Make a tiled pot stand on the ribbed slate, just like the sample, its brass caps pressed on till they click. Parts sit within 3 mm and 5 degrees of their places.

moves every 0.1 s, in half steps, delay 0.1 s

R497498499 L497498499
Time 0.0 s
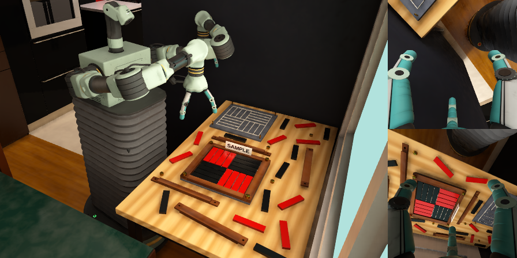C532 R503648532500600500561500579142t500418647i571541647m429541647e450602488 L515649667500600500439500421142t500582647i571459647m429459647e533603601

B501498503
B502494513
B505488526
B508482540
B511476551
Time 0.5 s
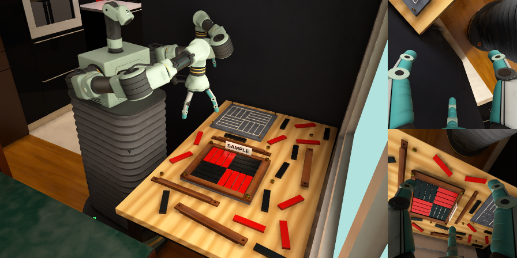C532 R506648534500600500556500583142t500418647i571541647m429541647e455602486 L510650669500600500444500417142t500582647i571459647m429459647e532603604

B513471562
B515467571
B517465578
B518463582
B519462584
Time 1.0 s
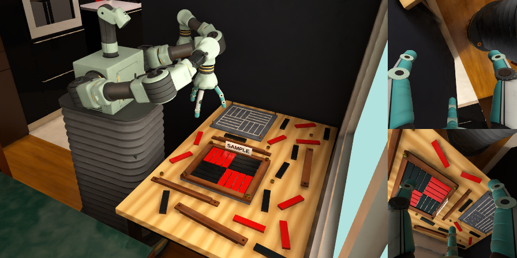C532 R516648541500600500534500594142t500418647i571541647m429541647e478602483 L486649673500600500466500406142t500582647i571459647m429459647e523603616

B519462583
B518464580
B516466574
B514469567
B512473558
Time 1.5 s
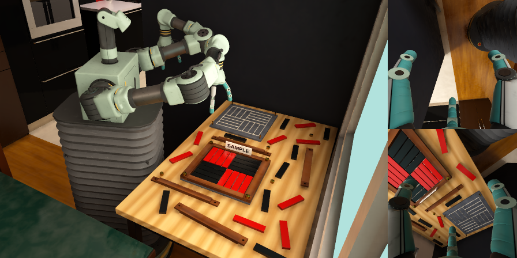C532 R524648550500600500510500599142t500418647i571541647m429541647e499602485 L463649671500600500490500401142t500582647i571459647m429459647e513603625

B510479547
B507485534
B504491520
hold
hold
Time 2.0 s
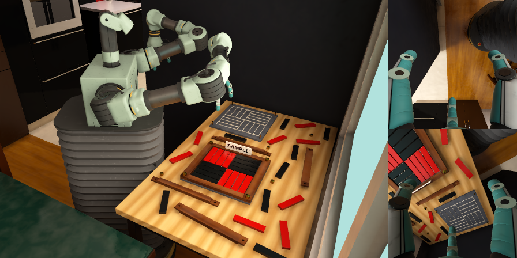C532 R527648556500600500497500600142t500418647i571541647m429541647e512602489 L451649668500600500503500400142t500582647i571459647m429459647e506603629

hold
hold
hold
hold
L498496497
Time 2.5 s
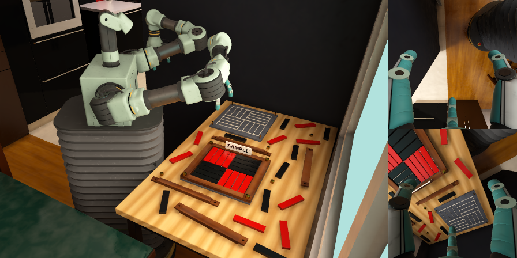C532 R526648556500600500497500600142t500418647i571541647m429541647e512602489 L451649668500600500503500400142t500582647i571459647m429459647e506603629

hold
hold
hold
L496494498
L492490496499500503500
L488482494500500507500e504510495
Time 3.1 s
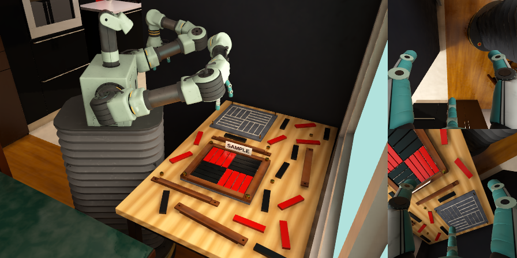C532 R526648556500600500497500600142t500418647i571541647m429541647e512602489 L450649668500600500503500400142t500582647i571459647m429459647e506603629

L480474492501498512500e505514497
L475466488500498514500e506518498
L470456484501496519500e504518499
L464446479500494522500e506518501
L460436474501492526500e506520501
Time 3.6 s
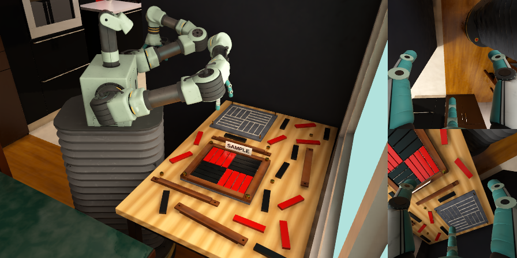C532 R526648556500600500497500600142t500418647i571541647m429541647e512602489 L447644667492600500504500400142t500582647i571459647m429459647e506604629

L457426466502490530500e506524501
L459418458501488533500e507526500
L461410447501484536500e507528500
L466402436502482538500e509530499
L471398423502476542500e507534500
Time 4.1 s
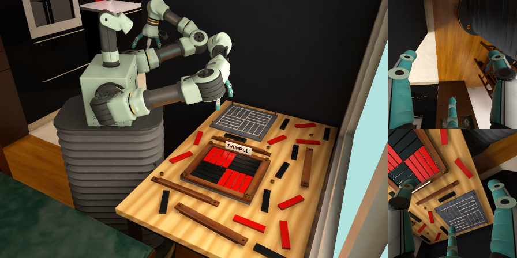C532 R526648556500600500497500600142t500418647i571541647m429541647e512602489 L438628659470595499512503401142t500582647i571459647m429459647e507609630

L479394410505472543500e507536500
L489394396506468544500e507540503
L501396382508462543500e507540503
L517402369510458542500e509544499
L532414356512454543500e506544498
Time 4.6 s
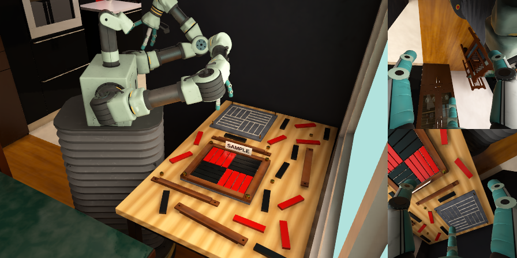C532 R526648556500600500497500600142t500418647i571541647m429541647e512602489 L436610642447585495527511404142t500582647i571459647m429459647e508613631

L547426346517450539500e506544501
L555442340523446533500e504534499
L557454339528442522500e501512504
L551468341531440513500e494484509
L545478347534438501500e488460518
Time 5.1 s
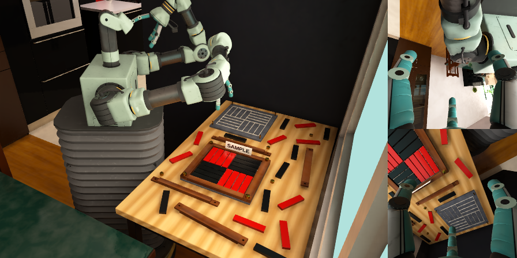C532 R527648556500600500497500600142t500418647i571541647m429541647e512602489 L447597612433572484554534423142t500582647i571459647m429459647e508619632

L541488355536438492500e483442521
L545500364536438485500e478432525
L553510376535438481500e473426528
L562522389536436478500e470428528
L572530404535436476500e467430530
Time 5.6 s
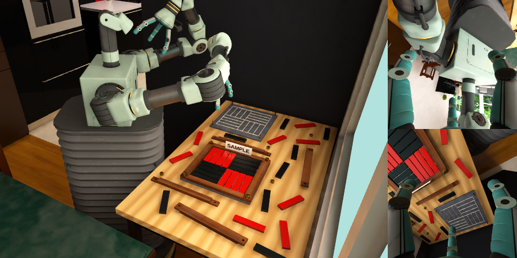C532 R526648556500600500497500600142t500418647i571541647m429541647e512602489 L456597589444580479578543455142t500582647i571459647m429459647e505609635

L579536421533438475500e466434531
L586540438531440471500e462438533
L591540456530442472500e461440532
L593542472528444471500e461446532
L594540489527448472500e463452531
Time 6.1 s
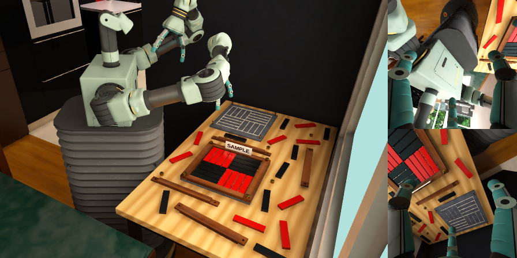C532 R526648556500600500497500600142t500418647i571541647m429541647e512602489 L474606575467592480594534501142t500582647i571459647m429459647e498595641

L593536501525450473500e463456528
L590534511523454474500e465460524
L584530520523458474500e467464523
L576526525523462477500e470468520
L569520530520466479500e474474518
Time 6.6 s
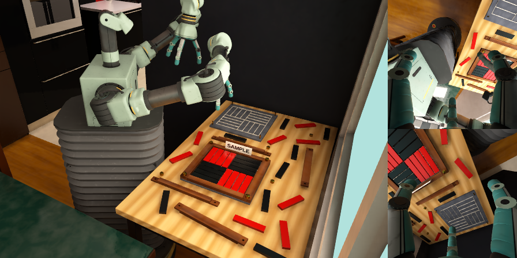C532 R526648556500600500497500600142t500418647i571541647m429541647e512602489 L490612577485598488593518531142t500582647i571459647m429459647e492588644

L560516531517470483500e475476517
L550514531516474484500
L541510528513480486500
L530508523511484488500
L521504517509488492500
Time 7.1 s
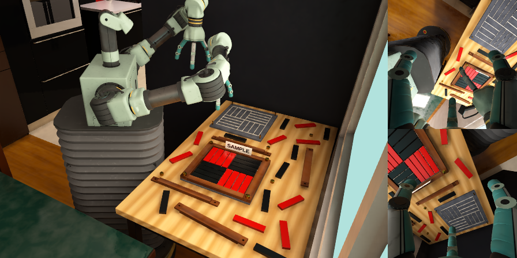C532 R526648556500600500497500600142t500418647i571541647m429541647e512602489 L502616584497600498587504549142t500582647i571459647m429459647e487583648

L514502510
L506500505
hold
hold
hold
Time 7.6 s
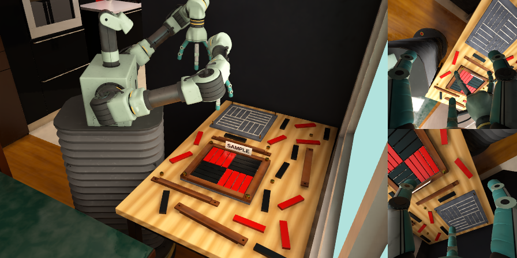C532 R526648556500600500497500600142t500418647i571541647m429541647e512602489 L504616586499600500585501552142t500582647i571459647m429459647e486583648

hold
hold
hold
L495496496
hold
hold
L495496496
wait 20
R498498497
R494500492
R482506471
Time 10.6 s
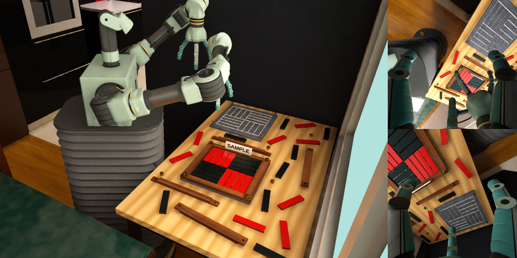C532 R526648556500600500497500600142t500418647i571541647m429541647e512602488 L504616586499600500585501552142t500582647i571459647m429459647e486583648

R466516441
R444528398
R425540363
R412548337
R407552331
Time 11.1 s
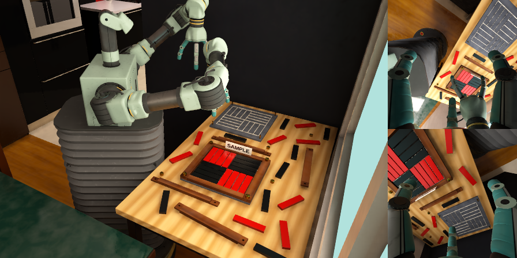C532 R521652545500600500497500600142t500418647i571541647m429541647e512606476 L504616586499600500585501552142t500582647i571459647m429459647e487583648

R414546348
R429538376
R452524419
R472512456
hold
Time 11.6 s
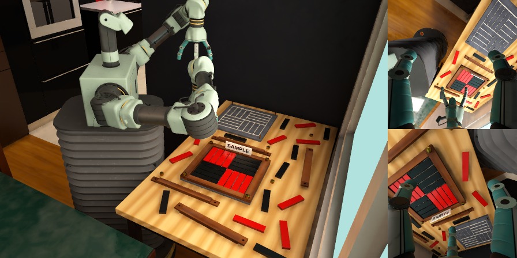C532 R506660517500600501497499600142t500418647i571541647m429541647e502614447 L504616585499600500585501552142t500582647i571459647m429459647e487583648

R494500495
L498498501
hold
hold
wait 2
R496496501
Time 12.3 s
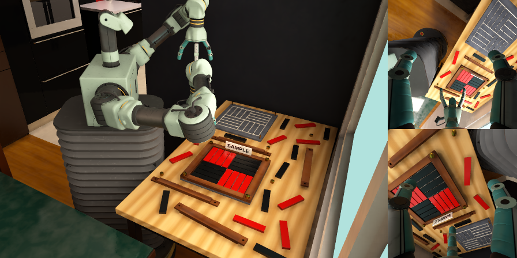C532 R505661515500600500497500600142t500418647i571541647m429541647e502615447 L504616585499600500585501552142t500582647i571459647m429459647e487583648

hold
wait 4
L501502497
L512518492496504501500
L526540482494508502500
L547572470491516504500
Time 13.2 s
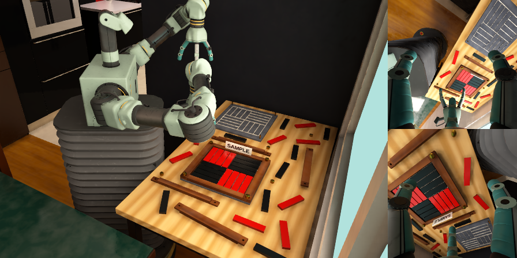C532 R505661515500600500497500600142t500418647i571541647m429541647e502614447 L505618584499600499586501551142t500582647i571459647m429459647e488584648

L564598458487522506500
L577618449483526507500
L582626446483528507500
L585630444482528505500
L583632445481528504500
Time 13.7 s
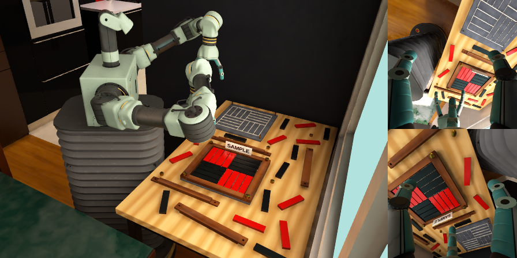C532 R505661515500600500497500600142t500418647i571541647m429541647e502614447 L519638576494599490593509537142t500582647i571459647m429459647e498600644

L583632445481528504500
L586632445478528503500
L586632445480526502500
L586632445480526502500
L586632445480526502500
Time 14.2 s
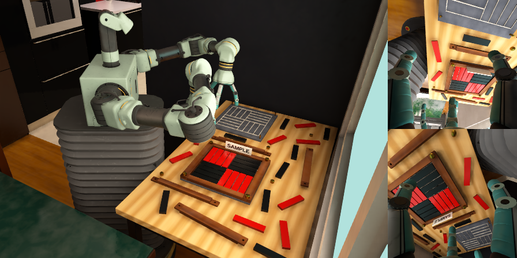C532 R505661515500600500497500600142t500418647i571541647m429541647e502614447 L536663565488597479597516518142t500582647i571459647m429459647e506619637

L583630448478526500500
L573630454481522501500
L558626465484518499500
L537608477
L518586488
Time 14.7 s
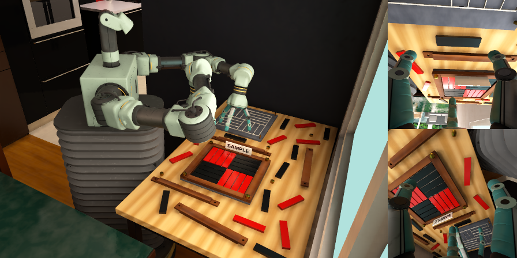C532 R505661515500600500497500600142t500418647i571541647m429541647e502614447 L549687557483594470598518502142t500582647i571459647m429459647e510634626

L507554495
hold
L498510501499500498500
R498496501
hold
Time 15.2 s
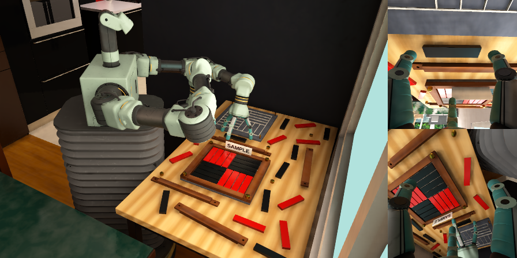C532 R505661515500600500497500600142t500418647i571541647m429541647e502614447 L550695556484594470599517501142t500582647i571459647m429459647e510639625

hold
hold
hold
L497496502
L498496504
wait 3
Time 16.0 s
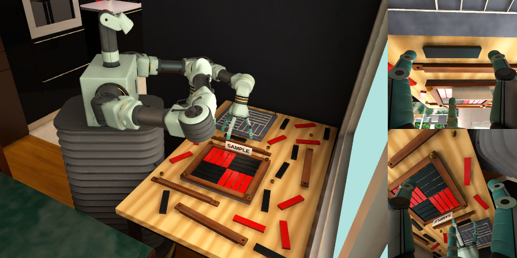C532 R505660515500600500497500600142t500418647i571541647m429541647e502614447 L550694557484594469599517501142t500582647i571459647m429459647e510639625

hold
L496516501500502500500t500492500i493504500m507504500
R499500496 L494532499t500488500i489506500m511506500
R511506478503496498500 L493534497t500489500i490506500m510506500
R526514453505490497500 L494522499t500491500i491505500m509505500
R547524417508484494500 Lt500499500i500501500m500501500
R564532388512478492500 Lt500501501i495504501m503502501
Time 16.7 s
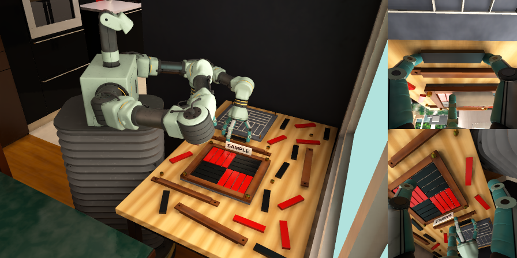C532 R508662512501600501495499600142t500418647i571541647m429541647e498616441 L550698557484594470599517500122t500570646i560464646m442466647e510641625

R577540365515474490500 L496502501t500500502i494506502m504502501
R583544356516472489500 L497496499t500497502i491507502m508504501
R586544351515472487500 L498474501t500494500m507504500
R586546351514472485500 L499450506501496502500i492506501m505503500
R585544349513472484500 L503426525504484502500t500492501i494507501
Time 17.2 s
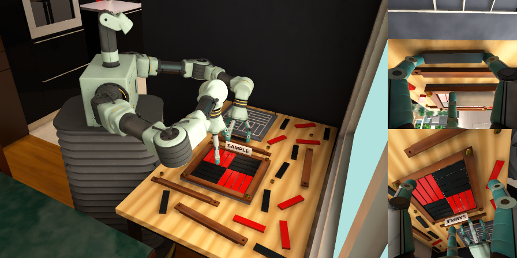C532 R521669490504599511480490597142t500418647i571541647m429541647e484622424 L550698556484594470599517500117t500572647i558465647m448470648e510641625

R584544350511472485500 L506416551507468500500
R584544350510472483500 L513434586512446499500t500494501
R584544350510472483500 L520458617513426498500
R585544352512472482500 L525480638513412498500i495509501e463502598
R583546356512474482500 L527492649511404498500e455510604
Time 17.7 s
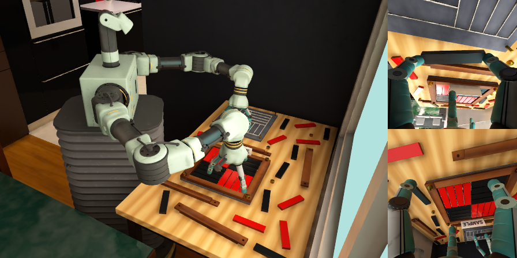C532 R540678460511597522460484590142t500418647i571541647m429541647e471628415 L552686569492596472595516528115t500571647i557465647m450471648e506633638

R572556372510476483500 L528496653508402497500e452518599
R558564397507482485500 L528496653505400497500e447514595
R537568433503488491500 L526498654501400494500e441514594
R519562465 L526498654498398494500t499493501i495509500e439514588
R508544487 L526498654494400492500
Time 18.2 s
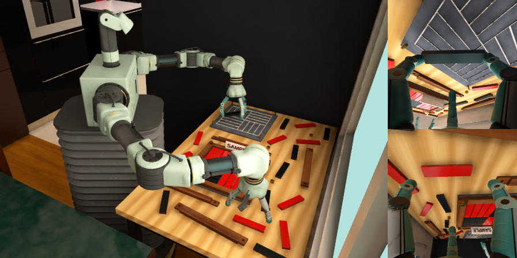C532 R553689440515594530447482583142t500418647i571541647m429541647e473633416 L558686597511597477560512579115t500572647i558466647m450471648e496636657

R501524497 L526500650492404491500
L522510631489416491500
L519524606490432492500
R498498501 L512538570491454494500
L506540540
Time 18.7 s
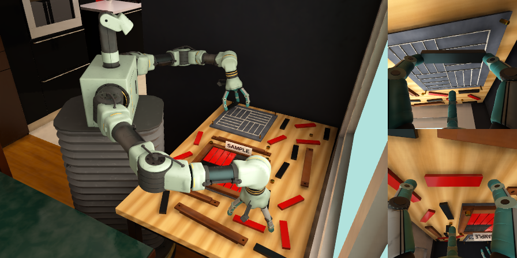C532 R553694439516594530446483583142t500418647i571541647m429541647e473635416 L563688622527595482509516598116t500572646i559466646m450471648e485641668

L503532518
hold
hold
hold
hold
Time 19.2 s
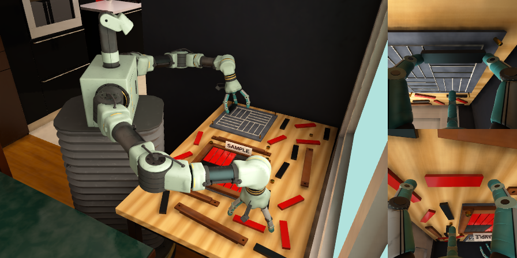C532 R554694439516594530446483583142t500418647i571541647m429541647e474635417 L564693625530594483502517598116t500572646i559466646m450471648e484643669

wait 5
L494500499
L492504496501502497500
L492510496
L496512498
L499510498499500498500
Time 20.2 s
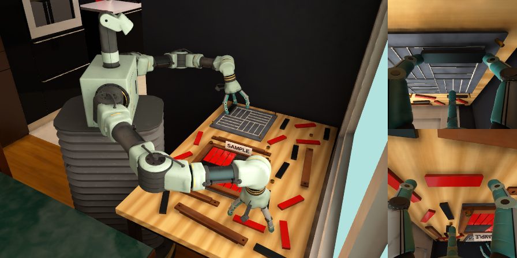C532 R554694439516594530446483583142t500418647i571541647m429541647e474635417 L563694625530594483502517599116t500572646i559466646m450471648e483644669

L502506499
L503502498
L503500498
L502500499
hold
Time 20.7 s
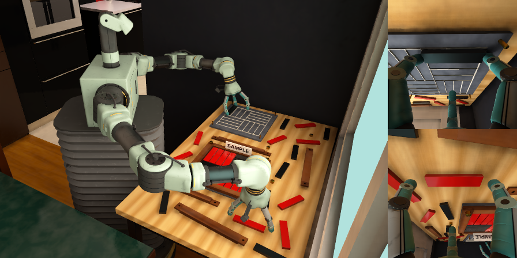C532 R554694439516594530446483583142t500418647i571541647m429541647e474635417 L564695624531594483502517598116t500572646i559466646m450471648e483645669

hold
R496518505501498497500t500504500i497498500m503498500 Lt499495501i495506501
R494536509t500512500i490494500m510494500 Lt500498501i498502501
R494538509i490494500m510494500 L499500498t500501500i501500500m499500500
Rt500510499i491495499m509495499 Lt500502500i502499500m498499500
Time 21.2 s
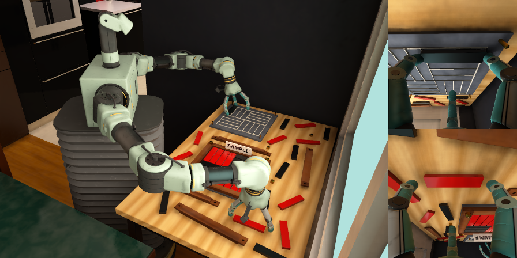C532 R553697439516594530446483582132t500426647i564537647m436537647e473637416 L564696624531594483502517598117t500573646i560466646m450471648e484645668

R497508502t500505500i498499500m509495500 L497498499t500503500i503498500m496498500
Rt500497501i496497502m501499501 L498494501t500504500i504498500m495497500
R497502502t500499502i492494503m503498502 L498482501t500508500i509494500m485491500
R497496502 L498470501t500504501i509494500m483490499
R498468501t500505500i489494501m506497500 L498460501t500504500i506496500
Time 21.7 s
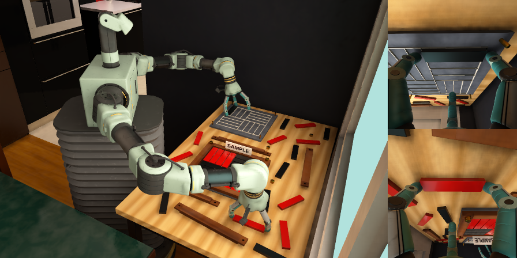C532 R553698440516594530445483582122t500428648i561535647m444532648e473637416 L564695624531593483503518598137t500581646i568461646m439465648e484645668

R499434506t500506500i491494501 L494452502t500501500
R499402530t500508501m504498500 L476444511
R497388563i496493501 L452440526t500499500
R497412609 L418440547m499499500
R499444646t500506501i496491501e538480523 L391446561
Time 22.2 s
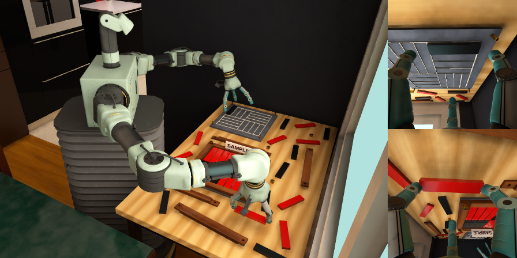C532 R553686444517594530446483582115t500429647i557536647m449529648e473632416 L561686626531593483502517598142t500582646i572459646m430459647e480640673

R498474674 L372452571
R499490685500502500500 L367458572
R498496691 L380464566
R499496693 L402470551
R499496693 L433480534
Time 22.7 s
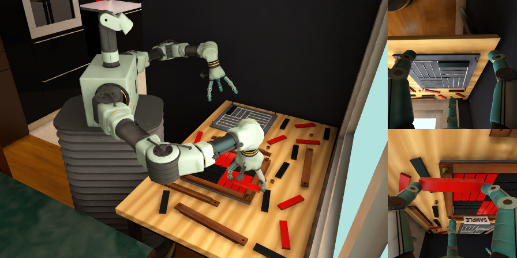C532 R553681476517594530446484583116t500428647i558534647m450529648e484631424 L538678638532593483502517598142t500582646i572459646m429459647e459635686

R499498693 L462488519
R498498691
R498498691
R498496691
R498496691
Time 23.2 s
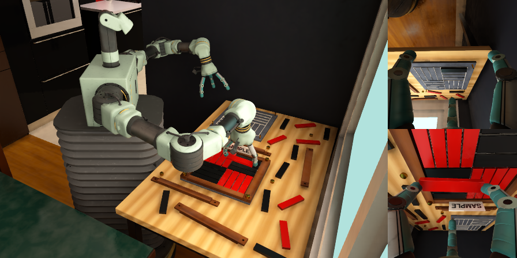C532 R552682512517594530446483583116t500428647i558534647m450529648e500633442 L532676641531593483502518598142t500582646i572459646m429459647e455634688

R498496691
R498498691
R498498691
R498498691
R498496691502502499500
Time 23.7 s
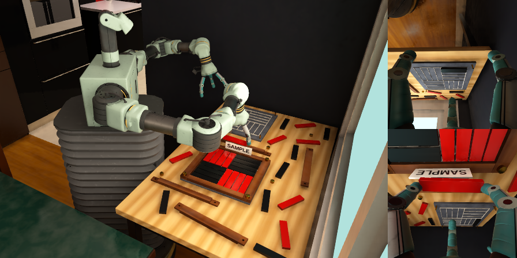C532 R552682548516594530446483583116t500428647i558534647m450529648e513633470 L532676641531593483502518598142t500582646i572459646m429459647e455634688

R497496689
R499496688
R497500682
R498518659
R496540629
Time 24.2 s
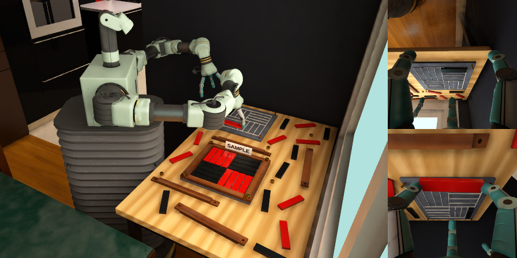C532 R551682583516594530447483583116t500428647i558534647m450529648e516633503 L532676641531593483502518598142t500582646i572459646m429459647e455634688

R496560583
R497568546
R497552517
hold
hold
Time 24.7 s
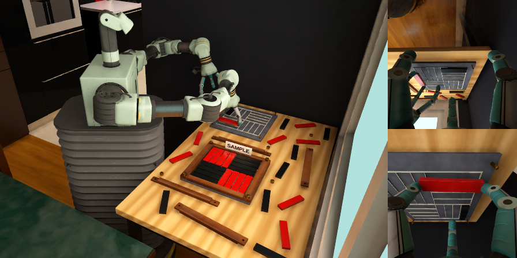C532 R551692597517594530447483583116t500428647i558534647m450529648e514639514 L532676641531594483502518598142t500582646i572459646m429459647e455634688

hold
hold
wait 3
R499496496 L498496497
R498496494 L498496494
hold
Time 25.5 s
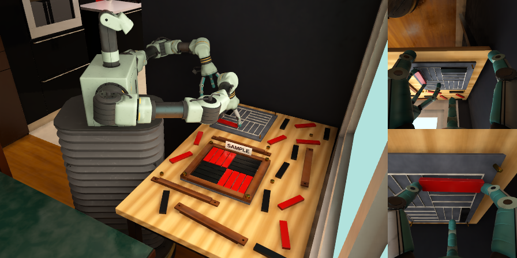C532 R551693597517594530447483583116t500428647i558534647m450529648e514639514 L532676641531593482502518598142t500582646i572459646m429459647e455634688

hold
hold
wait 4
R496500501496498501500
R493504505492496503500
R493510505
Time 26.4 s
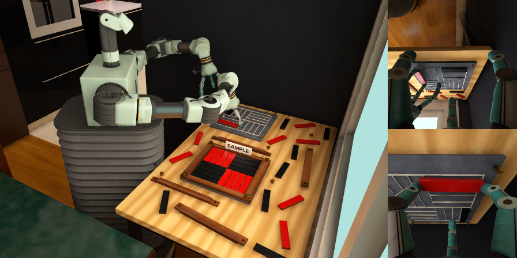C532 R551693597517594530447483583116t500428647i558534647m450529648e514639513 L532676641531593482502518598142t500582646i572459646m429459647e455634688

R495512503
R497510502
R498506504
R499502503
R499500503
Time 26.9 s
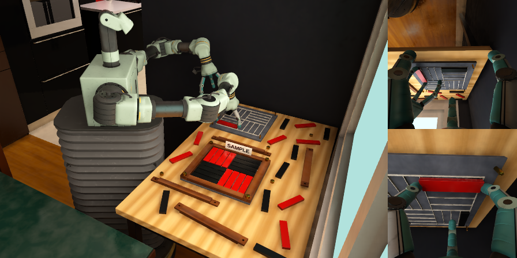C532 R551696598515595527446485583116t500428647i559534647m450529648e513639517 L532676641531593483502518598142t500582646i572459646m429459647e455634688

R498500501
hold
hold
Rt499504501i497496501
R500500500t500501500i499500500
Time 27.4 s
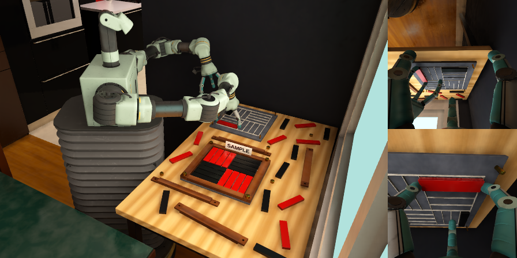C532 R551696598515595527446485583116t500428647i559534647m450529648e513639517 L532676641531593483502518598142t500582646i572459646m429459647e455634688

Rt500499500i501501500m499501500
Rt500497500i502501500m497502500
Rt500496500i503502500m496502500
Rt500494500i507504500m489506500
Rt500492499i512507499m483509499
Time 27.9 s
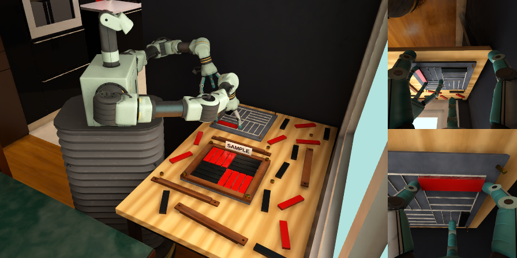C532 R551696598515595527446485583123t500424647i562535647m447531648e513640518 L532676641531593482502518598142t500582646i572459646m429459647e455634688

Rt500495500i513508499m485509499
Ri511506498m491505498
Rm497502499
Ri497498501
Ri496497501
Ri496497501
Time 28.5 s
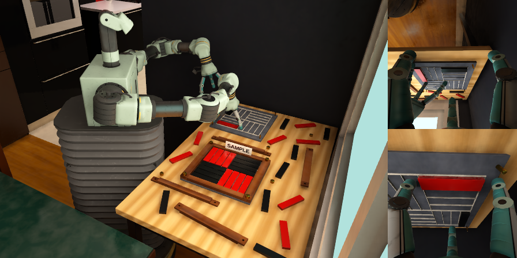C532 R551696598515595527446485583142t500417647i574543646m430541647e513640518 L532676641531593482502518598142t500582646i572459646m429459647e455634688

Ri497498501
R498496497i497498501
R498494497
R498486497i497498501
R498476497
R496464498i500501500
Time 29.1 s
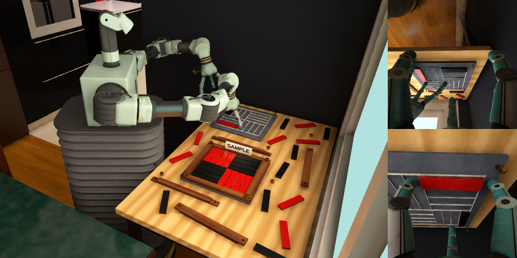C532 R551695598515595527446485583142t500418647i570540647m430541647e513639517 L532676641531593482502518598142t500582646i572459646m429459647e455634688

R498456497i501501500
R497450482
R499448457
R499450418
R501458375
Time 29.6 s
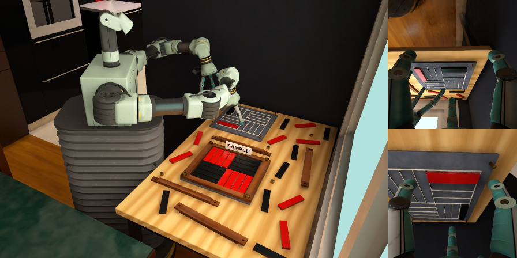C532 R551687594515595527446485583142t500418647i571541647m430541647e515634512 L532676641531593482502518598142t500582646i572459646m429459647e455634688

R501468344
R502476324
R500478317
R501478315
R501478315
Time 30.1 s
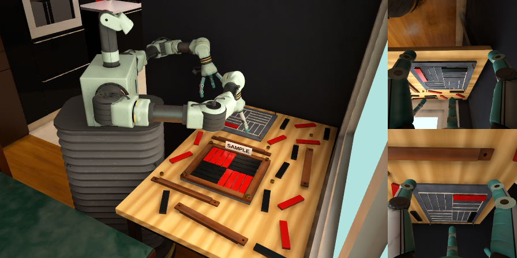C532 R553682563516595527446485583142t500418647i571541647m430541647e516632482 L532676641531593482502518598142t500582646i572459646m429459647e455634688

R501478315
R501480315
R501480312
R501480315
R501480315
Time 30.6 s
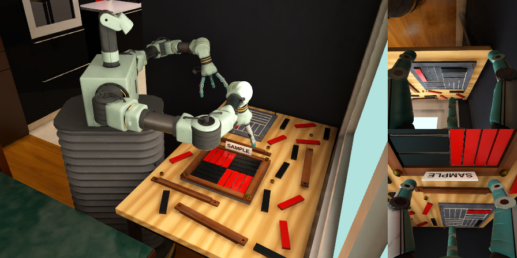C532 R554679532516595527446485583142t500418647i571541647m430541647e510630459 L532676641531593482502518598142t500582646i572459646m429459647e455634688

R502480331
R500482356
R501486395
R499490435
hold
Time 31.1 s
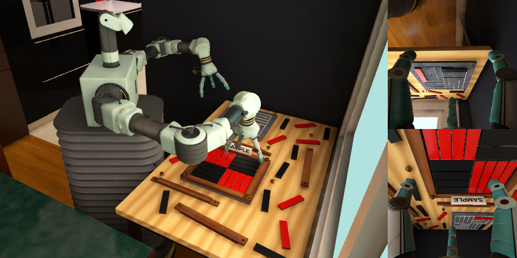C532 R556676504515595528446485583142t500418647i571541647m430541647e497628438 L532676641531593483502518598142t500582646i572459646m429459647e455634688

hold
hold
R498498497
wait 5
R497498502
hold
hold
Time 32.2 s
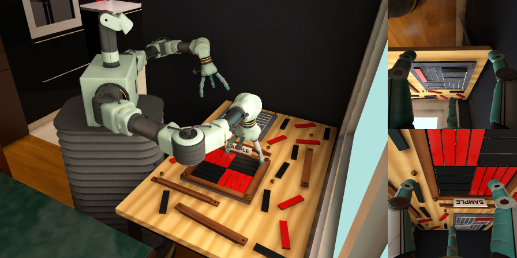C532 R556676502515595527446485583142t500418647i571541647m430541647e497628437 L532676641531593483502518598142t500582646i572459646m429459647e455634688

hold
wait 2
L497498495502504499500
L490498482506516498500
L481500462513532498500
R499498498 L470502436522554497500
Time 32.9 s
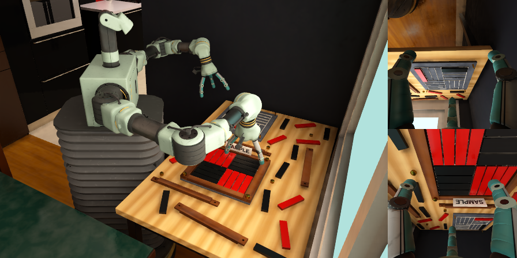C532 R556676502515595527446485583142t500418647i571541647m430541647e497628437 L532676640531594483506516598142t500582646i572459646m429459647e456634687

L461504412529574497500
L455504395534588496500
L452506388537596497500
L448506385535600498500
L448506385533602499500
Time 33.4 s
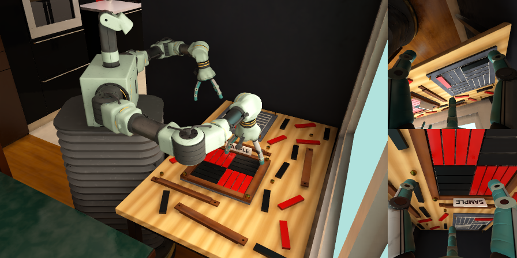C532 R556676502515595527446485583142t500418647i571541647m430541647e497628437 L526677625526596487547500589142t500582646i572459646m429459647e463633684

R497498499 L448506385532604500500
L449506387530604501500
Re504502502 L448506385529604504500e597468419
L448506385528604505500
L448506385525604507500
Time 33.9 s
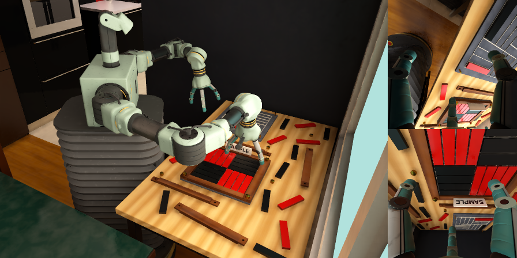C532 R556676502515595527446485583142t500418647i571541647m430541647e497628437 L516679602517598493593486533142t500582646i572459646m429459647e484628670

L448506385523604509500
L449506387521604510500
L449506387520604511500
L449506387518604512500
L448508385516604513500
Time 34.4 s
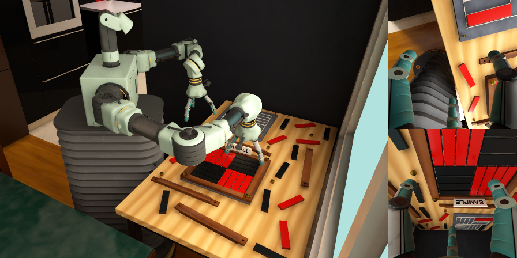C532 R556676502515595527446485583142t500418647i571541647m430541647e497628437 L507681581509600499593491465142t500582646i572459646m429459647e501622648

L446508387515606514500
L446508387513606515500
L447508388511606516500
L449506387510604518500
L449506387508604519500
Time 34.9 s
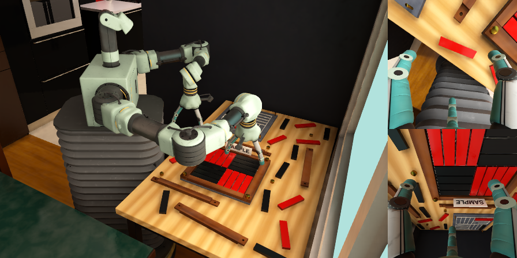C532 R556676502515595527446485583142t500418647i571541647m430541647e497628437 L499682561501600505556504417142t500582646i572459646m429459647e510619627

L447506388505604521500
L447508388503604522500
L448510393501602523500
L457526406500588522500
L463546426500572517500
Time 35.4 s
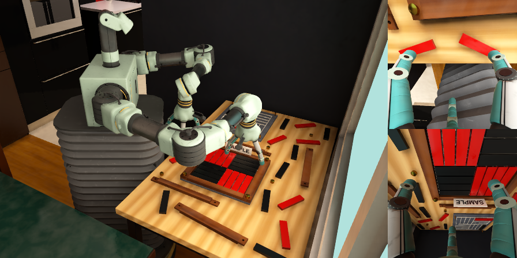C532 R556676502515595527446485583142t500418647i571541647m430541647e497628437 L489684538493599512485511402142t500582646i572459646m429459647e512616595

L476562451498546511500
L485566474499526506500
L493550490
hold
hold
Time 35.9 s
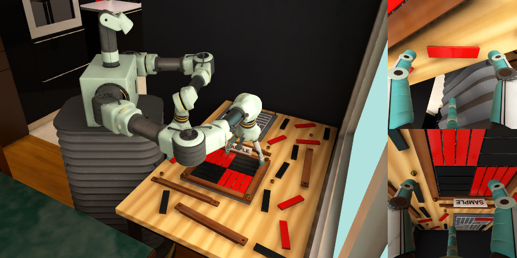C532 R556676502515595527446485583142t500418647i571541647m430541647e497628437 L486695530489598514459509409142t500582646i572459646m429459647e512622587

hold
hold
L497498502
L497500502t500495501i495503501m504503500
L493518505500502500500t500487501i488506501m511506500
L493534507t500488500i489506500
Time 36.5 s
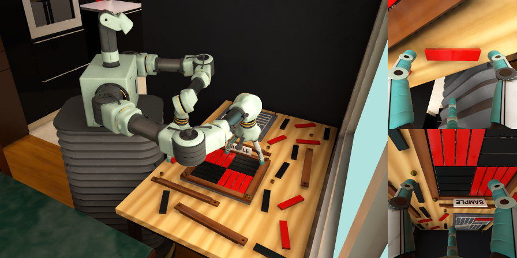C532 R556676502515595527446485583142t500418647i571541647m430541647e497628437 L485696530490598514459509409142t500579647i569461647m431460647e512623586

L493534507t500491499i491505499m509505499
L495520506t500495499i491505499m509505499
Lt500504501i498502501m501501501
Lt500500502i493506503m503502502
L497500502i494506503
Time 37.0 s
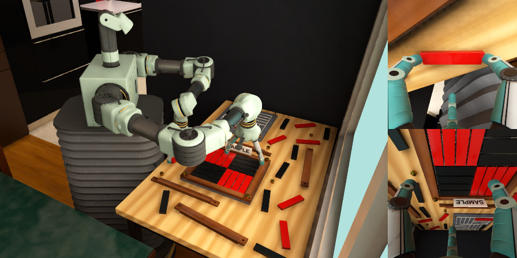C532 R556676502515595527446485583142t500418647i571541647m430541647e497628437 L485700530490598514458509409122t500571647i560464646m443467647e512625587

L496496501500500500500t500494500i491508501m507504500
L497474502t500493500
L501450504500498500500e501476512
L515426519499486498500
L532418536498470497500
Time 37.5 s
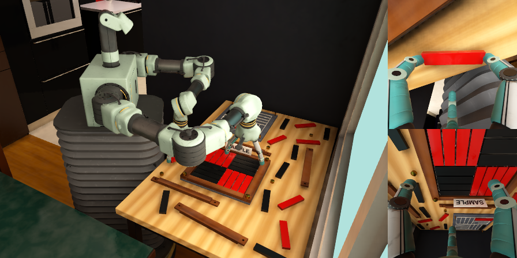C532 R556676502515595527446485583142t500418647i571541647m430541647e497628437 L485697530490599514459508409115t500571647i557465646m450471648e512623588

L560436563497446492500i495509501
L582460584497428492500
L600482599496414491500
L607492606497408492500
L607496609495404493500
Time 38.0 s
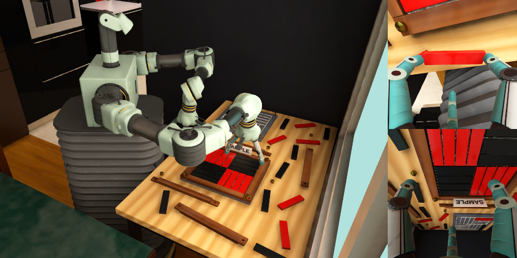C532 R556676502515595527446485583142t500418647i571541647m430541647e497628437 L495688541490599509490508401115t500572646i558465646m450471648e513619604

L607496609495404493500
L608496610497402495500
L609498609496404498500
L610498611496404501500
L609498609496404501500
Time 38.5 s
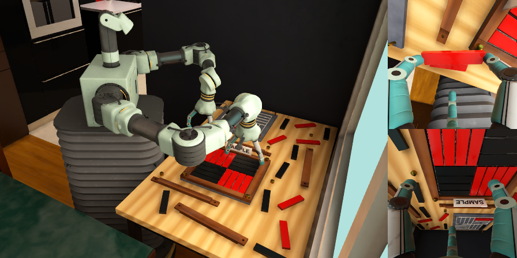C532 R556676502515595527446485583142t500418647i571541647m430541647e497628437 L516687561490600500550505413115t500572646i558465646m450471648e509621630

L609498612497404502500
L608498610496402505500
L608498610496404505500
L604500605496406508500
L592510592497418507500
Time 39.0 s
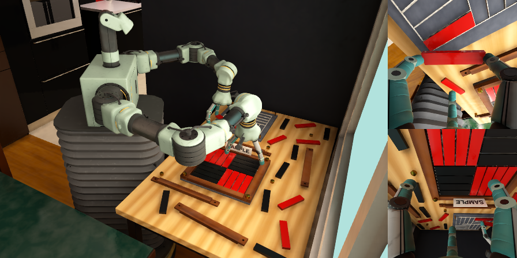C532 R556676502515595527446485583142t500418647i571541647m430541647e497628437 L538687583491599490593505465115t500572646i558465646m450471648e502626647

L574524575497434507500
L547538550498458504500
L525542529498476501500
L509530513
L502518503
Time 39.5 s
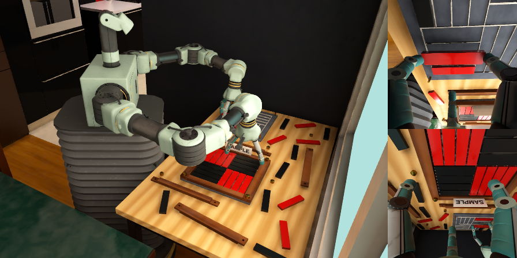C532 R556676502515595527446485583142t500418647i571541647m430541647e497628437 L550693595491598485600509499115t500572646i558465646m450471648e501631650

hold
hold
L497498499
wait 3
L497496502
hold
hold
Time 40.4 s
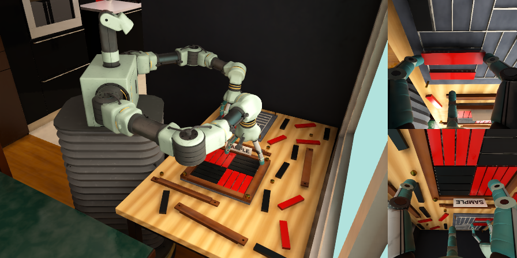C532 R556676502515595527446485583142t500418647i571541647m430541647e497628437 L550695595492599485600508500115t500572646i558465646m450471648e500631650

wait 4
L497502502
L494506502500502500500
L494512502
L494514502
L496512498
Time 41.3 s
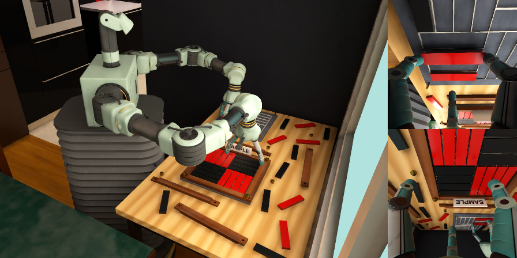C532 R556676502515595527446485583142t500418647i571541647m430541647e497628437 L549696596492598485600508499115t500572646i558465646m450471648e500632650

L497506495
L497502495
L497502495
hold
hold
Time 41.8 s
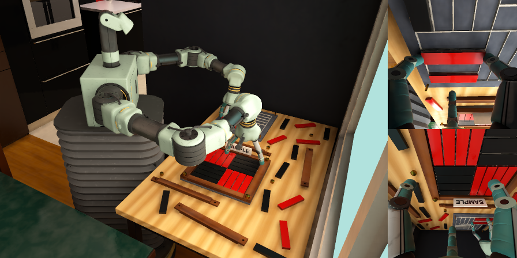C532 R556676502515595527446485583142t500418647i571541647m430541647e497628437 L549698595492599485600508499116t500572646i558466646m450471648e500633650

L496498498
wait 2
Lt499495501i495507501
R493498505500496500500 L496500501t500498500i498502500
R482500520496484501500 Lt500501500i500499500m499500500
R466502538493468500500 L496498501t500502500i502499500m498499500
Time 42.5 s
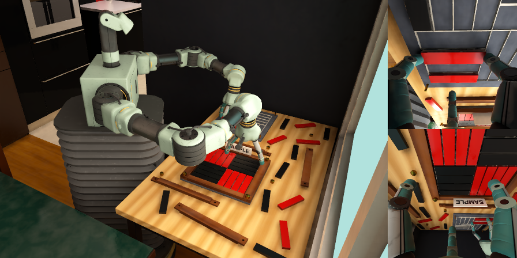C532 R556676502515595527445485582142t500418647i571541647m430541647e497628437 L549698595492599485600508499117t500573646i559466646m450471648e500633650

R444506567488446501500 Lt500503500i503498500m496498500
R424510591486426500500 L497492499t500504500i504498500m495497500
R412514609484410501500 L498482501t500508500i511494500m485491500
R404514617485402503500 L498468501t500504501i512493500m483490499
R402516619489400505500 L498450501t500504500i507496500
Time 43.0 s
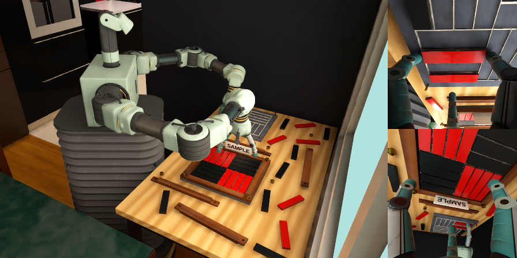C532 R544678516505597524418490556142t500418647i571541647m430541647e502626445 L549697595491599485600509499137t500581646i568461646m439464648e500632650

R400514620493400507500 L498436501i501499501
R400516620496400508500 L497426499t500501500i498501501
R400514620500398510500 L497420499
R400516620502398511500 L497420499
R400516620508398512500 L497424499
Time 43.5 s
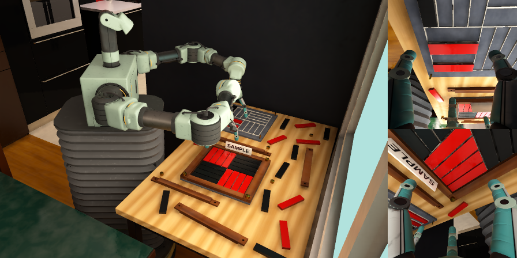C532 R525681538487598516401488495142t500418647i571541647m430541647e511624463 L549685595492599485600508499142t500583646i571459647m429459647e500625650

R400516620511400512500 L497442499
R403520616515404514500
R415530602514418513500
R432546581514434513500
R454556553510456508500
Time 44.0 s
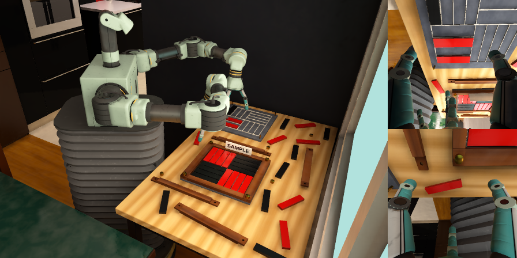C532 R507686559471595509423483438142t500418647i571541647m430541647e516628485 L549677595492598485600508499142t500583646i571459647m429459647e500620650

R473558528
R485542510
R494524502
hold
R499502498500500500500
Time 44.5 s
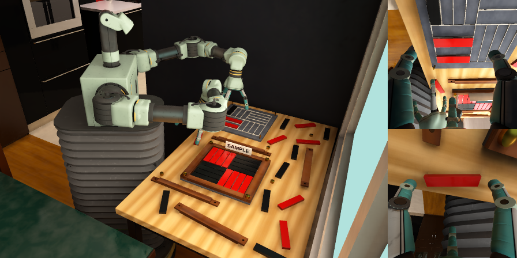C532 R502694564467594508434483427142t500418647i571541647m430541647e516633489 L549677595492598485600508499142t500583646i571459647m429459647e500620650

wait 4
R498496497 L498496497
hold
hold
R494516499t500509500i493496500m507496500 L498498497
R492532498500498500500t500512500i490494500m510494500 L498498497
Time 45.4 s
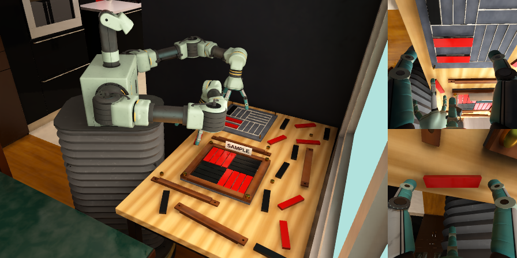C532 R502694564467594508434483427142t500418647i571541647m430541647e516633489 L549677595492598485600508499142t500583646i571459647m429459647e500620650

R490534500t500511499i491494499m509495499
Rt500508499i492495499m508495499
Rt500500501i498499500m505497500
Rt500498502i496497502m502499501
R496500498t500500502i493494503m504498502
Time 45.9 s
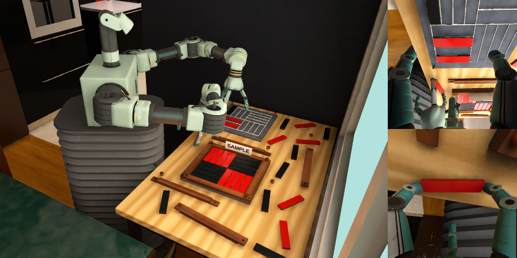C532 R502699564467594508434483426122t500430646i561536646m443533647e516636489 L549677595492598485600508499142t500583646i571459647m429459647e500620649

R497496499t500501501
R497476499t500506500i490493501m506496500
R497450499i492494501
R497418499t500507500i493493500m504498499
R496398498
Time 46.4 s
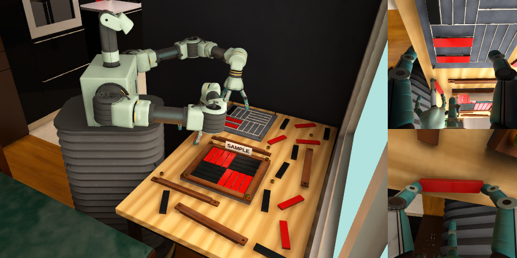C532 R502695564467594508435483426115t500429647i557536647m449529648e516632489 L549677595491598485600509499142t500583646i571459647m429459647e500620649

R496390498t500506501i496492501m501500500
R496396498
R496422498
hold
hold
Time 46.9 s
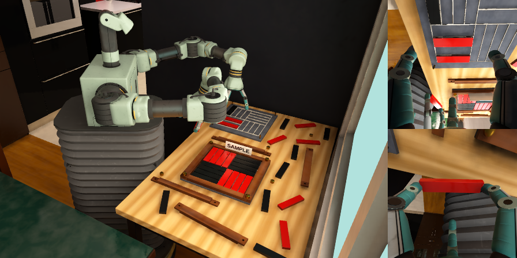C532 R502678564467594508435483426115t500429647i558535647m450529648e516623489 L549677595492598485600508499142t500583646i571459647m429459647e500620649

Ri494491501
R499496498
hold
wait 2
L491496501
L473494514
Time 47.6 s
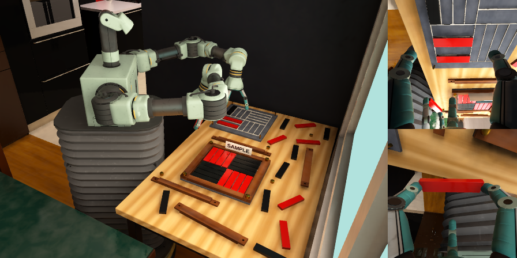C532 R502676564467594508435483426115t500428647i559534647m450529648e516621489 L549677595492598485600508499142t500583646i571459647m429459647e500620649

L449494532
L413490557
L383488581
L361488594
L349488602500500500500
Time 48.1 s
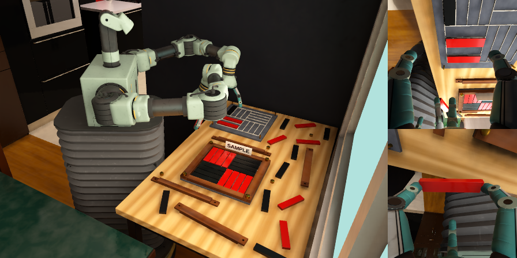C532 R502676564466594508435483426115t500428647i559534647m450529648e516621489 L537676603492599485600508499142t500583646i571459647m429459647e489621664

L346488604
L348488600
L368488586
L392490569
L429492544
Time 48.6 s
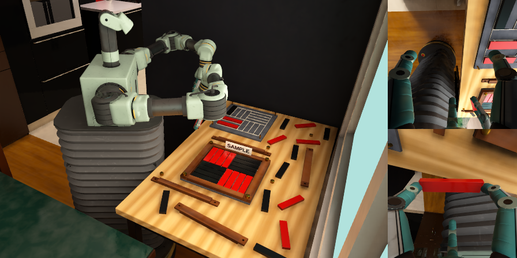C532 R501676564467594508435483426115t500428647i559534647m450529648e516621489 L510674621493599485600507499142t500583646i571459647m429459647e465622683

L458494524
hold
hold
hold
L497498499
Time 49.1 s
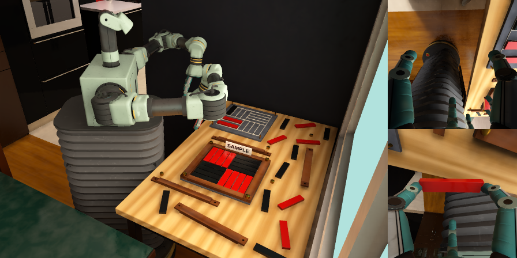C532 R502676564466594508435483426115t500428647i559534647m450529648e516621489 L503673625492599485600508499142t500583646i571459647m429459647e460622685

hold
hold
B500500501
B501502508
B503506521
B505511537
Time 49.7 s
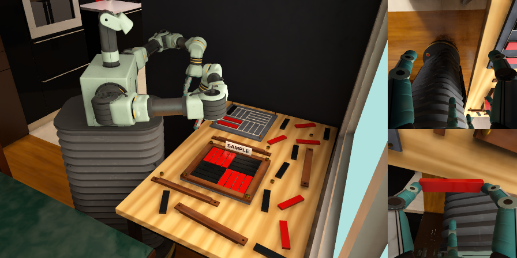C532 R502676564466594508435483426115t500428647i559534647m450529648e517621490 L502674626492599485600508500142t500583646i571459647m429459647e459622686

B507515551
B508519563
B510522572
B510524578
B510524579
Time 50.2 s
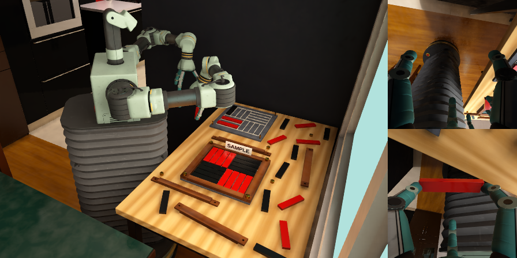C532 R500676592466594500452483414115t500428647i559534647m451529648e531621526 L488674652495599484598508520142t500583646i571459647m429459647e429622703

B509523577
B509521572
B508518563
B507515551
B505511537
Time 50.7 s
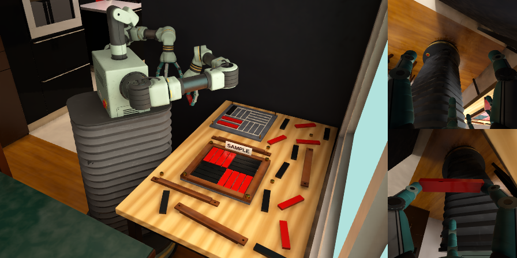C532 R491676620467594492473483405115t500428647i559534647m451529648e536621558 L465674677499598483590508542142t500583646i571459647m429459647e401622712

B503506521
B502501511
B506497514
B513493527
B520490543
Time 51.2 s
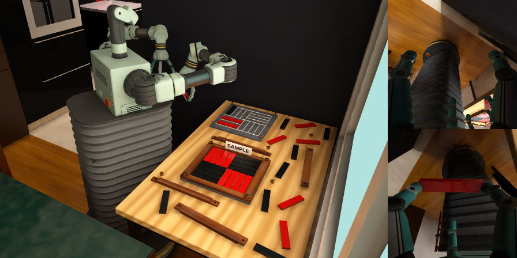C532 R487676629467594490481483403115t500428647i559534647m451529648e537621571 L456673683501599483587508549142t500583646i571459647m429459647e390622713

B526488556
B531486567
B535484575
B537483579
B537484580
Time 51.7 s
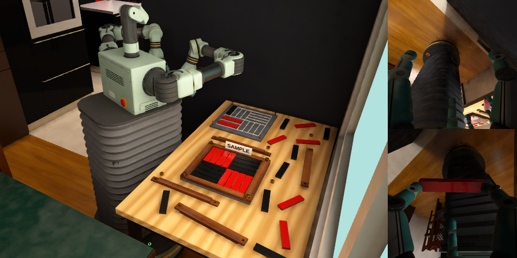C532 R488676646470594483503483402115t500428647i559534647m450529648e551621605 L447674692504599483573508568142t500583646i571459647m429459647e373622705

B536484577
B532485571
R498496497 B528487561
B522490548
B516493534
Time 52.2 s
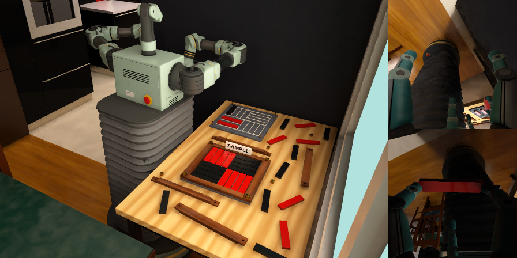C532 R486676664475594476526483405115t500428647i559534647m451529648e556621637 L435674698508599485555508583142t500583646i571459647m429459647e360622694

B508496519
hold
hold
hold
hold
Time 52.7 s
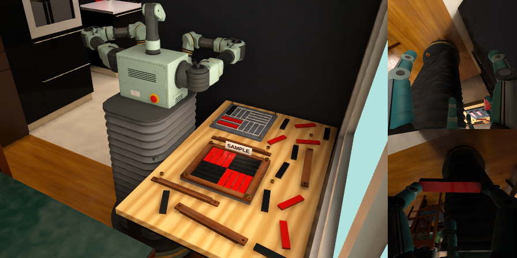C532 R484676667477594475531483406115t500428647i559534647m451529648e556621642 L431673699509599486551508586142t500583646i571459647m429459647e358622692

hold
R503498498 L502498499
R505498494
R527498479500498500500
R554502463500496500500
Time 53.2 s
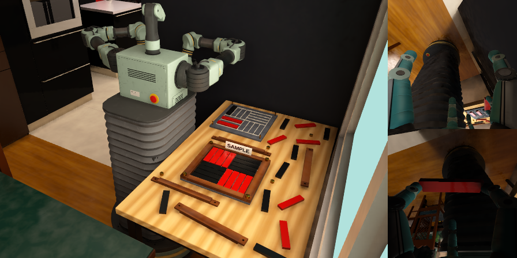C532 R485676667477594475531483406115t500428647i559534647m451529648e557621641 L432674699509599485551508586142t500583646i571459647m429459647e358622692

R596506439500494500500
R631510419500492500500
R655512405500490500500
R666514395500488500500
R669514393500488500500
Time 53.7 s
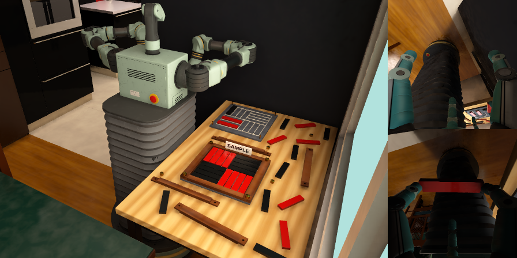C532 R502678657477594474534483408115t500428647i559534647m451529648e571621630 L432674699509599485551508586142t500583646i571459647m429459647e358622692

R671514392500488500500
R671514392500488500500
R671514392499488498500
R670514390499488498500
R671514392499488498500
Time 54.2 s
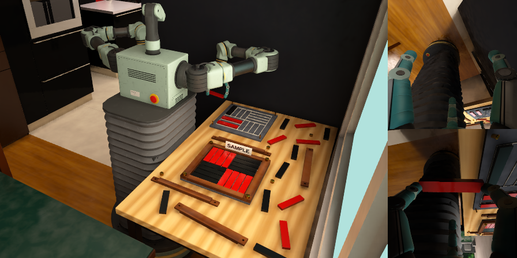C532 R534681639479594473541484410115t500428647i559534647m451529648e591620600 L432674699509599485551508586142t500583646i571459647m429459647e358622692

R671514392499488498500
R672514394500488500500
R671514392499488498500
R666516395499488498500
R646526409499488498500
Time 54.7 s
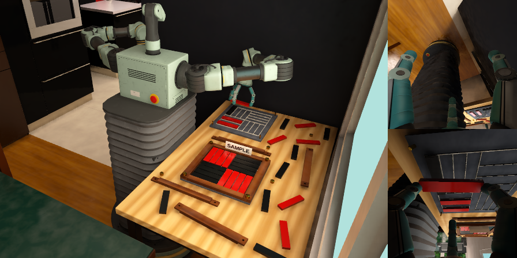C532 R567684620481594472548484414115t500428647i559534647m451529648e597619569 L432673699509599485551508586142t500583646i571459647m429459647e358622692

R619536425
R578544451
R544544472499496498500
R518532488
hold
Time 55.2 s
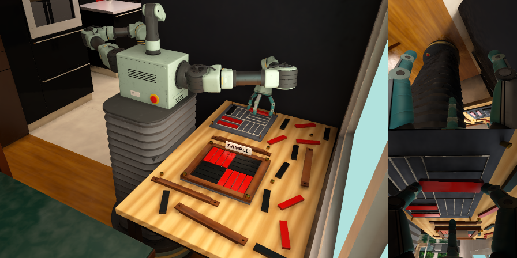C532 R589691606482594470552483416115t500428647i559534647m451529648e597622555 L432673699509599485551508586142t500583646i571459647m429459647e358622692

hold
R499500498
hold
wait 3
R497498502
hold
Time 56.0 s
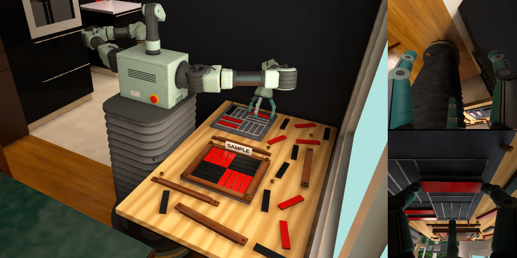C532 R589693606483594470553483417115t500428647i559534647m451529648e597623555 L432673699509599485551508586142t500583646i571459647m429459647e358622692

hold
hold
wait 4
R498498497502498499500
R497502495503496498500
R497508495
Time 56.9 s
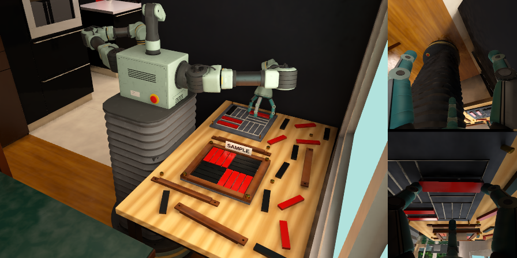C532 R589693607483594470553483417115t500428647i559534647m451529648e597623555 L432673699509599485551508586142t500583646i571459647m429459647e358622692

R498510494502496499500
R498510494
R497506492
hold
R497502492
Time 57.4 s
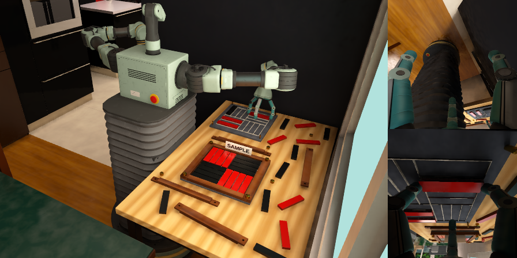C532 R589695606484594471554483418115t500428647i559534647m451529648e597624554 L432673699509599485551508586142t500583646i571459647m429459647e358622692

R497500495
hold
hold
Rt499503501i497496501
R498500497t500499500i499500500
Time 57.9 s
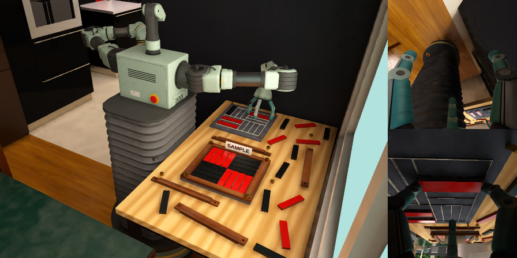C532 R589696606484594471554484418116t500428646i559534647m451529648e597624554 L432673699509599485551508586142t500583646i571459647m429459647e358622692

Rt500499500i501501500m499501500
R498500497t500498500i502501500m497502500
Rt500497500i503502500m496502500
Rt500494500i507504500m488506500
Rt500492500i511506500m482510500
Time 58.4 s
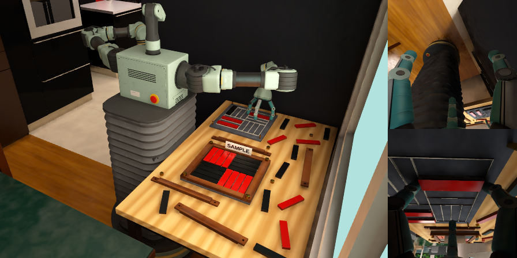C532 R588696605484594471554483418121t500425646i561535647m448530648e597624554 L432673699509599485551508586142t500583646i571459647m429459647e358622692

Ri512506499m484509499
Rt500498500i510505498
Ri502501499m497502499
Ri498499500
Ri497498501
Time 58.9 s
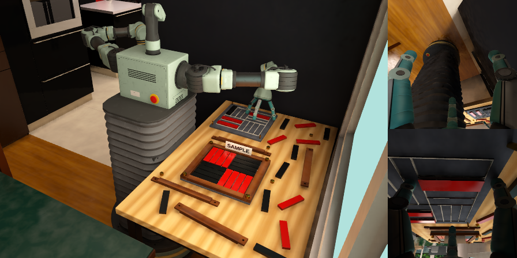C532 R589696605484594471555483418142t500417646i574542646m430540647e597624554 L432673699509599485551508586142t500583646i571459647m429459647e358622692

Rt500501501i498499501
hold
R499496498t500502501
hold
R499488498
R499476498
R499464498t500499500
R499456498
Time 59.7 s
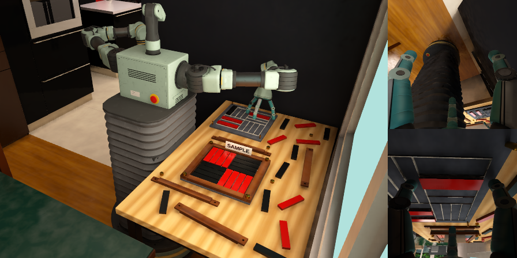C532 R589694605484594471555483418142t500419647i571541647m429541647e597623553 L432673699509599485551508586142t500583646i571459647m429459647e358622692

R513452494502496499500
R534450486504490499500
R571458476507478500500
R606472463510468500500
R635484453512458499500
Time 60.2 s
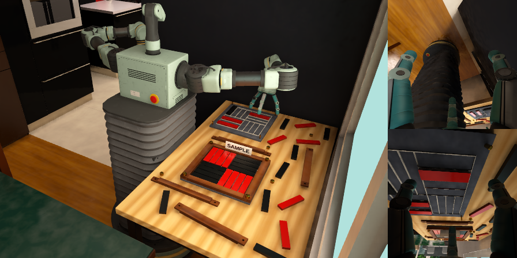C532 R597686603487595472561486422142t500418647i571541647m429541647e596621550 L432673699509599485551508586142t500583646i571459647m429459647e358622692

R652492446513454498500
R658496444515450497500
R663496444514448495500
R663498444513448494500
R663496444510448493500
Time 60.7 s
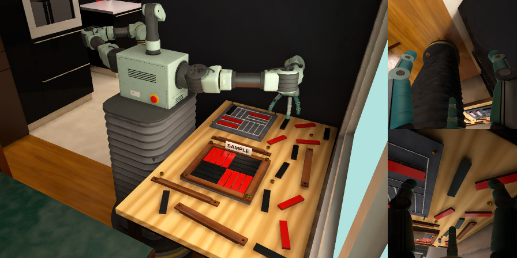C532 R626685594495598479582492443142t500418647i571541647m429541647e595621545 L432673699509599485551508586142t500583646i571459647m429459647e358622692

R649508448510452493500
R625526455508458494500
R591546466505470494500
R556560479502480496500
R528554491
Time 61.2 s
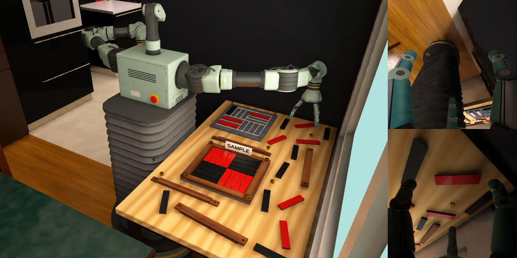C532 R648690587501599483593493464142t500418647i571541647m429541647e596622549 L432673699509599485551508586142t500583646i571459647m429459647e358622692

R509536496
hold
hold
hold
R497498499
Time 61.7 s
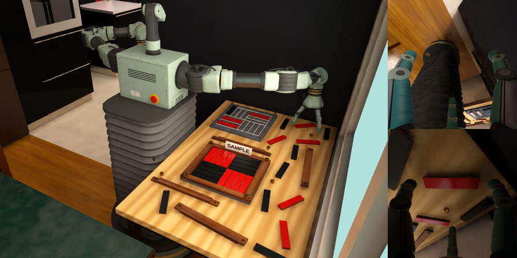C532 R651696587503599483594492467142t500418647i571541647m429541647e597624551 L432673699509599485551508586142t500583646i571459647m429459647e358622692

hold
R496508498t500509500i492496500m507496500
R495526496499502498500t500512500i489494500m510494500
R492532496t500510499m509494499
R495526496t500508499i491495499m509495499
R496512498t500503500i495497500m505497500
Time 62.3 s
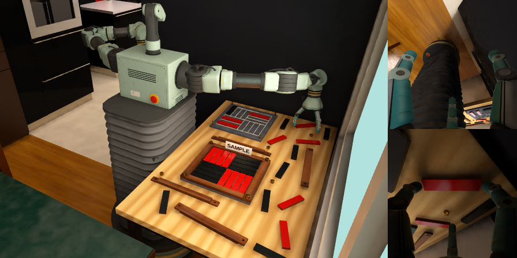C532 R650699586503598482594491466125t500429647i561536647m440534647e597626551 L432673699509599485551508586142t500583646i571459647m429459647e358622692

Rt500498501i496497501m502499501
Rt500500502i494494502m504498502
R496500498
R496486498t500506500i491492501m507496500
R494462499
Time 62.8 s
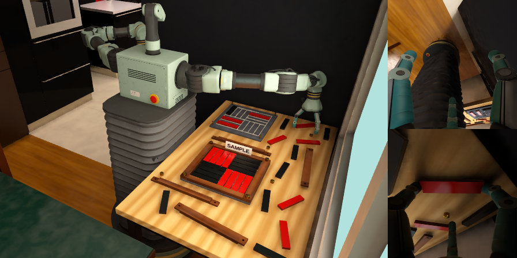C532 R650700587503599483594492466119t500428648i559535647m446531648e597626551 L432673699509599485551508586142t500583646i571459647m429459647e358622692

R482436503499506498500t500508501m504498500
R458416510502512499500t500507501i494492501
R421424516502522499500
R383446525503534501500
R353470531502544499500i495491501
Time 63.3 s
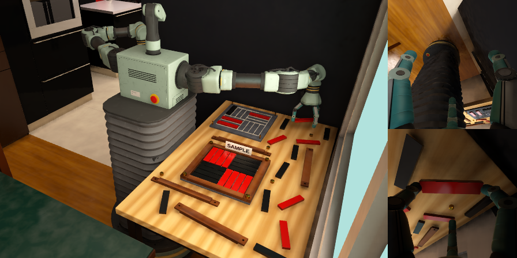C532 R646691587502599483592491462114t500428647i557535647m451529648e596623547 L432673699509599485551508586142t500583646i571459647m429459647e358622692

R335486536500550500500
R328492539500552500500
R325496538501552502500
R324496537501552502500
R324498537499552503500
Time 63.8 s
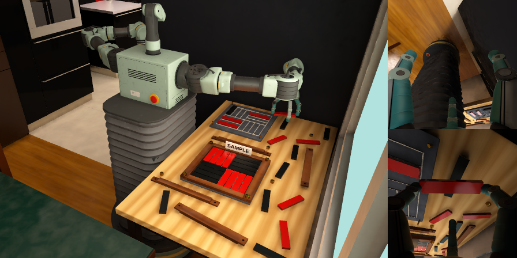C532 R614687594498599484574491434114t500428646i557535646m451529648e593626536 L432673699509599485551508586142t500583646i571459647m429459647e358622692

R337504532499548503500
R361518528498542504500
R397532520499532503500e505496521
R436542513
R467538506
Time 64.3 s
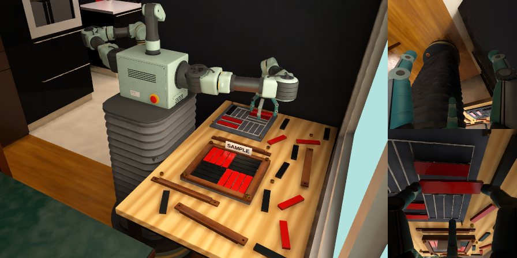C532 R589689599494599484555490417114t500428646i557535646m451529648e594626538 L432673699509599485551508586142t500583646i571459647m429459647e358622692

hold
hold
R497502499
hold
hold
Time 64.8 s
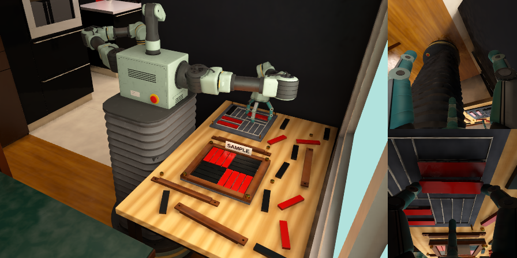C532 R585694600492599485551491415114t500428646i557535646m451529648e594626539 L432673699509599485551508586142t500583646i571459647m429459647e358622692

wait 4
R501502497500498500500
R501508497501496502500
R501514497
R501516497
R499512496
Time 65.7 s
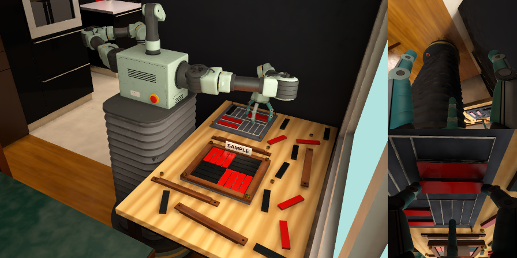C532 R585696600492599485553492416114t500428646i557535646m451529648e594627539 L432673699509599485551508586142t500583646i571459647m429459647e358622692

R497506492
R497502492
R495502493
hold
R497500495
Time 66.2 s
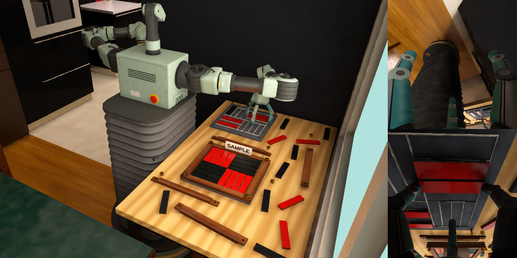C532 R585697599492599485553492415115t500428646i558534646m451529648e594627538 L432673699509599485551508586142t500583646i571459647m429459647e358622692

hold
hold
R499498498500500500500
hold
hold
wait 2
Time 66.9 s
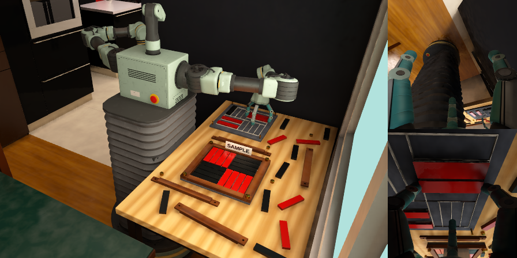C532 R585697599492599486553492415115t500428646i559534646m451529648e594627538 L432673699509599485551508586142t500583646i571459647m429459647e358622692

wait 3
Rt499505501i496494501
R498500497t500501500i499498500
R495500496t500499500i501500500m499501500
R495500496498498501500t500498500i502501500m498501500
Rt500497500i503502500m496502500
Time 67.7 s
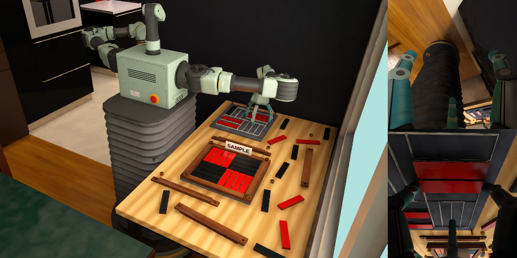C532 R585698599492599485553492415118t500426646i561535646m450529648e594627538 L432673699509599485551508586142t500583646i571459647m429459647e358622692

Rt500496500i503502500m494503500
Rt500491500i511507501m484509500
Rt500495501i513508500m483510499
Rt500496500i514508498m486508498
Ri504502498
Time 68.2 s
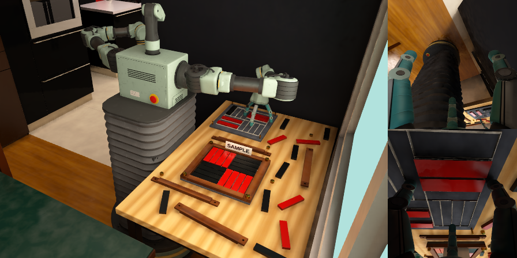C532 R584698599492598485553491416142t500417646i574543646m432539648e594627538 L432674699509599485551508586142t500583646i571459647m429459647e358622692

Ri498498500
Rt500501501i496498501
Rt500502501i496498501
Ri497498501
Ri497498501
R499496498t500502500
R499492498
R499482498i498498501
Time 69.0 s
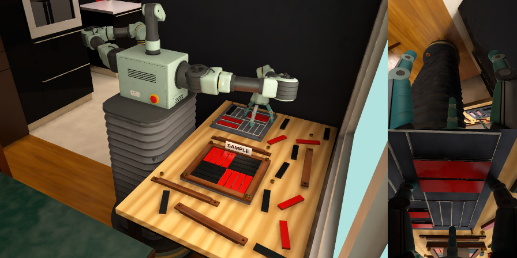C532 R585698599491598485553492416142t500419647i571541646m430541647e594627538 L432673699509599485551508586142t500583646i571459647m429459647e358622692

R499470498t500499500i499499501
R501458497i501500500
R504452492i501501500
R522450475500496500500
R548454453500490500500
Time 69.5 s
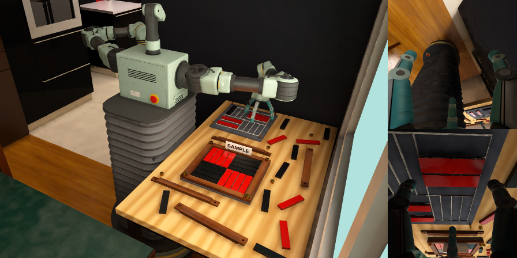C532 R585691598491598485554492416142t500418647i571541647m429541647e593626537 L432673699509599485551508586142t500583646i571459647m429459647e358622692

R581466420500484500500
R609478393500476500500
R628490373500472500500
R637496364499470498500
R641498359499470498500
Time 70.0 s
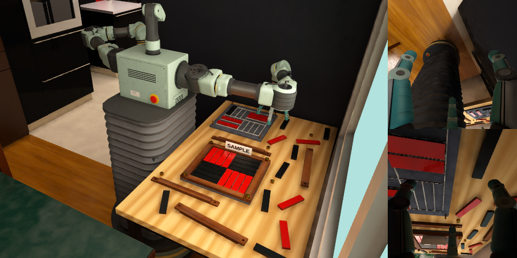C532 R605687581493599485565493424142t500418647i571541647m429541647e587632523 L432673699509599485551508586142t500583646i571459647m429459647e358622692

R641498359499470498500e473516458
R641498359497470499500e482510474
R637502364496470498500e491506487
R618516379496474498500
R594534404498478497500
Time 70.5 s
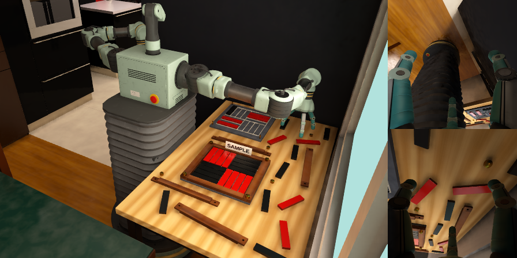C532 R629687558496599484577493436142t500418647i571541647m429541647e584634517 L432673699509599485551508586142t500583646i571459647m429459647e358622692

R559546437
R532550466
R513536486499496498500
R504520495
hold
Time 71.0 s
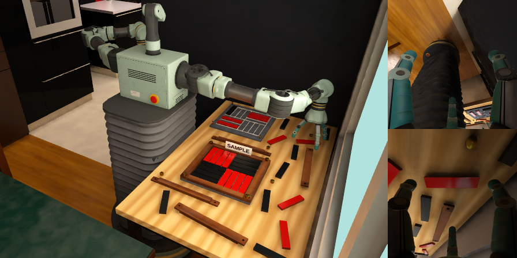C532 R640696548498598483581492442142t500418647i571541647m429541647e584634517 L432673699509599485551508586142t500583646i571459647m429459647e358622692

hold
hold
R497500499t500501500m501500500
R496516498t500510500i492495500m508495500
R493530497501500497500t500512500i490494500m510494500
R493530497t500511500i491495500m510494500
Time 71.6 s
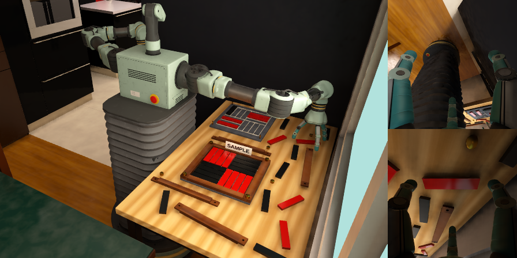C532 R640697548498598483581492443142t500421647i569540647m432539647e584634517 L432673699509599486551508586142t500583646i571459647m429459647e358622692

Rt500508499i491495499m509495499
Rt500496500i500499500m500500501
Rt500498501i496496501m503499501
R499498498t500500502i494494502m504498501
R497494499t500503501i491493501m508495500
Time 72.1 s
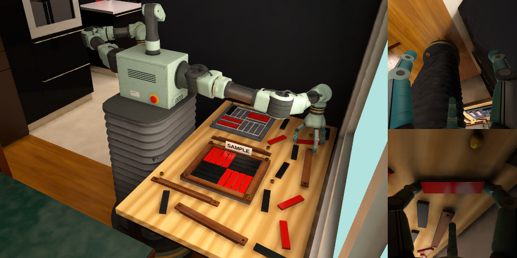C532 R639700548499599483581491442124t500428647i561536646m442534647e584635517 L432673699509599486551508586142t500583646i571459647m429459647e358622692

R497474499t500506500i491493501m507496500
R493448505t500508500m505497500
R481424522499502498500t500509501i494493501
R466416545500508500500t500507501i495492501
R441434580500514500500e510492518
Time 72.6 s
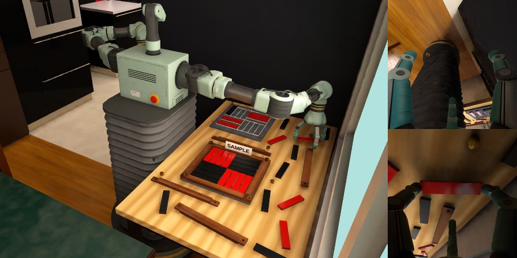C532 R638694550499599483581491442114t500429647i557536647m451529648e583634516 L432673699509599485551508586142t500583646i571459647m429459647e358622692

R421458608500520500500e518492526
R407480630500524500500i495490501e522492538
R398492638500526500500e529486548
R395496640501528502500
R394496641501528502500
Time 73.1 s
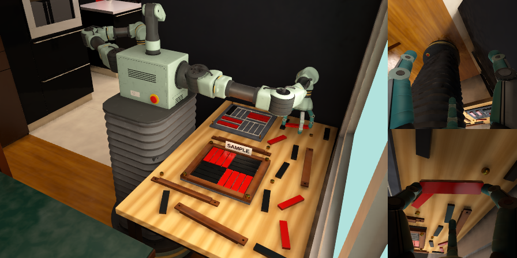C532 R623687570497598483573490432115t500429646i558535647m451528648e587632522 L432673699509599485551508586142t500583646i571459647m429459647e358622692

R394496641501528502500
R395496643501526502500
R394496641501526502500
R397498639501526502500
R409510621501524502500e530474603
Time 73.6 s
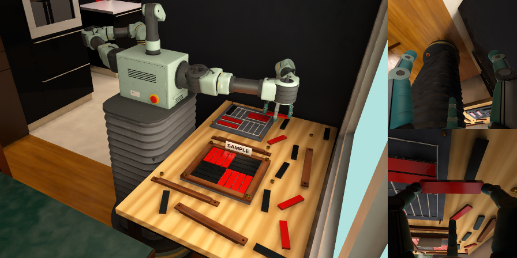C532 R604687596494598483560490421115t500429646i559534646m451528648e594626539 L432673699509599485551508586142t500583646i571459647m429459647e358622692

R426526597501520502500
R451536563
R472542534
R487530514
R495518503
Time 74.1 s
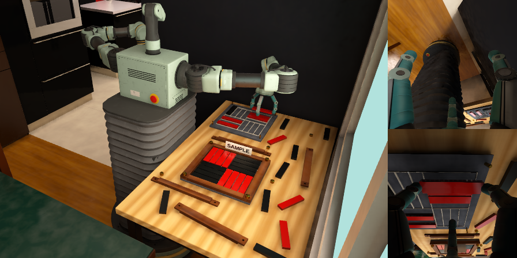C532 R592692611492598484552490415115t500429646i559534646m451528648e597624551 L432674699509599485551508586142t500583646i571459647m429459647e358622692

hold
hold
hold
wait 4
R499502498502500499500
R502508499
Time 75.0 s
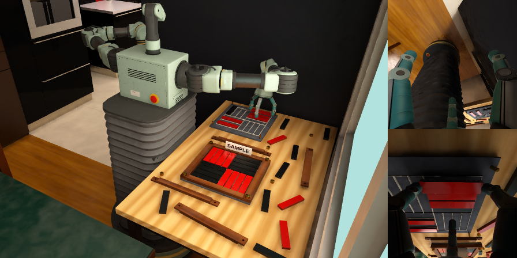C532 R592694612492598485552491415115t500429646i559534646m451528648e597625551 L432673699509599485551508586142t500583646i571459647m429459647e358622692

R502512499502498499500
R501514497502498499500
R499512496
R497508492
hold
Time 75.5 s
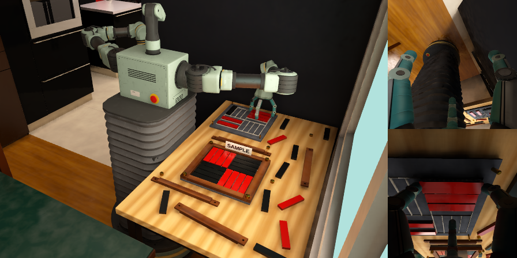C532 R592697612492599485553492415115t500429646i559534646m451528648e597626551 L432673699509599485551508586142t500583646i571459647m429459647e358622692

R495500493
R497500495
hold
hold
Rt499504501i497496501
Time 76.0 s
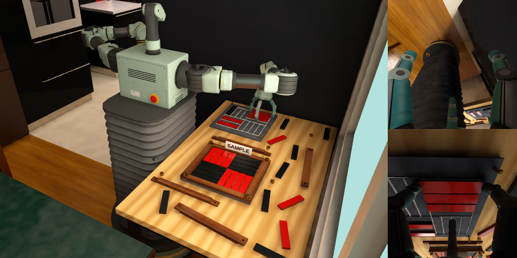C532 R592697611492599486552492415115t500428646i559534646m451528648e597626550 L432673699509599485551508586142t500583646i571459647m429459647e358622692

R496500498t500501500i500501500
Rt500499500i501501500m499501500
Rt500497500i502501500m497502500
Rt500496500i503502500m496502500
Rt500494500i506504500m488507500
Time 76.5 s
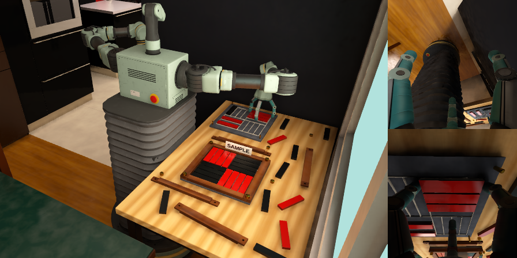C532 R592698611492599486552492415120t500425646i562535646m449529648e597626550 L432673699509599485551508586142t500583646i571459647m429459647e358622692

Rt500494501i512507500m481511500
Ri512508499m484509499
Rt500497500i507504499m491505498
Ri499500500
Ri497498501m498501499
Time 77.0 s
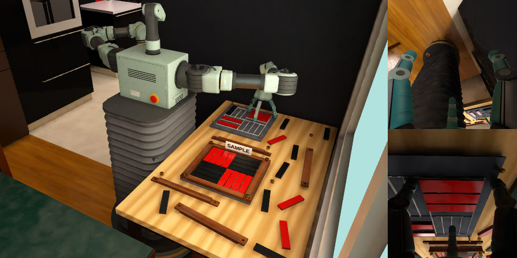C532 R592698611492599486553492415142t500419647i574543646m431540647e597626550 L432673699509599485551508586142t500583646i571459647m429459647e358622692

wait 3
R499496498
R499494498
R499486498
R499476498
R499464498
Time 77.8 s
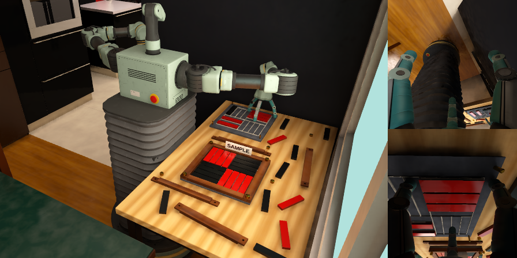C532 R592697611492599486553492415142t500418646i572541646m429541646e597626550 L432673699509599485551508586142t500583646i571459647m429459647e358622692

R499456498500502500500
R504452495499510498500
R516450491499524496500
R530458484497546492500
R546470475498570489500
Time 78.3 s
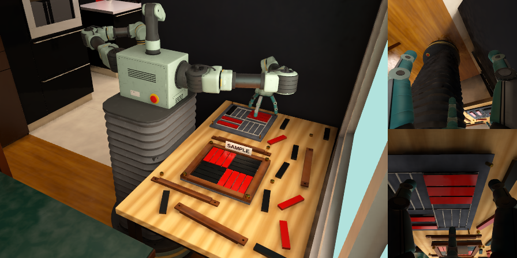C532 R593689611492599486547491412142t500418646i572541646m429541646e596624548 L432673699509599485551508586142t500583646i571459647m429459647e358622692

R559484469496588488500
R565492465497598485500
R570496464497604485500
R570498464497606485500
R570498464496606488500
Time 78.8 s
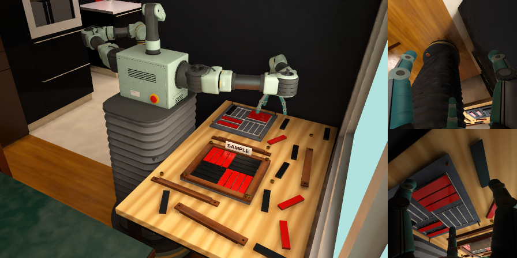C532 R604687606493599488492488401142t500418646i572541646m429541646e595626543 L432673699509599485551508586142t500583646i571459647m429459647e358622692

R570498464496606488500
R570498464496606488500
R570498464496606488500
R570498464496606488500
R570496464498606489500
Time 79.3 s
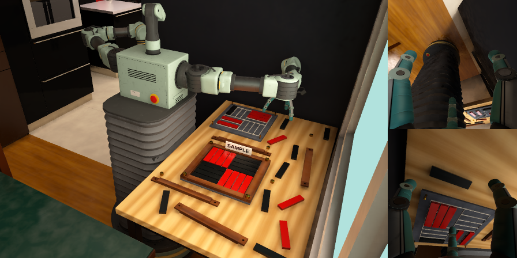C532 R618687600493599491430489430142t500418646i572541646m429541646e594627540 L432673699509599485551508586142t500583646i571459647m429459647e358622692

R570496464498606489500
R570496464498606489500
R570496464499606491500
R570498464499606491500e502494511 Le503500501
R570498464499608491500
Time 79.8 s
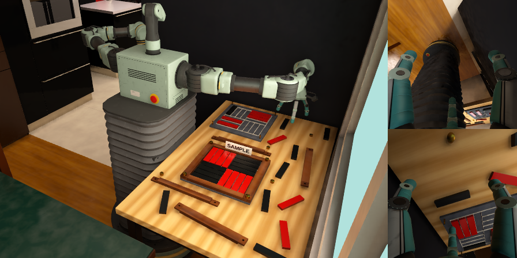C532 R631687593494600494401493490142t500418646i572541646m429541646e594627539 L432673699509599485551508586142t500583646i571459647m429459647e358622692

R570496464500608493500
R570496464498608494500
R570496464499606496500
R568496465499606496500
R568496465499606496500
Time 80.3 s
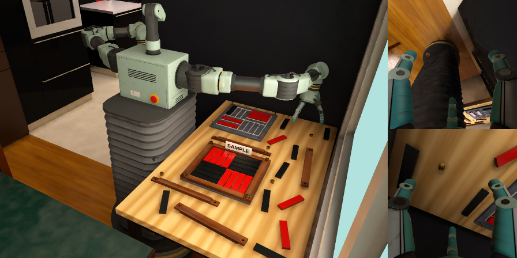C532 R645687587494600497417497556142t500418646i572541646m429541646e595627543 L432673699509599485551508586142t500583646i571459647m429459647e358622692

R568496465499606496500
R568498465499606496500
R563508468501598497500
R553526471501584497500
R538544478499562498500
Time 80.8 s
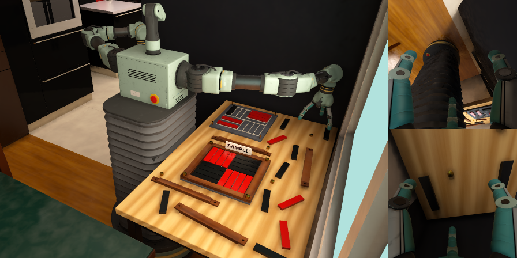C532 R658688582495600501471498596142t500418646i572541646m429541646e597628552 L432673699509599486551508586142t500583646i571459647m429459647e358622692

R521556485499538498500
R510552493
hold
hold
hold
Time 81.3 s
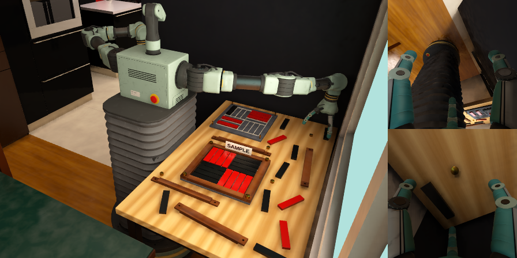C532 R663697580496600501492499600142t500418646i572541646m429541646e598632558 L432673699509599485551508586142t500583646i571459647m429459647e358622692

hold
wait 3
R494496499
hold
hold
hold
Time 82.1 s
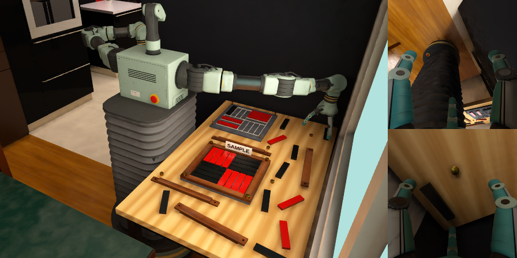C532 R662697580496600501492499600142t500418646i572541646m429541646e598632557 L432673699509599485551508586142t500583646i571459647m429459647e358622692

hold
R494514499502498499500t500509500i492496500m508495500
R493530497t500513500i489494500m511494500
R493532497t500512500i490494500m510494500
Rt500508500i491495500m510494500
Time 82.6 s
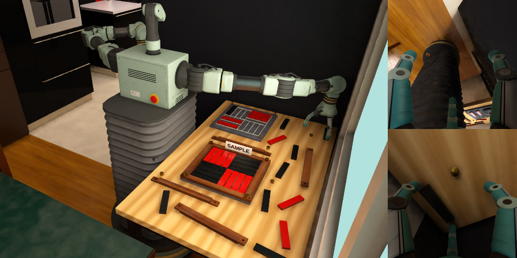C532 R662700580497600502491498600128t500428647i562536647m438536647e597633556 L432673699509599485551508586142t500583646i571459647m429459647e358622692

Rt500500501i499500501m501499501
Ri496498502m506496502
R496498498t500501502i496498501m507495502
R496492498t500505501i493496500m509494501
R496472498t500506501i494496500
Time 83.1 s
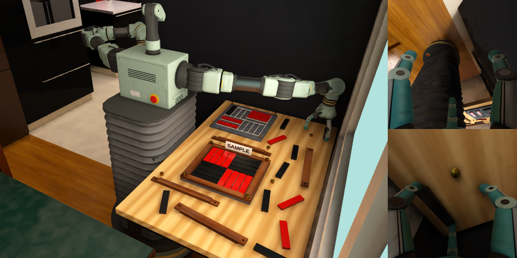C532 R662701580497600502491498600120t500428648i554532648m441535647e597634556 L432673699509599485551508586142t500583646i571459647m429459647e358622692

R496446498t500507501m508493501
R497416499i497498500m506492501
R494396499
R494390499
R496394498t500506500m505491501
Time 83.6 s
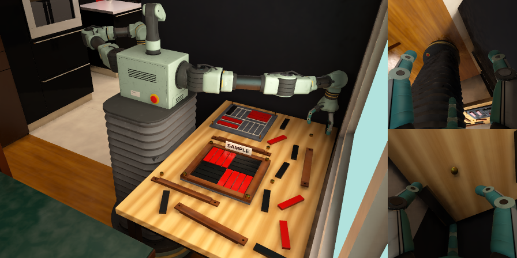C532 R662688580497600502491498600115t500429647i550529648m443535647e597628554 L432673699509599485551508586142t500583646i571459647m429459647e358622692

R496422498
hold
hold
hold
Rm505491501
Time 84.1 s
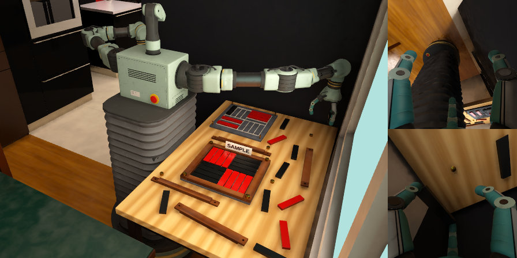C532 R662679579497600502491498600115t500428646i550529648m442535647e597624555 L432673699509599485551508586142t500583646i571459647m429459647e358622692

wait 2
R496496501
R491494501
R468488500
R442480496
R409472495
R386466493
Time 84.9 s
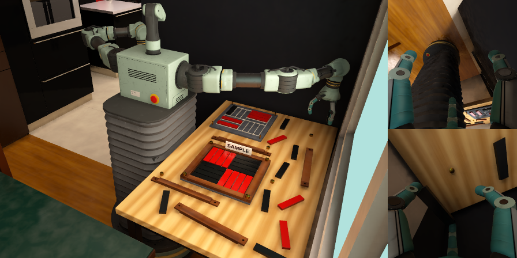C532 R658678579497600502491498600115t500428646i550529648m442534647e595624545 L432673699509599485551508586142t500583646i571459647m429459647e358622692

R365462494
R348458495
R346456495
R360460494
R392468495
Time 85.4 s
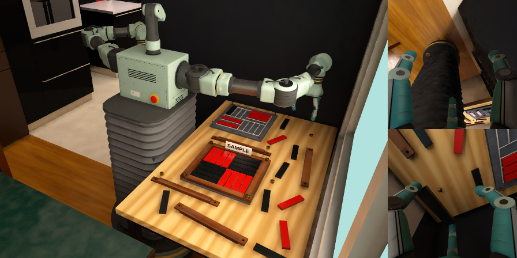C532 R633671578498600502491498600115t500428646i550529648m442534647e588629524 L432673699509599485551508586142t500583646i571459647m429459647e358622692

R432480496
R464488498
hold
hold
hold
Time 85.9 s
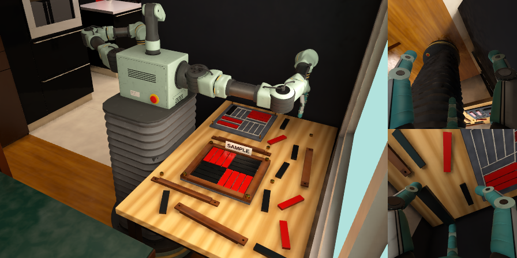C532 R622668577497600502491498600115t500428646i550529648m442534647e586630520 L432673699509599485551508586142t500583646i571459647m429459647e358622692

hold
B497501496
B487503484
B473508465
B460512447
B452516437
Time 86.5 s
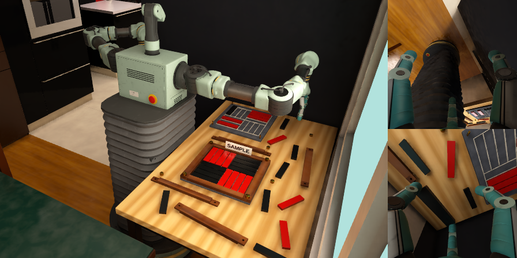C532 R618669563496600501497499600115t500428646i550529648m442534647e573630503 L435674696508599484556509582142t500583646i571459647m429459647e360622693

B449516435
B454514441
B465510455
B481506474
B490502485
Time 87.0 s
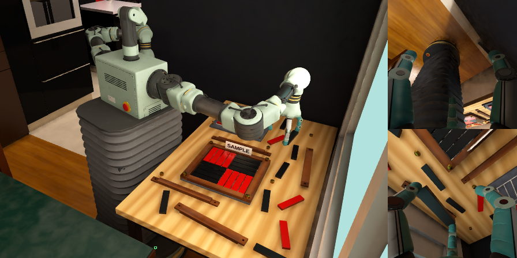C532 R593668517498600503516497599115t500428646i550529648m442534647e546630472 L438673681506599484570507571142t500583646i571459647m429459647e366622694

B488498480
B477496463
B466496446
B459496436
B459496436
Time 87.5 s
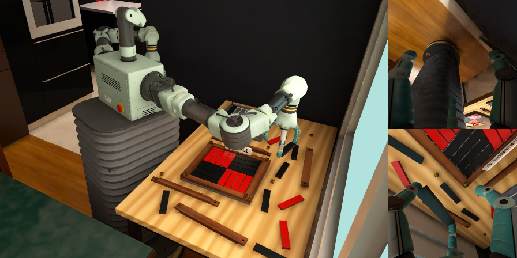C532 R583669496497600502526499597115t500428646i550529648m442534647e529630453 L446674675503598483577509563142t500583646i571459647m429459647e373622693

B464496444
B474497459
B487498478
hold
hold
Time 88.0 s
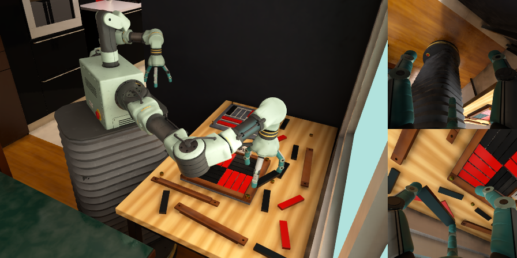C532 R558668458498600504542497591115t500428646i550529648m442534647e499630427 L453673657501599483587508549142t500583646i571459647m429459647e387622689

hold
hold
hold
hold
hold
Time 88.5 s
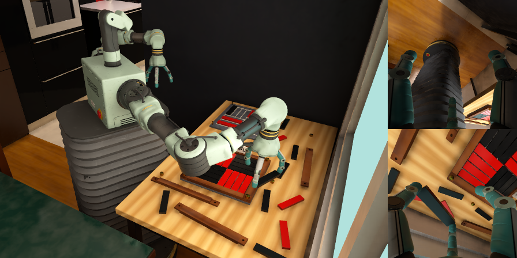C532 R559668458498600503542498591115t500428646i550529648m442534647e499630427 L454673658501599483587508549142t500583646i571459647m429459647e386622689

hold
hold
hold
hold
hold
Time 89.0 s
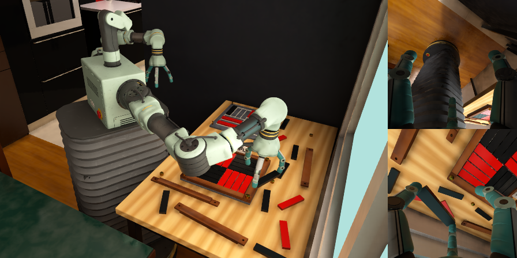C532 R559668458498600503542498591115t500428646i550529648m442534647e499630427 L454673658500599483587508549142t500583646i571459647m429459647e386622689

R499496506500496500500
R504500519500484500500
R510504539499466498500
R519508567501442497500
R526512591499420496500
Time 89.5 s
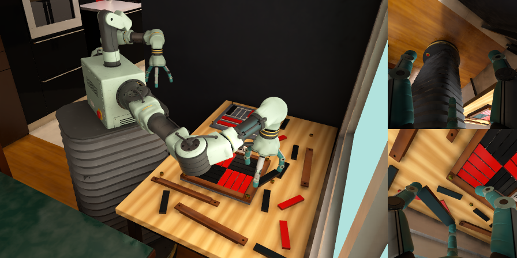C532 R559669460498600503536498593115t500428646i550529648m442534647e501629428 L454673658501599483587508549142t500583646i571459647m429459647e386622689

R531514608501406494500
R533516618501398494500
R534518620501396494500
R535518621499394496500
R535518621499394496500
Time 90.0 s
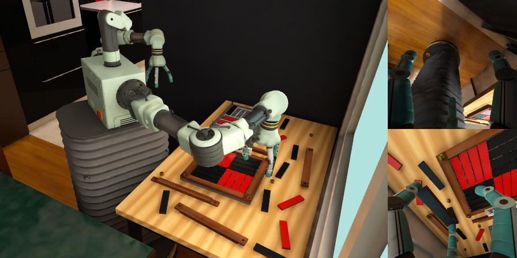C532 R566672481499600502474498596115t500428646i550529648m442534647e514626437 L454673658500599483587508549142t500583646i571459647m429459647e386622689

R535516621499394496500e574480575
R535516621501394497500e573480581
R536516619499394496500e572482587
R534516620499394496500e567482590
R534518620499394496500e567488597
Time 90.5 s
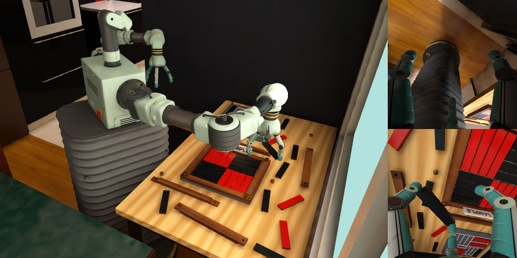C532 R572676504500600501418499558115t500428646i550529648m442534647e527622452 L454673658501599483587508549142t500583646i571459647m429459647e386622689

R535518621499394496500e563488602
R535516621499394498500
R537518620499394498500
R536518619499394498500
R536518619498394497500
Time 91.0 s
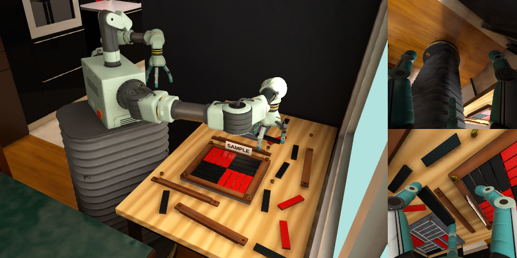C532 R579680527500600500400500493115t500428646i550529648m442534647e537620472 L454673658501599483587508549142t500583646i571459647m429459647e386622689

R534518620498394497500
R535518621498392497500
R535516621498392497500
R537516620499392498500
R536516619497394499500
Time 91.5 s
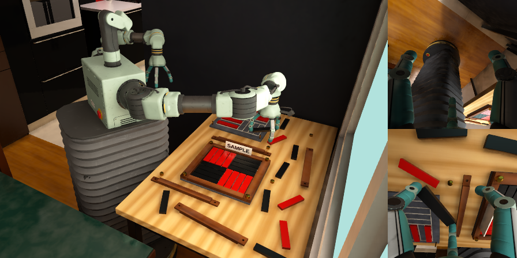C532 R586684549501600499428500431115t500428646i550529648m442534647e543620495 L454673658501599483587508549142t500583646i571459647m429459647e386622689

R536518619497394499500
R533518615496398498500
R530528600498410497500
R523538579499426498500
R514546551499450498500
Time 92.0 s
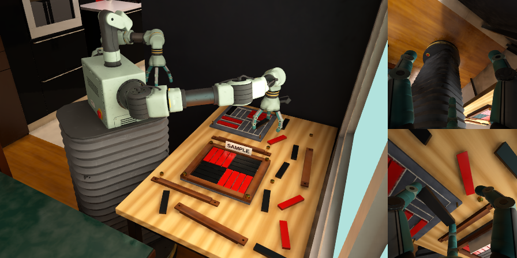C532 R592688571502600498484498401115t500428646i550529648m442534647e542623522 L454674658501599483587508549142t500583646i571459647m429459647e386622689

R507546527
R501534509
hold
hold
hold
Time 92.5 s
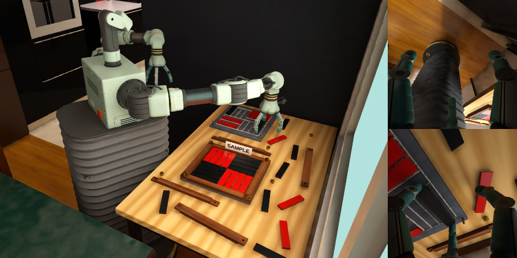C532 R593695576503600498501498400115t500428646i550529648m442534647e541627528 L454674658501599483587508549142t500583646i571459647m429459647e386622689

hold
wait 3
R497498492
hold
hold
hold
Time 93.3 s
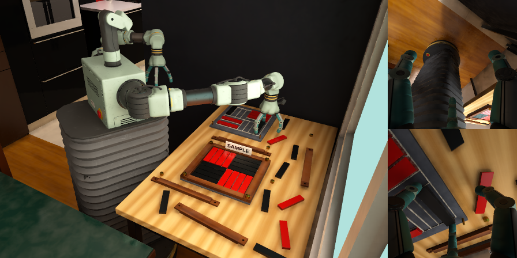C532 R593696576503600498501498400115t500428646i550529648m442534647e541627527 L454674658501599483587508549142t500583646i571459647m429459647e386622689

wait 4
R495502496501500502500
R492508496
R492514496501502502500
R494516495
R498512497
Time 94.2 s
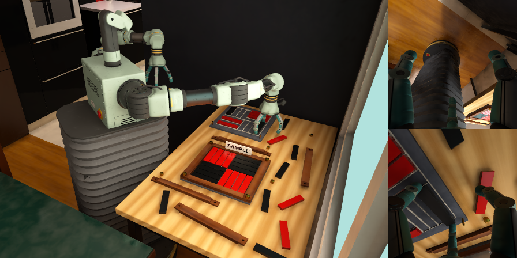C532 R593697576502600498501498400115t500428646i550529648m442534647e542628527 L454674658501599483587508549142t500583646i571459647m429459647e386622689

R502506496
R502502496
R502502496
hold
hold
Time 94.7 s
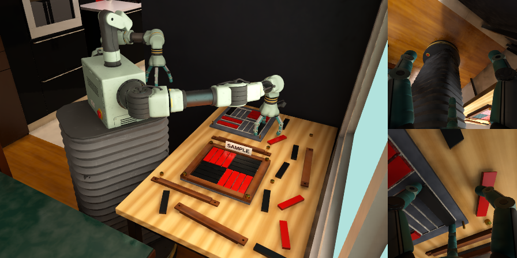C532 R593699575502600498500498400116t500428646i550529648m441534647e541629528 L454674658501599483587508549142t500583646i571459647m429459647e386622689

hold
hold
R499500496500500500500t501504501m503496501
R498500494t500499500m501500500
Rt500498500i501501500m499501500
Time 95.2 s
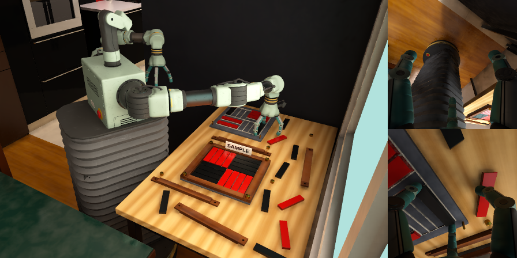C532 R594699575502600499500498400117t500427646i550529648m440534647e541630528 L454674658501599483587508549142t500583646i571459647m429459647e386622689

Rt500497500i503502500m498501500
Rt500497500i504502500m497502500
Rt500495500i512507500m494504500
Rt500494501i518510500m489507500
Ri515509499m492505500
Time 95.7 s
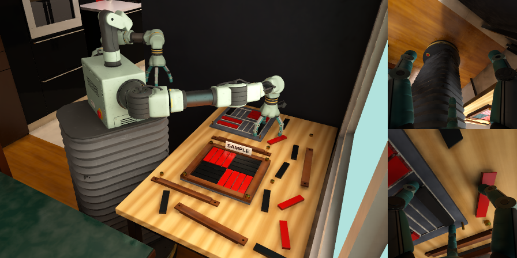C532 R594699575502600498500498400137t500420646i562536648m432539647e541630528 L454674658501599483587508549142t500583646i571459647m429459647e386622689

Rt500498500i509505498m497502500
hold
Rt500499499
hold
R498496497t500500501
R498494497t500500501
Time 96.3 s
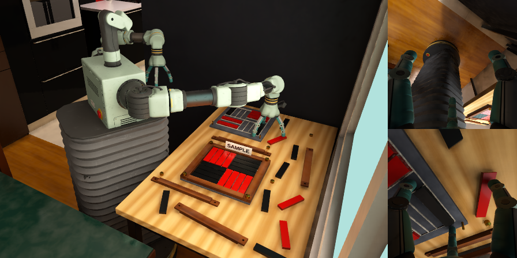C532 R594699575502600498500498400142t500417646i571541647m429541647e541630528 L454674658501599483587508549142t500583646i571459647m429459647e386622689

R498486497t500501500
R496476498
R496456498
R497436495
R494418480502508499500
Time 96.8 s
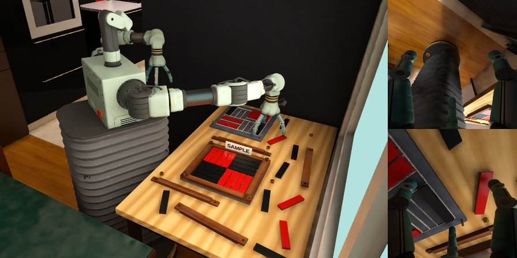C532 R594694575502600498500498400142t500418646i571541647m429541647e541627527 L454674658501599483587508549142t500583646i571459647m429459647e386622689

R490406454503520498500
R481418413506538498500
R473442373508556497500
R468470340511570498500
R465488322513580498500
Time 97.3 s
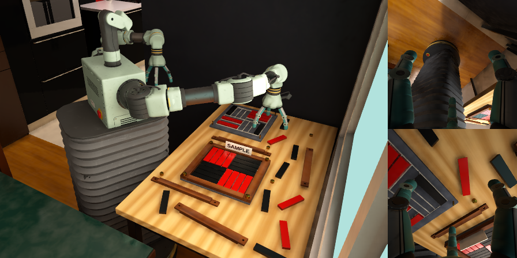C532 R591681560504600501477502403142t500418646i571541647m429541647e543617505 L454674658501599483587508549142t500583646i571459647m429459647e386622689

R462494315515584497500
R461498313516586499500
R461498313514586500500
R461498313516586501500
R463496312517586503500
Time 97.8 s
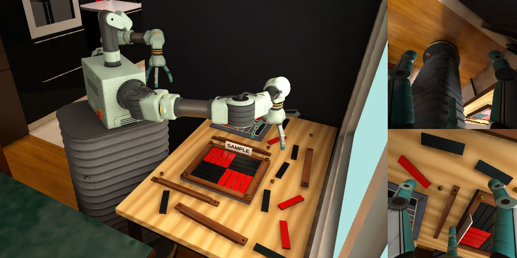C532 R586681526508599508430511430142t500418646i571541647m429541647e535620467 L454673658501599483587508549142t500583646i571459647m429459647e386622689

R463498312517586503500
R463498312518586505500
R462498315518584505500
R461498313519584506500
R462498315517584507500
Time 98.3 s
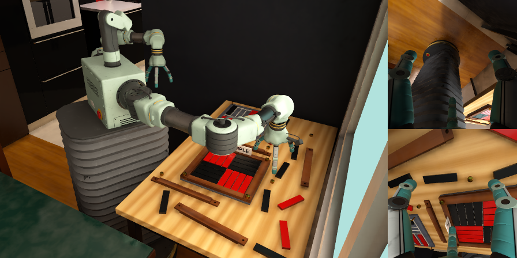C532 R580681491511598514403514479142t500418646i571541647m429541647e517626440 L454673658501599483587508549142t500583646i571459647m429459647e386622689

R461498313518584509500
R462498315520584511500
R461498313521584510500
R461498313522584511500
R461498313522584511500
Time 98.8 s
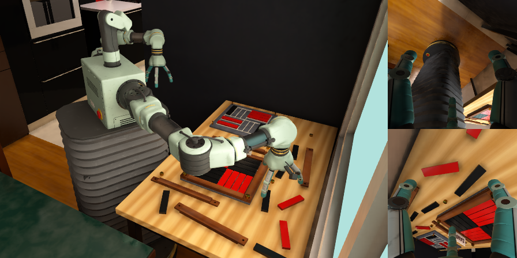C532 R575681460514597520404508528142t500418646i571541647m429541647e502630428 L454673658501599483587508549142t500583646i571459647m429459647e386622689

R462498315522582514500e447516476
R462498315522582514500
R463498316523582516500
R465512332522574514500
R469536356518564512500
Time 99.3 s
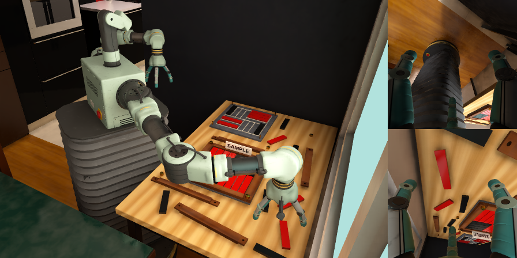C532 R569681422517595527436490576142t500418646i571541647m429541647e491632422 L454673658501599483587508549142t500583646i571459647m429459647e386622689

R476562395513546508500
R485578435506528505500
R492570467
R496546488
hold
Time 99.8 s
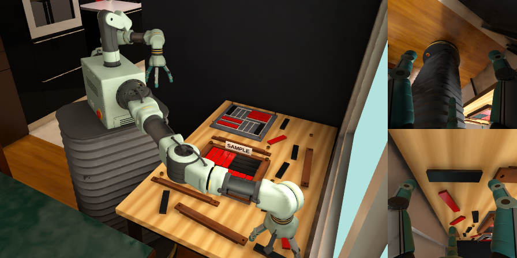C532 R567693408519594529453483587142t500418646i571541647m429541647e493634424 L454673658500599483587508549142t500583646i571459647m429459647e386622689

R497506499
hold
hold
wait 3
R496496505
hold
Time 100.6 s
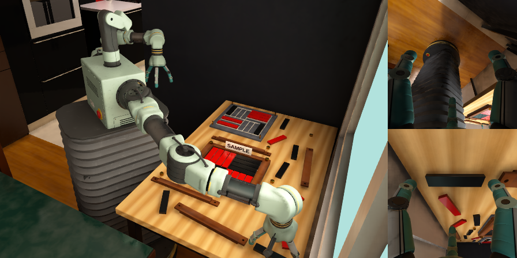C532 R567695408519594528453483587142t500418646i571541647m429541647e493634424 L454673658501599483587508549142t500583646i571459647m429459647e386622689

hold
hold
hold
R495514503502502499500t500504500i497498500m503498500
R493530505t500513500i490494500m510494500e497516499
R492530506i490494500m510494500
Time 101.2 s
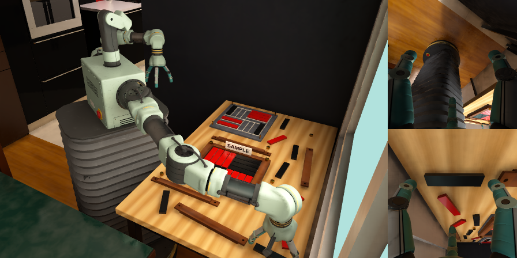C532 R567695409519594528453483587142t500419646i570540647m430540647e493634423 L454673658501599483587508549142t500583646i571459647m429459647e386622689

Rt500510500i490495500m510495500
R497506502500500500500t500503501i501501500m509495500
Rt500498502i496497502m502499501
R498500501t500500502i493495503m503498502
R497494499i492494502
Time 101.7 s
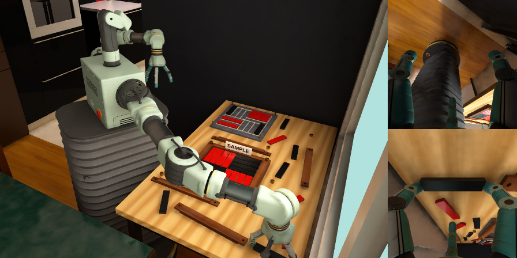C532 R566698409519594528454483587122t500430648i562536647m444532647e492636423 L454673658501599483587508549142t500583646i571459647m429459647e387622689

R497466499t500505500i490493501m506497500
R499432506502498499500i492494501
R500400532500492500500
R501388565496484501500i496493501
R504412611493472500500
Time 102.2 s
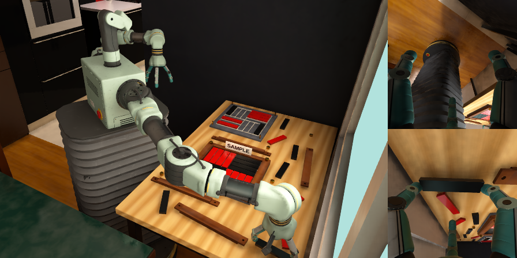C532 R567692410519594529453483587116t500429647i557536647m449529648e491634423 L454673658500599483587508549142t500583646i571459647m429459647e387622689

R507444651491462501500e497498499
R509474678491454501500i496492501
R512488693491450501500
R511494699491448501500
R510496702492446503500
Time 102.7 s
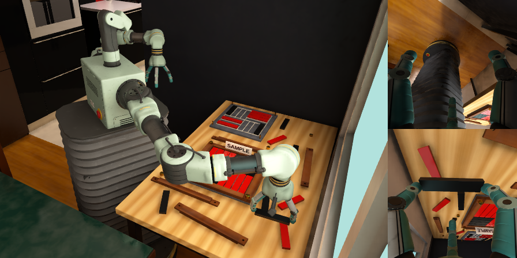C532 R568681436512596527435487575116t500429647i559535647m450529648e490633422 L454673658500599483587508549142t500583646i571459647m429459647e386622689

R508496701492446503500
R509496700495446503500t499506501i496492501
R509496700497446502500
R509496700498446504500
R509498700499446503500
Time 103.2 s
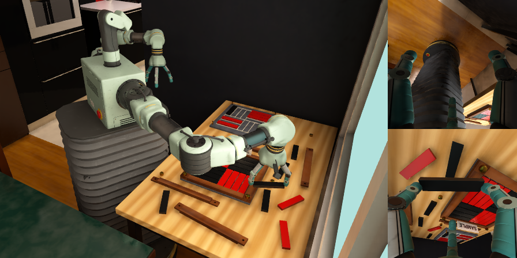C532 R569681473502597524414489549116t500429647i559534647m450529648e504629430 L454673658500599483587508549142t500583646i571459647m429459647e386622689

R509496700499446503500e613474604
R509496700499448503500e611470615
R509496700501446504500e610470631
R509496700502448503500e608480646
R511496699503448505500e600486659
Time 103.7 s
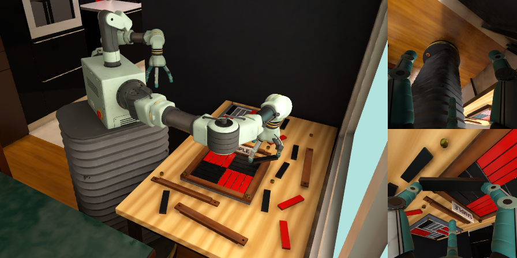C532 R570681510491597522402487517116t500429647i560534647m450529648e524624449 L454673658500599483587508549142t500583646i571459647m429459647e386622689

R511496699505448504500e590490669
R509498700506446505500e577490682
R509498700508446504500
R509498700508448504500
R511494699509448503500
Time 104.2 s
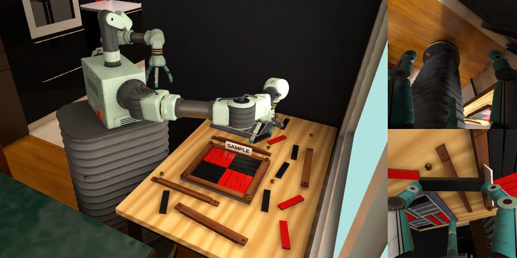C532 R572681551479596519404483479116t500429647i560534647m450529648e542622487 L454674658500599483587508549142t500583646i571459647m429459647e386623689

R509500693509450503500
R507520668509456503500
R504542636509466503500
R501562587506478501500
R500566546
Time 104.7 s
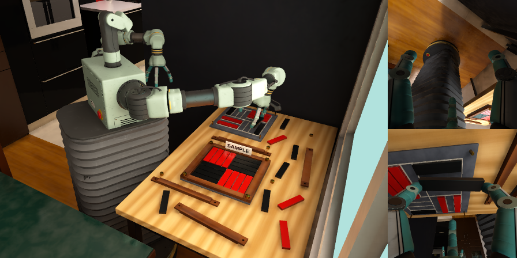C532 R573684584470594517415482451116t500428647i560534647m450529648e542625523 L454674659501599483587508549142t500583646i571459647m429459647e386623689

R500552517502494499500
hold
hold
R498502497
hold
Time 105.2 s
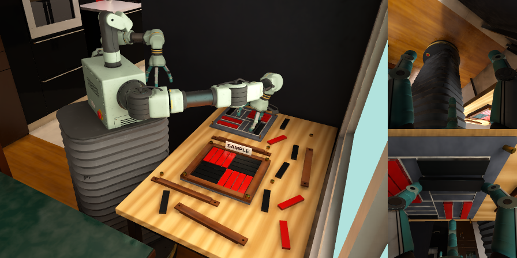C532 R573693588470594517417482448116t500428647i560534647m450529648e541630528 L454673658501599483587508549142t500583646i571459647m429459647e386623689

hold
hold
hold
R497498492
hold
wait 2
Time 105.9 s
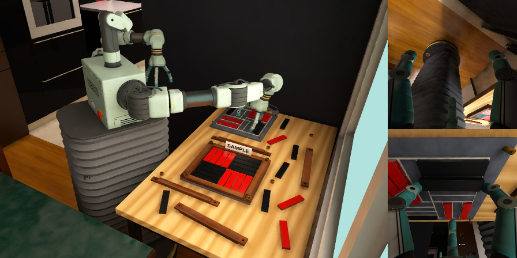C532 R573693588470594517417482448116t500428647i560534647m450529648e542630527 L454674658501599483587508549142t500583646i571459647m429459647e386623689

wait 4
R493502497501500497500
R491506497499498496500
R491510497
R493512497
R493510497
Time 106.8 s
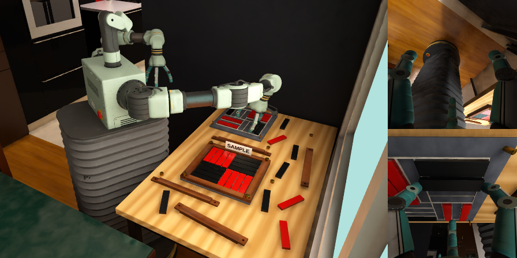C532 R573694587471594516417484447116t500428647i560534647m450529648e542630526 L454674658501599483587508549142t500583646i571459647m429459647e386623689

R492506498
R490504500
hold
hold
hold
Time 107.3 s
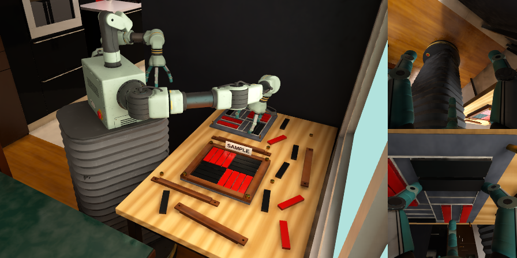C532 R572696588472595516417484447117t500428647i560533647m450529648e542631525 L454674658501599483587508549142t500583646i571459647m429459647e386623689

R496500498t499505501i495495501
Rt500502500i498498500
Rt500499500i501500500m499500500
R496500498t500498500i502501500m498501500
R496500498t500497500i503502500m496502500
Rt500496500i503502500m495503500
Rt500492500i510507500m484509500
Rt500495500i511508499m484509499
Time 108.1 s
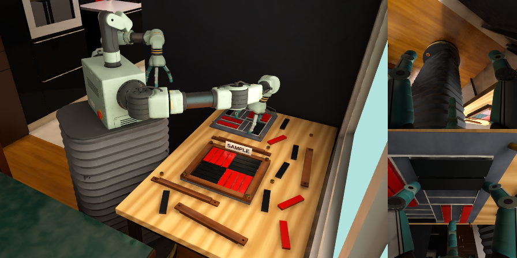C532 R571696588471595516417484447126t500423646i563535647m445532648e542631525 L454674658501599483587508549142t500583646i571459647m429459647e386623688

Rt500496500i511508498m487507499
Ri504503499m495503499
Ri498499500
Ri496498501
Rt500501500
hold
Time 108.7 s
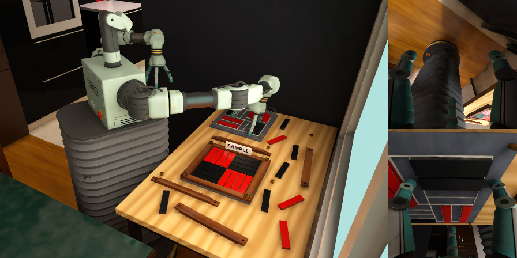C532 R572696588471595516417484447142t500418646i571542646m430541647e542631525 L454674658501599483587508549142t500583646i571459647m429459647e386623689

Ri499499500
R498496497
R498492497
R498480497
R498468497
R498450497
R496436491
R494426467
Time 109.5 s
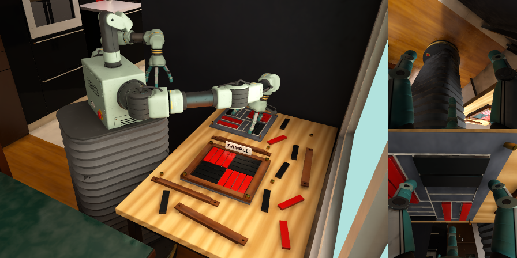C532 R572692588471594516417484447142t500418646i571541646m430541647e542628525 L454674658501599483587508549142t500583646i571459647m429459647e386623689

R491428438500498500500
R488444394500494500500
R485466355500492500500
R481484328500492500500
R479494315501492502500
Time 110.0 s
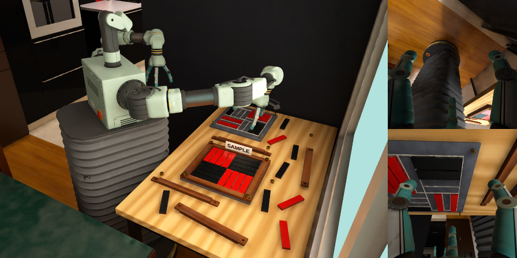C532 R571681573472595515418484445142t500418646i571541646m430541647e544621504 L454674658501599483587508549142t500583646i571459647m429459647e386623688

R480496312501490502500
R479498311499490503500
R479498311499490503500
R479498311499490503500
R480498312498490501500
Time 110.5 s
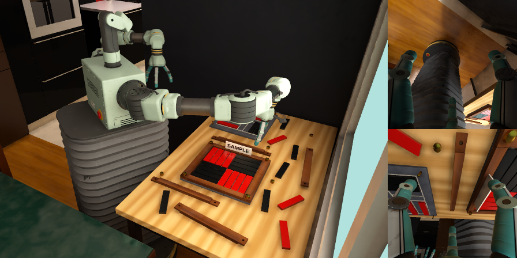C532 R568681538470594514421484440142t500418646i571541646m430541647e538620474 L454673658501599483587508549142t500583646i571459647m429459647e386623689

R480498312498490501500
R480498312498492501500
R480498312501492502500
R478498313501492502500
R478498313499490503500
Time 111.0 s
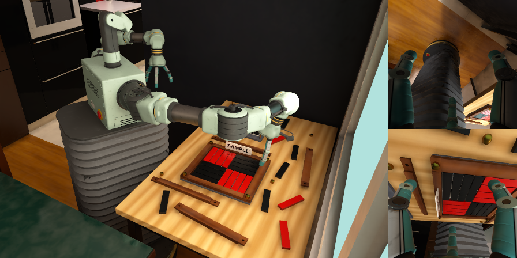C532 R566681506469594513425484436142t500418646i571541646m430541647e528621455 L454673658501599483587508549142t500583646i571459647m429459647e386623689

R478498313498490501500
R480502319498490501500
R481524343498492501500
R485550372
R489572418498496501500
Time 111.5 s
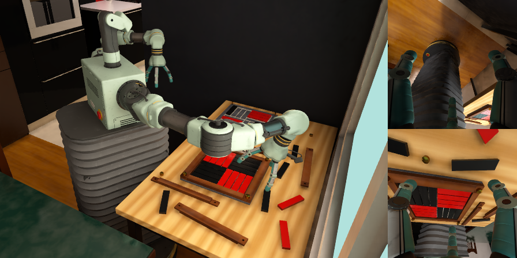C532 R563682470468594511429484432142t500418646i571541646m430541647e515625439 L454673658501599483587508549142t500583646i571459647m429459647e386623689

R493580451
R496560481
R497536492
hold
hold
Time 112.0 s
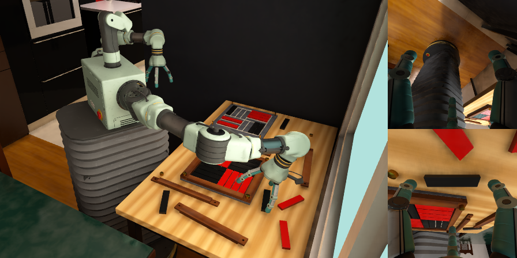C532 R563694461467594510430483431142t500418646i571541646m430541647e514628438 L454673658500599483587508549142t500583646i571459647m429459647e386623689

hold
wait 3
R497496502
R496496505e505490507
hold
hold
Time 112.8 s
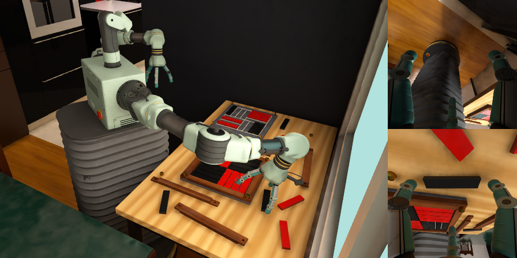C532 R562695461467594510430483431142t500418646i571541646m430541647e514628438 L454673658501599483587508549142t500583646i571459647m429459647e386623689

hold
R498496501
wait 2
R494516502t500507500i493496500m505497499
R489532502t500512500i489494500m510494499
R488534501500498500500t500512500i489494500
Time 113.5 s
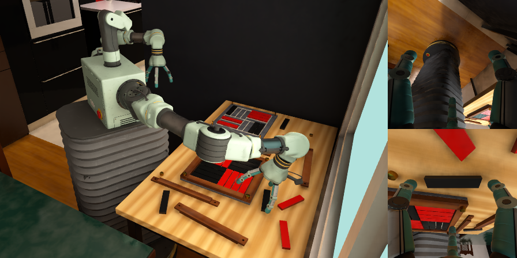C532 R562695462467594510430483431139t500422647i567538647m433539647e514627438 L454673658500599483587508549142t500583646i571459647m429459647e386622689

R491520501t500509500i490494500m509495500
Rt500502500i499499500m502499500
Rt500499502i495495502m504498502
R496500501t500501502i493493502m505497501
R497492499m505497501
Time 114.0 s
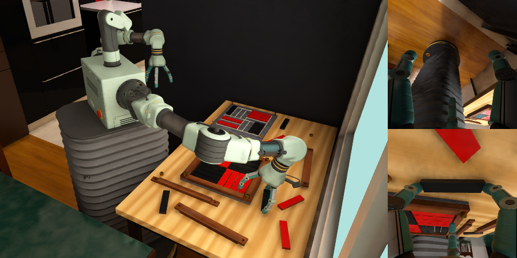C532 R562698462468594510430484430122t500429647i560536646m442533647e514628438 L454673658501599483587508549142t500583646i571459647m429459647e386622689

R497464499t500505500i491492501m507496500
R497432507t500507500i491492501
R500400532500502500500
R500390563500504500500t500507501i494492501
R503412607500506500500
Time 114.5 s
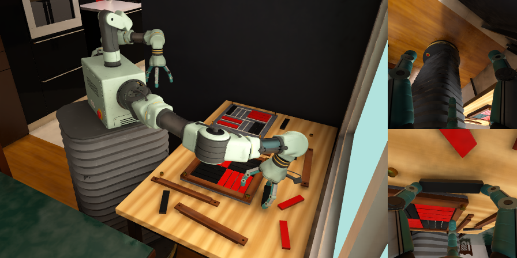C532 R562690464468594510430483431115t500429646i557535647m450529648e514626437 L454673658500599483587508549142t500583646i571459647m429459647e386622689

R507444644498506501500
R509474671498508501500
R509490686500508500500i495490501
R508496691502510499500
R506496692502510499500
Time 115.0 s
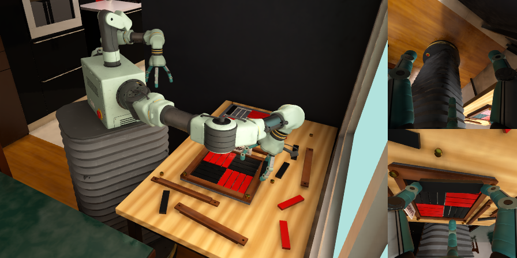C532 R563681488468594510427482433115t500428647i557535647m450529648e521622445 L454673658500599483587508549142t500583646i571459647m429459647e386622689

R506496692502510499500e575488609
R509496693502510499500e572488618
R509498693502510499500
R509498693503510501500
R509498693503510501500
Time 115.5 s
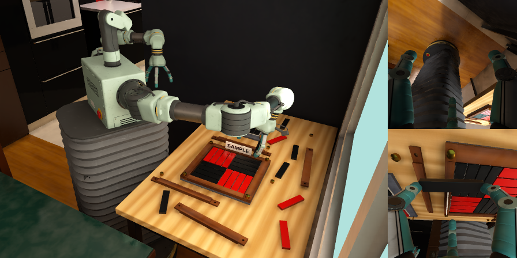C532 R564681527469594513423483438115t500428646i558534647m450529648e536620470 L454673658501599483587508549142t500583646i571459647m429459647e386622689

R508498691503510501500
R508496691502510499500
R508496691502510499500
R508498691500510500500
R508500684502510499500
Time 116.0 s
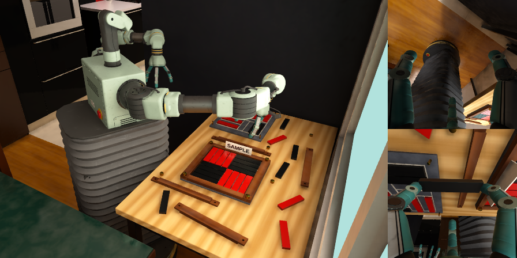C532 R566681563469594515420483443115t500428646i558534647m450529648e544621500 L454673658501599483587508549142t500583646i571459647m429459647e386622689

R506520661502508499500
R504542629502506499500
R502562584
R502568545
R500552517
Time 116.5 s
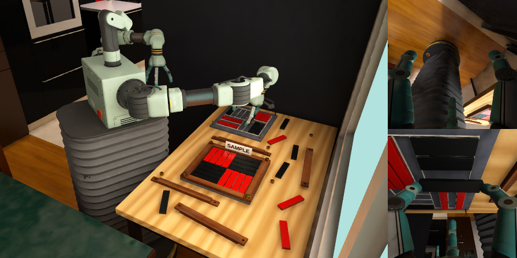C532 R567687590469594516417482447115t500428646i558534647m450529648e542627524 L454674659501599483587508549142t500583646i571459647m429459647e386622689

R499530503501502497500
hold
hold
hold
hold
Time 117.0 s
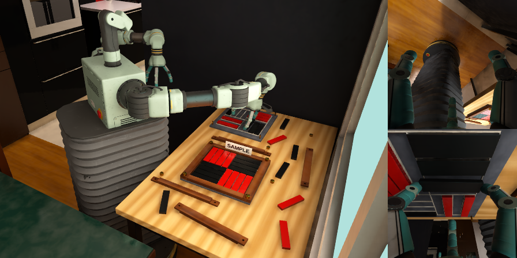C532 R567693591471594517417483447115t500428646i558534647m450529648e542629525 L454673658501599483587508549142t500583646i571459647m429459647e386622689

hold
hold
hold
R498498494
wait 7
R498500494500498500500
R497504492500496500500
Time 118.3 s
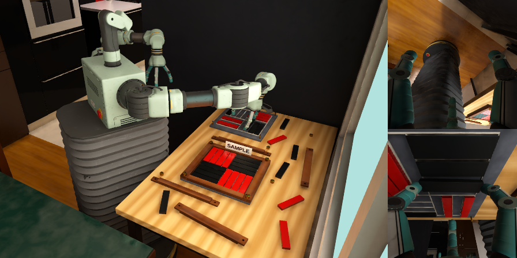C532 R567693591471594517417483447115t500428646i558534647m450529648e542629524 L454674658501599483587508549142t500583646i571459647m429459647e386622689

R497510492
R497512492
R495510496
R493506497
R492502498
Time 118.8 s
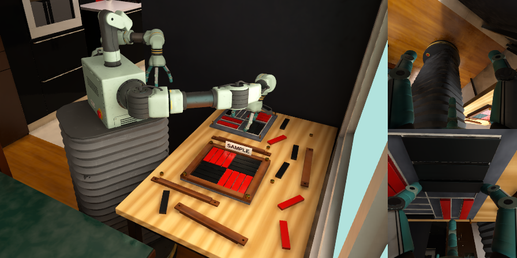C532 R567695590470594516418483446115t500428646i558534647m450529648e542630524 L454674658501599483587508549142t500583646i571459647m429459647e386622689

R492502498
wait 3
Rt499506501i496494501
Rt500502500i498498500
R497500499t500499500i501500500m499500500
Rt500498500i502501500m498501500
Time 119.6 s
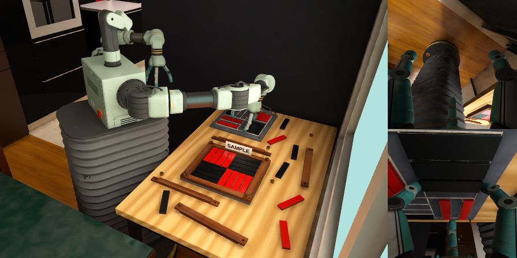C532 R566696590470594516418483446117t500426646i559534646m450529648e542631524 L454674658501599483587508549142t500583646i571459647m429459647e386622689

Rt500497500i503502500m496502500
Rt500496500i503502500m495503500
Rt500492500i509506500m485509500
Rt500496501i509506500m483510499
Rt500497500i507504500
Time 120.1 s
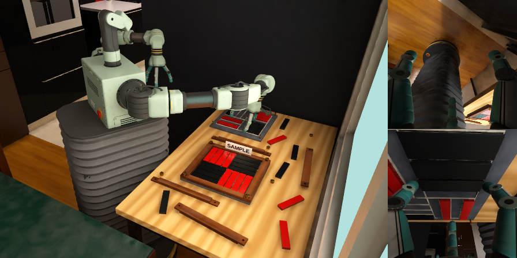C532 R566696591470594516418483446137t500419646i567538646m439535648e542631524 L454674658501599483587508549142t500583646i571459647m429459647e386622689

hold
Rm498501499
hold
Rt500501501
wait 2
R498496497
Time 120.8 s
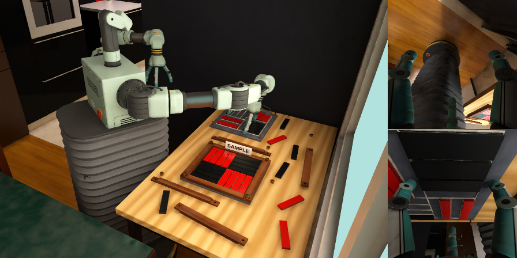C532 R566696591470594516418483446142t500418647i571541646m430541646e542631524 L454674658501599483587508549142t500583646i571459647m429459647e386622689

R498492497
R498482497
R498468497
R497450495
R498436489500502500500
R498426465497508499500
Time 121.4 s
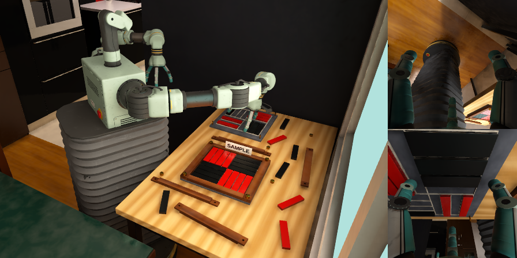C532 R566690590470594516418483446142t500418647i571541646m429541646e542627523 L454674658501599483587508549142t500583646i571459647m429459647e386622689

R497426432493518500500
R497444383488532501500
R496466343484544501500
R495484314481552501500
R496492301481556501500
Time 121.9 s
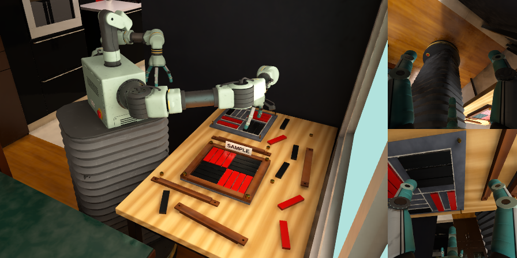C532 R567681570474595515409480465142t500418647i571541646m429541646e544621502 L454674658501599483587508549142t500583646i571459647m429459647e386622689

R496496296480558499500
R495498295480558499500
R495498295480560499500
R495498295480560499500
R495498295480560499500
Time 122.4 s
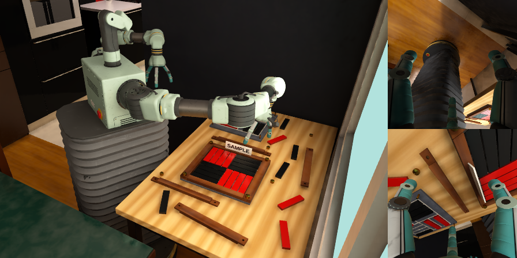C532 R567681533480597512402479504142t500418647i571541646m429541646e536620469 L454673658501599483587508549142t500583646i571459647m429459647e386622689

R495498295482560498500
R495498295483560497500
R495498295483560497500
R495498295483560497500
R495498295486560497500
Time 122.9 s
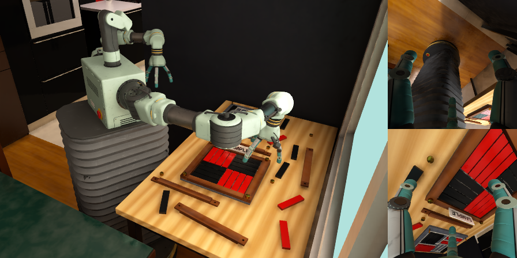C532 R568681494486599508411484543142t500418647i571541646m429541646e521623445 L454673658501599483587508549142t500583646i571459647m429459647e386622689

R495498295485560496500
R493498296487560495500
R493498296487560495500
R496498296487562495500
R496496296488562494500
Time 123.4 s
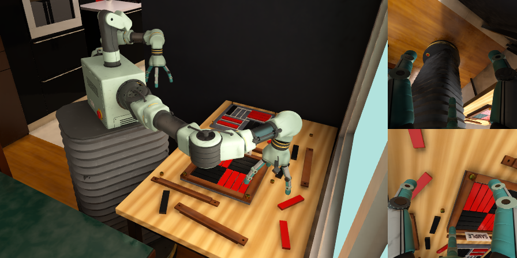C532 R569681456491600505434491575142t500418647i571541646m429541646e507629432 L454673658501599483587508549142t500583646i571459647m429459647e386622689

R496502304488560494500
R494528326491552494500
R494560361491540494500
R495586409494526495500
R496594449495516496500
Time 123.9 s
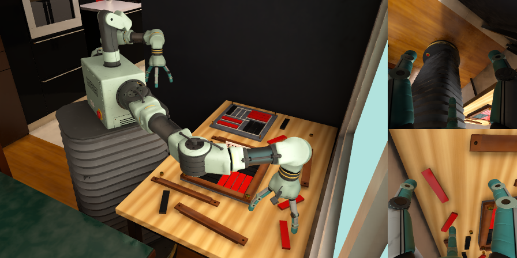C532 R569688425496600502461497592142t500418647i571541646m429541646e501631428 L454673658501599483587508549142t500583646i571459647m429459647e386622689

R499572477
hold
hold
hold
hold
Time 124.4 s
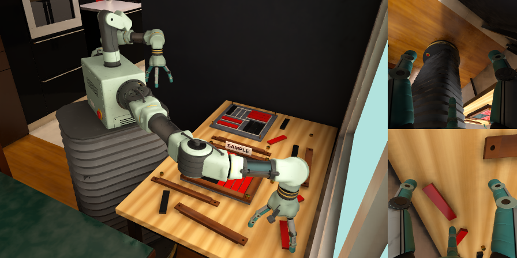C532 R569697422497600501464498593142t500418647i571541646m429541646e501632428 L454673658500599483587508549142t500583646i571459647m429459647e386622689

hold
hold
hold
R498496504
R496496505
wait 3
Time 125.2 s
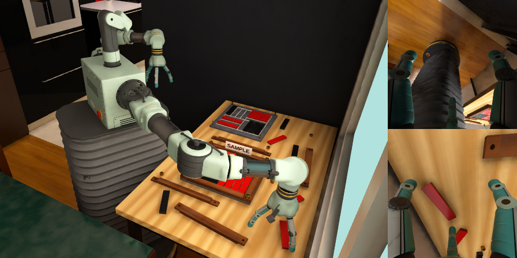C532 R569697423497600501464498593142t500418647i571541646m429541646e501632428 L454673658501599483587508549142t500583646i571459647m429459647e386622689

R498496501
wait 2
R495514503t500507500i493496500m507496500
R492530503498498501500t500512499i489494500m511494500
R491532504t500511500i490494500m511494500
Rt500509500i490494500m510494500
R494506502t500500501i499500501m501499501
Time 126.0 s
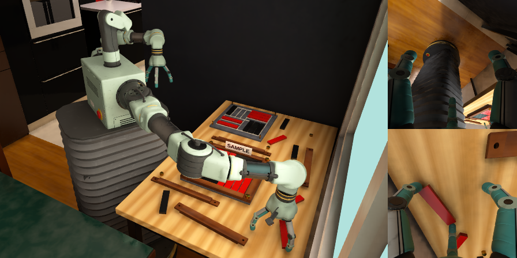C532 R568701423497600500463499593123t500428646i559534647m440535646e501632428 L454673658501599483587508549142t500583646i571459647m429459647e386622689

Rt500500502i496498502m505496502
R496498501t500502502i496498501m506495502
R497490499501500502500t500506501i493496500m509494501
R497462499i494497500m509495501
R497430507t500508500i496497500m509494501
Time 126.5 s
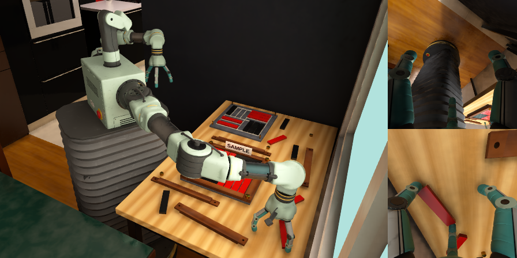C532 R568701423497600500463498593118t500428648i553531648m442535647e500632427 L454673658501599483587508549142t500583646i571459647m429459647e386622689

R496400532500494500500m507493501
R491390567500486500500t500506501m506491501
R485412612500476500500
R481444652500468500500
R477474681500462500500
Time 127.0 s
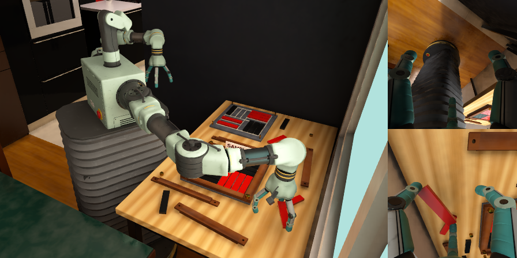C532 R567685436496600500455498589115t500428647i550529648m443535647e499631427 L454673658501599483587508549142t500583646i571459647m429459647e386622689

R475490697500460500500
R474496702502458499500m505491501
R473498703502458499500
R473498703502458499500
R471496705503458501500e587474566 Le502500499
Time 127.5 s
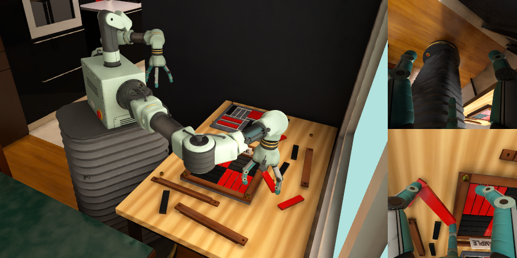C532 R563684469497600499435499576115t500428647i550529648m442534647e504629430 L454673658500599483587508549142t500583646i571459647m429459647e386622689

R473496703501456502500e596468582
R473496703501456502500
R474496702500456500500
R473496703502458499500
R473496703502458499500
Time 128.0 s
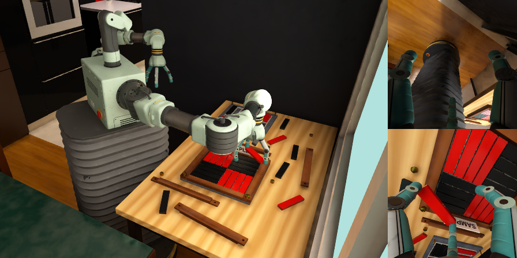C532 R557684510497600497415499553116t500428647i550529648m442534647e525623450 L454673658501599483587508549142t500583646i571459647m429459647e386622689

R473498703503458501500
R473498703501458502500
R474498702501458502500
R474498702501458502500
R474496702502458499500
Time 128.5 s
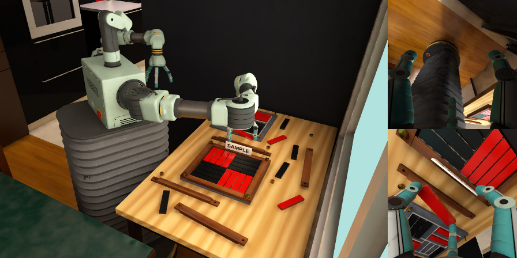C532 R552684544497600497405498531116t500428647i550529648m442534647e538621474 L454673658500599483587508549142t500583646i571459647m429459647e386622689

R474496702502458499500
R474500695502458499500
R477518671502464499500
R481542637502470499500
R486562590
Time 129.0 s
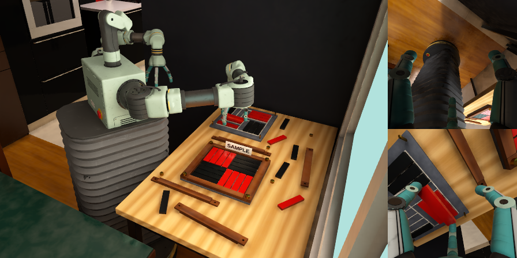C532 R547686583498600496400498503116t500428647i550529648m442534647e543621515 L454674659501599483587508549142t500583646i571459647m429459647e386622689

R491568547503488501500
R497552517
hold
R499512498502500499500
hold
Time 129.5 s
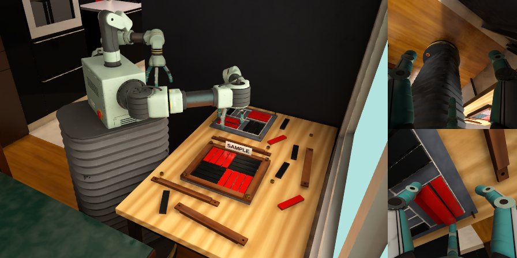C532 R546695589498600497400498498116t500428647i550529648m442534647e543627521 L454673658501599483587508549142t500583646i571459647m429459647e386622689

hold
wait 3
R499498496
R501498494
hold
hold
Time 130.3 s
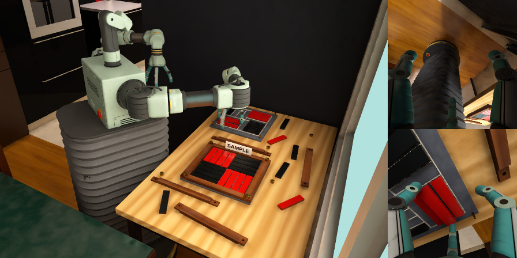C532 R546695589498600497400498498116t500428647i550529648m442534647e543627521 L454674658501599483587508549142t500583646i571459647m429459647e386622689

R499498496
hold
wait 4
R498502501
R499508506501502502500
R499514506
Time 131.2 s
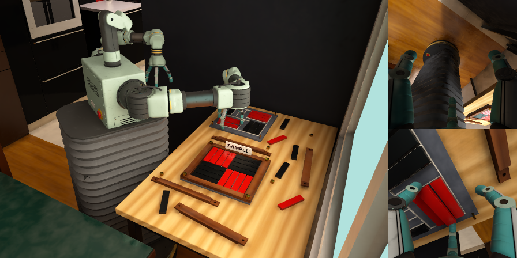C532 R546696589498600497400498498116t500428647i550529648m442534647e543627520 L454674658501599483587508549142t500583646i571459647m429459647e386622689

R498516504
R498512497
R497506492
hold
R497502492
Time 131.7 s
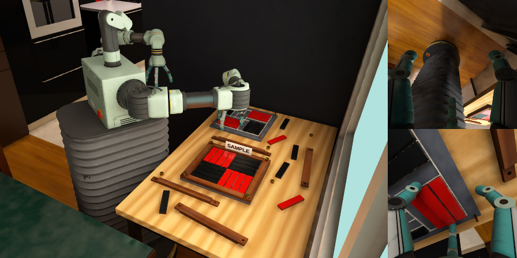C532 R546698589498600497400498499116t500428647i550529648m442534647e543629521 L454674658501599483587508549142t500583646i571459647m429459647e386622689

hold
hold
hold
Rt501505501m505494501
R497500495t500502500m502498500
Rt500499500i501500500m499501500
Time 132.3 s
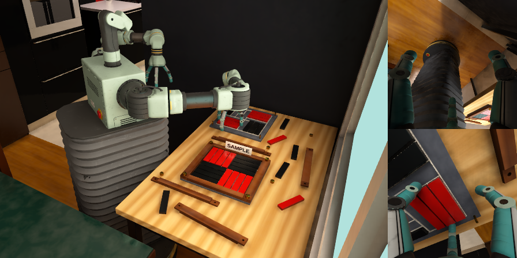C532 R546699589498600497400498499116t500427647i550529648m441534647e543629521 L454674658501599483587508549142t500583646i571459647m429459647e386622689

Rt500498500i502501500m498501500
Rt500497500i504502500m497502500
Rt500496500i505503500m497502500
Rt500495500i511507500m495503501
Rt500497500i511507499m496503500
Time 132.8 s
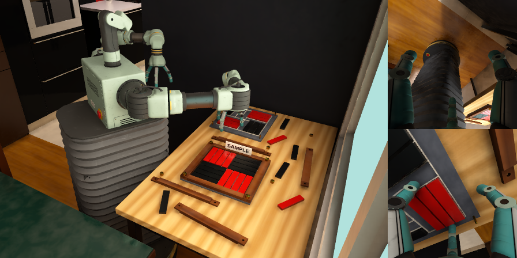C532 R546699589498600497400498499126t500422646i555531648m437536646e543629520 L454674658501599483587508549142t500583646i571459647m429459647e386622689

Rt500499500m498501500
Rt500501500
Rt500502500i502501499
Rt500503500
hold
R499496498
R499492498
R499482498
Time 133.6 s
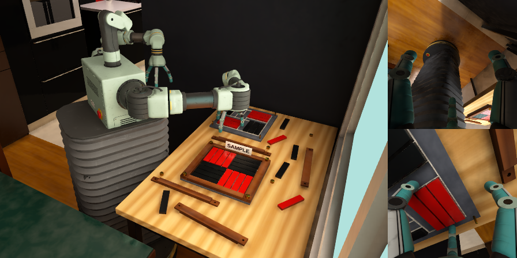C532 R546699589498600497400498499136t500423646i565537647m434538647e543629521 L454674658501599483587508549142t500583646i571459647m429459647e386622689

R501468497
R501448497t500501500
R499432496
R498422497
R498416497
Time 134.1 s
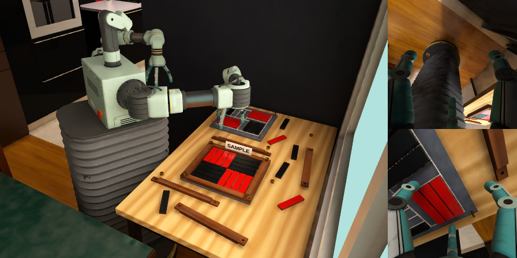C532 R546692589498600497400498499135t500424646i565537647m434538647e543624520 L454674658501599483587508549142t500583646i571459647m429459647e386622689

R498414497
R499418498
R499438498
hold
hold
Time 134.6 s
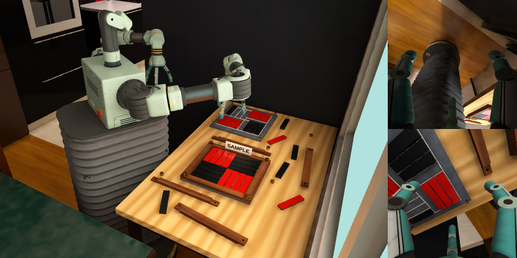C532 R546678589498600497400498499135t500424646i565537647m434538647e542616520 L454674658501599483587508549142t500583646i571459647m429459647e386622689

hold
hold
hold
B500500496
B499501483
B498503465
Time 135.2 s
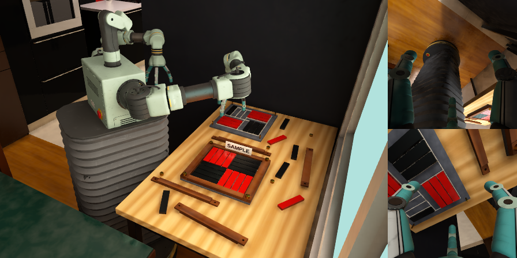C532 R546677589498600497400498499135t500424646i565537647m434538647e542615520 L454674658501599483587508549142t500583646i571459647m429459647e386622689

B497504447
B496505435
B495505430
B496506431
B496505439
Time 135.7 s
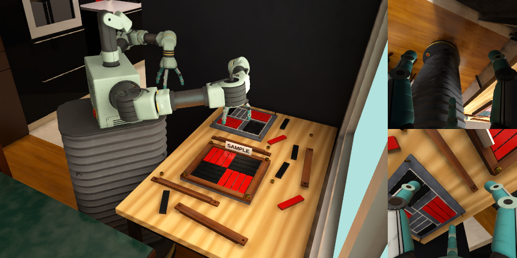C532 R549677566497600498402498517135t500424646i565537647m434538647e533615498 L471674651497599483594508533142t500583646i571459647m429459647e410622692

B497504452
B498502470
B500501486
B501500491
B501499484
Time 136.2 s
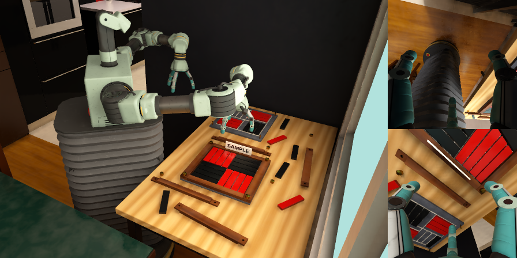C532 R548677547497600498405498531135t500424646i565537647m434538647e522615483 L484674642495599484598508519142t500583646i571459647m429459647e430622692

B502499473
B502499462
B503499453
B503499443
B504499435
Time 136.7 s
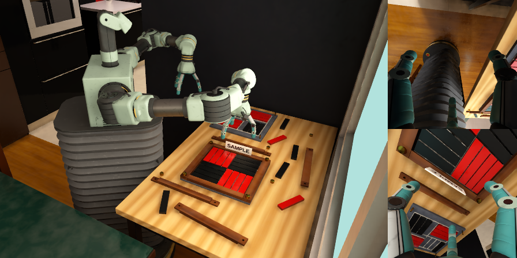C532 R548677530497600498409498542135t500424646i565537647m434538647e514615468 L495674633493599484599508507142t500583646i571459647m429459647e451622688

B504499428
B505499423
B505498418
B505498414
B505498412
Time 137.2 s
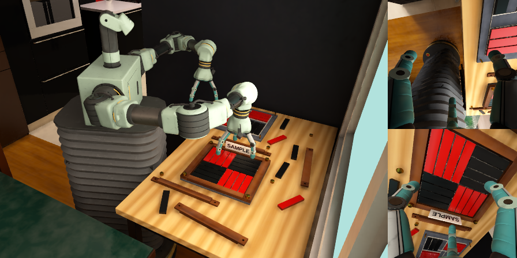C532 R543677500496600499422498562135t500424646i565537647m434538647e497615448 L515674611490599486598508484142t500583646i571459647m429459647e481622677

B505498412
B505498413
R497496499 B505498415
B505499418
B505499422
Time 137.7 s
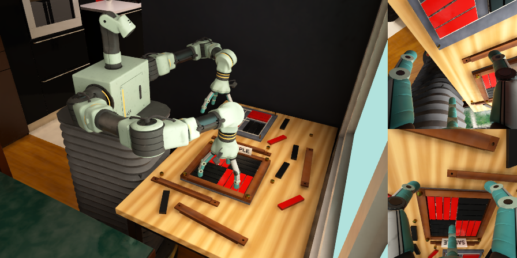C532 R522677459496600501446498584135t500424646i565537647m434538647e459615424 L532674574486599490588508453142t500583646i571459647m429459647e525622644

B504499428
B504498435
B503499444
B503499453
B502499463
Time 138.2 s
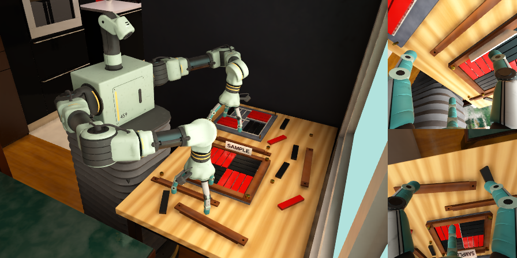C532 R501677435497600502467497594135t500424646i565537647m434538647e433615416 L537674545484599494575508434142t500583646i571459647m429459647e545622617

B502499473
B501500483
hold
hold
hold
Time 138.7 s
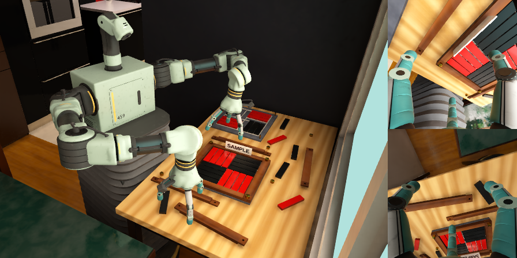C532 R494677429497600502473497596135t500424646i565537647m434538647e426615415 L537674536484599495570508429142t500583646i571459647m429459647e549622609

hold
hold
Rt500502500i499499500m502499500
Rt500510500i491495500m509495500 L502498499500496500500
Rt500512500i490494500m510494500 L517500500502484496500
Rt500510500i490495500m510494500 L538502498504466495500
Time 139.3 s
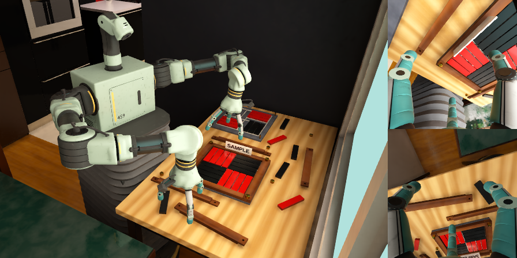C532 R494677430497600502473498596123t500430647i560534647m440535647e426615415 L537674536484599495571508430142t500583646i571459647m429459647e549623610

Rt500506500i490495500m510494500 L568506497506442491500
Rt500504500i490494500m510494500 L593510494506420488500
Rt500505500i490494500m510494500 L614514492506404488500
Rt500507500i490494500m510494500 L624514492505396487500
Rt500508500i490494498m511494498 L626514493503394486500
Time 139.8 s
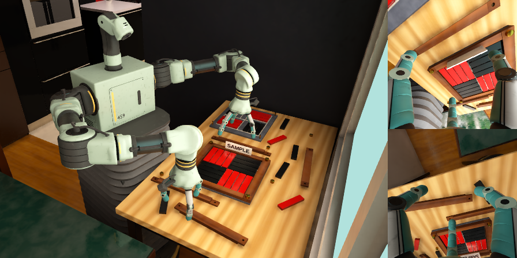C532 R494677430497600502473498596093t500441647i545526647m455526647e426615415 L552676536491599493594506465142t500583646i571459647m429459647e549624609

Rt500509500i490494494m511494494 L626514493500394486500
Rt500508500i490494490m511494490 L626514493497392485500
Rt500509500i495497494m505498494 L626514493494392487500
Rt500512493i496498494m503498494 L628514492491392487500
Rt500512490m501499497 L626514493486394487500
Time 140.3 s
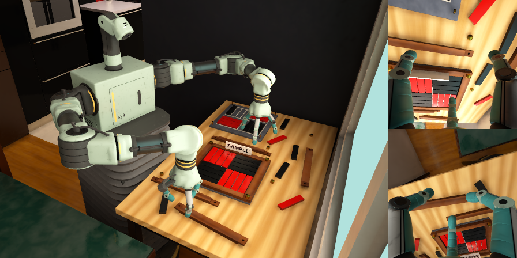C532 R494677430497600502473498596062t500455646i532518638m469518638e426615415 L577679535505600492594499533142t500583646i571459647m429459647e550626606

Rt500508494i497499498m502499498 L626516493485394489500
Rt500502502i494497497m505497497 L628514495482394488500
Rt500499500i500500499m500500499 L626514493479394490500e514518449
Rt500502496i501500500 L628514495476394490500
Rt500502497i499499499m502499499 L626514493473396489500
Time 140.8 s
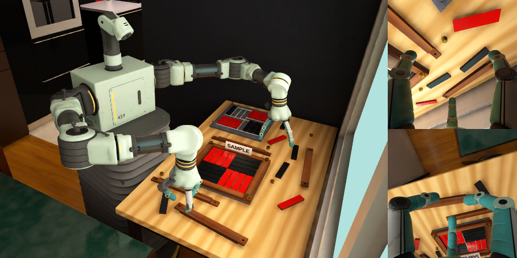C532 R494677430497600502473498596050t500464640i527516634m472516634e426615415 L602682534518598489552500586142t500583646i571459647m429459647e552630598

Rt500500499i501501501m499501501 L622518494472398490500
Rt500500498 L608530494474412491500
Ri502501501m498501501 L584544495478428493500
Rt500501498 L555554496484454494500
L529556500491474497500
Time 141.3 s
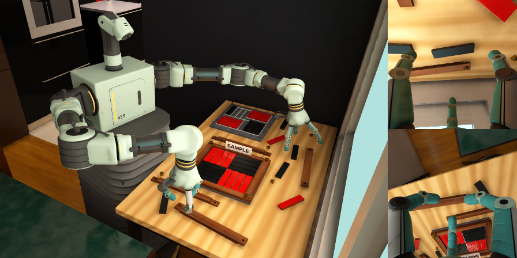C532 R494677430497600502473498596051t500466635i529517635m471517635e426615415 L623688533529595488496514599142t500583646i571459647m429459647e554635588

L510542500
hold
hold
hold
hold
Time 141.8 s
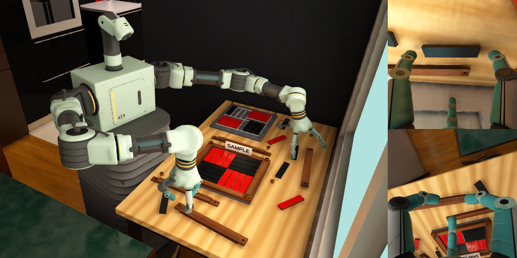C532 R494676430497600502473498596051t500466635i529517635m471517635e426615415 L626695533531594487488517598142t500583646i571459647m429459647e554639587

hold
L496516498t500491500i493504500m507504500
L495532496501500497500t500487500i490506500m510506500
L495532496t500488500i491505500m509506500
Lt500492500i492505499m509505499
L494506499t500498501i501500500m502501500
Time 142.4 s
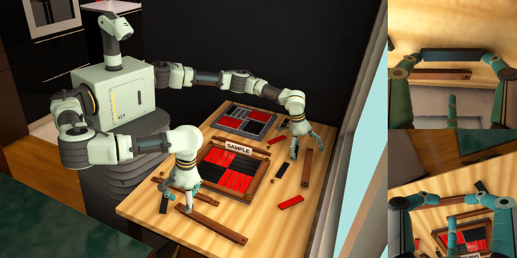C532 R494677430497600502473498596051t500466635i529517635m471517635e426615415 L626698533532594487489517598125t500570647i562464647m440465647e554641587

Lt500502501i496504502m502501501
L496502498t500500502i494505503m503502502
L497496499i494505502
L497476502t500494501i492506501m507504501
L496452508i493506500
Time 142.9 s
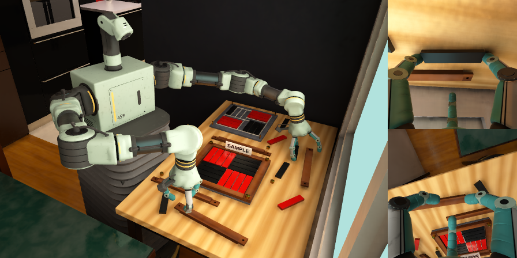C532 R494677430497600502473498596051t500466635i529517635m471517635e426615415 L625698532532594487489517598120t500572648i560465648m445468649e554641587

L483426529
L466414553500502500500
L444430592500504500500t500494500i496508501m501500499
L427456626500506500500
L415480651500506500500
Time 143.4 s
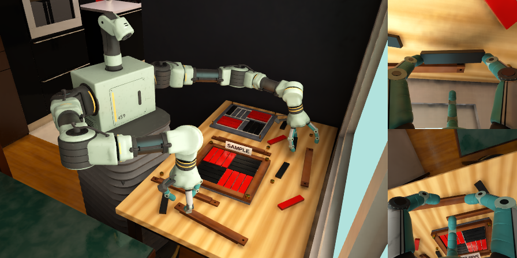C532 R494677430497600502473498596051t500466635i529517635m471517635e426615415 L621687540532594487490517598115t500571647i558465647m450471648e551635602

L408494663500506500500
L405496665500508500500
L403496666501508502500
L403494666499508503500
L403496666499508503500
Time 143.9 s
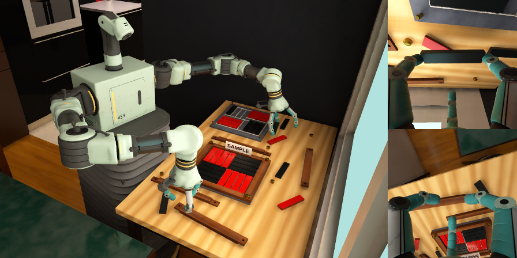C532 R494676430497600502473498596051t500466635i529517635m471517635e426615415 L604686570532594486494517598115t500571647i559465647m450471648e535631633

L403496666499508503500e377456628
L403496666500508500500t499495501i495509501e371456613
L405496665500508500500e363466604
L406498660
L418510639500506500500
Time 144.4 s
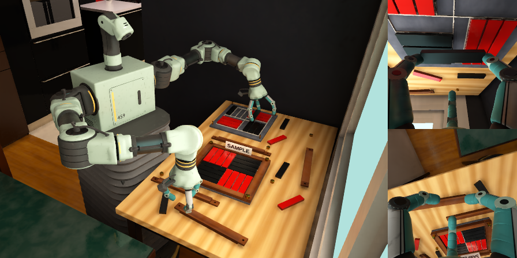C532 R494677430497600502473497596051t500466635i529517635m471517635e426615415 L586686600531594484499517599116t500572647i560466647m450471648e510623655

L432526613
L455538575
L475540541501502502500
L488530518
hold
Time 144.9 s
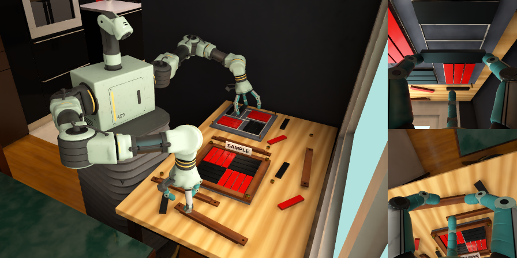C532 R494677430497600502473498596051t500466635i529517635m471517635e426615415 L576691618531594483502517599116t500572647i560466647m450471648e497622661

hold
hold
hold
hold
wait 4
L497500499499500498500
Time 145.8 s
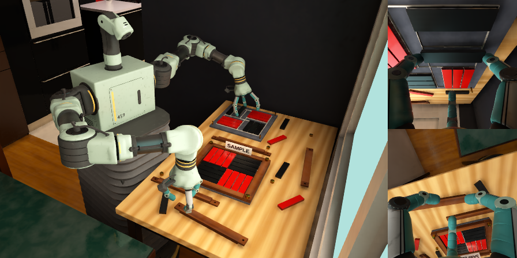C532 R494677430497600502473498596051t500466635i529517635m471517635e426615415 L576693618530594484502517599116t500572647i560466647m450471648e497622661

L498502497498500497500
L498508497
L498510497
L501508497
L503506498
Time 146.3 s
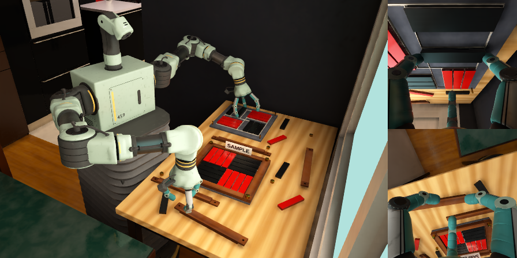C532 R494677430497600502473498596051t500466635i529517635m471517635e426615415 L576695618531593483502518598116t500572647i560466647m450471648e497623662

hold
L502500499
hold
hold
L500500500t499495501i495505501
Lt500498500i498502500
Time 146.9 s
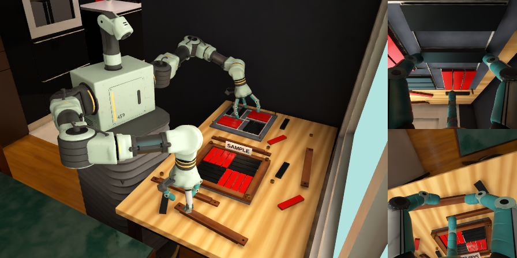C532 R494676430497600502473498596051t500466635i529517635m471517635e426615415 L576695618531593483502517598116t500572647i560467647m450471648e498623661

L499500498t500501500i501500500m499500500
Lt500502500i501499500m498499500
Lt500504500i502499501m496498500
Lt500504500i504498501m495497500
Lt500508500i511493500m484491500
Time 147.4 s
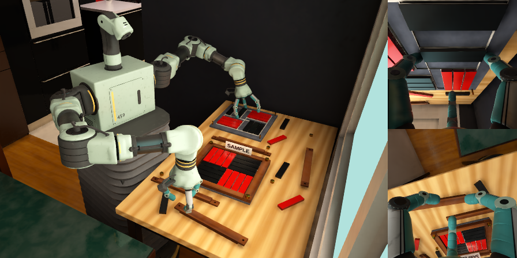C532 R494677430497600502473498596051t500466635i529517635m471517635e426615415 L577696618531593483502518598122t500575646i562466647m448470648e498623661

Lt500505501i512491499m483490499
L496502498500500500500t500504500i513490497
Li510493496
L497498499m498499499
Li502499499
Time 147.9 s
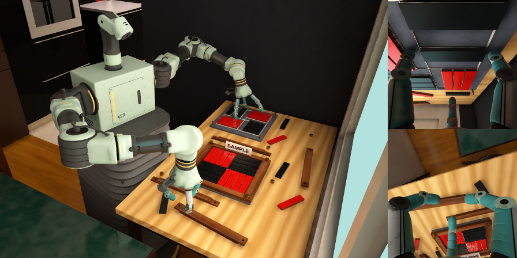C532 R494677430497600502473498596051t500466635i529517635m471517635e426615415 L577696617531593483502518598142t500582646i574457646m430459647e498623661

Li501499499
Li500500499
Lt500499500i500501499
L497496499i499501500
L497492499i498502501
L497480499t500499501
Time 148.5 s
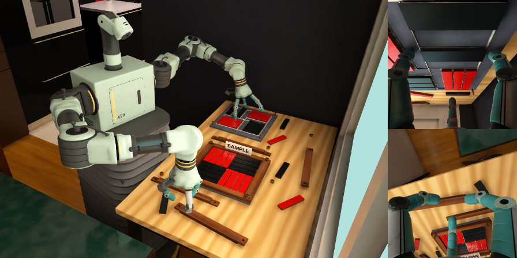C532 R494677430497600502473498596051t500466635i529517635m471517635e426615415 L577696617531594483502517598142t500582646i573458646m429459646e498623661

L497468499i498501501
L497458499
L499454496500502500500
L509452474500506500500e522502490
L524452447500512500500
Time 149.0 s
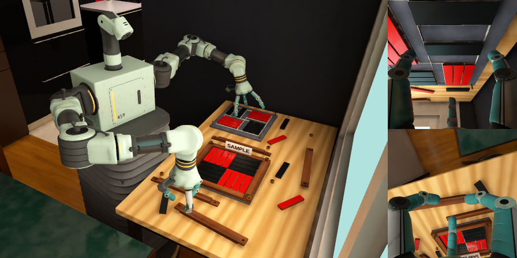C532 R494676430497600502473498596051t500466635i529517635m471517635e426615415 L577689617531593482503518598142t500582647i572459646m429459646e498621661

L545464406500520500500
L562476372501528502500
L572488348501534502500
L578494335501536502500
L577496330501536502500
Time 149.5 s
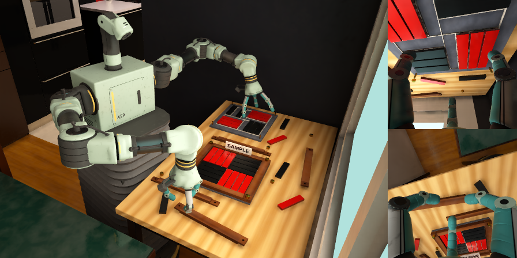C532 R494677430497600502473498596051t500466635i529517635m471517635e426615415 L587685598527594479517517597142t500582647i572459646m429459646e511623654

L577498330500536500500
L577496330500536500500
L575500334499536498500
L567514354499530498500
L552532382499524498500e568528387
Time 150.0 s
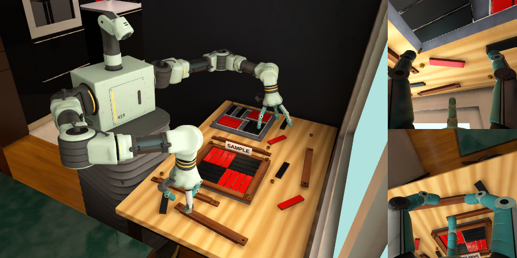C532 R494677430497600502473498596051t500466635i529517635m471517635e426615415 L602685567521594473539517591142t500582647i572459646m429459646e536631633

L533548424499516498500
L517552457
L506538484
hold
L497508499
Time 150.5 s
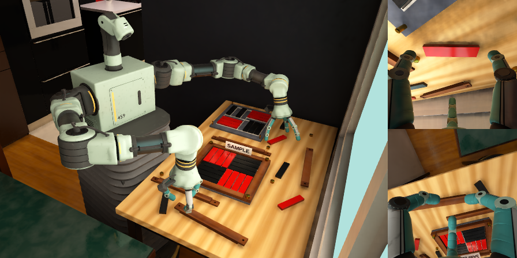C532 R494676430497600502473498596051t500466635i529517635m471517635e426615415 L609694555518594471547518587142t500582647i572459646m429459646e544636619

hold
hold
hold
L495516496502502499500t500496499i496503500m504503500
L494532495t500488499i489506500m511506500
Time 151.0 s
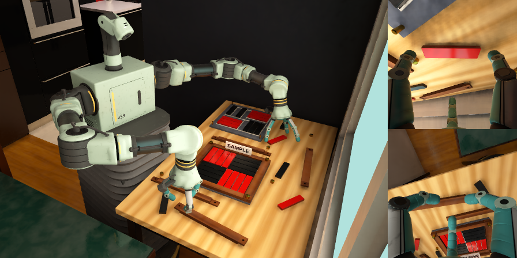C532 R494677430497600502473498596051t500466635i529517635m471517635e426615415 L608695554519594471547518586142t500581647i570459647m430460647e544636619

L494532495t500489500i490506500m511506500
Lt500490500i490506500m510506500
Li498501500m508505500
Lt500502501i496503502m502502501
L496500498t500500502i493506503m504502502
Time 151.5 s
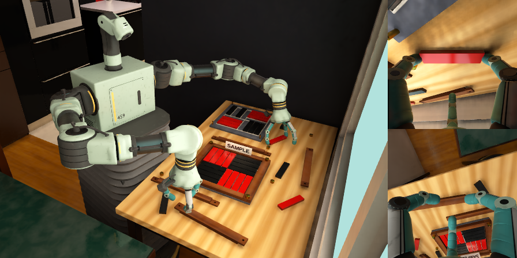C532 R494676430497600502473498596051t500466635i529517635m471517635e426615415 L608699554519594471548517586120t500570646i561463646m445468647e545637618

L496494498i493506502
L497474499t500494500i490507501m507504500
L495450503500504500500
L486424522502516499500
L470416545504534499500i495508501
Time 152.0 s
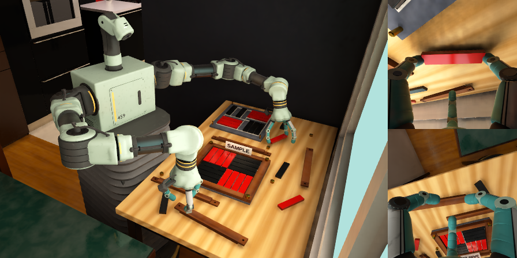C532 R494677430497600502473497596051t500466635i529517635m471517635e426615415 L608694554518594471549517585114t500571646i557464647m451472648e545636619

L451432577507556500500
L435458603507578503500
L424480623507592503500i496509500
L418492632502600503500
L416494636499604503500
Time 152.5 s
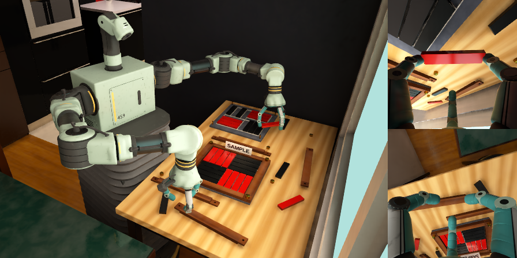C532 R494676430497600502473498596051t500466635i529517635m471517635e426615415 L598686569506595471578514561114t500571646i558465647m451472648e539632628

L417498633495602503500
L427510616492590503500
L440524592492572503500
L459534560494548502500
L475540534496528501500
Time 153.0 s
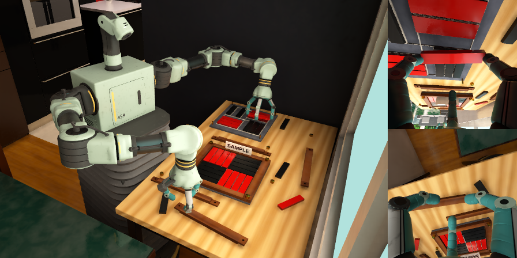C532 R494676430497600502473498596051t500466635i529517635m471517635e426615415 L583689592485594470599517504115t500571646i559466646m451472648e528629642

L489530515
L495518506500506500500
hold
hold
hold
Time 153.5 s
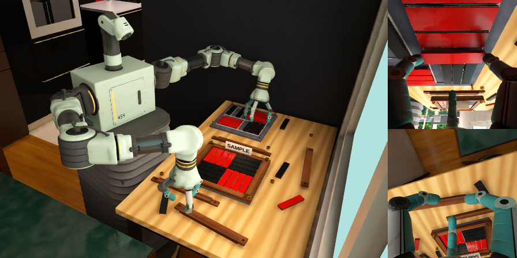C532 R494677430497600502473498596051t500466635i529517635m471517635e426615415 L582693594483594470599517498115t500571646i559466646m451472648e528629642

L497496499
hold
hold
hold
L499494498
hold
hold
L497496499
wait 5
L494502502
L492508503502500499500
L492512503
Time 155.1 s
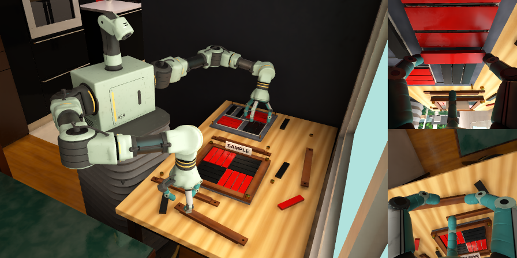C532 R494677430497600502473498596051t500466635i529517635m471517635e426615415 L582693594483594470599517498115t500571646i559466646m451472648e528629642

L494514502
L496510498
L497506495
L495502493
hold
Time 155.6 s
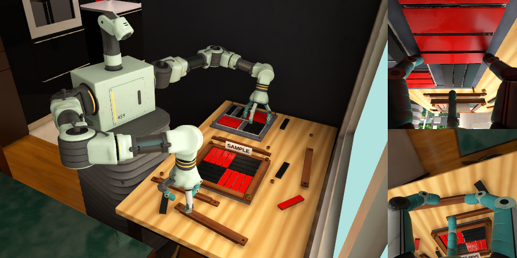C532 R494677430497600502473498596051t500466635i529517635m471517635e426615415 L581696594484594471599517498115t500571646i559466646m451472648e528629642

L495500496
hold
hold
hold
Lt499497501i496504501
Lt500499500i500499500
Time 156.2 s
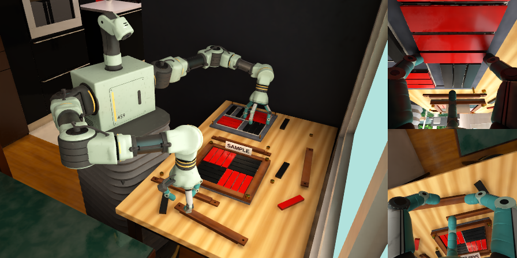C532 R494677430497600502473498596051t500466635i529517635m471517635e426615415 L581696594484594471599516498115t500572646i560466646m451472648e528629642

Lt500501500i501499500m499499500
L496498498t500503500i502499500m497498500
Lt500504500i503498500m496498500
Lt500506500i507496500m488493500
Lt500506501i512492500m481489500
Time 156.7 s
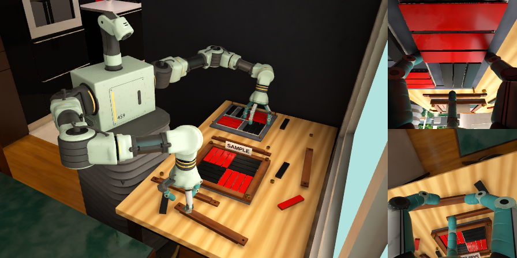C532 R494677430497600502473498596051t500466635i529517635m471517635e426615415 L581696593483594471599517498122t500576646i562466646m448470648e528629642

Lt500504501i513491499m483490499
Lt500503500i513491497
Lt500501500i508495497
Li500500501
Li498501501
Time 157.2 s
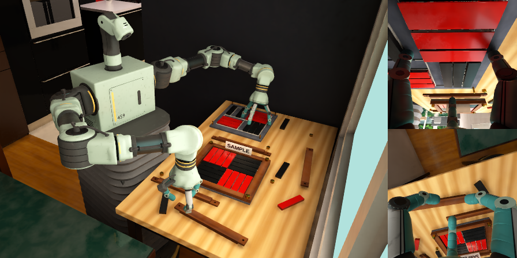C532 R494676430497600502473498596051t500466635i529517635m471517635e426615415 L581696593483594471599517498142t500582646i574457646m430459647e528629642

Li498502501
Li497502500
Li497502500
L497496502t500499500i497502500
L498488501
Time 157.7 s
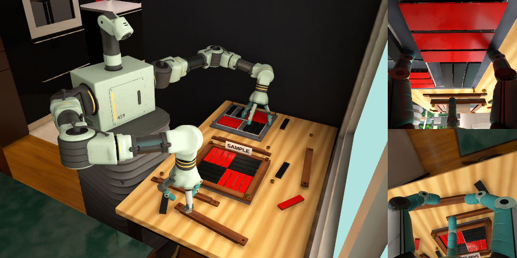C532 R494676430497600502473498596051t500466635i529517635m471517635e426615415 L581696593484594471599516498142t500583646i572458646m429459647e528629642

L498476501i498502501
L497464499
L497454499i500500501
L504450499502492499500i501499500
L520448501504478499500
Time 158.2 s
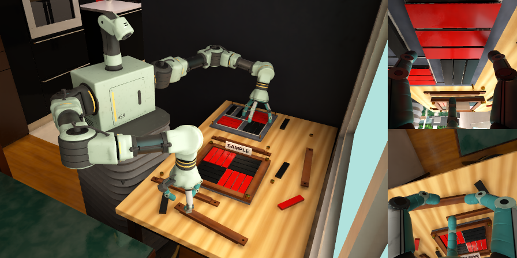C532 R494677430497600502473498596051t500466635i529517635m471517635e426615415 L581692594484594471599516498142t500582647i570460647m429459647e527629642

L543456499509456499500
L568468499512434499500
L587482499513416498500
L598490501513406498500
L602496500511400498500
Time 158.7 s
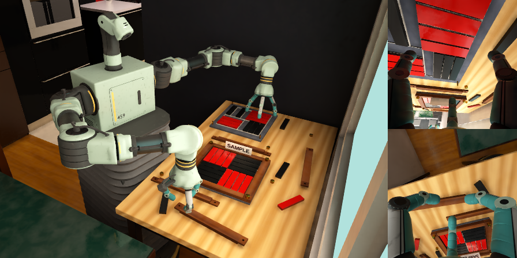C532 R494677430497600502473498596051t500466635i529517635m471517635e426615415 L591685594493596473594515532142t500582647i571459647m429459647e531629638

L605496501507398495500
L605496501503396493500
L602496500499396491500e536508451
L602496500496396491500e537506448
L602496500490398490500
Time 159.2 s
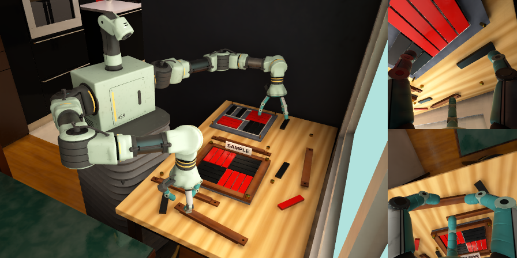C532 R494677430497600502473498596051t500466635i529517635m471517635e426615415 L610685594510597477560512579142t500582647i571459647m429459647e537631631

L595506500489406491500
L580522500489420491500
L559540501490442492500
L534552501494464495500
L514546500
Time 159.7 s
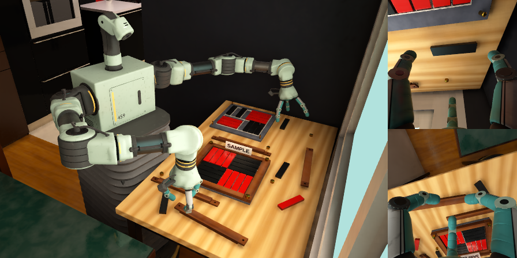C532 R494677430497600502473498596051t500466635i529517635m471517635e426615415 L629689595528595483505516599142t500582647i571459647m429459647e543634621

L503530501
hold
hold
hold
hold
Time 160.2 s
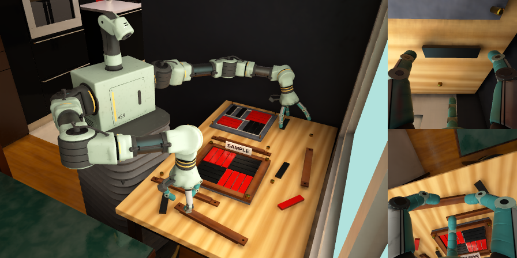C532 R494676430497600502473498596051t500466635i529517635m471517635e426615415 L630694595530594484500517599142t500582647i571459647m429459647e543636621

L496518498t500491500i493504500m507504500
L495534496501500497500t500488500i489506500m510506500
L494534495t500489500i490506500m509505500
Lt500492499i491505499m508505499
Lt500500501i500501500
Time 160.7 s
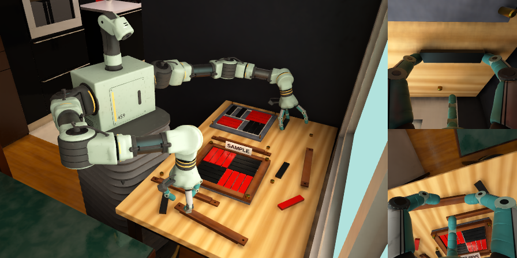C532 R494676430497600502473498596051t500466635i529517635m471517635e426615415 L630698595530594484501517599124t500570646i561463646m441466647e543637621

Lt500502502i496504502m502501501
L497502499t500500502i493506503m503501502
L498496501i494506502
L498476501t500494500i491507501m506504500
L493450505t500493500i492507501
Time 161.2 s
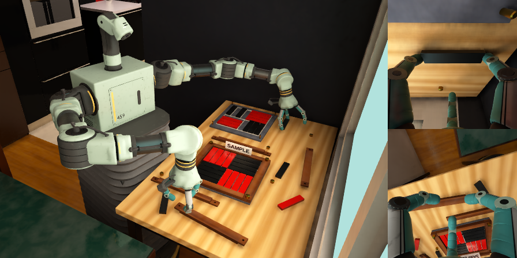C532 R494677430497600502473498596051t500466635i529517635m471517635e426615415 L630698594530594484501517599120t500572648i559465647m445468648e543637621

L474426511499500498500
L444414524
L406432540t500494501i495508501
L376456556
L356480566
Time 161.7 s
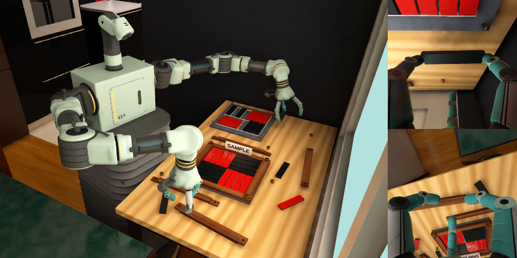C532 R494676430497600502473498596051t500466635i529517635m471517635e426615415 L620686599531594484501517599115t500571647i558465647m449471648e535631634

L344492569e383454622
L339496570i495509501
L340500567499502503500
L357512560
L383526549
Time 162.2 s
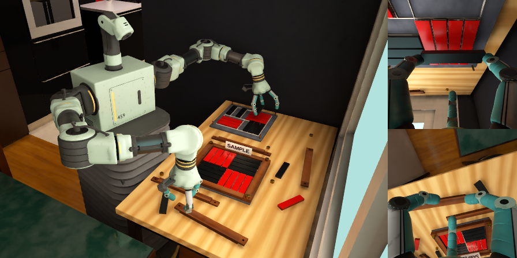C532 R494676430497600502473498596051t500466635i529517635m471517635e426615415 L591686611531594484501516599116t500572647i558466647m449471648e511622654

L422538532
L456540518
L480532506
hold
hold
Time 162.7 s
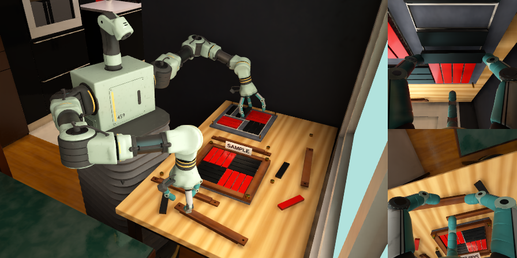C532 R494677430497600502473498596051t500466635i529517635m471517635e426615415 L582693615530594484502517599116t500572647i559466647m449471648e504621658

L496498501
hold
hold
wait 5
L496500498499502498500
L496502498498502497500
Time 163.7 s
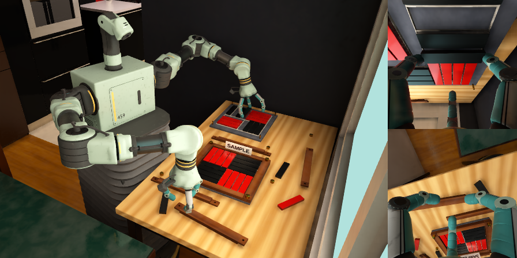C532 R494677430497600502473498596051t500466635i529517635m471517635e426615415 L582693615530594484502517599116t500572647i559466647m449471648e504621658

L495508496
L496510498498502497500
L499508498
L503504498
L504502499
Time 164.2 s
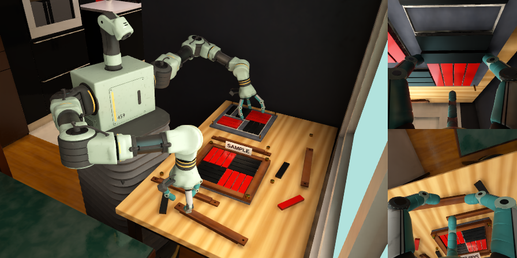C532 R494677430497600502473498596051t500466635i529517635m471517635e426615415 L582695614531593482503518598116t500572647i559466647m449471648e504621659

L503500498
L502500499
hold
hold
Lt499496501i497504501
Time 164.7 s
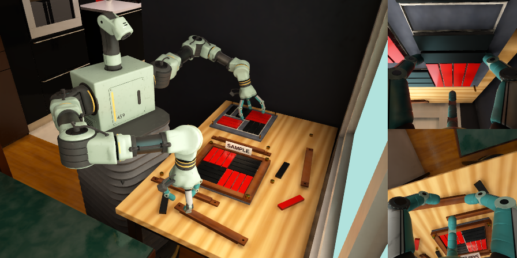C532 R494676430497600502473498596051t500466635i529517635m471517635e426615415 L582695614531593482503518598116t500572647i559466647m449471648e504622658

R497498499 Lt500501500i499500500
Lt500502500i501499500m499499500
L499498498t500503500i502499500m497498500
Lt500504499i503498500m496498500
Lt500505500i507496500m489493500
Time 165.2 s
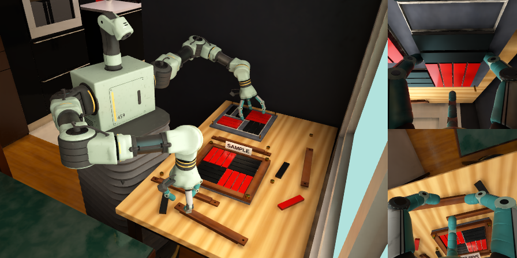C532 R494677430497600502473498596051t500466635i529517635m471517635e426615415 L583696614531593482503518598121t500575647i561465647m448470648e504622658

Lt500502500i508495500m489493499
Lt500499500i509495499m491495499
hold
Lt500498500i506497498m498499499
R493496490 Li506498498
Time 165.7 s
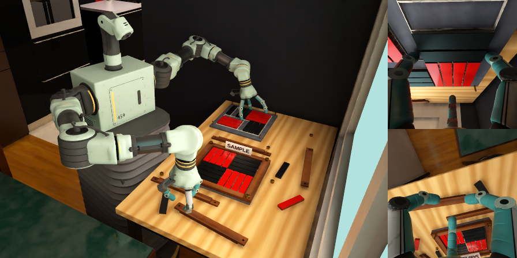C532 R494677430497600502473498596051t500466635i529517635m471517635e426615415 L583696614531593482503518598136t500576646i567461647m436463647e504622658

R486496473
R476494448 Lm499499500
R465494422 L497496499i503500499
R462494410 L497488499
R464494416 L497476499i499502500
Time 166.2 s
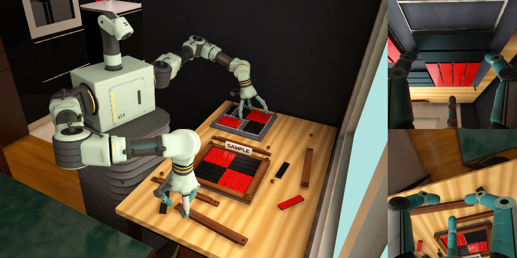C532 R490676420497600502473497596051t500466635i529517635m471517635e422615414 L583696614531593482503518598139t500576646i571459646m434462647e504622658

R472496434 L497458499t500497501i495503502m504502501e498502501
R482496459 L494442499t500493502i490505504m509505502
L488430486503506501500t500500501i498501501m501501500
L471426464507516500500t500498501i495502501m503502501
L447434430513532501500t500504499i501499498m495497499
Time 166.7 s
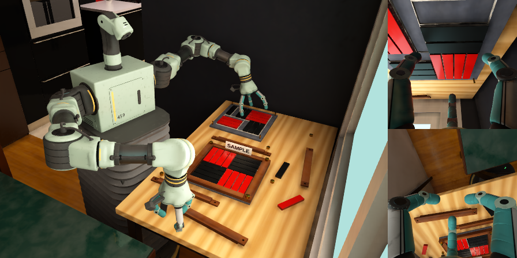C532 R487676412497600502473497596051t500466635i529517635m471517635e419614412 L581686612531593482505517598129t500573648i565463648m439465648e503620659

L420454395519550504500
L399474368523564506500
L388488351525572507500m498499499e564502463
L380496344522576507500e583520448
L379498343520578508500
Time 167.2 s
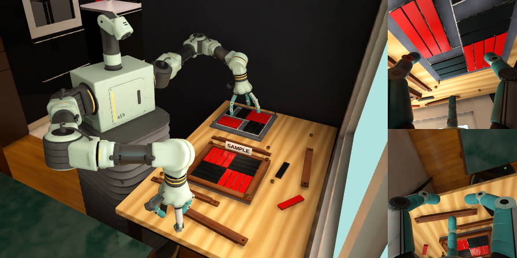C532 R487676411497600502473498596051t500466635i529517635m471517635e419614412 L565681589522596485541505591135t500575647i565462647m435462647e510618655

L378498341518578509500
L378496341518580509500
L378496341517580510500
L378496341514580510500
L378496341511580512500
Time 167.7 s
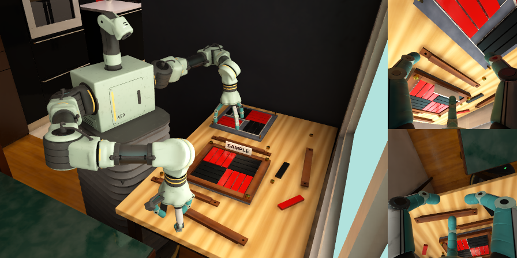C532 R487676412497600502473498596051t500466635i529517635m471517635e419614412 L545681562510599489578499563135t500575647i565462647m435462647e528627641

L378496341508580512500e613568284
L378496341506580513500
L378496341506580513500
L378496341505580514500
L378496341502580513500
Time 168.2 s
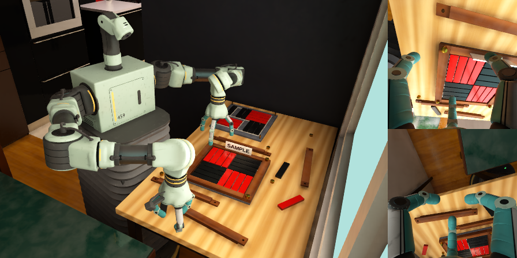C532 R487676411497600502473498596051t500466635i529517635m471517635e418614412 L522681529496600493599505512135t500575647i565462647m435462647e553641594

L378496341499580516500
L377496342496580515500
L377498342494580516500
L378498341493580517500
L378498341491578518500
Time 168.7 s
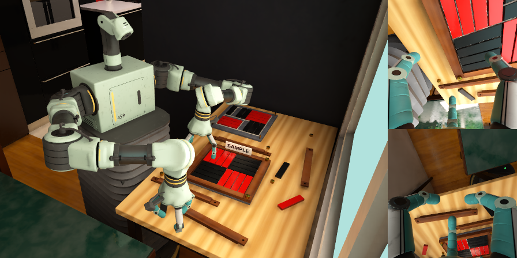C532 R487676411497600502473498596051t500466635i529517635m471517635e418614412 L500681499483598497591515461135t500575647i565462647m435462647e551643553

L378498341488578518500
L379498343486578519500
L380498344485576520500
L391512356484570519500e403508370
L407538379485558517500e414522399
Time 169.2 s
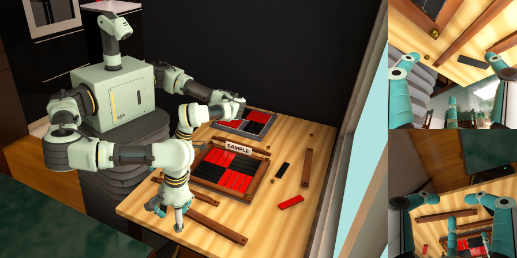C532 R487676411497600502473498596051t500466635i529517635m471517635e418614412 L478681469471596502559520421135t500575647i565462647m435462647e536641522

L433564413487542514500e429546432
L461580447490526510500e456554467
L483572475
L494550492
hold
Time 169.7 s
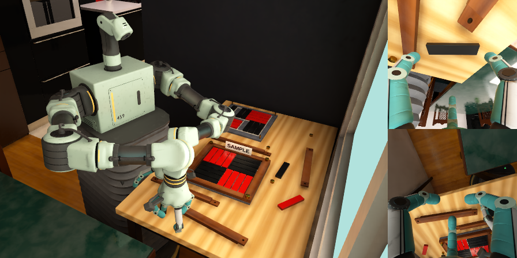C532 R487676411497600502473497596051t500466635i529517635m471517635e418614412 L469693457465594503541518411135t500575647i565462647m435462647e527649514

hold
L499500503
hold
hold
hold
hold
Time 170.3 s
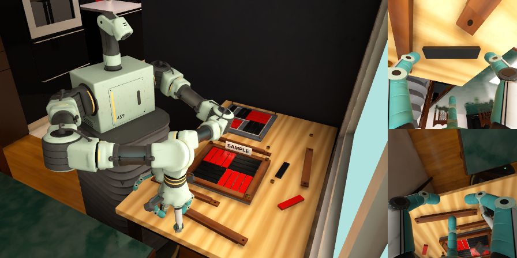C532 R487676411497600502473497596051t500466635i529517635m471517635e418614412 L469694457465594502541517411135t500575647i565462647m435462647e527650514

R502496506 L502498506
L503498508
hold
hold
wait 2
L495502503
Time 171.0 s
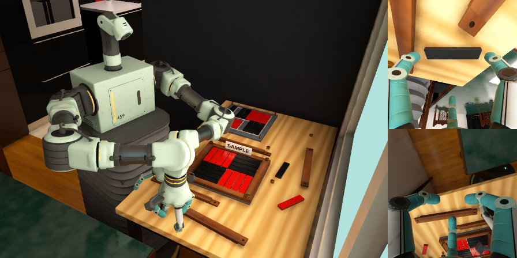C532 R487676412497600502473497596051t500466635i529517635m471517635e419614412 L470694457465594502541517411135t500575647i565462647m435462647e527650515

L491506504499500498500
L491516504
L492522503
L497522502
L499518503
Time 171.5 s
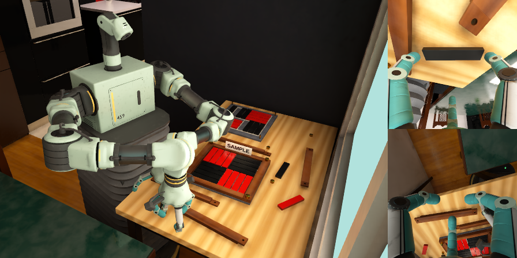C532 R487676412497600502473497596051t500466635i529517635m471517635e419614412 L469697457466594502541517410135t500575647i565462647m435462647e527652514

hold
hold
hold
L499504503t500495500i496503500m504502500
Lt500487500i489507500m511506500
L499504503
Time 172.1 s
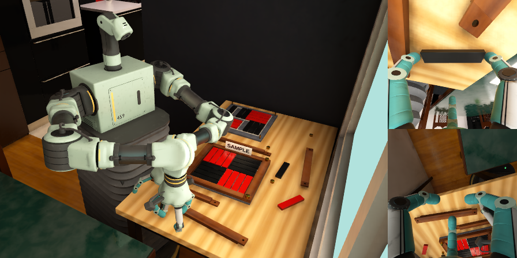C532 R487676412497600502473497596051t500466635i529517635m471517635e419614412 L469698457467594502541517410134t500575647i565462646m435463647e526652514

Lt500490500i495504501m504502500
Lt500504500i501502501m504502500
Lt500500501i494506502m504503501
L499500506t500497502i490509502m508505501
L501494504i490507502
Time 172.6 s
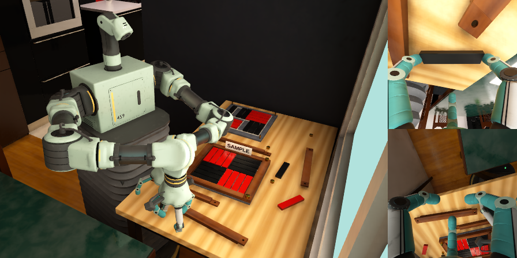C532 R487676412497600502473497596051t500466635i529517635m471517635e419614413 L469699457467594502541516410119t500571646i560464646m447469647e526652514

L501466504501498502500t500492501i489508501m506504500
L506432508503496501500i491508501m504502500
L523400526503488498500
R499496506 L544390550507476493500i494510501
L575412584509458489500
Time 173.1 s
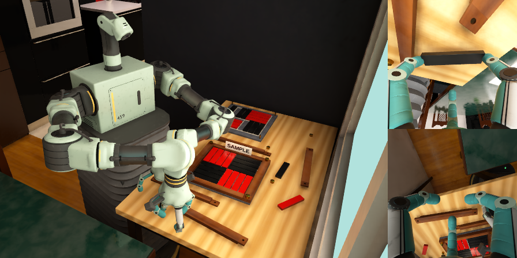C532 R487676411497600502473497596051t500466635i529517635m471517635e419614412 L470690459467594502544517412111t500571647i556464646m454473647e529645515

L603446614514442485500e585476599
L623476636515432483500e594496629
L633490647515426483500
L633496651515424483500i494511501
L633496654512422482500
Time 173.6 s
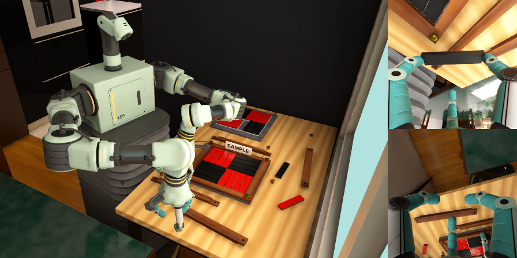C532 R488676412497600502473497596051t500466635i529517635m471517635e419614413 L490681480476597498575518436111t500571646i557464646m454473647e546643538

L628498657512420482500
L626498658509420482500
L623498661509420484500
L619498661506420484500
L615498663504420485500
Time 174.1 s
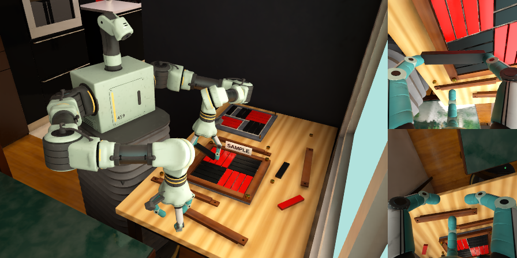C532 R488676412497600502473497596051t500466635i529517635m471517635e418614413 L511681506487599495597512478112t500571646i557465646m454473647e554641567

L609498665501420484500
L606498668498420487500
L603496670497420485500
L598496673495420486500
L594496675494420487500
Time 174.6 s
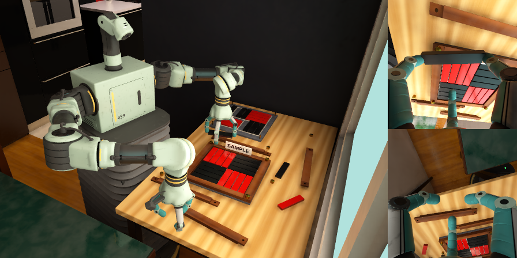C532 R488676412497600502473498596051t500466635i529517635m471517635e419614413 L534682540500600491594503534112t500571646i557465646m454473647e546636617

L589496679492420488500
L586496681489420488500
L583494683488420489500
L580494686485420489500e345418624
L578494687482420491500e349438602
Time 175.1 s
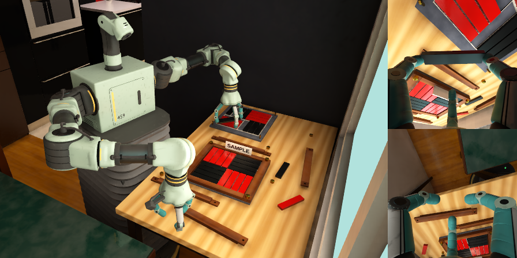C532 R488676412497600502473498596051t500466635i529517635m471517635e419614413 L551682573512599488565501576112t500571646i557465646m454473647e518621649

L576496688480420492500e361460581
L572496689477422491500e373482566
L568500684477424491500
L556520663480434492500
L545542632484448494500
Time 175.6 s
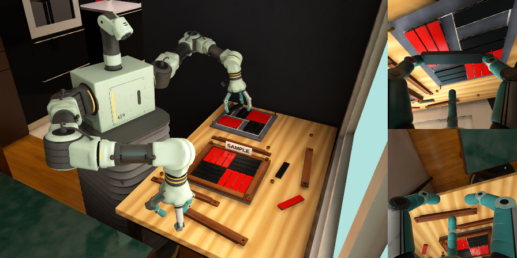C532 R488676412497600502473498596051t500466635i529517635m471517635e419614413 L565681608524596484521511597112t500571646i558465646m454473647e494616662

L529562587491466497500
L514566549494480499500
L505552521
hold
hold
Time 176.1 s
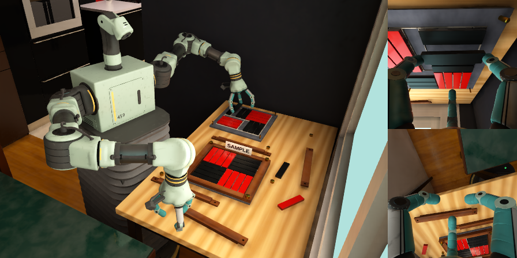C532 R488676412497600502473498596051t500466635i529517635m471517635e419614413 L570691622529594483502517598112t500571646i558465646m454473647e491620663

hold
hold
hold
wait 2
L495496496
hold
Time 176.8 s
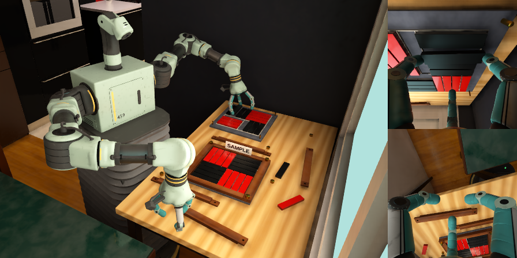C532 R488676412497600502473498596051t500466635i529517635m471517635e419614413 L570693622529594483501517599112t500571646i558465646m454473647e491620663

hold
hold
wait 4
L496500498501502497500
L493504497501506497500
L493508497
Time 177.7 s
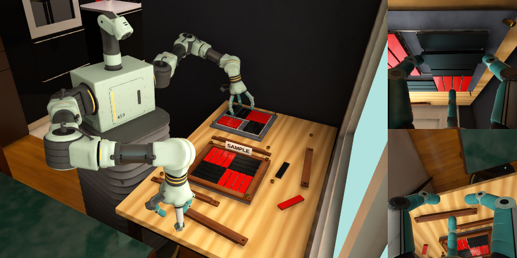C532 R488676412497600502473498596051t500466635i529517635m471517635e419614413 L569693622530594483502517599112t500571646i558465646m454473647e491620664

L494512499
L499510498
L502506499
L503502498
L503500498
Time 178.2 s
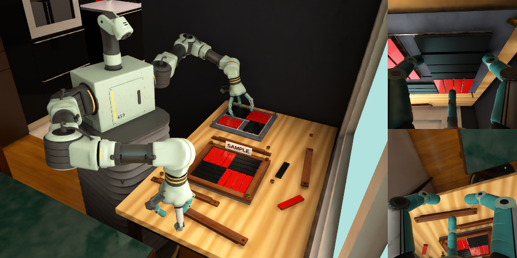C532 R488676412497600502473498596051t500466635i529517635m471517635e419614413 L569696621530594483504517599112t500571646i558465646m454473647e492621663

hold
hold
hold
L500498500499500498500t499496501i497505501
Lt500499500i499500500
L499500498t500502500i501499500m499499500
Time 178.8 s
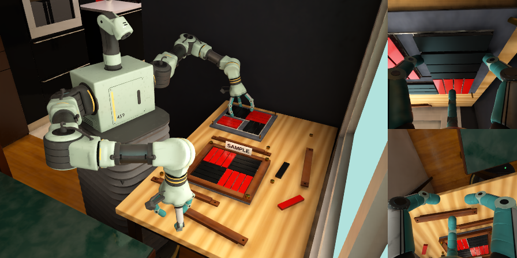C532 R488676412497600502473498596051t500466635i529517635m471517635e419614413 L570696621530594483504517599113t500572646i559465646m454473647e492621663

Lt500503500i502499500m497498500
L497498499t500504500i503498500m496498500
Lt500505500i506497501m489494500
Lt500508500i514493500m479488500
Lt500506500i515493498m480489499
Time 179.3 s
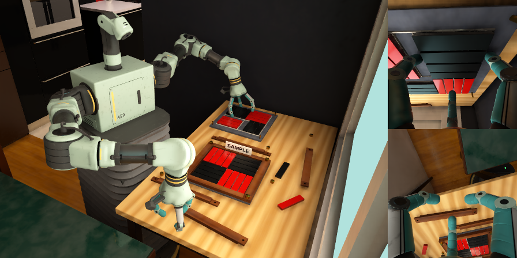C532 R488676412497600502473498596051t500466635i529517635m471517635e419614413 L570696621530594483504517598124t500578646i561463647m447469648e492621663

Li516493496
Li511496496m495497499
Lt500499501
Li504499499
hold
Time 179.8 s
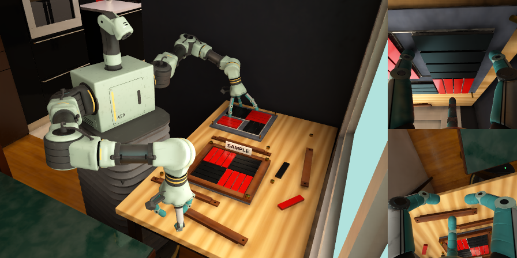C532 R488676412497600502473498596051t500466635i529517635m471517635e419614413 L570696621530594482504517598142t500583646i574457646m429459647e492621663

Li502500499
Li501501499
L497496499t500498500i500501499
L497488499i499502499
L497476499i498502499e500504500
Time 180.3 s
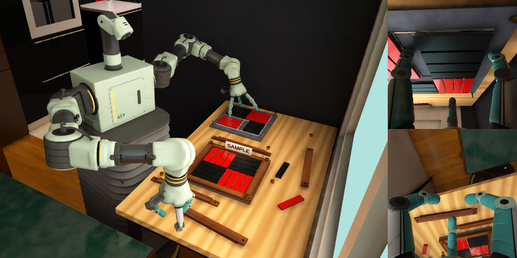C532 R488676412497600502473498596051t500466635i529517635m471517635e419614413 L570696621530594483504517598142t500582646i575457645m429459647e492621663

L497456499i497501501
L497434499t500501500
L499420484500502500500i498500501
L502410457499504498500
L508420417497508499500
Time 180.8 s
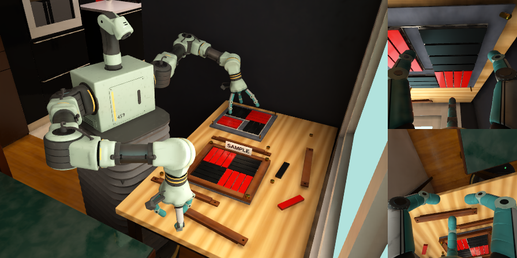C532 R488676412497600502473498596051t500466635i529517635m471517635e419614413 L570687620530594483504517598142t500582647i572459646m429459647e491619663

L516446375496512498500
L520470343493516497500
L521488323492518496500e615530445
L520494314492518496500
L519496312492518496500
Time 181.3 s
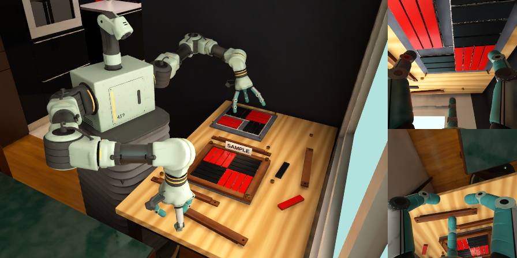C532 R488676412497600502473498596051t500466635i529517635m471517635e419614413 L574679596530593477512520597142t500582647i571459646m429459647e508620656

L520496311492518496500
L520496311492518496500
L520498311493518493500
L520498311493516493500
L520496311493516493500e609546362
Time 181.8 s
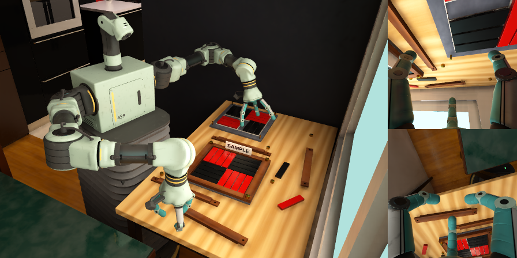C532 R488676412497600502473498596051t500466635i529517635m471517635e419614413 L579679561529591470524523594142t500582647i571459646m429459647e531629638

L522496310491516494500e599538351
L522496310493518493500e587534348
L520496311493518493500
L520496311493518493500
L520496311492516491500
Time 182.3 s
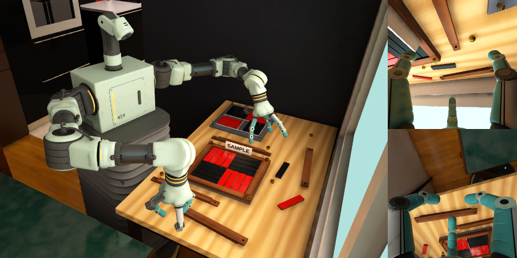C532 R488676412497600502473498596051t500466635i529517635m471517635e419614413 L584679529529589463534526590142t500582647i571459646m429459647e545635617

L520496311492516491500
L519496309492516491500
L519496312492516491500
L520496311492516491500
L520496311492516491500
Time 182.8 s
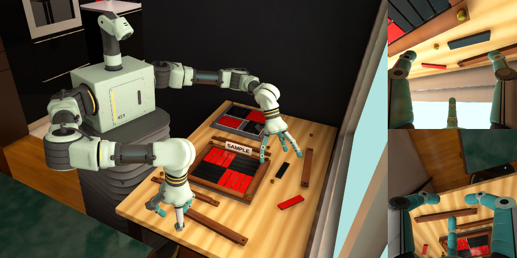C532 R488676412497600502473498596051t500466635i529517635m471517635e419614413 L590679490528585456546529584142t500582647i571459646m429459647e554640580

L520496314493516490500
L518512329493514490500
L515538356493512490500
L511564396
L506582438
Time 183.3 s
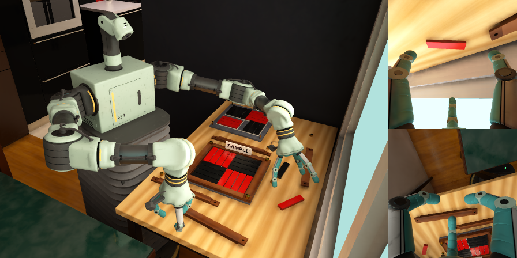C532 R488676412497600502473498596051t500466635i529517635m471517635e418614412 L594680459528582450554529579142t500582647i571459646m429459647e551641554

L502576472498502497500
L500552493
hold
hold
hold
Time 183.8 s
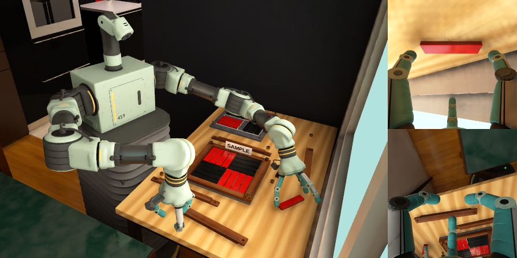C532 R488676412497600502473498596051t500466635i529517635m471517635e418614412 L596692451528581448557529577142t500582647i571459646m429459647e548647546

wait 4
L498496504
hold
L498496504
L498498504
hold
hold
hold
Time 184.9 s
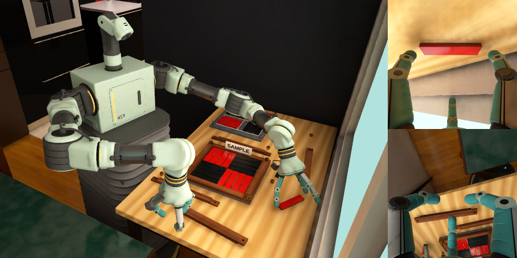C532 R488676412497600502473498596051t500466635i529517635m471517635e418614412 L596693452528581448557529577142t500582647i571459646m429459647e548648546

L494516502t500496500i496503500m504502500
L491532501t500488500i489507500m511506500
L491532501t500488500i489506500
Lt500490500i490506500m509505499
Lt500497500i502499500m509505499
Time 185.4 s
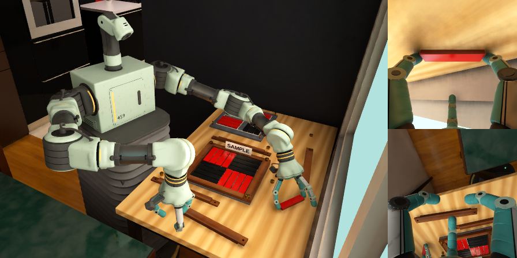C532 R488676412497600502473498596051t500466635i529517635m471517635e418614412 L595696452529581448557529577126t500571647i561464646m439465647e547650546

Lt500502501i497503501m501501501
L496502501499500503500t500499502i492507502m503502502
L497494502
L498466504t500495501i490508501m506504501
L497434509499502503500i492507501m505503500
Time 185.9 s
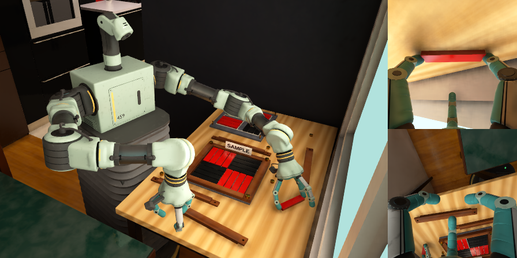C532 R487676412497600502473498596051t500466635i529517635m471517635e419614412 L595696451528581449557529577119t500572648i558465647m445468648e547650546

L493400532501506502500t500492501i494507501
L484388562503512501500t500493501
L473412606506518501500
L465446643506526501500i495509501e537472645
L459476669507532503500
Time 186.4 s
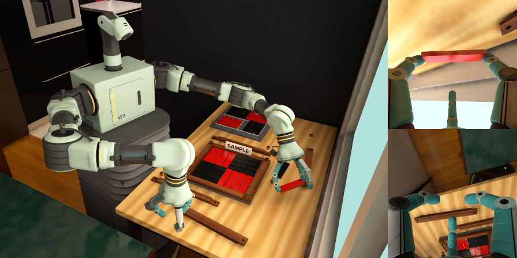C532 R487676412497600502473497596051t500466635i529517635m471517635e418614412 L592680463524582448562528573115t500572647i557465647m449471648e553641560

L456490683507534503500
L453496688507536503500
L453498688507536503500
L451498689507538503500
L451498689505538504500
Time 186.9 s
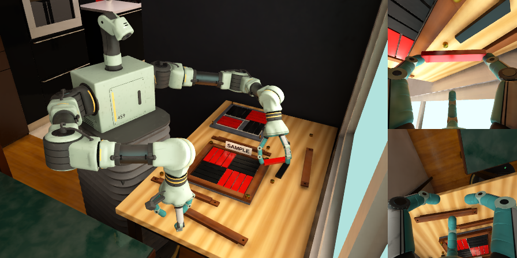C532 R488676412497600502473498596051t500466635i529517635m471517635e418614412 L583679497512584447576526559116t500572647i557466647m449471648e553640594

L453496688504538502500
L453498688502538503500
L453498688501536502500
L453498688499536503500t499494501i495509501
L451496687499536503500
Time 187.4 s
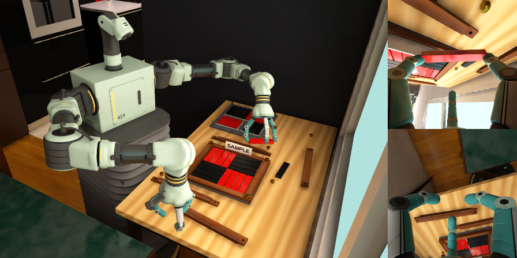C532 R488676412497600502473498596051t500466635i529517635m471517635e419614413 L574679531499585447588526540116t500572647i558466647m449471648e541635625

L453496685499538503500
L453496685498538504500
L453496685497538502500
L453496685494536502500e405452588
L453496685494536502500
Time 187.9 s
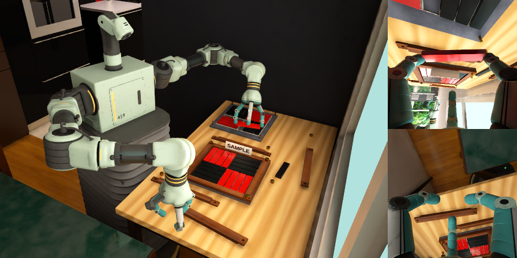C532 R488676412497600502473498596051t500466635i529517635m471517635e419614413 L564680566485584448594528518116t500573647i558467647m449471648e523624646

L455496684492536503500
L456500679492534503500
L460518657494530502500
L467540628494524502500
L477560584497518499500
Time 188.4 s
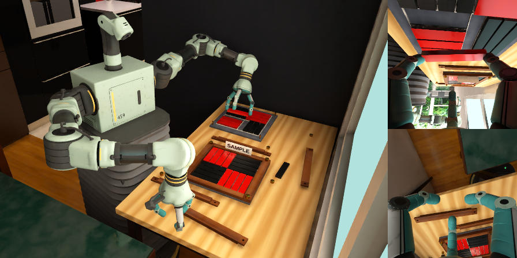C532 R488676412497600502473498596051t500466635i529517635m471517635e419614413 L556682597473581448595530497116t500573647i558467647m449471648e508617656

L486566546
L492552520
L495530506500502500500
hold
hold
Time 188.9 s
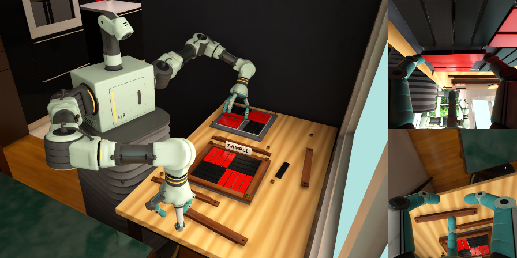C532 R488676412497600502473498596051t500466635i529517635m471517635e419614413 L554691603471581449595530493116t500573647i558467647m449471648e509618656

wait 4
L499496498
L498496497
hold
hold
hold
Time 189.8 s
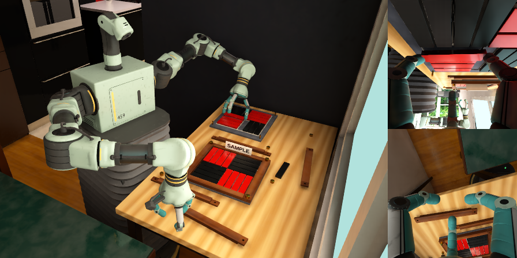C532 R488676412497600502473498596051t500466635i529517635m471517635e419614413 L554691603471581449595530493116t500573647i558467647m449471648e509618655

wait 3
L495500503499502498500
L495504506496504498500
L493508507
L495512506
L496510501
L495506496
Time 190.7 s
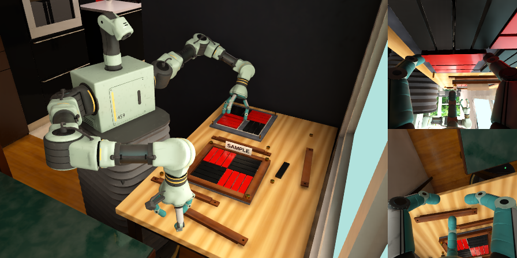C532 R488676412497600502473498596051t500466635i529517635m471517635e419614413 L554692604470580448595529491116t500573647i558467647m449471648e509619655

L495502493
hold
hold
hold
L496500498t499494501i496505501
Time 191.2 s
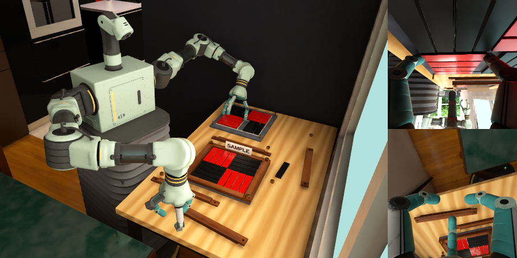C532 R488676412497600502473498596051t500466635i529517635m471517635e419614413 L554693603471580448595529491116t500573647i558467647m449471648e509619655

Lt500498500i499502500e504512499
Lt500501500i501500500m499500500
Lt500502500i502499500m498499500
Lt500503500i503499500m496498500
Lt500504500i504498500m495497500
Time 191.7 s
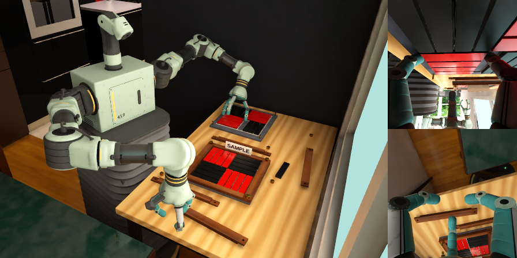C532 R488676412497600502473498596051t500466635i529517635m471517635e419614413 L553694603470580448595529491121t500576646i560466647m448470648e509620656

Lt500508500i512493500m485491500
Li514491499m484491499
Lt500503500i516490497m488493498
Li516491494
Lt500499500i515493494m498498499
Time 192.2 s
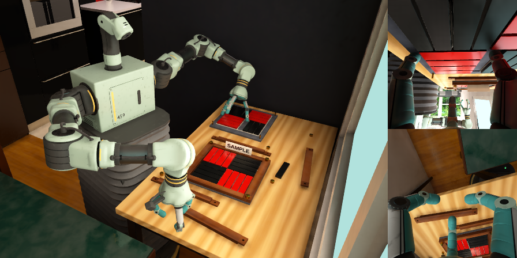C532 R488676412497600502473497596051t500466635i529517635m471517635e419614413 L554693602470580448595529490142t500583646i567458648m431460647e509620655

Lt500499500i513496494
Li511498495m499499500
L497498502i498503501
L497494502t500498501i495504502
L497484502i494504501
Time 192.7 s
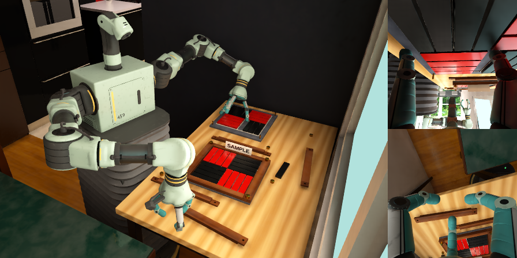C532 R488676412497600502473498596051t500466635i529517635m471517635e419614413 L553693603471580448595529490142t500583646i575456646m429459647e509620656

L497470499t500498501i496503499
L497458499i498502497
L500452493500498500500t500501500i500500498
L508448473506490501500t500501500i501499500
L522450444511478502500i501499501
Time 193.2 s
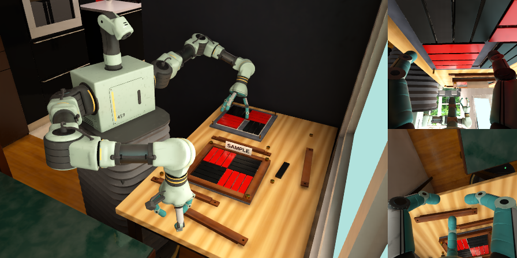C532 R488676412497600502473498596051t500466635i529517635m471517635e419614413 L554688603471580448595529491142t500582647i570460645m429459647e508618656

L540462402519464504500
L554476368526450506500
L565486341531440506500
L572492329529434504500
L573494324528430502500
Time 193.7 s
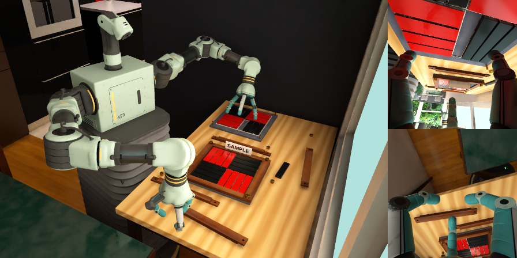C532 R488676412497600502473498596051t500466635i529517635m471517635e419614413 L565683580482587455592531524142t500582647i571459646m429459647e519622649

L573494324524428500500
L572494322522426500500
L573494321519424499500e609570355
L573494321517424496500e602560338
L573494321515422494500e593544322
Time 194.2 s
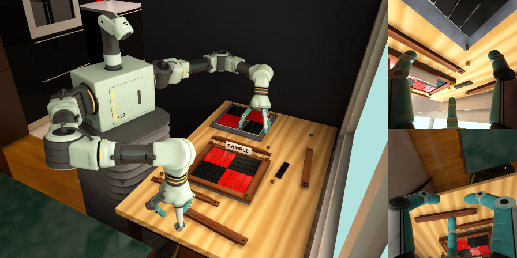C532 R488676412497600502473498596051t500466635i529517635m471517635e419614413 L580683548500593464570526567142t500582647i571459646m429459647e540635627

L573492321513424494500e581530311
L574492322509422492500
L573494324506424491500
L570500330504426488500
L559518350502436489500
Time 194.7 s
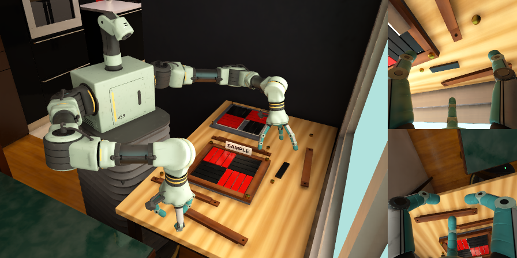C532 R488676412497600502473498596051t500466635i529517635m471517635e419614413 L596683515518595475531518593142t500582647i571459646m429459647e553639592

L546542381502448489500
L530562424500464493500
L516570460
L507556485
hold
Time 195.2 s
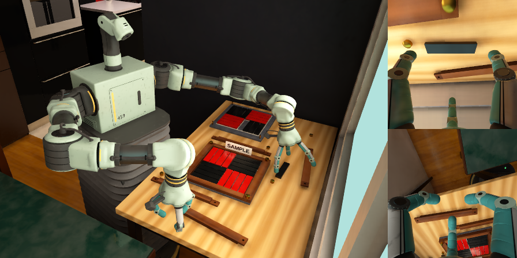C532 R488676412497600502473498596051t500466635i529517635m471517635e418614412 L603693500527594482509517598142t500582647i571459646m429459647e554644573

hold
L497502499501500497500
hold
hold
hold
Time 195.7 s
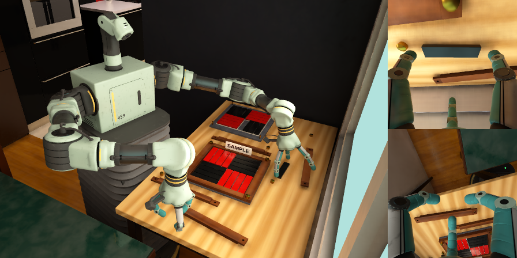C532 R488676412497600502473498596051t500466635i529517635m471517635e418614413 L603695499528594482508517598142t500582647i571459646m429459647e554645573

L496516501500502500500t500495500i496503501m503502500
L496532501t500488500i489506501m510506500
L494534499497502499500i490506500
Lt500491499i491505499m509505499
L497506499i503499499m509505499
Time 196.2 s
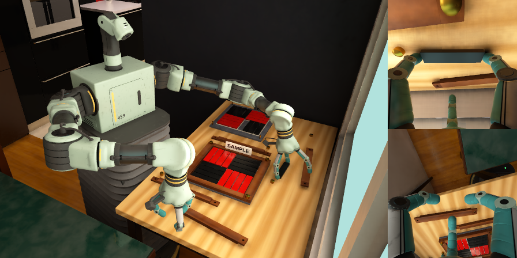C532 R488676412497600502473498596051t500466635i529517635m471517635e419614413 L603698499528594481509517598125t500572646i561464647m440465647e553648573

Lt500502501i499501501m501501501
L498502501t500499502i494505502m503502502
L497496502i492506502
L498476504500500500500t500495501i490507501m506504501
L497450509t500494501m505503500
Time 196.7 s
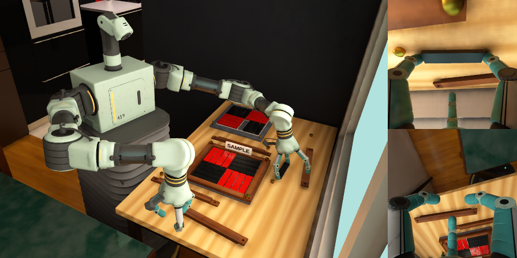C532 R487676412497600502473497596051t500466635i529517635m471517635e419614413 L602698499529594481510517598120t500572647i559465647m445468648e553648573

L488426532t500493500i494506500
L476414560500498500500i496507500
L459434603
L448458640500496500500i495509501
L438482667500496500500
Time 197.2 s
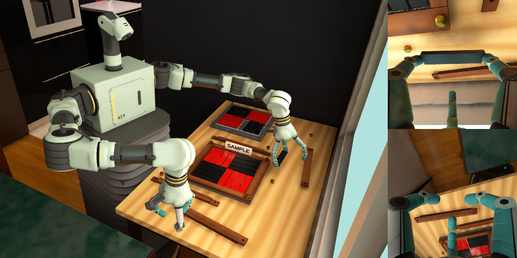C532 R488676412497600502473498596051t500466635i529517635m471517635e418614412 L599687508529594481509517598116t500571647i558464646m449470648e554642581

L432492680498494501500
L430496684
L430496687501494502500
L430496687
L430496687501494502500
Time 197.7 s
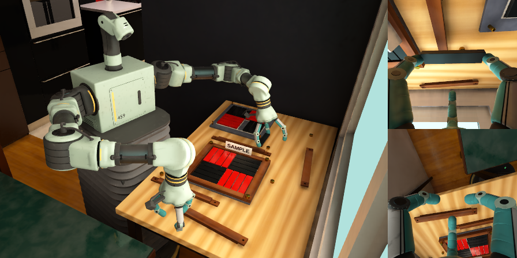C532 R488676412497600502473498596051t500466635i529517635m471517635e419614413 L586686544530594482505518598116t500571646i558465646m449470648e543638621

L429496685
L431498679501494502500
L438508657e388422616
L450520625
L466532582
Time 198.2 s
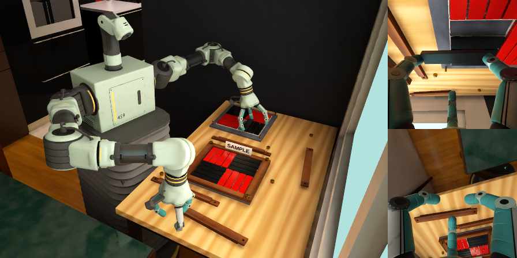C532 R488675412497600502473498596051t500466635i529517635m471517635e419614413 L574687574530594483503517598116t500571646i558465646m449470648e525625644

L480538545t499494501i495509501
L490530521
hold
hold
hold
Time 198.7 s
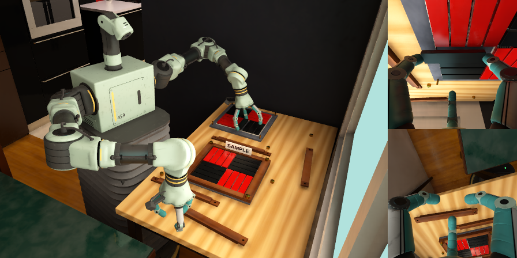C532 R488676412497600502473497596051t500466635i529517635m471517635e419614413 L571692582530594483502517598116t500572646i559466646m449470648e517621650

hold
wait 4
L496500498497500499500
L495504496494500502500
L495510496
L496512498
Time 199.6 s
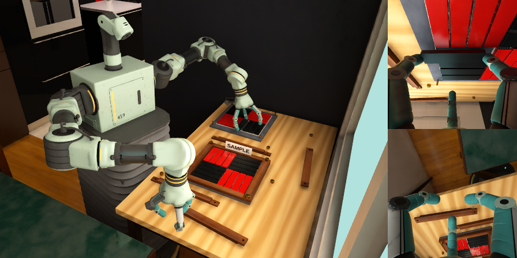C532 R488676412497600502473498596051t500466635i529517635m471517635e419614413 L571693581529594482502519598116t500572646i559466646m449470648e517621650

L499510498
L502506499
L502502499
hold
hold
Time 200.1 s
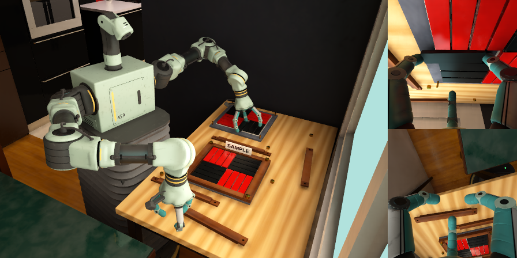C532 R488676412497600502473498596051t500466635i529517635m471517635e419614413 L571695581529594481502520598116t500572646i559466646m449470648e518621650

L497498499
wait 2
L500498500t499497501i497504501
Lt500499500i499500500
L502498499t500501500i501499500m499499500
L499496498502500499500t500503500i502499500m497498500
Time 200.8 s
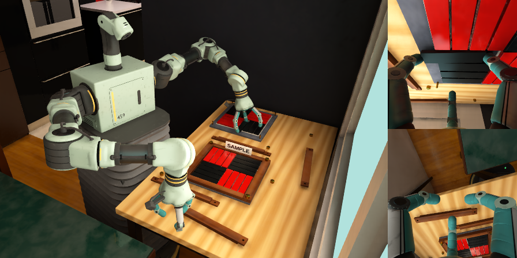C532 R488676412497600502473498596051t500466635i529517635m471517635e419614413 L572695581529594481502520598118t500572646i560465646m449470648e518621650

L497490495513500491500t500504500i503499500m496498500
L494484495524500486500t500506500i506497500m490494500
L496482498526500485500t500504500m488494499
L502486506520500486500t500501500m490494498
L507492514
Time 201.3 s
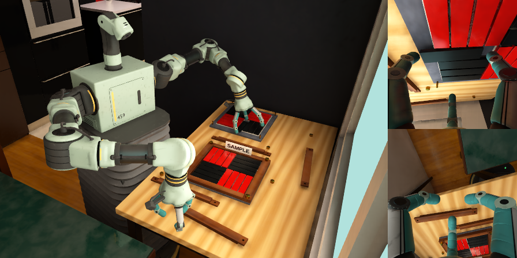C532 R488676412497600502473498596051t500466635i529517635m471517635e419614413 L572694580534594490503510599136t500579646i567462646m438464648e520622648

L511494524t500498500m497498499
L512496528
L513498530
L513500525498500501500
L511500524
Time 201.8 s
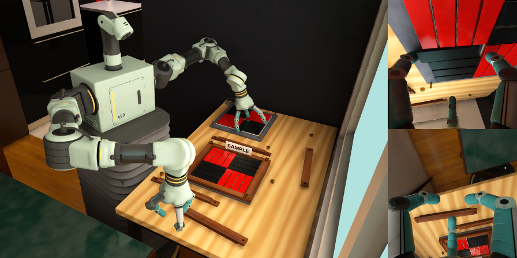C532 R488676412497600502473498596051t500466635i529517635m471517635e419614413 L574694585536593493503507600138t500577646i567461646m434462647e519622649

L507500517i499500501
L504498512498500501500
L502498506
hold
Li498502501
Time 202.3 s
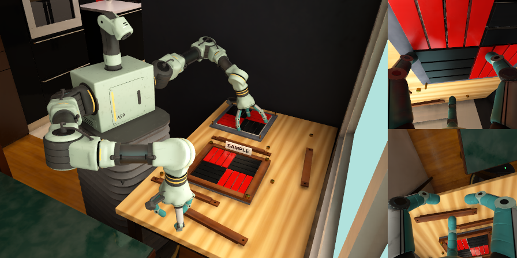C532 R488676412497600502473498596051t500466635i529517635m471517635e419614413 L576694587535593492503508600139t500577646i568460646m434462647e518620650

Li498503501
hold
Li497504501
Lt500499500i498503501m501501500
L495494496t500495502i493505503m506504502
L493490493t500493502i491506503m508505502
L490478490i491506503m507504502
L493466490i492505502m505503501
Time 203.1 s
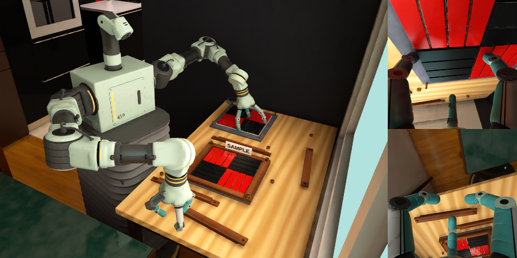C532 R488676412497600502473498596051t500466635i529517635m471517635e419614413 L575693587535593492503508600127t500571648i564462647m440466648e518621650

L494462492t500505499i501500499m494497498
L492462491m493496498
L479466476503508501500i505498498
L467468459507514503500t500501499i502499499
L467476459507516503500
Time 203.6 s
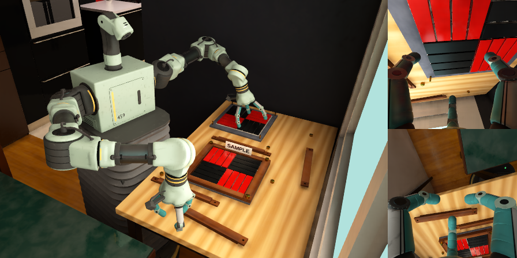C532 R488676412497600502473498596051t500466635i529517635m471517635e419614413 L573687584535593492505507600135t500576647i566462646m435463647e518620649

hold
hold
hold
hold
hold
L468496457507516503500t500494500i496502500m503502500
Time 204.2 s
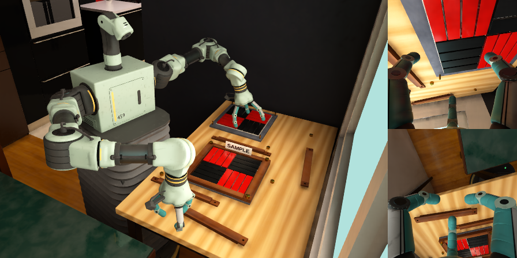C532 R488676412497600502473498596051t500466635i529517635m471517635e419614413 L571686580534594492510505599135t500575646i565462646m435463647e520621648

L435496413513532505500t500487500i489506500m510505500
L407498372517546507500t500488500i489506500m510505500
L394498357520552508500t500492500i490506500m510505500
L389498353520554508500t500496500i489506500m510506500
L388496351518556509500t500497500i489506500m510506500e607582331
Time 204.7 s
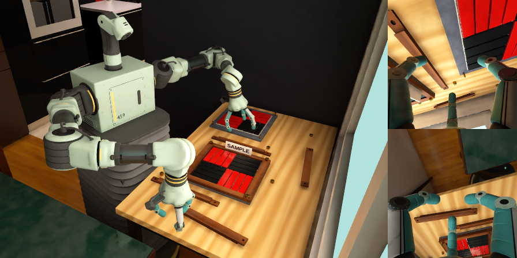C532 R488676412497600502473498596051t500466635i529517635m471517635e419614413 L557686560528596494535496594105t500561647i551470646m448470647e535633634

L388494351517558510500t500495500i489506500m510506500
L388494351517558510500t500493500i489506499m510506500
L388494351517558510500t500491500i490506495m510506497
L388496351517558510500t500491500i490506491m510506493e553504281
L388496351514558510500t500492500i489507488m510506489e534496285
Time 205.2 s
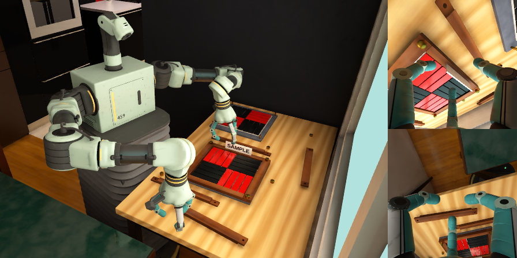C532 R488676412497600502473498596051t500466635i529517635m471517635e419614413 L537686531519598495567491574072t500551647i534480642m464479644e552642598

L388496351512558511500t500489495i496503494m510506489e514492288
L386496353511558512500t500488491i497502494m504502494
L386496353511558512500t500488489i498501497m503502496
L388496351509560513500t500490493i498501498
L388496351508560512500t500495501i496502498m505503497
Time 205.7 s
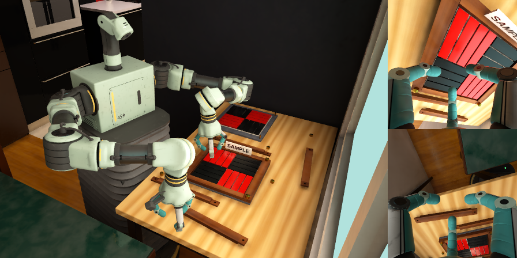C532 R488676412497600502473498596051t500466635i529517635m471517635e419614413 L517686503510599498590492543048t500533636i527484633m473485633e553640559

L388496351506558513500t500501501i499500500m501500500
L391502356505556514500t500500496
L405524376504550512500t500499496i500500501m499500500
L424552400501540509500t500498499i497502499m503502499
L448574436499528506500t500499499i501500500m499500500
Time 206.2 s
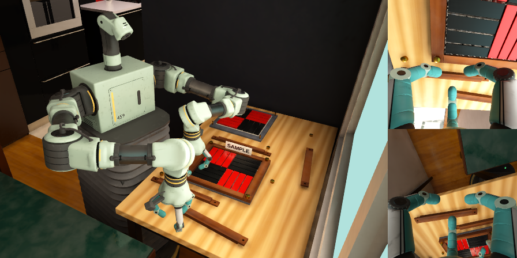C532 R487676412497600502473497596051t500466635i529517635m471517635e419614412 L498688477502600500600498509044t500531634i525485632m475486632e541641530

L472582466
L489562488
L496538498498502501500
hold
hold
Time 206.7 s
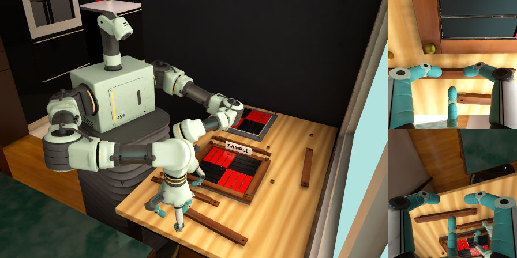C532 R487676412497600502473497596051t500466635i529517635m471517635e419614412 L495699472500600500600500503045t500531633i526485632m474485632e538648527

L499498503
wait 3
L501498504
L502498506
hold
hold
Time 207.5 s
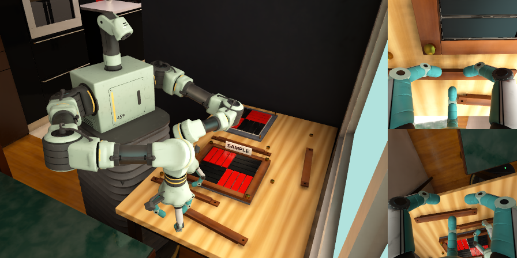C532 R487676412497600502473497596051t500466635i529517635m471517635e419614412 L495699473500600500600500503045t500531633i526485632m474485632e538648527

hold
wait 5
L494502502
L490510500
L490520500
L493526500
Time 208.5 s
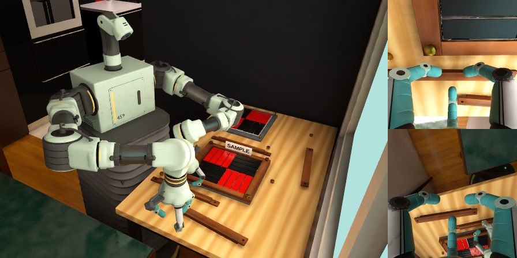C532 R487676412497600502473497596051t500466635i529517635m471517635e419614412 L494700473500600500600500503045t500531633i526485632m474485632e538649527

L498524501
L499518503
hold
hold
hold
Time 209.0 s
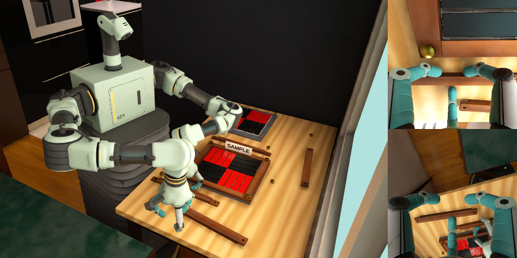C532 R487676412497600502473497596051t500466635i529517635m471517635e419614412 L494704472500600500600500503045t500531633i526485632m474485632e537652527

hold
Lt500498500i497502500m504502500
Lt500490500i490506500m510506500
Li490506500m510506500
Lt500488500i490506500m510506500
Lt500502499i499499499m502501498
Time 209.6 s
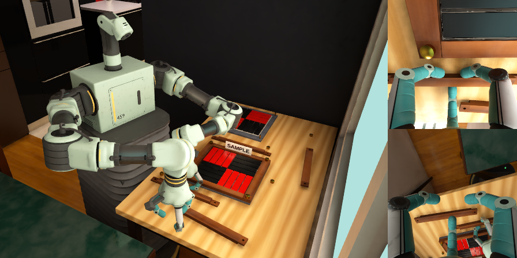C532 R487676412497600502473497596051t500466635i529517635m471517635e419614412 L494704472500600500600500503029t500523633i519490633m480489634e537651527

Lt500501497i498499497m504502496
Lt500501497i498499497m505503495
Lt500497499i495501498m507504497
hold
Lt500497499
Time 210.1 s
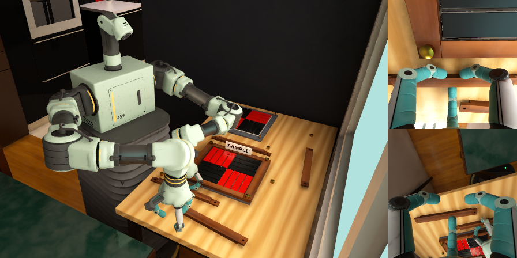C532 R487676412497600502473497596051t500466635i529517635m471517635e419614412 L494704472500600500600500503028t500523632i518491632m480489633e537652527

hold
hold
L499490503
L499462503
L503428508500498500500
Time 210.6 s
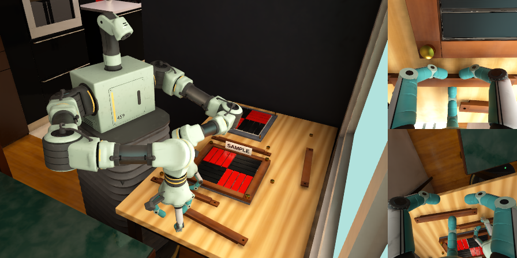C532 R487676412497600502473497596051t500466635i529517635m471517635e419614412 L494703472500600500600500503027t500522632i518492632m480489633e537651527

L517400527500492500500
L535392554500484500500e536444538
L559416593501470502500e557460582
L580448627501460502500e568486623
L593476652503452501500e572506657
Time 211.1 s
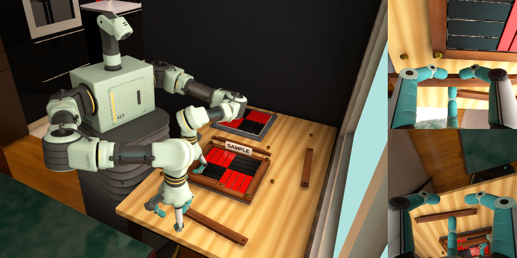C532 R487676412497600502473497596051t500466635i529517635m471517635e418614412 L499688480500600500599500512027t500522632i518492632m480489633e542643531

L598490663502448499500
L597494669502446499500
L594498671502444499500
L589498672500444500500
L583498673502446499500
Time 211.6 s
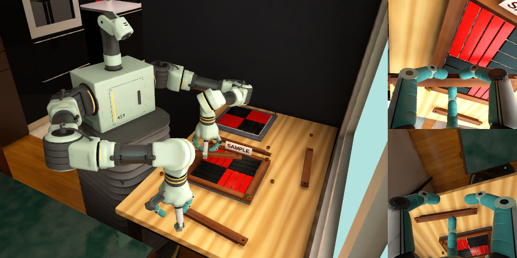C532 R488676412497600502473497596051t500466635i529517635m471517635e419614412 L518686514500600500588500547027t500522632i518492632m480489633e554644572

L577498675502446499500
L572498679502446499500
L566498680502446499500
L560496682502446499500
L552496685502446499500
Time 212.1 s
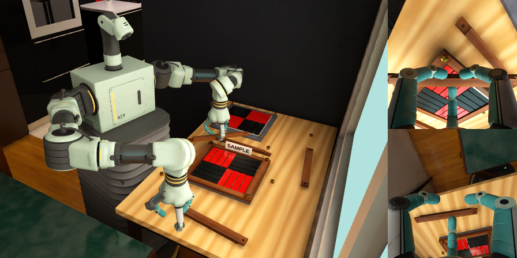C532 R488676412497600502473498596051t500466635i529517635m471517635e419614412 L532687547500600500567500575027t500522632i518492632m480489633e546640615

L547496684502444499500
L540496689502444499500
L536494689502444499500e344380658
L530494691500446500500e336390632
L525494692500446500500
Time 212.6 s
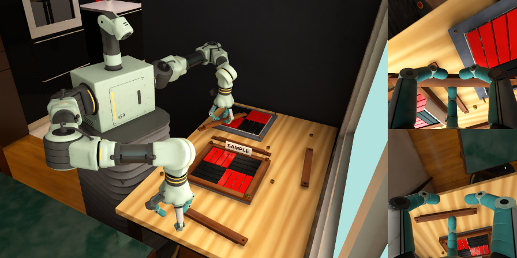C532 R488676412497600502473498596051t500466635i529517635m471517635e419614413 L539687582500600500536500593027t500522632i518492632m480489633e519620649

L522494691500446500500
L519498689502446499500t500498499i495499498m507504496
L514514665502452499500
R497498499 L508532635502462499500
L505546589502476499500
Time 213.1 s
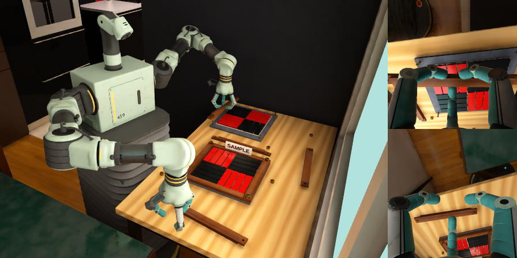C532 R488676412497600502473498596051t500466635i529517635m471517635e419614413 L542688615499600500505500600027t500522632i518492632m480489633e493609661

L502552552502486499500
L499538523
L497522507
hold
hold
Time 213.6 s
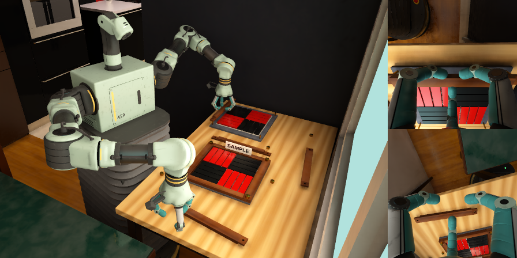C532 R488676412497600502473498596051t500466635i529517635m471517635e419614413 L543696621500600501499499600027t500522632i518492632m480489633e492610662

hold
hold
hold
L497498499
L496498498
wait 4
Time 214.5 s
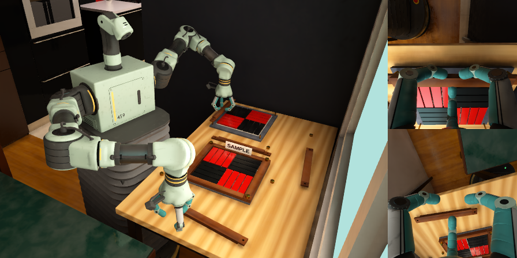C532 R488676412497600502473498596051t500466635i529517635m471517635e419614413 L543696621500600501499499600027t500522632i518492632m480489633e492610662

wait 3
L497498499496500498500
L494498499494500495500
L494500499
L494502499
L497504499
hold
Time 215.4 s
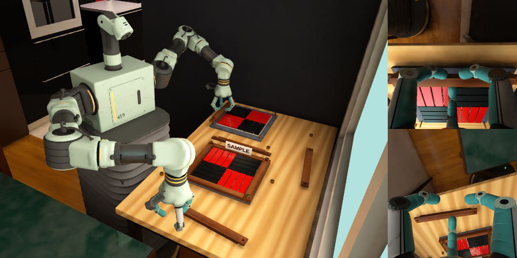C532 R488676412497600502473498596051t500466635i529517635m471517635e419614413 L542697620502600498499502600027t500522632i518492632m480489633e490611662

L500502500t500499500i495498498m507505496
L502502499
hold
L499502498t500497499i496500499m507503497
L496504501
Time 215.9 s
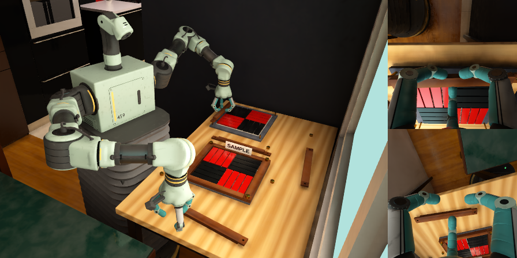C532 R488676412497600502473498596051t500466635i529517635m471517635e419614413 L543698620502600498499502600027t500523632i518491632m480489633e491611662

L494508502
L492512503e503512501
L494514502
L496510501
hold
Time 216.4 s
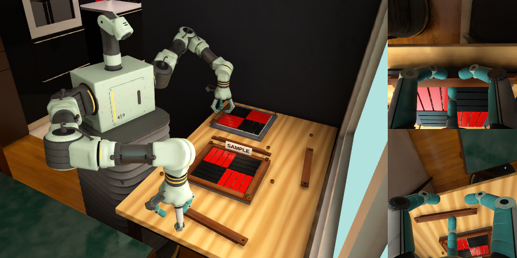C532 R488676412497600502473498596051t500466635i529517635m471517635e419614413 L542700620502600498499502600027t500522632i517492632m480488633e491613662

L496500501t500499499i497500498m506504497
Li498499499m505503498
hold
Lm506503497
Li497500498m507504497
Lt500498499
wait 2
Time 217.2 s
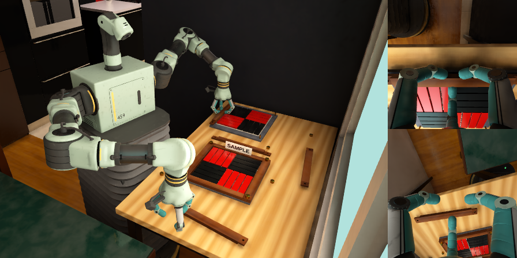C532 R488676412497600502473498596051t500466635i529517635m471517635e419614413 L542700620502600498499502600027t500522632i517492631m480489633e491613663

Lt500499499i498500499m504502498
Lt500501500i500500501m501500500
L494496502t500502500i501499500m499499500
L492496503t500503500i503498500m498499500
L491496504t500504500i504498500m497498500
L489498505t500504500i505496500m497498499
L489496505
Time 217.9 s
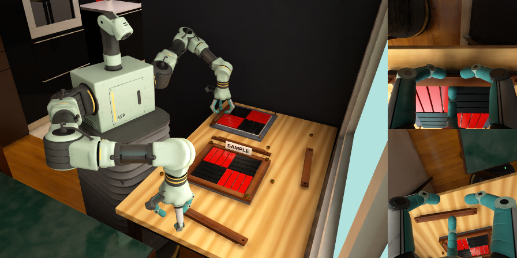C532 R488676412497600502473498596051t500466635i529517635m471517635e419614413 L541700621502600498499502600036t500526632i521490632m476486634e490612663

L491496504i503497501
L492492503
L492488503
L487488506m502501498
L482490510m503501498
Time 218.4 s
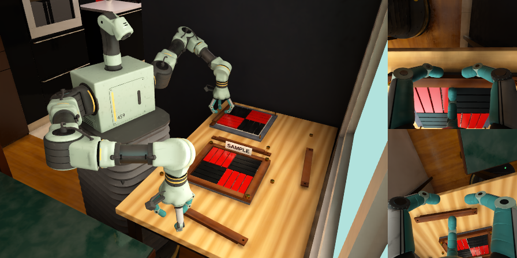C532 R488676412497600502473498596051t500466635i529517635m471517635e419614413 L540699621502600498499502600041t500528632i524487633m473485633e488612663

L484498509
L487504506m505503499
Lm507504498
Lm509505498
hold
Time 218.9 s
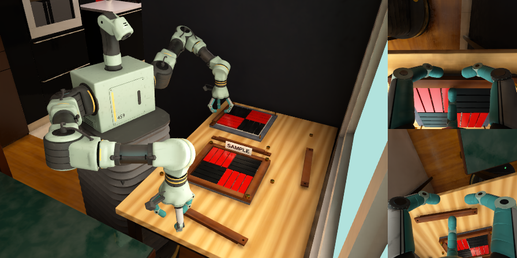C532 R488676412497600502473497596051t500466635i529517635m471517635e419614413 L539699622503600498499502600044t500528632i524487633m470483633e487611663

Li500499500m511506497
Lm512507497
Lm513507496
Lt500503500i503498500m511506496
L491494504m511506496
L491486504i502499500
L491470504m512507495
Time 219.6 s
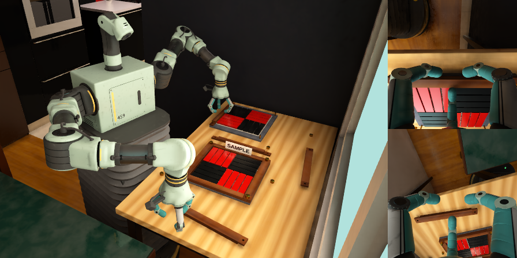C532 R488676412497600502473498596051t500466635i529517635m471517635e419614413 L540699622503600498499502600046t500530632i526485633m471483634e487611663

L491458504
L491458501
L498468494500504500500m497498501
L505480472502516499500m493496503
L514486447502532499500m492496503
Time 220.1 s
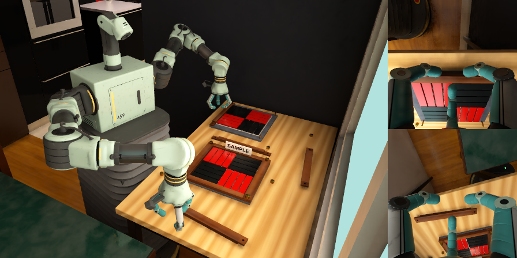C532 R487675412497600502473498596051t500466635i529517635m471517635e419614413 L538693622502600498499502600040t500531632i526485633m480488630e485608663

L522490409502554499500e586516473
L530494377503574501500e616528461
L534496352501590502500
L538496340501596502500
L539498335501600502500
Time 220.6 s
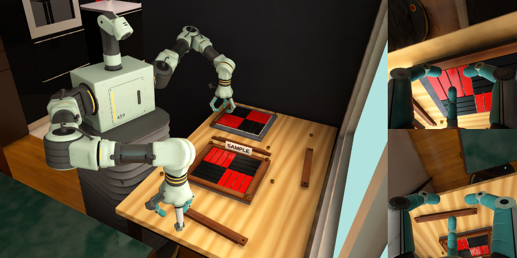C532 R488676412497600502473498596051t500466635i529517635m471517635e419614413 L544692604501600499538500593045t500531632i526485633m474485632e505613657

L538498333500600500500
L538498333500600500500
L537498336500600500500
L537498336500600500500
L535498340500596500500e609600355
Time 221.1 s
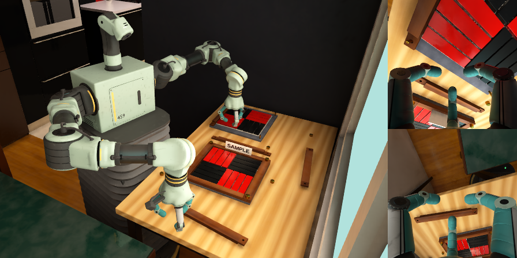C532 R488676412497600502473498596051t500466635i529517635m471517635e419614413 L553692573500600500586500551045t500531632i526485633m474485632e532630638

L530510357500584500500
L525522385500570500500
L517534425500546500500
L508540458499526498500
L500530483499512498500
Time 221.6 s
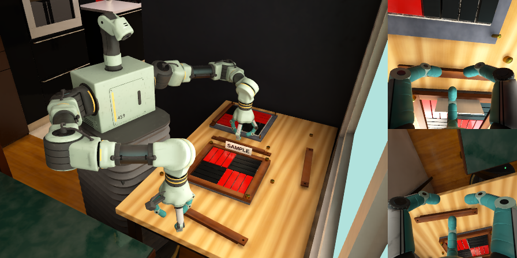C532 R488676412497600502473498596051t500466635i529517635m471517635e419614413 L558695551499600500600501507045t500531632i526485633m474485632e543641620

hold
L497506499
hold
hold
hold
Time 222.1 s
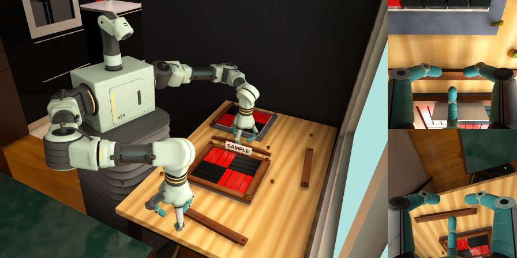C532 R488676412497600502473498596051t500466635i529517635m471517635e419614413 L559699549499600500600501502045t500531632i526485633m474485632e544643618

L496502498
L497510495501498497500
L497518495
L498526497
L497522499
L497518499
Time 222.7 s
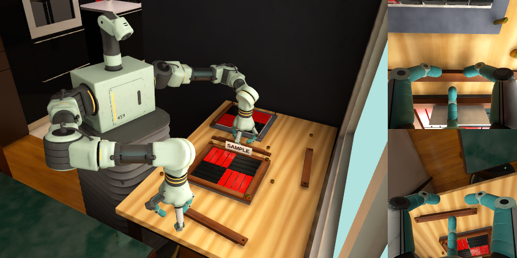C532 R488676412497600502473498596051t500466635i529517635m471517635e419614413 L559702549500600500600500503045t500531632i526485633m474485632e544644618

hold
hold
hold
hold
Lt500498501i496502500m503502501
Lt500490501i489506500m510506501
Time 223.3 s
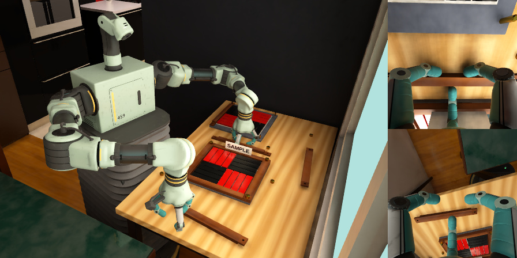C532 R488676412497600502473498596051t500466635i529517635m471517635e419614413 L559704548500600500600500503045t500531632i526485633m474485632e544645618

Lt500490500i489506500m510506500
Lt500488500i490506500m511506500
Lt500500499i494503499m500500499
Lt500502499i497500498m504502498
Lt500500497i496501496m507504495
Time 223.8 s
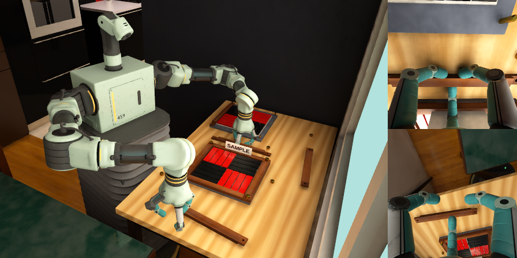C532 R488676412497600502473498596051t500466635i529517635m471517635e419614413 L559704548500600500600500503027t500522633i517492634m479488635e544645618

Li495501496m508504495
hold
hold
hold
hold
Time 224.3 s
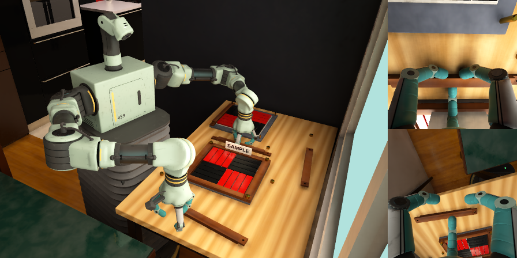C532 R488676412497600502473498596051t500466635i529517635m471517635e419614413 L559704548500600500600500503027t500523632i517493632m480489633e544645618

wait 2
L498490501
L498470501
L501444504500498500500
L510424515500486500500
L525418529500468500500
L547436550500444500500
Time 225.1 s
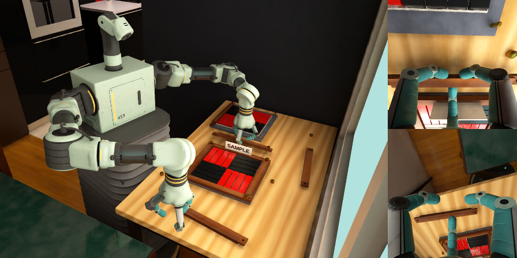C532 R488676412497600502473498596051t500466635i529517635m471517635e419614413 L560696550500600500600500508027t500523632i517493632m480489633e544641619

L564460568500424500500
L576480581500410500500
L581492590500404500500
L585496592502402499500
L585498592502400499500
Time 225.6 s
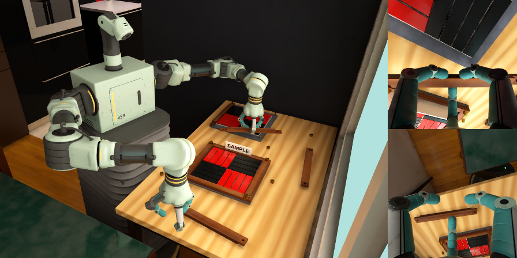C532 R488676412497600502473498596051t500466635i529517635m471517635e419614413 L574691564500600500581500558027t500523632i517493632m480489633e540637626

L584496590502400499500
L585496592500400500500
L584496590500400500500
L583498589500402500500
L571506578502414499500
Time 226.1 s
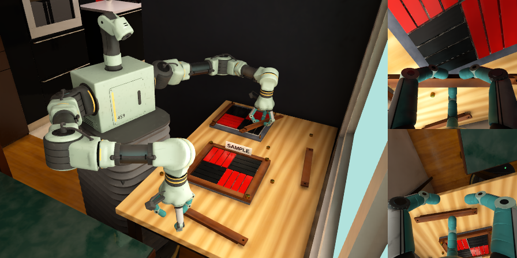C532 R488676412497600502473498596051t500466635i529517635m471517635e419614413 L590691581499600500530500595027t500523632i517493632m480489633e538636629

L556514563502432499500
L536522541502456499500
L519524524501476497500
L507518510
hold
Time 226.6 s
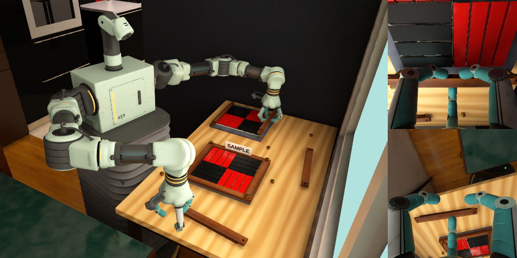C532 R488676412497600502473498596051t500466635i529517635m471517635e419614413 L597695590499600500499500600027t500523632i517493632m480489633e538637629

hold
hold
L497496499500500500500
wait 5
L496500501
L497502499503500501500
L497504499
L497504499
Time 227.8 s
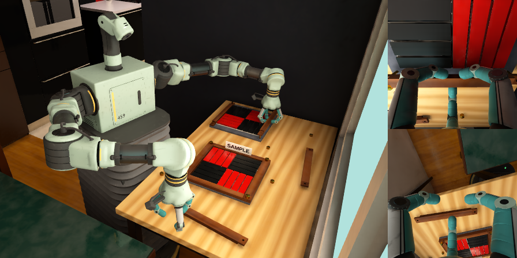C532 R488676412497600502473498596051t500466635i529517635m471517635e419614413 L598696590500600500499500600027t500523632i517493632m480489633e538637629

L498504501
L497504502
L494502502
L492502503
hold
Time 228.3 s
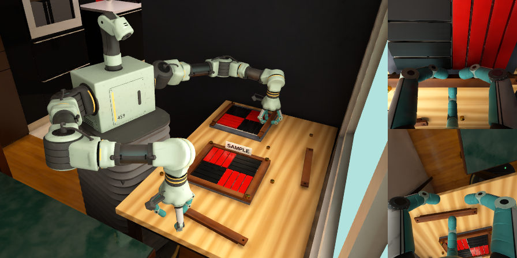C532 R488676412497600502473498596051t500466635i529517635m471517635e419614413 L598697590499600501499499600027t500523632i517493632m480489633e539638628

L496500501
L499502498
L501506497
L501510497
L502510499
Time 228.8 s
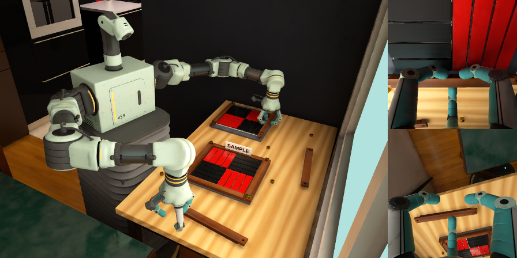C532 R488676412497600502473498596051t500466635i529517635m471517635e419614413 L597698590499600501499499600027t500523632i517493632m480489633e539638628

hold
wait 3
L499498498
hold
hold
Lt500499500i497500499m503502499
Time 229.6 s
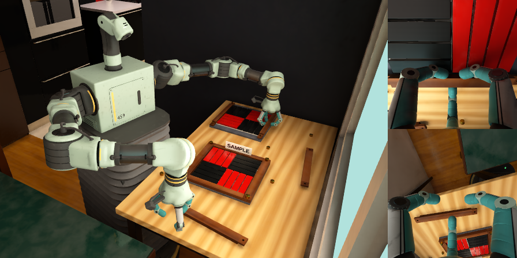C532 R488676412497600502473498596051t500466635i529517635m471517635e419614413 L598700590499600501498499600027t500523632i517493632m480489633e539639628

L499496498t500499500i499500500m501500500
Lt500502500i501499500m499499500
L501498497t500503500i503498500m498498500
L504498495t500504500i504497500m497498500
L508496494t500504501m497498500
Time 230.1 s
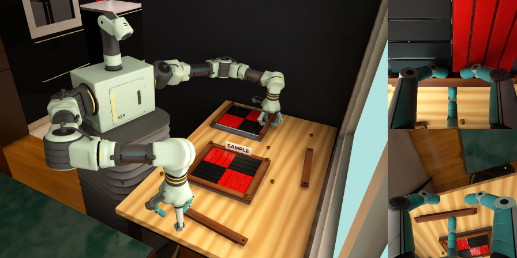C532 R488676412497600502473498596051t500466635i529517635m471517635e419614413 L598700590499600501499499600031t500525632i519493632m478488633e539639628

L508496494t500503500i503497500
L507494495t500502500
L507492495t500503501i496498499m504502498
L507488495t500499500i492500498m507504497
L512486492
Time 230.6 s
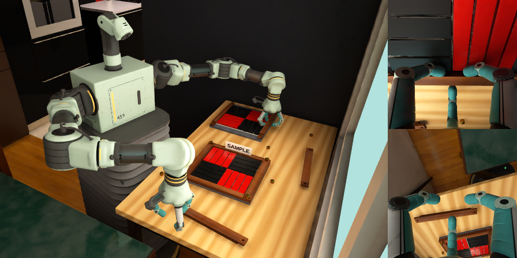C532 R488675412497600502473498596051t500466635i529517635m471517635e419614413 L599700589499600502498498600038t500532633i523491633m479488632e540640626

L516488489
L519492489
L518498490t500497499i492499497m500499500
Lt500498499i493498498m498499501
Li494498498m497498501
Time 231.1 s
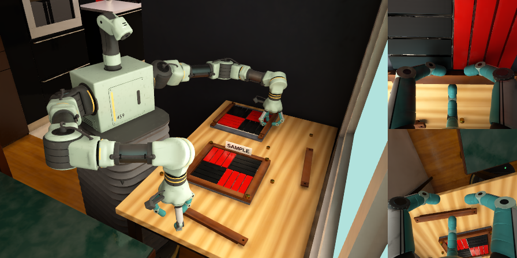C532 R487675412497600502473498596051t500466635i529517635m471517635e419614413 L600700589499600502497498600036t500533634i524492633m482490631e541640625

Lt500499499i494497498
L508498494
Lt500497499i493498498m501500500
Lt500496499i492498497m502501499
L507496495t500495499i491498497
L492490503m502501499
L477484509t500496499m501501500
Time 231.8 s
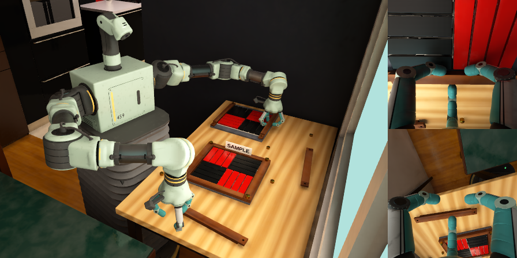C532 R487676412497600502473498596051t500466635i529517635m471517635e419614413 L600700589499600502497498600037t500533634i524493633m482489631e541640625

L464488491499502498500i492499497
L455496470t500498498i493499498
L451502446t500498499i505494501m494497501
L452502438t500498500i507493502m494496501
L466502451m494496501
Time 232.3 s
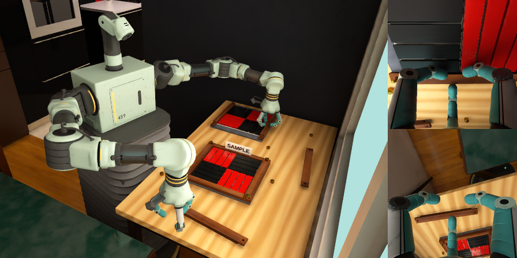C532 R488676412497600502473498596051t500466635i529517635m471517635e418614412 L595699584500600501498499600034t500529632i519489632m478488632e539639628

Li503498500m498498500
L491500487i501500500
Lm501501500
Lm501501500
Lt500502500i501499500m499500500
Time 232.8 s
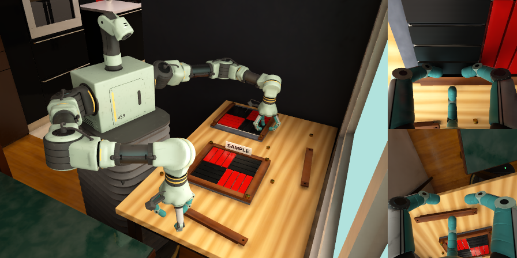C532 R488676412497600502473498596051t500466635i529517635m471517635e419614413 L592700579500600501498499600040t500528633i524486633m475486632e539640627

R496498501 L497490499t500506502i505497502m495497502
R494498502 L498482501t500506502
R477496509 L498470501i504498502
R452494521 L497458502m499499501
R412488539 L496450501
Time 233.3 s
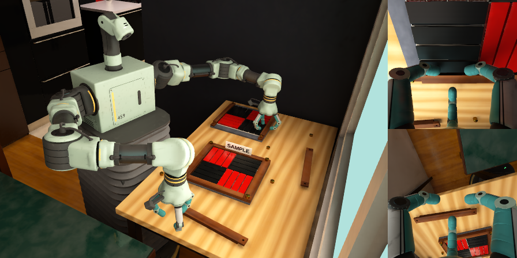C532 R486676413497600502473498596051t500466635i529517635m471517635e416614412 L592697579500600501498499600051t500534635i529483635m471483634e540639627

R377486554 L493448497
R366486559 L485450479500506500500
R375488555 L474452455500516500500
R407490542 L453462414500528500500
R444494524 L434476376500542500500
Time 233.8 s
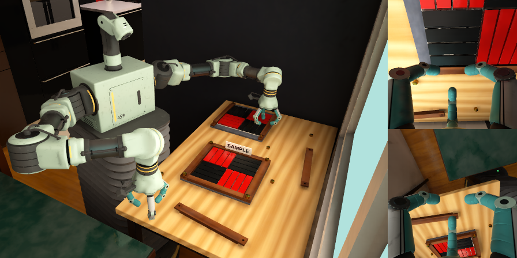C532 R464673422497600501473498596051t500466635i529517635m471517635e396614408 L589688574500600501504499600051t500534635i529483635m471483635e541638625

R472496512 L417488348500550500500
L409494332500556500500
L405496327500558500500
L402494327498558501500
L401496325498558501500
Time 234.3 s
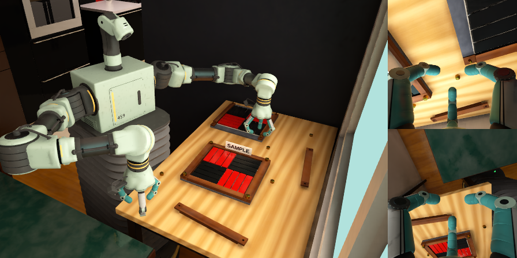C532 R461673423497600502473498596051t500466635i529517635m471517635e394614408 L574687544500600501538499593051t500534635i529483635m471483635e549642608

L401496325498558501500e533504351
L403496324498558501500
L403496324498558501500
L403496324498558501500
L401496325498560501500
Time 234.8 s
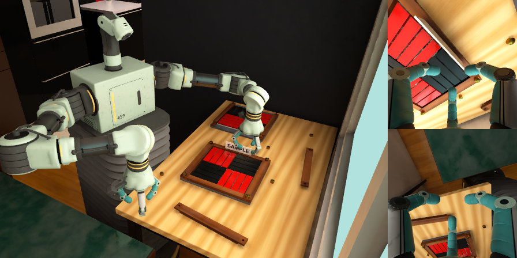C532 R461673423497600502473498596051t500466635i529517635m471517635e394614408 L557687511500600501569500572051t500534635i529483635m471483635e554643579

L401496325497560499500e481482321
L401496325497560499500e468474320
L404496326499558498500e454474320
L404496326499558498500
L404498326497558499500
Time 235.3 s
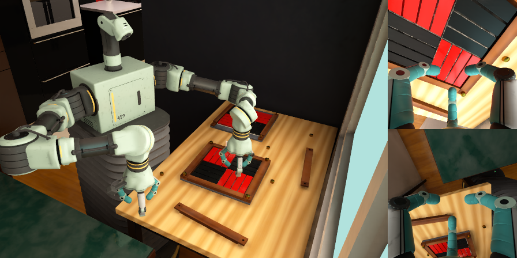C532 R461673423497600502473498596051t500466635i529517635m471517635e394614408 L542687481500600501589500545051t500534635i529483635m471483635e551640553

L404498326497558499500
L404498328497558499500
L406496329497558499500
L414514348497552499500
L429536372497544499500
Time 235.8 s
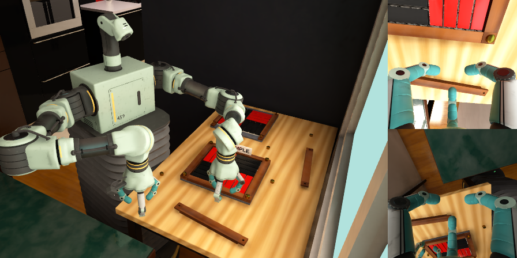C532 R461673423497600502473497596051t500466635i529517635m471517635e394614408 L524687444500600501600500505051t500534635i529483635m471483635e530634514

L450560413497530499500
L471572452
L489562481
L498540497
hold
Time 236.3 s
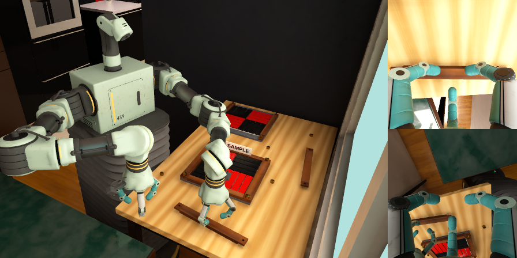C532 R461673423497600502473497596051t500466635i529517635m471517635e394614408 L518698433500600500600500492051t500534635i529483635m471483635e518639504

hold
L498500504
hold
hold
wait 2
L501498509
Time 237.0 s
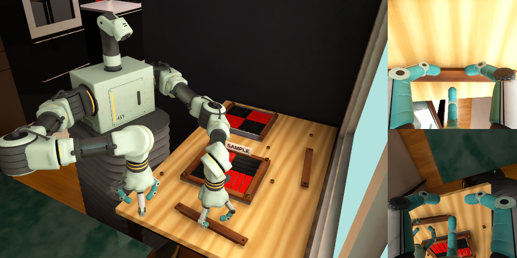C532 R461673423497600502473497596051t500466635i529517635m471517635e394614408 L517699433500600500600500492051t500534635i529483635m471483635e518640504

hold
hold
hold
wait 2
L495502503500502500500
L492508503
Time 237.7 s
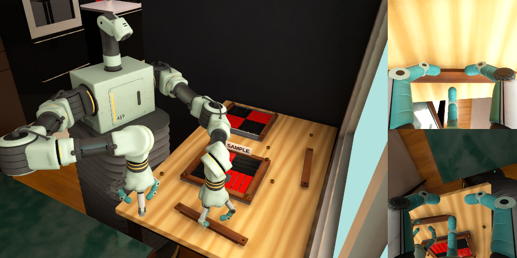C532 R461673423497600502473497596051t500466635i529517635m471517635e394614408 L518699433500600500600500492051t500534635i529483635m471483635e519640504

L492518503
L495524503
L498524504
L498518504
hold
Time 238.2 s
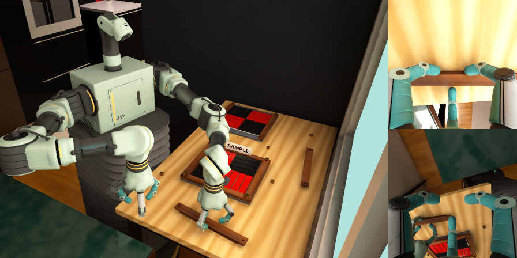C532 R461673423497600502473497596051t500466635i529517635m471517635e394614408 L517703433500600500600500491051t500534635i529483635m471483635e518642504

hold
hold
hold
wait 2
Lt500491498i493504498m507504498
Lt500487498i490506498m510506498
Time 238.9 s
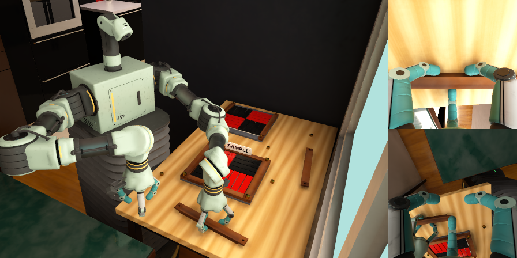C532 R461673423497600502473497596051t500466635i529517635m471517635e394614408 L517704433500600500600500491049t500532634i528484635m472484634e518643504

Lt500489498
Lt500501500m501501499
Lt500495498i498500498m503502497
Lt500492497i496501498m507504496
Lt500491497i495501497m508505496
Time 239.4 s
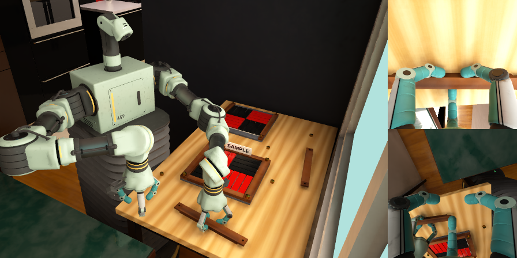C532 R461673423497600502473497596051t500466635i529517635m471517635e394614408 L517704433500600500600500491036t500523633i521489633m474484634e518643504

hold
Lt500496498
Li496500498
Li496499499
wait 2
L501494504
L501476504
L501444504i496498499
L505412521
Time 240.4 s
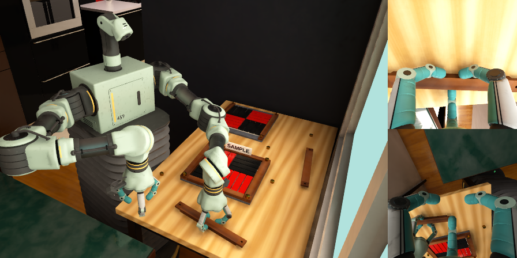C532 R461673423497600502473497596051t500466635i529517635m471517635e394614408 L517703433500600500600500491034t500522633i520490632m474484634e518641504

L513392547e550448534
L524400588500498500500
L537430628
L547464660
L553486682503496501500
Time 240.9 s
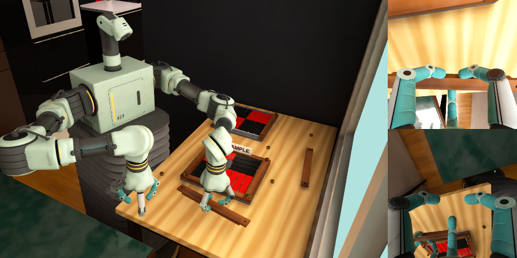C532 R461673423497600502473497596051t500466635i529517635m471517635e394613408 L519688442500600499600500492034t500521633i520489632m474484634e529635513

L555496693
L556498697503496501500
L555498700501496502500
L555498700501496502500e565516686
L557498699501496502500
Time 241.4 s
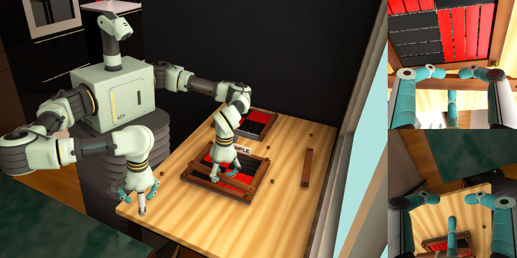C532 R461673423497600502473497596051t500466635i529517635m471517635e393614408 L530686480501600499600499494034t500521633i520489632m474484634e551637551

L557498699
L557498699503496501500
L556500697
L556498697503496501500
L555498696501496502500
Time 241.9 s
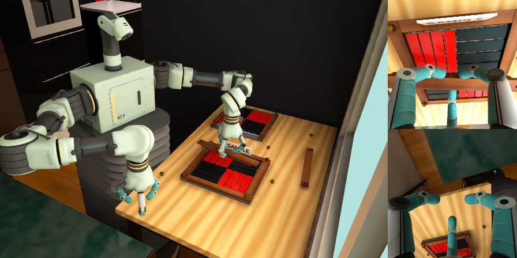C532 R461673423497600502473497596051t500466635i529517635m471517635e394614408 L540687516500600500600500496034t500521633i520489632m474484634e554637589

L555498696501496502500
L555498696500496500500m508507496
L554496694502496499500
L554496694502496499500
L549506680
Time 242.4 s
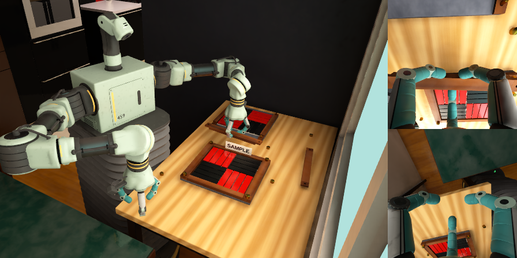C532 R461673423497600502473498596051t500466635i529517635m471517635e394614408 L549687549500600500600500499034t500521633i520489632m474484634e544634620

L542526653500496500500
L531546615
L517558571
L509554538
L500538514
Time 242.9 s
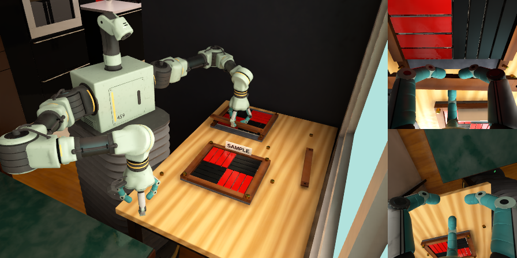C532 R461673423497600502473498596051t500466635i529517635m471517635e394614408 L557693577499600500600501501034t500521633i520489632m474484634e528629642

L499518506
hold
hold
hold
hold
hold
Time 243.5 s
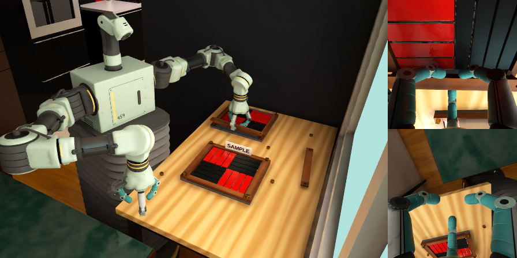C532 R461673423497600502473498596051t500466635i529517635m471517635e394614408 L557697579500600500600500501034t500521633i520489632m474484634e527629642

L497496495
hold
hold
L496496498
hold
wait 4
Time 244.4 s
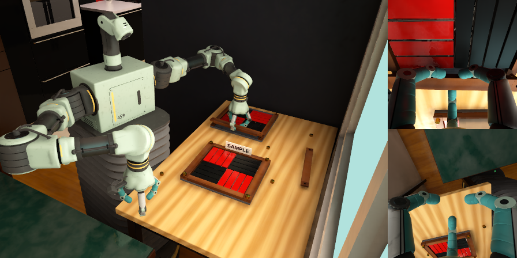C532 R461673423497600502473498596051t500466635i529517635m471517635e394614408 L557697578500600500600500501034t500521633i520489632m474484634e528629642

L500500500500496500500
L501504502499492498500
L501506502
L501506502
L498504501
L498504501
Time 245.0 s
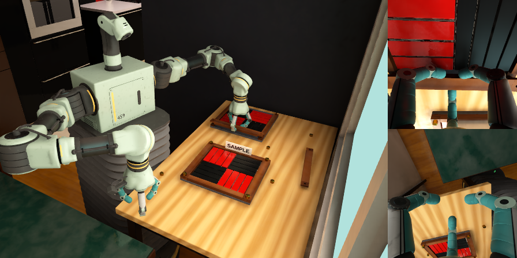C532 R461673423497600502473498596051t500466635i529517635m471517635e394614408 L557699578500600499600500504034t500521633i520489632m474484634e528629642

L498502501
L499502503
L499504503
hold
L497506499
L496506498
hold
L496506498
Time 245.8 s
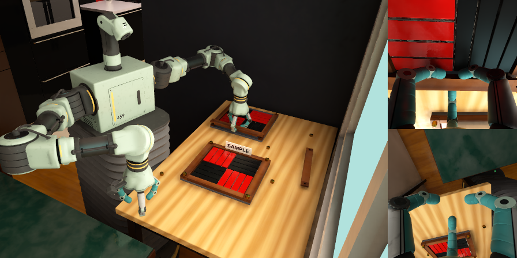C532 R461673423497600502473498596051t500466635i529517635m471517635e394614408 L557699578501600499600499504033t500521632i520489632m474484633e528629642

hold
hold
hold
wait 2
L497502499502500499500
L497500499503500498500
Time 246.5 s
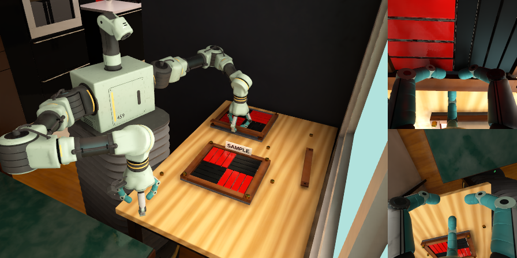C532 R461673423497600502473498596051t500466635i529517635m471517635e394614408 L557699578501600499600499505033t500521632i520489632m474484633e528629642

L499496498
L500496500503500498500
L499498498503500498500
L497502499
L496504501
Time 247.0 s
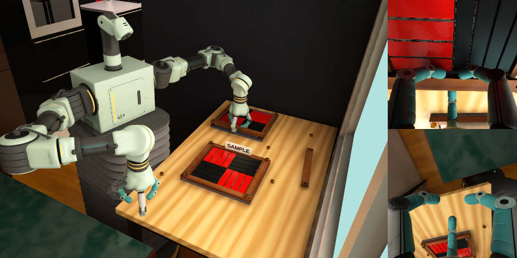C532 R461673423497600502473498596051t500466635i529517635m471517635e394614408 L558699578502600501600498505033t500521633i520489632m474484633e528629641

L495504503
L498504504
L501504504
L503504501
L502504499
hold
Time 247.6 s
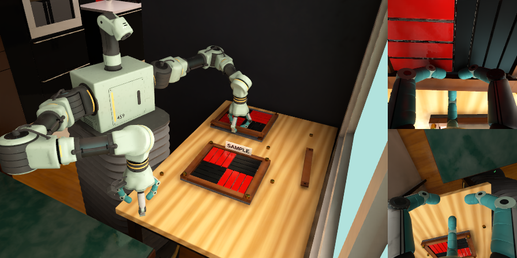C532 R461673423497600502473498596051t500466635i529517635m471517635e394614408 L558700578502600501600498505033t500521633i520489632m473485633e529630641

L495496496
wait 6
Lt500498499i498499500m505503498
Lt500499500i499500500m501500500
L494492495t500502500i501499500m499499500
L493488493t500503500i503498500m498499501
L492480491t500504500i504497500m497498503
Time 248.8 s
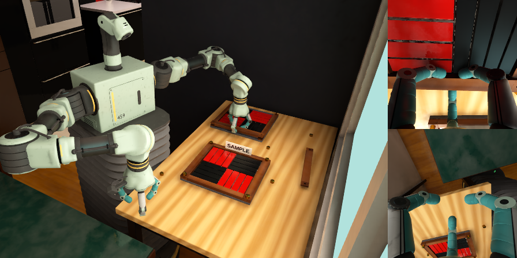C532 R461673423497600502473498596051t500466635i529517635m471517635e394614408 L558700578502600501600498505036t500523633i521490632m472484634e529630641

L490474490t500509501i508494501m494497506
L485476479t500510500i507494501m497498503
L480482470t500509500i506494501m501501498
L479494473t500505499i503495500m504502495
L480502478i500495500
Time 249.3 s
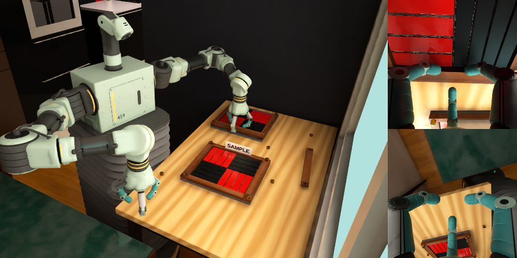C532 R461673423497600502473498596051t500466635i529517635m471517635e394614408 L557697576502600502600497506056t500537635i533486634m469482636e530630640

L482506481t500497498
L483508483t500495499i496496500
L489506481t500493499i494496500
L494506477t500491499i492496500
Lt500489499i491496500
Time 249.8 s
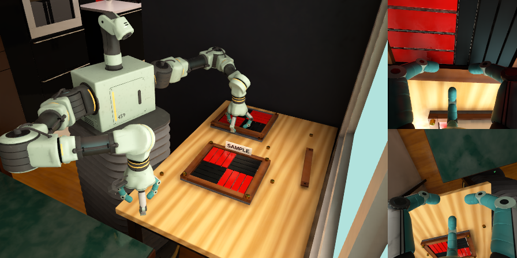C532 R461673424497600501473498596051t500466635i529517635m471517635e394614408 L556698576503600502600497507059t500541635i537486634m472484633e530630639

L494508477t500488498i489496499
L488508482t500488498i488496499
L483506485t500492499i488499498m503502499
L483508485t500492499i486502498m505503498
L484508484i487503498m505503498
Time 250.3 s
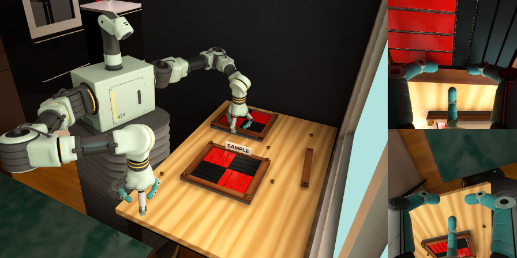C532 R461673424497600501473498596051t500466635i529517635m471517635e394614408 L556698575504600502600496508057t500539636i536484635m473484633e531630639

hold
hold
L498502501t500492499i489500498m499499501
L512496514t500493499i490499498m498499501
L538500503i491499499m497499501
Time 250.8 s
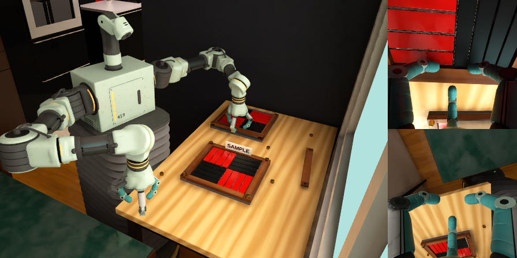C532 R461673423497600502473498596051t500466635i529517635m471517635e394614408 L557698575504600502600496506052t500538636i533486635m476486632e530630639

L565506482t500496500i494499499m498499501
L586508460t500498499m498499501
L592508451t500500499i500499500m497498502
L577504454t500500498i501499500m497498501
L553500464t500500499
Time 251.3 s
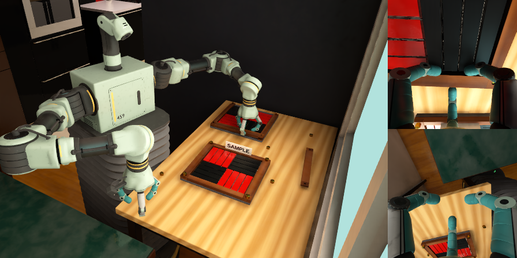C532 R461673423497600502473498596051t500466635i529517635m471517635e394614408 L571700570502600501600498505049t500533634i528484634m472484634e537634631

L526498477
hold
hold
hold
hold
hold
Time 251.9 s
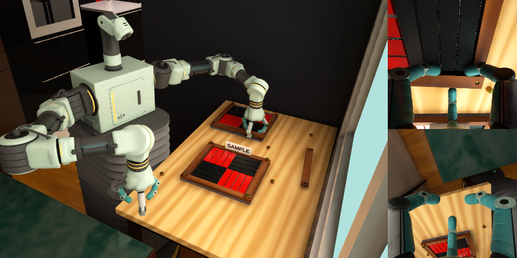C532 R461673423497600502473498596051t500466635i529517635m471517635e394614408 L575700567502600501600498505050t500533634i529484634m471483634e539635628

hold
L499488503
L497482507
L489486512
L475496520
L464502522
L460504523
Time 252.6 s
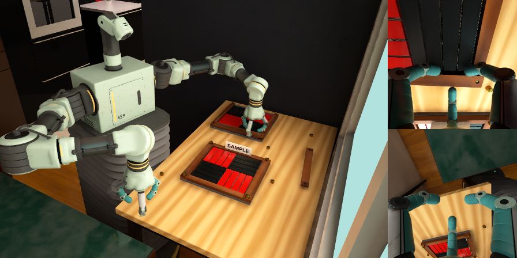C532 R461673423497600502473498596051t500466635i529517635m471517635e394614408 L573699569502600501600498505050t500533634i529484634m471483634e537634631

L466502514
L476502504
L485502496
L490500492
L495494496
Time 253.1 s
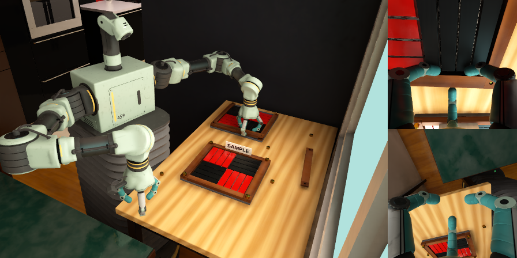C532 R461673423497600502473498596051t500466635i529517635m471517635e394614408 L568700571502600501600498505050t500533634i529484634m471483634e536633633

L497488499
L498482501i499499500
L496478498
L489480488
L484486477
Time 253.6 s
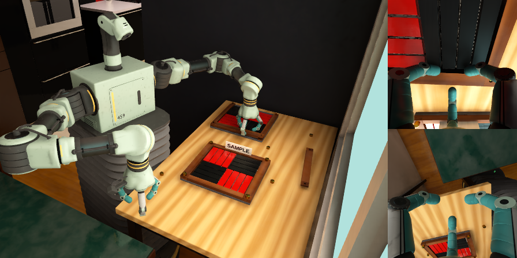C532 R461673423497600502473498596051t500466635i529517635m471517635e394614408 L568698570502600501600498505050t500533634i529483634m471483634e536633633

L481496476
L484504484
L488508494
L492508498
L498506497
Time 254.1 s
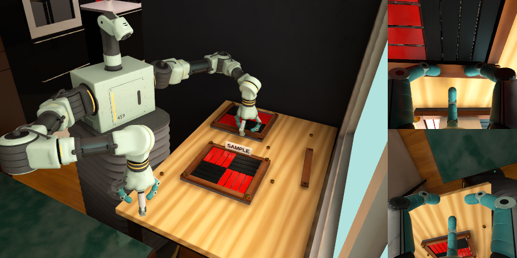C532 R461673423497600502473498596051t500466635i529517635m471517635e394614408 L566698567502600501600498505050t500533634i529483634m471483634e537634631

L503506493
hold
L504506495
L497508499
L492508503t500502502
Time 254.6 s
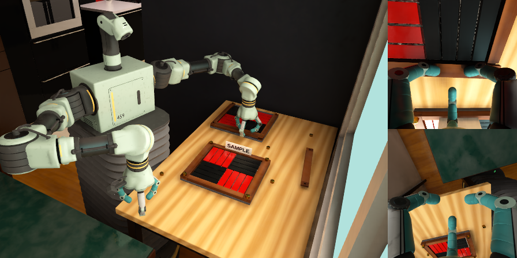C532 R461673423497600502473498596051t500466635i529517635m471517635e394614408 L566698567502600502600498505050t500531633i529483633m471483634e537634630

L492508503i499501501
L497508502
hold
L498510501t500502503
hold
Li499500502
hold
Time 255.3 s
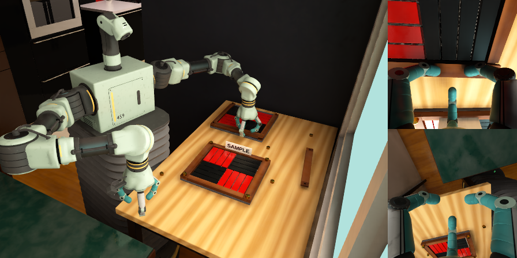C532 R461673423497600502473498596051t500466635i529517635m471517635e394614408 L566698567503600501600497505050t500532633i529484633m471483634e537634631

hold
L508502519
L518498534t500503503
L528502534
L531508520
L531512503i501500501
L529514490i502500501
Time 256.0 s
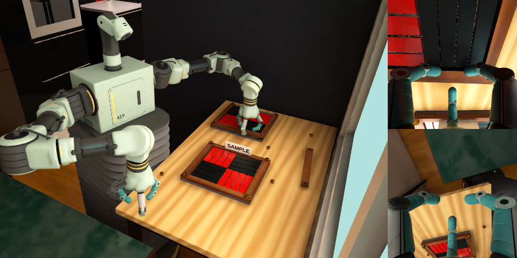C532 R461673423497600502473497596051t500466635i529517635m471517635e394614408 L569698570503600501600497505049t500533635i527483634m471483634e536633632

L531512481t500499499
L530510477t500498498i503503503
L524510479i503504503
L519510482
Li502505504
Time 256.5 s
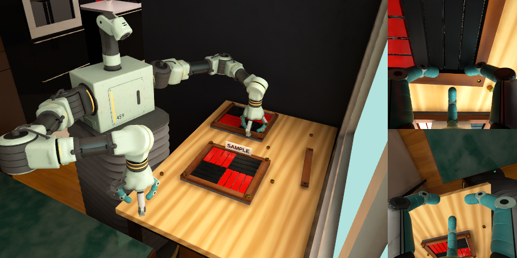C532 R461673423497600502473498596051t500466635i529517635m471517635e394614408 L574698567501600502600499505052t500533634i529480632m471483634e539635627

L508510494i501506504
L504506502i500507504
L501500509i499507504
L498492511
L496486512
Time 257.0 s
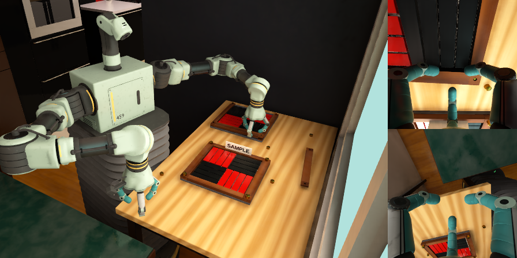C532 R461673423497600502473498596051t500466635i529517635m471517635e394614408 L575698567501600502600499505051t500533634i529482633m471483634e540635627

L496486508
L495486506i499499499
Li499497498
Li499496498
hold
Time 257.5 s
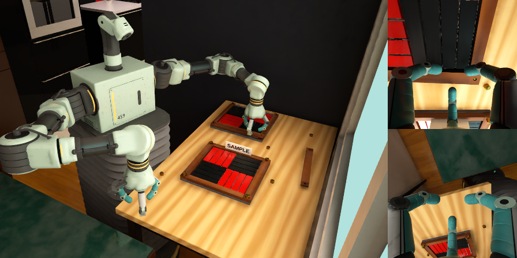C532 R461673423497600502473498596051t500466635i529517635m471517635e394614408 L575696568502600501600498505049t500533634i528485635m471483634e539634629

Li500499499
hold
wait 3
L498502501
L497508502
L487514509
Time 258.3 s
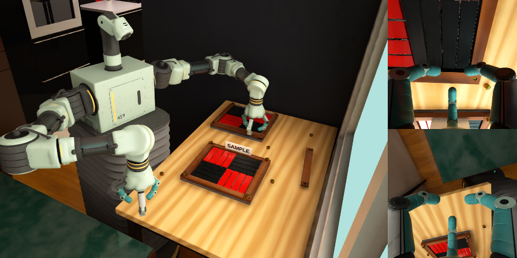C532 R461673423497600502473498596051t500466635i529517635m471517635e394614408 L575696568502600501600498505050t500533634i528484634m471483634e539634629

L476516514
L465512519
L460508520
L466504514
L477502506
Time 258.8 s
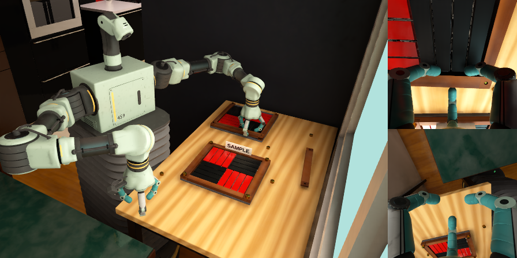C532 R461673423497600502473498596051t500466635i529517635m471517635e394614408 L569699571502600501600498505050t500533634i528484634m471483634e536633633

L486500497
L491498494
L494494495
L497488499
L497482499
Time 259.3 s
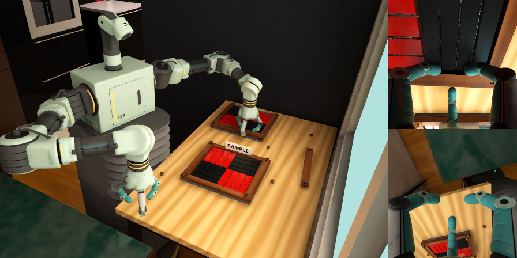C532 R461673423497600502473498596051t500466635i529517635m471517635e394614408 L568699571502600501600498505050t500533634i529484634m471483634e536633633

L496478498i499499500
L489480488
L484486477
L481496476
L484504484
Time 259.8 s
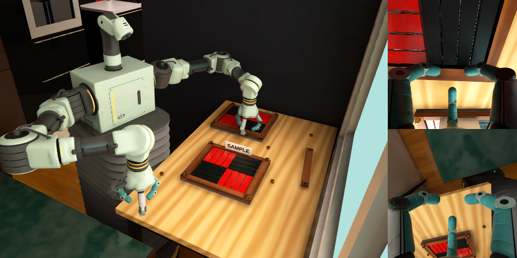C532 R461673423497600502473498596051t500466635i529517635m471517635e394614408 L567697568502600501600498505050t500533634i529483634m471483634e536633632

L488508494
L492508498
L498506497
L504506495
L505506494
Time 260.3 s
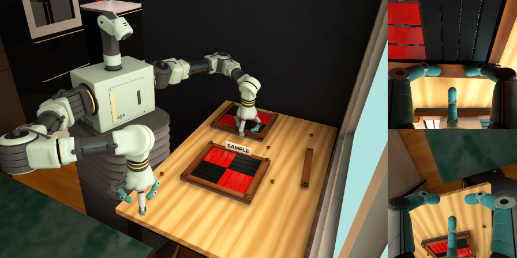C532 R461673423497600502473498596051t500466635i529517635m471517635e394614408 L566698567503600501600497505050t500533633i528483634m471483634e537634631

L504506495
L497508499
L492508503i500501501
L492508503t500502502
L494508502t500502502
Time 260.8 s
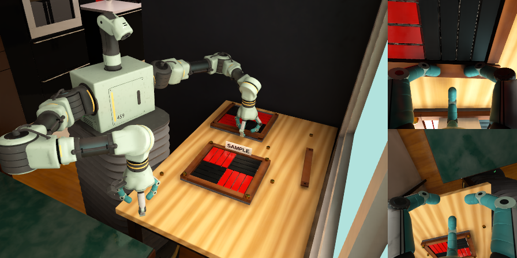C532 R461673423497600502473498596051t500466635i529517635m471517635e394614408 L566698567503600501600497505049t500532633i528484633m471483634e537634631

Lt500502502
hold
Li501499502
Lt500501503
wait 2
L497498502t500502503
L498486501499502503500
L506480498499512503500
L518478495498526501500
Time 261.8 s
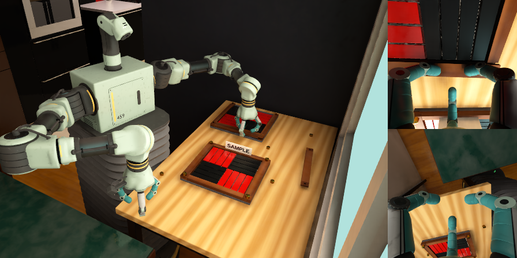C532 R461673423497600502473498596051t500466635i529517635m471517635e394614408 L566697567503600501600497505050t500533635i529484635m471483634e537634631

L533480487500538500500t500500499i500500499
L545486481500548500500t500499498
L555490474500552500500
L559494474500552500500
L558498475500550500500
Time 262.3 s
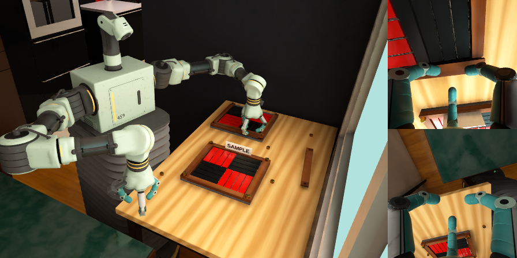C532 R461673423497600502473498596051t500466635i529517635m471517635e394614408 L573695564502600500598498479051t500533634i529484634m471483634e540635626

L551504479500546500500
L539510486499538498500
L526516492499530498500
L512520496501520497500e509500484
L504520499e503504493
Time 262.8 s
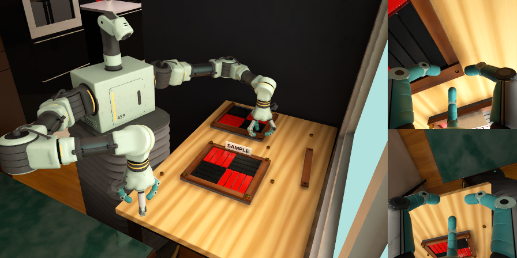C532 R461673423497600502473498596051t500466635i529517635m471517635e394614408 L582697561502600500589498454051t500533634i529483634m471483634e543636621

L500514500e504500492
hold
L496502501500500500500
hold
hold
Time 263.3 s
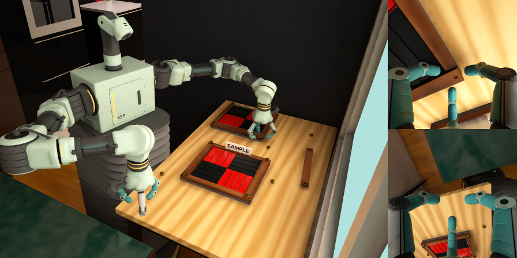C532 R461673423497600502473498596051t500466635i529517635m471517635e394614408 L582699561503600500587498451051t500533634i529483634m471483634e543636621

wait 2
L493498505
L488498508
L485498510
L487498509
L490498507
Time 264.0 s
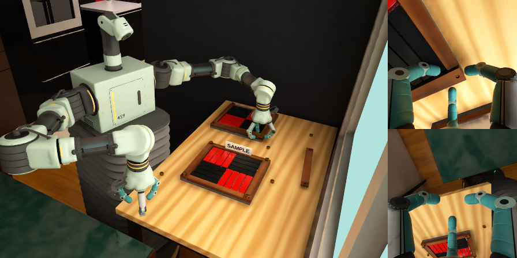C532 R461673423497600502473498596051t500466635i529517635m471517635e394614408 L581699562502600500587498451051t500533634i529483634m471483634e543636622

L491498504t500500501
Lt500499500
L496498501
L502498499t500500499
L505498497t500500499
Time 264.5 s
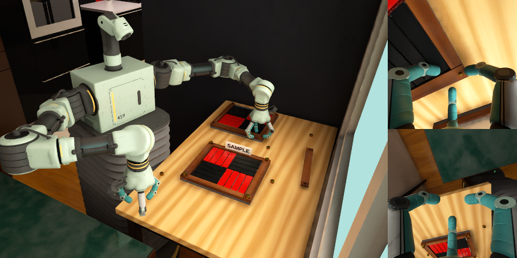C532 R461673423497600502473498596051t500466635i529517635m471517635e394614408 L580700562503600500587498451051t500533634i529483634m471483634e542636623

L508496494
L507494493
hold
hold
hold
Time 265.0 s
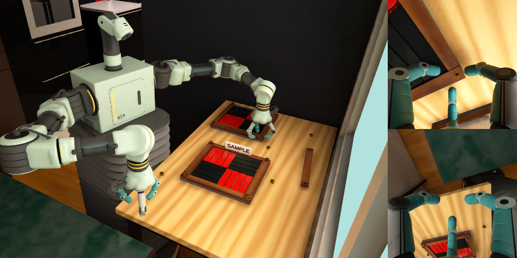C532 R461673423497600502473498596051t500466635i529517635m471517635e394614408 L582700561502600500587498451051t500533634i529484634m471483634e543636622

hold
L498488501t500496499i496502499m504502499
L498478501t500488499i490506499m510506499
L498460501t500498500i497502499m503502499
L497446499t500501499i497501499m503502499
L496446501t500496500i496502500m504502500
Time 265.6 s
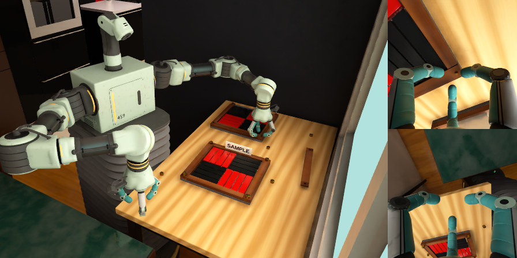C532 R461673423497600502473498596051t500466635i529517635m471517635e394614408 L582695561503600500587498451039t500528633i524487633m477487633e543635622

L490452500t500493499i496502499m504502499
L467452501t500496500i498501500m503501500
L438444502i498501499m502501499
L395430502t500499499i496503498m504503498
L357418504t500501500i499501500m501501500
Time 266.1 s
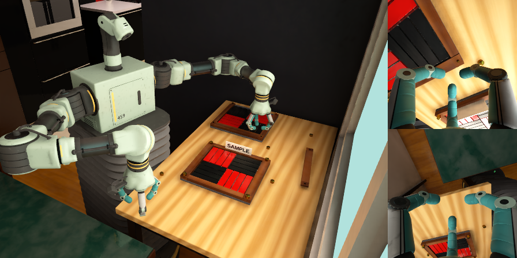C532 R461673423497600502473498596051t500466635i529517635m471517635e394614408 L575686561503600500587497451028t500523632i519489632m481489632e542632624

L331412505t500498499i497502499m503502499
L321412505t500500501i500500501m500500501
L338424505t500497499i497501499m503502499
L368438506t500499501i501499501m498499501
L411458505
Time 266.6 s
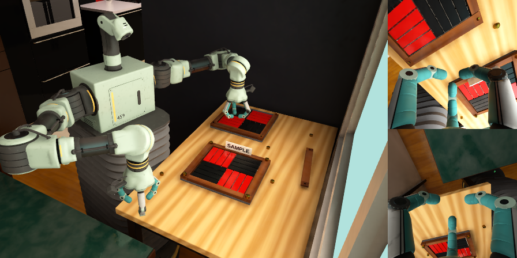C532 R461673423497600502473498596051t500466635i529517635m471517635e394614408 L546671561504600500587497451023t500521632i517490631m484491632e538628630

L449476504
hold
hold
hold
L497496499
L497496499
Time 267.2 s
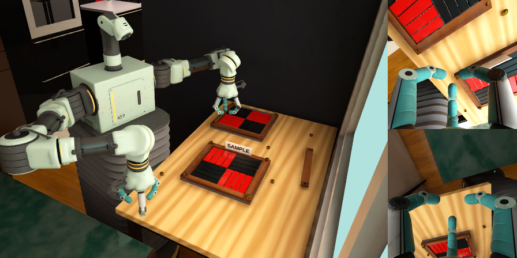C532 R461673423497600502473498596051t500466635i529517635m471517635e394614408 L540668561502600500587498451026t500521633i518489632m481489632e538628629

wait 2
B499501505
B497502515
B495504527
B493506538
B491508548
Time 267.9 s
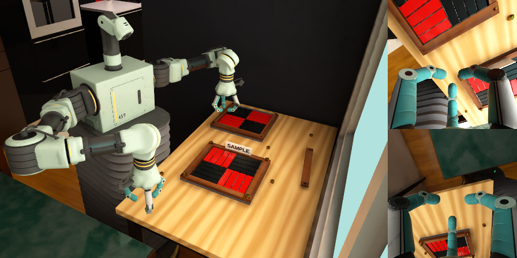C532 R468673428497600502467497594051t500466635i529517635m471517635e402614409 L538668571502600500590498457026t500521633i518489632m481489632e532628639

B489510557
B487511566
B486511573
B484512579
B484513583
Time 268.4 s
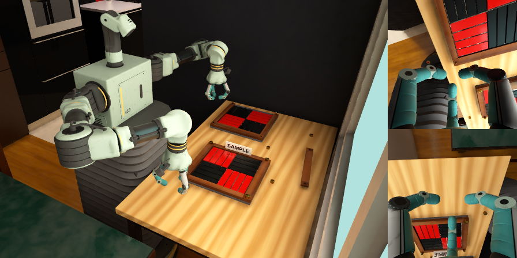C532 R492673451496600501446497584051t500466635i529517635m471517635e432614417 L527668606502600501598498479026t500521633i518489632m481489632e506628671

B483513586
B483513587
B483513587
B483513585
B484513582
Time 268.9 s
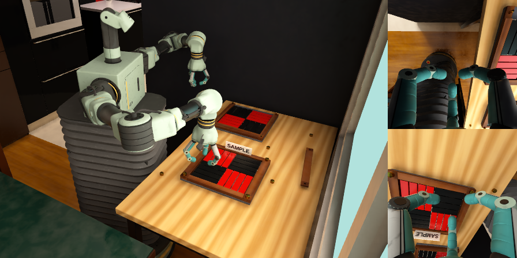C532 R514673487496600499424498565051t500466635i529517635m471517635e467614437 L502668646502600501600498509026t500521633i518489632m481489632e463628701

B485512576
B487511570
B488510562
B490509554
B491507543
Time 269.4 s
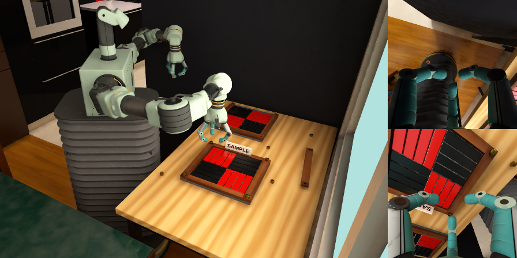C532 R523673519497600498411498545051t500466635i529517635m471517635e489614459 L474668670502600502595498532026t500521633i518489632m481489632e424628715

B493505533
B496503521
B499501511
B501499507
B503497513
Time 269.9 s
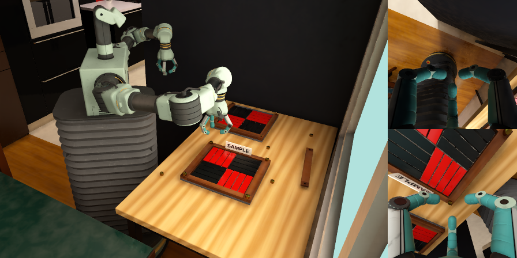C532 R524673529497600498408498539051t500466635i529517635m471517635e495614467 L465668676502600502592498538026t500521633i518489632m481489632e411628717

B506495524
B509492536
B512490546
B515488556
B517487565
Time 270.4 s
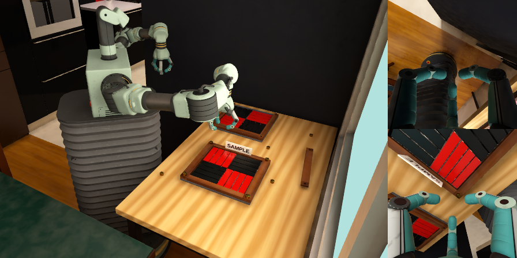C532 R533673540497600498404498529051t500466635i529517635m471517635e508614473 L457668680501600502588498548026t500521633i518489632m481489632e402628715

B519485572
B521484578
B522483582
B522483586
B523482587
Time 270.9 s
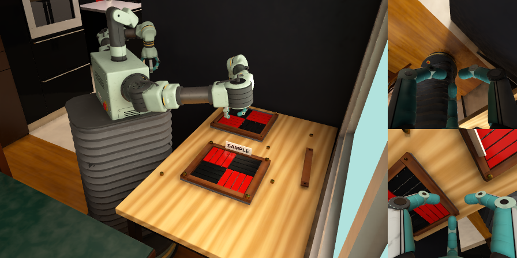C532 R549673572497600497400497500051t500466635i529517635m471517635e546614503 L437668685501600502570498571026t500521633i518489632m481489632e371628701

B523482587
B523483585
B521484582
B520484577
B518485571
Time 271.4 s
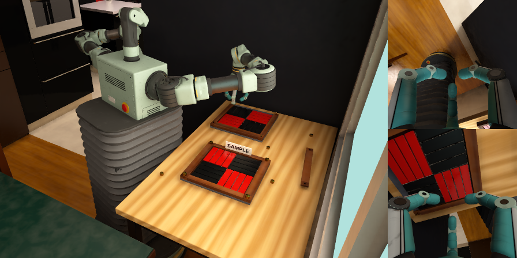C532 R555673608498600497404497471051t500466635i529517635m471517635e572614541 L415668683500600502547498588026t500521633i518489632m481489632e347628681

B517487564
B514489555
B512490545
B509492534
B506495524
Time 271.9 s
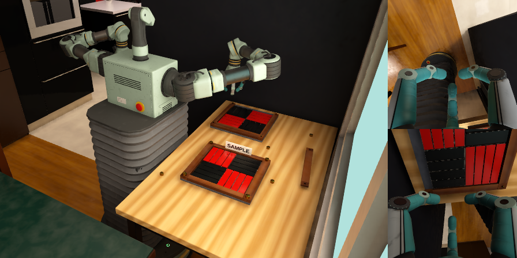C532 R554673631499600496411497454051t500466635i529517635m471517635e582614568 L402668680500600502530498595026t500521633i518489632m481489632e336628665

B503498512
hold
hold
hold
hold
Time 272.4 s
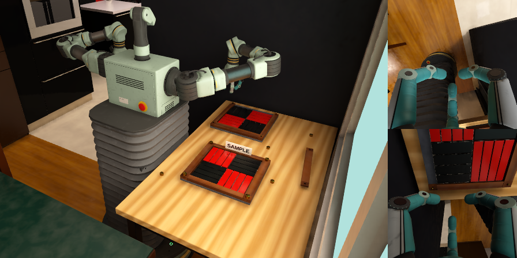C532 R553673633499600496412498452051t500466635i529517635m471517635e583614571 L401668679500600502528498596026t500521633i518489632m481489632e335628663

hold
R504498492500498500500
R514502471500492500500
R529504444500486500500
R549512405501474502500
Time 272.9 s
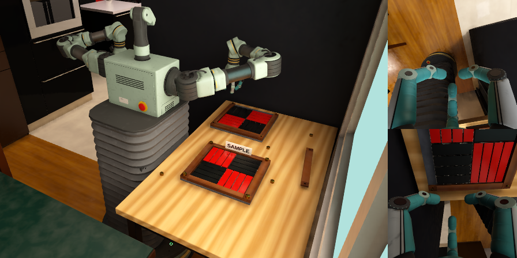C532 R554673632499600496413497451051t500466635i529517635m471517635e583614570 L401668679500600502528498596026t500521633i518489632m481489632e335628663

R568516373503466501500
R580520348503458501500
R586522336503456501500
R587522331501454502500
R587524331501454502500
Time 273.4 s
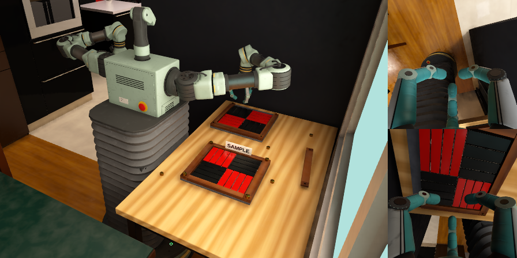C532 R568677608500600498426498432052t500466635i529517635m471517635e587617545 L401668679500600502528498596026t500521633i518489632m481489632e335628663

R587524333500452500500
R586524332500452500500
R587524333500452500500
R587522333500452500500
R586524332500452500500
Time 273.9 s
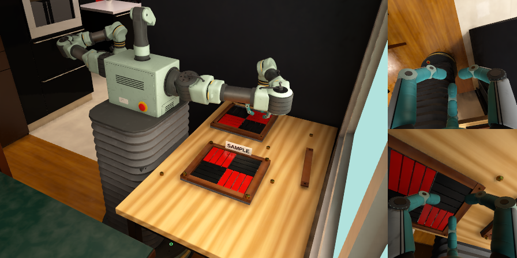C532 R587682575499600499452499412052t500466635i529517635m471517635e578629506 L401668679500600502528498596026t500521633i518489632m481489632e335628663

R587522331500452500500e426556389
R587524331500452500500e429544403
R587522331502452499500e432534418
R587524331499452498500e438520431
R587522331501452497500
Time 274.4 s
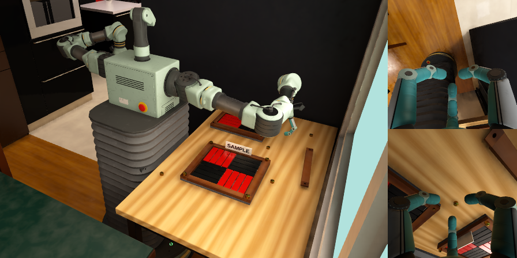C532 R604687544499600500481500402052t500466635i529517635m471517635e565638487 L401668679499600502528498596026t500521633i518489632m481489632e335628663

R587522333499452498500
R585524337499454498500e470492470
R574532357499460498500e484496484
R559544384501468497500
R537552423501478497500
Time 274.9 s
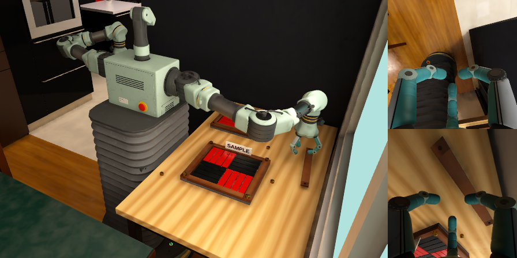C532 R620692516499600500508500400052t500466635i529517635m471517635e560637481 L401668679499600502528498596026t500521633i518489632m481489632e335628663

R521552456
R509536482
hold
R499506498
R497500499500500500500
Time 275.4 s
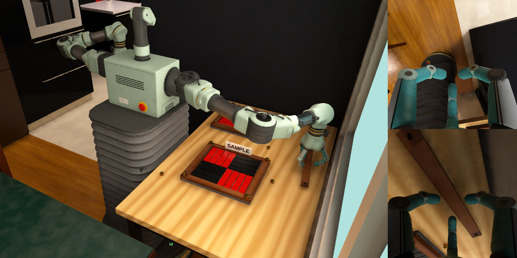C532 R623699511500600500514500401052t500466635i529517635m471517635e559639481 L401668679499600502528498596026t500521633i518489632m481489632e335628663

hold
hold
R494502502
R491508504
R491516504
R492522503
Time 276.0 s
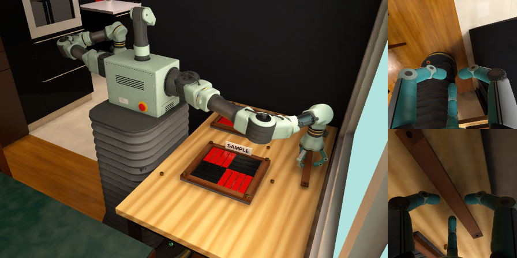C532 R622700511500600500514500401052t500466635i529517635m471517635e559639480 L401668679499600502528498596026t500521633i518489632m481489632e335628663

R496522501
R497518499
hold
hold
R497498499499500498500
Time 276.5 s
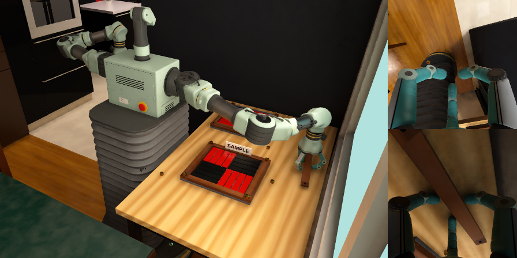C532 R622704511500600500514500401052t500466635i529517635m471517635e559640480 L401668679499600502528498596026t500521633i518489632m481489632e335628663

hold
hold
hold
Rt500504498i497498498m503498498
Rt500512498i490494498m510494498
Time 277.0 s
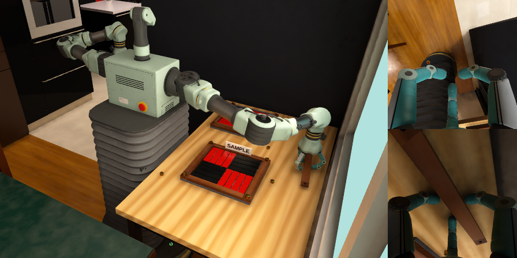C532 R622704511500600500514500401051t500466635i529517635m471517635e559640480 L401668679499600502528498596026t500521633i518489632m481489632e335628663

Rt500511498
Ri494497499m506497499
Rt500493500i499499498m506498499
Rt500501497i489493496m509496497
Rt500503497i486491495m511495497
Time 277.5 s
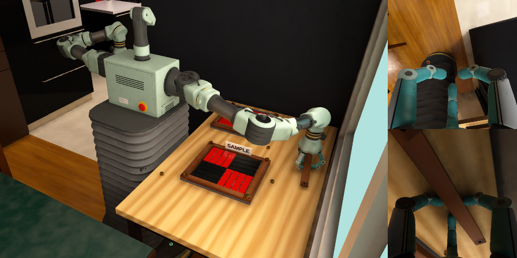C532 R622704511500600500514500401039t500472634i526514634m478511634e559640480 L401668679499600502528498596026t500521633i518489632m481489632e335628663

Ri486493495m510496496
hold
Rm509499496
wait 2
R499492498
R497472499e503494501
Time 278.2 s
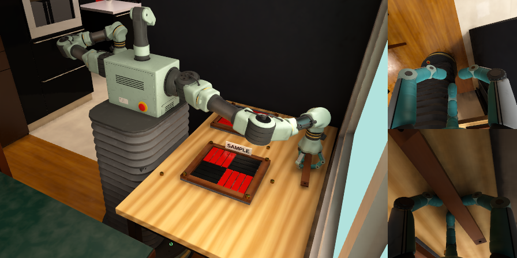C532 R622704511500600500514500401035t500472633i525513635m481507633e559640480 L401668679499600502528498596026t500521633i518489632m481489632e335628663

R496446505500504500500e503488501
R490426528500512500500e508484504
R484418557500524500500e515482511
R473436601500540500500e526492523
R464458639500554500500
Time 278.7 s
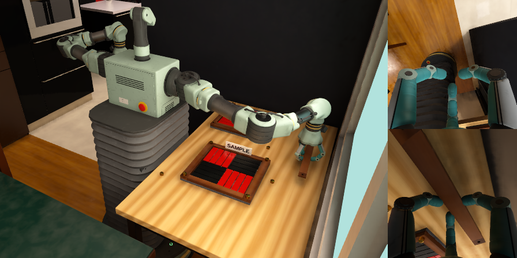C532 R621695515500600500507500400034t500473633i524513635m481506633e559638480 L401668679499600502528498596026t500521633i518489632m481489632e335628663

R458480665500564500500
R455492677500570500500
R452496681501572502500
R452496681501572502500
R451494682501574502500
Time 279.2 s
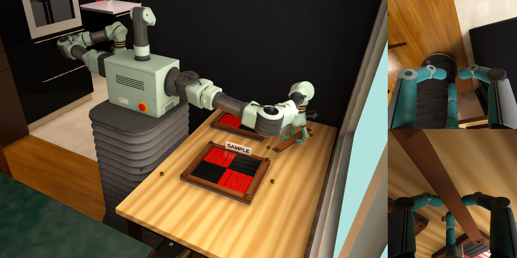C532 R612691549500600499463499407034t500473633i524513635m481506633e570636493 L401668679499600502528498596026t500521633i518489632m481489632e335628663

R451494682500574500500
R451496682502574499500
R451496682502574499500
R451498682502574499500e557442653
R452496684503574501500e548446661
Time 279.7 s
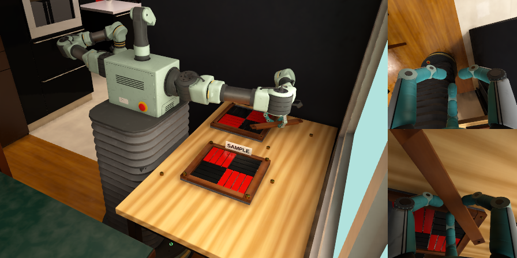C532 R604691580500600499428499431034t500473633i524513635m481506633e581628511 L401668679499600502528498596026t500521633i518489632m481489632e335628663

R452496684503574501500m510501496
R454496683503574501500
R452498681502574499500
R452500677500572500500
R457510656500562500500
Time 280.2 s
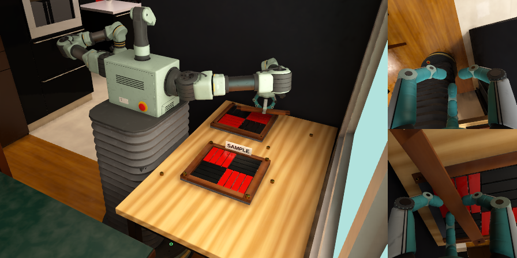C532 R594691617500600499403500475034t500473633i524513635m481506633e587620548 L401668679499600502528498596026t500521633i518489632m481489632e335628663

R464520624503550501500
R476530582503532501500
R486534543503518501500
R494526516
hold
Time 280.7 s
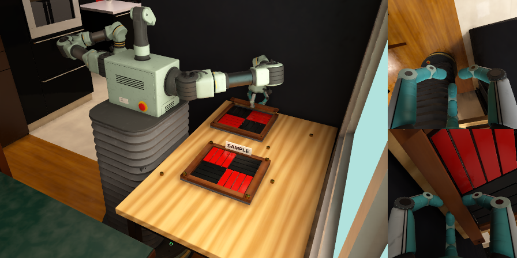C532 R589696634499600500400499498034t500473633i524513635m481506633e586623565 L401668679500600502528498596026t500521633i518489632m481489632e335628663

hold
Ri487492494m510502496
hold
hold
hold
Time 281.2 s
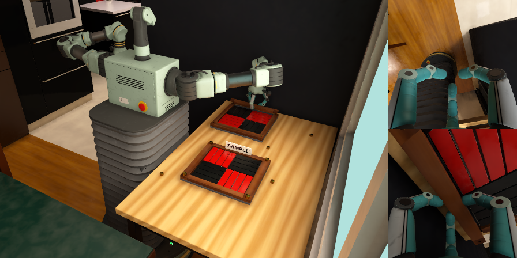C532 R589697634499600500400499498034t500473633i525513635m481506633e586623565 L401668679499600502528498596026t500521633i518489632m481489632e335628663

hold
R501498497
hold
R502498499
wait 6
R502500496494500502500
R504502495489500505500
R504504495489500505500
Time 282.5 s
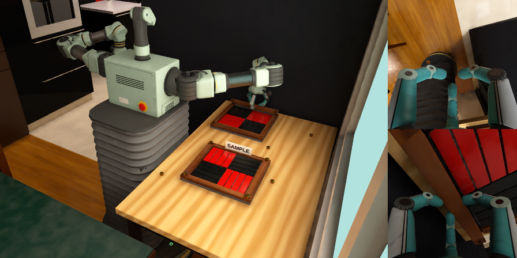C532 R589698634499600499400499498034t500473633i525513635m481506633e586623565 L401668679499600502528498596026t500521633i518489632m481489632e335628663

R502504496
R502504496
R499504496
hold
R497502495
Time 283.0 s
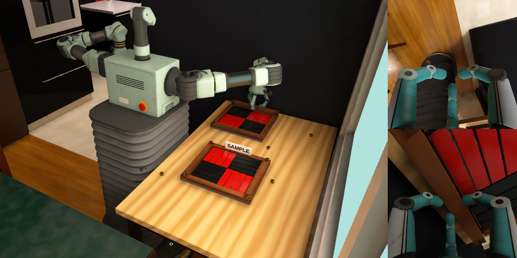C532 R590699634497600495400497498034t500473633i525513635m481506633e585624568 L401668679499600502528498596026t500521633i518489632m481489632e335628663

R497502495
R498502497
R500502500
R501502502
hold
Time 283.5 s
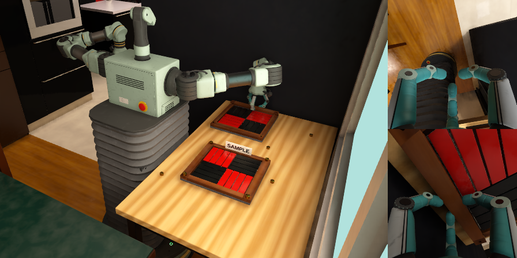C532 R589700634497600495400497498034t500473633i525513635m481506633e585624568 L401668679499600502528498596026t500521633i518489632m481489632e335628663

R501498502
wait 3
Rt500502499i485493493
hold
hold
Rt500501500i492496497m504501499
R502496499t500501500i500499500m501500500
Rt500498500i501501500m499501500
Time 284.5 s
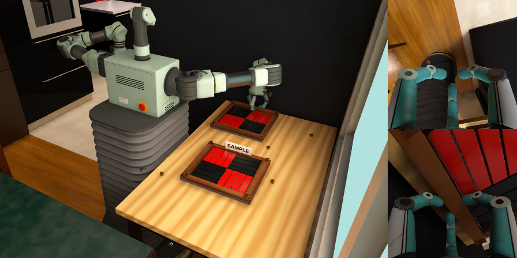C532 R590700634497600495400497498034t500474633i526513636m481506633e585624568 L401668679500600502528498596026t500521633i518489632m481489632e335628663

Rt500497500i502501500m497502500
R500488500t500495500i502501499m496502500
R501480502t500494502i505503500m490507500
R503478505t500496501i503503499m491508500
R504484509i501502499
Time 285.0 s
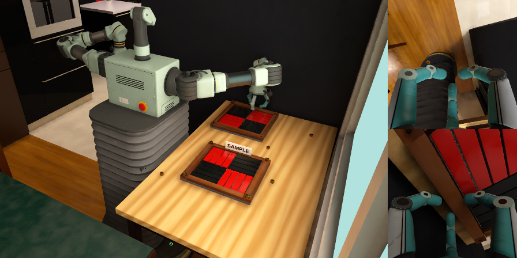C532 R590698634497600495400497498046t500468634i530516636m475511633e585623569 L401668679499600502528498596026t500521633i518489632m481489632e335628663

R502496511i498500498m498504500
R500504510
R499508506
R499508503
R503506498
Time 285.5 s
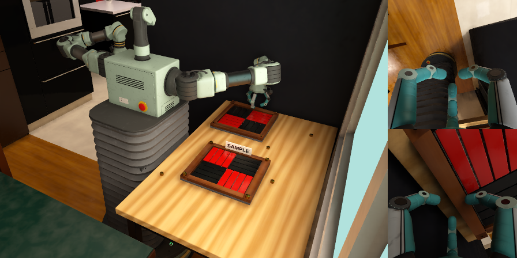C532 R590698636497600495400497498051t500467634i529517634m471516633e584624571 L401668679499600502528498596026t500521633i518489632m481489632e335628663

R508504494
R508506494
hold
R501506497i500498501
R496506501
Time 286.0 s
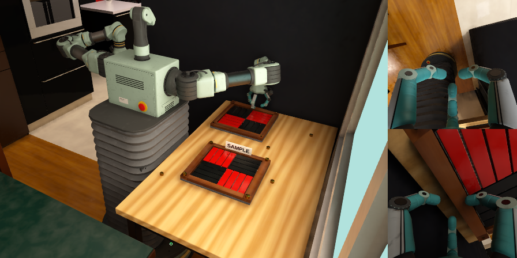C532 R591699636497600495400497498050t500467634i528518633m471516633e584624571 L401668679500600502528498596026t500521633i518489632m481489632e335628663

hold
R499508498i500498502
hold
hold
R497492492502488499500i499500503
R491478487502476499500
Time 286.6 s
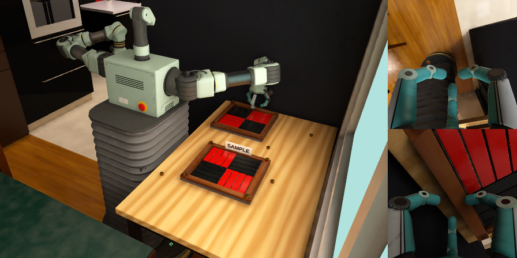C532 R591699636497600495400497498050t500467634i529516632m471516633e584624571 L401668679500600502528498596026t500521633i518489632m481489632e335628663

R482470491503466498500
R469470497506462498500
R447476512506462498500i500500499
R427484524506460498500
R407492538506460498500
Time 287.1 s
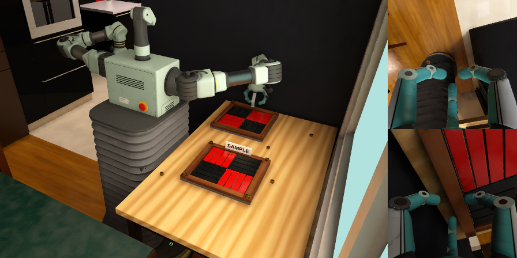C532 R586695636499600497403498477050t500467634i528516635m471516633e585621569 L401668679499600502528498596026t500521633i518489632m481489632e335628663

R397496544504460499500
R394500547504464499500
R400502545504468499500e480492560
R419508534504474499500e484500550
R442514525502482499500
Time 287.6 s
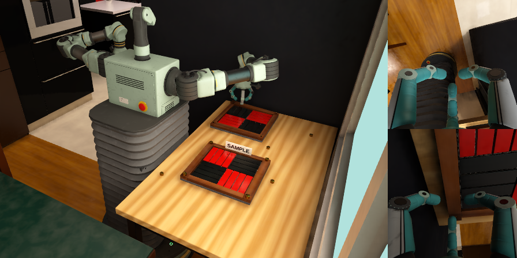C532 R567695644500600499411500455050t500467634i528516634m471516633e582620578 L401668679499600502528498596026t500521633i518489632m481489632e335628663

R467520513
R485522506
R496518501501498502500
hold
hold
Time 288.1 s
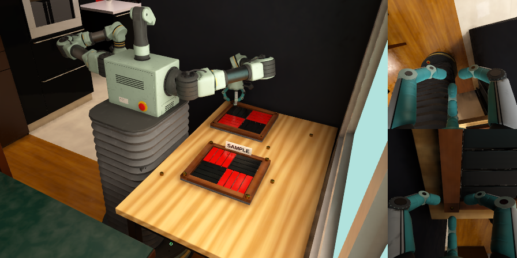C532 R562699647500600500414500449050t500467634i528516634m471516633e581622581 L401668679500600502528498596026t500521633i518489632m481489632e335628663

hold
hold
R507500493
R513502491
R515502490
R513502491
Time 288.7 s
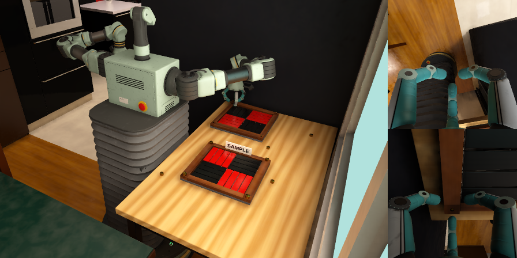C532 R562699646500600500414500449050t500467634i528516634m471516633e581622580 L401668679500600502528498596026t500521633i518489632m481489632e335628663

R512500492
hold
R505498494
R502498496
R497498499
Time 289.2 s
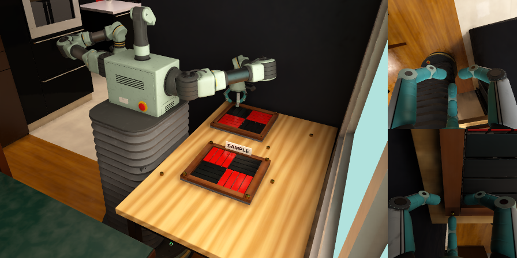C532 R564700645500600500414500449050t500467634i528516634m471516633e582623579 L401668679500600502528498596026t500521633i518489632m481489632e335628663

R492498503
R488496504
R486496505
hold
hold
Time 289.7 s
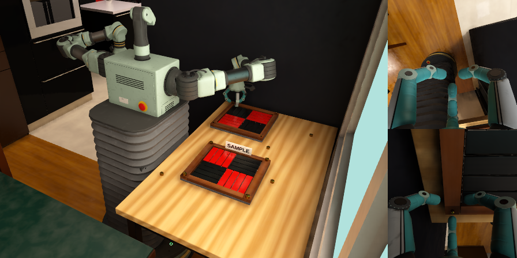C532 R563699646500600500414500449050t500467634i528516634m471516633e581623580 L401668679500600502528498596026t500521633i518489632m481489632e335628663

hold
hold
R501486497t500504499i497499498m504498499
R501472497t500512499i490495498m510494499
R501452497t500502500i498499500m503499499
R501440497t500499500i498498500m502499500
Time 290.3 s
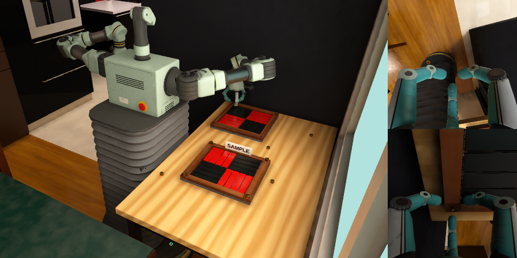C532 R562698646500600500414500449037t500474633i523514633m477513633e581621580 L401668679500600502528498596026t500521633i518489632m481489632e335628663

R501448497t500504500i496498500m504498500
R504468492t500506498i496498498m504498499
R521486478500504500500t500504500i497498500m503499500
R545496457500508500500t500500499i498499499m502499499
R578498427500514500500t500501499i496497498m504498498
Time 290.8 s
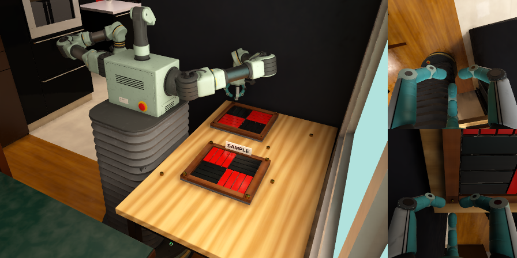C532 R564691645500600500414500450030t500477632i520511632m480512632e582618577 L401668679500600502528498596026t500521633i518489632m481489632e335628663

R606498400500518500500t500499500i499500500m500499500
R626500384500522500500t500502500i497498499m503498499
R637500374500524500500t500502501i501501501m499500501
R639502370500524500500t500502500i498499500m502499500
R640502369499524498500i502501501m499501501
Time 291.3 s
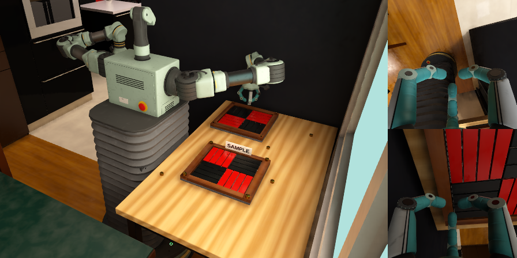C532 R585691628500600500408500461025t500478632i517510632m482510632e587619555 L401668679500600502528498596026t500521633i518489632m481489632e335628663

R640500369499524498500
R640500369499524498500e497506412
R640500369500526500500
R640500369500526500500
R640500369499526498500
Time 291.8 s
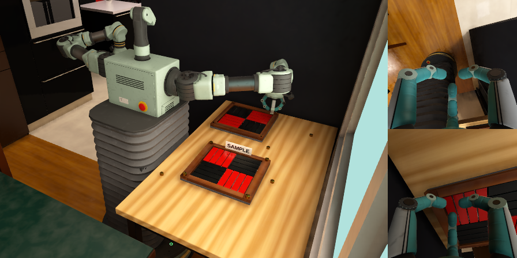C532 R612691604500600500403500476027t500479632i519511632m482511632e587621537 L401668679499600502528498596026t500521633i518489632m481489632e335628663

R640500369499524498500
R639500370499524498500
R634504374499524498500
R618514389499520498500
R594528411501516497500
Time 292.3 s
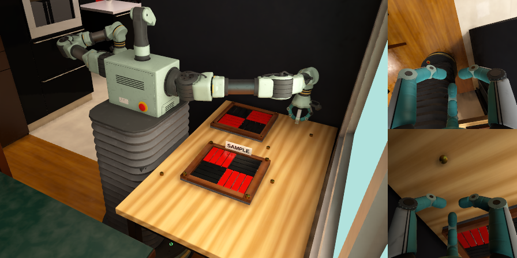C532 R638692581499600500400499492027t500479632i519511632m482511632e587624535 L401668679499600502528498596026t500521633i518489632m481489632e335628663

R561540441501510497500
R533542467
R513532484499504498500
R503518493
hold
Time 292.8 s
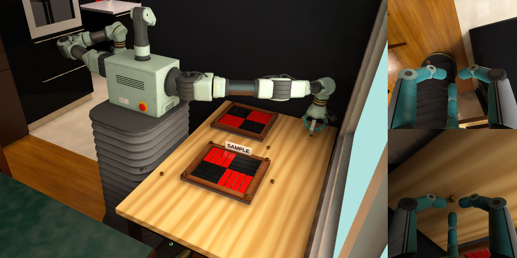C532 R649699572500600500400500498027t500479632i519511632m482511632e588628539 L401668679499600502528498596026t500521633i518489632m481489632e335628663

hold
hold
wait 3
R496496501
hold
hold
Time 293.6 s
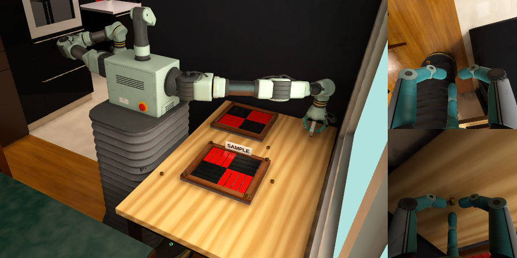C532 R649700572500600500400500498027t500479632i519511632m482511632e588628539 L401668679499600502528498596026t500521633i518489632m481489632e335628663

hold
R497496499
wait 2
R497502502
R497508502500498500500
R497518502
R498524501
R498522501
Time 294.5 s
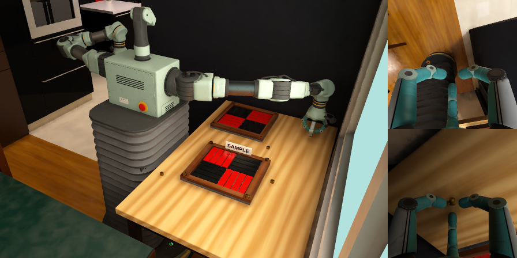C532 R649701572500600500400500498027t500479632i519511632m482511632e588629539 L401668679499600502528498596026t500521633i518489632m481489632e335628663

R497516499
R497508499502500499500
hold
hold
hold
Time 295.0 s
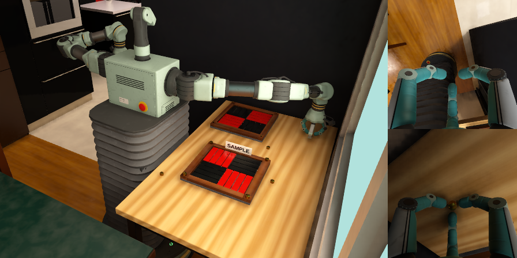C532 R649705573500600500400500497027t500479632i519511632m482511632e588631540 L401668679499600502528498596026t500521633i518489632m481489632e335628663

hold
Rt500505500i496498500m504498500
hold
Ri496498500m504497500
Rt500503500i496497500m504497500
Rt500503500i496497500m504497500
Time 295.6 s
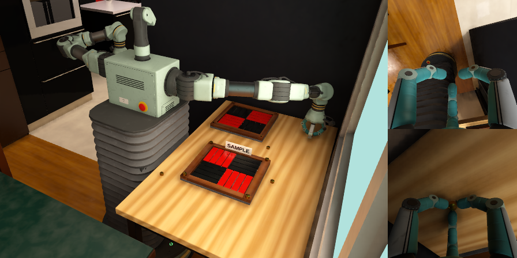C532 R649705573500600500400500497018t500484632i515509632m485508632e588631540 L401668679499600502528498596026t500521633i518489632m481489632e335628663

Rt500503500i496497500m504498500
Rt500499500i499500500m501500500
Rt500501499i496498497m503498498
Rt500504497i493496494m506497495
Ri494496495
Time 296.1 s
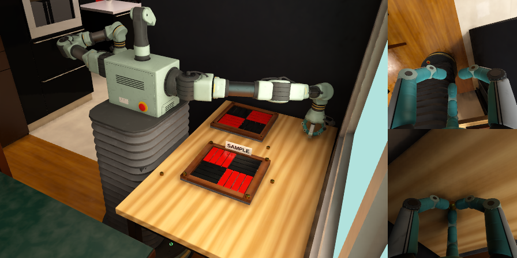C532 R649705573500600500400500497013t500485632i512507633m488506632e588631540 L401668679499600502528498596026t500521633i518489632m481489632e335628663

Rt500505498
Ri495496497m505497497
Rt500504498
hold
hold
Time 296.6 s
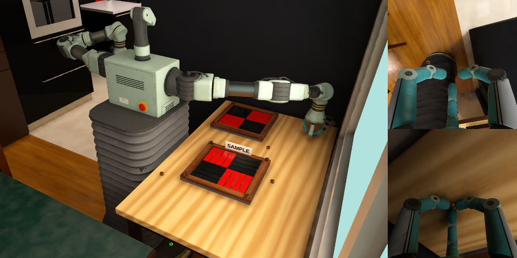C532 R649705573500600500400500497011t500486632i512507632m489506632e588631540 L401668679499600502528498596026t500521633i518489632m481489632e335628663

R497496499
R497482499
R497458499
R488434511
R472418534
R451426566
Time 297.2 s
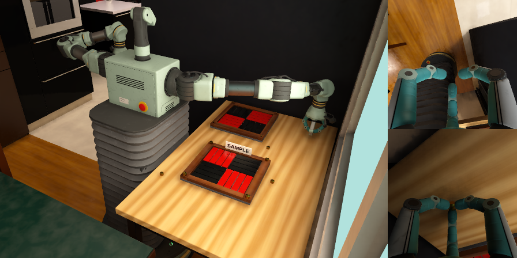C532 R648699573500600500400500497011t500486632i512507632m489506632e588629539 L401668679499600502528498596026t500521633i518489632m481489632e335628663

R426448600e500466507
R408472624e501476523
R395486640e502480538
R390494647500502500500e504482558
R388494648e504486573
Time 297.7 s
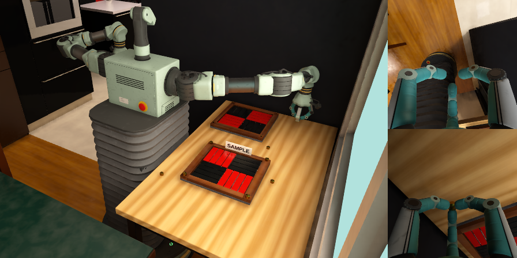C532 R632692595501600500400501497011t500486632i512507632m489506632e587622541 L401668679499600502528498596026t500521633i518489632m481489632e335628663

R397500636
R411506615
R434514584
R459520550
R480518524
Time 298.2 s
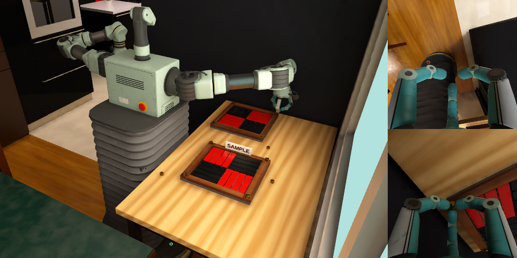C532 R617693615501600500400501498011t500486632i512507632m489506632e587621551 L401668679499600502528498596026t500521633i518489632m481489632e335628663

hold
Rt500504497m504497498
hold
hold
hold
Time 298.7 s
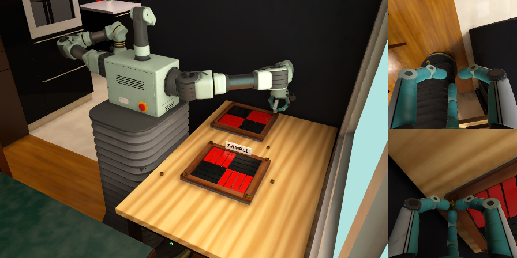C532 R615695617500600500400500498011t500486632i512507632m489506632e587622553 L401668679499600502528498596026t500521633i518489632m481489632e335628663

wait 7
R499502496t500507495i491494494m508495494
R499508496499502503500t500509494i489493492m510493492
R498512497
R499514498
R497514499500500500500
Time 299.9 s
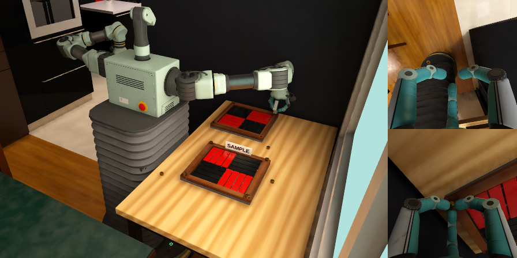C532 R615696617499600500400499499011t500486631i512507632m489506632e587623554 L401668679499600502528498596026t500521633i518489632m481489632e335628663

R499512498i489492492
R499510498
R498510497
R498512497
R498514497t500510494i488491490m512493491
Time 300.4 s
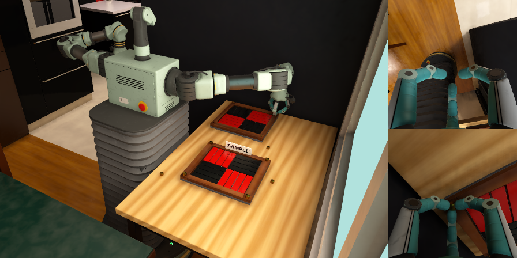C532 R615699617500600500400500499011t500486631i512507632m489506632e587624554 L401668679500600502528498596026t500521633i518489632m481489632e335628663

Rt500511493i486490489m514492489
R498510497t500512492i485490487m516491487
R498506497
R498500497
R498498497
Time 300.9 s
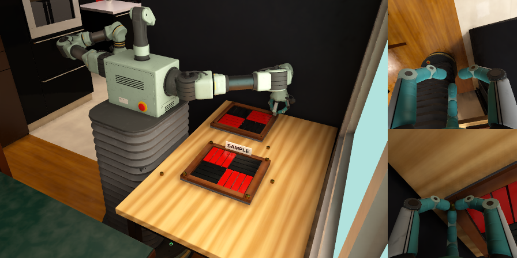C532 R615699617500600500400500499011t500486631i512507632m489506632e587624554 L401668679500600502528498596026t500521633i518489632m481489632e335628663

R498494497
hold
hold
Rt500508495i489492491m511493492
Rm511494492
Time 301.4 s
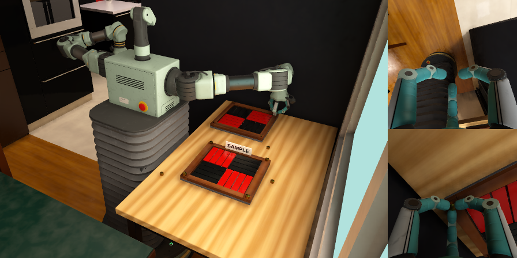C532 R615699617500600500400500499010t500486631i512507632m489506632e587624554 L401668679499600502528498596026t500521633i518489632m481489632e335628663

Rt500509494i488491490m513493490
Rt500511493i486490488m514492488
Rt500509494i489492491m512493491
Rt500503498i496497497m504498497
R498498497t500499500i501500500m499500500
Rt500498500i502501500m498501500
Rt500496500i503502500m497502500
Rt500496500i504502500m497502500
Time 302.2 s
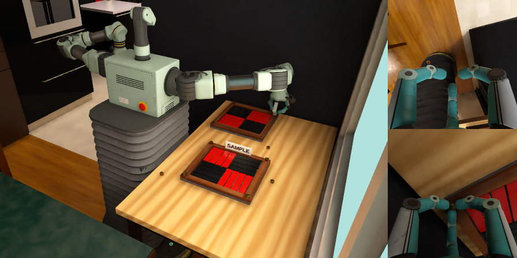C532 R615699617500600500400500499013t500484632i513507632m487506633e587624553 L401668679499600502528498596026t500521633i518489632m481489632e335628663

Rt500494500i505503500m494504500
Rt500497501m495503500
hold
Rm499501500
hold
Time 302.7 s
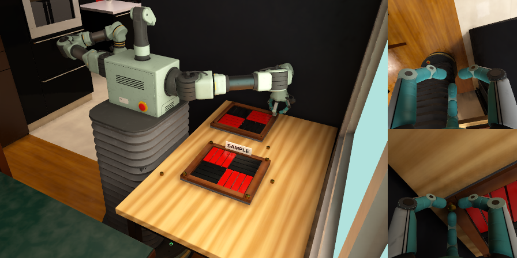C532 R615699617500600500400500499026t500479633i518510632m481510632e587624553 L401668679499600502528498596026t500521633i518489632m481489632e335628663

hold
R497494499
R497488499
R499478498
R499458498
R499440498
R499444498
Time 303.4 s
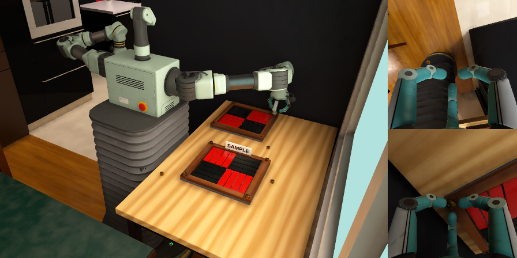C532 R615694617500600500400500499026t500479633i518510632m481510632e587622553 L401668679499600502528498596026t500521633i518489632m481489632e335628663

R497462492500498500500
R490482468500490500500
R483494436500478500500
R470498390500462500500
R458500351500450500500
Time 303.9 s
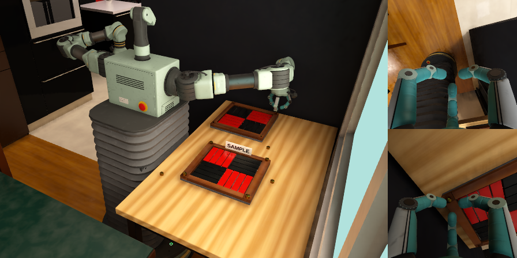C532 R614690612500600500400500493026t500479633i518510632m481510632e587620549 L401668679499600502528498596026t500521633i518489632m481489632e335628663

R452500324500440500500
R445502312500436500500
R445502307500432500500
R442502307498432501500
R442502307498432501500
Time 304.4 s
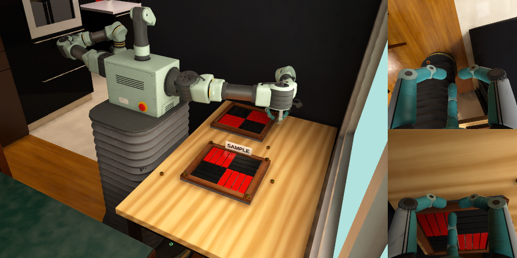C532 R605690576501600500412501452026t500479633i518510632m481510632e580628510 L401668679500600502528498596026t500521633i518489632m481489632e335628663

R442502307498432501500e395586341
R444502306498432501500e382578353
R444502303498432501500e371554363
R444502303498432501500e360530371
R444500303498432501500e351508379
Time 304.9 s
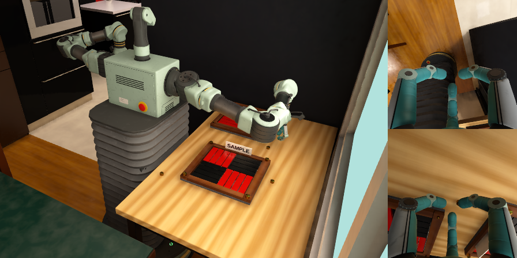C532 R596692540500600501441501419026t500479633i518511632m481510632e559642481 L401668679499600502528498596026t500521633i518489632m481489632e335628663

R444498303497432499500e349488393
R444498303497432499500e345474405
R445500304497432499500e348464420
R447502311497434499500e356460436
R453514333500442500500e375468453
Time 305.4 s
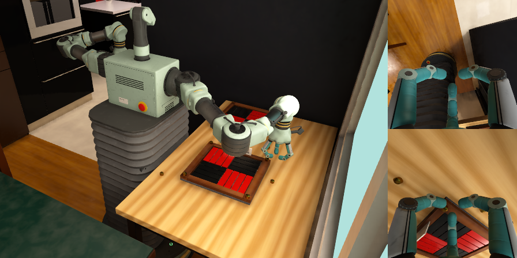C532 R587692504500600500481500402026t500479633i518511632m481510632e530639462 L401668679499600502528498596026t500521633i518489632m481489632e335628663

R460528365500452500500e404482469
R475538411500468500500e437498483
R485544450e465510492
R494534477e483514497
hold
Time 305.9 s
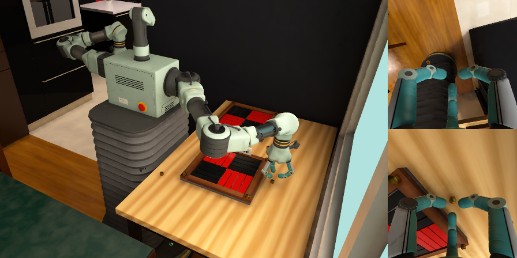C532 R582699486500600500502500400026t500479633i518511632m481510632e518638458 L401668679500600502528498596026t500521633i518489632m481489632e335628663

hold
hold
R497500499
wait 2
R493504500
R488512501
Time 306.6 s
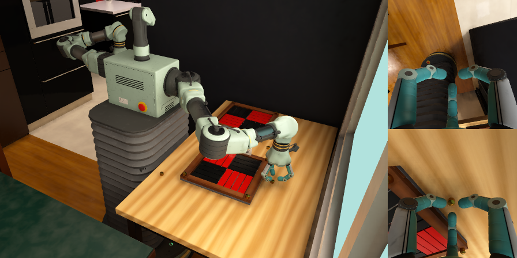C532 R582700486500600500502500400026t500479633i518511632m481510632e518638458 L401668679499600502528498596026t500521633i518489632m481489632e335628663

R488522501
R492528498
R496524498
R499518498
hold
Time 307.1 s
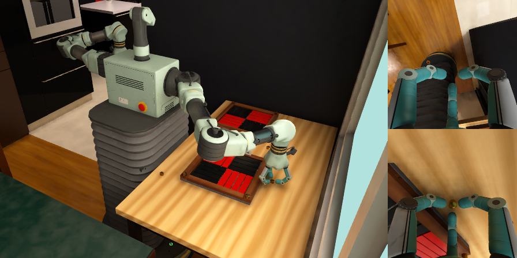C532 R581704486500600500502500400026t500479633i518511632m481510632e516641458 L401668679499600502528498596026t500521633i518489632m481489632e335628663

hold
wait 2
Rt500505500i497498500m504498500
Ri496498500
Rt500505500i496498500m504498500
Rt500504500i496498500m504498500
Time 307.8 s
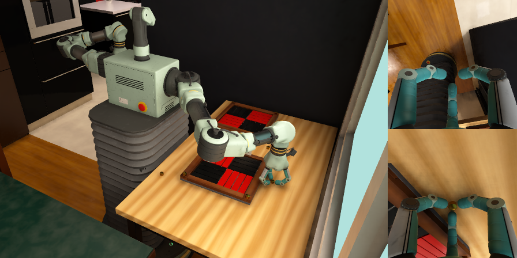C532 R581705486500600500502500400019t500483633i516509632m484509632e517641458 L401668679499600502528498596026t500521633i518489632m481489632e335628663

Rt500504500i496498500m504498500
Rt500499500i498499500m504498500
Ri501500500m504498500
Rt500502498i498498498m502499498
Rt500505497i494496496m505497496
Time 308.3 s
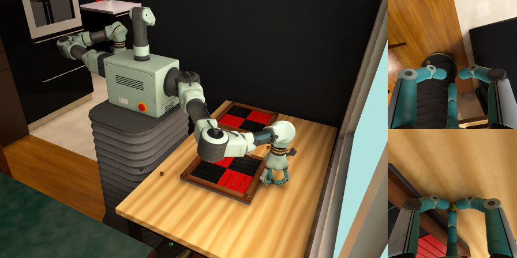C532 R581705486500600500502500400014t500484633i514508633m489506633e517641458 L401668679499600502528498596026t500521633i518489632m481489632e335628663

Rt500506497i492496495m505497495
Ri493496496
Rm505498497
hold
hold
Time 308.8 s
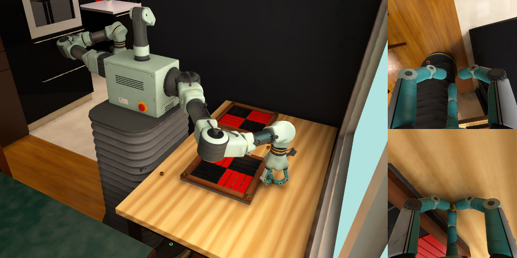C532 R581705486500600500502500400011t500486632i512508632m489506631e517641458 L401668679499600502528498596026t500521633i518489632m481489632e335628663

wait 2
R499492498
R497464499e499486498
R497430507e503468498
R496402529500508500500
R492392562500516500500
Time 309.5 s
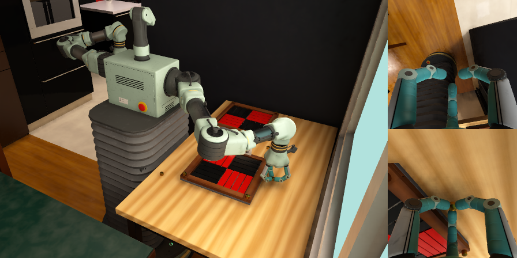C532 R580698486500600500502500400011t500486632i512508632m489506632e517638458 L401668679499600503528498596026t500521633i518489632m481489632e335628663

R487416608500530500500
R483448648500542500500e576508523
R481478676500550500500t500505497i492496495m506498496e602536534
R480492689500554500500t500506497m507497496e625548550
R479496695500554500500i491495494e644548568
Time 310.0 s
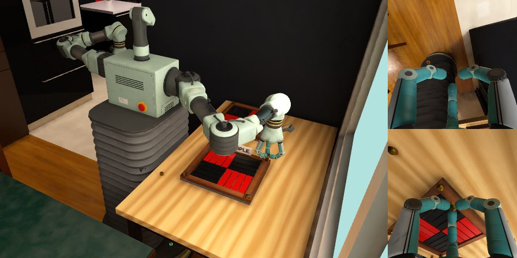C532 R578687509500600500481500402011t500487632i512508632m489506632e525636460 L401668679499600502528498596026t500521633i518489632m481489632e335628663

R479498695500556500500e658540588
R480496696500556500500m508497495e668532610
R477496696500556500500e668510624
R477494696502556499500e665484644
R477494696502556499500
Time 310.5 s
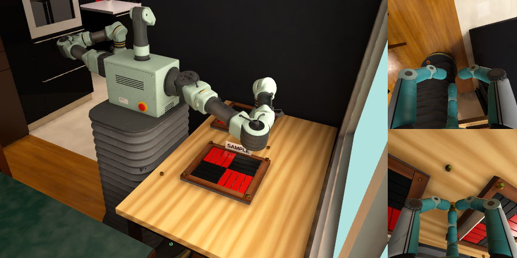C532 R573688549500600499445499416011t500487632i512508632m489506632e560643482 L401668679499600502528498596026t500521633i518489632m481489632e335628663

R479494695502558499500
R479494695503558501500
R479496695503558501500
R477498696503558501500e577378714
R474500698503558501500e556402722
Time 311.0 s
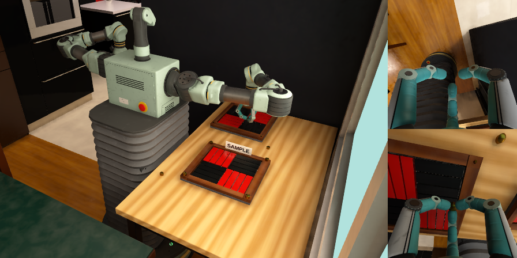C532 R569687582501600499421500438011t500487632i512508632m489506632e580628509 L401668679499600502528498596026t500521633i518489632m481489632e335628663

R475500700504558502500e534430722
R473500701504556502500e515454716
R475500700504556502500
R475500700504556502500
R476502694503554501500
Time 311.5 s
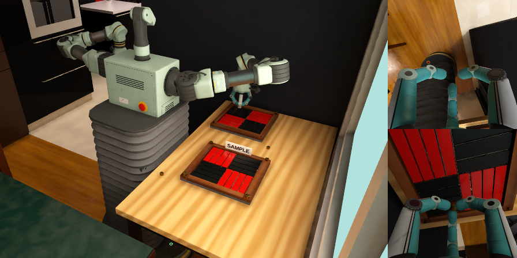C532 R564687618500600498405500470011t500487632i512508632m489506632e586613550 L401668679499600502528498596026t500521633i518489632m481489632e335628663

R479516670503548501500
R482530636503538501500
R490544587503526501500
R494548548
R500536517
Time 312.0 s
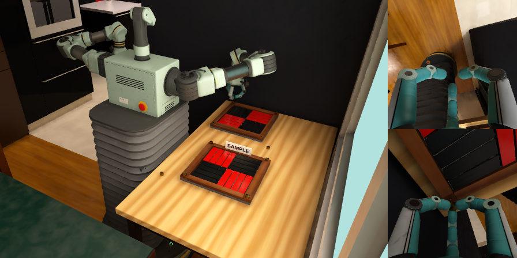C532 R560692647500600499400500497011t500487632i512508632m489506632e580617581 L401668679500600502528498596026t500521633i518489632m481489632e335628663

R501522504t500503498i494496496m505499498
hold
hold
Rm506499497
hold
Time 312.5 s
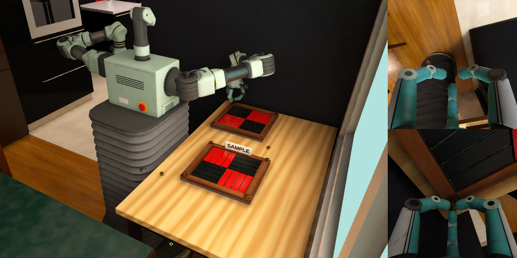C532 R560695648500600499400500498011t500487632i512508632m489507632e580619582 L401668679500600502528498596026t500521633i518489632m481489632e335628663

hold
hold
hold
R501498497
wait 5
R501500497502502499500t500506496i490495493m509496494
R501504497t500508494i488493491m511495492
R501510497
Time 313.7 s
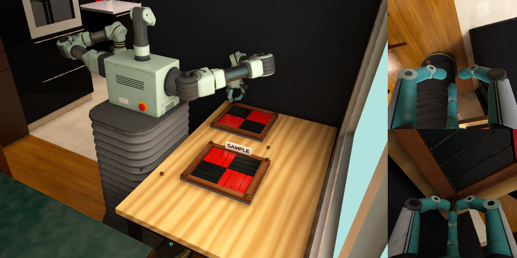C532 R560696648500600500400500498011t500487632i512508632m489507632e580619582 L401668679500600502528498596026t500521633i518489632m481489632e335628663

R501512497
R501514497
R501512497
R501512497
R499510496
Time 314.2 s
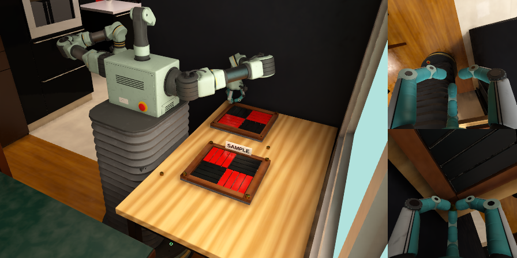C532 R561698648500600500400500499011t500487631i512508632m489507632e580620582 L401668679500600502528498596026t500521633i518489632m481489632e335628663

R499514496t499509494i486492489m512494491
R499514498t499508495i487493491m511495492
Rt499509494i486492490m512494491
R498508497t499510494i484491489m514493490
R498502497t499512493i483491487m515492489
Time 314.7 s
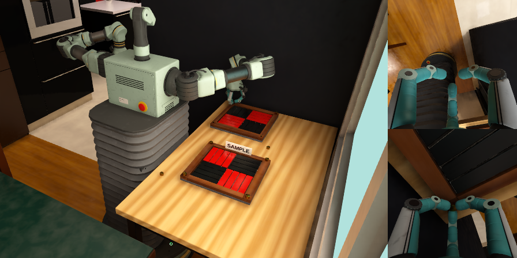C532 R561699648500600500400500499011t500487631i512508631m489507631e580621582 L401668679500600502528498596026t500521633i518489632m481489632e335628663

R498498497
R498494497
R498492497
hold
hold
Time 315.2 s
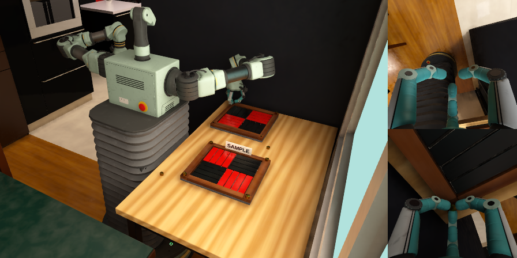C532 R561699648500600500400500499011t500487632i512508632m489507632e580621582 L401668679499600502528498596026t500521633i518489632m481489632e335628663

hold
Rt500506496i491495494m508496494
R498494497t500500499i499500500m501500500
Rt500498500i501501500m499501500
Rt500497500i503501500m498502500
Rt500497499i503502499m497502499
hold
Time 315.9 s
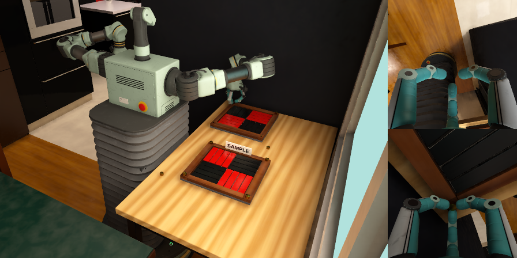C532 R560699648500600500400500499015t500485632i513509632m488508633e580621582 L401668679500600502528498596026t500521633i518489632m481489632e335628663

Rt500499500i501501500
Rt500499501i500500501m498501501
Ri500499501
hold
R501494497m499500500
R501486497
R501470497
R501446497i501500500
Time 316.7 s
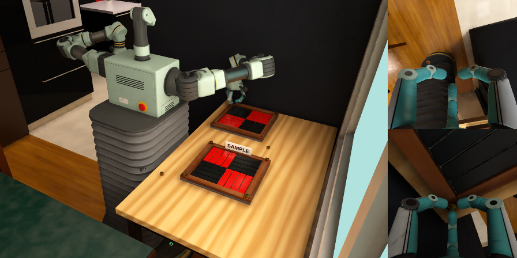C532 R561698647500600500400500499020t500482632i515509633m484509632e580620582 L401668679500600502528498596026t500521633i518489632m481489632e335628663

R499426498
R499414498
R499410498
R501408497
R501422497
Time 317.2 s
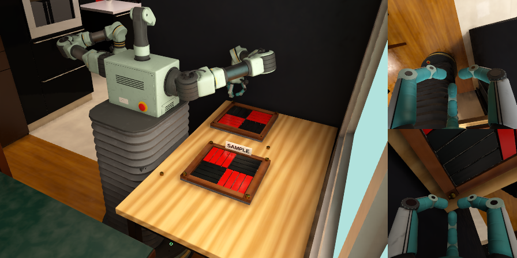C532 R561686647500600500400500499021t500482632i516509633m484509632e580614581 L401668679500600502528498596026t500521633i518489632m481489632e335628663

R499446498
hold
hold
R501494497
hold
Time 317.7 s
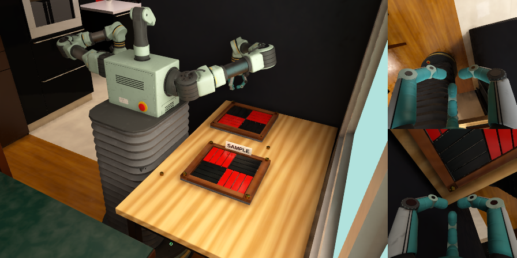C532 R560677648500600500400500499021t500482632i516509633m484509632e579608580 L401668679500600502528498596026t500521633i518489632m481489632e335628663

hold
B499501496
B496506485
B493512468
B489519450
B487524437
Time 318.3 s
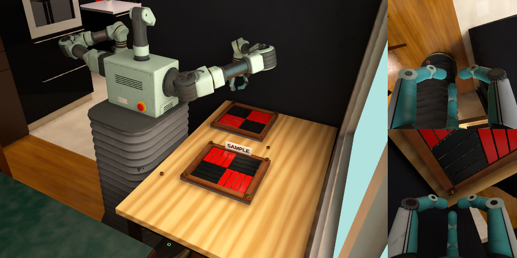C532 R562677641500600500400500505021t500482632i516509633m484509632e575608569 L404668681499600502533498594026t500521633i518489632m481489632e338628671

B485527429
B485528426
B485527427
B486525434
B489520446
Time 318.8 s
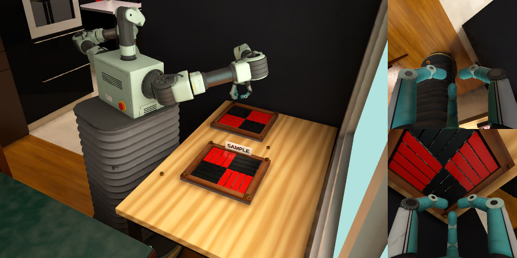C532 R561676611500600500404500529021t500482632i516509633m484509632e557608539 L418668689500600502555498583026t500521633i518489632m481489632e352628695

B492514462
B496507480
B498502491
B499499490
B499497482
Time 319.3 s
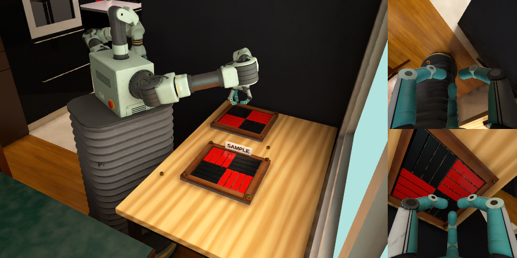C532 R559676600500600500407500538021t500482632i516509633m484509632e550608529 L425668691500600502563498578026t500521633i518489632m481489632e359628702

B498496472
B497495463
B496494453
B496493445
B496492438
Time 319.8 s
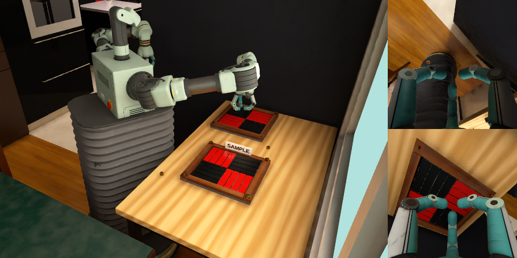C532 R562676580500600500413500549021t500482632i516509633m484509632e544608509 L439668687501600502572498569026t500521633i518489632m481489632e377628706

B495492431
B495491425
B494490420
B494489416
B493489413
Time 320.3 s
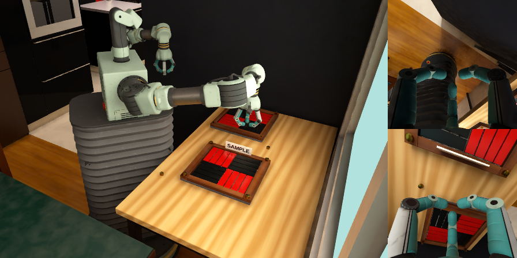C532 R561676540500600500428500569021t500482632i516509633m484509632e524608474 L469668673501600502587498549026t500521633i518489632m481489632e414628707

B493489411
B493489410
B494489410
B494490411
B493490414
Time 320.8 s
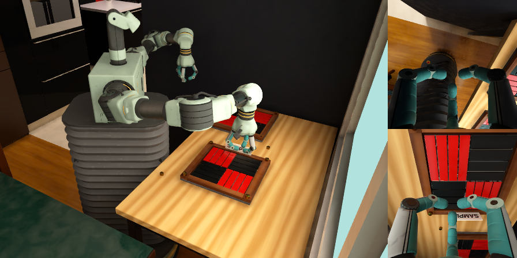C532 R546676492500600500452500588021t500482632i516509633m484509632e491608441 L498668647502600502598498520026t500521633i518489632m481489632e457628696

B493490417
B494490421
B495491426
B495491432
B496492439
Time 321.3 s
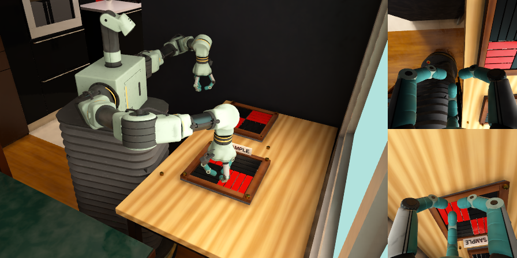C532 R520676455500600500478500598021t500482632i516509633m484509632e454608421 L517668617502600501600498493026t500521633i518489632m481489632e490628676

B496493446
B497495455
B497496464
B498497473
B499498482
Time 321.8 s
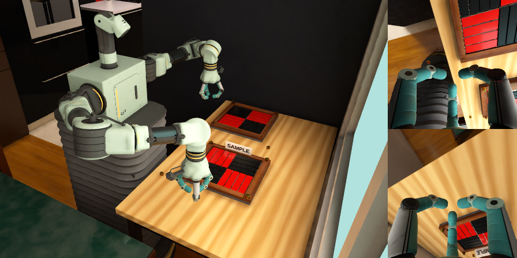C532 R500676437500600500494500600021t500482632i516509633m484509632e432608415 L524668598502600501597498477026t500521633i518489632m481489632e505628662

B500499491
hold
hold
hold
hold
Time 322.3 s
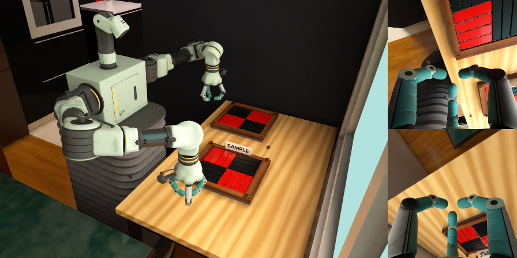C532 R497676434500600500497500600021t500482632i516509633m484509632e430608414 L525668595502600501597498474026t500521633i518489632m481489632e507628660

hold
hold
hold
L495498493500502500500
L491504470500506500500
L486510437500512500500
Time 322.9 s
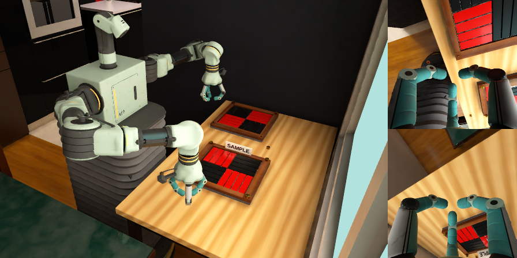C532 R497676434500600500496500600021t500482632i516509633m484509632e430608414 L525668595502600501597498474026t500521633i518489632m481489632e507628660

L477520392500520500500
L467528353501528502500
L455534329501532502500
L447536318501534502500
L437536317500536500500
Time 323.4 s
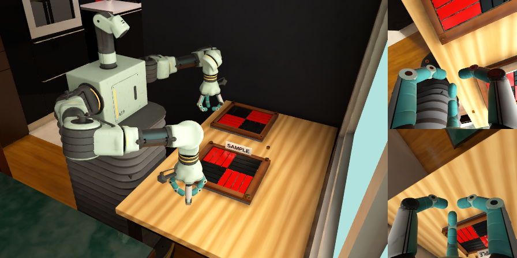C532 R497676434500600500497500600021t500482632i516509633m484509632e430608415 L521673572502600501592499460026t500521633i518489632m481489632e522630643

L429536320498536501500
L420536324498538501500
L412536330498536501500
L400538338498538501500
L392538344498536501500
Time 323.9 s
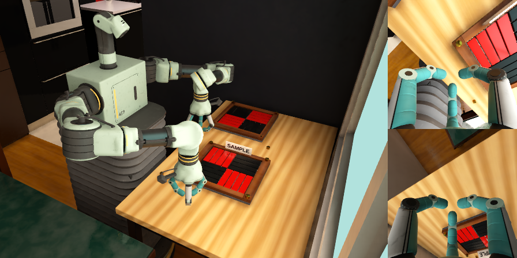C532 R497676434500600500496500600021t500482632i516509633m484509632e430608414 L507681536501600501579500438026t500521633i518489632m481489632e538637595

L379538350498538501500
L373538354498536501500
L365538360498536501500e438532305
L365538367498536501500e424536319
L377546388498532501500e424540351
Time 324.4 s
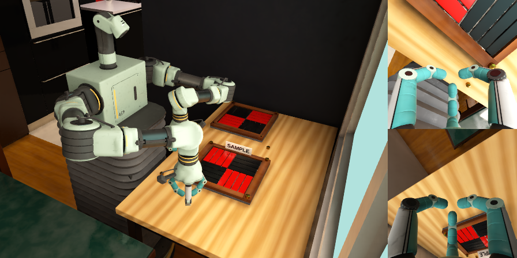C532 R497677434500600500496500600021t500482632i516509633m484509632e430608414 L487688510501600501564500423026t500521633i518489632m481489632e534641564

L398554412498526501500
L433558444
L462554470
L485538489
L494522499498502501500
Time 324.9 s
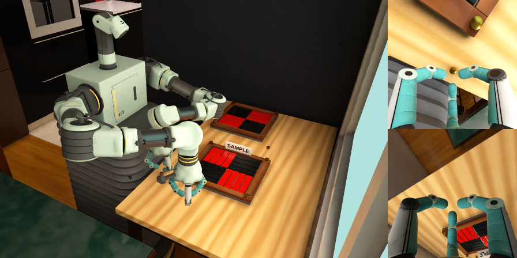C532 R497677434500600500496500600021t500482632i516509633m484509632e430608415 L472698496500600501553501415026t500521633i518489632m481489632e522648542

hold
L498500501
hold
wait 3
L501498504
hold
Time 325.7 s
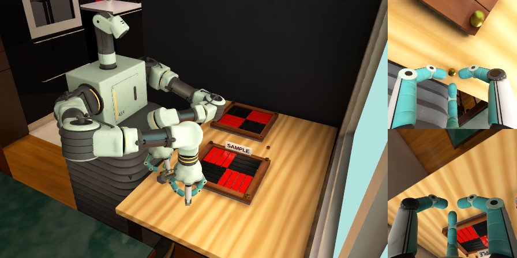C532 R497677434500600500497500600021t500482632i516509633m484509632e430608414 L471700495500600500552500415026t500521633i518489632m481489632e522650542

hold
L499498506
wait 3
L495502503
L493510505497500499500
L492518503
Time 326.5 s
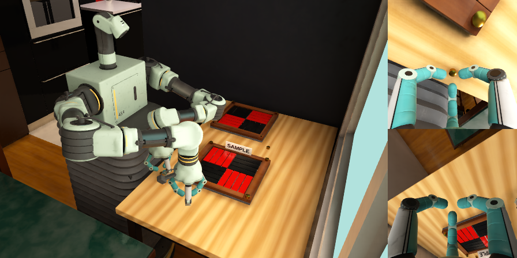C532 R497677434500600500496500600021t500482632i516509633m484509632e430608414 L471700496500600500552500415026t500521633i518489632m481489632e522650542

L495526503
L497524502
L499518503
hold
hold
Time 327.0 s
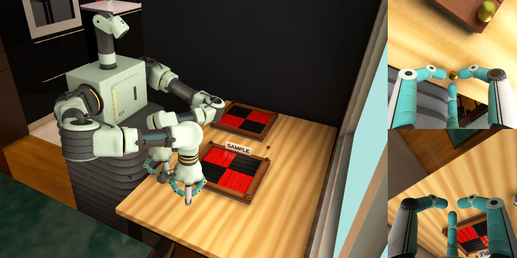C532 R497677434500600500496500600021t500482632i516509633m484509632e430608414 L470704496500600499552499415026t500521633i518489632m481489632e521654543

L499500503
hold
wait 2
Lt500495500i497502500m504502500
Li496502500
Lt500495500i496502500m504502500
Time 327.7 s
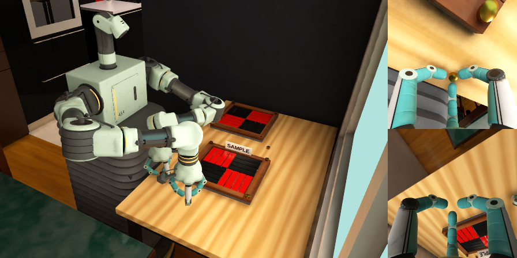C532 R497677434500600500496500600021t500482632i516509633m484509632e430608414 L471705496500600499552499415021t500518633i516491632m484491633e521654543

Lt500496500i496502500m504502500
Lt500496500i496503500m504502500
Lt500496500i496503500m504502500
Lt500501500i501500500m504503500
Lt500498498i497502498m503502498
Lt500495496i493504495m506504495
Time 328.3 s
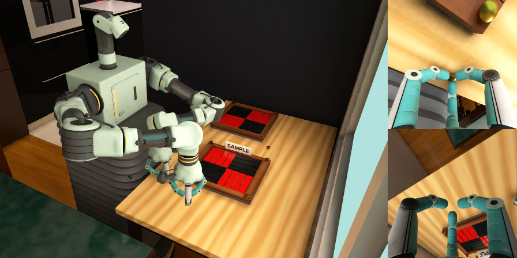C532 R497676434500600500496500600021t500482632i516509633m484509632e430608414 L470705496500600499552499415013t500515633i513492633m488493634e521654543

Lm505503495
hold
hold
Li494504496
Lt500496498m505502497
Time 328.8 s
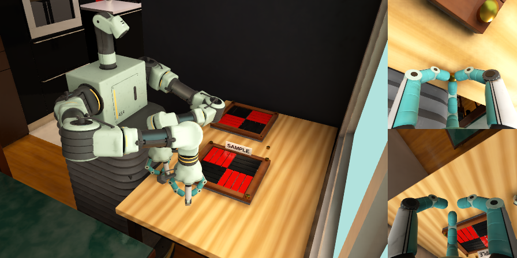C532 R497677434500600500496500600021t500482632i516509633m484509632e430608414 L471705496500600499552499415011t500513632i512493632m488494632e521654543

hold
hold
L499492503
L499470503
L505446507500498500500
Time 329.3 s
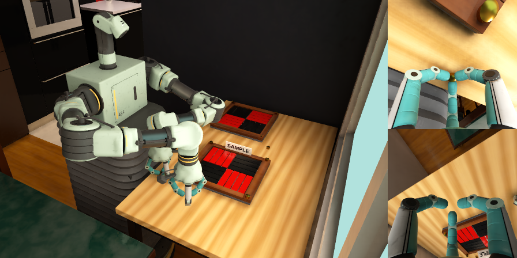C532 R497677434500600500496500600021t500482632i516509633m484509632e430608414 L471705496500600499552499415011t500513632i512493632m488494632e522653543

L522426521500496500500
L548420542500492500500
L585438570500486500500
L613460597500482500500e571478635
L632482618500478500500e572492671
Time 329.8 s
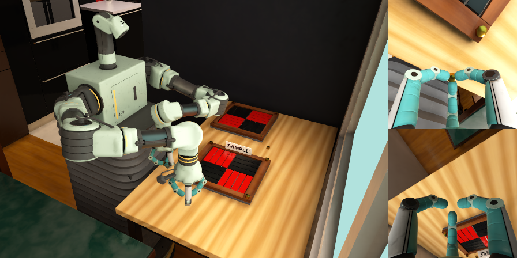C532 R497677434500600500496500600021t500482632i516509633m484509632e430608415 L478693502500600499556499417011t500513632i512493632m488494632e529645553

L637492629500476500500e563496690
L633496637500476500500e548494700
L627498641502476499500
L617498648502476499500
L610498655502476499500
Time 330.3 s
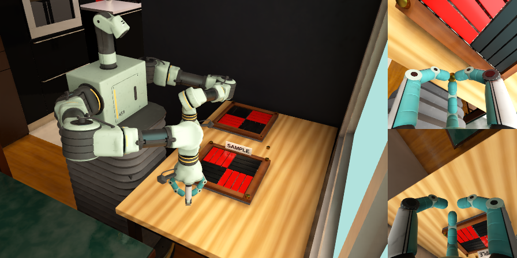C532 R497677434500600500497500600021t500482632i516509633m484509632e430608414 L500692523500600499567499425011t500513632i512493632m488494632e537644582

L598498663500474500500
L587496668500474500500
L577496675500474500500
L568496679502476499500
L560498682502476499500
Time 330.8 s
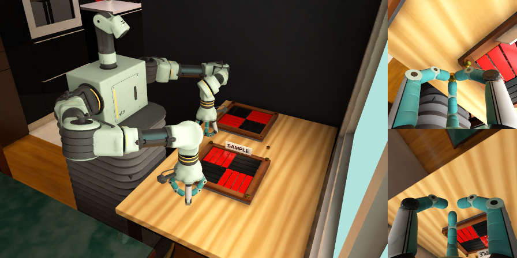C532 R497676434500600500496500600021t500482632i516509633m484509632e430608414 L520692557500600499579499438011t500513632i512493632m488494632e529640630

L552500681502476499500
L541504661502478499500
L530510632502482499500
L519516587
L510518549
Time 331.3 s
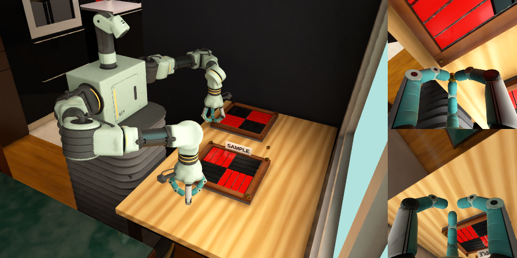C532 R497676435500600500496500600021t500482632i516509633m484509632e430608414 L528692585500600499586499449011t500513632i512493632m488494632e513635654

hold
L500506507i494505495
hold
hold
L497498499
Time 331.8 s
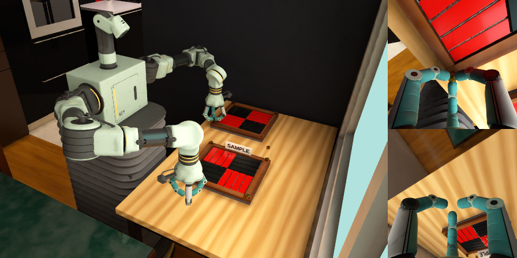C532 R497677434500600500496500600021t500482632i516509633m484509632e430608414 L529695591500600500587499451011t500514632i512493632m488494632e508635659

hold
hold
hold
L496498498
hold
L496498498
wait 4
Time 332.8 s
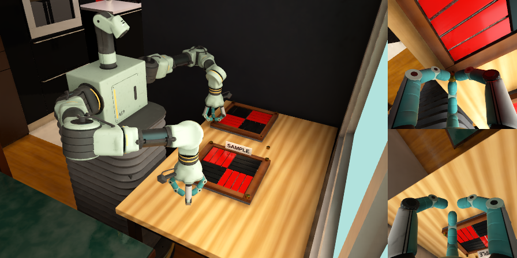C532 R497676434500600500496500600021t500482632i516509633m484509632e430608414 L529695591501600500587499451011t500514632i512493632m488493632e508635659

hold
L498502497498500501500t500494495i491506493m508504495
L498506494t500492494i488507491m510505493
L498512494499500503500
L499512496t500492495m511505493
L499512498
L497512499
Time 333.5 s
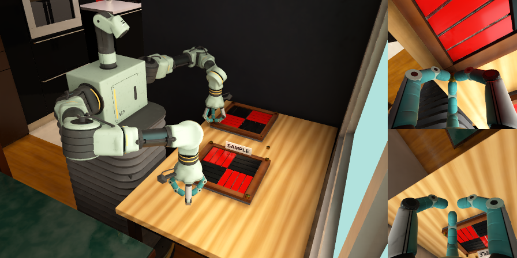C532 R497676434500600500496500600021t500482632i516509633m484509632e430608414 L529697590499600499587500451011t500513632i512493632m488494632e509635658

L497512499
L497514499t500491494i487508490m512507491
L497516499t500490493i485509488m514507489
L497518499t500489493i484510487m515508488
hold
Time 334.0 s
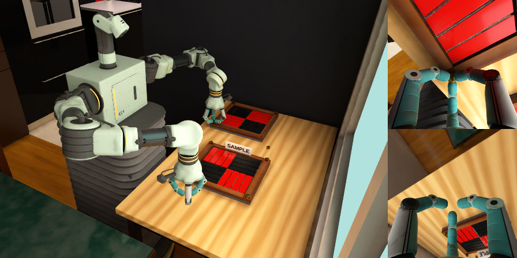C532 R497676435500600500496500600021t500482632i516509633m484509632e430608415 L529698590500600499587500452011t500513631i512493631m488494631e509636658

L497514499t500489493i484510489m516509488
L497508499
L496504501
L496500501
L497498499
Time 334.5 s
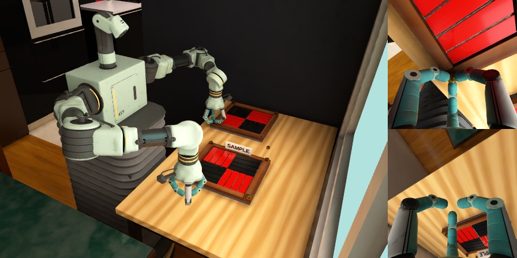C532 R497676434500600500496500600021t500482632i516509633m484509632e430608415 L529698590500600500587500451011t500513631i512492630m488494631e509636658

hold
hold
hold
L496492498
L496486498
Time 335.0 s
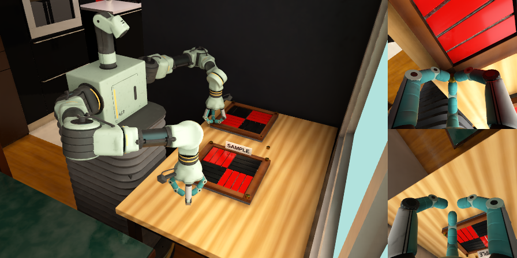C532 R497676435500600500496500600021t500482632i516509633m484509632e430608414 L529698590499600500587500451010t500513631i512493631m488494631e509636658

L496480498
L497478499t500492495i488507492m512506492
L497482502i489507492
hold
hold
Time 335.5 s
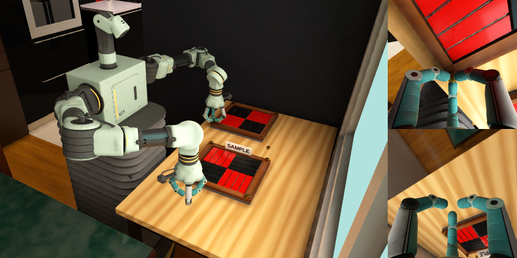C532 R497676434500600500497500600021t500482632i516509633m484509632e430608414 L529696590499600500587501451010t500513632i511493632m488494632e509635658

hold
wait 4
L499502498501500497500
L499506498
L497512499
L497514499
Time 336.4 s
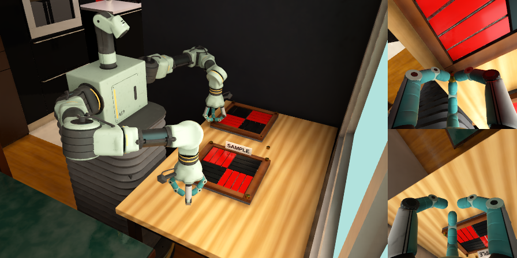C532 R497676434500600500496500600021t500482632i516509633m484509632e430608414 L529696590500600500587500451010t500513632i511493632m488494632e509635658

L497514499
L498512501
L498512501i489508491m511505492
L498512501i488508490m512506491
L497516499t500490494i486509489m514507490
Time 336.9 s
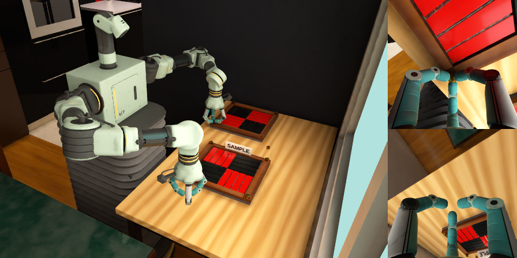C532 R497676435500600500496500600021t500482632i516509633m484509632e430608414 L529698591500600500587500451010t500513631i511493631m488494631e509636658

L497520499t500489493i485510488m515508489
Lt500490493i486509488m514507490
L497510499t500489493i485510487m515508489
L497504499i484510487m516508489
L497498499
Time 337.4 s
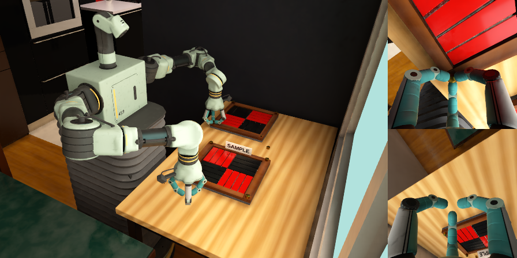C532 R497676434500600500496500600021t500482632i516509633m484509632e430608415 L529699591501600500587499451011t500513631i512492631m488494631e509636658

L497494499
L497492499
hold
L497492499
Lt500490493i485510488m514507490
Lt500488492i484511486m516508488
hold
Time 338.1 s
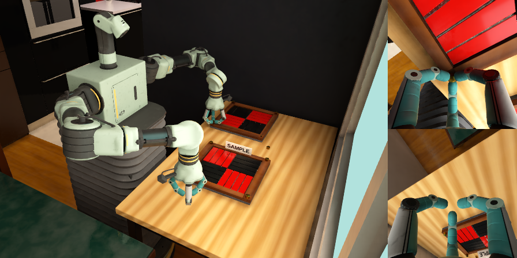C532 R497676435500600500496500600021t500482632i516509633m484509632e430608414 L529699591500600500587500451010t500513632i512493632m488494632e509636658

hold
L497496499
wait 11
Lt500491494i486509489m513507491
Lt500496498i494504496m505503497
Lt500501500i501500500m499500500
L496496498t500502500i502499500m498499500
Lt500503500i503498500m498498500
Lt500504500i503498500m497498500
Lt500506500i506497500m495497500
Li504498500m496497500
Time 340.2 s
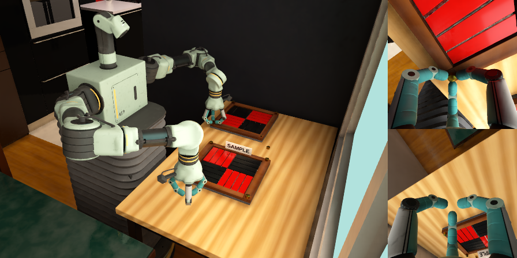C532 R497676434500600500496500600021t500482632i516509633m484509632e430608414 L529699590500600500587500451020t500518632i516490632m484492632e509636658

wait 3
L500496500
L500494500
L498488501
L497480499
L497460499
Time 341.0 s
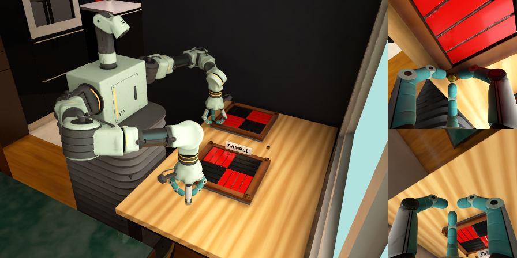C532 R497676434500600500496500600021t500482632i516509633m484509632e430608414 L529698590500600500587500451026t500521632i518489632m482490632e509636658

L497442499
L499444498
L502462496
L519482482
L546494461
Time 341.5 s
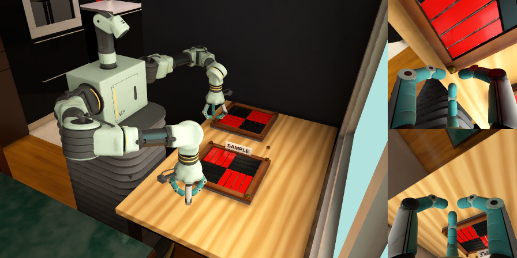C532 R497676434500600500496500600021t500482632i516509633m484509632e430608414 L529690590500600500587500451026t500521632i518489632m482490632e510634658

L583498433
L617502405
L640502386
L652502376
L654502372
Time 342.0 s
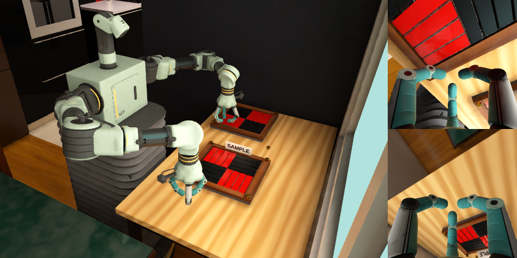C532 R497676434500600500496500600021t500482632i516509633m484509632e430608415 L548691577500600500587500451026t500521632i518489632m482490632e524638639

L654502372
L652502376
L648502381501498497500
L631512395
L610524409
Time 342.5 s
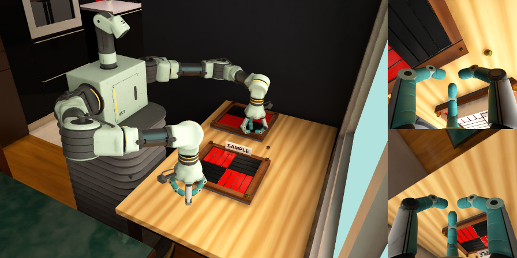C532 R497676434500600500496500600021t500482632i516509633m484509632e430608414 L577692554499600500588501452026t500521632i518489632m482490632e537637608

L576538438
L545544464
L521538485
hold
hold
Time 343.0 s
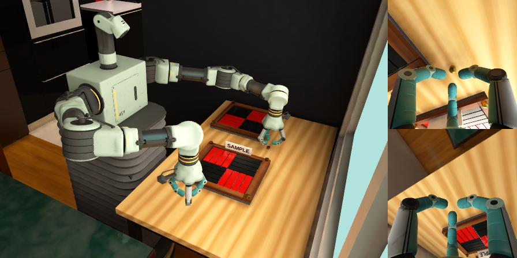C532 R497676434500600500496500600021t500482632i516509633m484509632e429608414 L590699544499600500588501452026t500521632i518489632m482490632e538639592

L498502501
hold
hold
hold
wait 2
L497496502
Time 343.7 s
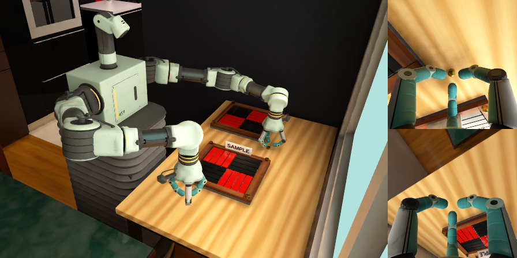C532 R497676434500600500496500600021t500482632i516509633m484509632e430608414 L590700544500600500588500452026t500521632i518489632m482490632e538640592

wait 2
L492502503
L489510502
L488520504
L492526503
L495524503
L497516502
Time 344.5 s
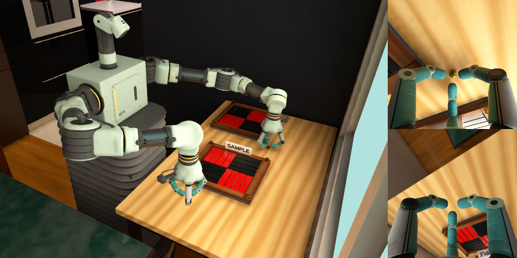C532 R497676434500600500496500600021t500482632i516509633m484509632e430608414 L589702544500600500588500452026t500521632i518489632m482490632e538641594

L497508499
hold
hold
hold
hold
Lt500494500i497503500m504502500
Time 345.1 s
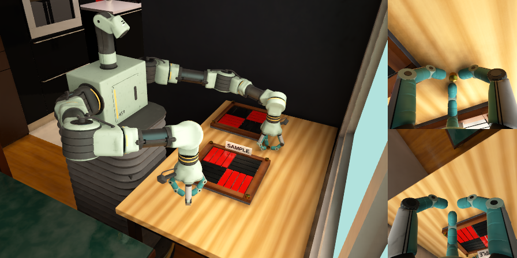C532 R497676434500600500496500600021t500482632i516509633m484509632e430608414 L589705544500600500588500452026t500521632i518489632m482490632e538643593

hold
Li497502500m504502500
Lt500496500i496502500m504502500
Lm504502500
Lt500497500i496502500m504503500
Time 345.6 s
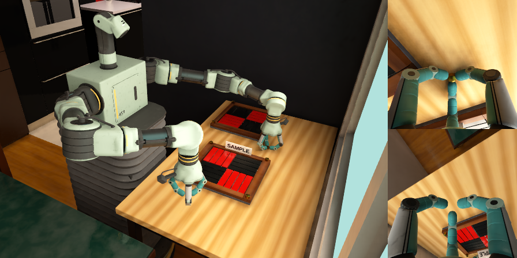C532 R497676434500600500496500600021t500482632i516509633m484509632e430608414 L589705544500600500588500452014t500514632i514492632m487492633e538643593

Lt500501500i499501500m500501500
Lt500499498i497501498m503502497
Lt500496497i494503496m507504495
Lt500494496i493504495m508504494
Lt500496498i495503497m506503497
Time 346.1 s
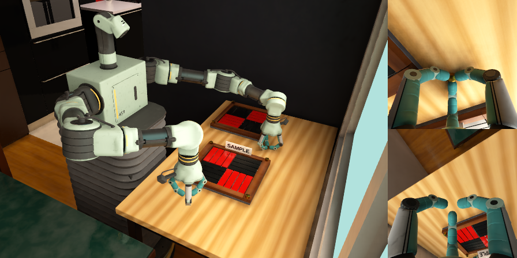C532 R497676434500600500496500600021t500482632i516509633m484509632e430608414 L589705544500600500588500452011t500513631i513493632m488494632e538643593

hold
hold
hold
L497496502
hold
L497482502
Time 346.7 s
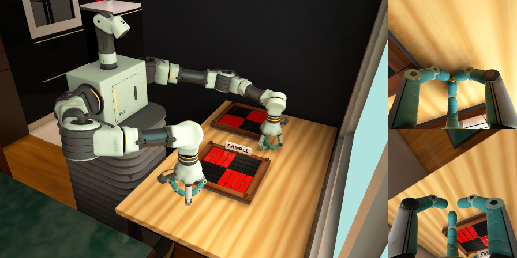C532 R497676434500600500496500600021t500482632i516509633m484509632e430608414 L589705544500600500588500452011t500513632i513493632m488493632e538643594

L497458502
L495434511
L489418527
L482426549
L475448573500502500500
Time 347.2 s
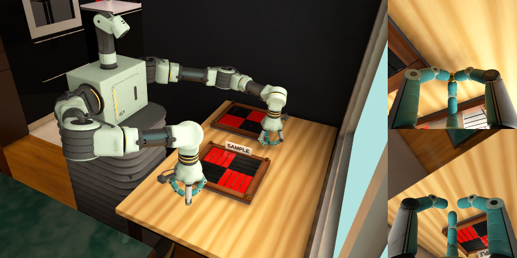C532 R497676434500600500496500600021t500482632i516509633m484509632e430608414 L589698545500600500588500452011t500513632i513493632m489493632e538638596

L470476584
L472498580
L477512562
L485518537
L491516518
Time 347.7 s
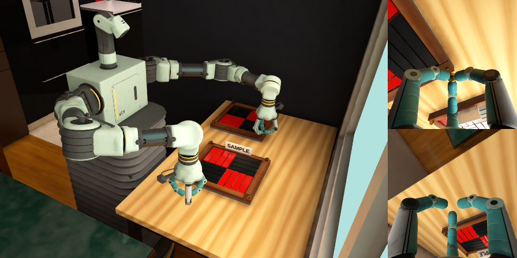C532 R497676435500600500496500600021t500482632i516509633m484509632e430608414 L584693559500600500587500452011t500513632i513493632m489493632e536636612

L495510506
hold
hold
hold
hold
hold
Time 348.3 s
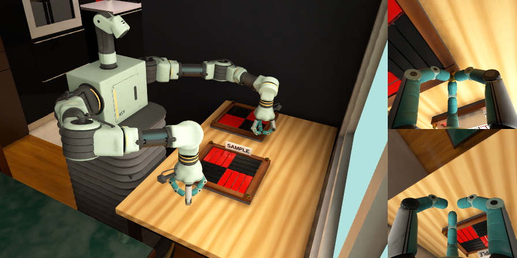C532 R497676434500600500496500600021t500482632i516509633m484509632e430608414 L584695561500600500587500452011t500513632i513493632m489493632e536637613

hold
L499502498t500495497i492505494m508505494
L498508497t500493496i489507492m511506492
L498512497
L498514497
L496512498
L497512499
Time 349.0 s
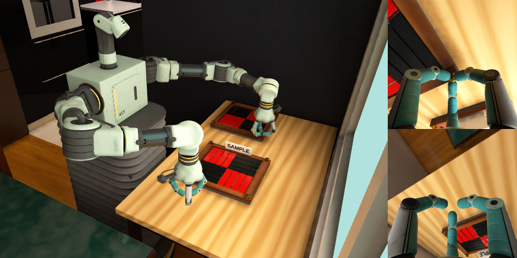C532 R497676434500600500496500600021t500482632i516509633m484509632e430608414 L584697560500600500587500451010t500513632i512494631m489494632e536638613

L497510499
L496514501500502500500t500491495i488507491m512506490
L496516501t500490494i486508490m514507489
L496514501t500489492i485509488m515508487
hold
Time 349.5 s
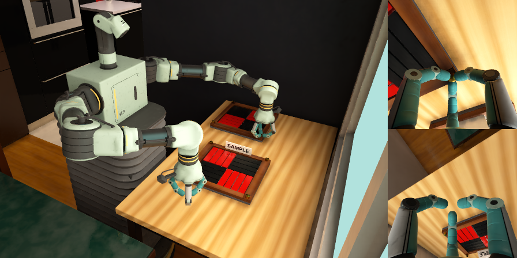C532 R497676434500600500496500600021t500482632i516509633m484509632e430608414 L584699560501600500587499451010t500513632i512494631m489494632e536639613

L496510501
L496504501
L496500501
L496496501
L496494501
hold
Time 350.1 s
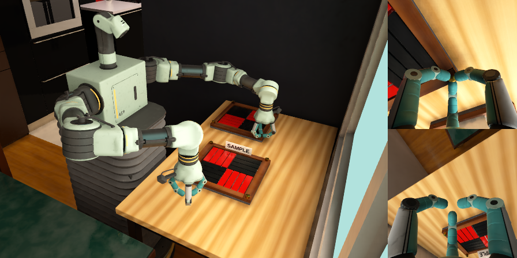C532 R497677434500600500496500600021t500482632i516509633m484509632e430608414 L584699560500600500587500451010t500513631i512494631m489494631e536639612

hold
Lt500492495i490506493m511505492
Lt500491495i488507492m512506491
Lt500490493i487508490m514507489
Lt500488492i485508488m515508488
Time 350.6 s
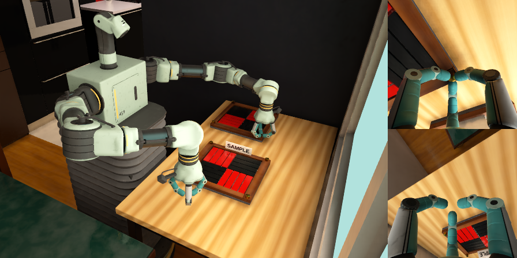C532 R497676434500600500496500600021t500482632i516509633m484509632e430608414 L584699560500600500587500451010t500513632i512494631m489494632e536639613

R498494501 Lt500491494i488506491m512506491
R496482501 Lt500497498i496502497m504502497
R496464501 Lt500501500i501500500m499500500
R496450501 Lt500502500i502499500m498499500
R498446501 L496496501t500503500i503498500m497498500
R498458501 L497490499
L497480499t500502500i501499500
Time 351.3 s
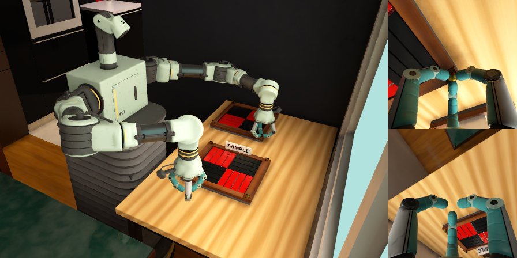C532 R497670434500600500497500600021t500482632i516509633m484509632e429604415 L584699560500600500587500451016t500516632i515493631m486493632e536639613

L498458501
R497494499 L497440499m499499500
L498444501i500499501
Lm499499501
hold
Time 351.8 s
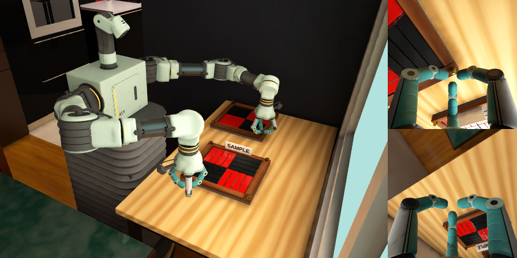C532 R497668434500600500496500600021t500482632i516509633m484509632e429603415 L584691560500600500587500451019t500518632i516492632m485492632e536634613

L498492501
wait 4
L497496499m500499500
hold
hold
Rt500491500i507504500m493504500 L497468499t500509501i507496501m493496500
Rt500485502i514508504m485508504 L497440499t500515502i514491503m485492503
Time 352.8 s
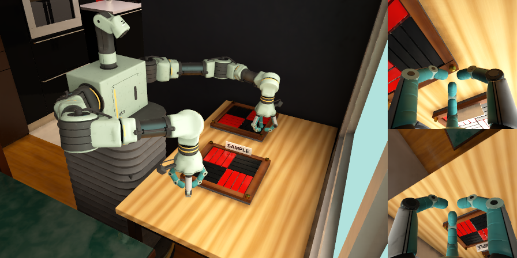C532 R497668434500600500496500600021t500482632i516509633m484509632e429603415 L584690560500600500587500451020t500518632i516491632m484491633e536634613

Rt500483508i520512513m479512514 L497412499t500517508i521488513m479488513
Rt500481514i516509513 L496402501t500519514i515491512m485492512
Ri511506508m490506508 L496398501t500514511i511494509m489494509
Ri504502503 L497402499t500508506
Rt500496502m499501501 L497426499t500504502
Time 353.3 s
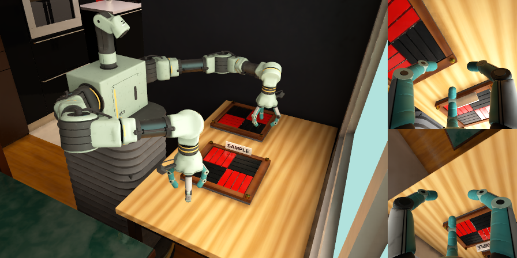C532 R497668434500600500496500600072t500456646i538522646m462522646e429603415 L584675560500600500587500451071t500544646i538478646m462478646e536624612

Rt500499499 Lt500501500
Rt500500499 Lt500500499
hold
hold
hold
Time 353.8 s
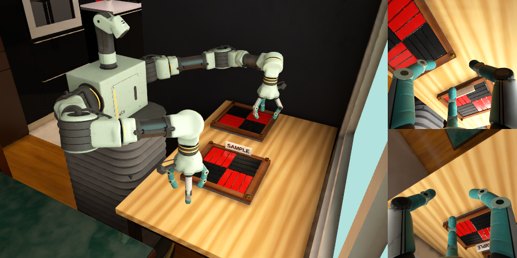C532 R497668434500600500496500600074t500455647i539522647m461523647e429603415 L584668560500600500587500451074t500545647i539478646m461478647e536620611

hold
hold
hold
hold
hold
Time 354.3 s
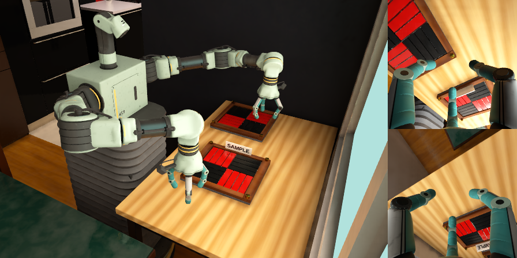C532 R497668434500600500496500600074t500455647i539522647m461523647e429603415 L584668560500600500587500451074t500545647i539478646m461478647e536620611

hold
hold
hold
hold
hold
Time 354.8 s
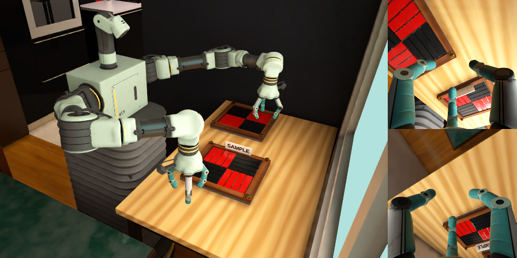C532 R497668434500600500496500600074t500455647i539522647m461523647e429603415 L584668560500600500587500451074t500545647i539478646m461478647e536620611

done
